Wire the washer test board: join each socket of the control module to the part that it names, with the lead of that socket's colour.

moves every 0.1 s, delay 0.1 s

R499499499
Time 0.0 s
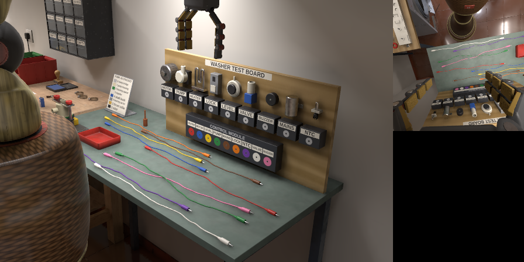C522 R503558534501600500440500580132e421440490

B503504500
B510515500
B519528500
B526539500
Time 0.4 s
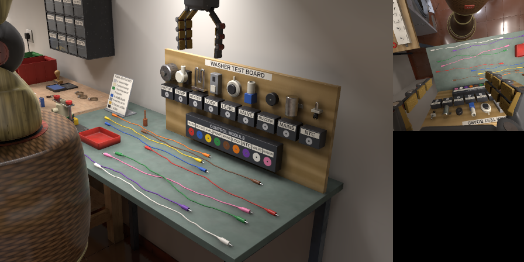C522 R503558536500600501440500580132e421440493

B530544500
R498499503 B529542500
B524535500
B515522500
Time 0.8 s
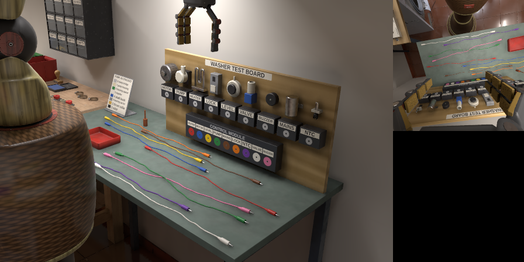C522 R501559562500600499439501580132e420440513

hold
hold
hold
hold
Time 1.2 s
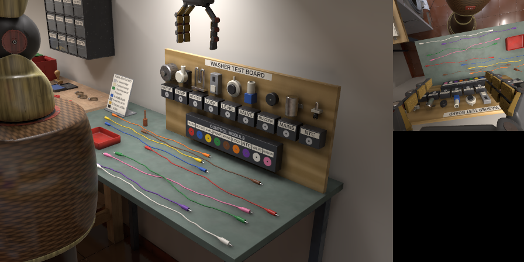C522 R501558562501600500440500580132e418440518

hold
hold
hold
hold
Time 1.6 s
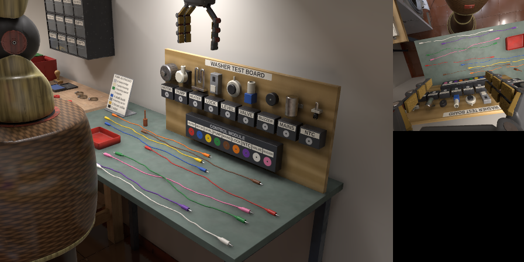C522 R501559564500600500440500580132e420440519

hold
hold
R500504499500500500460
R500512502500500500460
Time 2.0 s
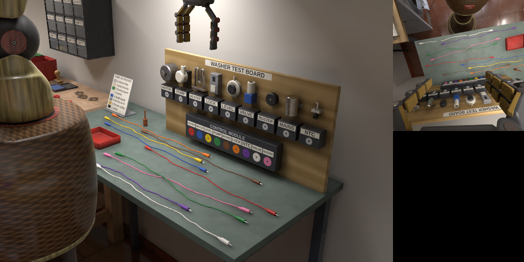C522 R501558563501600500440500580132e419440519

R500525505500503500460
R500535507500507500500
R500547509500515500460
R500554510501522499460
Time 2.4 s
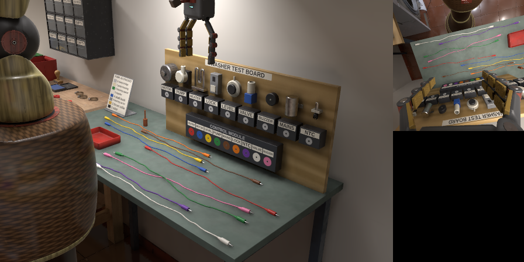C522 R501570566500600500445500584116e424443522

R500559510501527498460
R500560511501530498460
R500560511501531499460
R500560511501531499460
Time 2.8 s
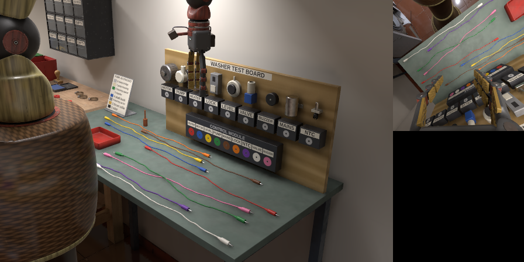C522 R502595571501600500482501598079e435451531

R501560511500530498460
R501559511500530498460
R500559511501531498467
R500560510501531498500
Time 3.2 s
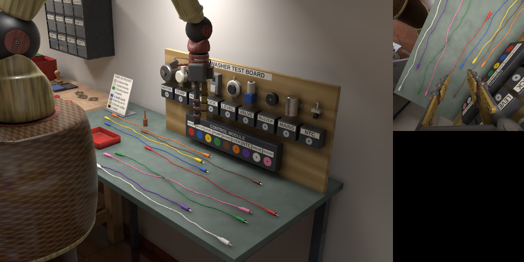C522 R503620576502600499525501597043e448465541

R500560509500530499500
R501558509500529499500
R501552507501525498500
R501543505501518498500
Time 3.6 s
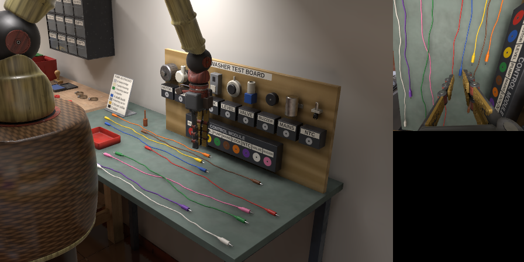C522 R503645581501600497562501578023e459483552

R500529502501510499500
R500516500501504499500
R500506498
hold
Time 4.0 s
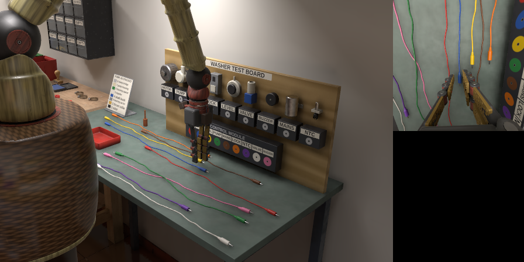C522 R503657582502600497572500570023e463493556

hold
hold
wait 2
R500497499
hold
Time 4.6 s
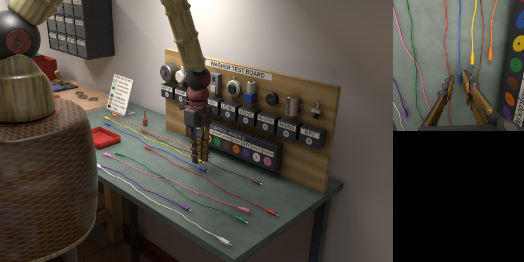C522 R503657582503600498572500570023e463494556

hold
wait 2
R500500498
R501503498
R502508497500501500500
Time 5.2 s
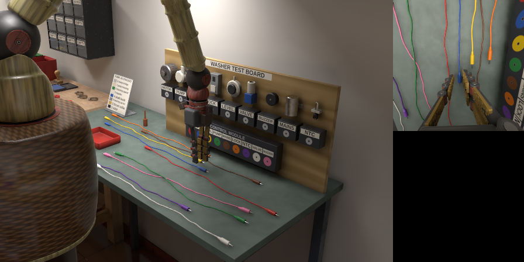C522 R503657582503600498572500570023e463494556

R503512497
R502514497
R501514497500500500477
R501510498
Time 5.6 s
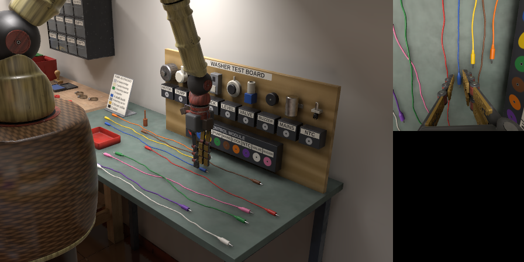C522 R504662581502600498572500569023e466498556

R500505498
R500501499
hold
hold
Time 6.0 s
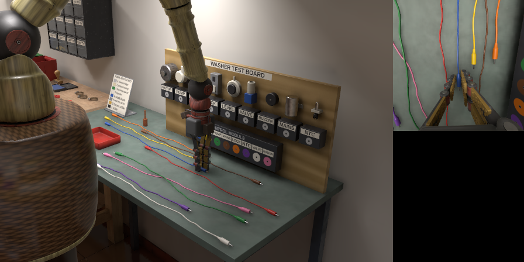C522 R505665581502600498572500569012e467501557

R499497499
R499494499
R499487500500499500500
R498482501500497500500
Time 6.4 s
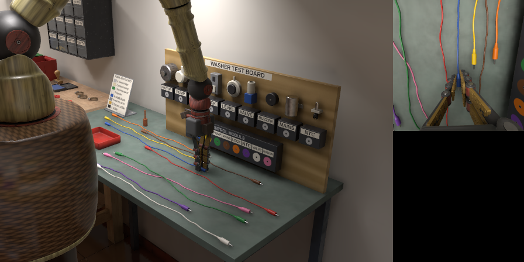C522 R505665581502600498572500569010e466500557

R497477505500491500500
R495476508500483500500
R494478513499476500500
R492482517499472500500
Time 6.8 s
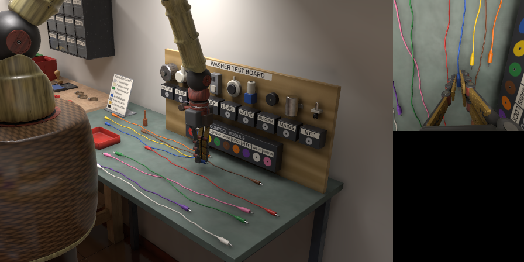C522 R504657583503600498563500578010e463494556

R491485520500470499500
R489488522500470499500
R488491522500470499500
R488493523500470500500
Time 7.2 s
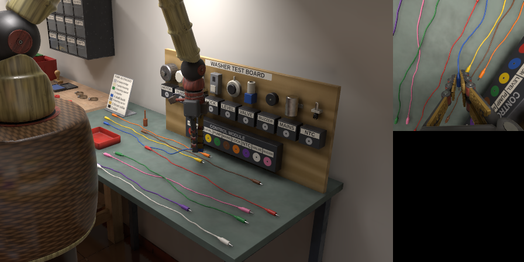C522 R500651591505600498526500597010e458490560

R489494522501470500500
R490495523501470500500
R490496523501469500500
R491498524501469499500
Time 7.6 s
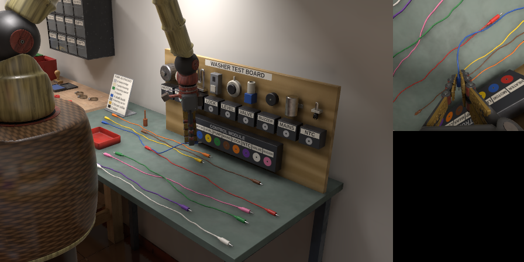C522 R496649601506600501483500599010e453489564

R494500524501470499500
R497503523501471499500
R501506519501476500500
R504508513501483500500
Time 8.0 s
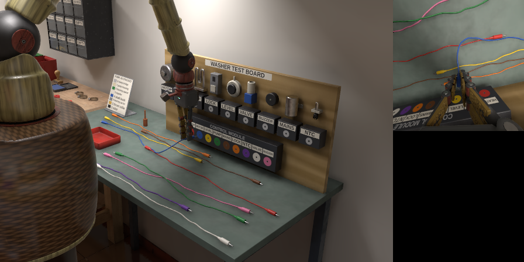C522 R493649612507600504443501582010e451491569

R505506508501490500500
R503503503
R502500500
hold
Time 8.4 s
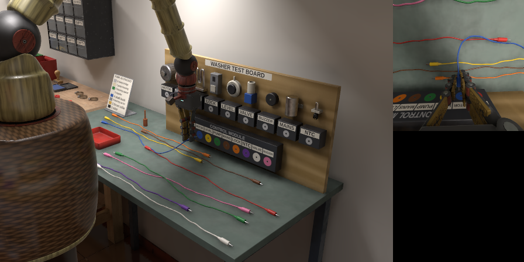C522 R495653616506600505430500571010e452494571

hold
hold
hold
R502498504500499500500
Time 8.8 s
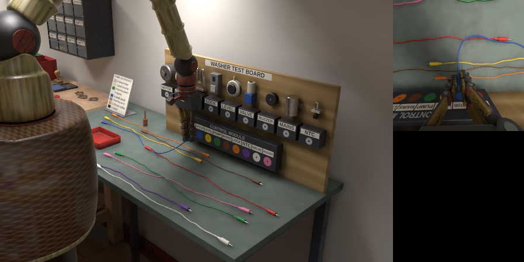C522 R495653616506600505430500572010e453495571

R503497509
R504497509
R504498506
R503498502
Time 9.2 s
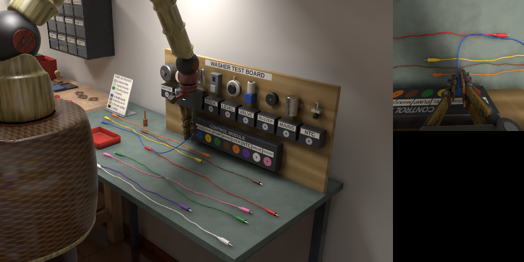C522 R496652620506600505429500571010e453496572

R503498501
R503497501501500499500
R503497501502500499500
R503495502503500497500
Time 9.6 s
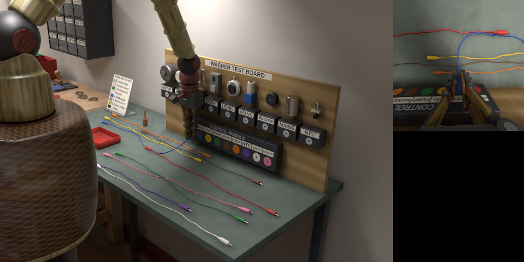C522 R497653621506600506429500571010e453497573

R504494502505500496500
R504494503506500494500
R505493504506500494500
R507493505
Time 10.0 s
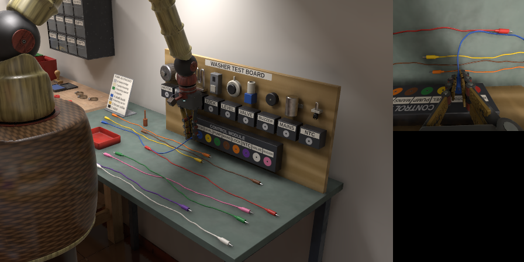C522 R497653620511599511429500571010e452495572

R508494506503500497500
R510494508
R508496506
R509496507
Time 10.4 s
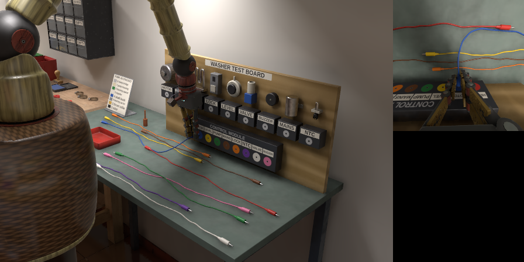C522 R498652622513598513429500570010e452495572

R510496508502501498500
hold
R507495505502500498500
hold
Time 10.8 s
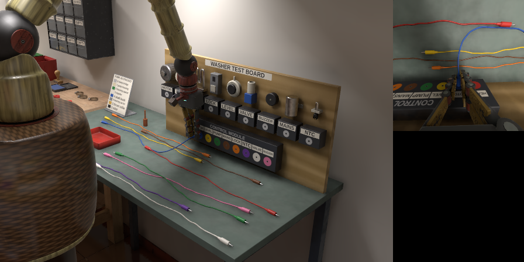C522 R499652623513598513429500571010e453496572

hold
R503496501501500499500
R500497498500500500512
R498498497
R498498496
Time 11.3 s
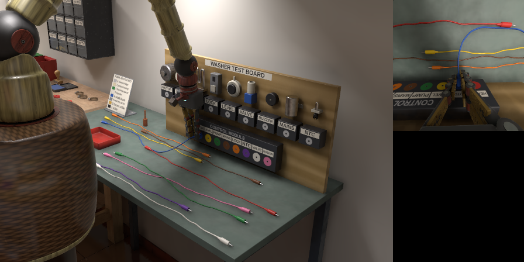C522 R499652623512598513429500570010e453496572

hold
hold
hold
hold
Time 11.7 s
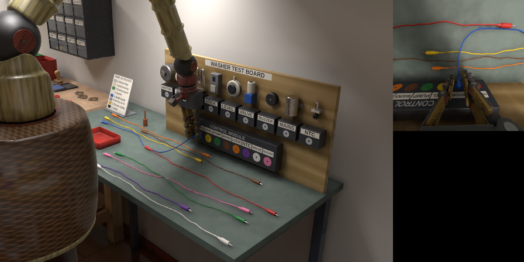C522 R499652622513598513429500570023e452495572

hold
R499493497
R498488492500501500500
R501482480500503500500
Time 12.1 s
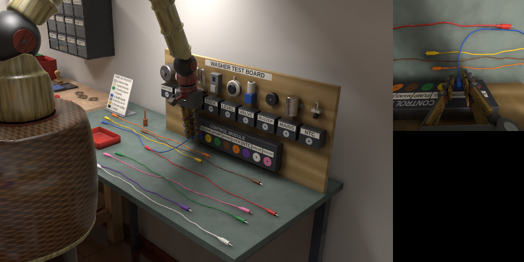C522 R499651622513598513429500570022e452495571

R506480468499506501500
R516483455499513501500
R523489447499519502500
R527494443499523502500
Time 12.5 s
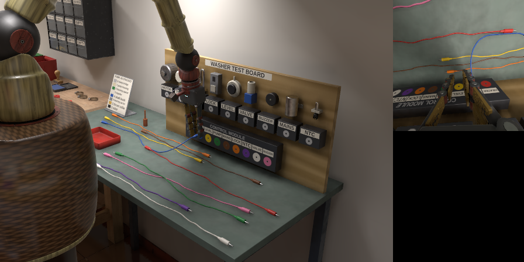C522 R503645607513599510439500579022e453487564

R529496443499526502500
R529499442498527502500
R529500442498527502500
R530500443498526502500
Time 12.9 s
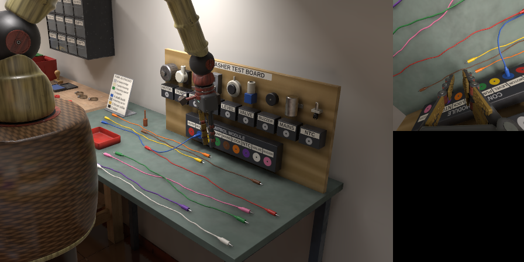C522 R514644584512599504471499596022e460485552

R531501443499526502500
R531502443499527502500
R530503443499527502500
R530503444500526502500
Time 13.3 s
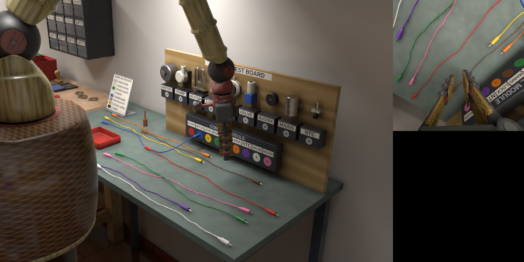C522 R527645561509600500508500600022e468487540

R530504444500526502500
R530504445500527501500
R530504445500527501500
R529506446500526501500
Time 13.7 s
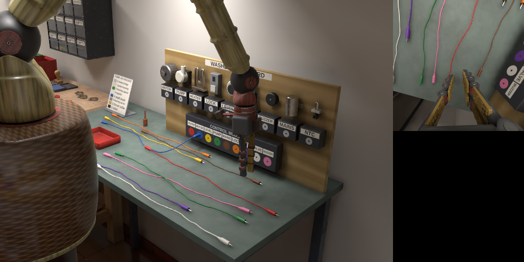C522 R540647538506600498545499589022e477491526

R528509448500525501500
R523513455500521501500
R518515465500515501500
R510514480500508500500
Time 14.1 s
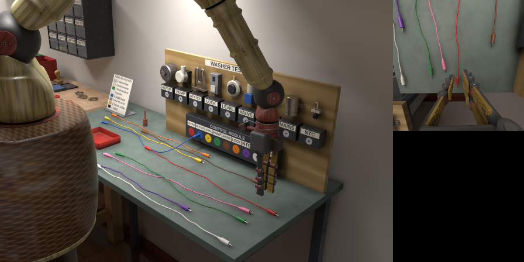C522 R551652518502600498571500570022e484499513

R504511491
R500505499
hold
hold
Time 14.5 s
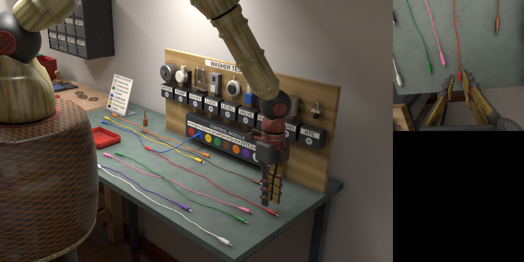C522 R553657514502600498574500567022e487505510

hold
hold
hold
R498498501
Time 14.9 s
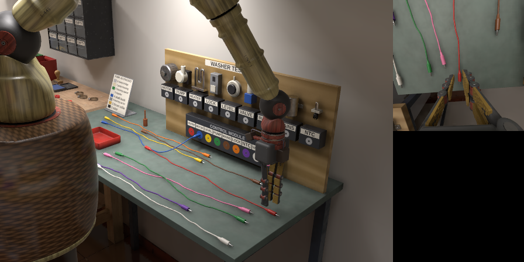C522 R553657514502600498574500567022e487505510

R497498501
hold
hold
hold
R498506500504500496500
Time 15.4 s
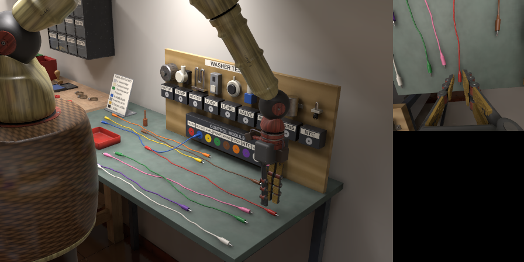C522 R553657514502600498574500567022e487505510

R498514499507500492477
R498519498506500492500
R501516499504500495500
R500510501
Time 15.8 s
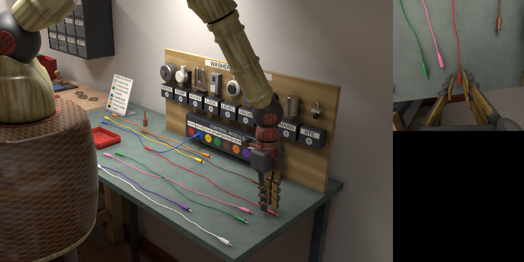C522 R553662513510599504574490567022e487506507

hold
hold
hold
hold
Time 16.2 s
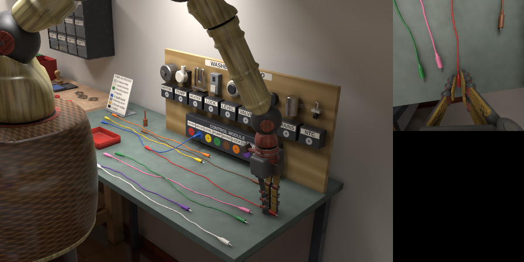C522 R553665514511599506573488567011e488509507

hold
hold
R497494501
R495487503
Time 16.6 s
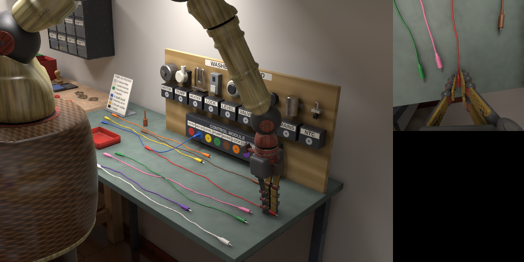C522 R553665514511599506573488567010e488509507

R489478510500498500500
R482473519500495500500
R472474533499489500500
R465479543498483501500
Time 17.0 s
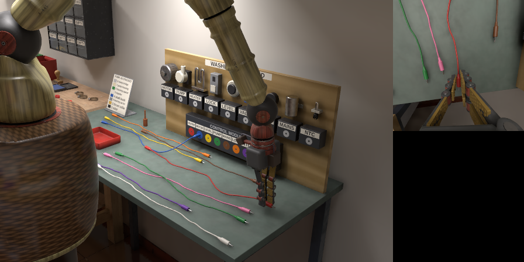C522 R550658518511599506571488569010e484501509

R461485549498479501500
R461489549499477501500
R461492549499476501500
R460492549499476501500
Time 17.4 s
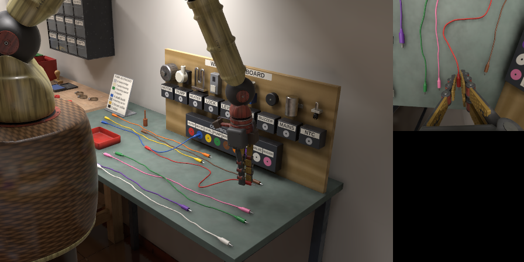C522 R535652537509599506550490586010e477492521

R459494549499477501500
R460494550499477500500
R461495550499476500500
R460495551498476500500
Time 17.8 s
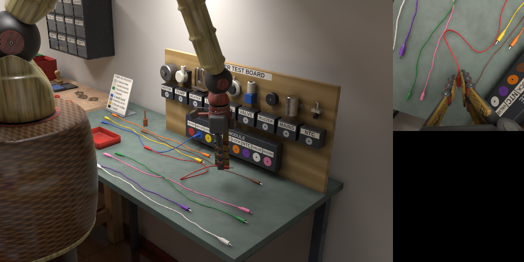C522 R519649557507600506519493598010e469488535

R462496551499477500500
R463496552499477500500
R464497552499476500500
R466497553499476500500
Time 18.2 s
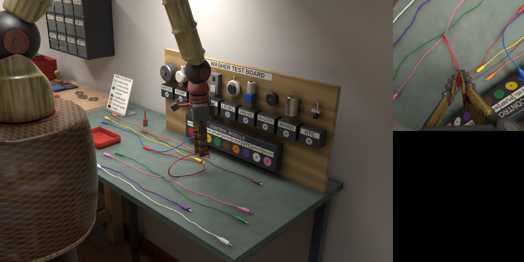C522 R503648578506600505485496599010e460486549

R469498554500477499500
R472499555500477499500
R477500557500477499500
R482501557500478499500
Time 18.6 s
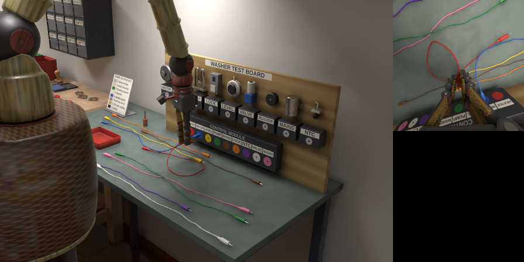C522 R490648601506600505453499588010e450487563

R490504551500482500500
R498506542500486500500
R503507527501492500500
R505506514
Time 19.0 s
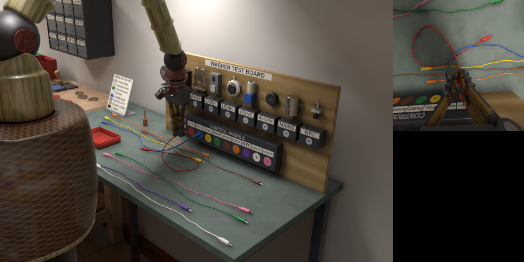C522 R485650623505600504432501573010e445494574

R503503504
hold
hold
hold
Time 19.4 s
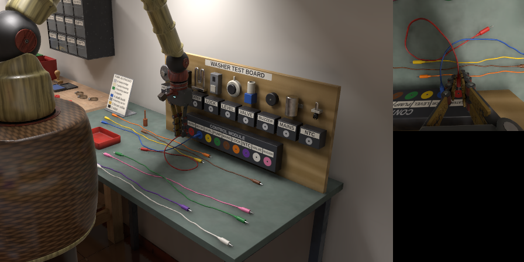C522 R487652627505600506430500571010e446497576

hold
hold
R501498498
R502498497
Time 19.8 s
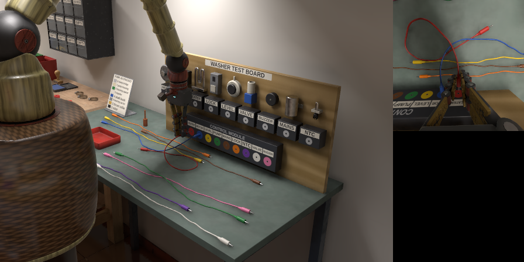C522 R487652627506600506430500571010e446497576

hold
hold
hold
hold
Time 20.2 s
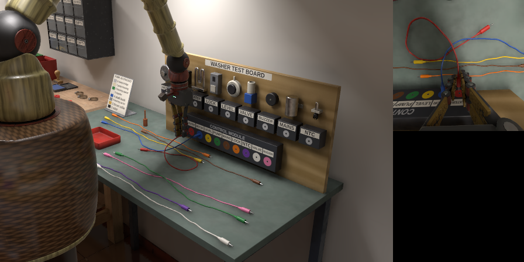C522 R487652627505600506430500571010e446497576

hold
hold
R501498499
R502498500500499500500
R503498501
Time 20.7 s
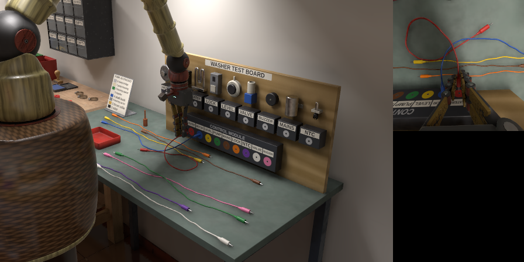C522 R487652627506600506430500571010e446497576

R503498502
R503498503
R503498502
R503497502501500499500
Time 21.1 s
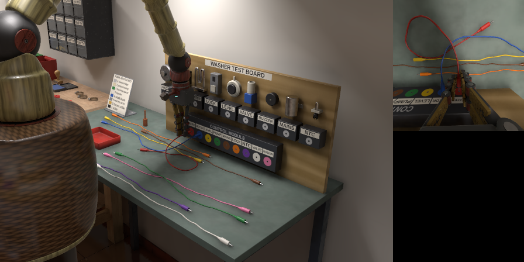C522 R489652628505600505429500571010e447498576

R503496501
R503496501503500497500
R504495501505500495500
R503495501506500494500
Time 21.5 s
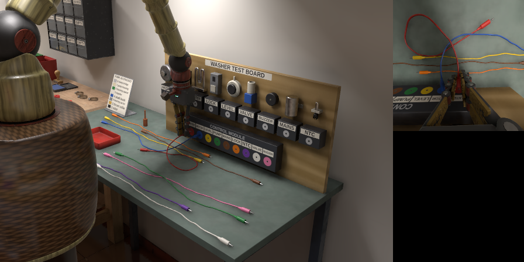C522 R489652629507600507429500570010e447498576

R503494501505501495500
R503495501504501496500
R505495503
R507495504502500498500
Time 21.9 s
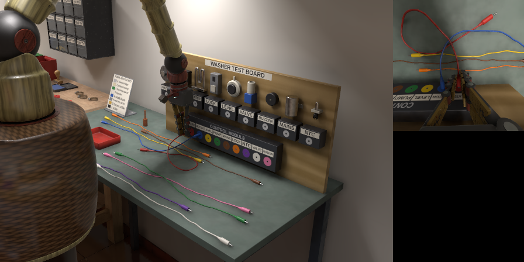C522 R490652630512598512429500570010e446496575

R508495505
R509496506
R509496507502501498500
hold
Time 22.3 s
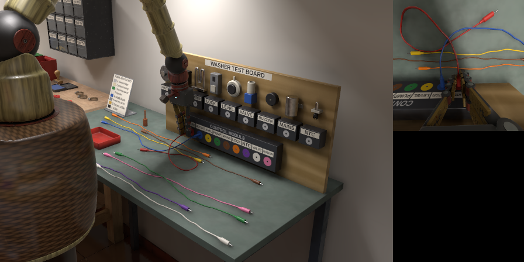C522 R491652631512598513428500570010e446497576

hold
R503497501501500499500
R500498498500500500512
R499498496
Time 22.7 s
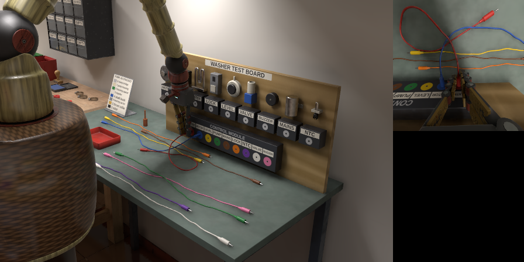C522 R491652631512598513429500570010e446497576

hold
R498498496
R498498497
hold
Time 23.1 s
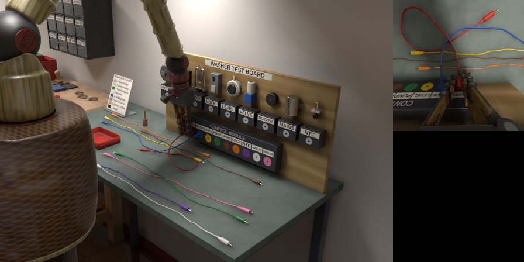C522 R491652630512598512429500570021e446497575

hold
hold
hold
R499493496
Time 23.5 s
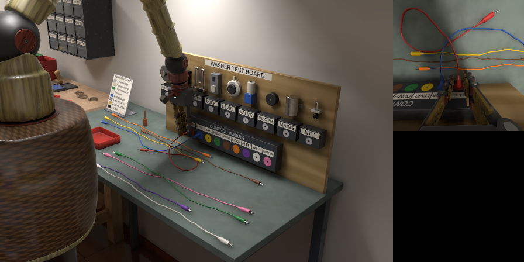C522 R491652630513598513429500570022e446496575

R497488491500501500500
R499481481500504500500
R504479469499508501500
R515482457499516501500
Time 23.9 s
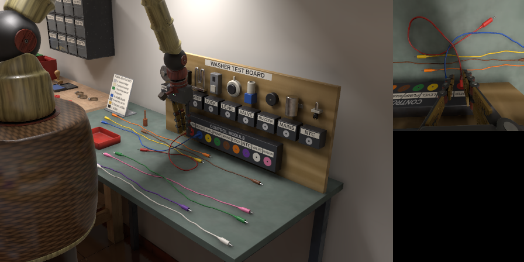C522 R490647625513598512431500573022e445492573

R525489448498525502500
R533496446498531503500
R538498449498533503500
R540501450499534503500
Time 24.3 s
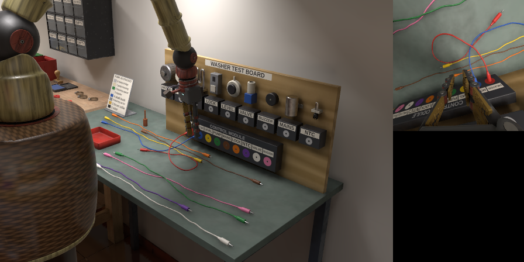C522 R501644605513599506461500592022e450487563

R541501451499535502500
R542503452499535502500
R543503453499534502500
R544504455500534503500
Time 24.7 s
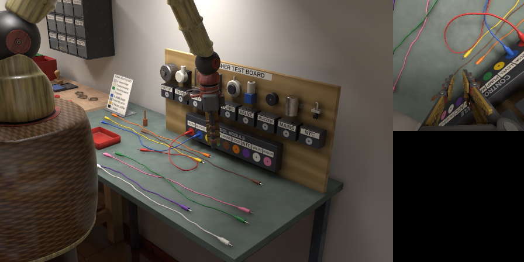C522 R518645586509600500509500600022e460489553

R545505456500534503500
R545508458500534502500
R545510461501533501500
R538514468501527501500
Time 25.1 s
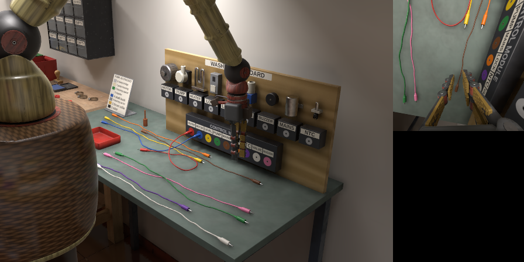C522 R537648568504600497555500584022e472496543

R530516476501520500500
R518516487500511500500
R508512495
R501506500
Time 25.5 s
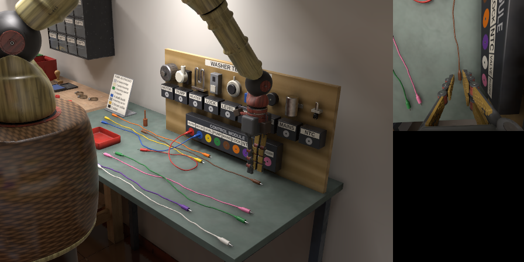C522 R549655559501600498574501568022e481507537

Re506502504
R498498500500500499500
hold
hold
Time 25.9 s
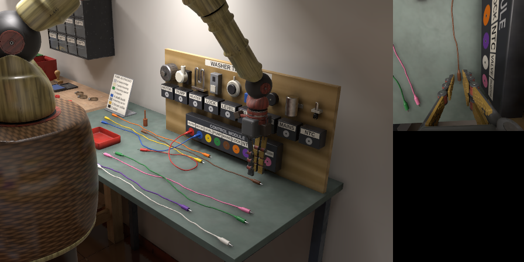C522 R549656559502600497574500568022e482508537

R498501500
R498503500
R498508501500499500500
R499511501500498500500
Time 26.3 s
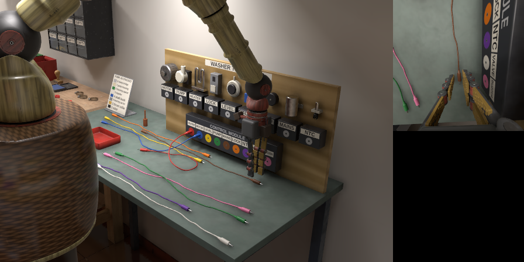C522 R549658559502600497574500568022e483508537

R498514500500498500500
R499513500500499499477
R498510499500499499500
R499505500
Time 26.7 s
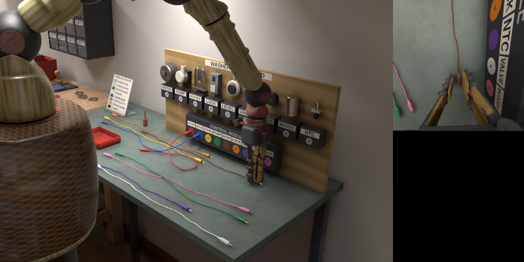C522 R549664559502600497572500569022e484513538

R499500500
hold
hold
hold
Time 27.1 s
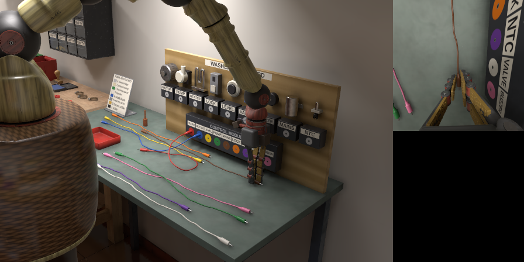C522 R549665559503600498572500570011e484514538

hold
hold
R499493498
R501486497
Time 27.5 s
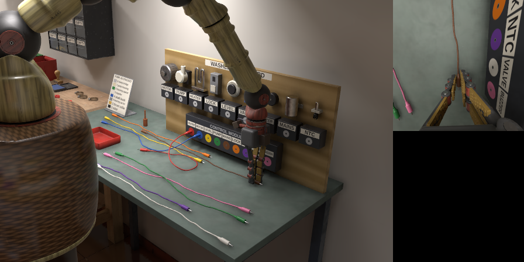C522 R549665559503600497572500570010e484514538

R506472492500498500500
R509460487500495500500
R515449480500490500500
R517443475500485501500
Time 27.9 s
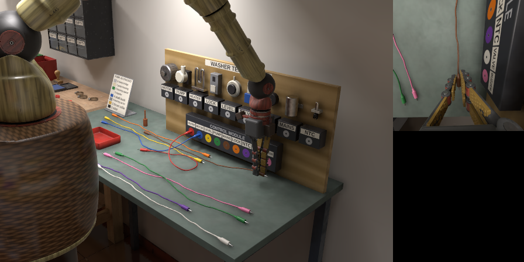C522 R552653555503600498568499573010e483507535

R521440472500481501500
R522440471500479501500
R522441471500479500500
R522441470500479500500
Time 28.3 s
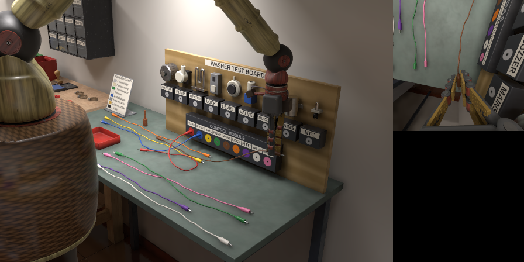C522 R560630544503600499546500589010e480494526

R521441469499479500500
R521441468499480500500
R521442467499480500500
R521443465500479501500
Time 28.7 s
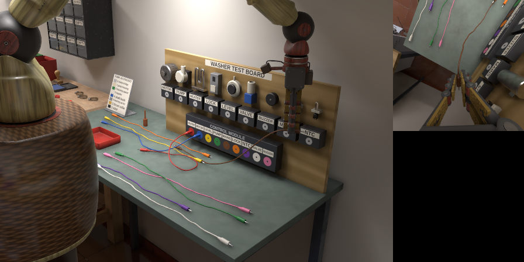C522 R570606531504600500519500598010e478484517

R520446463500479501500
R517452461500480500500
R506476465500480500500
R493504475500479500500
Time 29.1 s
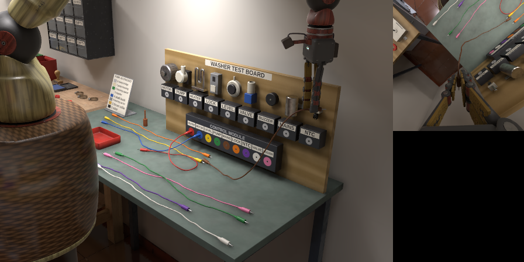C522 R578586515503600501489499599010e477479509

R481531501499479500500
R476542526499479499500
R474545545499480499500
R477541552500480500500
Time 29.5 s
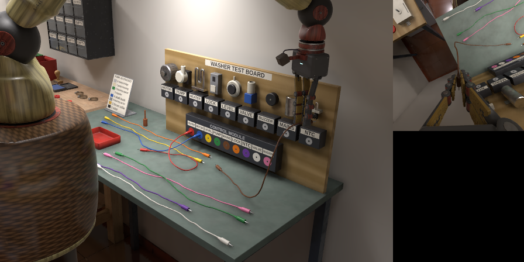C522 R571599517503600501460500592010e476480508

R479537553500480500500
R482535552501480500500
R486529547501483500500
R491524540501488500500
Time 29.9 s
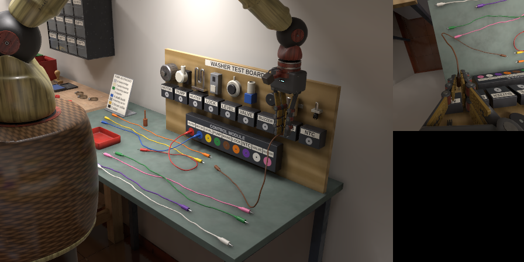C522 R564615539502600501436500577010e477485519

R496517527501494500500
R499510516
R499504506
R499499502500500499500
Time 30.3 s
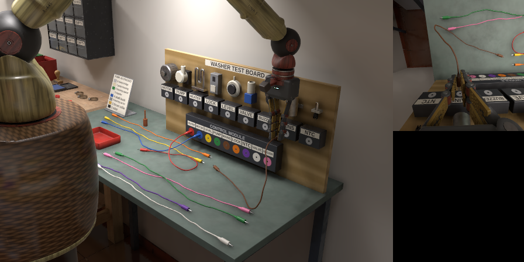C522 R563622550502600502430500571010e479490526

hold
R498497500
hold
hold
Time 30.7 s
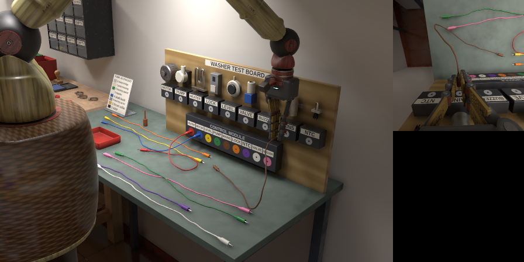C522 R563622550502600502430500571010e479490526

R498498501
hold
hold
hold
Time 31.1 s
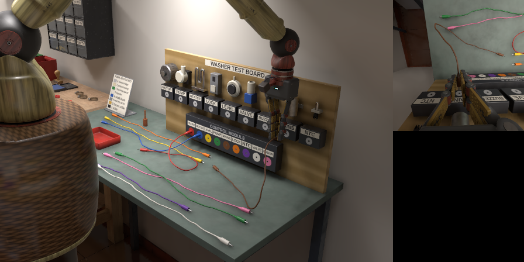C522 R563622550502600502430500571010e479490527

R498498500
hold
hold
R499498501500499500500
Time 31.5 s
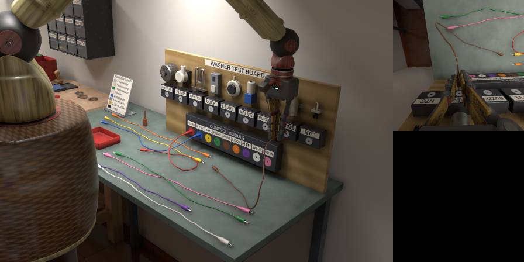C522 R563622550502600502430500571010e479490527

R500498502
R501498503
R502499504
R502499504
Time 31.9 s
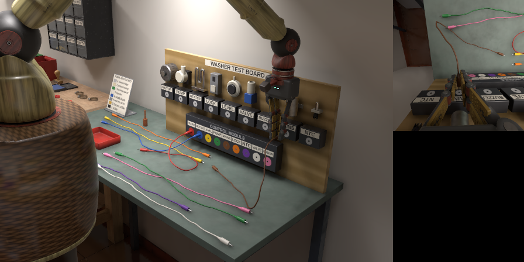C522 R564622551502600502429500571010e479491527

R502498504
R502497503501500499500
R502497503
R501497502
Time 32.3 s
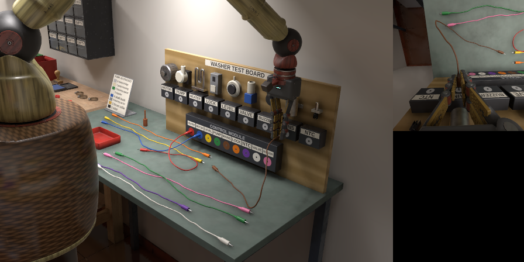C522 R565622552502600502429500571010e480492528

R502497503500500499500
R502497503
R503497503
R504497504501500498500
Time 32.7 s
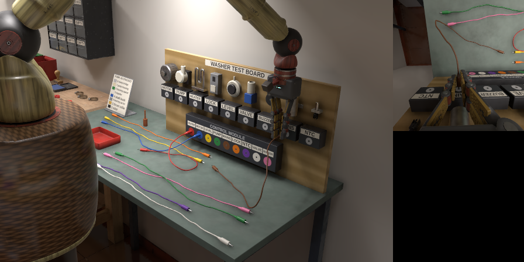C522 R565622553502600502429500570010e480493528

R505496505
R505496505
R506495506
R507495508
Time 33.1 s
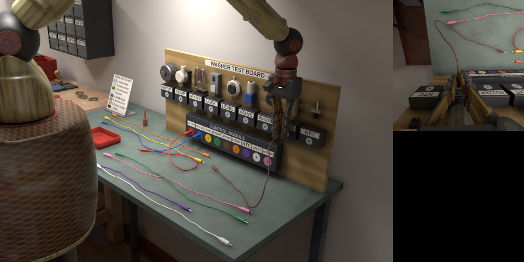C522 R566622553502600502429500570010e481494528

R509496509502501497500
hold
R506496506
hold
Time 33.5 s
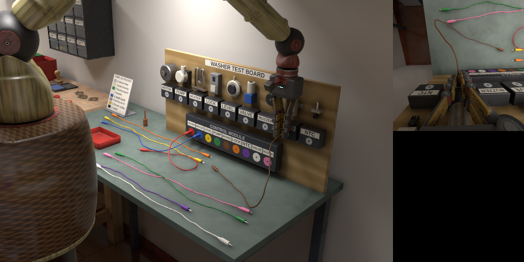C522 R567622554502600503429500571010e482495529

hold
R501496502501500499500
R498497499500500500512
R496497498
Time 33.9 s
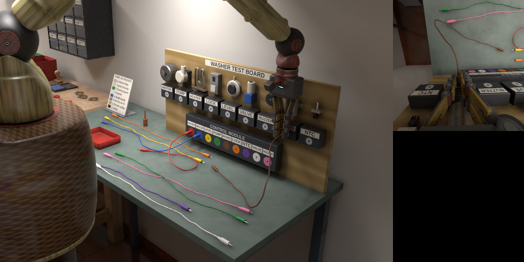C522 R567622554502600502429499571010e482496529

R496498498
hold
R496497498500500500500
hold
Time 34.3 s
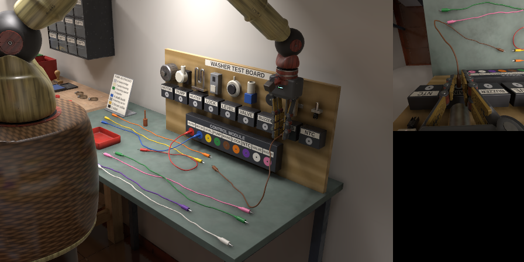C522 R567622554502600502429500571021e481494528

hold
hold
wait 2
R496494499
R493489498
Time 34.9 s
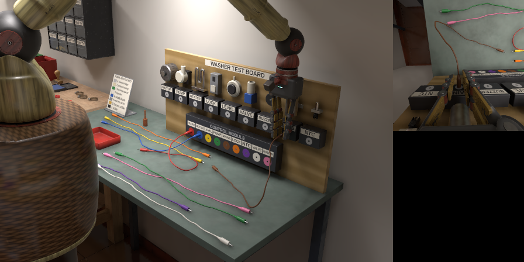C522 R567622554501600502429499571022e481494528

R484486499500498500500
R474489502500494500500
R465499510500487500500
R459512517500480500500
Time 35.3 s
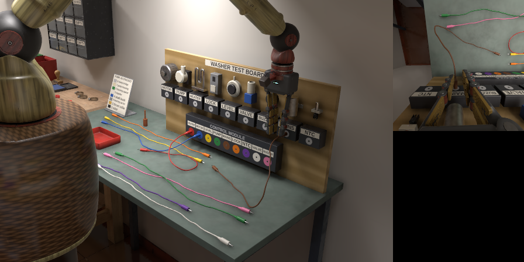C522 R561618553502600502427500568022e477488528

R458523521500474500500
R460526523500471500500
R462528522500470500500
R463528522501469500500
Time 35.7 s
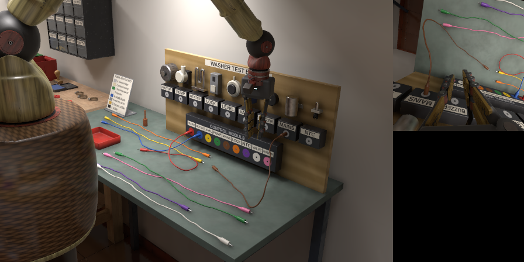C522 R545626561501600503408500540022e472485533

R462529521501469500500
R463529520501470500500
R465531520500470500500
R467533519500471500500
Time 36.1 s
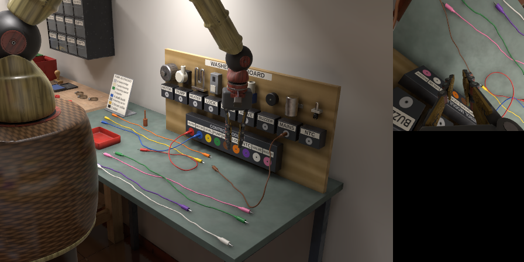C522 R530639571500600503400500497022e469489540

R474531515501476500500
R482528510501483500500
R490520504501491500500
R495513501
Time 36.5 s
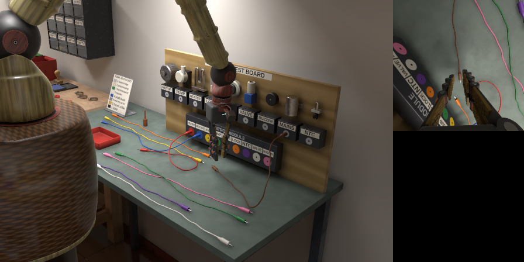C522 R520652577499600503407500463022e469496547

R499505499500499500500
hold
hold
hold
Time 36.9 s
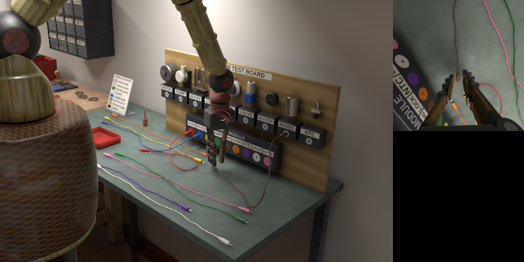C522 R519657578499600503409500459022e470499548

hold
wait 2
Re506501502
hold
hold
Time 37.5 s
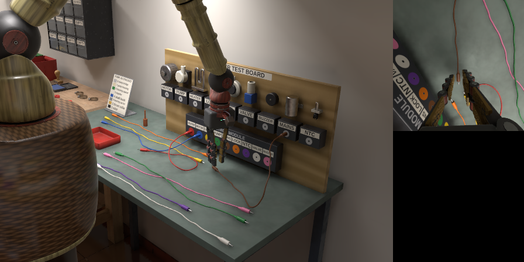C522 R519656578499600503408500460022e470499548

R500498499
hold
R499499499
R499502499
R499507500
R499512501
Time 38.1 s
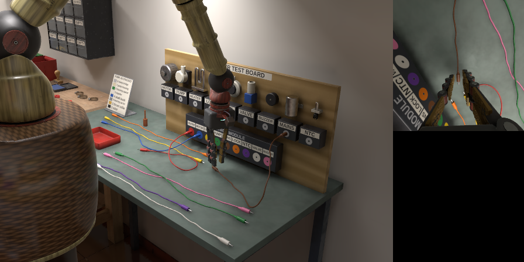C522 R519657578499600503408500460022e471499548

R499515501501501500500
R499515500
R499513499500500500477
R499508500
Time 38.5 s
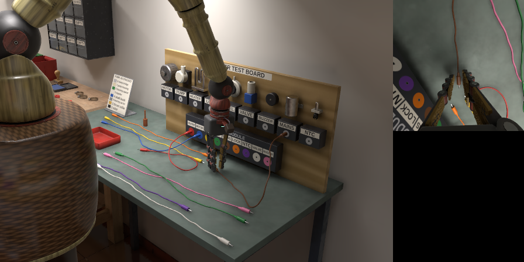C522 R519663578498600503408500461022e473504549

R499503500
hold
hold
R500502500
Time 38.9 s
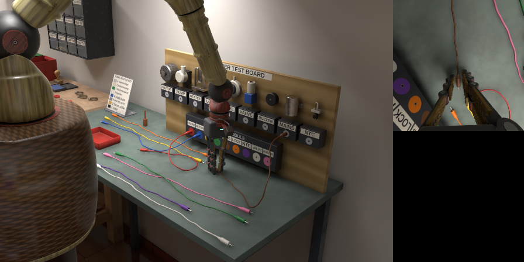C522 R519665578498600502408500460017e473506550

hold
hold
hold
hold
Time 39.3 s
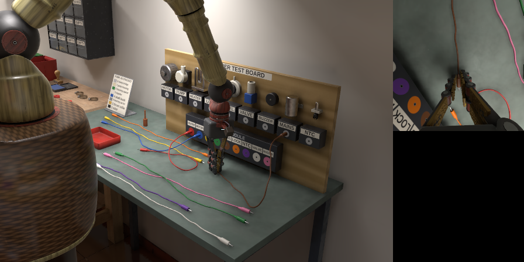C522 R518665578498600502408499460010e473506550

R500500500
R500497500
R500492499501501500500
R499485499501503500500
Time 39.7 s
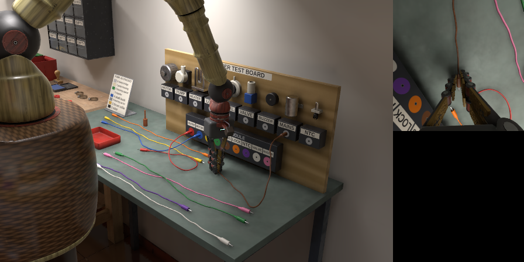C522 R519665579498600503408500460010e473506550

R499479499501510500500
R498476500500518500500
R498476503500525500500
R497477506501529500500
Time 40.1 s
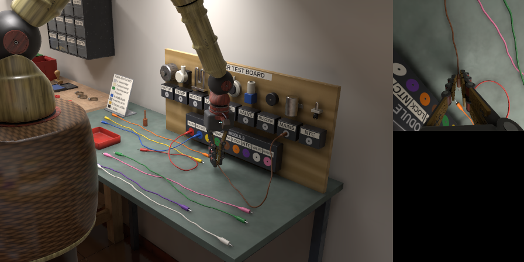C522 R519657579499600504403500478010e471500549

R496480510501531500500
R494483512501531500500
R494486516501532500500
R494489518501532500500
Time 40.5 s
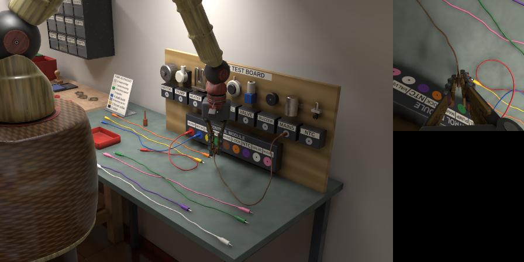C522 R517650583502600505402501521010e467493549

R498496519501531500500
R503501518501530500500
R506506513501525500500
R506507509501519499500
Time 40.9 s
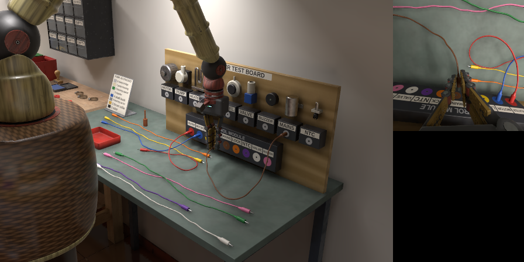C522 R517649591504600505421500561010e465493553

R505506505501510499500
R502503502501504499500
hold
hold
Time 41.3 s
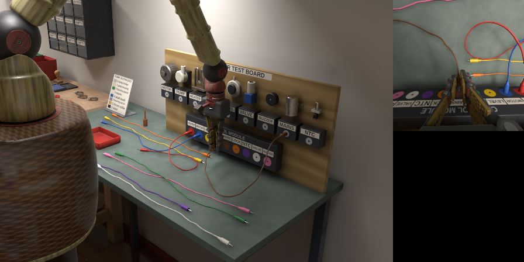C522 R519652594506600505429500571010e466496556

R500498499
hold
hold
hold
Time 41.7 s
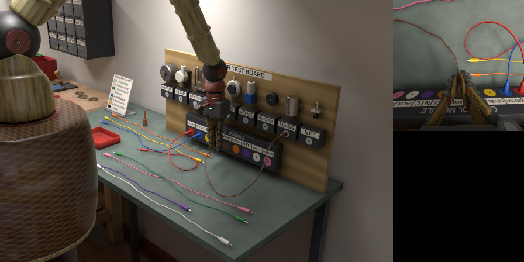C522 R519652594506600506429500571010e466496556

R501499499
R501500500500501500500
R502500501
R503499502
R503498503
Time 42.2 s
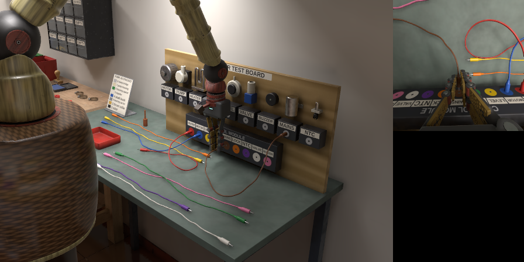C522 R520652594506600505430500571010e466497556

R503498502
R503496502501500499500
R503495502
R502495501503500497500
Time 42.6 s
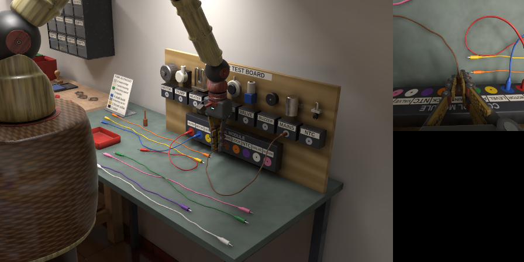C522 R521652596506600506430500571010e466498556

R502495502505500495500
R503495502505500495500
R504495503504500496500
R506496504503500496500
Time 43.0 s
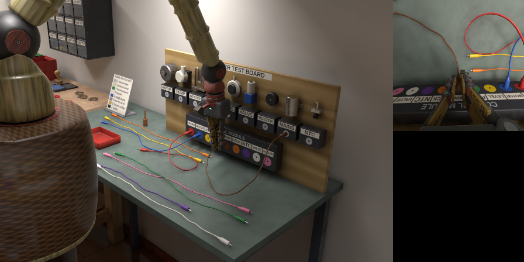C522 R521652596510599510430500571010e465496555

R507496505503500497500
R509496507
R511495509502500498500
R513495511502500497500
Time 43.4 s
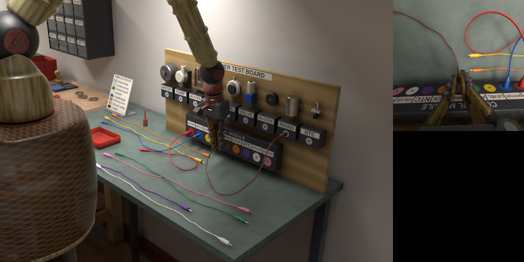C522 R521652596512599512430500571010e465496555

R514494512
R513493511
hold
hold
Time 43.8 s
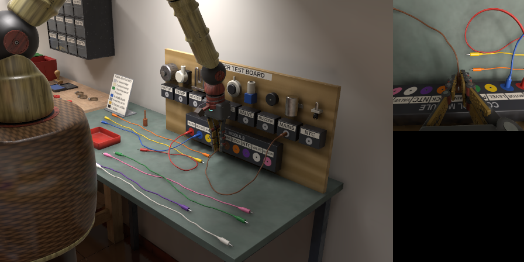C522 R522653597511599512430500571010e466498556

R505494504502500498500
R500497499500500500500
R497497497498500502500
R495498495497500503500
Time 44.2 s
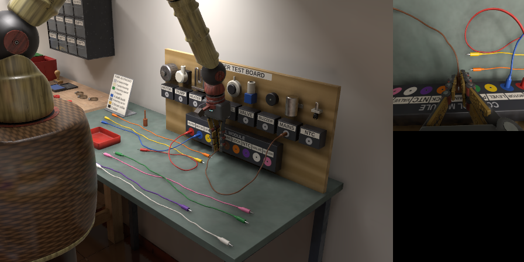C522 R522653597511599512430500571010e466498556

R493498494496500503500
R494497493496500503500
R496497495
hold
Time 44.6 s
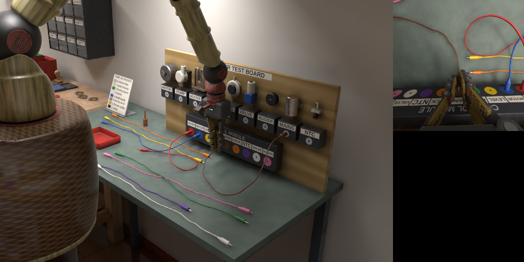C522 R520653595507600506430500571010e466497556

hold
hold
hold
R501496499
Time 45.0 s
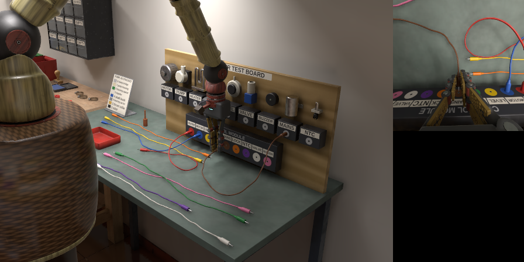C522 R520653595506600506430500571010e466498556

R502494499500499500500
R503495500
R503497502
R503499503
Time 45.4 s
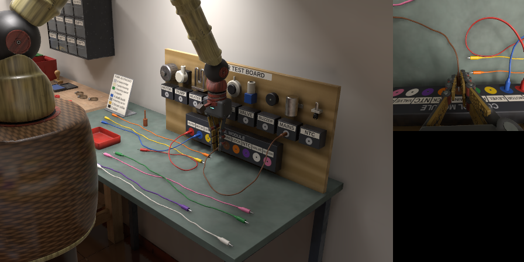C522 R521652595506600506429500571010e466497556

R503498503
R503497502
R503495501501500499500
R503495502503500498500
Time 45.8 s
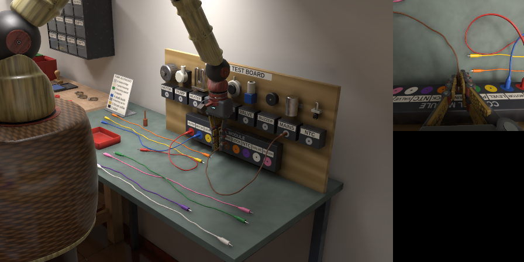C522 R522652596507600506429500571010e466498557

R502495502504500496500
R503496502505500495500
R504496503505500495500
R506496504
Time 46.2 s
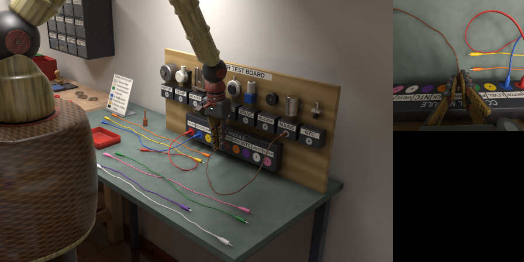C522 R522652596511599511429500571010e466497556

R507496505502500498500
R509495507502500498500
R510496509502500497500
R512496510
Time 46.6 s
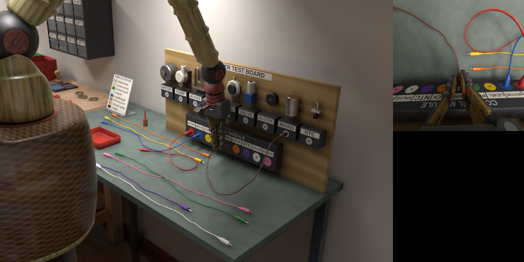C522 R522652596512598513429500571010e466497555

R514496512502500497500
hold
R514492511
hold
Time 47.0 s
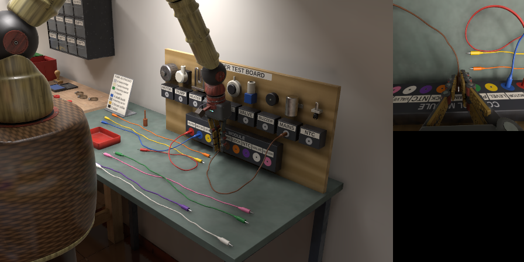C522 R524653598513598513429500571011e466499556

hold
hold
hold
hold
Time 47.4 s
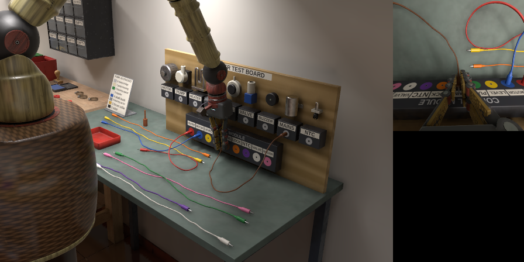C522 R524653598513598513429500570010e466498556

R506494504
R505495504
R505496504
R506497504
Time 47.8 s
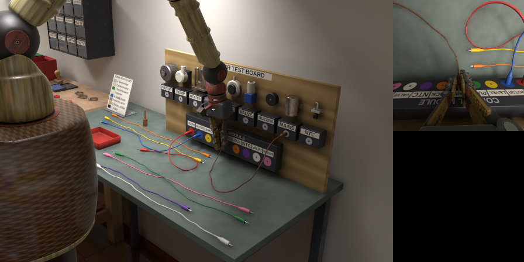C522 R524652598513598513429500570010e466498556

R506498505
R507498505
R507497506
R508496506
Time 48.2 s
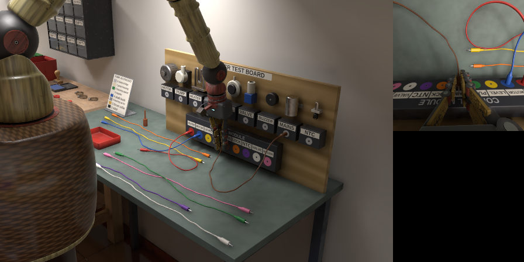C522 R524652598513598513429500570010e466499556

hold
hold
R503497502501500499500
R500497499500500500510
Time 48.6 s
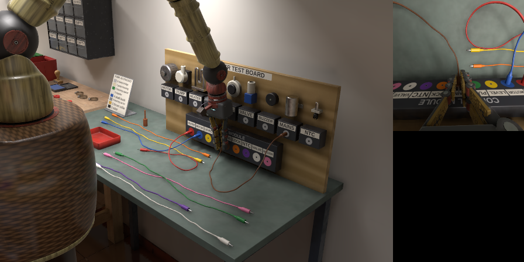C522 R524652598513598513429500570010e466499556

R499497499500500501508
hold
hold
hold
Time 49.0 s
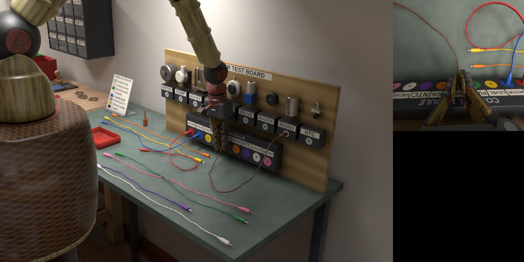C522 R524652598512598513429500570014e466498556

R499498499
R498498498
R495499494498501501500
R490500490496501503500
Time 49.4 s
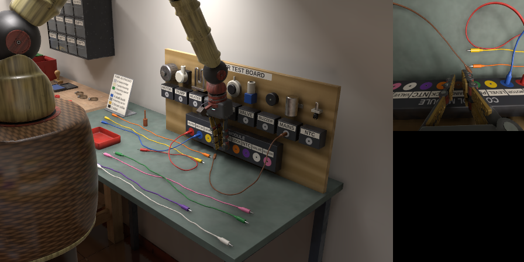C522 R524652598512598513429500570018e466498555

R488501487495501505500
R489501487495501505500
R493500491497501503500
hold
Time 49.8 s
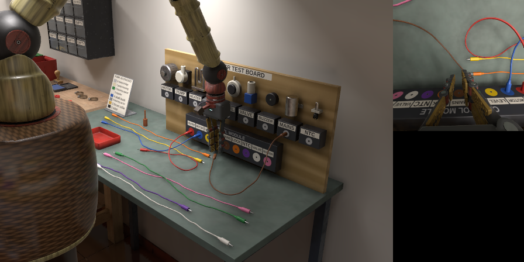C522 R520653594506600506430500571018e466497556

hold
R499499499500500500489
hold
hold
R500498499
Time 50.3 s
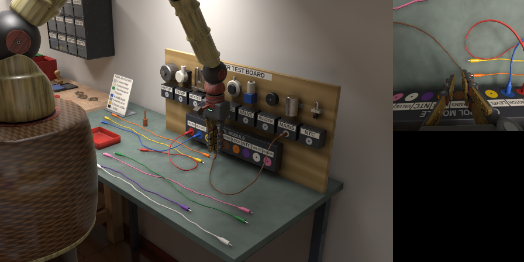C522 R519653594506600506430500572018e466497556

hold
hold
hold
hold
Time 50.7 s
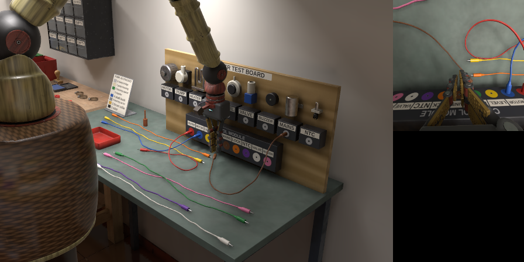C522 R519653594506600506430500572004e466497556

hold
R501498501
R503497503
R505497504501500499500
R505498503
R504498503501500499500
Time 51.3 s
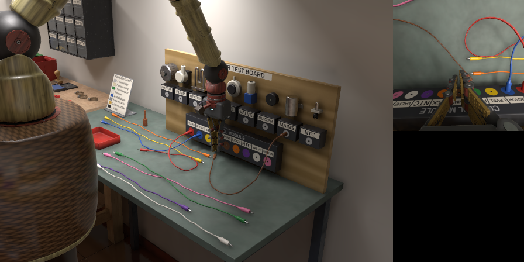C522 R521653595506600506430500572004e466498556

R504497504501500499500
R505497504
R504498503501500499500
R503498502501500499500
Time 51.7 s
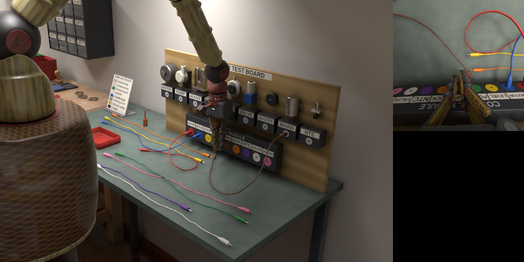C522 R522653597508599507430500572004e467498557

hold
hold
hold
R501497500499500501518
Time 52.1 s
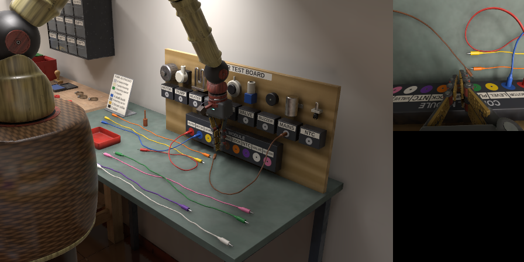C522 R523653597509599509430500571004e466499556

hold
hold
hold
hold
hold
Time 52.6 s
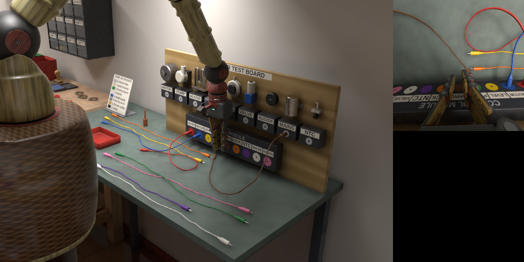C522 R523653597509599509430500571022e466499556

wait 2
R499497498
R497497496
R493498491499498501500
R489499485499495501500
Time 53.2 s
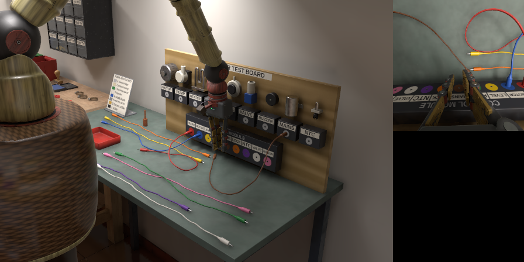C522 R522653597509599508430500571022e466498556

R486499479499489502500
R485500476498483503500
R487503474497477503500
R489509475496475503500
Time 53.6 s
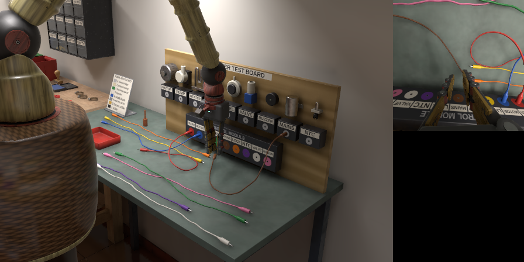C522 R517653589505600507418500557022e466496553

R493515481496474502500
R495520488496475501500
R496521493496480501500
R498517497497485501477
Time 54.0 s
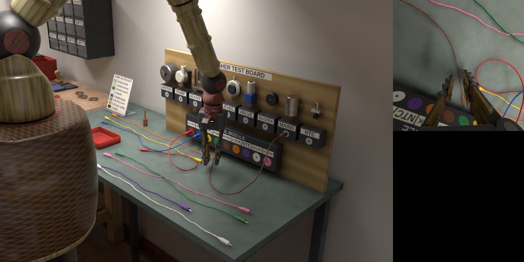C522 R514660582500600502403500525022e469500552

R499511499498492500500
R499506499
R499502499500499499500
hold
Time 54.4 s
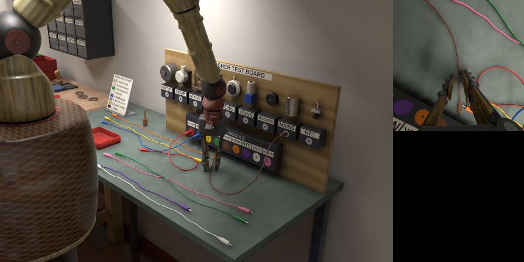C522 R514665581500600500401500515022e470504554

hold
hold
hold
hold
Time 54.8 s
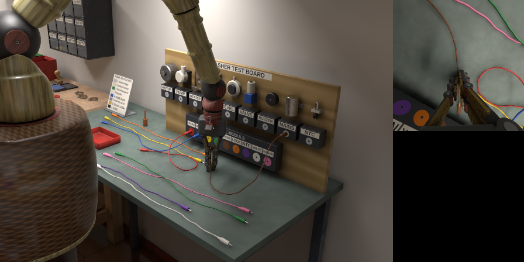C522 R514666582500600500401500514003e470505554

hold
hold
hold
R500497495
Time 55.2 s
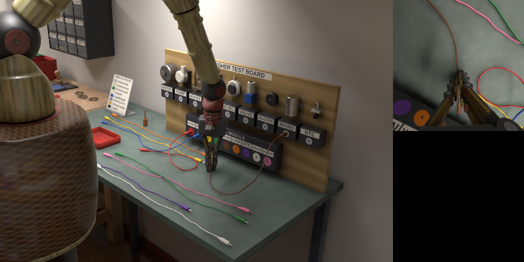C522 R514666581500600500401500514002e470505554

R502496490
R504495480500499500500
R506496472500497500500
R508497467500494500500
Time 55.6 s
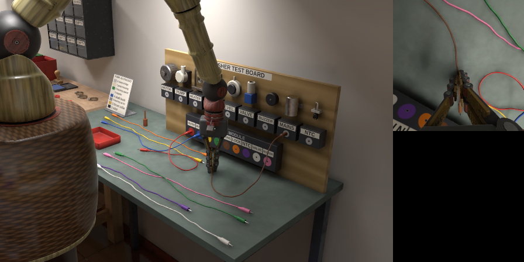C522 R515665576500600500401500513002e471504551

R508499468500492500500
R506499476500494500500
R503500485500497500520
R501499493
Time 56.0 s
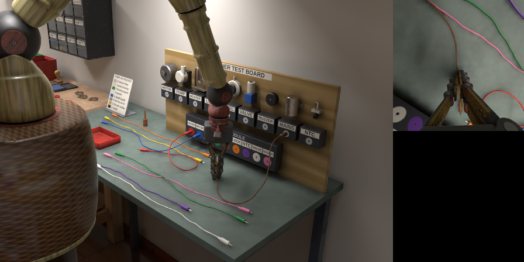C522 R519665565500600500400500504002e474503544

hold
hold
hold
hold
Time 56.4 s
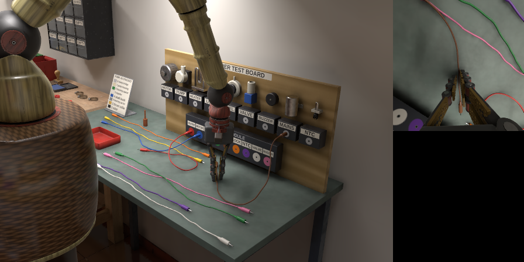C522 R519665564500600500400500504012e474503543

R499498500
hold
R499497500
R499495500
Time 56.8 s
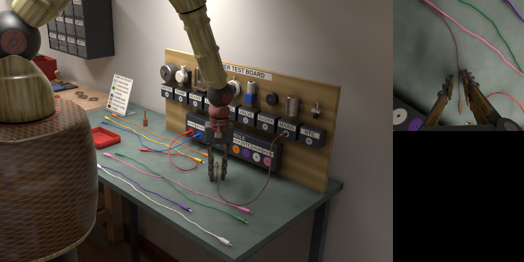C522 R519665564500600500400500504022e474503543

R499491503
R500486510
R500483518
R501484528501500500500
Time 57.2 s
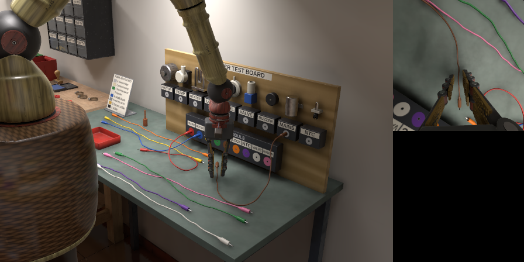C522 R519661567500600500400500504022e473501544

R500486535502500500500
R501490535502500500500
R500494529502500500500
R500498520502500500500
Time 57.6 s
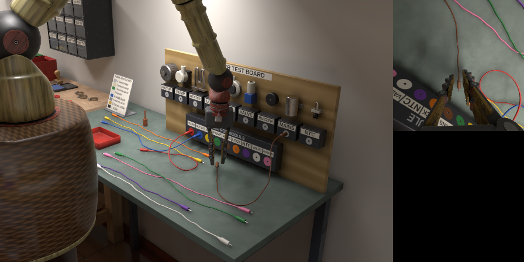C522 R520656580500600502400500504022e470499549

R499499511
R500498504
hold
hold
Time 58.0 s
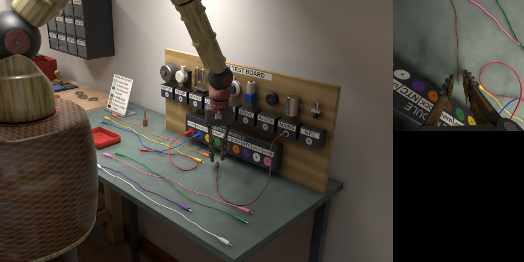C522 R520656585500600503400500504022e469500552

hold
R499501499
R499504499500501500500
R499508499
R499512499500502500500
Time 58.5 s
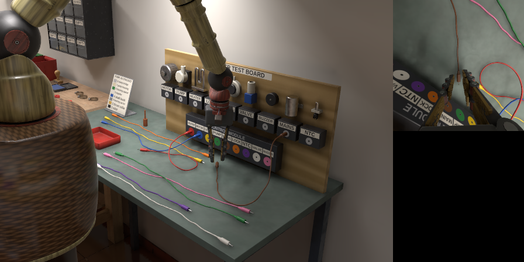C522 R520657585500600503400500504022e470501552

R498515499
R499514499500501500477
R500509499
R499505499
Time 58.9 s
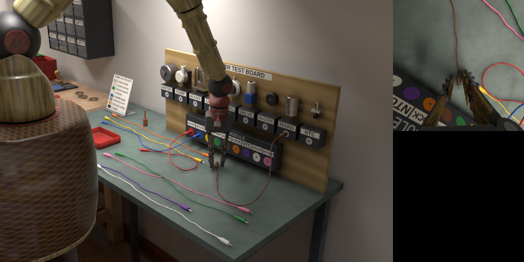C522 R520663585500600503400500506022e471505553

R499501499
hold
hold
hold
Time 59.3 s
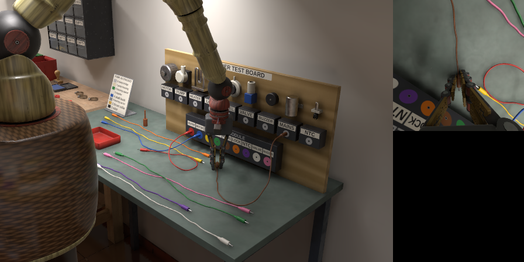C522 R520665585500600503400500506011e472507554

R499497499
R499493499
R499487499501501500500
R499482499501504500500
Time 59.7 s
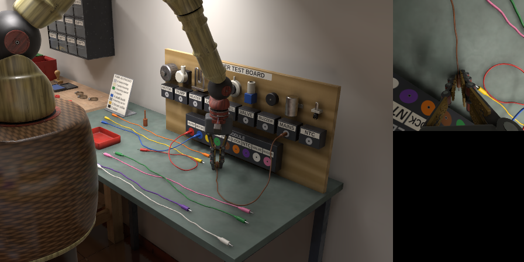C522 R520664585500600503400500506010e472506553

R499477499501510500500
R498474500500517500500
R496472503501524500500
R494475506501529499500
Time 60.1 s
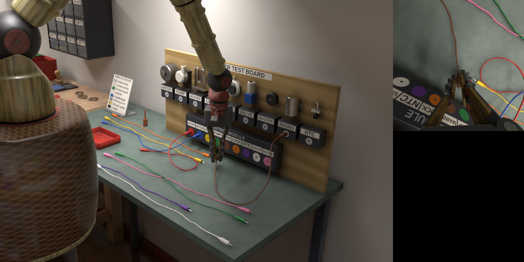C522 R519656585501600504402500520010e469499552

R494483512502531499500
R495492516501530499500
R501502516501524500500
R506507512501518500500
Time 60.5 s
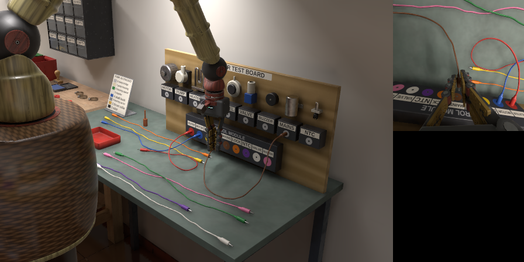C522 R517649590504600505419500558010e465493553

R507508507501510500500
R505504503501504499500
hold
hold
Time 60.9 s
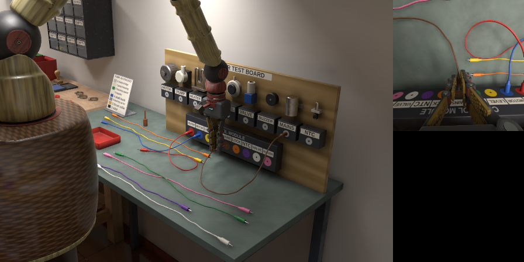C522 R520653594505600505430500571010e466497556

hold
hold
R501499500
R501499501
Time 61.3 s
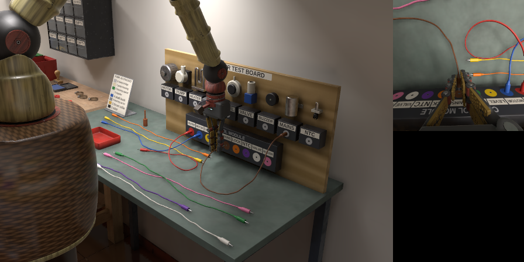C522 R519653594506600506430500571010e466497556

R502498501
R503498502
R503498502
R503498502
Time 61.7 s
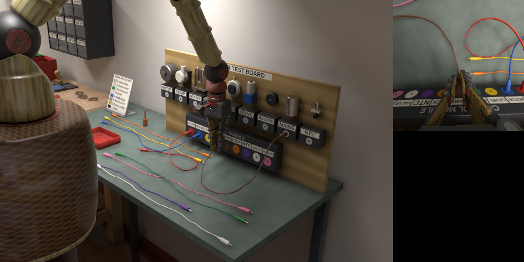C522 R520653595506600505430500571010e466498556

R502497502501500499500
R502496502
R502495502503500497500
R503495502505500495500
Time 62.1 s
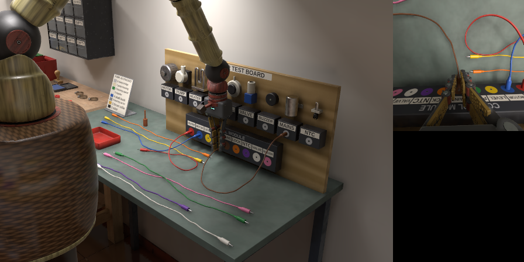C522 R521653596506600506430500571010e466498556

R503494502506500494500
R504494502505500495500
R505494503504500496500
R506496504503500497500
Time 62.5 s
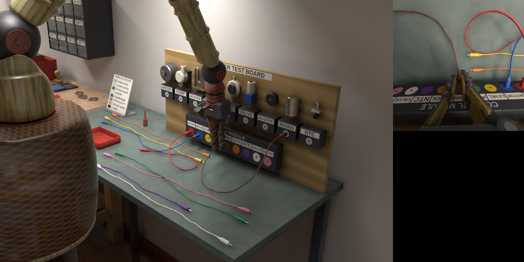C522 R522652596511599511430500571010e465497555

R508495506
R508496506502500498500
R509496508
R511496509
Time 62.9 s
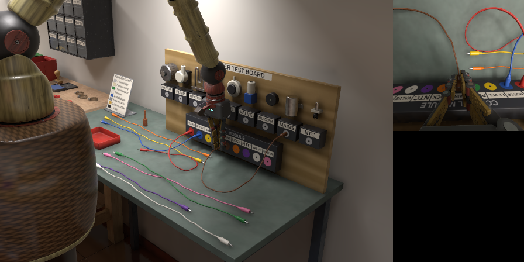C522 R522652597512598513430500571010e466497555

hold
R510496508502500497500
R507496506
hold
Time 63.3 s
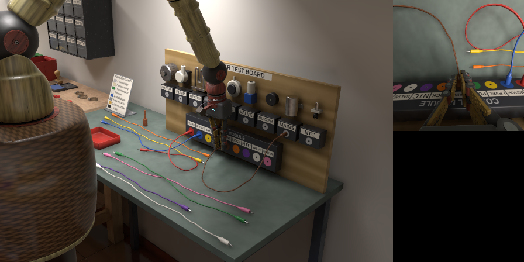C522 R523652598512598513429500571010e466498556

R506495505
R502496502501500499500
R499497498500500500512
R498498498
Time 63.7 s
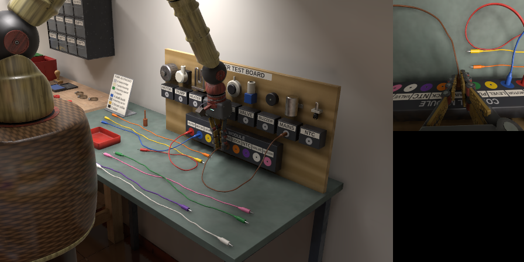C522 R523652598513598513430500571010e466498556

R497498497500500500500
hold
hold
hold
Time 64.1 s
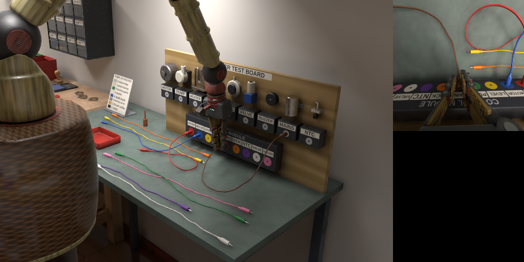C522 R523652598512599512430500571015e466497555

hold
hold
hold
hold
R499496498
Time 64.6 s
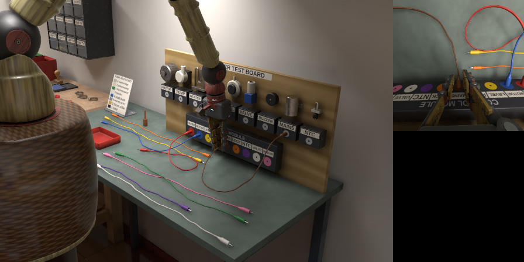C522 R523652597512599512430500571022e465497555

R498494498
R496490496500501500500
R494488494500503501500
R491485493501510501500
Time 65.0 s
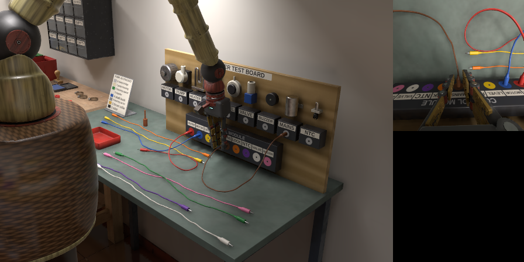C522 R522650597512599512430500572022e465495555

R487484492501517502500
R483486493501524503500
R481489495501528504500
R480494499501530504500
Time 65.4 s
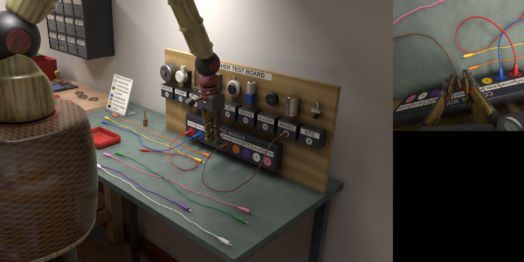C522 R516645594512599510452497587022e461489553

R480498504501530504500
R481501508502530504500
R483503511503530503500
R486505514503531503500
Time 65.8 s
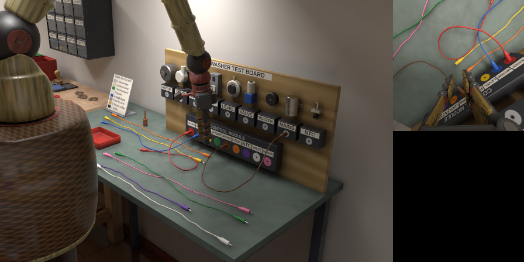C522 R508645596511599508492493599022e457487556

R489506515503531502500
R494508517503530502500
R497510516504530502500
R501512515504530501500
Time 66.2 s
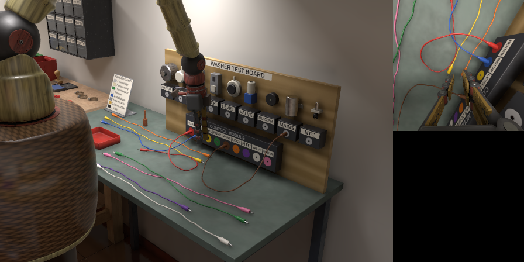C522 R505648604511599507535489593022e455490561

R504512512504529500500
R504513508504524500500
R503511505503518500500
R501508502502510500500
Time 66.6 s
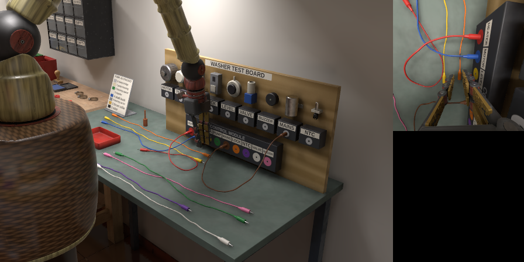C522 R506654609513599508567486573022e456496565

R501504500
hold
hold
hold
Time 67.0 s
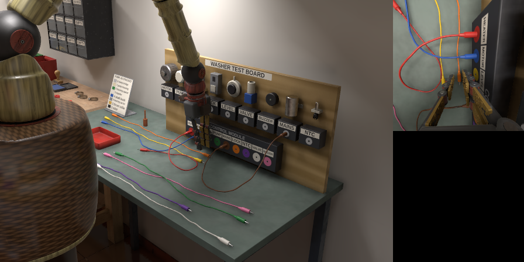C522 R507656609513599508571485569022e457499566

R500500499
R500503499
R501508500
R502512500
R503514500
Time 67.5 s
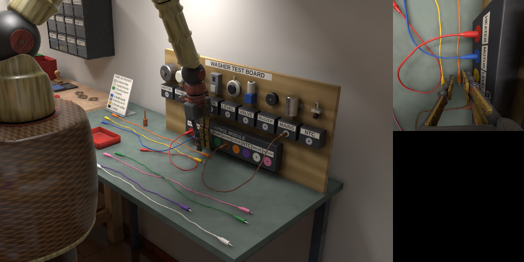C522 R507658609513599508571485569022e457500566

R502514499500500500477
R502509500
R500505499
R500501499
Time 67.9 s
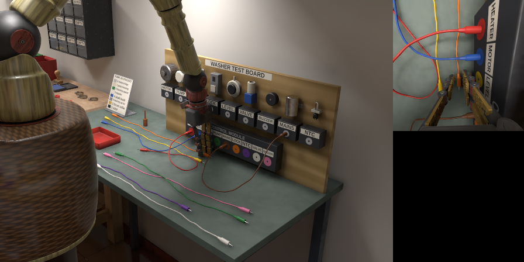C522 R508664610513599508571485569022e459505568

hold
hold
R497496502
R494490504
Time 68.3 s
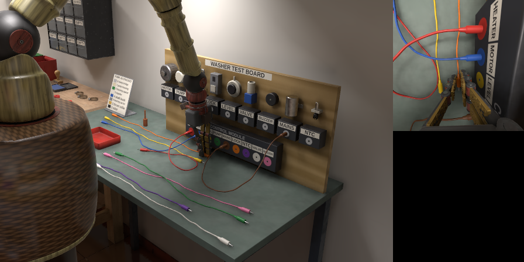C522 R508665610513599508571485569011e459506568

R490477505
R487464501
R487452491500497500500
R489447479499493501500
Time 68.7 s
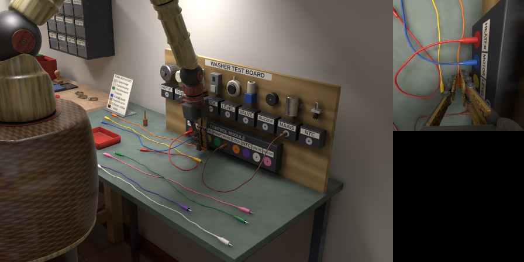C522 R505657612514599508571484569010e455499567

R493449466499484501500
R496456456498476502500
R501464449497471502500
R507470446496468502500
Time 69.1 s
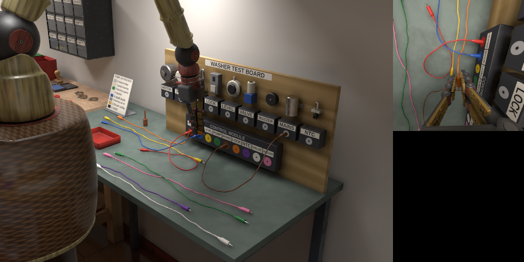C522 R501637600512599510555485582010e450480556

R516478444495466501500
R524486444495466500500
R533497447496466499500
R539507454496466499500
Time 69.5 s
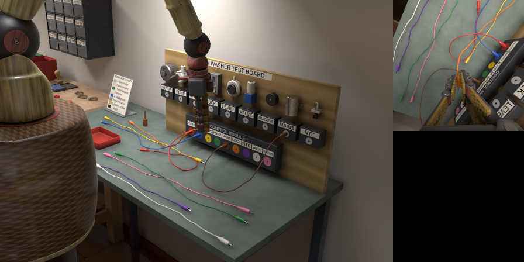C522 R506628578507599509513490599010e452472541

R541521472496466499500
R538531494496466498500
R525537520497467497500
R513536539498468496500
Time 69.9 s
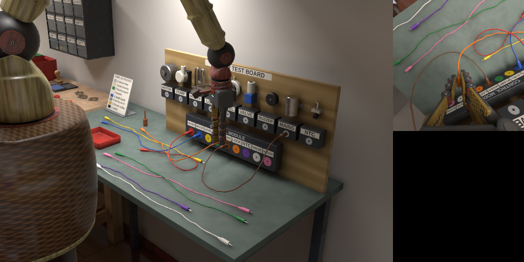C522 R522635566504600506465495594010e464482537

R503531543499473496500
R500525536499480497500
R501517524500489498500
R503511514501495499500
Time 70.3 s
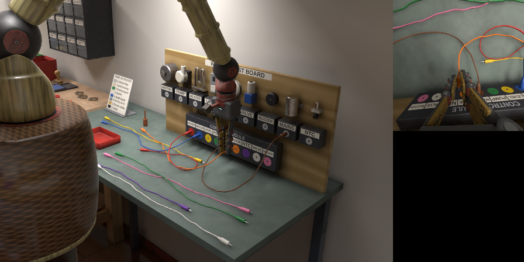C522 R526649582505600505433500574010e468495547

hold
hold
R500498499
hold
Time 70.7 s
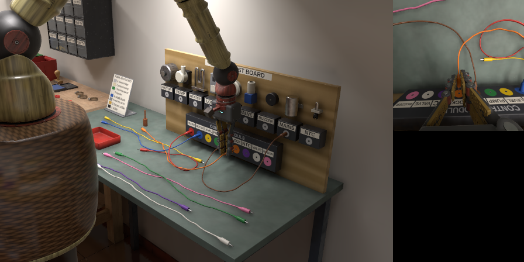C522 R527652585506600506430500571010e469498550

hold
hold
hold
hold
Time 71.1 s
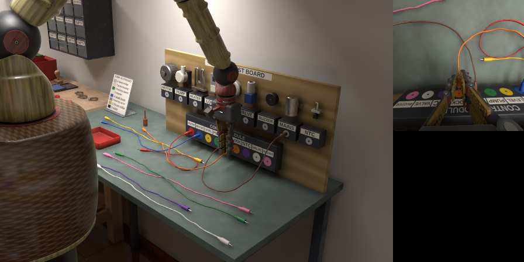C522 R527652586506600506430500571010e469499550

R500498500500499500500
R501498500
R502499502500499499500
R503499502
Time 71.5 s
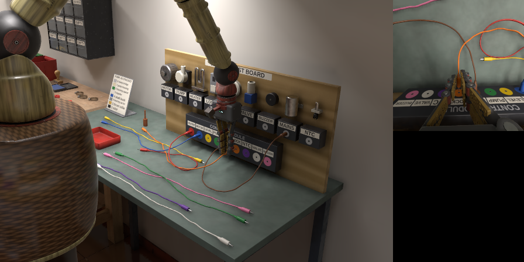C522 R528652586506600506429500571010e470499550

R503498503
R503498502
R502497502
R502497502501500499500
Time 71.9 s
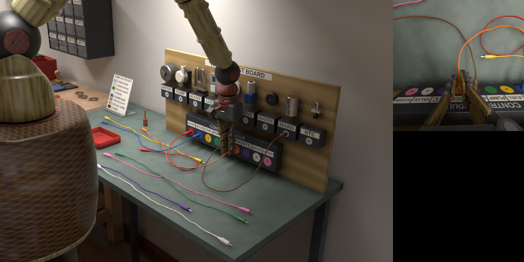C522 R529652587506600506429500570010e470499551

R502496502503500497500
R502496501505500496500
R502495501506500495500
R502495501505500495500
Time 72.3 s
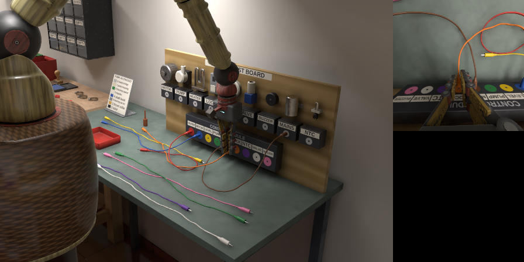C522 R530652588509599509429500570010e469499550

R503496502503500496500
R504496503502500497500
R506496504502500498500
R507496505
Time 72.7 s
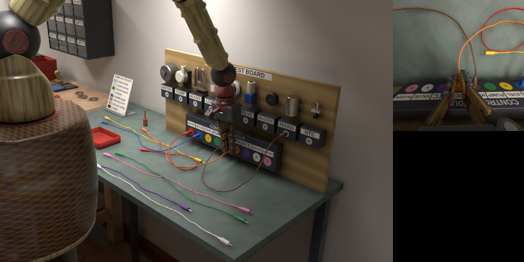C522 R530652589513598513429500570010e469498549

R508496507
R509497508
hold
R507496505502500497500
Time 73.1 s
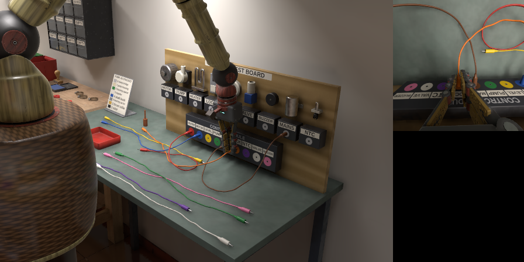C522 R531652589512598513429500570010e469499549

hold
hold
R502497502501500499500
R499498499500500500512
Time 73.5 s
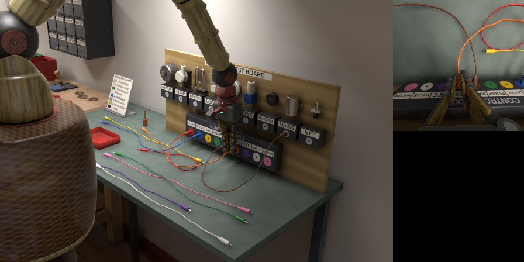C522 R531652589513598513429500570010e470500549

R498498498
R497498498
hold
R497498497
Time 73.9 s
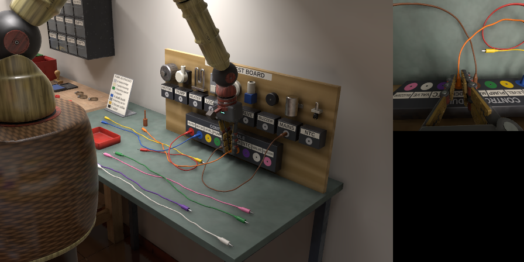C522 R531652589513598513429500570019e469499549

hold
hold
hold
hold
R498496499
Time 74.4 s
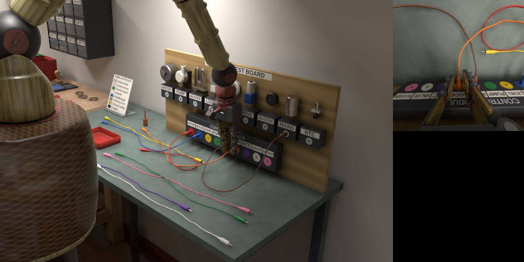C522 R531652589513598513429500570022e469498549

R497494498
R495489496500501500500
R493486496500503501500
R490482497499510501500
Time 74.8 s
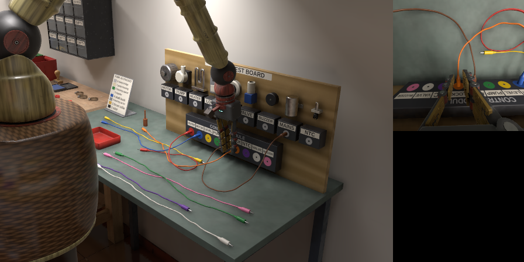C522 R530649588513598513429500571022e468497548

R485484498499517501500
R481487502498524501500
R478492505498528503500
R477496508498530503500
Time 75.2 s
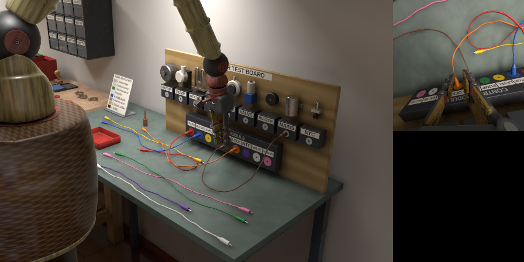C522 R523644588514599508450500587022e464490549

R478500509499531503500
R478502509499531503500
R479502510500531503500
R479504510500531502500
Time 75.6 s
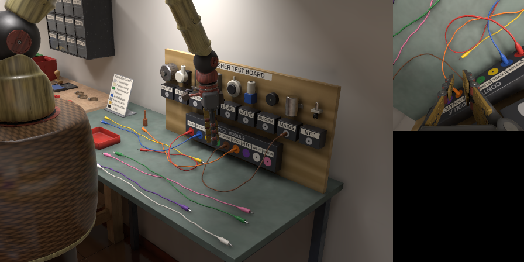C522 R515644593511599501492500600022e459490555

R478505510500531502500
R479507509501531503500
R480508509501531503500
R483512507502531503500
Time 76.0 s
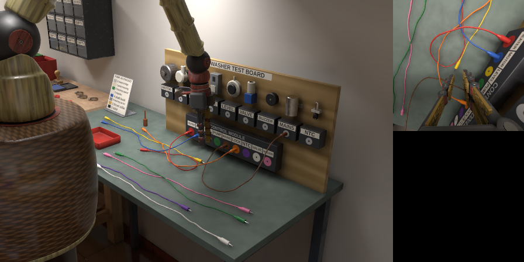C522 R506647597507600497535500594022e456491560

R486514506502529502500
R490515503502524502500
R494514500501518501500
R497510498501510501500
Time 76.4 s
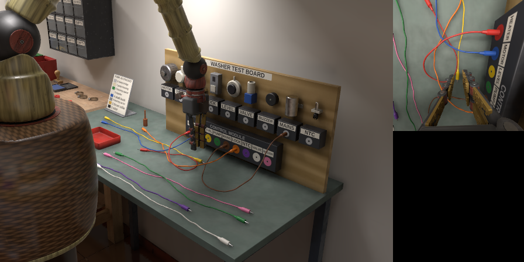C522 R501654600503600497567500574022e456496563

R499505499
R500501499
hold
hold
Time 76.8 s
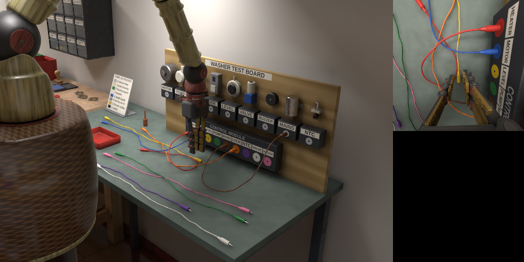C522 R501657600502600497571500570022e457499564

R500501498500500500500
R501503498499500501500
R501508498498501502500
R502511498497501503500
R501515498497501503500
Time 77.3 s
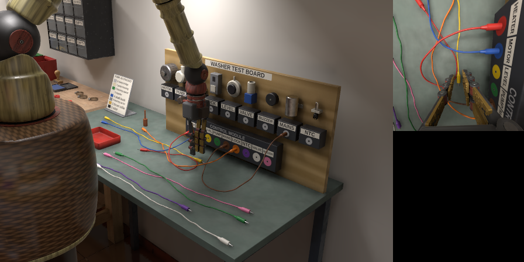C522 R501658600501600496572502570022e458501565

R501513498498500503477
R499509498499500501500
R499505497
R499501498
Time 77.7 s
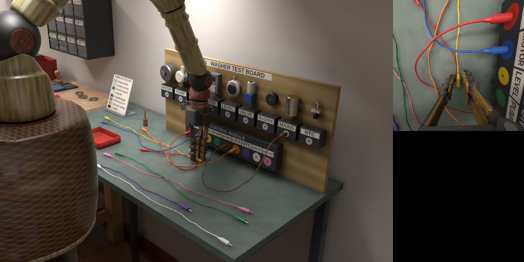C522 R501665600497600492572508569022e460507567

Re508505507
hold
hold
hold
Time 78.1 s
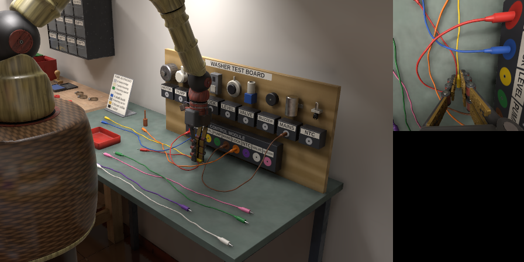C522 R501665600497600493572507569011e461507567

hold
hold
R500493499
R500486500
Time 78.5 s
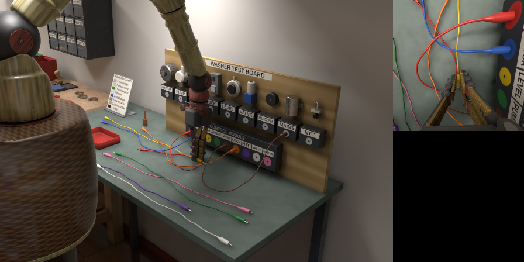C522 R501665600497600493572507569010e461507567

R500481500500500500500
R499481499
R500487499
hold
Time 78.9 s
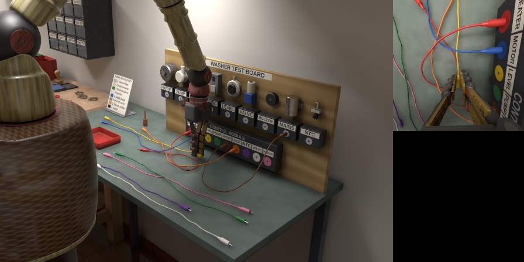C522 R501659600497600492572507569010e460502566

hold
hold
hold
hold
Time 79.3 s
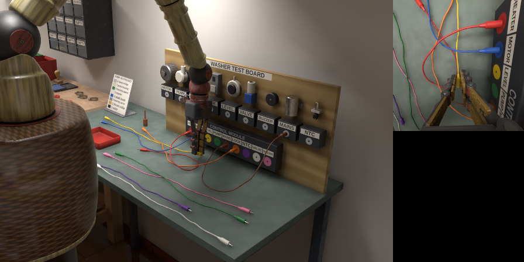C522 R502658600497600492572507569012e460502566

R499497499
R498495501
R497493503500499500500
R496490504500497500500
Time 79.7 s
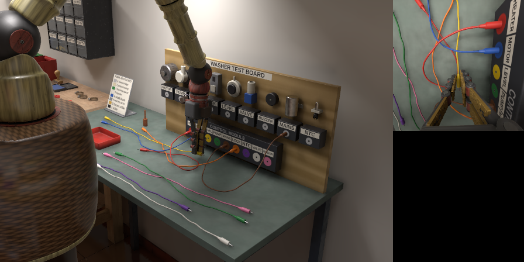C522 R501658600497600492572507569010e459502566

R495487505500490500500
R495484505501483499500
R496483504501476499500
R497482502501472499500
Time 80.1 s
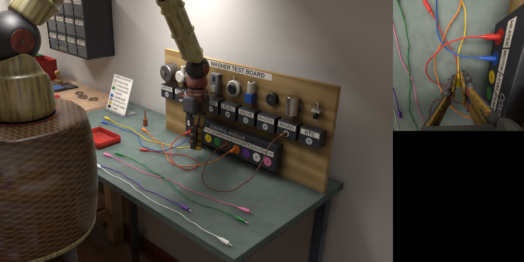C522 R500653603499600492562507578010e456498567

R499481501501470499500
R500481501501469499500
R500481501501469499500
R500483502501470500500
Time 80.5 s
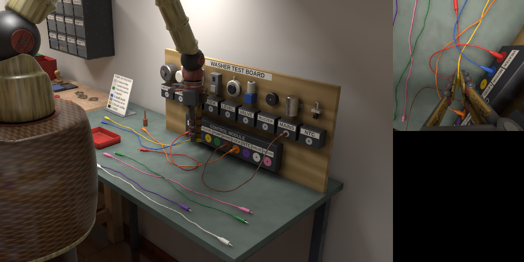C522 R499646604504600494525504597010e453491565

R500492502501470500500
R500503502501470500500
R501512503502469500500
R504513505503469499500
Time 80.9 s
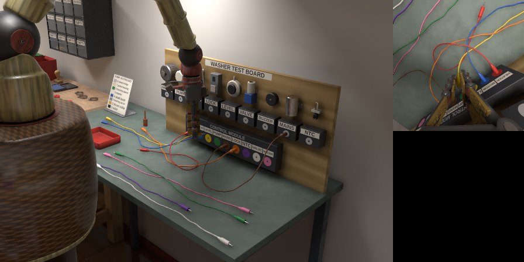C522 R499644605506600498482503598010e451489564

R505513506503470499500
R506511506502471500500
R506509505501476500500
R506506505502482500500
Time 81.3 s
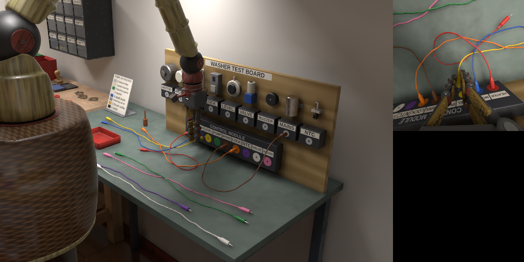C522 R501650608506600503443501582010e454493565

R504505503501490500500
R503502501
R501500500500499500500
Re504502504
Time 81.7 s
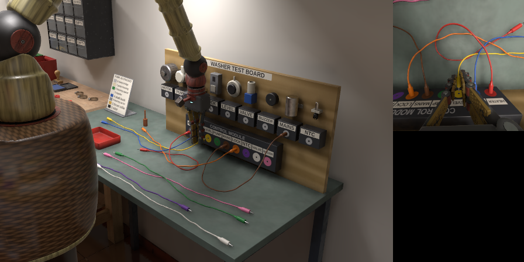C522 R503652610506600505430500571010e456496566

hold
hold
hold
R501499499
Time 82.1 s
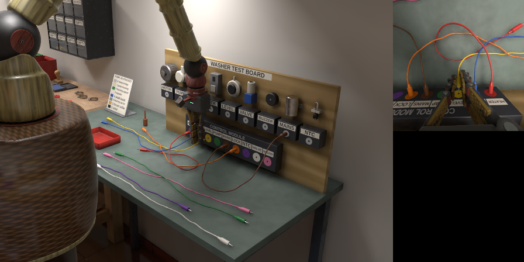C522 R503653611506600505430500571010e456496566

R503501501501499500500
R504501502
R504500502
R504498502500500499500
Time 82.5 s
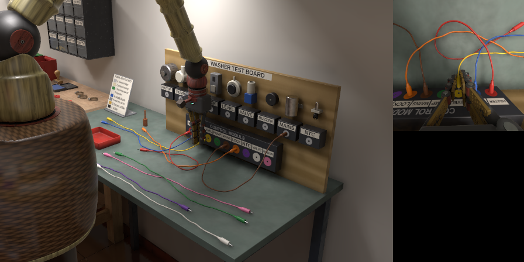C522 R504653611505600506429500570010e457497567

R503498502
R502495502
R503493502501500499500
R503493501503500497500
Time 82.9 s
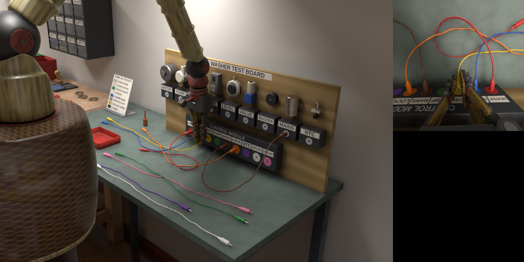C522 R505653612506600505429500570010e457498567

R503493501505500495500
R503494501506500495500
R504494502505500495500
R504496502504500496500
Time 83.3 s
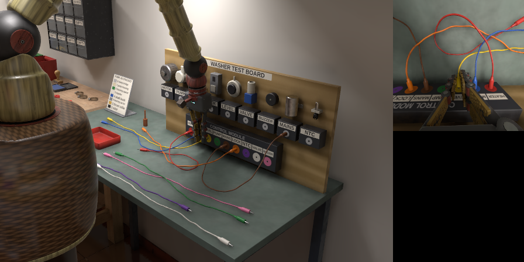C522 R506652613510599510429500570010e456496566

R504496503
R506496505502500498500
R508496506
R509496507502500498500
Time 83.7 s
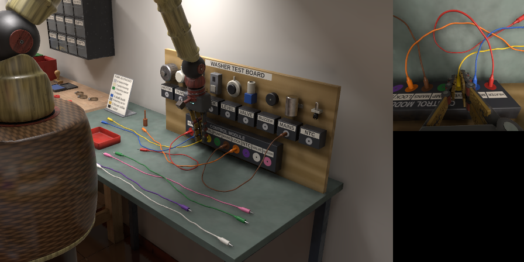C522 R506652614513598512429500570010e456496566

R508497507
hold
R508497507
hold
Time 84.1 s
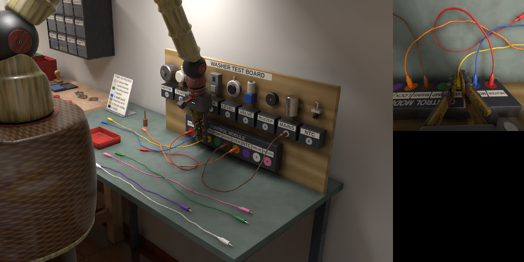C522 R507652614513598512429500570010e457497566

hold
R503497502501500499500
R499498498500500500512
R498498497
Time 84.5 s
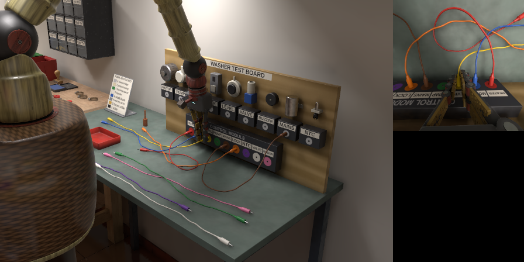C522 R507652614512599512429500570010e457497566

R497498497
hold
hold
hold
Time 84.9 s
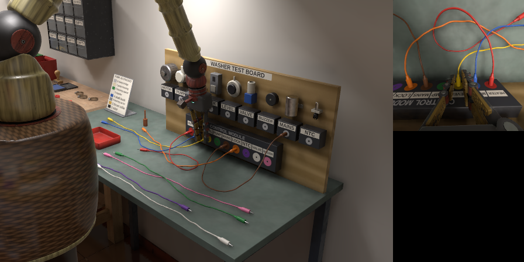C522 R507652614512599512429500570022e456496566

hold
hold
hold
R498495496
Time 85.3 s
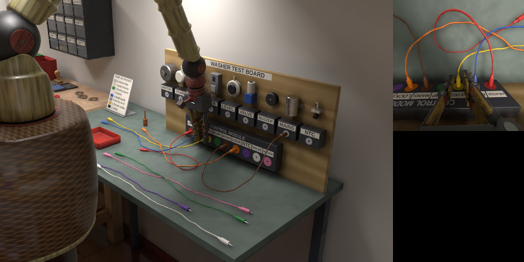C522 R507652614512599512429500570023e456496566

R494490491
R489485480500502500500
R484482469500506501500
R480483455499513501500
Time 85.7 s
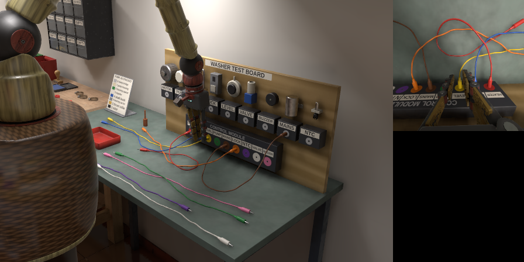C522 R504648609513599512430500572023e454492564

R480486446499519501500
R483489440498523502500
R489491437498525503500
R497493436498526503500
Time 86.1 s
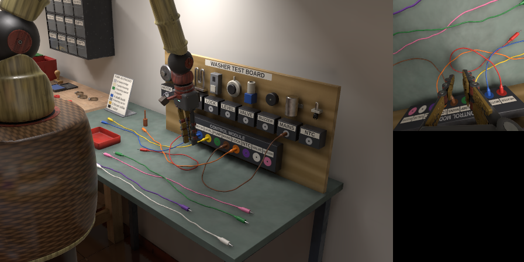C522 R496643587513599507452500588023e451481554

R505494436499526502500
R513495438499526502500
R519496439499525502500
R525498441499526503500
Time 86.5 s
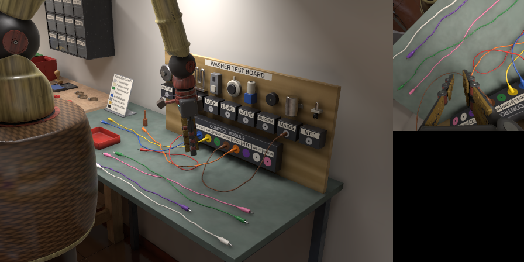C522 R498641561512599502487499599023e453477541

R529499442499526503500
R533501444499526502500
R535502446499526502500
R535505447500526502500
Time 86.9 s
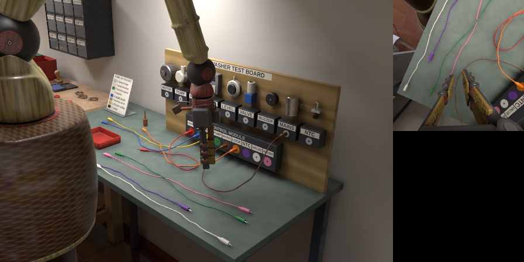C522 R510642538508600499523499597023e461478527

R535507447500526502500
R532512447500525501500
R529517449500524501500
R522522458500520501500
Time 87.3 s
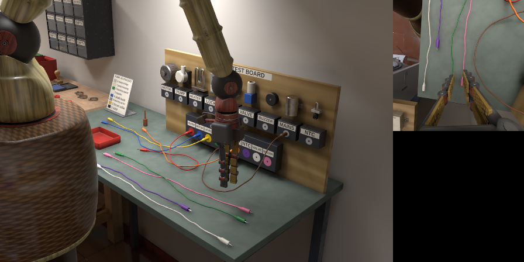C522 R524646517504600498556500583023e470484514

R515524468500515500500
R508521481499509499500
R503515492
R500506499
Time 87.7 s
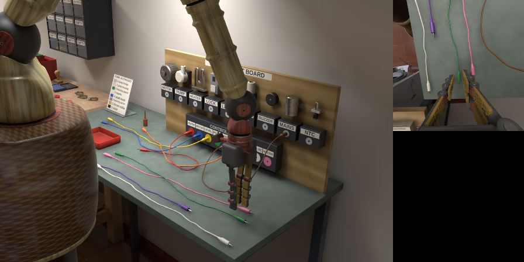C522 R530655505502600498571500571023e477494505

R499501500
R500498500500500500500
hold
hold
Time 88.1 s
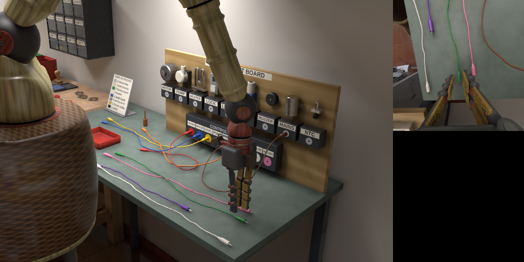C522 R530657505502600498571500571023e478495505

hold
hold
R498498501
R497498501
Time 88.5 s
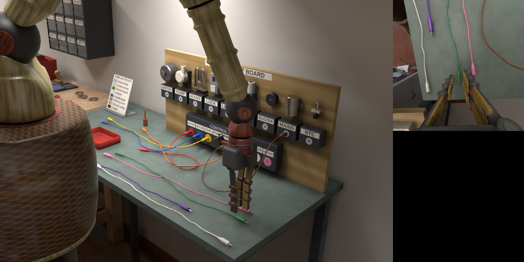C522 R530657505502600498571500571022e478496505

hold
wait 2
R499500500
R499503500
R499508500500499500500
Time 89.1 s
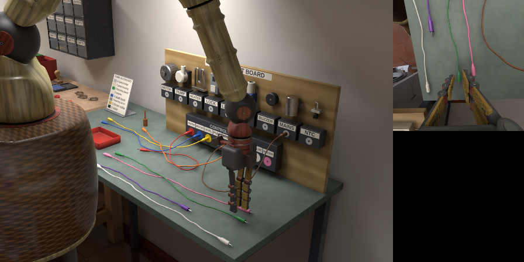C522 R530657505502600498571500571023e478496505

R499512500
R499514500
R500513500500499499477
R499510500
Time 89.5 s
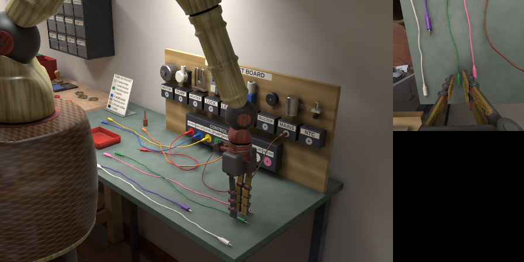C522 R530662505502600498570501571023e480500505

R498505500
R498501500
hold
hold
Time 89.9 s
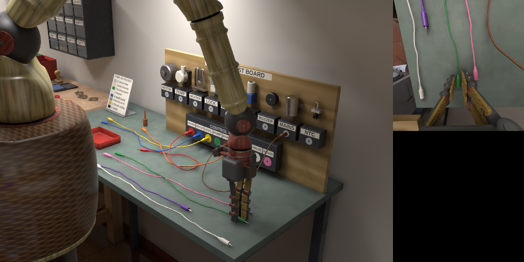C522 R531665505503600498569500572013e481502505

hold
R498493500
R496486502
R493472506500497500500
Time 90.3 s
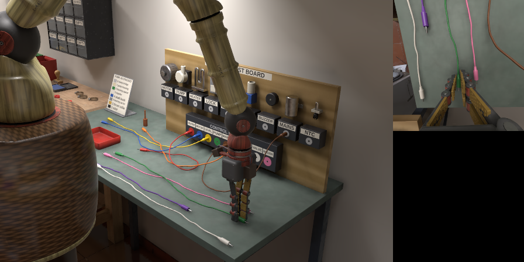C522 R530665505502600498569500572010e481502505

R488461512500493500500
R482453522500486500500
R477451532500479500500
R475456543499474500500
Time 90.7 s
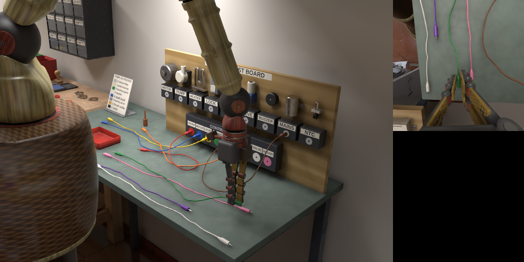C522 R526651510504600498562499579010e474489508

R475463551500472500500
R476474558500472500500
R479483562500472500500
R481492564500472500500
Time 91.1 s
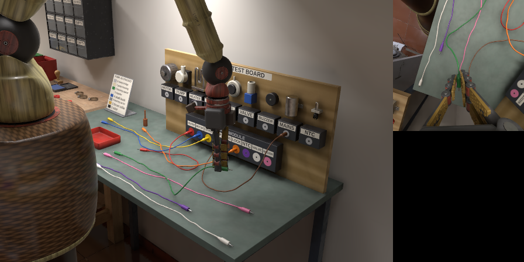C522 R516636530506600498528500596010e462476519

R484498566501471500500
R486503566501471500500
R488508567502471500500
R492513566502472500500
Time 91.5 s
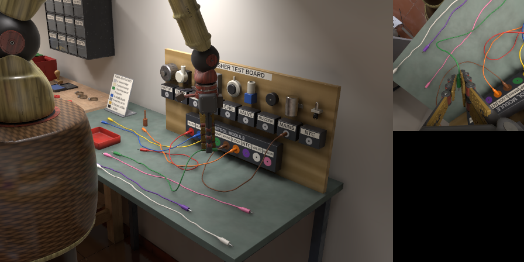C522 R510635556506600499488501599010e457476534

R495517565502472500500
R499521564502472499500
R502524561502472499500
R505525552502477499500
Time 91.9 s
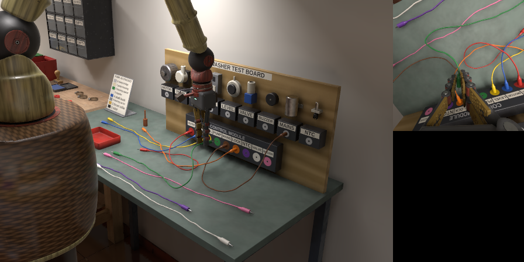C522 R508642583506600503451501587010e457484549

R507523541502483499500
R507517526502491500500
R506511514501496500500
R504504506
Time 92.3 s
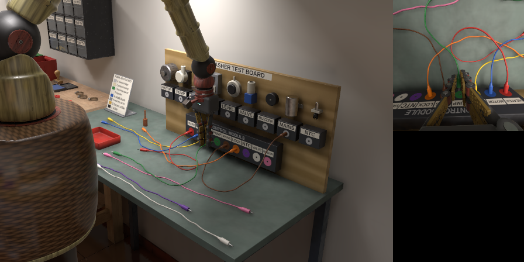C522 R510651601505600505430500572010e460495560

R501501501
hold
hold
hold
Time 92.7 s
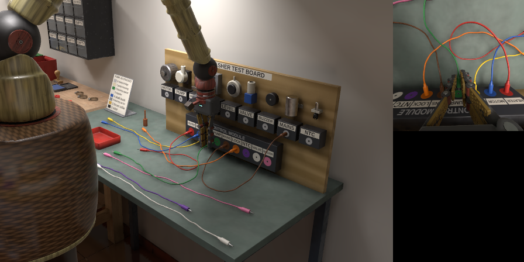C522 R511653603505600505430500571010e460497561

hold
R502499498
hold
hold
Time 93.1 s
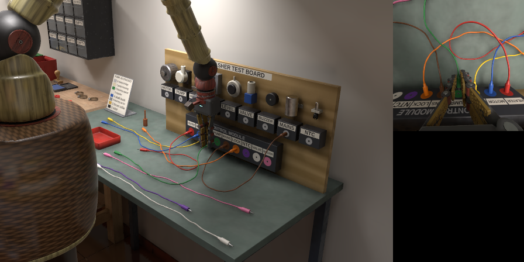C522 R511653603506600505430500571010e461498561

hold
R500498498
R501498499501500499500
R503498501
R503499502
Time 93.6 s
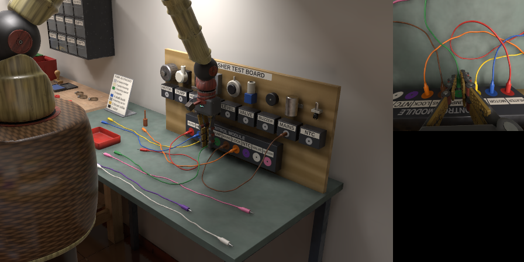C522 R512653603506600506430500571010e461498561

R504498503
R503498502
R503497502
R504496502501500499500
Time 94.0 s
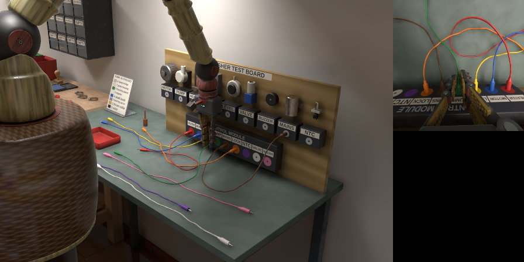C522 R513653604506600506430500571010e461498561

R504496501503500497500
R503495501504500495500
R503494501505501495500
R504494502505501495500
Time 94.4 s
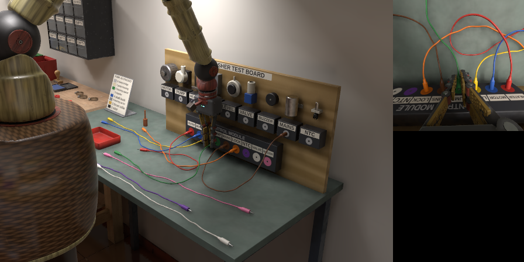C522 R514653604509599508429500571010e461498561

R505495502505500496500
R506495503503500497500
R507494505
R509494507502501497500
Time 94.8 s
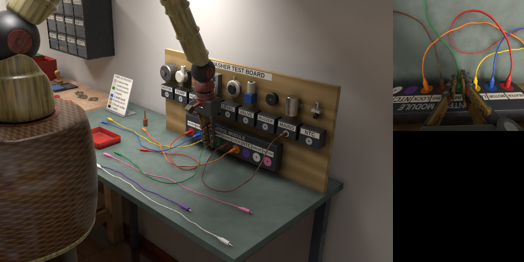C522 R514653605512598513429500571010e460497560

R510495508
R511495509
R509496506502500498500
hold
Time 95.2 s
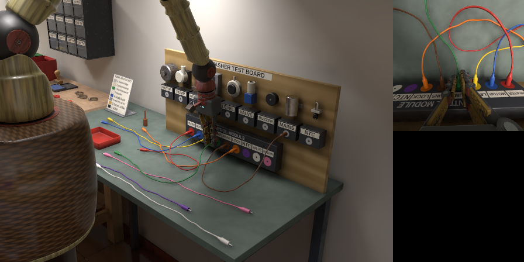C522 R515653606513598512430500571010e461498560

hold
R504497502501500499500
R500498499500500500512
R499498497
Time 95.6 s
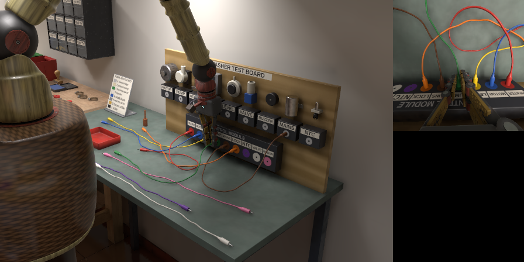C522 R515653606512598512429500571010e461498560

hold
hold
R498498497500500500500
hold
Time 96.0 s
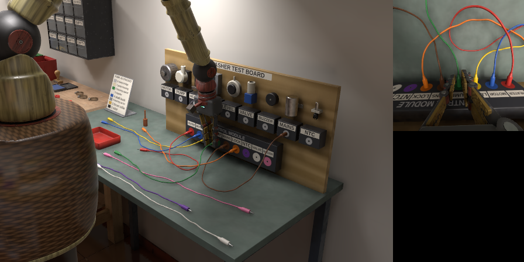C522 R515653606512598512429500571021e460498560

hold
hold
hold
R496494496
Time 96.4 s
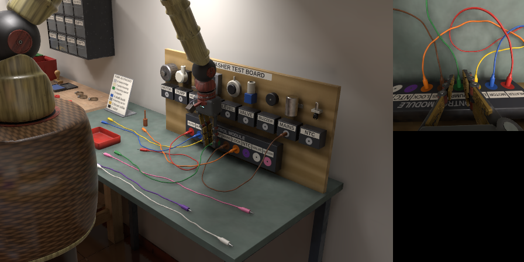C522 R515653606512598512429500571022e460497560

R491489493
R479484489500498500500
R466482486500494501500
R450483486499488501500
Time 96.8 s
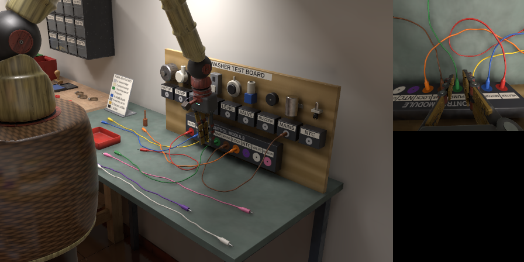C522 R509649603512599512428500569022e458493559

R439487489498483501500
R434492499498479502500
R434496510498477502500
R436499521497477502500
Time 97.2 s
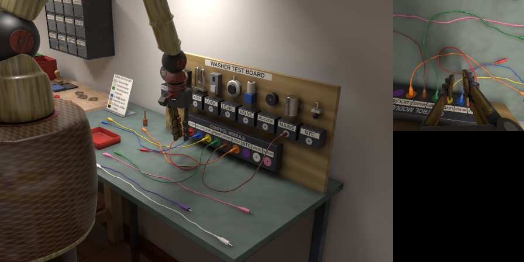C522 R484644601508599513413501550022e446483558

R439501530497477502500
R444502538497477502500
R449502545498476502500
R455503550498476501500
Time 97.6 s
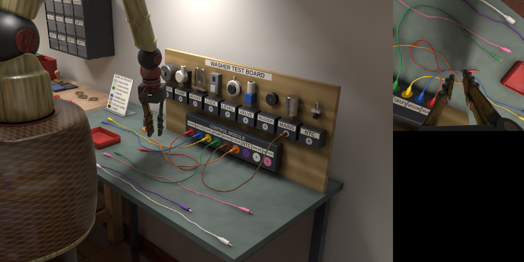C522 R460645614503599510402501519022e434482567

R461504555498477501500
R470506560498477501500
R478507563499477501500
R489508565499477501500
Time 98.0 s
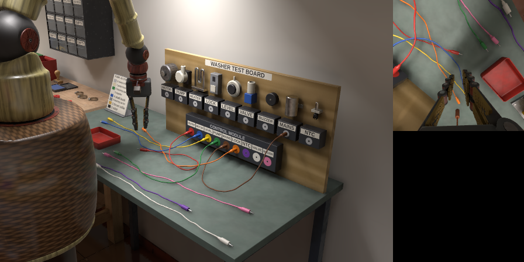C522 R445648638500600506401501486022e424488580

R499509564499478500500
R507512556499481500500
R510514543500486500500
R508513527501493500500
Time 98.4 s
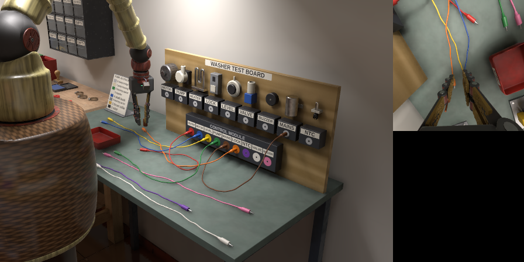C522 R445653662498600502409499458022e422503593

R505510513
R502505503501499499500
hold
hold
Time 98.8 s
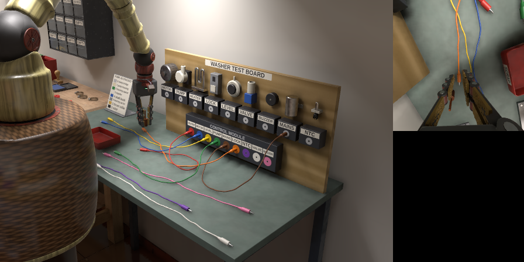C522 R447657668498600502411500454022e423511597

hold
R500501499
R500503499
R499507498
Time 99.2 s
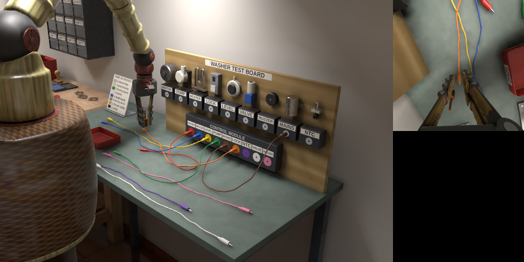C522 R447657668499600503411500454022e423512597

R499511499
R499513498
R499513498501500500477
R499509498
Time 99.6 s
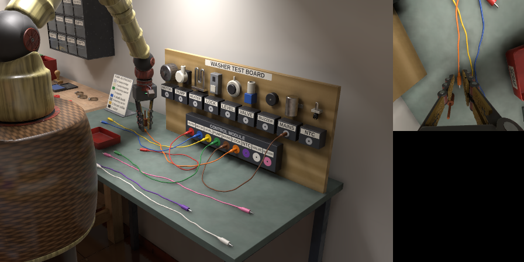C522 R447663668499600503411500454022e423516598

R500505499
R500501499500500500500
hold
hold
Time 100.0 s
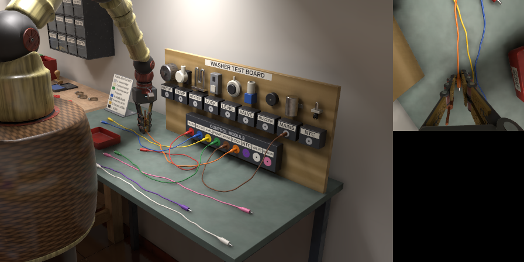C522 R446665668498600503411500454012e423518599

hold
R500494498
R501486495
R501475487501503500500
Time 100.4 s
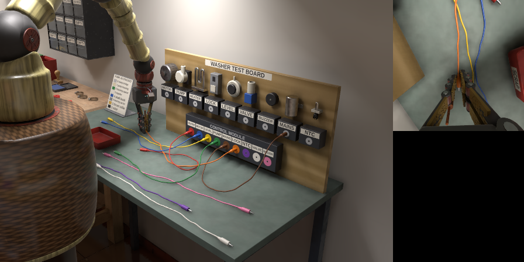C522 R447664668498600503411500454010e423518599

R502466476500507500500
R508461462500514500500
R515461453499519500500
R523464449499524501500
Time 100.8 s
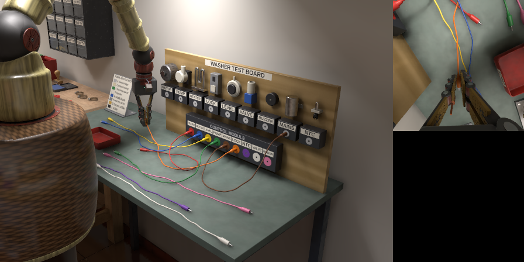C522 R449651657499600504406501467010e424504592

R528468450499526500500
R534470451499527500500
R537471452498527500500
R540471454499527500500
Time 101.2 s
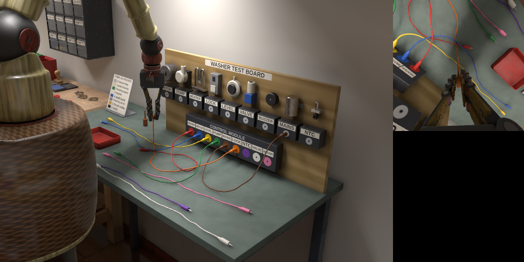C522 R461639637500600505400500503010e429488579

R542472456499527500500
R545473457499527500500
R547474459499527500500
R550476463499527500500
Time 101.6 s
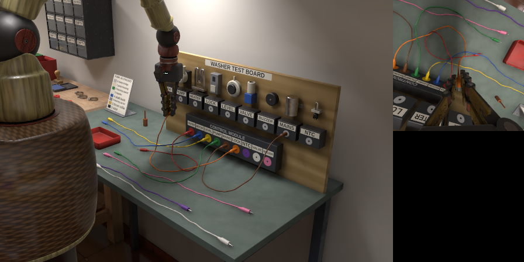C522 R478628619501600504408500540010e436478565

R552479468499526500500
R550486478499521500500
R544494488499516499500
R531500498499509499500
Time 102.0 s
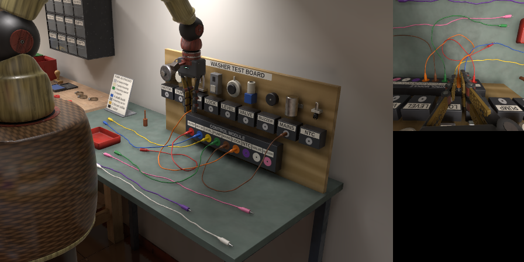C522 R499621608502600503426499567010e444475556

R517504502
R506503503
hold
hold
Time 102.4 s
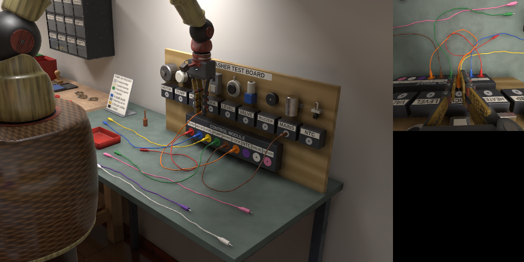C522 R505623609502600502430500571010e449479557

hold
hold
hold
R501499499
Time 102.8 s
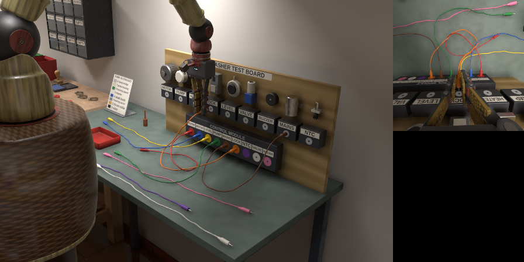C522 R505623609503600502430500571010e449479557

R501500500
R502500501
R503499502
R504498502
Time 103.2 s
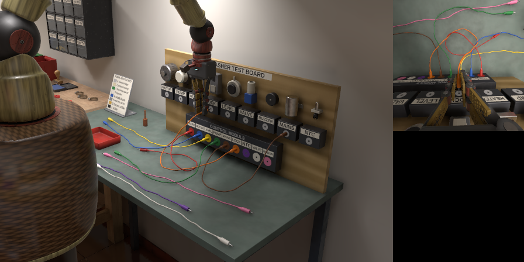C522 R506623610503600502430500571010e449479558

R503498501
R503497501
R503496501
R504496502
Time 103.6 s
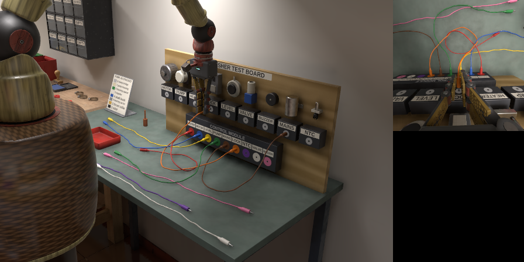C522 R507623611502600502430500571010e450480558

R504496501
R504495502501500499500
R504495502
R505495503502500498500
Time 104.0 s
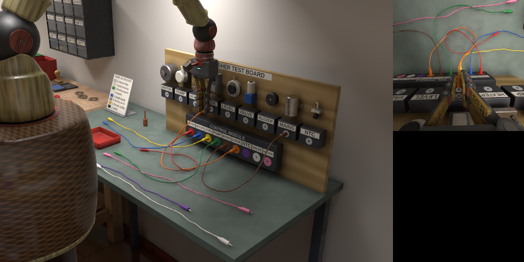C522 R508623611502600502429500571010e450481559

R505495503
R507495504
R508495506502500498500
R510495507
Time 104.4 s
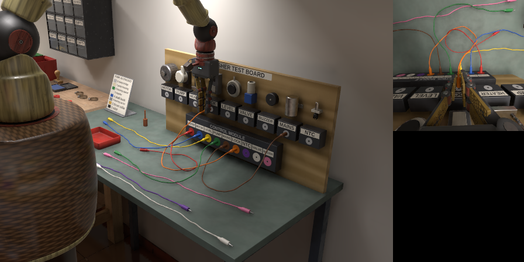C522 R508623612502600502429500571010e451481559

R511495508
R511495508
hold
hold
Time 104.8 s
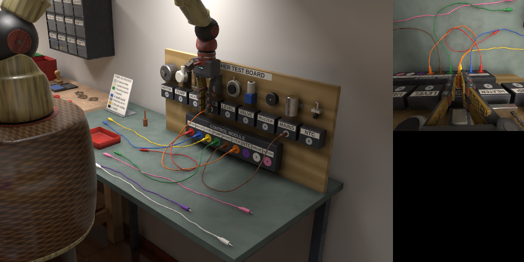C522 R509623613501600502429500571010e452483560

R504497502501500498500
R500498499500500500513
R499499498
R499499497
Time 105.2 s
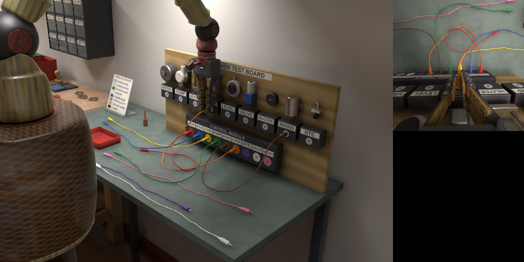C522 R509623613501600501429500571010e452483560

hold
R498498497500500500500
hold
hold
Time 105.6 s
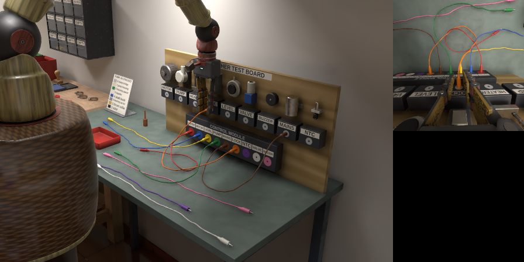C522 R509623613501600501429500571023e451482559

hold
hold
R499496498
R497492496
R493487495500499500500
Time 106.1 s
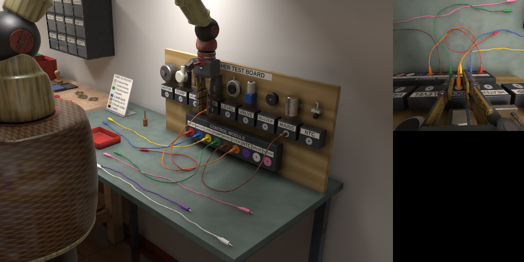C522 R509622612501600501429500571023e451482559

R488485494500497500500
R479487496500490500500
R472492500501482500500
R468499503500475500500
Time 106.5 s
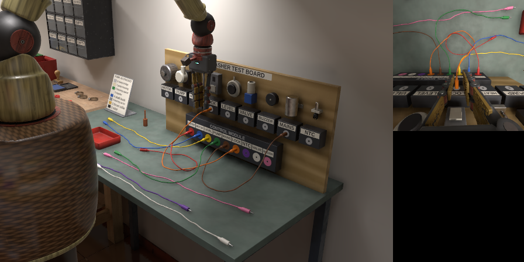C522 R504618611501600501425500566023e447476557

R469504505500471500500
R470507507500468500500
R471508507501468501500
R471510506501468501500
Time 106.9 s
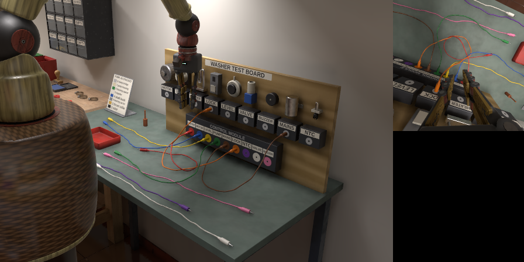C522 R491619614501600502405500532023e441474559

R471512505500468501500
R472514507500468500500
R473517507501468500500
R476520505501468500500
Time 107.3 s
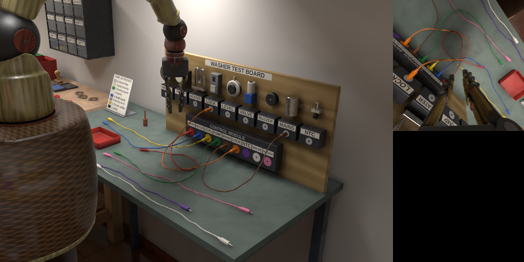C522 R480625617500600502401500486023e437475563

R479522504501468501500
R482524504501468501500
R483526503501468501500
R486527502501468500500
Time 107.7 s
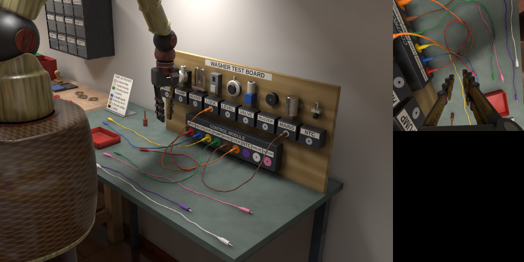C522 R471634620498600502417500444023e435481568

R489528502501468500500
R490529501501469500500
R492529500501470500500
R495525500501475500500
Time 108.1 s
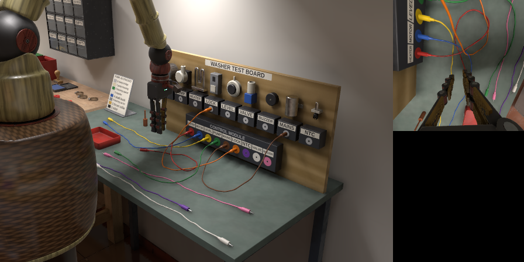C522 R466647621497600501451500413023e436489573

R497522499501481500500
R499520498501489500500
R499519496
R499514495
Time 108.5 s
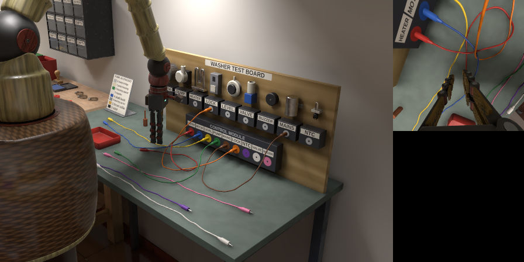C522 R464657622497600501477500403023e438497577

R498507493
R497503490
R497501488
R497500489
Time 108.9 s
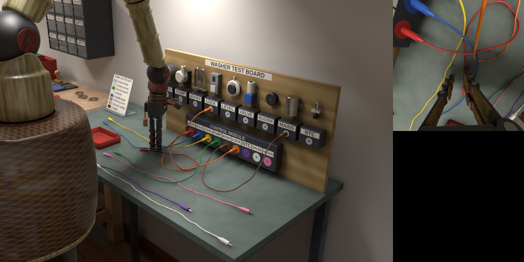C522 R463662619497600501478500403023e439500578

R496500490
R493501494
R490501498
R487501502
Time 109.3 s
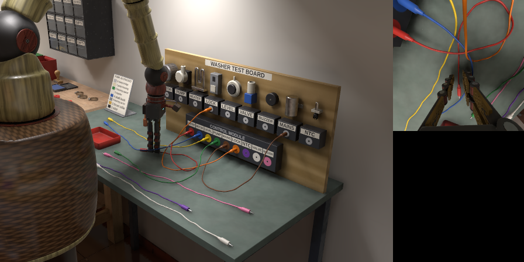C522 R462663616497600501477500403023e438500577

R486500504
R485499504
R487498503
R492498501
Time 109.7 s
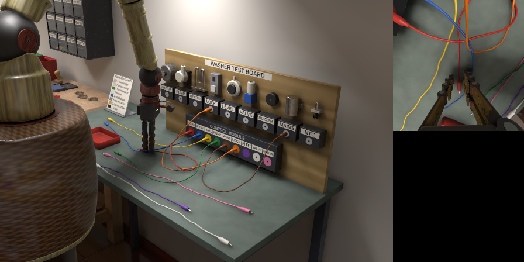C522 R456664618497600501477500403023e435500579

hold
hold
hold
R499500498
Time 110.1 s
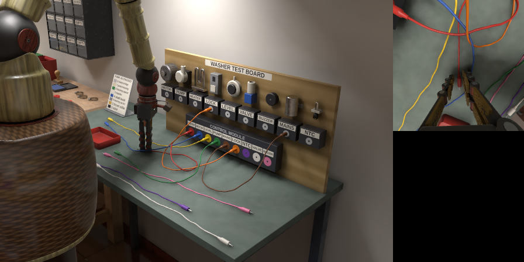C522 R454664618497600501477500403023e434500579

R498501498500500500477
R498503498
R499502499
Re505505508
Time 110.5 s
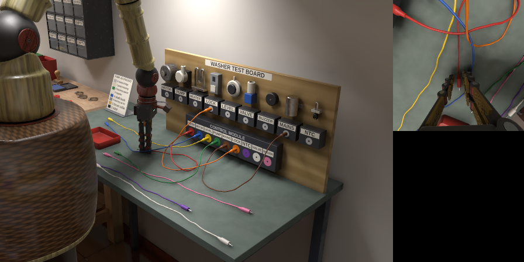C522 R454665618497600501477500403023e434500580

R500501499
R500501500
hold
hold
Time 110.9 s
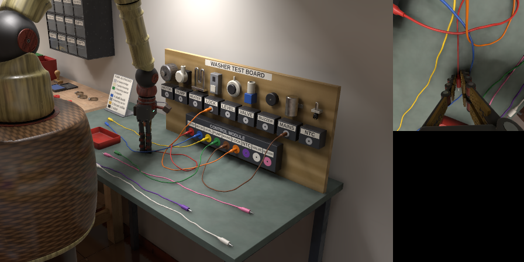C522 R454665618497600500477500403011e434501581

hold
hold
R502498499
R504495499
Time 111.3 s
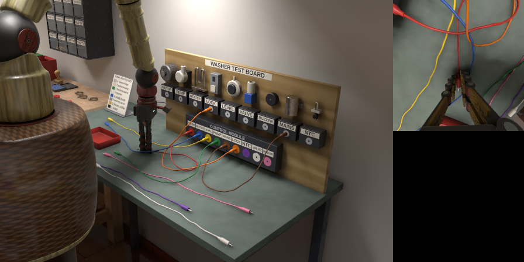C522 R454665618497600500477500403010e434501581

R506489498
R507482496
R506475496500501500500
R504471497500503500500
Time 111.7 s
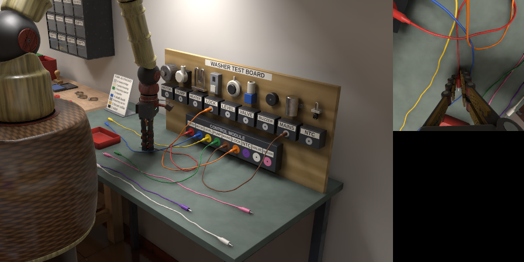C522 R456662618497600501477500403010e435498579

R502469497499510500500
R501468497499518500500
R501469495500525500500
R501469494500529500500
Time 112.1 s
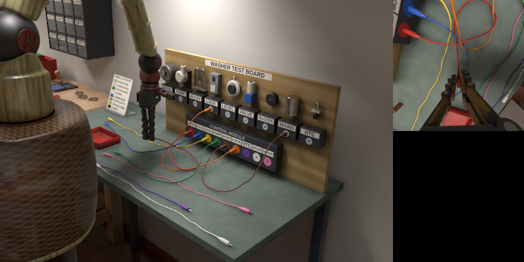C522 R457650617497600501464500407010e433488574

R503469494500531500500
R506469494499532500500
R509471495499532501500
R512472496500532500500
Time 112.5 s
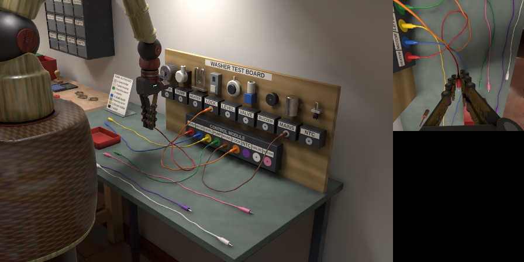C522 R459638615498600503428501430010e431479568

R515474497500532500500
R518476497499533500500
R521478499499533500500
R523480500500532500500
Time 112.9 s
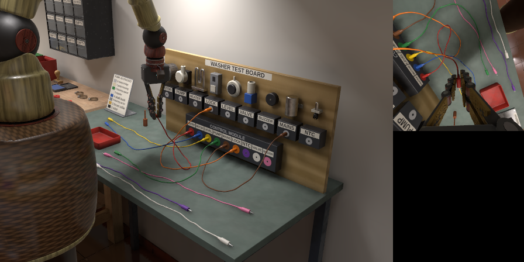C522 R465628614499600503405500470010e431472563

R525482502500532500500
R526484503500532500500
R526488505499532499500
R526491508499532499500
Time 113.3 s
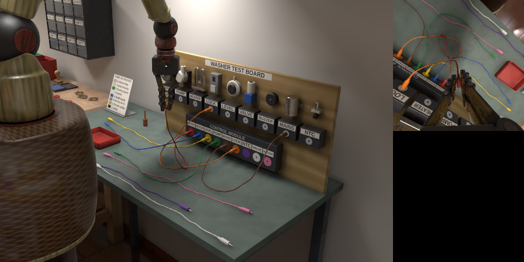C522 R475621615500600503401499516010e434471560

R526497510500532500500
R525501512500531500500
R521505510500525499500
R516506509500518499500
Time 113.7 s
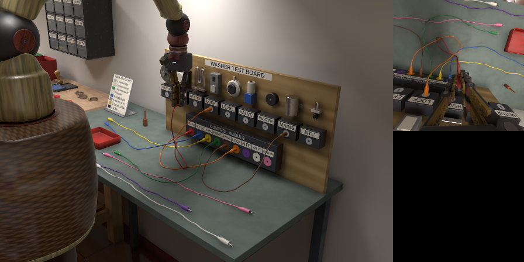C522 R486619620501600502418500557010e439474562

R509505506501510499500
R504503503
R501500500501501500500
hold
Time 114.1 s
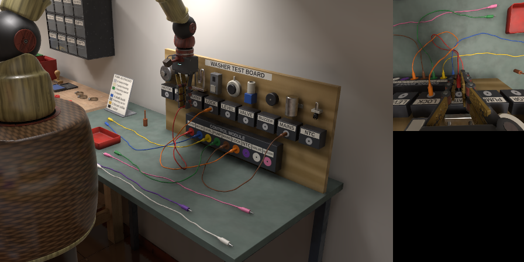C522 R491622623502600502429500571010e441478565

hold
R500499499
hold
R500499499500500499500
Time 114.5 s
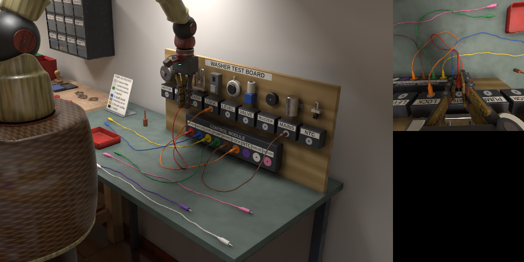C522 R491622623502600502430500571010e442478565

R501498500
R502498501
R504498502
R504498502
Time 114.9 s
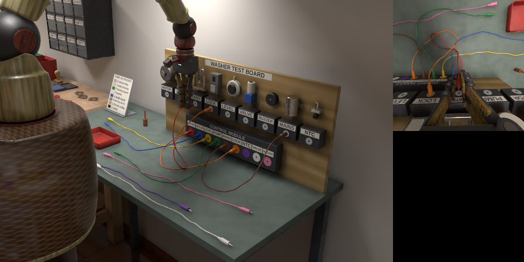C522 R491622624503600502430500571010e441479565

R503498502
R503498501
R503498501
R504498502
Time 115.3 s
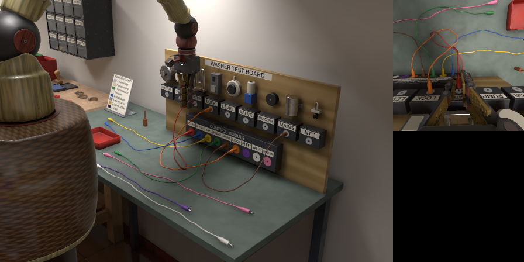C522 R492622625502600502430500571010e442479566

R503498501
R503498501501500499500
R503498501
R503497501
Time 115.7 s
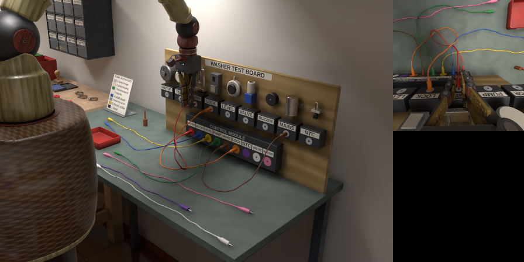C522 R493622626502600502429500571010e443480566

R505497503501501499500
R506497504
R507496505502500498500
R508496506
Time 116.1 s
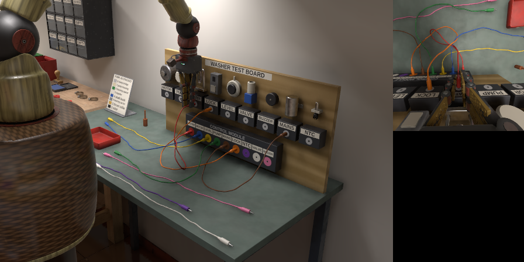C522 R494622627503600502430500571010e443481567

R509496507
R508496506
hold
hold
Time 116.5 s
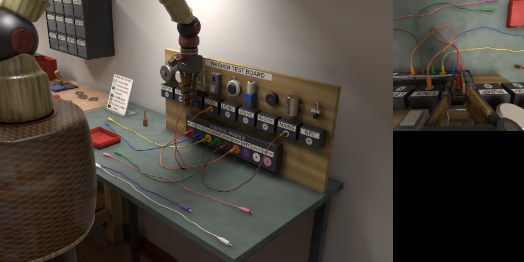C522 R495622627502600502429500571010e444482568

R504497502501500499500
R500498498500500500512
R499498497
R498499497
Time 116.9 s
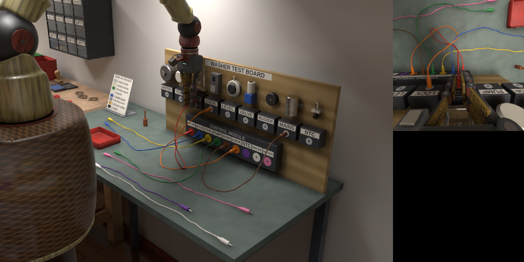C522 R495622627502600501429500571010e444482568

hold
hold
R499497497500500500500
R499497498
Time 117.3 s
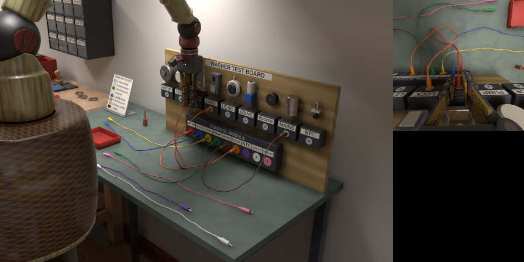C522 R495623627502600502429500571021e443481567

hold
hold
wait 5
R499497498
hold
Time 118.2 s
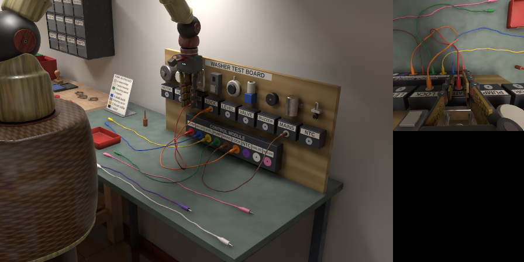C522 R494623627502600501429500571022e443481567

hold
hold
R497494497
R492489495
R479486496500498500500
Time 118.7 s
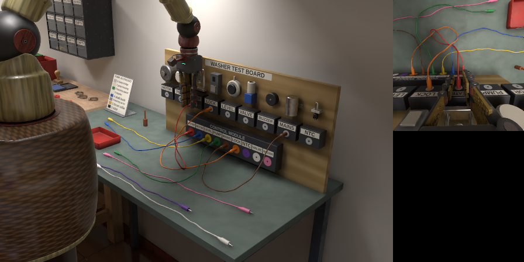C522 R494622627502600501429500571022e443480567

R465487499500494500500
R452493509500488500500
R445502518500482500500
R444510525500478501500
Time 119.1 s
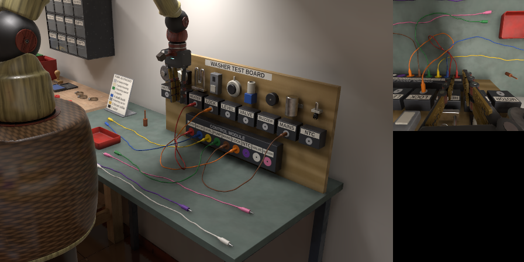C522 R481618628502600502423501564022e435474566

R447513531500476501500
R450515534500476501500
R452516536501476501500
R453516538501475501500
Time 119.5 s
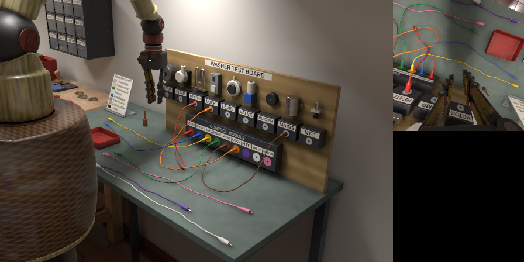C522 R459623640502600502407501536022e425477575

R454516539501475501500
R455517541501476501500
R457518542502476501500
R458519543502476501500
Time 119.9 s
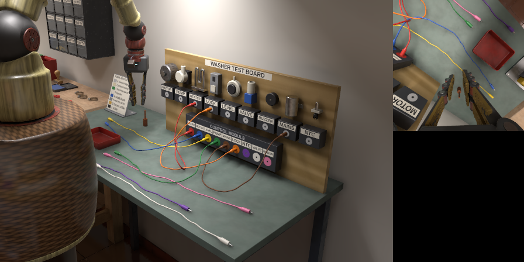C522 R440631657500600502400500502022e416486586

R459519543501475500500
R460519544501475500500
R460521544501476501500
R463522545502476501500
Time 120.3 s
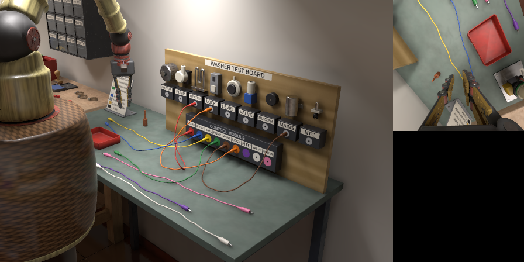C522 R423639676500600502405500467022e407499597

R466524544502477501500
R473524538501481501500
R480524529501486501500
R490520517502492500500
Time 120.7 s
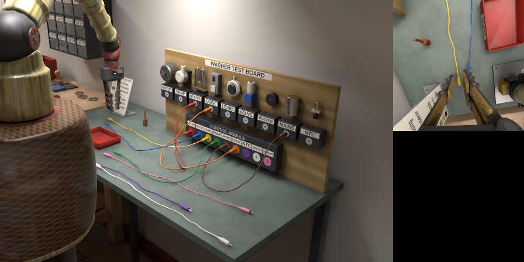C522 R408650694498600501420499440022e400518607

R496514507502497500500
hold
R501500498
hold
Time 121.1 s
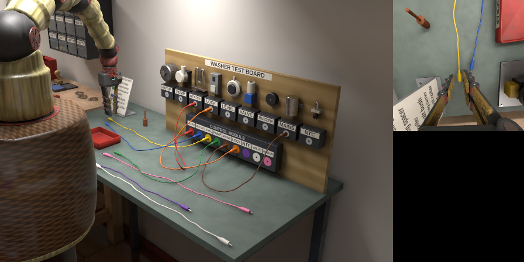C522 R405657699498600502425500434022e398528610

hold
hold
hold
R500499498
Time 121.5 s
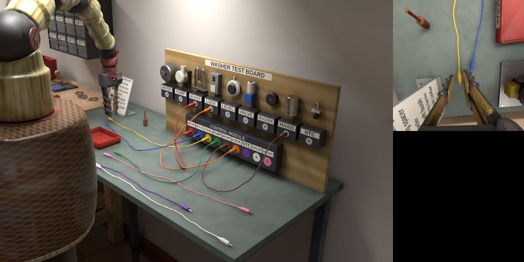C522 R405657699498600503425500434022e399528610

R499502498
R499507497
R498511497
R499514497
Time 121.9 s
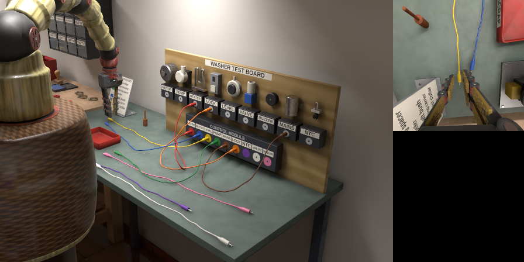C522 R405658699498600503425500434022e398529610

R499514498500500500477
R499509499
R499505498
hold
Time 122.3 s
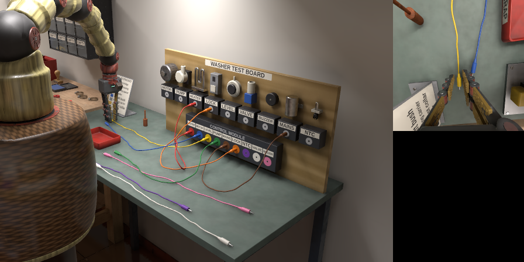C522 R405665699498600502425500434022e398534611

hold
hold
hold
R501493498
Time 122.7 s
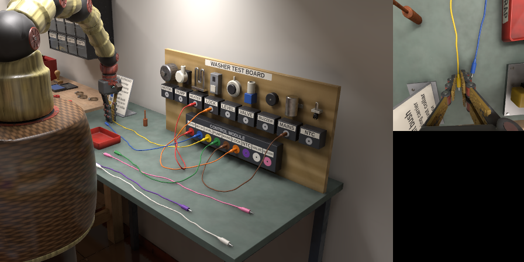C522 R405665699498600502425500434011e398535611

R502486495
R506474488501501500500
R509465479500503500500
R514456470500508500500
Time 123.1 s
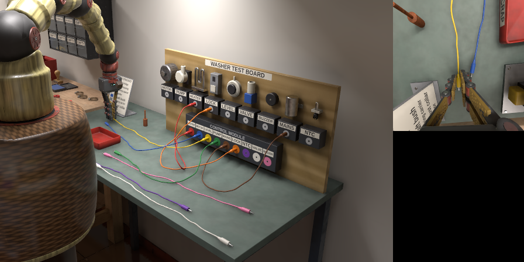C522 R406661697498600503424500434010e399529610

R518453461499512500500
R522454456499514500500
R524458453499515500500
R524462451499515500500
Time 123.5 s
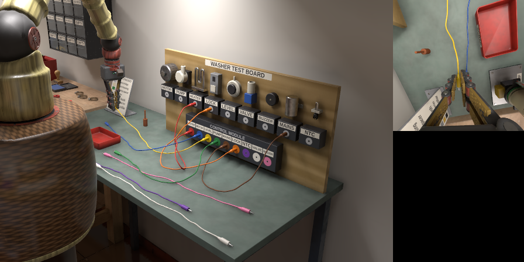C522 R413643683498600504416501446010e403505601

R525464449498516500500
R526467447498516500500
R527470446498516500500
R528474445499516500500
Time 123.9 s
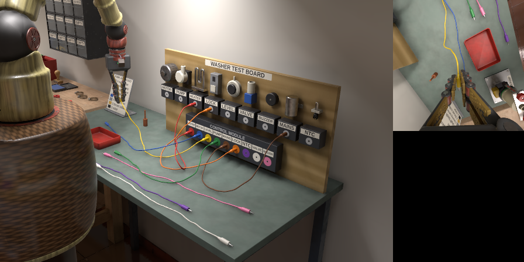C522 R423629663499600504406500466010e408485587

R529477445499516500500
R530480444499516500500
R531482443498515500500
R533483444498515500500
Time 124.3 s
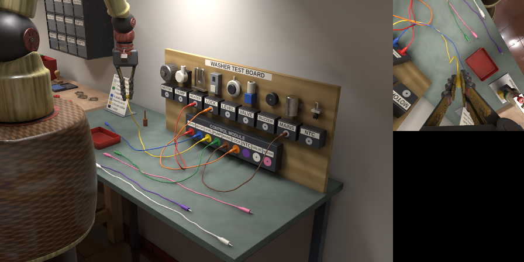C522 R435620641499600505401500488010e413471572

R534485444499516500500
R536488445499516499500
R537490445499516499500
R540491447499516500500
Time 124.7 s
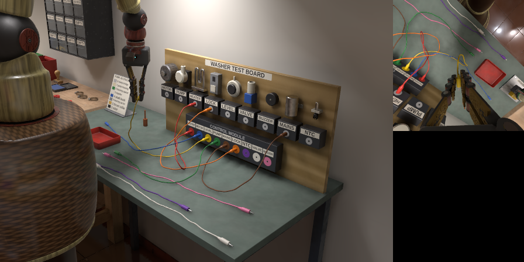C522 R449615618500600505400500510010e418463558

R542493449499516500500
R546495452498516500500
R548497455498516499500
R553499461499515499500
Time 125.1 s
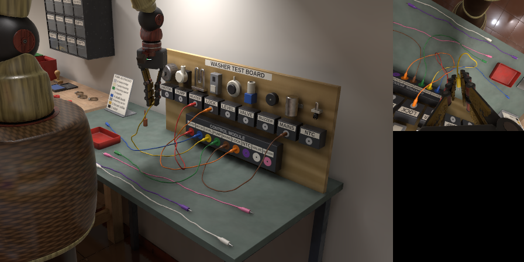C522 R466612598500600504405499532010e425459546

R557501467499515499500
R561504478499516499500
R563508490499516499500
R563511504499516499500
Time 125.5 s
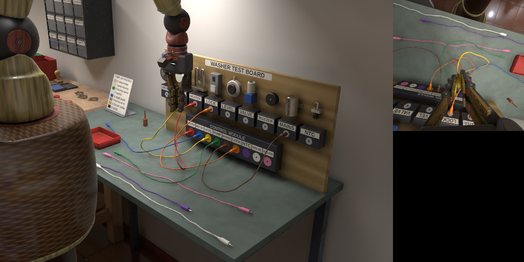C522 R488613584501600503414499551010e437462541

R560513514499515499500
R550514519500512499500
R539513520500509499500
R525510515501505498500
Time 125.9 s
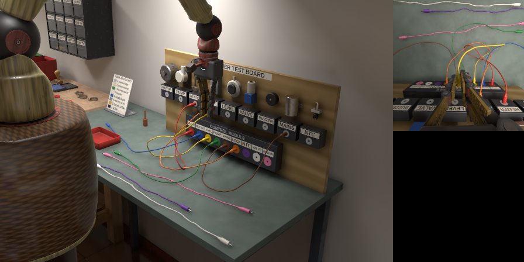C522 R512618589501600502426499568010e451473546

R514507509
R505503503501501499500
R502500501
hold
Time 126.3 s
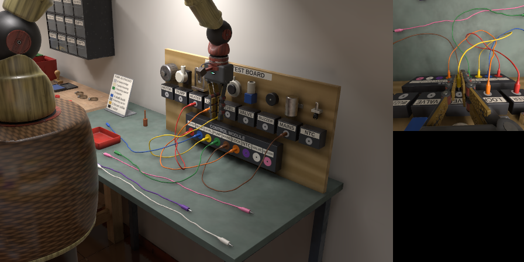C522 R519622593502600502430500571010e456479549

hold
R500499499
hold
R500498499
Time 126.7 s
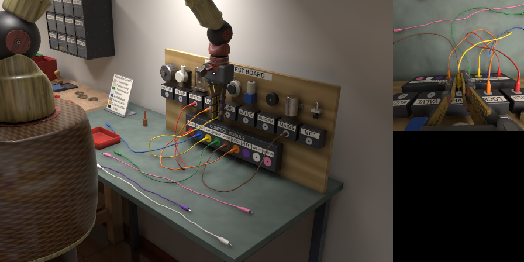C522 R520622594502600502430500571010e456479549

R501498500
R502498502500499499500
R503498503
R503498503
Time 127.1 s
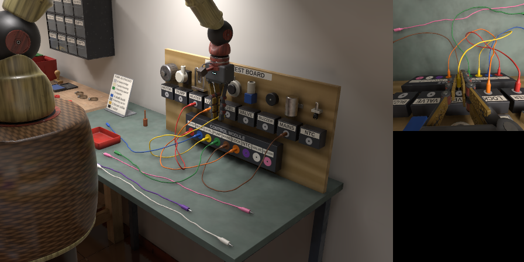C522 R520622594502600502430500571010e456480550

R503498502
R503498502
R503498502
R503498502
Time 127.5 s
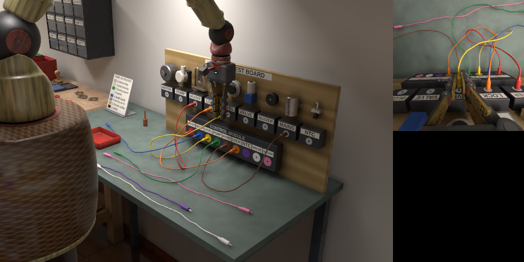C522 R522622596503600502429500571010e457480550

R503498501
R503498501
R503497501501500499500
R503497502
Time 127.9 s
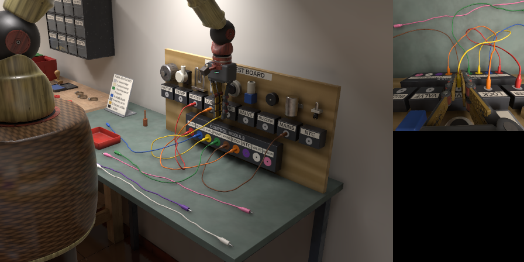C522 R522622597503600502429500571010e458481551

R504497502
R505497504
R506496505502501498500
R508496506
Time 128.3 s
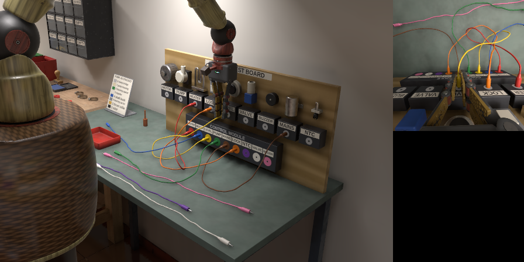C522 R523622597502600502429500571010e458482551

R509496507502500498500
R508496506
R508496506
hold
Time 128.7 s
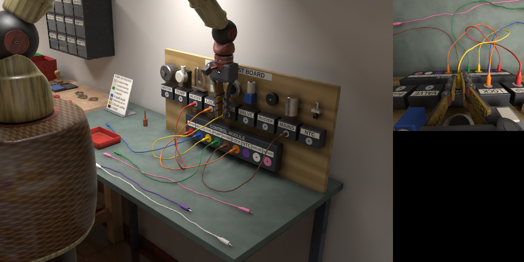C522 R524622598502600502429500571010e459483552

hold
R503497502501500499500
R499498498500500500513
R498498497
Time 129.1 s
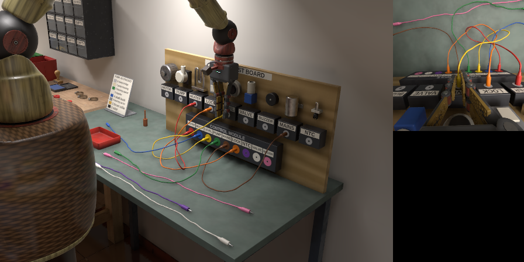C522 R524622598502600502429500571010e459484552

R497498497
hold
hold
R498498497
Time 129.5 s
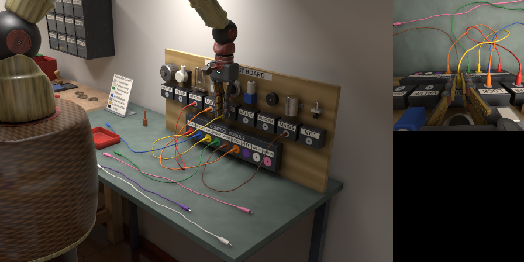C522 R524622598502600502429500571012e458482552

hold
hold
hold
hold
hold
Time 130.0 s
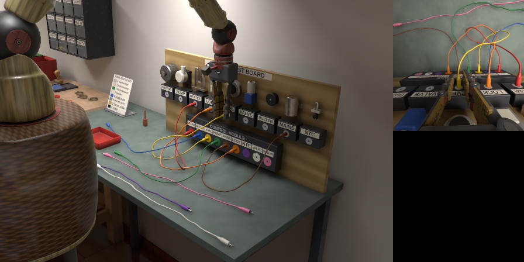C522 R523622598502600502429500571023e458482551

hold
R496493496
R491489494
R478485489500496500500
R463488486500491500500
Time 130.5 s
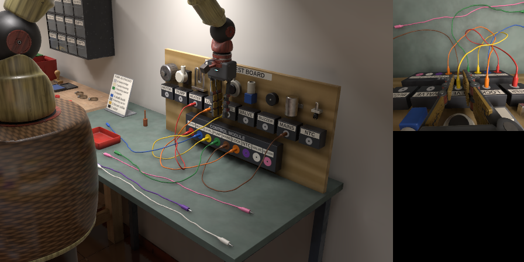C522 R521620596502600502429500571023e457480550

R448494486500483500500
R438502490500475501500
R434511496500470501500
R434517503500467501500
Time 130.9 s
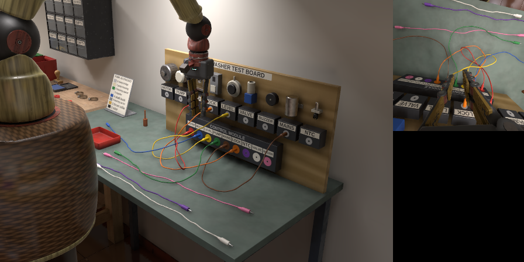C522 R499619592502600503412500548023e446471547

R436521509500467501500
R437523513500467501500
R438524515500467500500
R438526515501466501500
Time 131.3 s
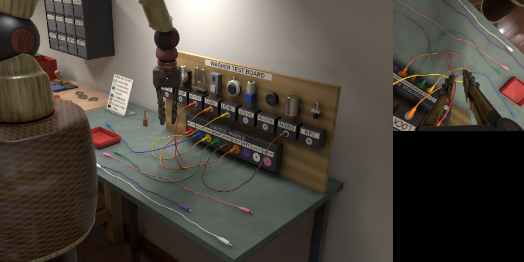C522 R473629597501600502400500503023e436470553

R440526517501466501500
R441528517501467501500
R442530517501467501500
R444531516501468501500
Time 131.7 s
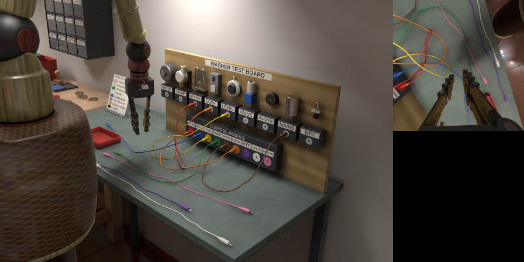C522 R448640604499600502410501457023e427475563

R453530512501473501500
R464529508501480501500
R479523504501489501500
R491516502
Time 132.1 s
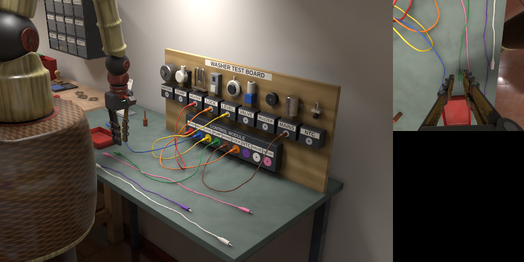C522 R430653609498600502431500428023e418484574

R498507500
R500501499
hold
hold
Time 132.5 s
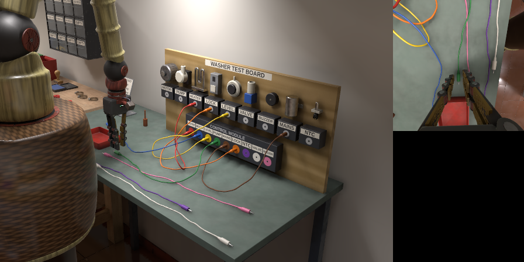C522 R429656610498600502431500427023e418488576

hold
R500499499
hold
R501499499
R500499499
R500499499
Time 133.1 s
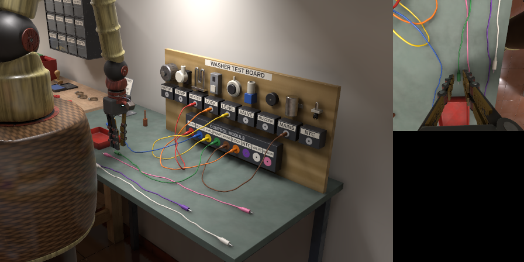C522 R429657610498600502431500427023e418488576

hold
hold
R500500499
R500503498
R499508498500501500500
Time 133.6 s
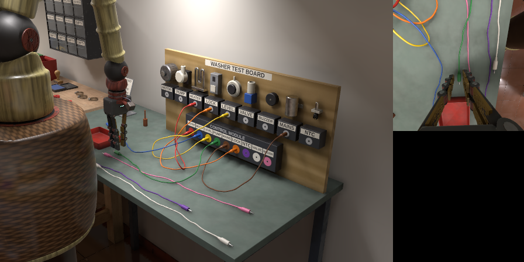C522 R429657610498600502431500427023e418489577

R499512498500502500500
R499514498500502500500
R500514498500501500477
R500510499
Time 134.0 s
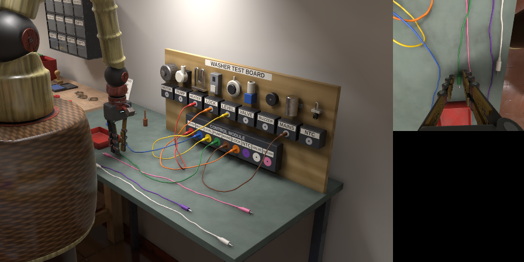C522 R429663610498600502430500429023e419493579

R500506498
hold
hold
hold
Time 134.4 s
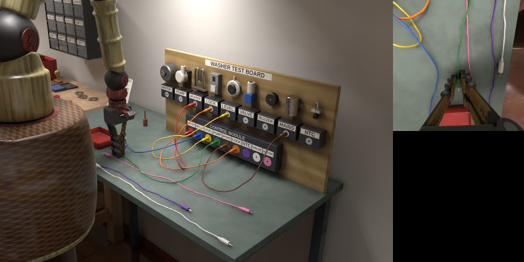C522 R429665609498600502430500429011e419496580

hold
R501495500
R501490500501501500500
R503480501501503500500
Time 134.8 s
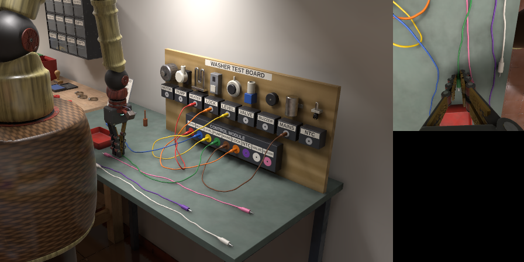C522 R429665610498600502429500429010e419496580

R506471501500506500500
R513464506500513500500
R520463509500522501500
R526463514501529501500
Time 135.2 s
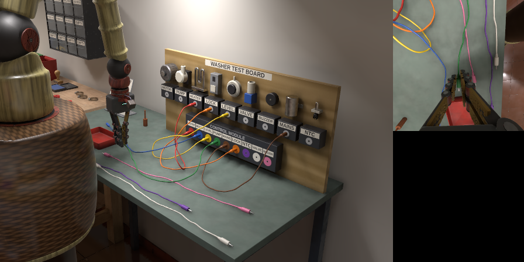C522 R433653612498600503421500439010e419487576

R529465516501532500500
R531468516500534500500
R531470517500534500500
R532470517501534500500
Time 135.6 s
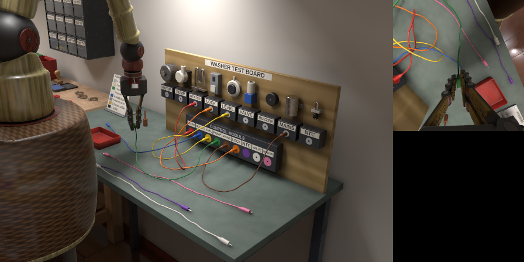C522 R445640618499600505402500481010e423479571

R533470518501534499500
R534472518501535499500
R534474519501535499500
R534476520501534499500
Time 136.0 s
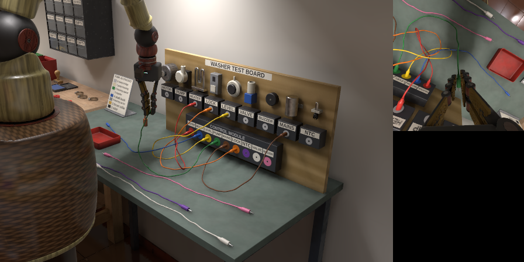C522 R459628626502600506405500530010e426475568

R535478520501532499500
R531487519500527499500
R525495517501520499500
R517502511501511499500
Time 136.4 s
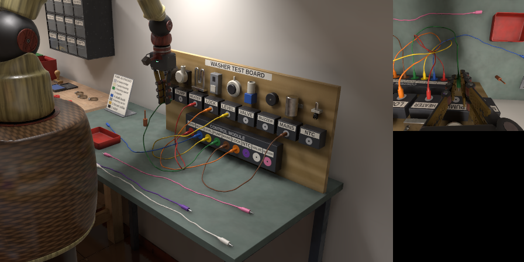C522 R472622635505600505425500566010e430475569

R509503506
R503502501500501500500
hold
hold
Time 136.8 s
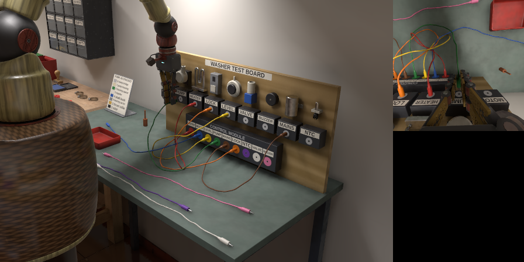C522 R476623638506600505430500571010e432479572

hold
hold
Re503501505
hold
R499497498
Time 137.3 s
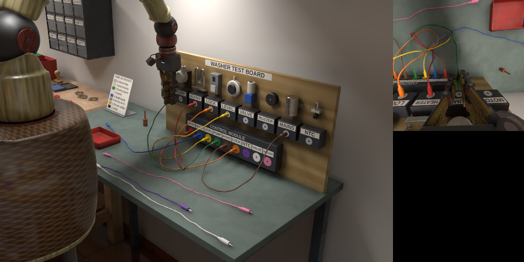C522 R476623638506600505430500571010e433479572

hold
hold
hold
R501499499
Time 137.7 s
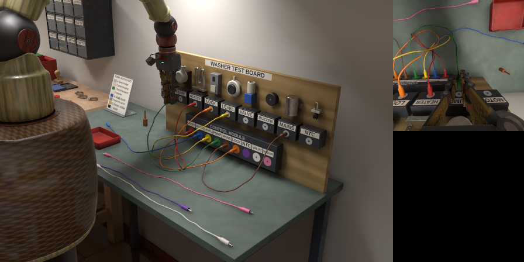C522 R476623638506600505430500571010e433478572

R502499500501500499500
R503498502
R503497502
R503497502
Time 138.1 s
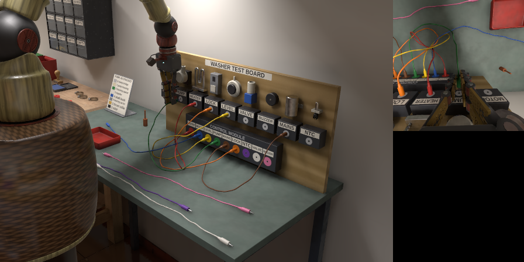C522 R477623639506600506430500571010e433479572

R503498502
R503497502
R503496501501500499500
R503496501503500497500
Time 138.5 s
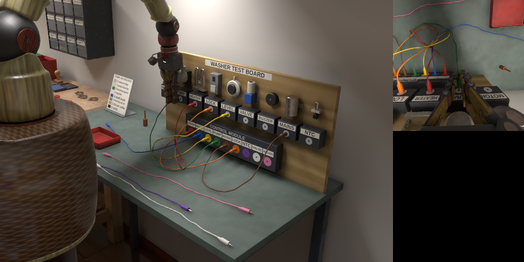C522 R478623640506600506430500571010e433479573

R502495501505500496500
R503494501506500495500
R503493501505500495500
R504494502504500496500
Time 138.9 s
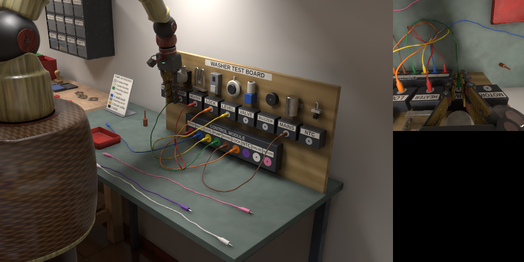C522 R478623640511599511430500571010e432478571

R505495503503500497500
R506495505
R507494506502500498500
R509495507
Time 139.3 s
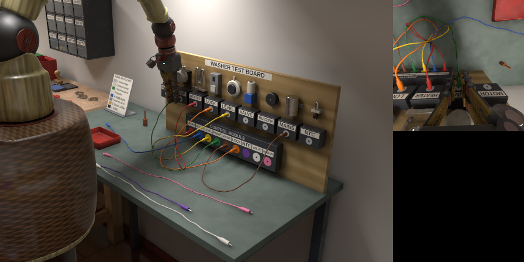C522 R479623641512598512429500571010e432478571

R510495508
hold
R507495506503501497500
hold
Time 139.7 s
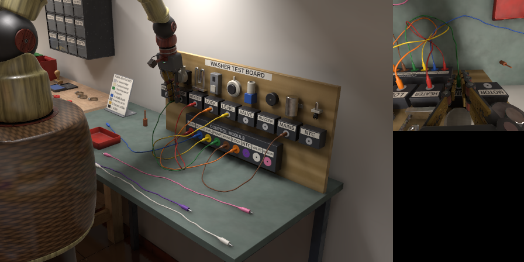C522 R480623642512598512429500571010e433479572

hold
R503497502501500499500
R499498498500500500512
R498499497
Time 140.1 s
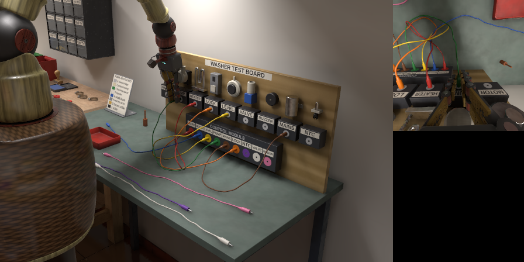C522 R480623642513598512429501571010e433479572

R498499497500500500500
hold
hold
hold
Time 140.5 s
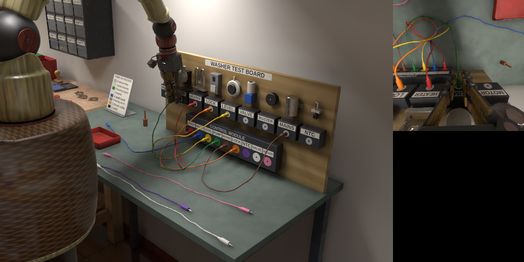C522 R480623641513598512429501571019e432478572

hold
hold
hold
hold
hold
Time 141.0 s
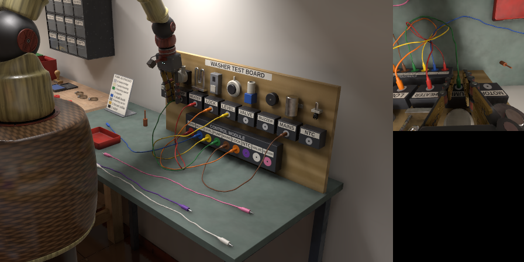C522 R479623641513598512429501571022e432478571

R497493497
R492488496
R481485497500498500500
R468488501500494500500
R456497511499487501500
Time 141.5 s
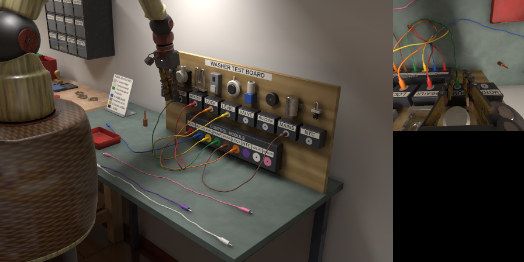C522 R476620641513598512429501570022e429475570

R449508520498480502500
R447517525497475502500
R449520528497473502500
R451520529498473502500
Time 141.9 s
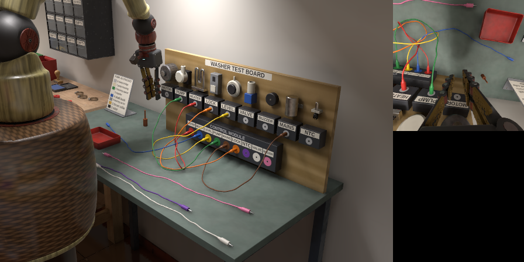C522 R456622648508599512413501550022e421476575

R452521529498473502500
R452522529498473502500
R452523530498473501500
R453525530498472501500
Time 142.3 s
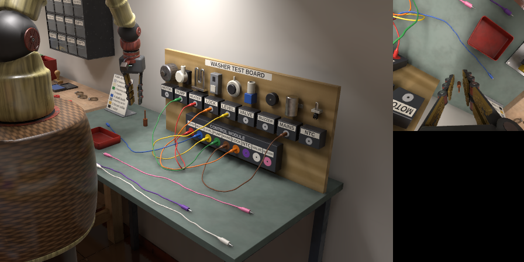C522 R436632661502600510401501514022e414485586

R454526530498472501500
R455527529498473500500
R457527527498474500500
R464528521499479500500
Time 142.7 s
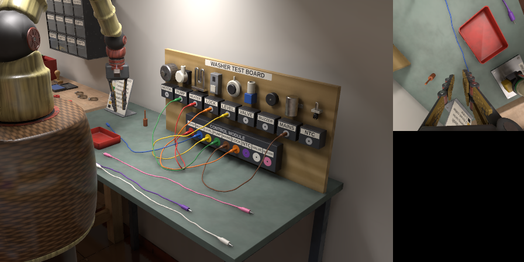C522 R417643674499600505403500475022e405499597

R474527516500484500500
R486522508500491500500
R494514503
R499505500
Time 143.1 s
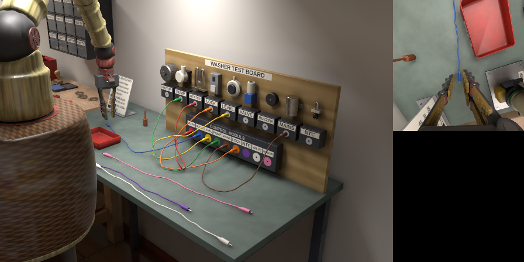C522 R405655682499600502412500452022e399512604

hold
hold
hold
R499500498
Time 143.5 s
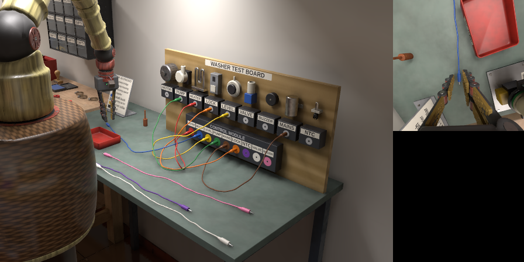C522 R405657682499600503412500452022e399513605

R499503498
R499508498
R499512498
R499513499500501500500
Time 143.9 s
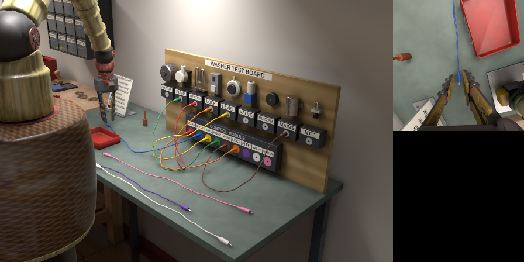C522 R405659682499600503412500452022e398515605

R500512500500501500477
R500509499
R500506498501500500500
hold
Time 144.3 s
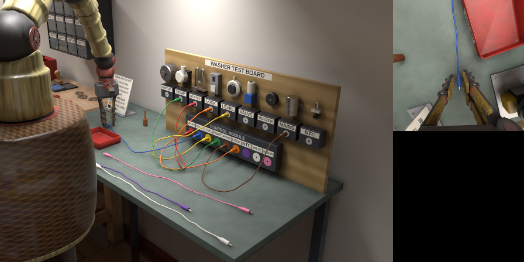C522 R405665682498600502412500453022e399520606

hold
hold
R501493498
R502485498
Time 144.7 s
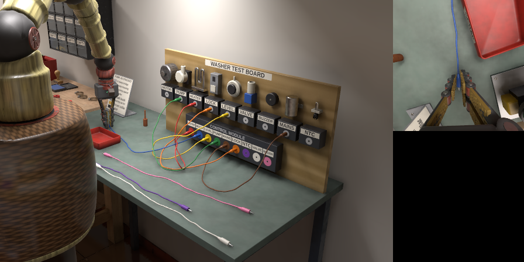C522 R405665682498600503412500453011e399520606

R506471498500503500500
R510458497500508500500
R518446495500516500500
R524439492500524500500
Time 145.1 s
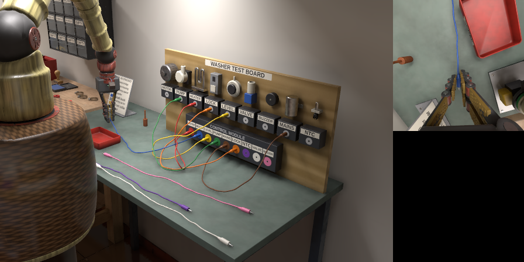C522 R407656682499600504409500458010e400512604

R530438488501529500500
R534441483501531500500
R539449475500532500500
R543457467500532500500
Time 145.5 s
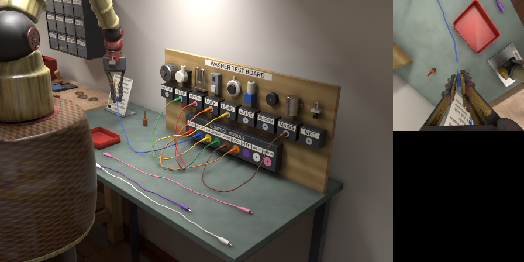C522 R419632677500600506400500494010e405493595

R546470459500532500500
R548479455500532499500
R551490455500531499500
R553497460500530499500
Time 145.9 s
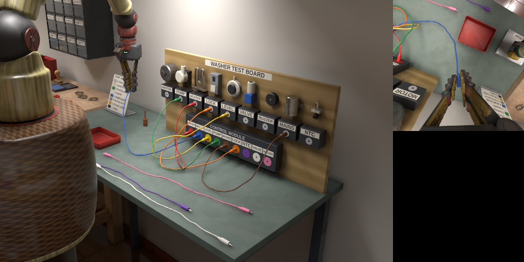C522 R437618662502600507408499539010e413479582

R550505473500525499500
R544510488500519499500
R530512499499511499500
R516510503
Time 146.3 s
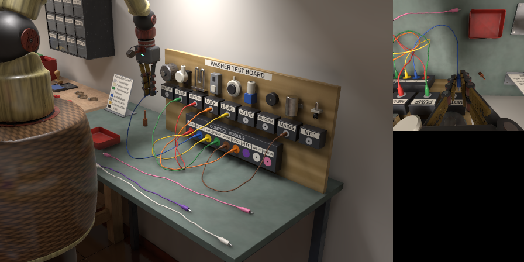C522 R457620651505600506427499569010e422478578

R505503503
hold
hold
hold
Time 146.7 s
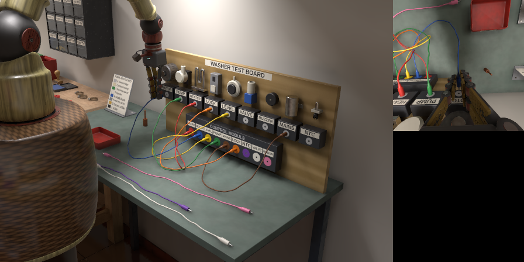C522 R462623653506600505430501571010e425481579

hold
R501499499
R501499499
R501499499
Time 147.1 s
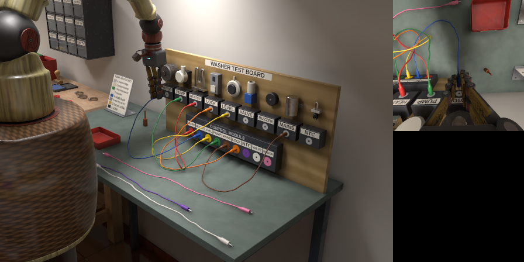C522 R462623652506600505430500571010e425481579

hold
hold
hold
R500498499501500500500
R501498500
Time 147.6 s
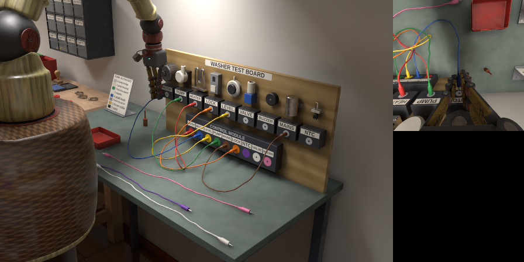C522 R462623653506600505430500571010e425482579

R503498501
R504498502
R503498502
R503498502
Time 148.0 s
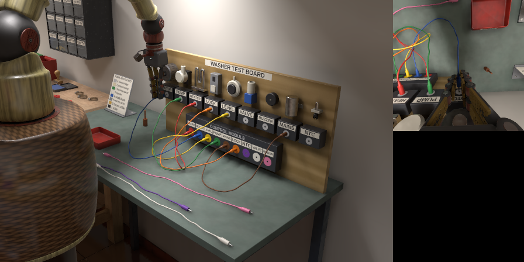C522 R463623654506600506430500571010e426482580

R503497502501500499500
R503496502502500498500
R504495502503500497500
R503494501504500496500
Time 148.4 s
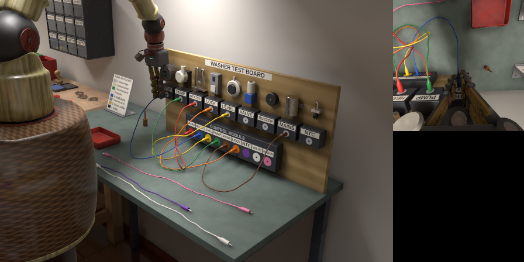C522 R464623655507600506430500571010e426483580

R503494501505500495500
R503494501506500494500
R504494502
R505493503503500497500
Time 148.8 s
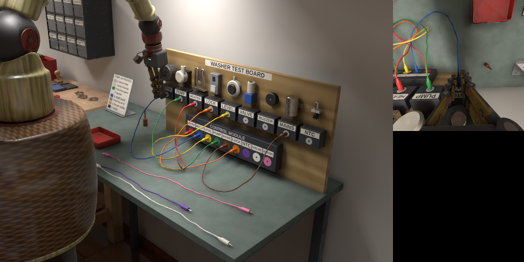C522 R464623655512599512429500571010e424481579

R507494505
R508495506
R509495507
R508495506502501498500
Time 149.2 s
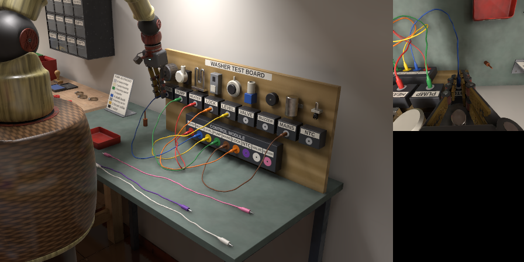C522 R466623656513598513429500570010e425481579

R508495506
hold
hold
R504497502501500499500
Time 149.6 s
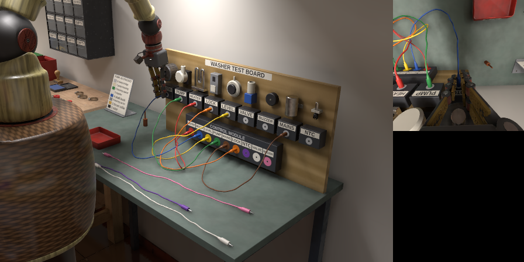C522 R466623656513598512429501570010e425482580

R500498499500500500513
R499499498
R499499497
hold
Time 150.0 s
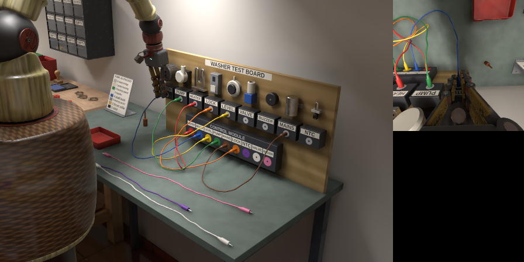C522 R466623656512599512429500570010e425482579

hold
hold
hold
hold
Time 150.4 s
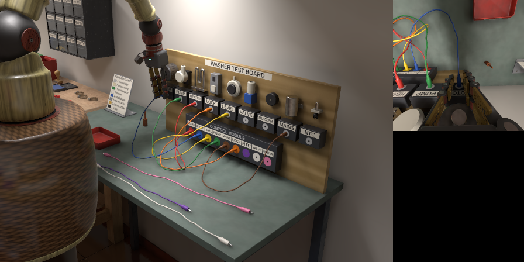C522 R466623656513598512429501570023e424481579

hold
hold
hold
R499497498
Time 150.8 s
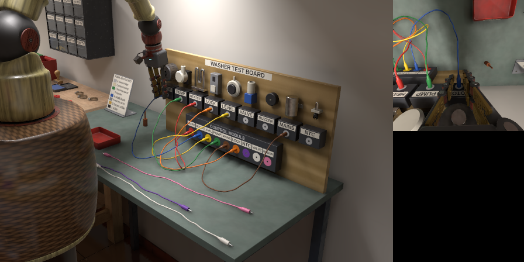C522 R466623656513598512429501570023e424481579

hold
hold
hold
hold
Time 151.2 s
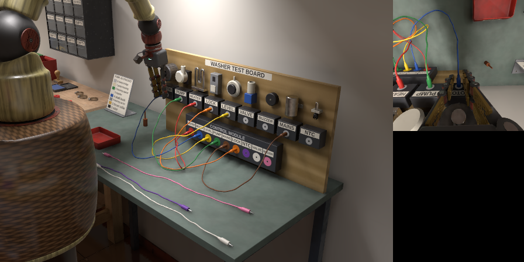C522 R465622656513598512429501570023e424481579

R497494495
R494490489
R488486476500502500500
R484487462500504500500
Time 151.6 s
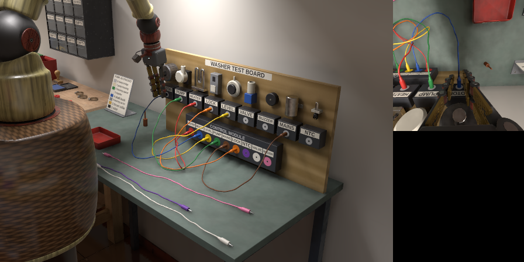C522 R464621654513598512429501571023e423479577

R483489448499509501500
R484494437499513501500
R488499433499516502500
R493503431498517502500
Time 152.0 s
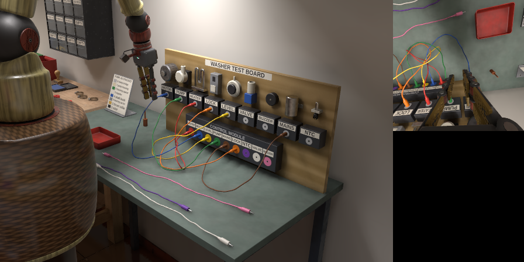C522 R457617632514599510440500580023e419469567

R501505432498518502500
R507507431498518502500
R514509433499518502500
R521511435499518501500
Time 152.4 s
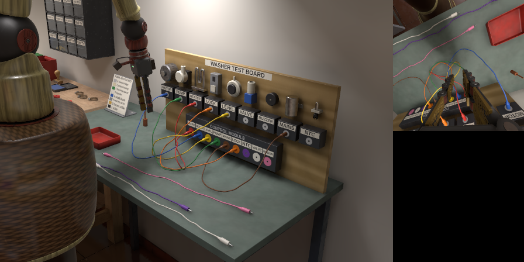C522 R458620604513599506461500592023e419463555

R527512437498518501500
R531513439498517502500
R536513443499517502500
R538514443499518501500
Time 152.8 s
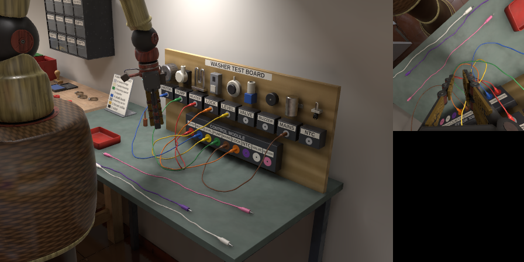C522 R469626579511599502485500599023e428463545

R541514445499518501500
R543515447499517501500
R545515450499517501500
R546516451499518501500
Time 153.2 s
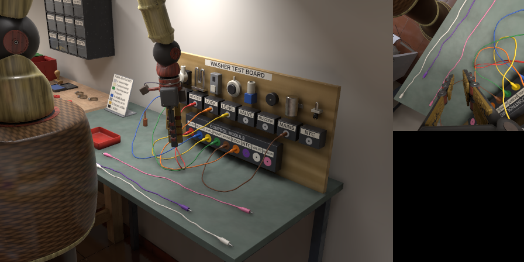C522 R486633557508600499510500599023e442468536

R548516452500518500500
R549516453500517500500
R550517454500517500500
R551518456500517501500
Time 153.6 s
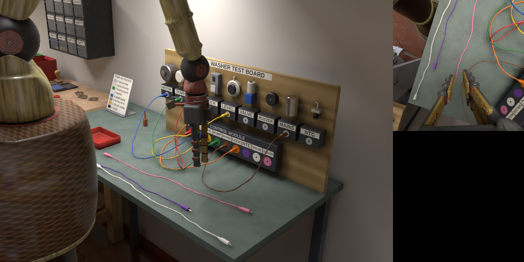C522 R505640538505600498535500594023e456475526

R552520459500518501500
R551521463500517500500
R545522470500514500500
R535522477499510499500
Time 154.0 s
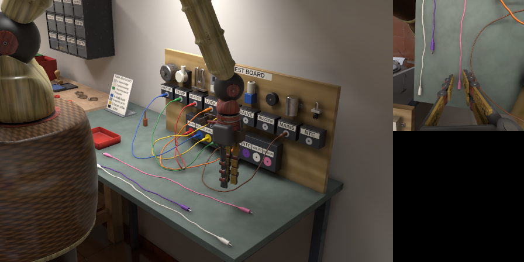C522 R526649521502600499556500583023e471487516

R522518487499506499500
R510513495
R503506499
hold
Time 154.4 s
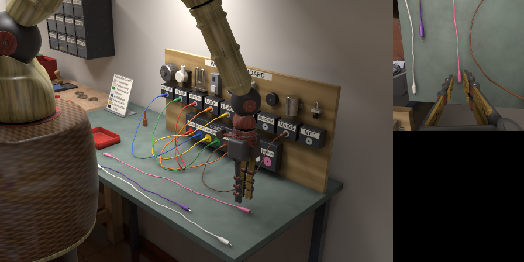C522 R534656516502600498562501578023e478497512

R500499500
hold
hold
hold
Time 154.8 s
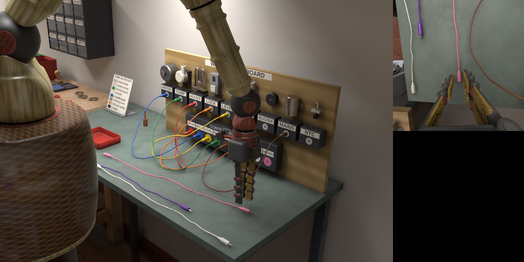C522 R534656516502600498562500578023e479498512

R498498502
hold
R498498502
hold
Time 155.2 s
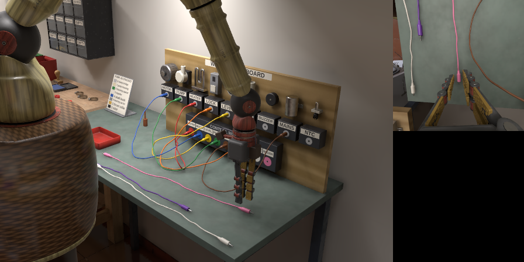C522 R534656517503600498562500578023e478498512

hold
hold
R499500500
R499503500
R499508499500499500500
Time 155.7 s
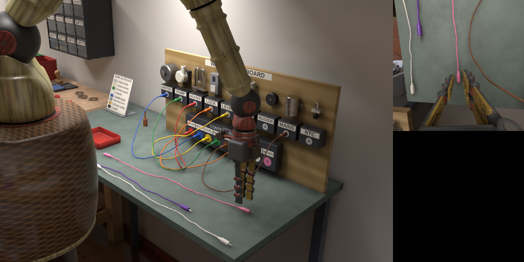C522 R534657517503600498562500578023e479498512

R499512499
R499514499
R499513500500500499477
R499509500
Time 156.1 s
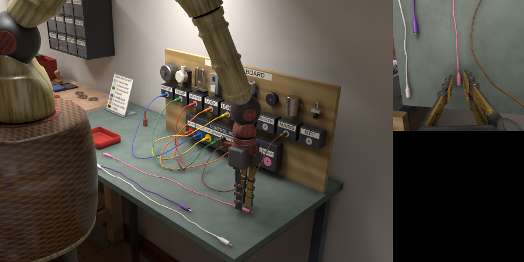C522 R535663517502600498561500579023e481502512

R498506500
hold
hold
hold
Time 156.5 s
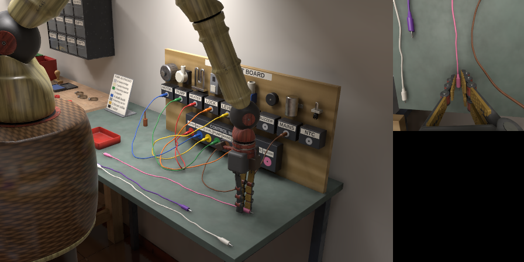C522 R535665517503600498561500579011e481504512

hold
R495495502
R492489505
R490476507
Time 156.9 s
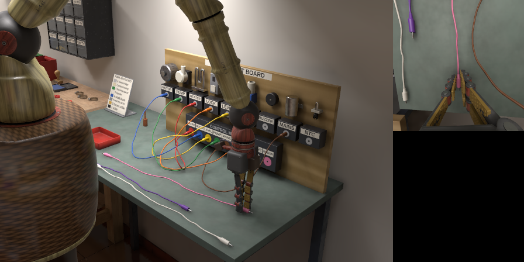C522 R534664517503600498561500579010e481504512

R490464508500499500500
R493451507500497501500
R496443506500494501500
R501438507500487500500
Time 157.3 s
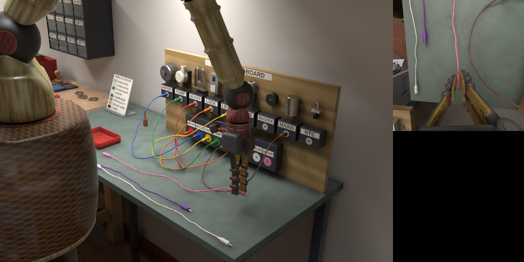C522 R531649520503600498559500581010e475493514

R503438509500479500500
R506440516500473500500
R510444523500470500500
R516456535499469500500
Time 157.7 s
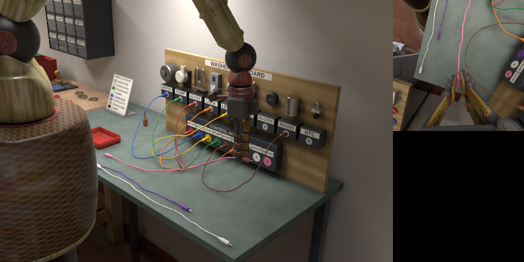C522 R532625525505600499532499595010e465476514

R520472545500469500500
R523496551500469499500
R522516549501469499500
R518534541501469499500
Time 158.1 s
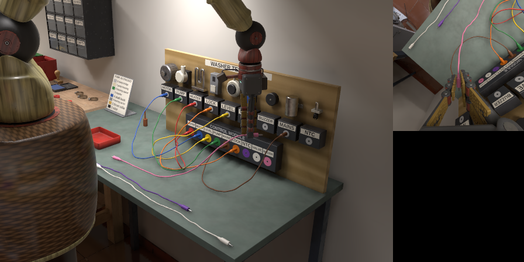C522 R541617543505600500489501599010e463474522

R515545532502469498500
R512552524502469498500
R510552519502470498500
R508547515501476498500
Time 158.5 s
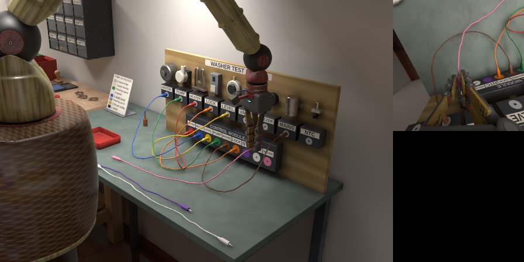C522 R548636556505600503447500585010e473489530

R508539513501482498500
R507527509501490498500
R505516506501496499500
R502505503
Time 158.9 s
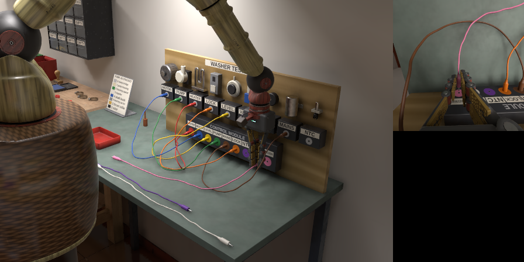C522 R552651561505600505430500571010e480504534

hold
hold
hold
hold
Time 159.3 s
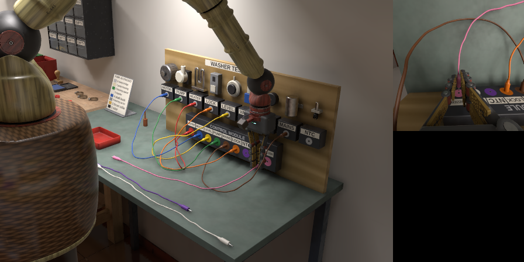C522 R552652561506600506430500571010e481506534

R500499501500499499500
R502498502
R502498503
R503497504
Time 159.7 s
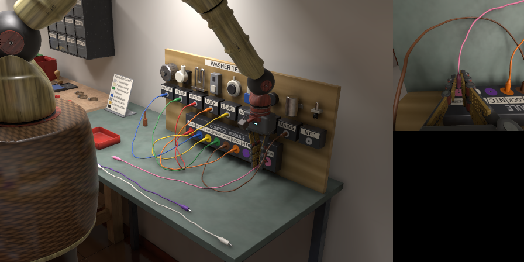C522 R553652562506600506429500571010e481506534

R502498504
R502497503
R502496503501500499500
R502495503503500497500
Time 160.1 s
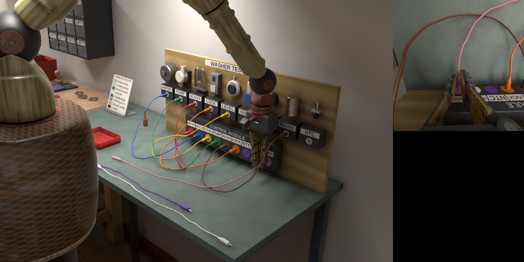C522 R554653563506600505429500571010e481507535

R502494503505500495500
R502494502506500494500
R502494503505500494500
R503494503504500495500
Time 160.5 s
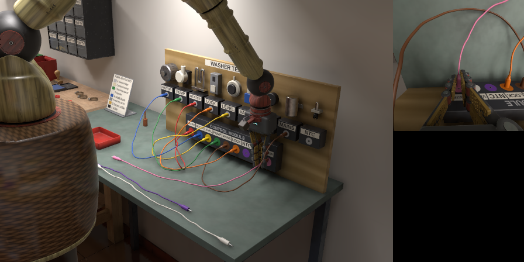C522 R554652564510599511429500571010e481506534

R504495504
R506495506
R507495507501500498500
R509495508
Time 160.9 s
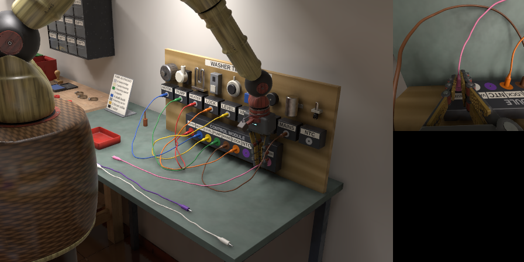C522 R555652564512598512429500571010e480505533

R510495509502500497500
R509496509
R507495507
hold
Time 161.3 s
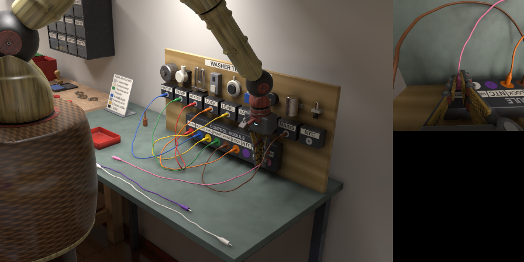C522 R556652565513598513429500571010e481506534

hold
R503496503501500499500
R499497500500500500512
R498497499
R497497499
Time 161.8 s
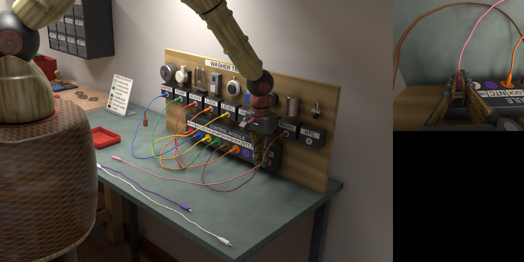C522 R556652565512599512429500571010e481506534

hold
R496498498500500500500
hold
hold
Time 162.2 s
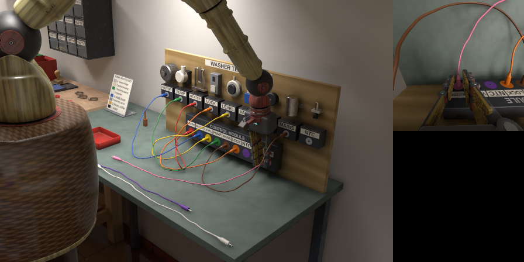C522 R555652565512598512429500571022e480505534

hold
hold
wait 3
R498498499
hold
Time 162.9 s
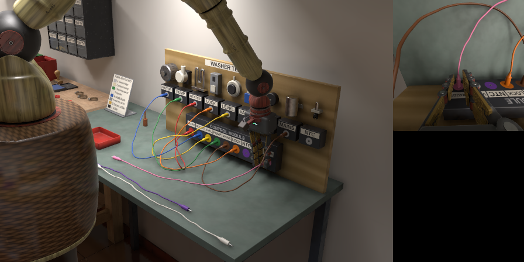C522 R555652565512598512429500571022e480505533

hold
R498498500
hold
R497495499
R496489498
R494478496500502500500
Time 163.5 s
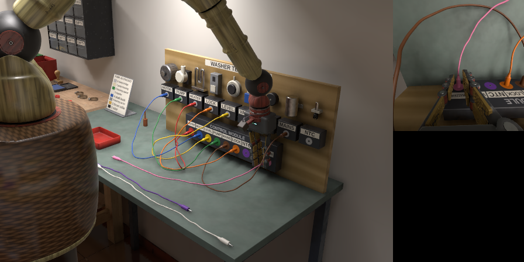C522 R555652564512598512429500571022e480505533

R490465493500504500500
R485452489499509500500
R481442486499516501500
R476438484499522502500
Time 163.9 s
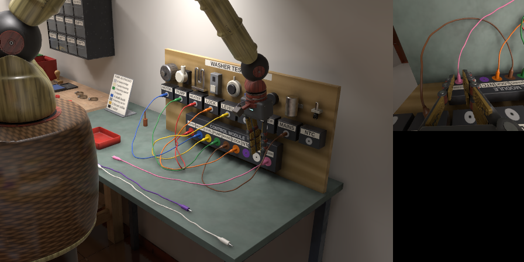C522 R551637561514598511436500577022e475493531

R472438482498525503500
R466443478498526503500
R460449474499526503500
R452460469499526503500
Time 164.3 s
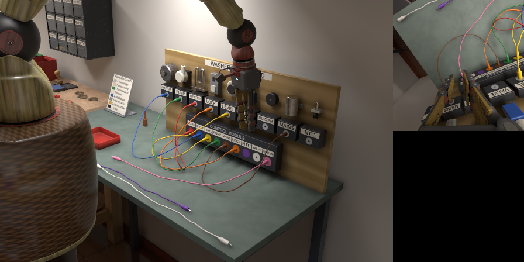C522 R539613553514599505466500594022e460473526

R447473465499526504500
R443490464499526504500
R443506464499526504500
R446523466499526503500
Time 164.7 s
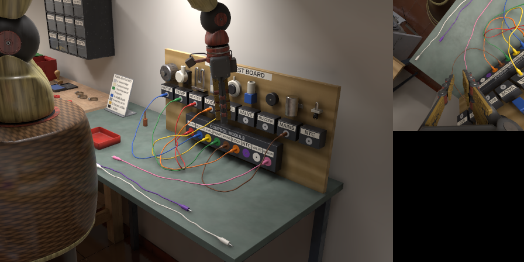C522 R517604539511599500502499600022e444459519

R452537469500526503500
R459548474500525503500
R467555479500525503500
R473560483501525503500
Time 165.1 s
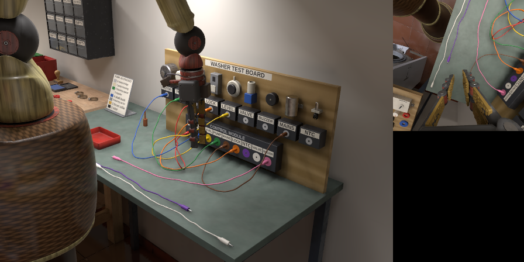C522 R499621527507600497538500593022e442460516

R478562486501525502500
R483559488501523501500
R488551492501518500500
R492538495501511500500
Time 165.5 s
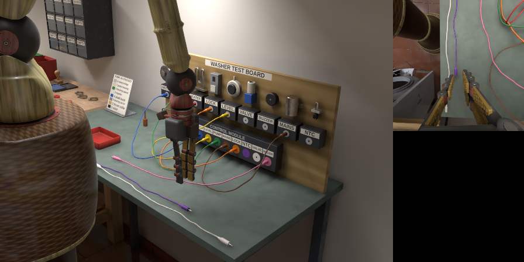C522 R491647522503600497566500575022e456476517

R495524498500505500500
R498512499
hold
R499499500
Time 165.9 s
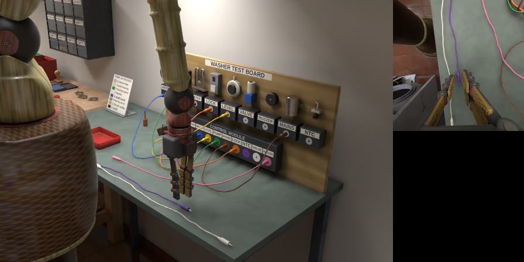C522 R490657521502600497572500570022e461486517

hold
hold
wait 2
R500499500
hold
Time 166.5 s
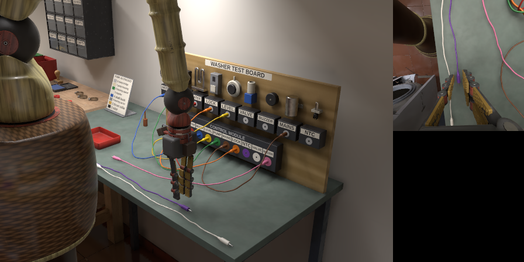C522 R490656521502600497572500570022e461487517

hold
hold
R499501499
R499503499500499500500
R499508498500498500500
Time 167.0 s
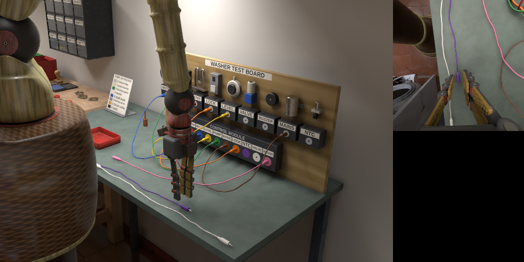C522 R490657521502600497571500570022e462487517

R500512497
R500515497500498500500
R500514498500498499477
R499510499
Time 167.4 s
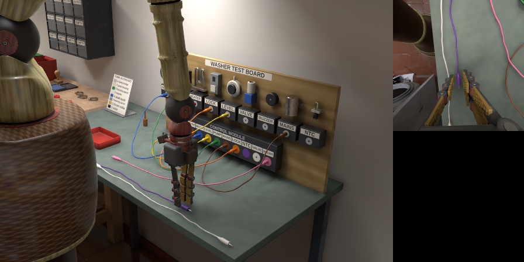C522 R491663520502600497569500572022e464492517

R499505499
R499501500
hold
hold
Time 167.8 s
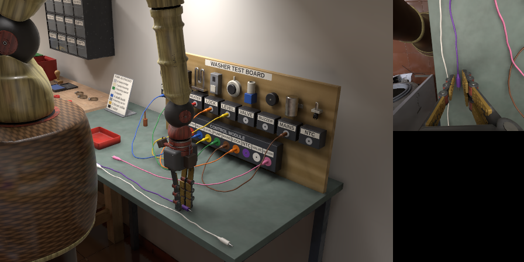C522 R491665520503600498569499572016e465494516

hold
hold
hold
hold
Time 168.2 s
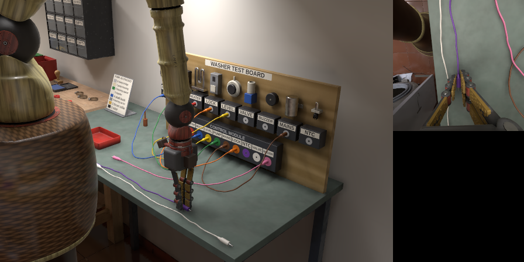C522 R491665520503600498569500572010e465495517

R498494500
R499487501
R504476507500497500500
R508467514500493500500
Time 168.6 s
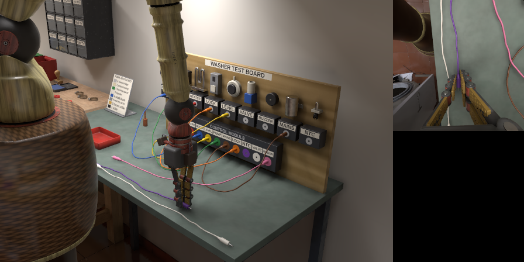C522 R491662520503600497569500573010e464493517

R517463525500484500500
R524462533500476500500
R528463539500471500500
R530464541500468500500
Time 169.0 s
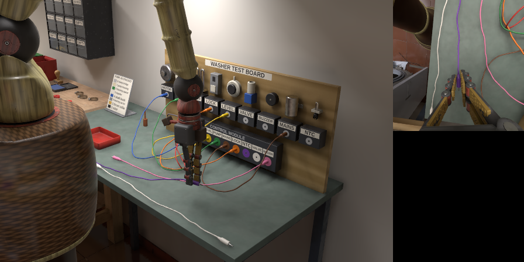C522 R499648531504600498548500588010e461482521

R531467542500467499500
R532469542500467499500
R532474543501468499500
R534480545501468499500
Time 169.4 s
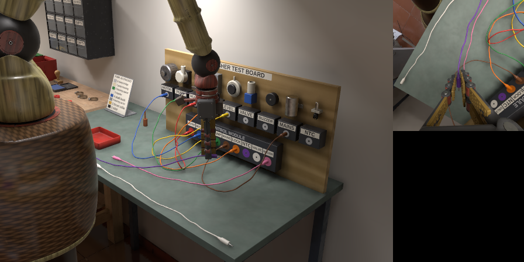C522 R512635548506600499504501600010e458476528

R535493546501467499500
R534508544501467499500
R530525539501468499500
R526536532502469498500
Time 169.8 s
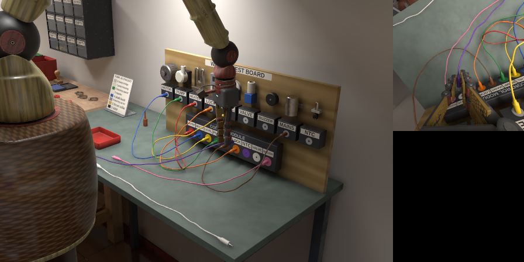C522 R526634567505600502458500591010e463481537

R519539523502474498500
R514534516502481498500
R509524510501489499500
R505515506
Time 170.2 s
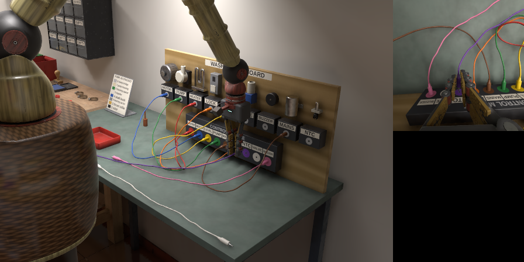C522 R535650577505600505431500572010e471497543

hold
R500501500
hold
R499499499
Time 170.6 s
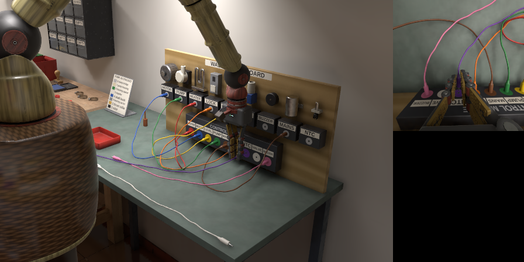C522 R536652578506600505429500571010e473501545

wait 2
R500498500
R501498500500499499500
R502498502
R502498503
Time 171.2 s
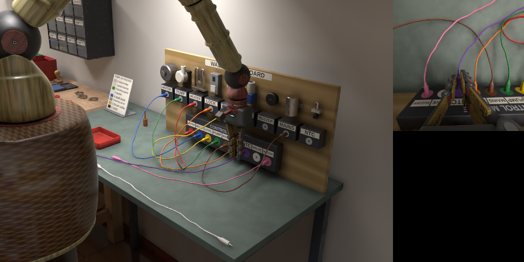C522 R536652578506600505429500571010e473501545

R503498503
R503498503
R503497502501500500500
R502496502502500499500
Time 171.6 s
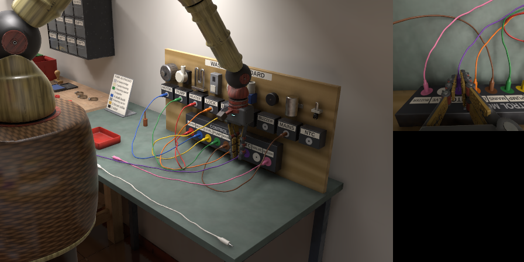C522 R538653579506600505429501570010e474502545

R502495502503500497500
R502494503504500495500
R503494503506500494500
R504494503506500494500
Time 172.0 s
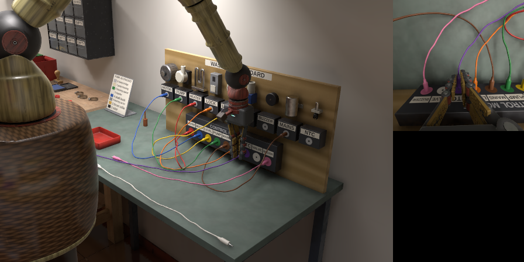C522 R538653580508599508429500570010e473501545

R505494504
R506494505502500497500
R507495506
R508495507502500497500
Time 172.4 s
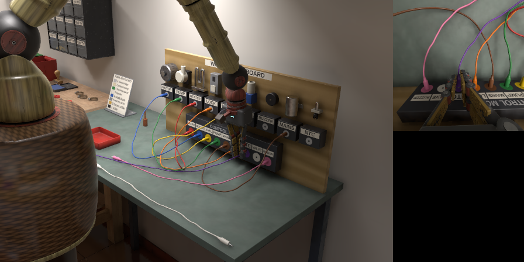C522 R538652580512599512429500570010e473501544

R509495509
R511496510
R511495510
R510495509503500497500
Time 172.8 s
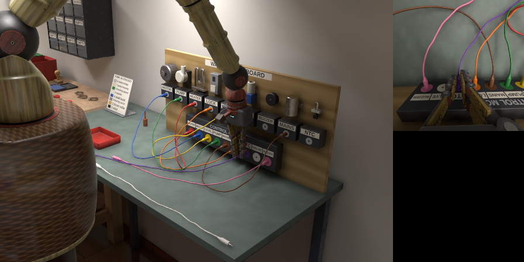C522 R539652581512599512429500571010e473502544

hold
hold
R503496503501500499500
R499497500500500500512
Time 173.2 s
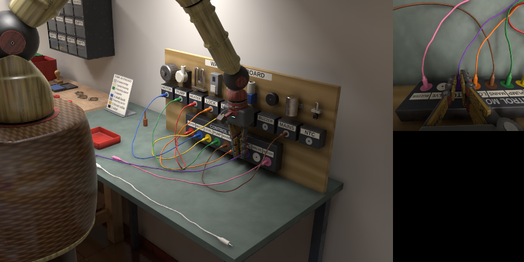C522 R540653581512598513429500570010e473502544

R498498499
R497498499
hold
R497498498500500500500
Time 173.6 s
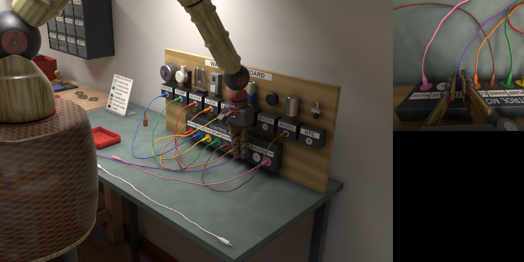C522 R540653582512598513429500570016e473501544

hold
hold
hold
R497493497
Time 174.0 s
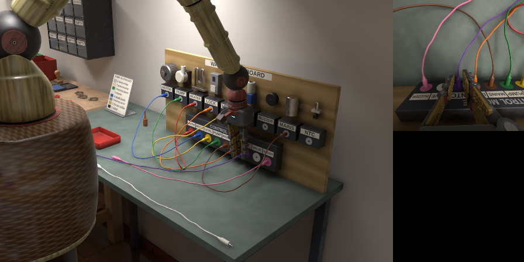C522 R539652581512598512429500570022e473501544

R494487493
R489477485500503500500
R484470476500507500500
R479464464499515501500
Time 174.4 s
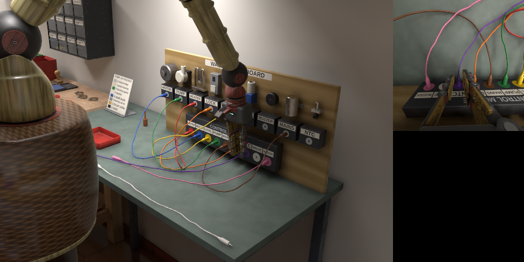C522 R537648578512598512430500571022e471496542

R476463455498522502500
R476467448498526503500
R477474443498528503500
R479483439498529503500
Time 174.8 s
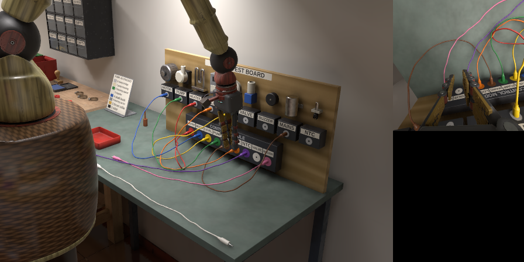C522 R528634561514599508452500588022e463480533

R483491436499530503500
R487501434499530503500
R490509434499530504500
R492516435499529504500
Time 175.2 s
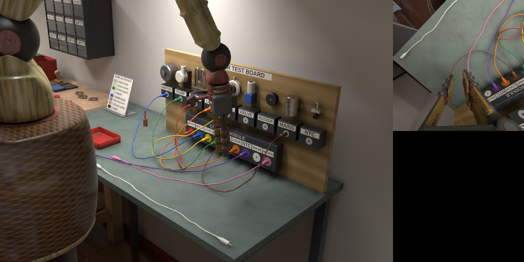C522 R521630536512599502491499600022e459473520

R495519436499529503500
R496523436499529502500
R496525437499530502500
R495527439500530503500
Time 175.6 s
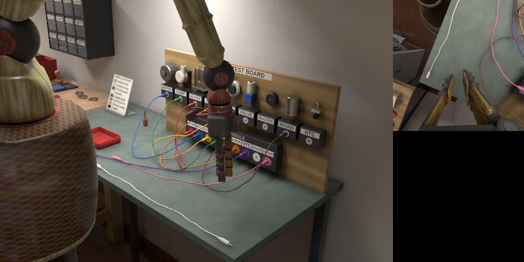C522 R519638510508600499532499595022e464477507

R496527442500528502500
R495527450500523502500
R495525460500517501500
R496520476500510500500
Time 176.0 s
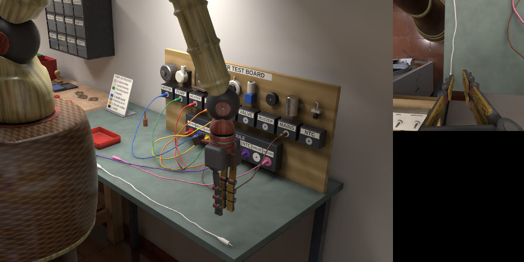C522 R518650486503600498565500576022e470487493

R497514489
R498507498
R499502500
R499499500499500500500
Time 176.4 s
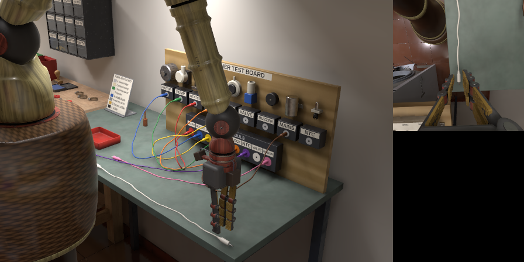C522 R517656480502600498571499570022e472492488

hold
hold
R499500500
R499503500
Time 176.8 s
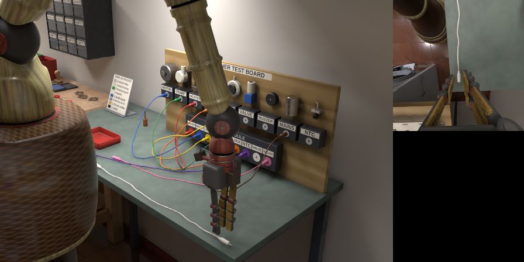C522 R517657480502600497572500570022e473492488

R499508500
R499512499
R500514499
R500513499500500499477
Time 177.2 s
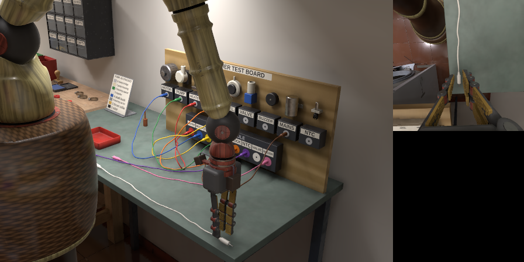C522 R517660480502600497572500570022e474495488

R498510500
R499505500
R499501500500500500500
hold
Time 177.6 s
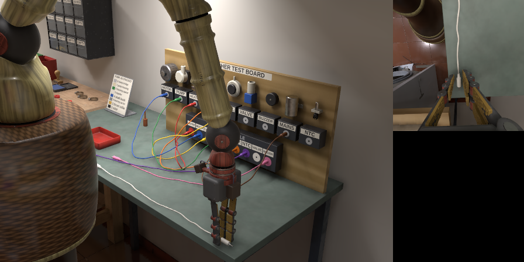C522 R518665479503600498571500570022e476499487

hold
hold
hold
hold
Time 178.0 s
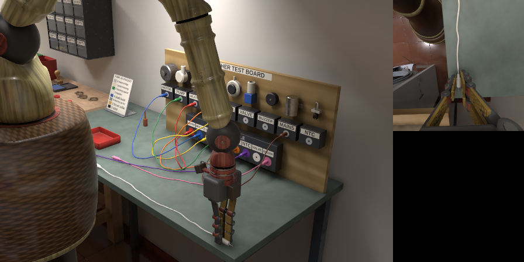C522 R518665479502600498571500570011e476500487

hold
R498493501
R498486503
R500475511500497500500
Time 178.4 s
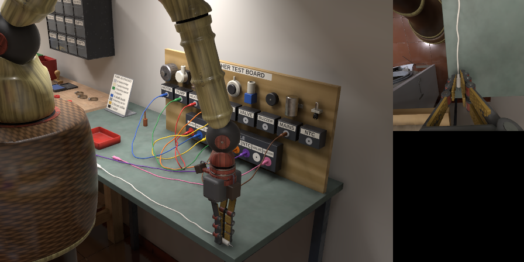C522 R517665479502600498572500570010e476499487

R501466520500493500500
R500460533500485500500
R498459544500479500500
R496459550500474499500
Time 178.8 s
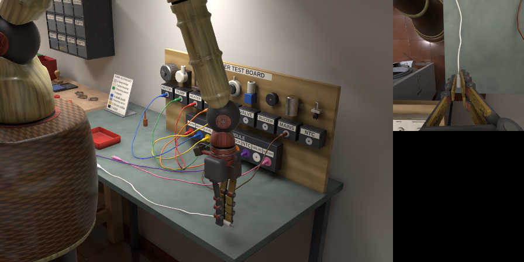C522 R518653487503600498564500577011e471489494

R495460552500472500500
R495464554500471500500
R499469556501471500500
R504478559501471500500
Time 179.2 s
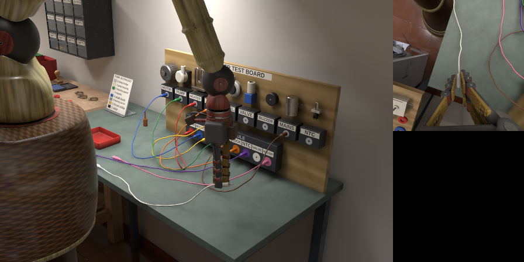C522 R517637508505600498530501595011e463476507

R510488561501471500500
R517500561501471499500
R522509560501470499500
R526518556501470499500
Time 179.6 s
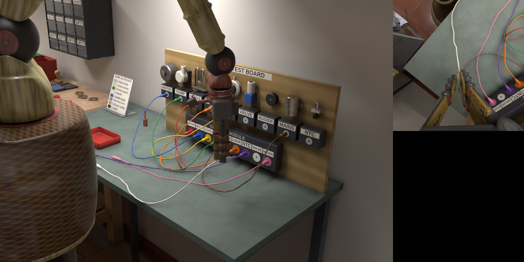C522 R521632533506600500490501599010e461475520

R529523552502471499500
R530528548502471499500
R530529545502472499500
R527528539501477499500
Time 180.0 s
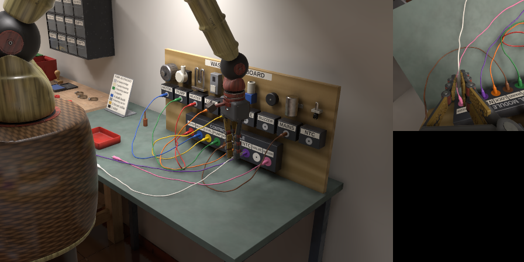C522 R533641555506600503450500587010e470488531

R523524531501483498500
R516518520501490498500
R509511511
R504504504
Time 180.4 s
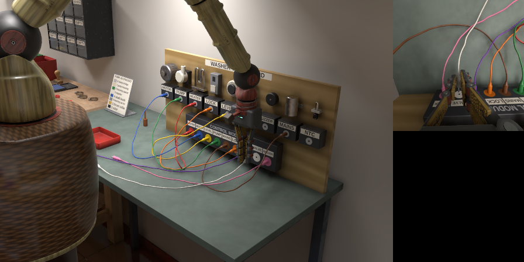C522 R543651568505600504430501571010e476501539

R500500501501500500500
hold
hold
R502504501
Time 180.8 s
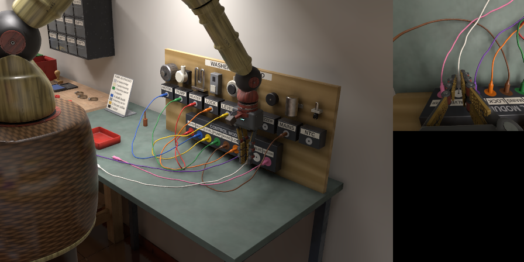C522 R544652569506600506429500571010e477503539

R503508502
R503507503
R502501503500500499500
R502498503
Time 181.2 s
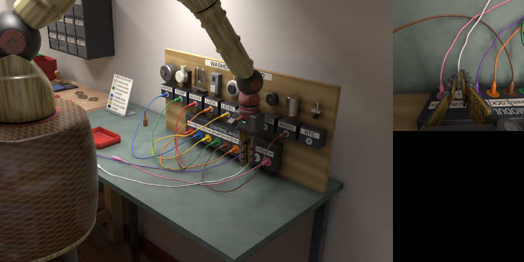C522 R545655570505600506429500571010e478506540

R502496503
R502493503501499499500
R502488503
R503487503503500497500
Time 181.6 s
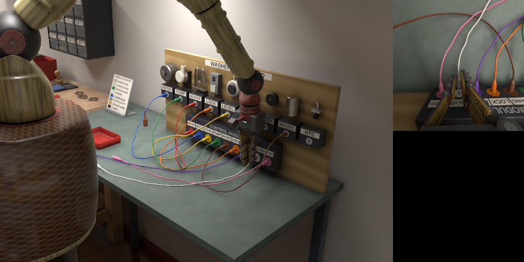C522 R546655571506600505429500571010e478506540

R503489503505501495500
R503492503506500494500
R504493503505500494500
R505494504504500496500
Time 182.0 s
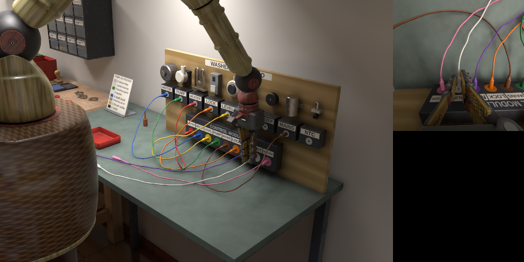C522 R546652572510599510429500571010e477503539

R505495505503500497500
R506496505
R508495507
R510496508
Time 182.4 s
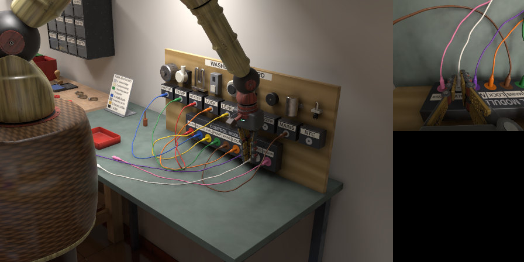C522 R547652572512598513429500571010e477503538

R511496510502500497500
hold
hold
hold
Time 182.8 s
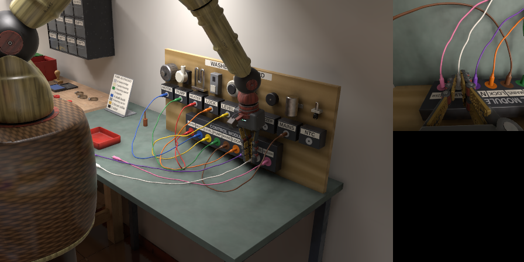C522 R548652573512598513429499571011e477504539

hold
hold
R506494506
R505493505
R506492505
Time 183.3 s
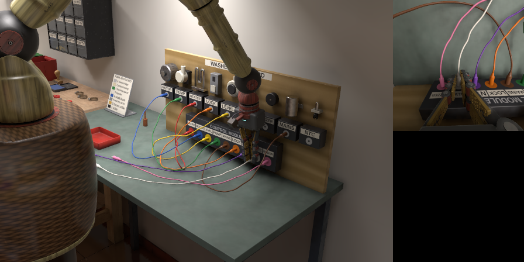C522 R548652573512598513429500571010e477504539

hold
R507491506
R507491507
R507492507
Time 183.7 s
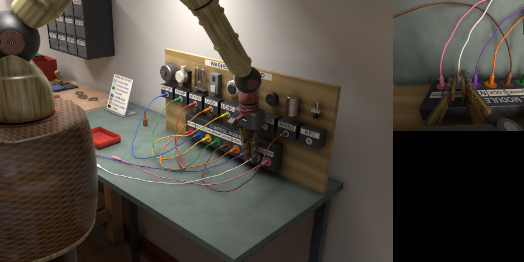C522 R548652573512598513429499571010e477504539

R508493507
hold
hold
hold
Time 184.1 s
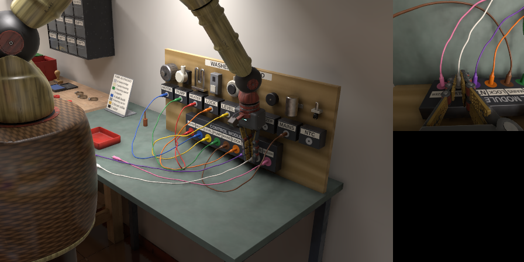C522 R548652574512598513429499571010e477504539

R503496502501500499500
R499497499500500500512
R498498498
R497498498
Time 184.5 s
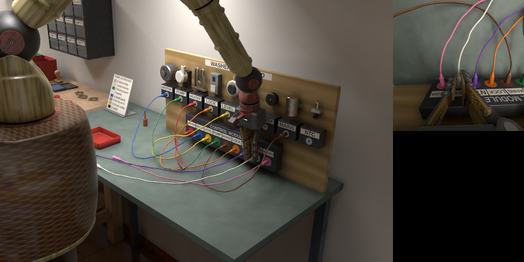C522 R548652574512598513429499571010e477504539

hold
hold
hold
hold
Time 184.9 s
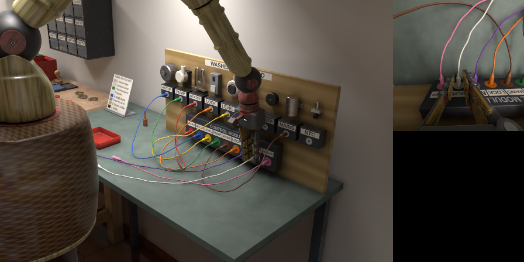C522 R548652573512598513429499571022e477503539

hold
hold
R497493499
R493486498
R486473498500498500500
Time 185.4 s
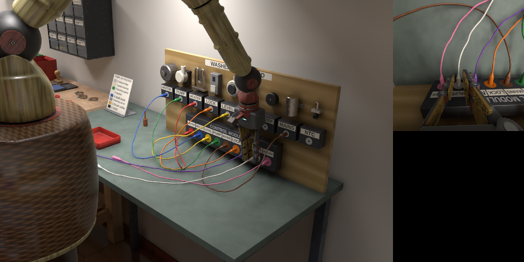C522 R547651573512598513429499571022e477502538

R477464499499494500500
R467455503499489501500
R456453507499483501500
R449456510498480501500
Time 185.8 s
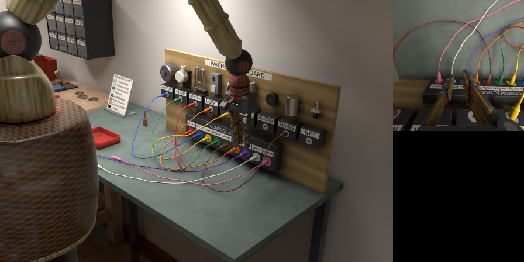C522 R537636573511599514422500563022e469490537

R444461512498478502500
R440468515498477502500
R438473516498477502500
R435480516498477502500
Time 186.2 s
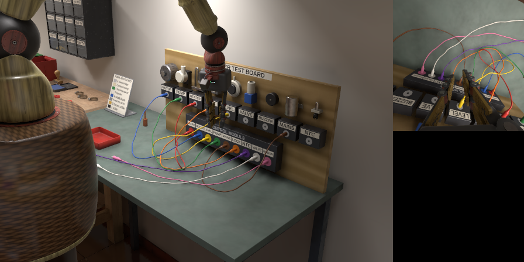C522 R514622579506599513407501536022e454473537

R435483516498477502500
R433489516498477502500
R434492517499477501500
R433496517499477501500
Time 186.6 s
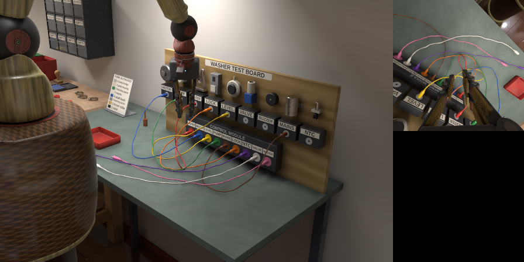C522 R488616586501599511400501505022e439464539

R433499517498477501500
R433502517498477501500
R434505516499478501500
R435510516499478501500
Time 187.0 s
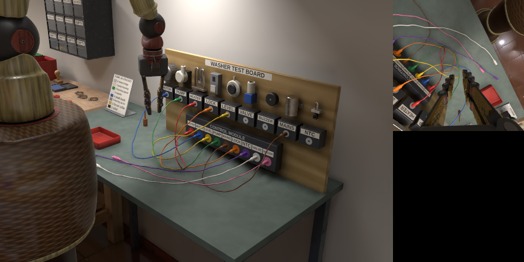C522 R461616593499600508404501473022e425460543

R436514516499477501500
R437520515499477501500
R438525515499477500500
R442531514499477500500
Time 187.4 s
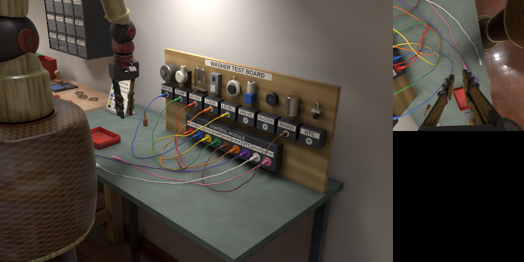C522 R435624600497600505417500445022e415462551

R446537513500477500500
R451544511500478500500
R457548510500478500500
R467546507500482500500
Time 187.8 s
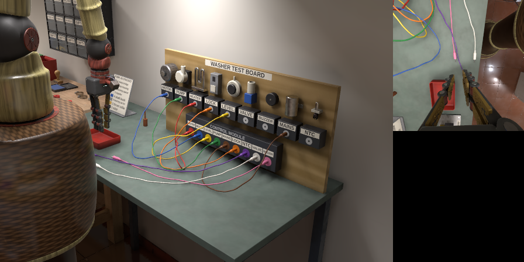C522 R414640606497600502438500422022e407472565

R476541504500487500500
R487529502501492500500
R493519499
R498508499
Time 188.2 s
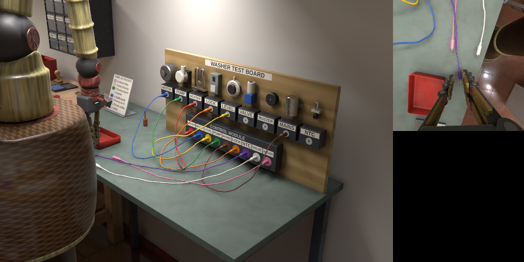C522 R405655609498600501452500412022e402485576

hold
hold
hold
R500501499
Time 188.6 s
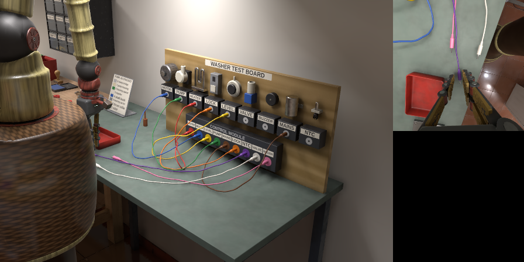C522 R405657608497600502452500412022e402488577

R500503498500499500500
R501508497500497500500
R502512497500496500500
R501515496500497500500
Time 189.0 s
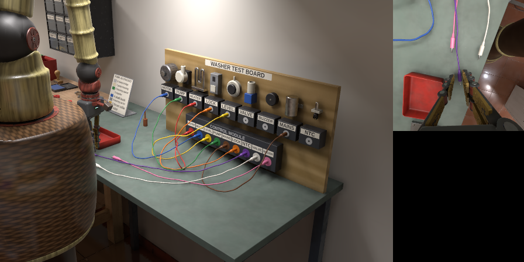C522 R405660608497600501454500411022e402489578

R501513498500498500477
R500510497
R500505499
R499502498
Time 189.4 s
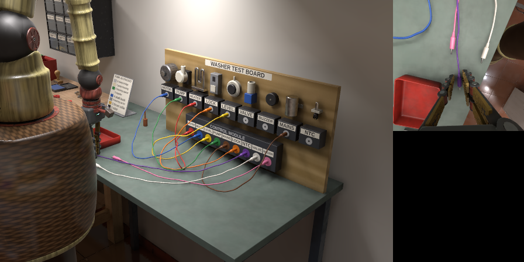C522 R406665608497600501457500410022e403495581

hold
Re504501511
hold
hold
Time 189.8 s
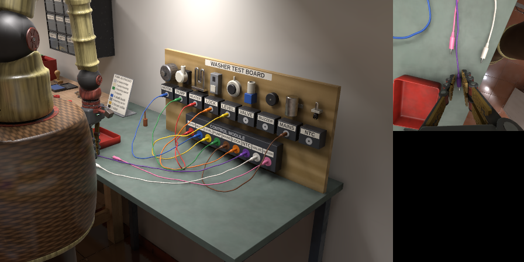C522 R405665607497600501457500410016e403495582

Re503501506
hold
hold
R502494499
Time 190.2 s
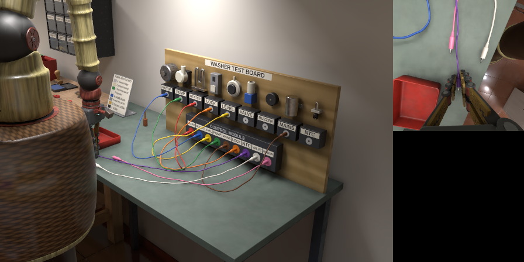C522 R405665607497600501457499410010e403495583

R505487498
R513477492501502500500
R524470484501505500500
R537469473500510500500
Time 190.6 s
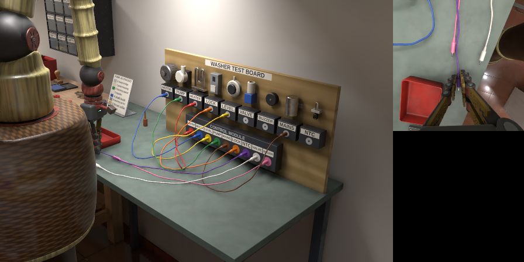C522 R409660606497600502455500411010e405491580

R546472465499515500500
R550475461499518500500
R551478458499519500500
R550480456499519499500
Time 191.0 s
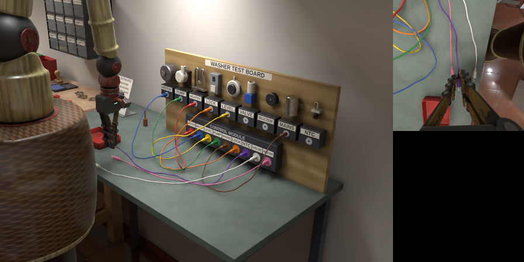C522 R428648593497600503437500422010e416480566

R549482455499520499500
R549483454499520499500
R550483453499520499500
R551483453499520499500
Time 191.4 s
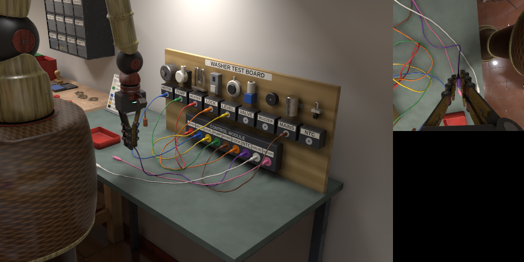C522 R449641575497600504418500442010e429473551

R550484453498520499500
R551485455498520499500
R552485456498519500500
R554485457499520499500
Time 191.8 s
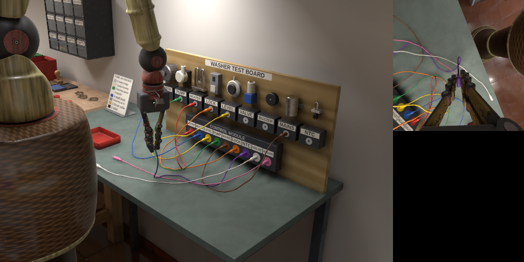C522 R469635556498600504406500467010e438468536

R555485458499520499500
R555486460498520499500
R557486463498520500500
R559487466499520500500
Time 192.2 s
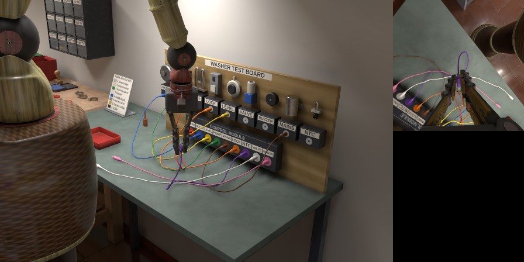C522 R492629540500600504400500495010e446467523

R562487470499520499500
R564488475499519499500
R565488480499519499500
R566489487499520499500
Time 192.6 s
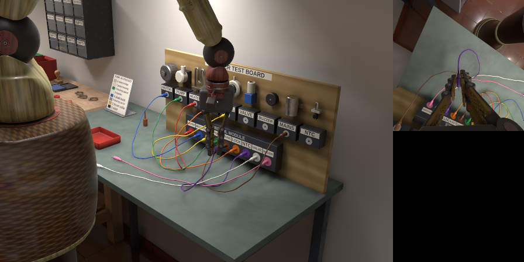C522 R518625528500600504402499522010e456470515

R567490493499520499500
R567491500499520499500
R567493506499520499500
R565494512499519499500
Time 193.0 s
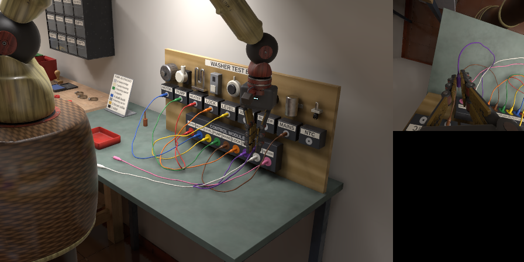C522 R546621525501600503413499549010e468478513

R562496516500518499500
R554499518500515498500
R543502518500512498500
R528503515
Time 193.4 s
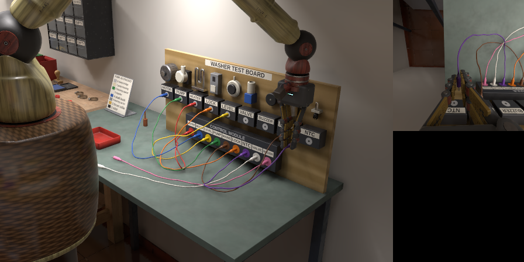C522 R571621532501600502427499568010e481492516

R515502510
R505501505
hold
hold
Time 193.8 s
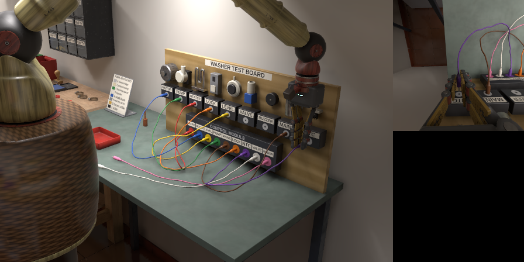C522 R577622535502600502429500571010e485499519

R498498500500501500500
hold
hold
hold
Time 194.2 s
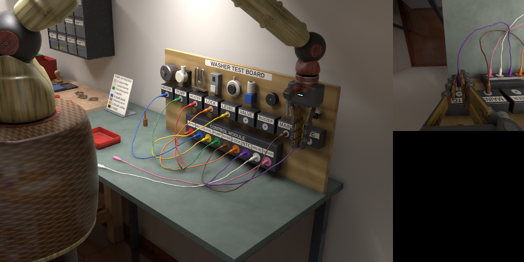C522 R577622535502600502430500571010e486500519

hold
hold
R497497500
hold
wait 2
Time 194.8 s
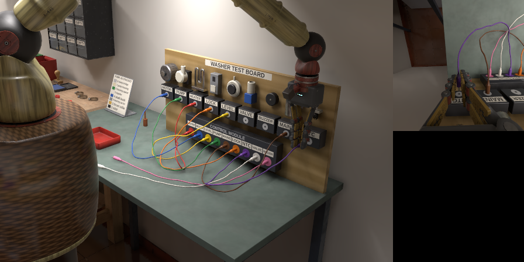C522 R577622535502600502430500571010e485499519

R500498501
R501498503
R502499504500500499500
R502499504
R501498504
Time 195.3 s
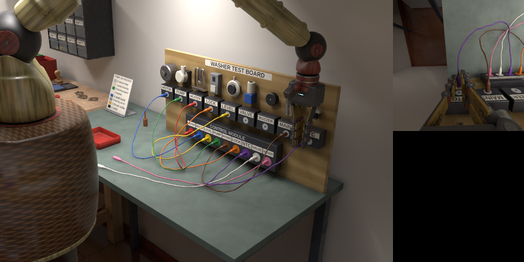C522 R578622536502600502430500571010e486500519

R501497504
R501497503
R502497503
R502497503
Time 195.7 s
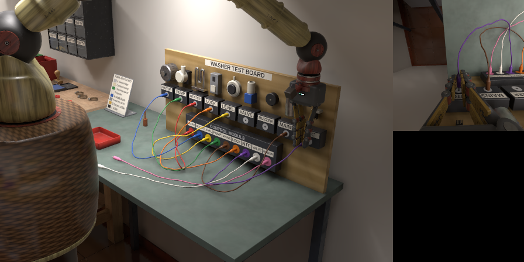C522 R579622538503600502430501571010e486501520

R501497503501500499500
R501497503
R501497503
R502496503
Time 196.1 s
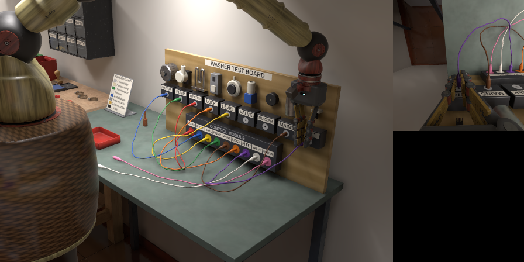C522 R580622538503600502430500571010e487502520

R503496504501500499500
R504496505
R505496507501500498500
R507495508
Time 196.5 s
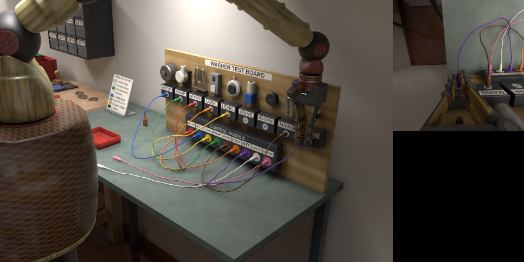C522 R581622539502600503430500571010e487504520

R507495508
hold
R506496507502500497500
hold
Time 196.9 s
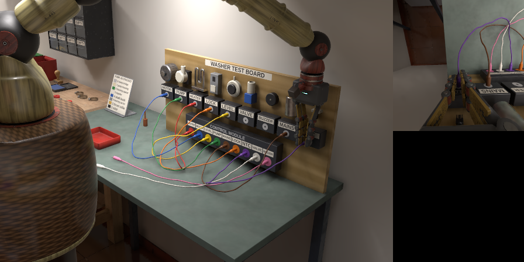C522 R581622540502600502429500571010e488505521

hold
R501496502501500499500
R498497499500500500513
R496497498
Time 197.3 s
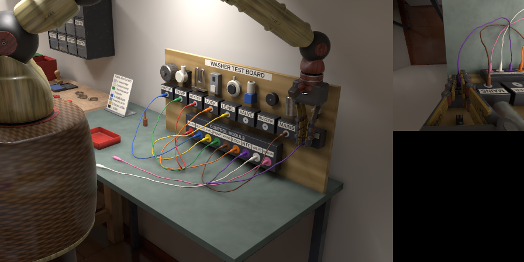C522 R581622540502600502429500571010e488506521

hold
hold
R496497499500500500500
hold
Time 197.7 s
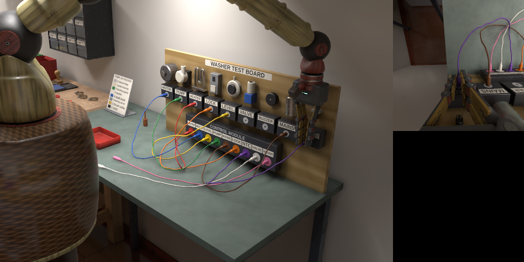C522 R581622540502600502429500571013e488504521

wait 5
R498498500
hold
hold
R495493499
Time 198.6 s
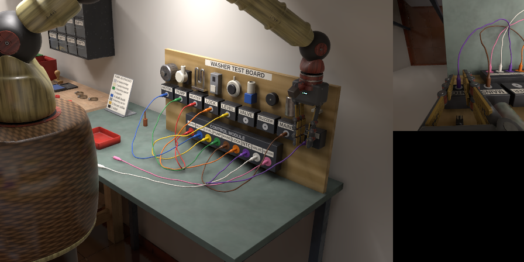C522 R581622539502600502429500571023e488504521

R490489498
R478485501500498500500
R463487506500495500500
R450491514500490500500
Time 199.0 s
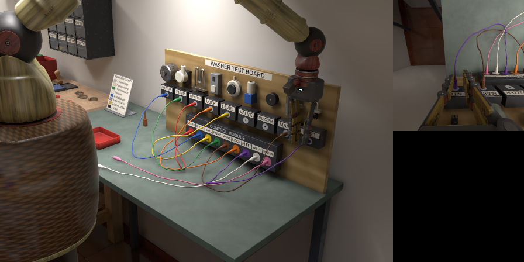C522 R575619539502600502428500569023e485498520

R442498519500485500500
R439505522500482500500
R439508523500481500500
R439510523500480501500
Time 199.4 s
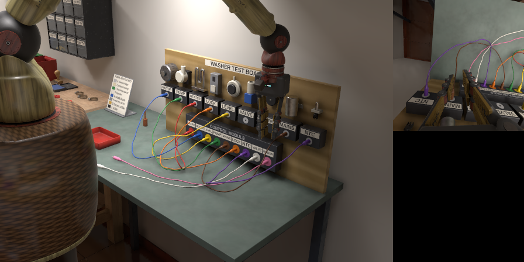C522 R552619547503600502415501552023e473484524

R440510523500480501500
R440510523500480501500
R440510524500480501500
R440511524501480501500
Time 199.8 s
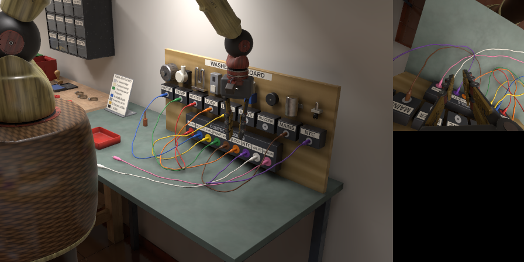C522 R528624557502600502403501526023e463477529

R439512524501480501500
R440513524500480501500
R441513524500480501500
R441513524501480501500
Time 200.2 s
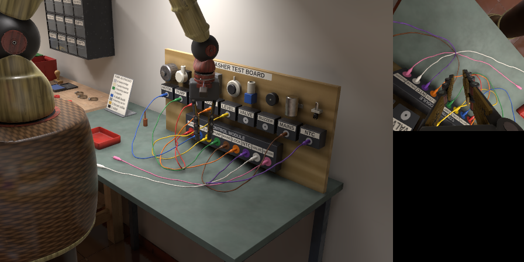C522 R503630567501600502400501497023e453474536

R442513524501480501500
R442514524501480501500
R442514523500480501500
R442514523501480501500
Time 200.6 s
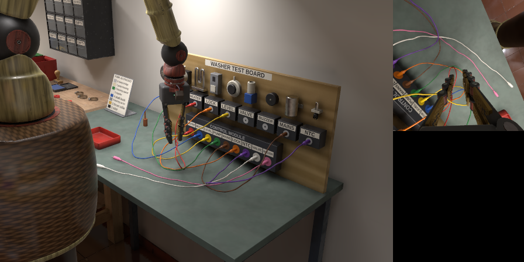C522 R479636578499600503405500469023e444473545

R442515523501480501500
R442516524501480501500
R442516523501480501500
R444517523501480501500
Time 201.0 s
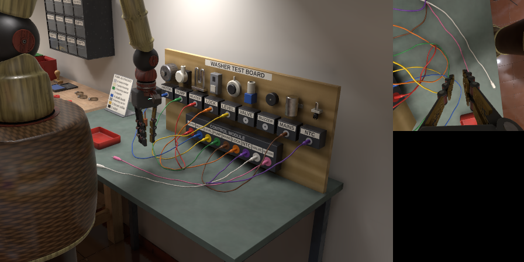C522 R455643588499600502418500443023e434476556

R446519522501481501500
R454521519501484501500
R464521514501488501500
R478517508501494501500
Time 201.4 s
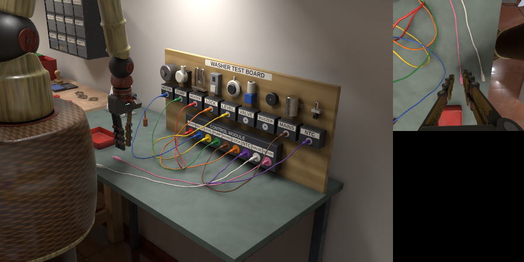C522 R434652596498600501435500424023e423482567

R490513504501498501500
R498506501
R500501500
hold
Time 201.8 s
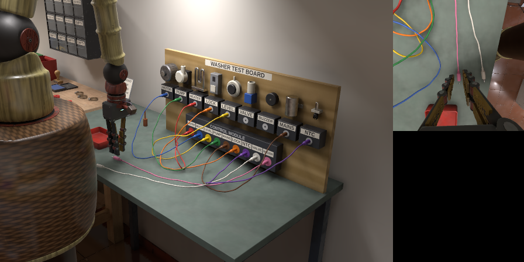C522 R430657598497600502437500422023e420487571

hold
hold
hold
R502499498
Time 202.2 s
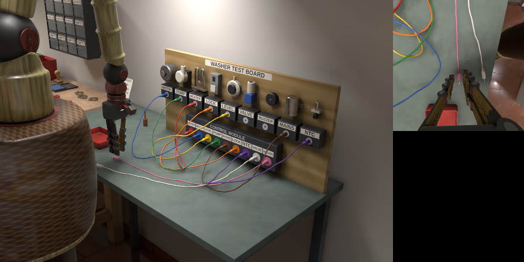C522 R430657599497600502437500422023e420487571

hold
hold
hold
hold
R500500499
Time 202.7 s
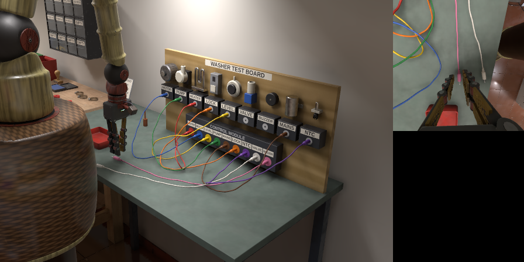C522 R431657598497600502437500422023e421487571

R500503498500499500500
R500508498
R500512498
R500514498
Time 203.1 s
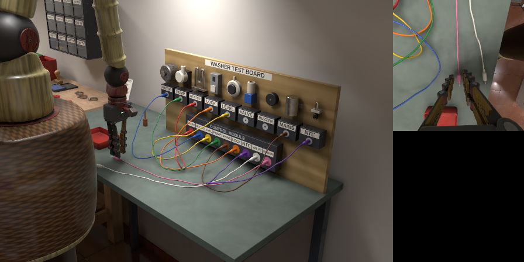C522 R431660598497600502438500422023e421489572

R499514498500499500477
R499510498
R499506499
R500501499
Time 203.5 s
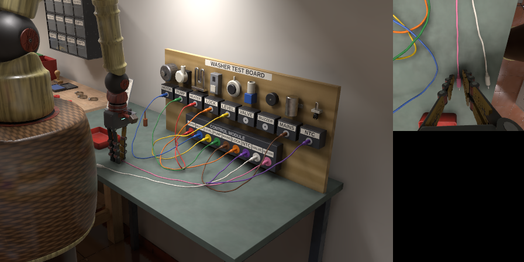C522 R431665598497600501439499421021e422495574

hold
R500500499501500500500
hold
hold
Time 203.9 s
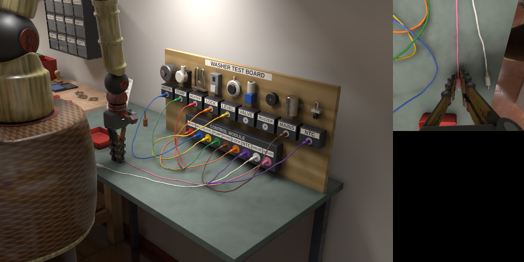C522 R431665598497600502439500421011e422495574

R501494499
R504486498
R512475494500503500500
R522467488500507500500
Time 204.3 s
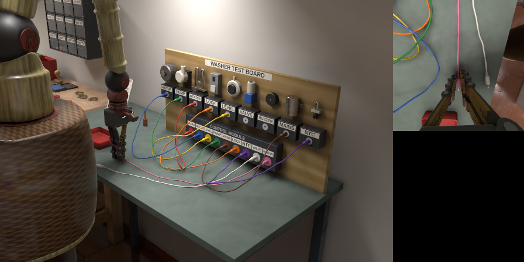C522 R432662598497600502438500421010e422493573

R537464483500514500500
R548465477500521500500
R555469473499526500500
R557472470499527500500
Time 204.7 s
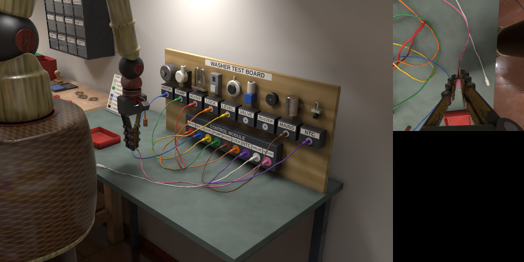C522 R448648591497600504422500437010e429482562

R558474469499527499500
R558475469499528499500
R558476469499528499500
R559476469499528499500
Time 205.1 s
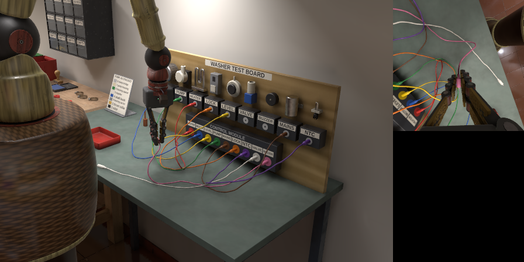C522 R471638579498600504404500471010e439474549

R560477470499528499500
R561478472499528500500
R563479475499528500500
R564480477499528499500
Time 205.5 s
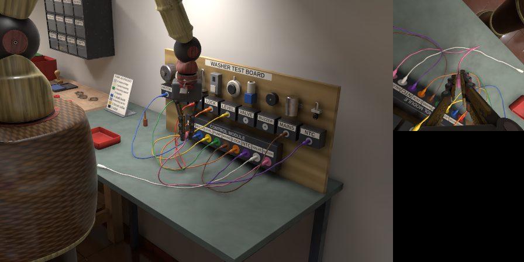C522 R496629567500600504401499510010e447471538

R565482481499528499500
R566483486499528499500
R567486494499527499500
R566489500499526499500
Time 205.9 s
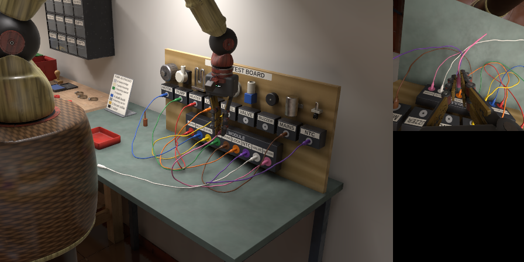C522 R523622560501600503412499548010e457473532

R557495506500522499500
R546499510500516499500
R529502511500509498500
R516503509
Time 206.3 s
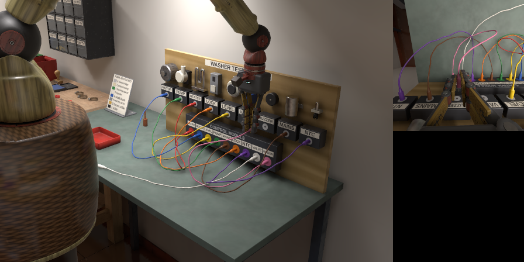C522 R546621563501600502429499570010e468482532

R505502505
hold
R498498500500500500500
hold
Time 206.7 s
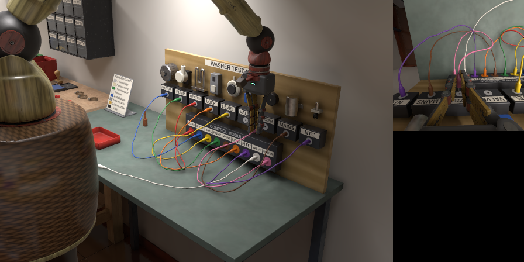C522 R549622564503600503430500571010e471486534

hold
hold
hold
Re506499503
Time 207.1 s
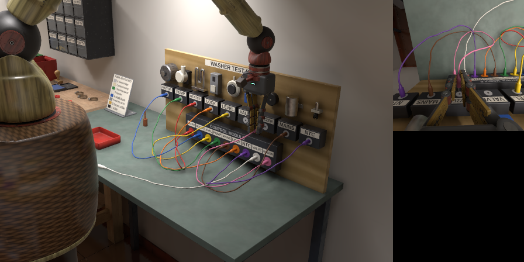C522 R549623564503600502430500571010e471486534

R498497500
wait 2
R498499500
hold
R498499501
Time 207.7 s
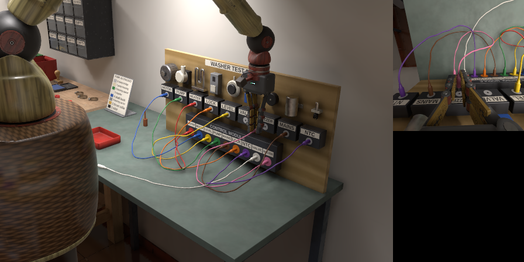C522 R548622565503600502430500571010e471485534

R499500501
R501501502500499500500
R502500502
R503498503
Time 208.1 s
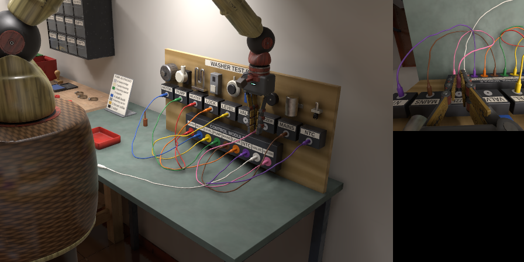C522 R549623565502600502429500571010e472486534

R502497503
R501497503
R501496503
R501495503
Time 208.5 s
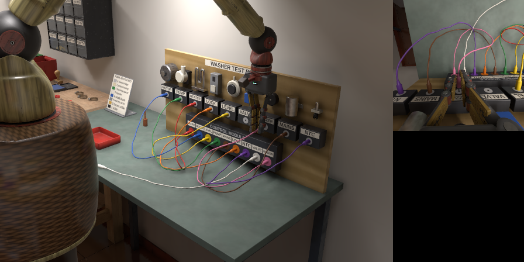C522 R550623566502600502429500571010e472487535

R502494503
R503493503
R503493503501500498500
R503494503
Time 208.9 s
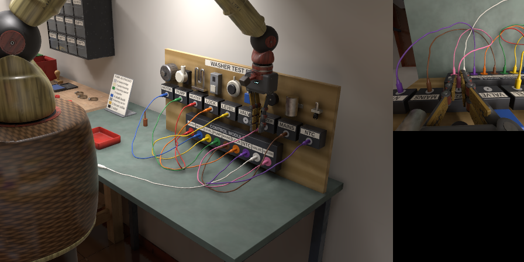C522 R551622567501600502429500571010e473488536

R503494504
R504494505502500498500
R506494506
R507495507
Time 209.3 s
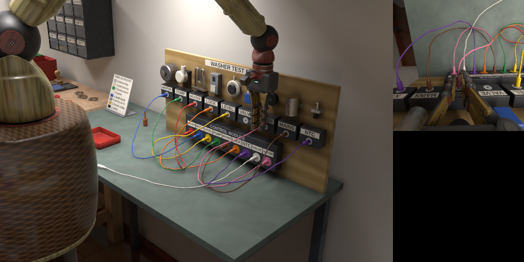C522 R551622568502600502429500571010e473488536

R509495508
R509495509502500497500
hold
hold
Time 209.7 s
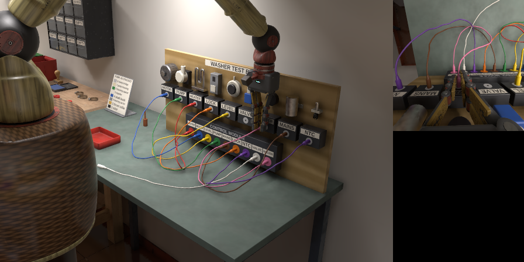C522 R552622569502600503429500571010e474489536

hold
R502496503501500499500
R498498500500500500513
R497498499
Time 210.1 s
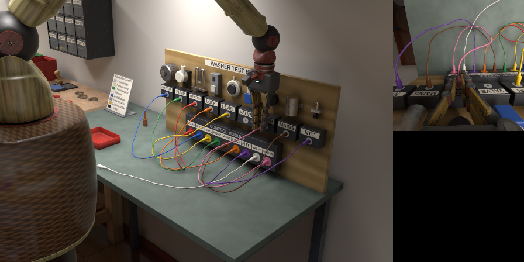C522 R553622569502600502429499571010e474490537

hold
R497498498
R496497497500500500500
R497497498
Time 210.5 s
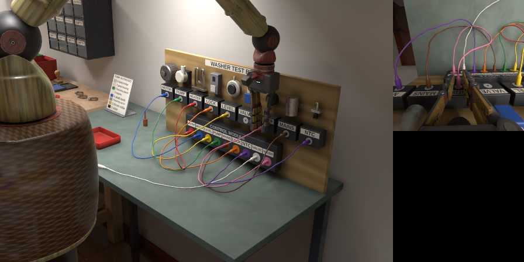C522 R552623569502600502429500571023e473488536

hold
hold
hold
hold
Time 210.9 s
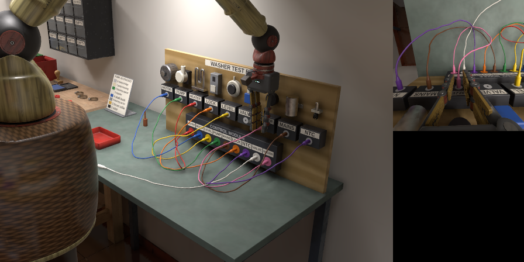C522 R552622568502600502429500571023e473488536

hold
R495493498
R490489497
R478485496500497500500
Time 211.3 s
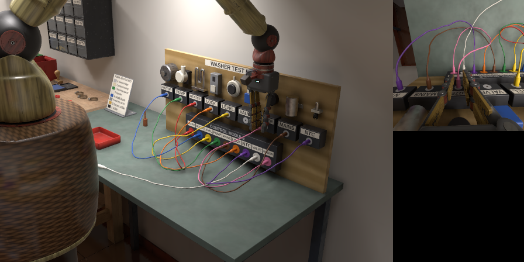C522 R551621568502600502429500571023e473488536

R464487497500494500500
R450493500500488500500
R440501503500482500500
R436508506500477500500
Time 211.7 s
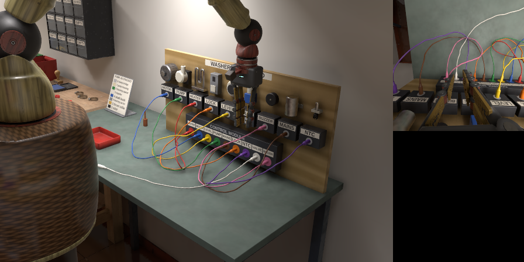C522 R536618567502600503421500561023e465478535

R436511507500475500500
R436513507500474501500
R437513506500475501500
R438514506500475501500
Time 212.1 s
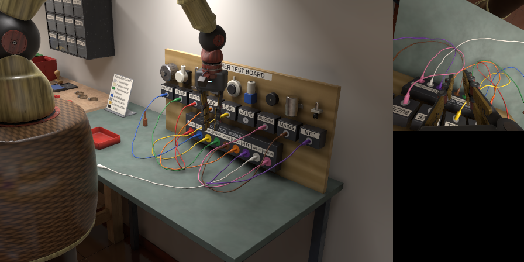C522 R510623571502600503405501530023e454471537

R437515506500475501500
R437515507500475501500
R438515507500475501500
R439516506501474501500
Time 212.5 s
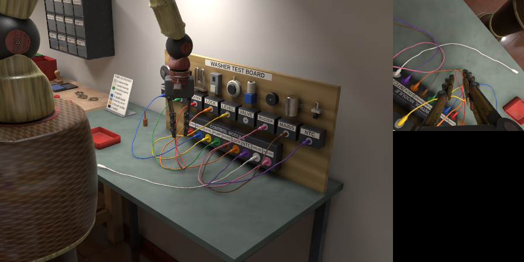C522 R484630574500600503400501495023e444469542

R439517506501474501500
R439517506501475501500
R439517506500475501500
R439518506501475501500
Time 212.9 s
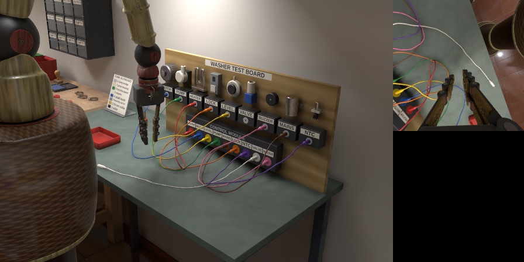C522 R459638577499600502409500459023e435470548

R439519507501475501500e477513525
R441521506501475501500
R443522506500476501500
R452523505500480501500
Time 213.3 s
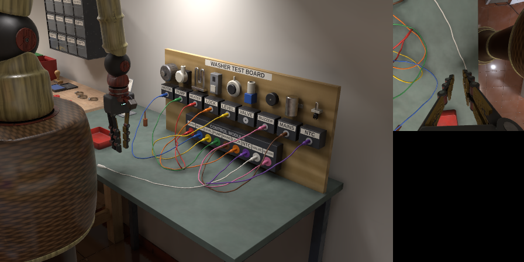C522 R434647580498600502429500429023e425475559

R463522504501486501500
R478519502501492501500
R490513501
R498506501
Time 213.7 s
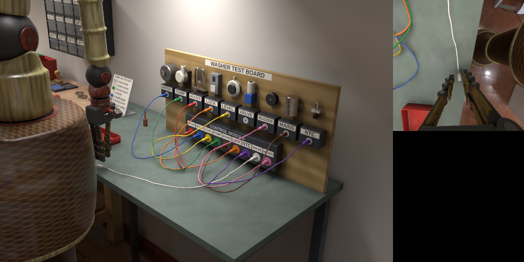C522 R420656582498600501443500418023e415483564

R501501501
hold
hold
hold
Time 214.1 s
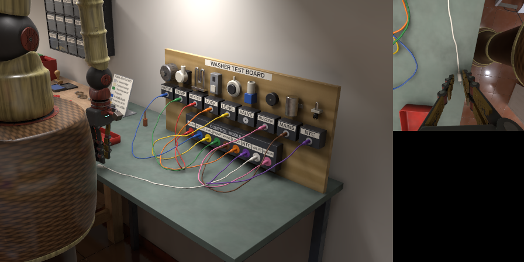C522 R420657582497600502443500418023e414485563

hold
R500499498
R501499497
hold
hold
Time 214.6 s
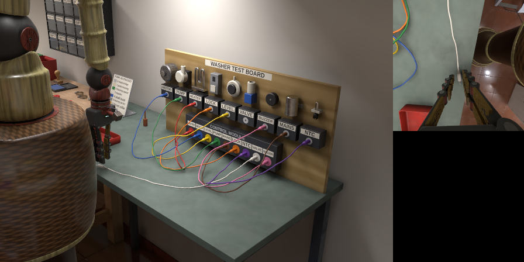C522 R420657582497600502443500418023e414486563

hold
R499501499500499500500
R499504498500498500500
R500508498501497500500
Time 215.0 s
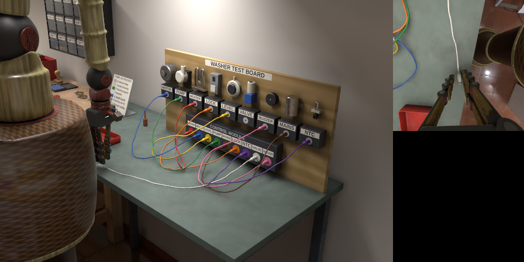C522 R420658582497600501444500417023e414486563

R500512498501496500500
R499514498500496500500
R499514498500497500477
R500510499
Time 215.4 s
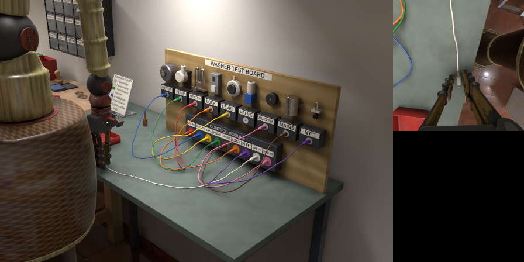C522 R420663582497600501448500415023e414491563

R500505499
hold
hold
R500501499
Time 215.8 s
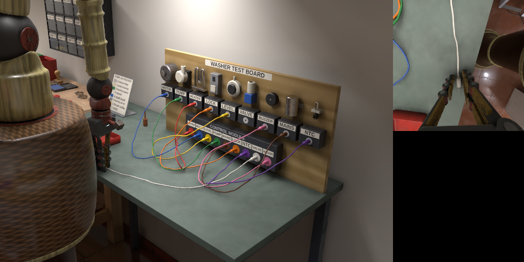C522 R420665581497600501448500414019e414494563

hold
hold
hold
hold
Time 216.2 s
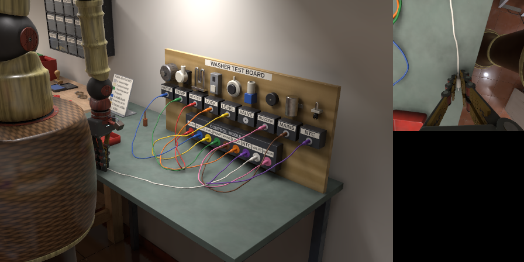C522 R420665581497600501448500414010e414494563

R501495500
R503488499
R511476498500503500500
R521467496500507500500
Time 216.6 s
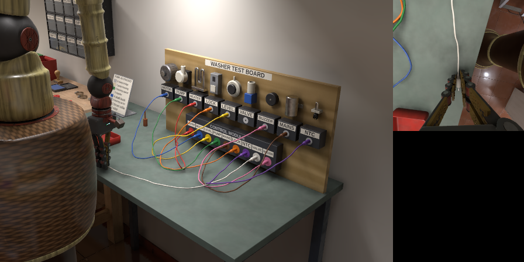C522 R421663582497600502448500414010e414492562

R535464494500515500500
R547465491500522500500
R555468489499527500500
R557471488499529500500
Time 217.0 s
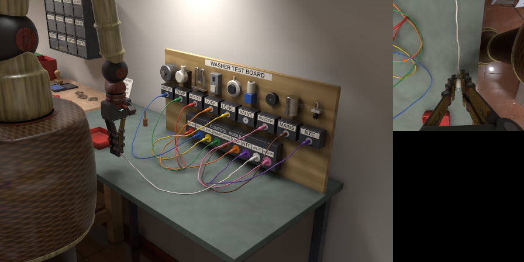C522 R436649580497600503430500429010e422480556

R558474487499530499500
R558474487499530499500
R558475486499530499500
R560476488499530499500
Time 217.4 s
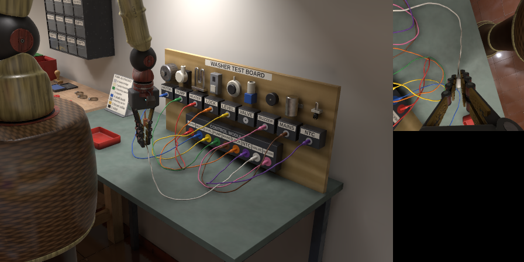C522 R460638575498600504407500463010e434472548

R561477489499530499500
R561478490499530500500
R562479492499530500500
R563480495499530499500
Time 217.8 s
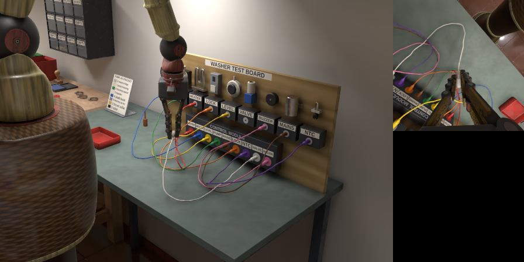C522 R485629571499600504400499505010e443468541

R563481499499530499500
R562483502500530499500
R562487507500530499500
R560490511500528499500
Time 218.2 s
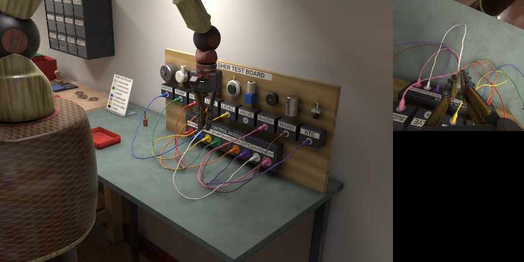C522 R511622571501600503411499546010e452470538

R552495515500523499500
R541499515500517499500
R526503512500510499500
R514503508
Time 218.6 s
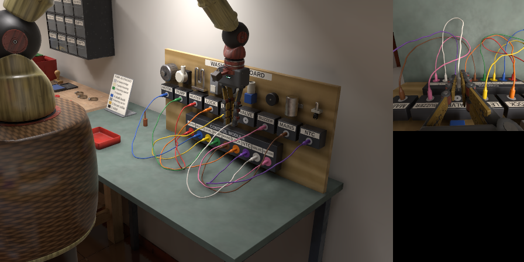C522 R532621577501600502429499570010e462478540

R504502504
hold
R498498499500500499500
hold
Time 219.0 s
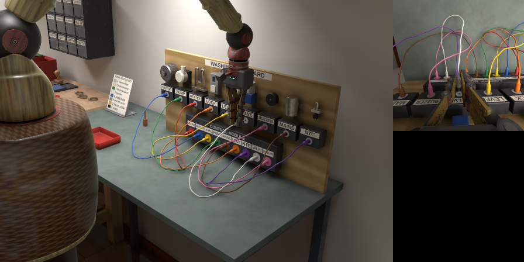C522 R534622579502600502430500571010e464481542

hold
hold
hold
hold
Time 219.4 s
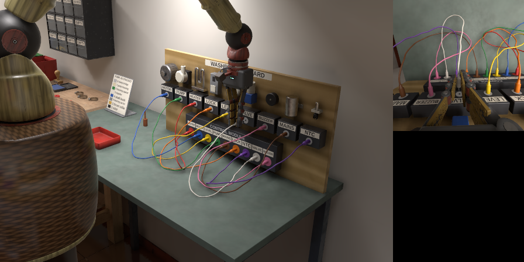C522 R534622579503600502430500572010e464481542

R499498500
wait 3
R500499500
R500499501
R501498502
R502498503
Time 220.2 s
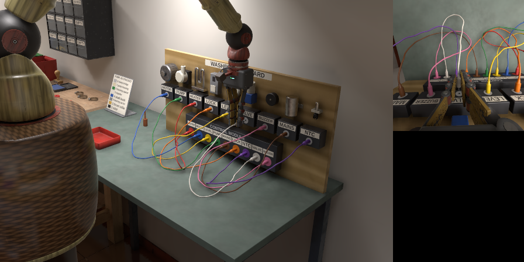C522 R534623580503600502430500571010e464482542

R503498503
R503498503
R503497502
R502497502
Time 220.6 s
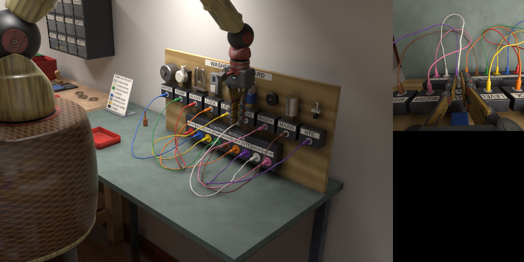C522 R536623581503600502430500571010e465483543

R503498503501499499500
R503498503
R503498502501500499500
R503498503
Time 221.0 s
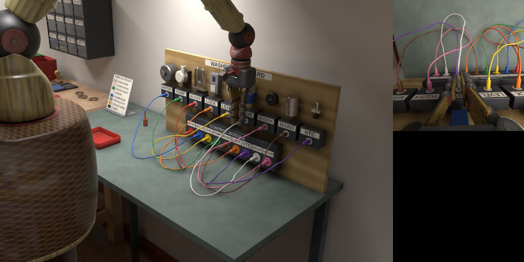C522 R536622582503600502429500571010e465483543

R504497504
R505497505
R506497505501500498500
R507497506
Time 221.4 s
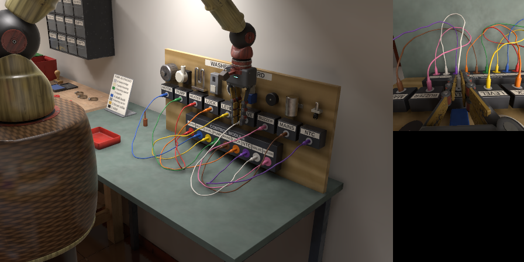C522 R537622582502600502430500571010e466484544

R509496508
R510496509502500498500
R510496509
hold
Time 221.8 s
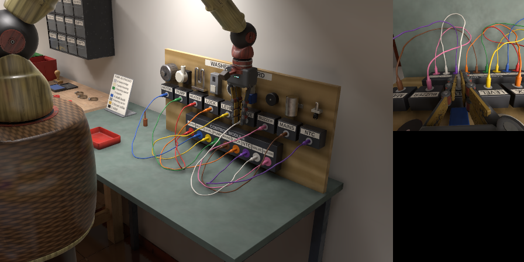C522 R538622583502600502430500571010e467485544

hold
R502497502501500499500
R499498499500500500513
R498498498
R497499498500500500500
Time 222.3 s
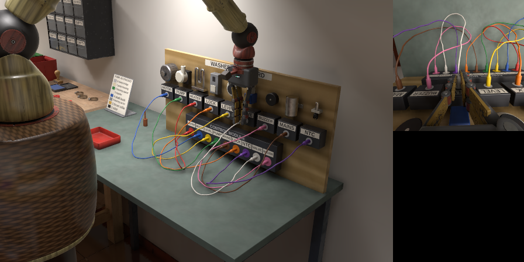C522 R538622583501600502429500571010e467486544

hold
hold
hold
hold
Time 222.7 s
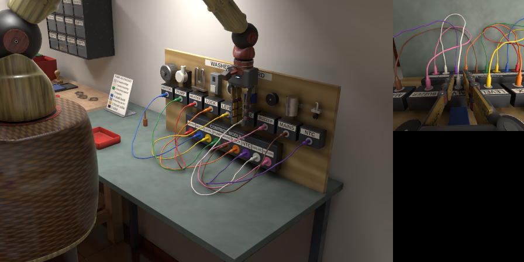C522 R538623583501600502429500571023e466485544

hold
hold
hold
R499498499
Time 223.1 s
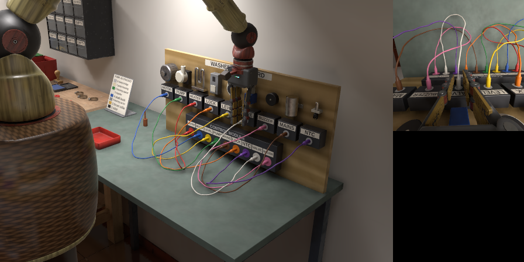C522 R538623583501600502429500571023e466485544

hold
hold
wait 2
R497493498
R495486495
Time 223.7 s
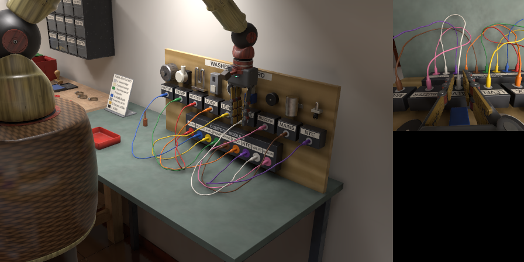C522 R538622583501600502429500571023e466485544

R489475490
R482467485501500499527
R475458480
R468454475501500498500
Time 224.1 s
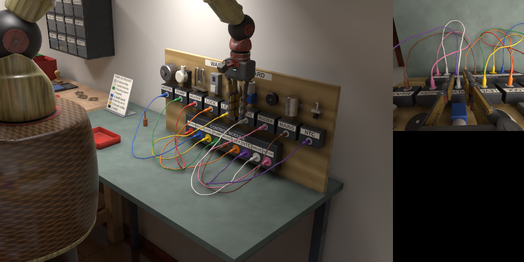C522 R534614580502600502429500571023e461476540

R464453472502500498500
R463456472502500498500
R466462475
R472469480501500500500
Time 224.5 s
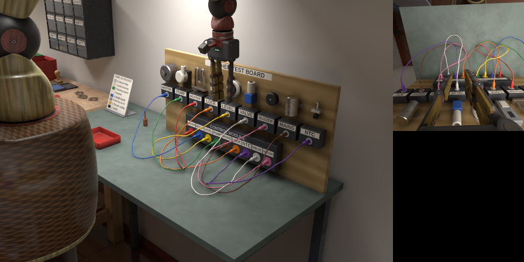C522 R520596569506600505429500571038e444459530

R481479486
R488487490
R494494495
hold
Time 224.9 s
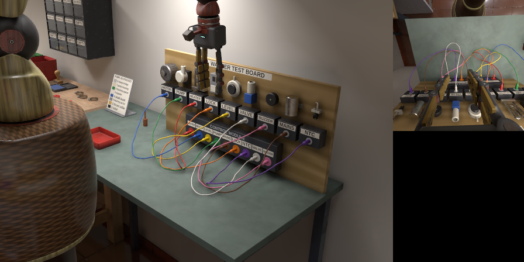C522 R511587563507600507429500571050e434451524

R499498499
hold
hold
hold
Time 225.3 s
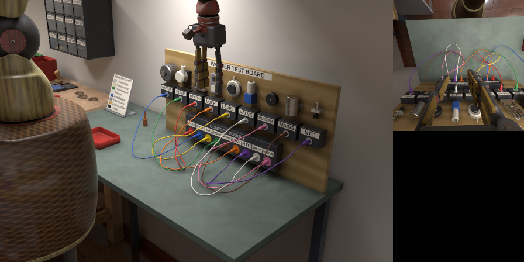C522 R511586563506600506429500571050e433451524

Re505498503
R499498499
hold
hold
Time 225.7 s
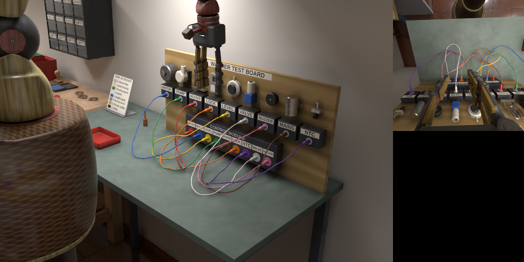C522 R511586563506600506429500571050e433451524

hold
hold
hold
hold
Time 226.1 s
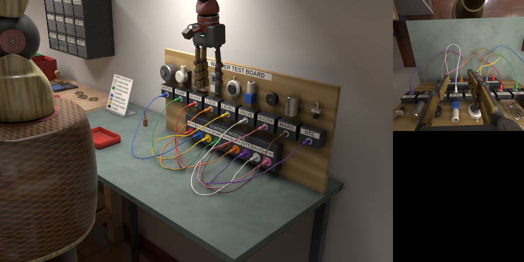C522 R511586563506600506429500571050e433451524

hold
hold
hold
hold
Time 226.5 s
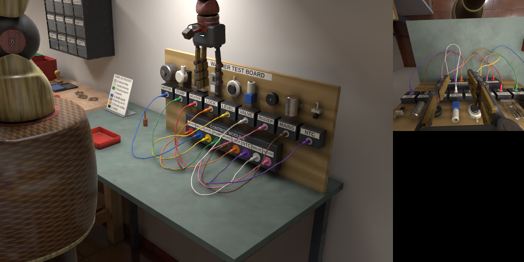C522 R511586563506600506429500571050e433451524

done
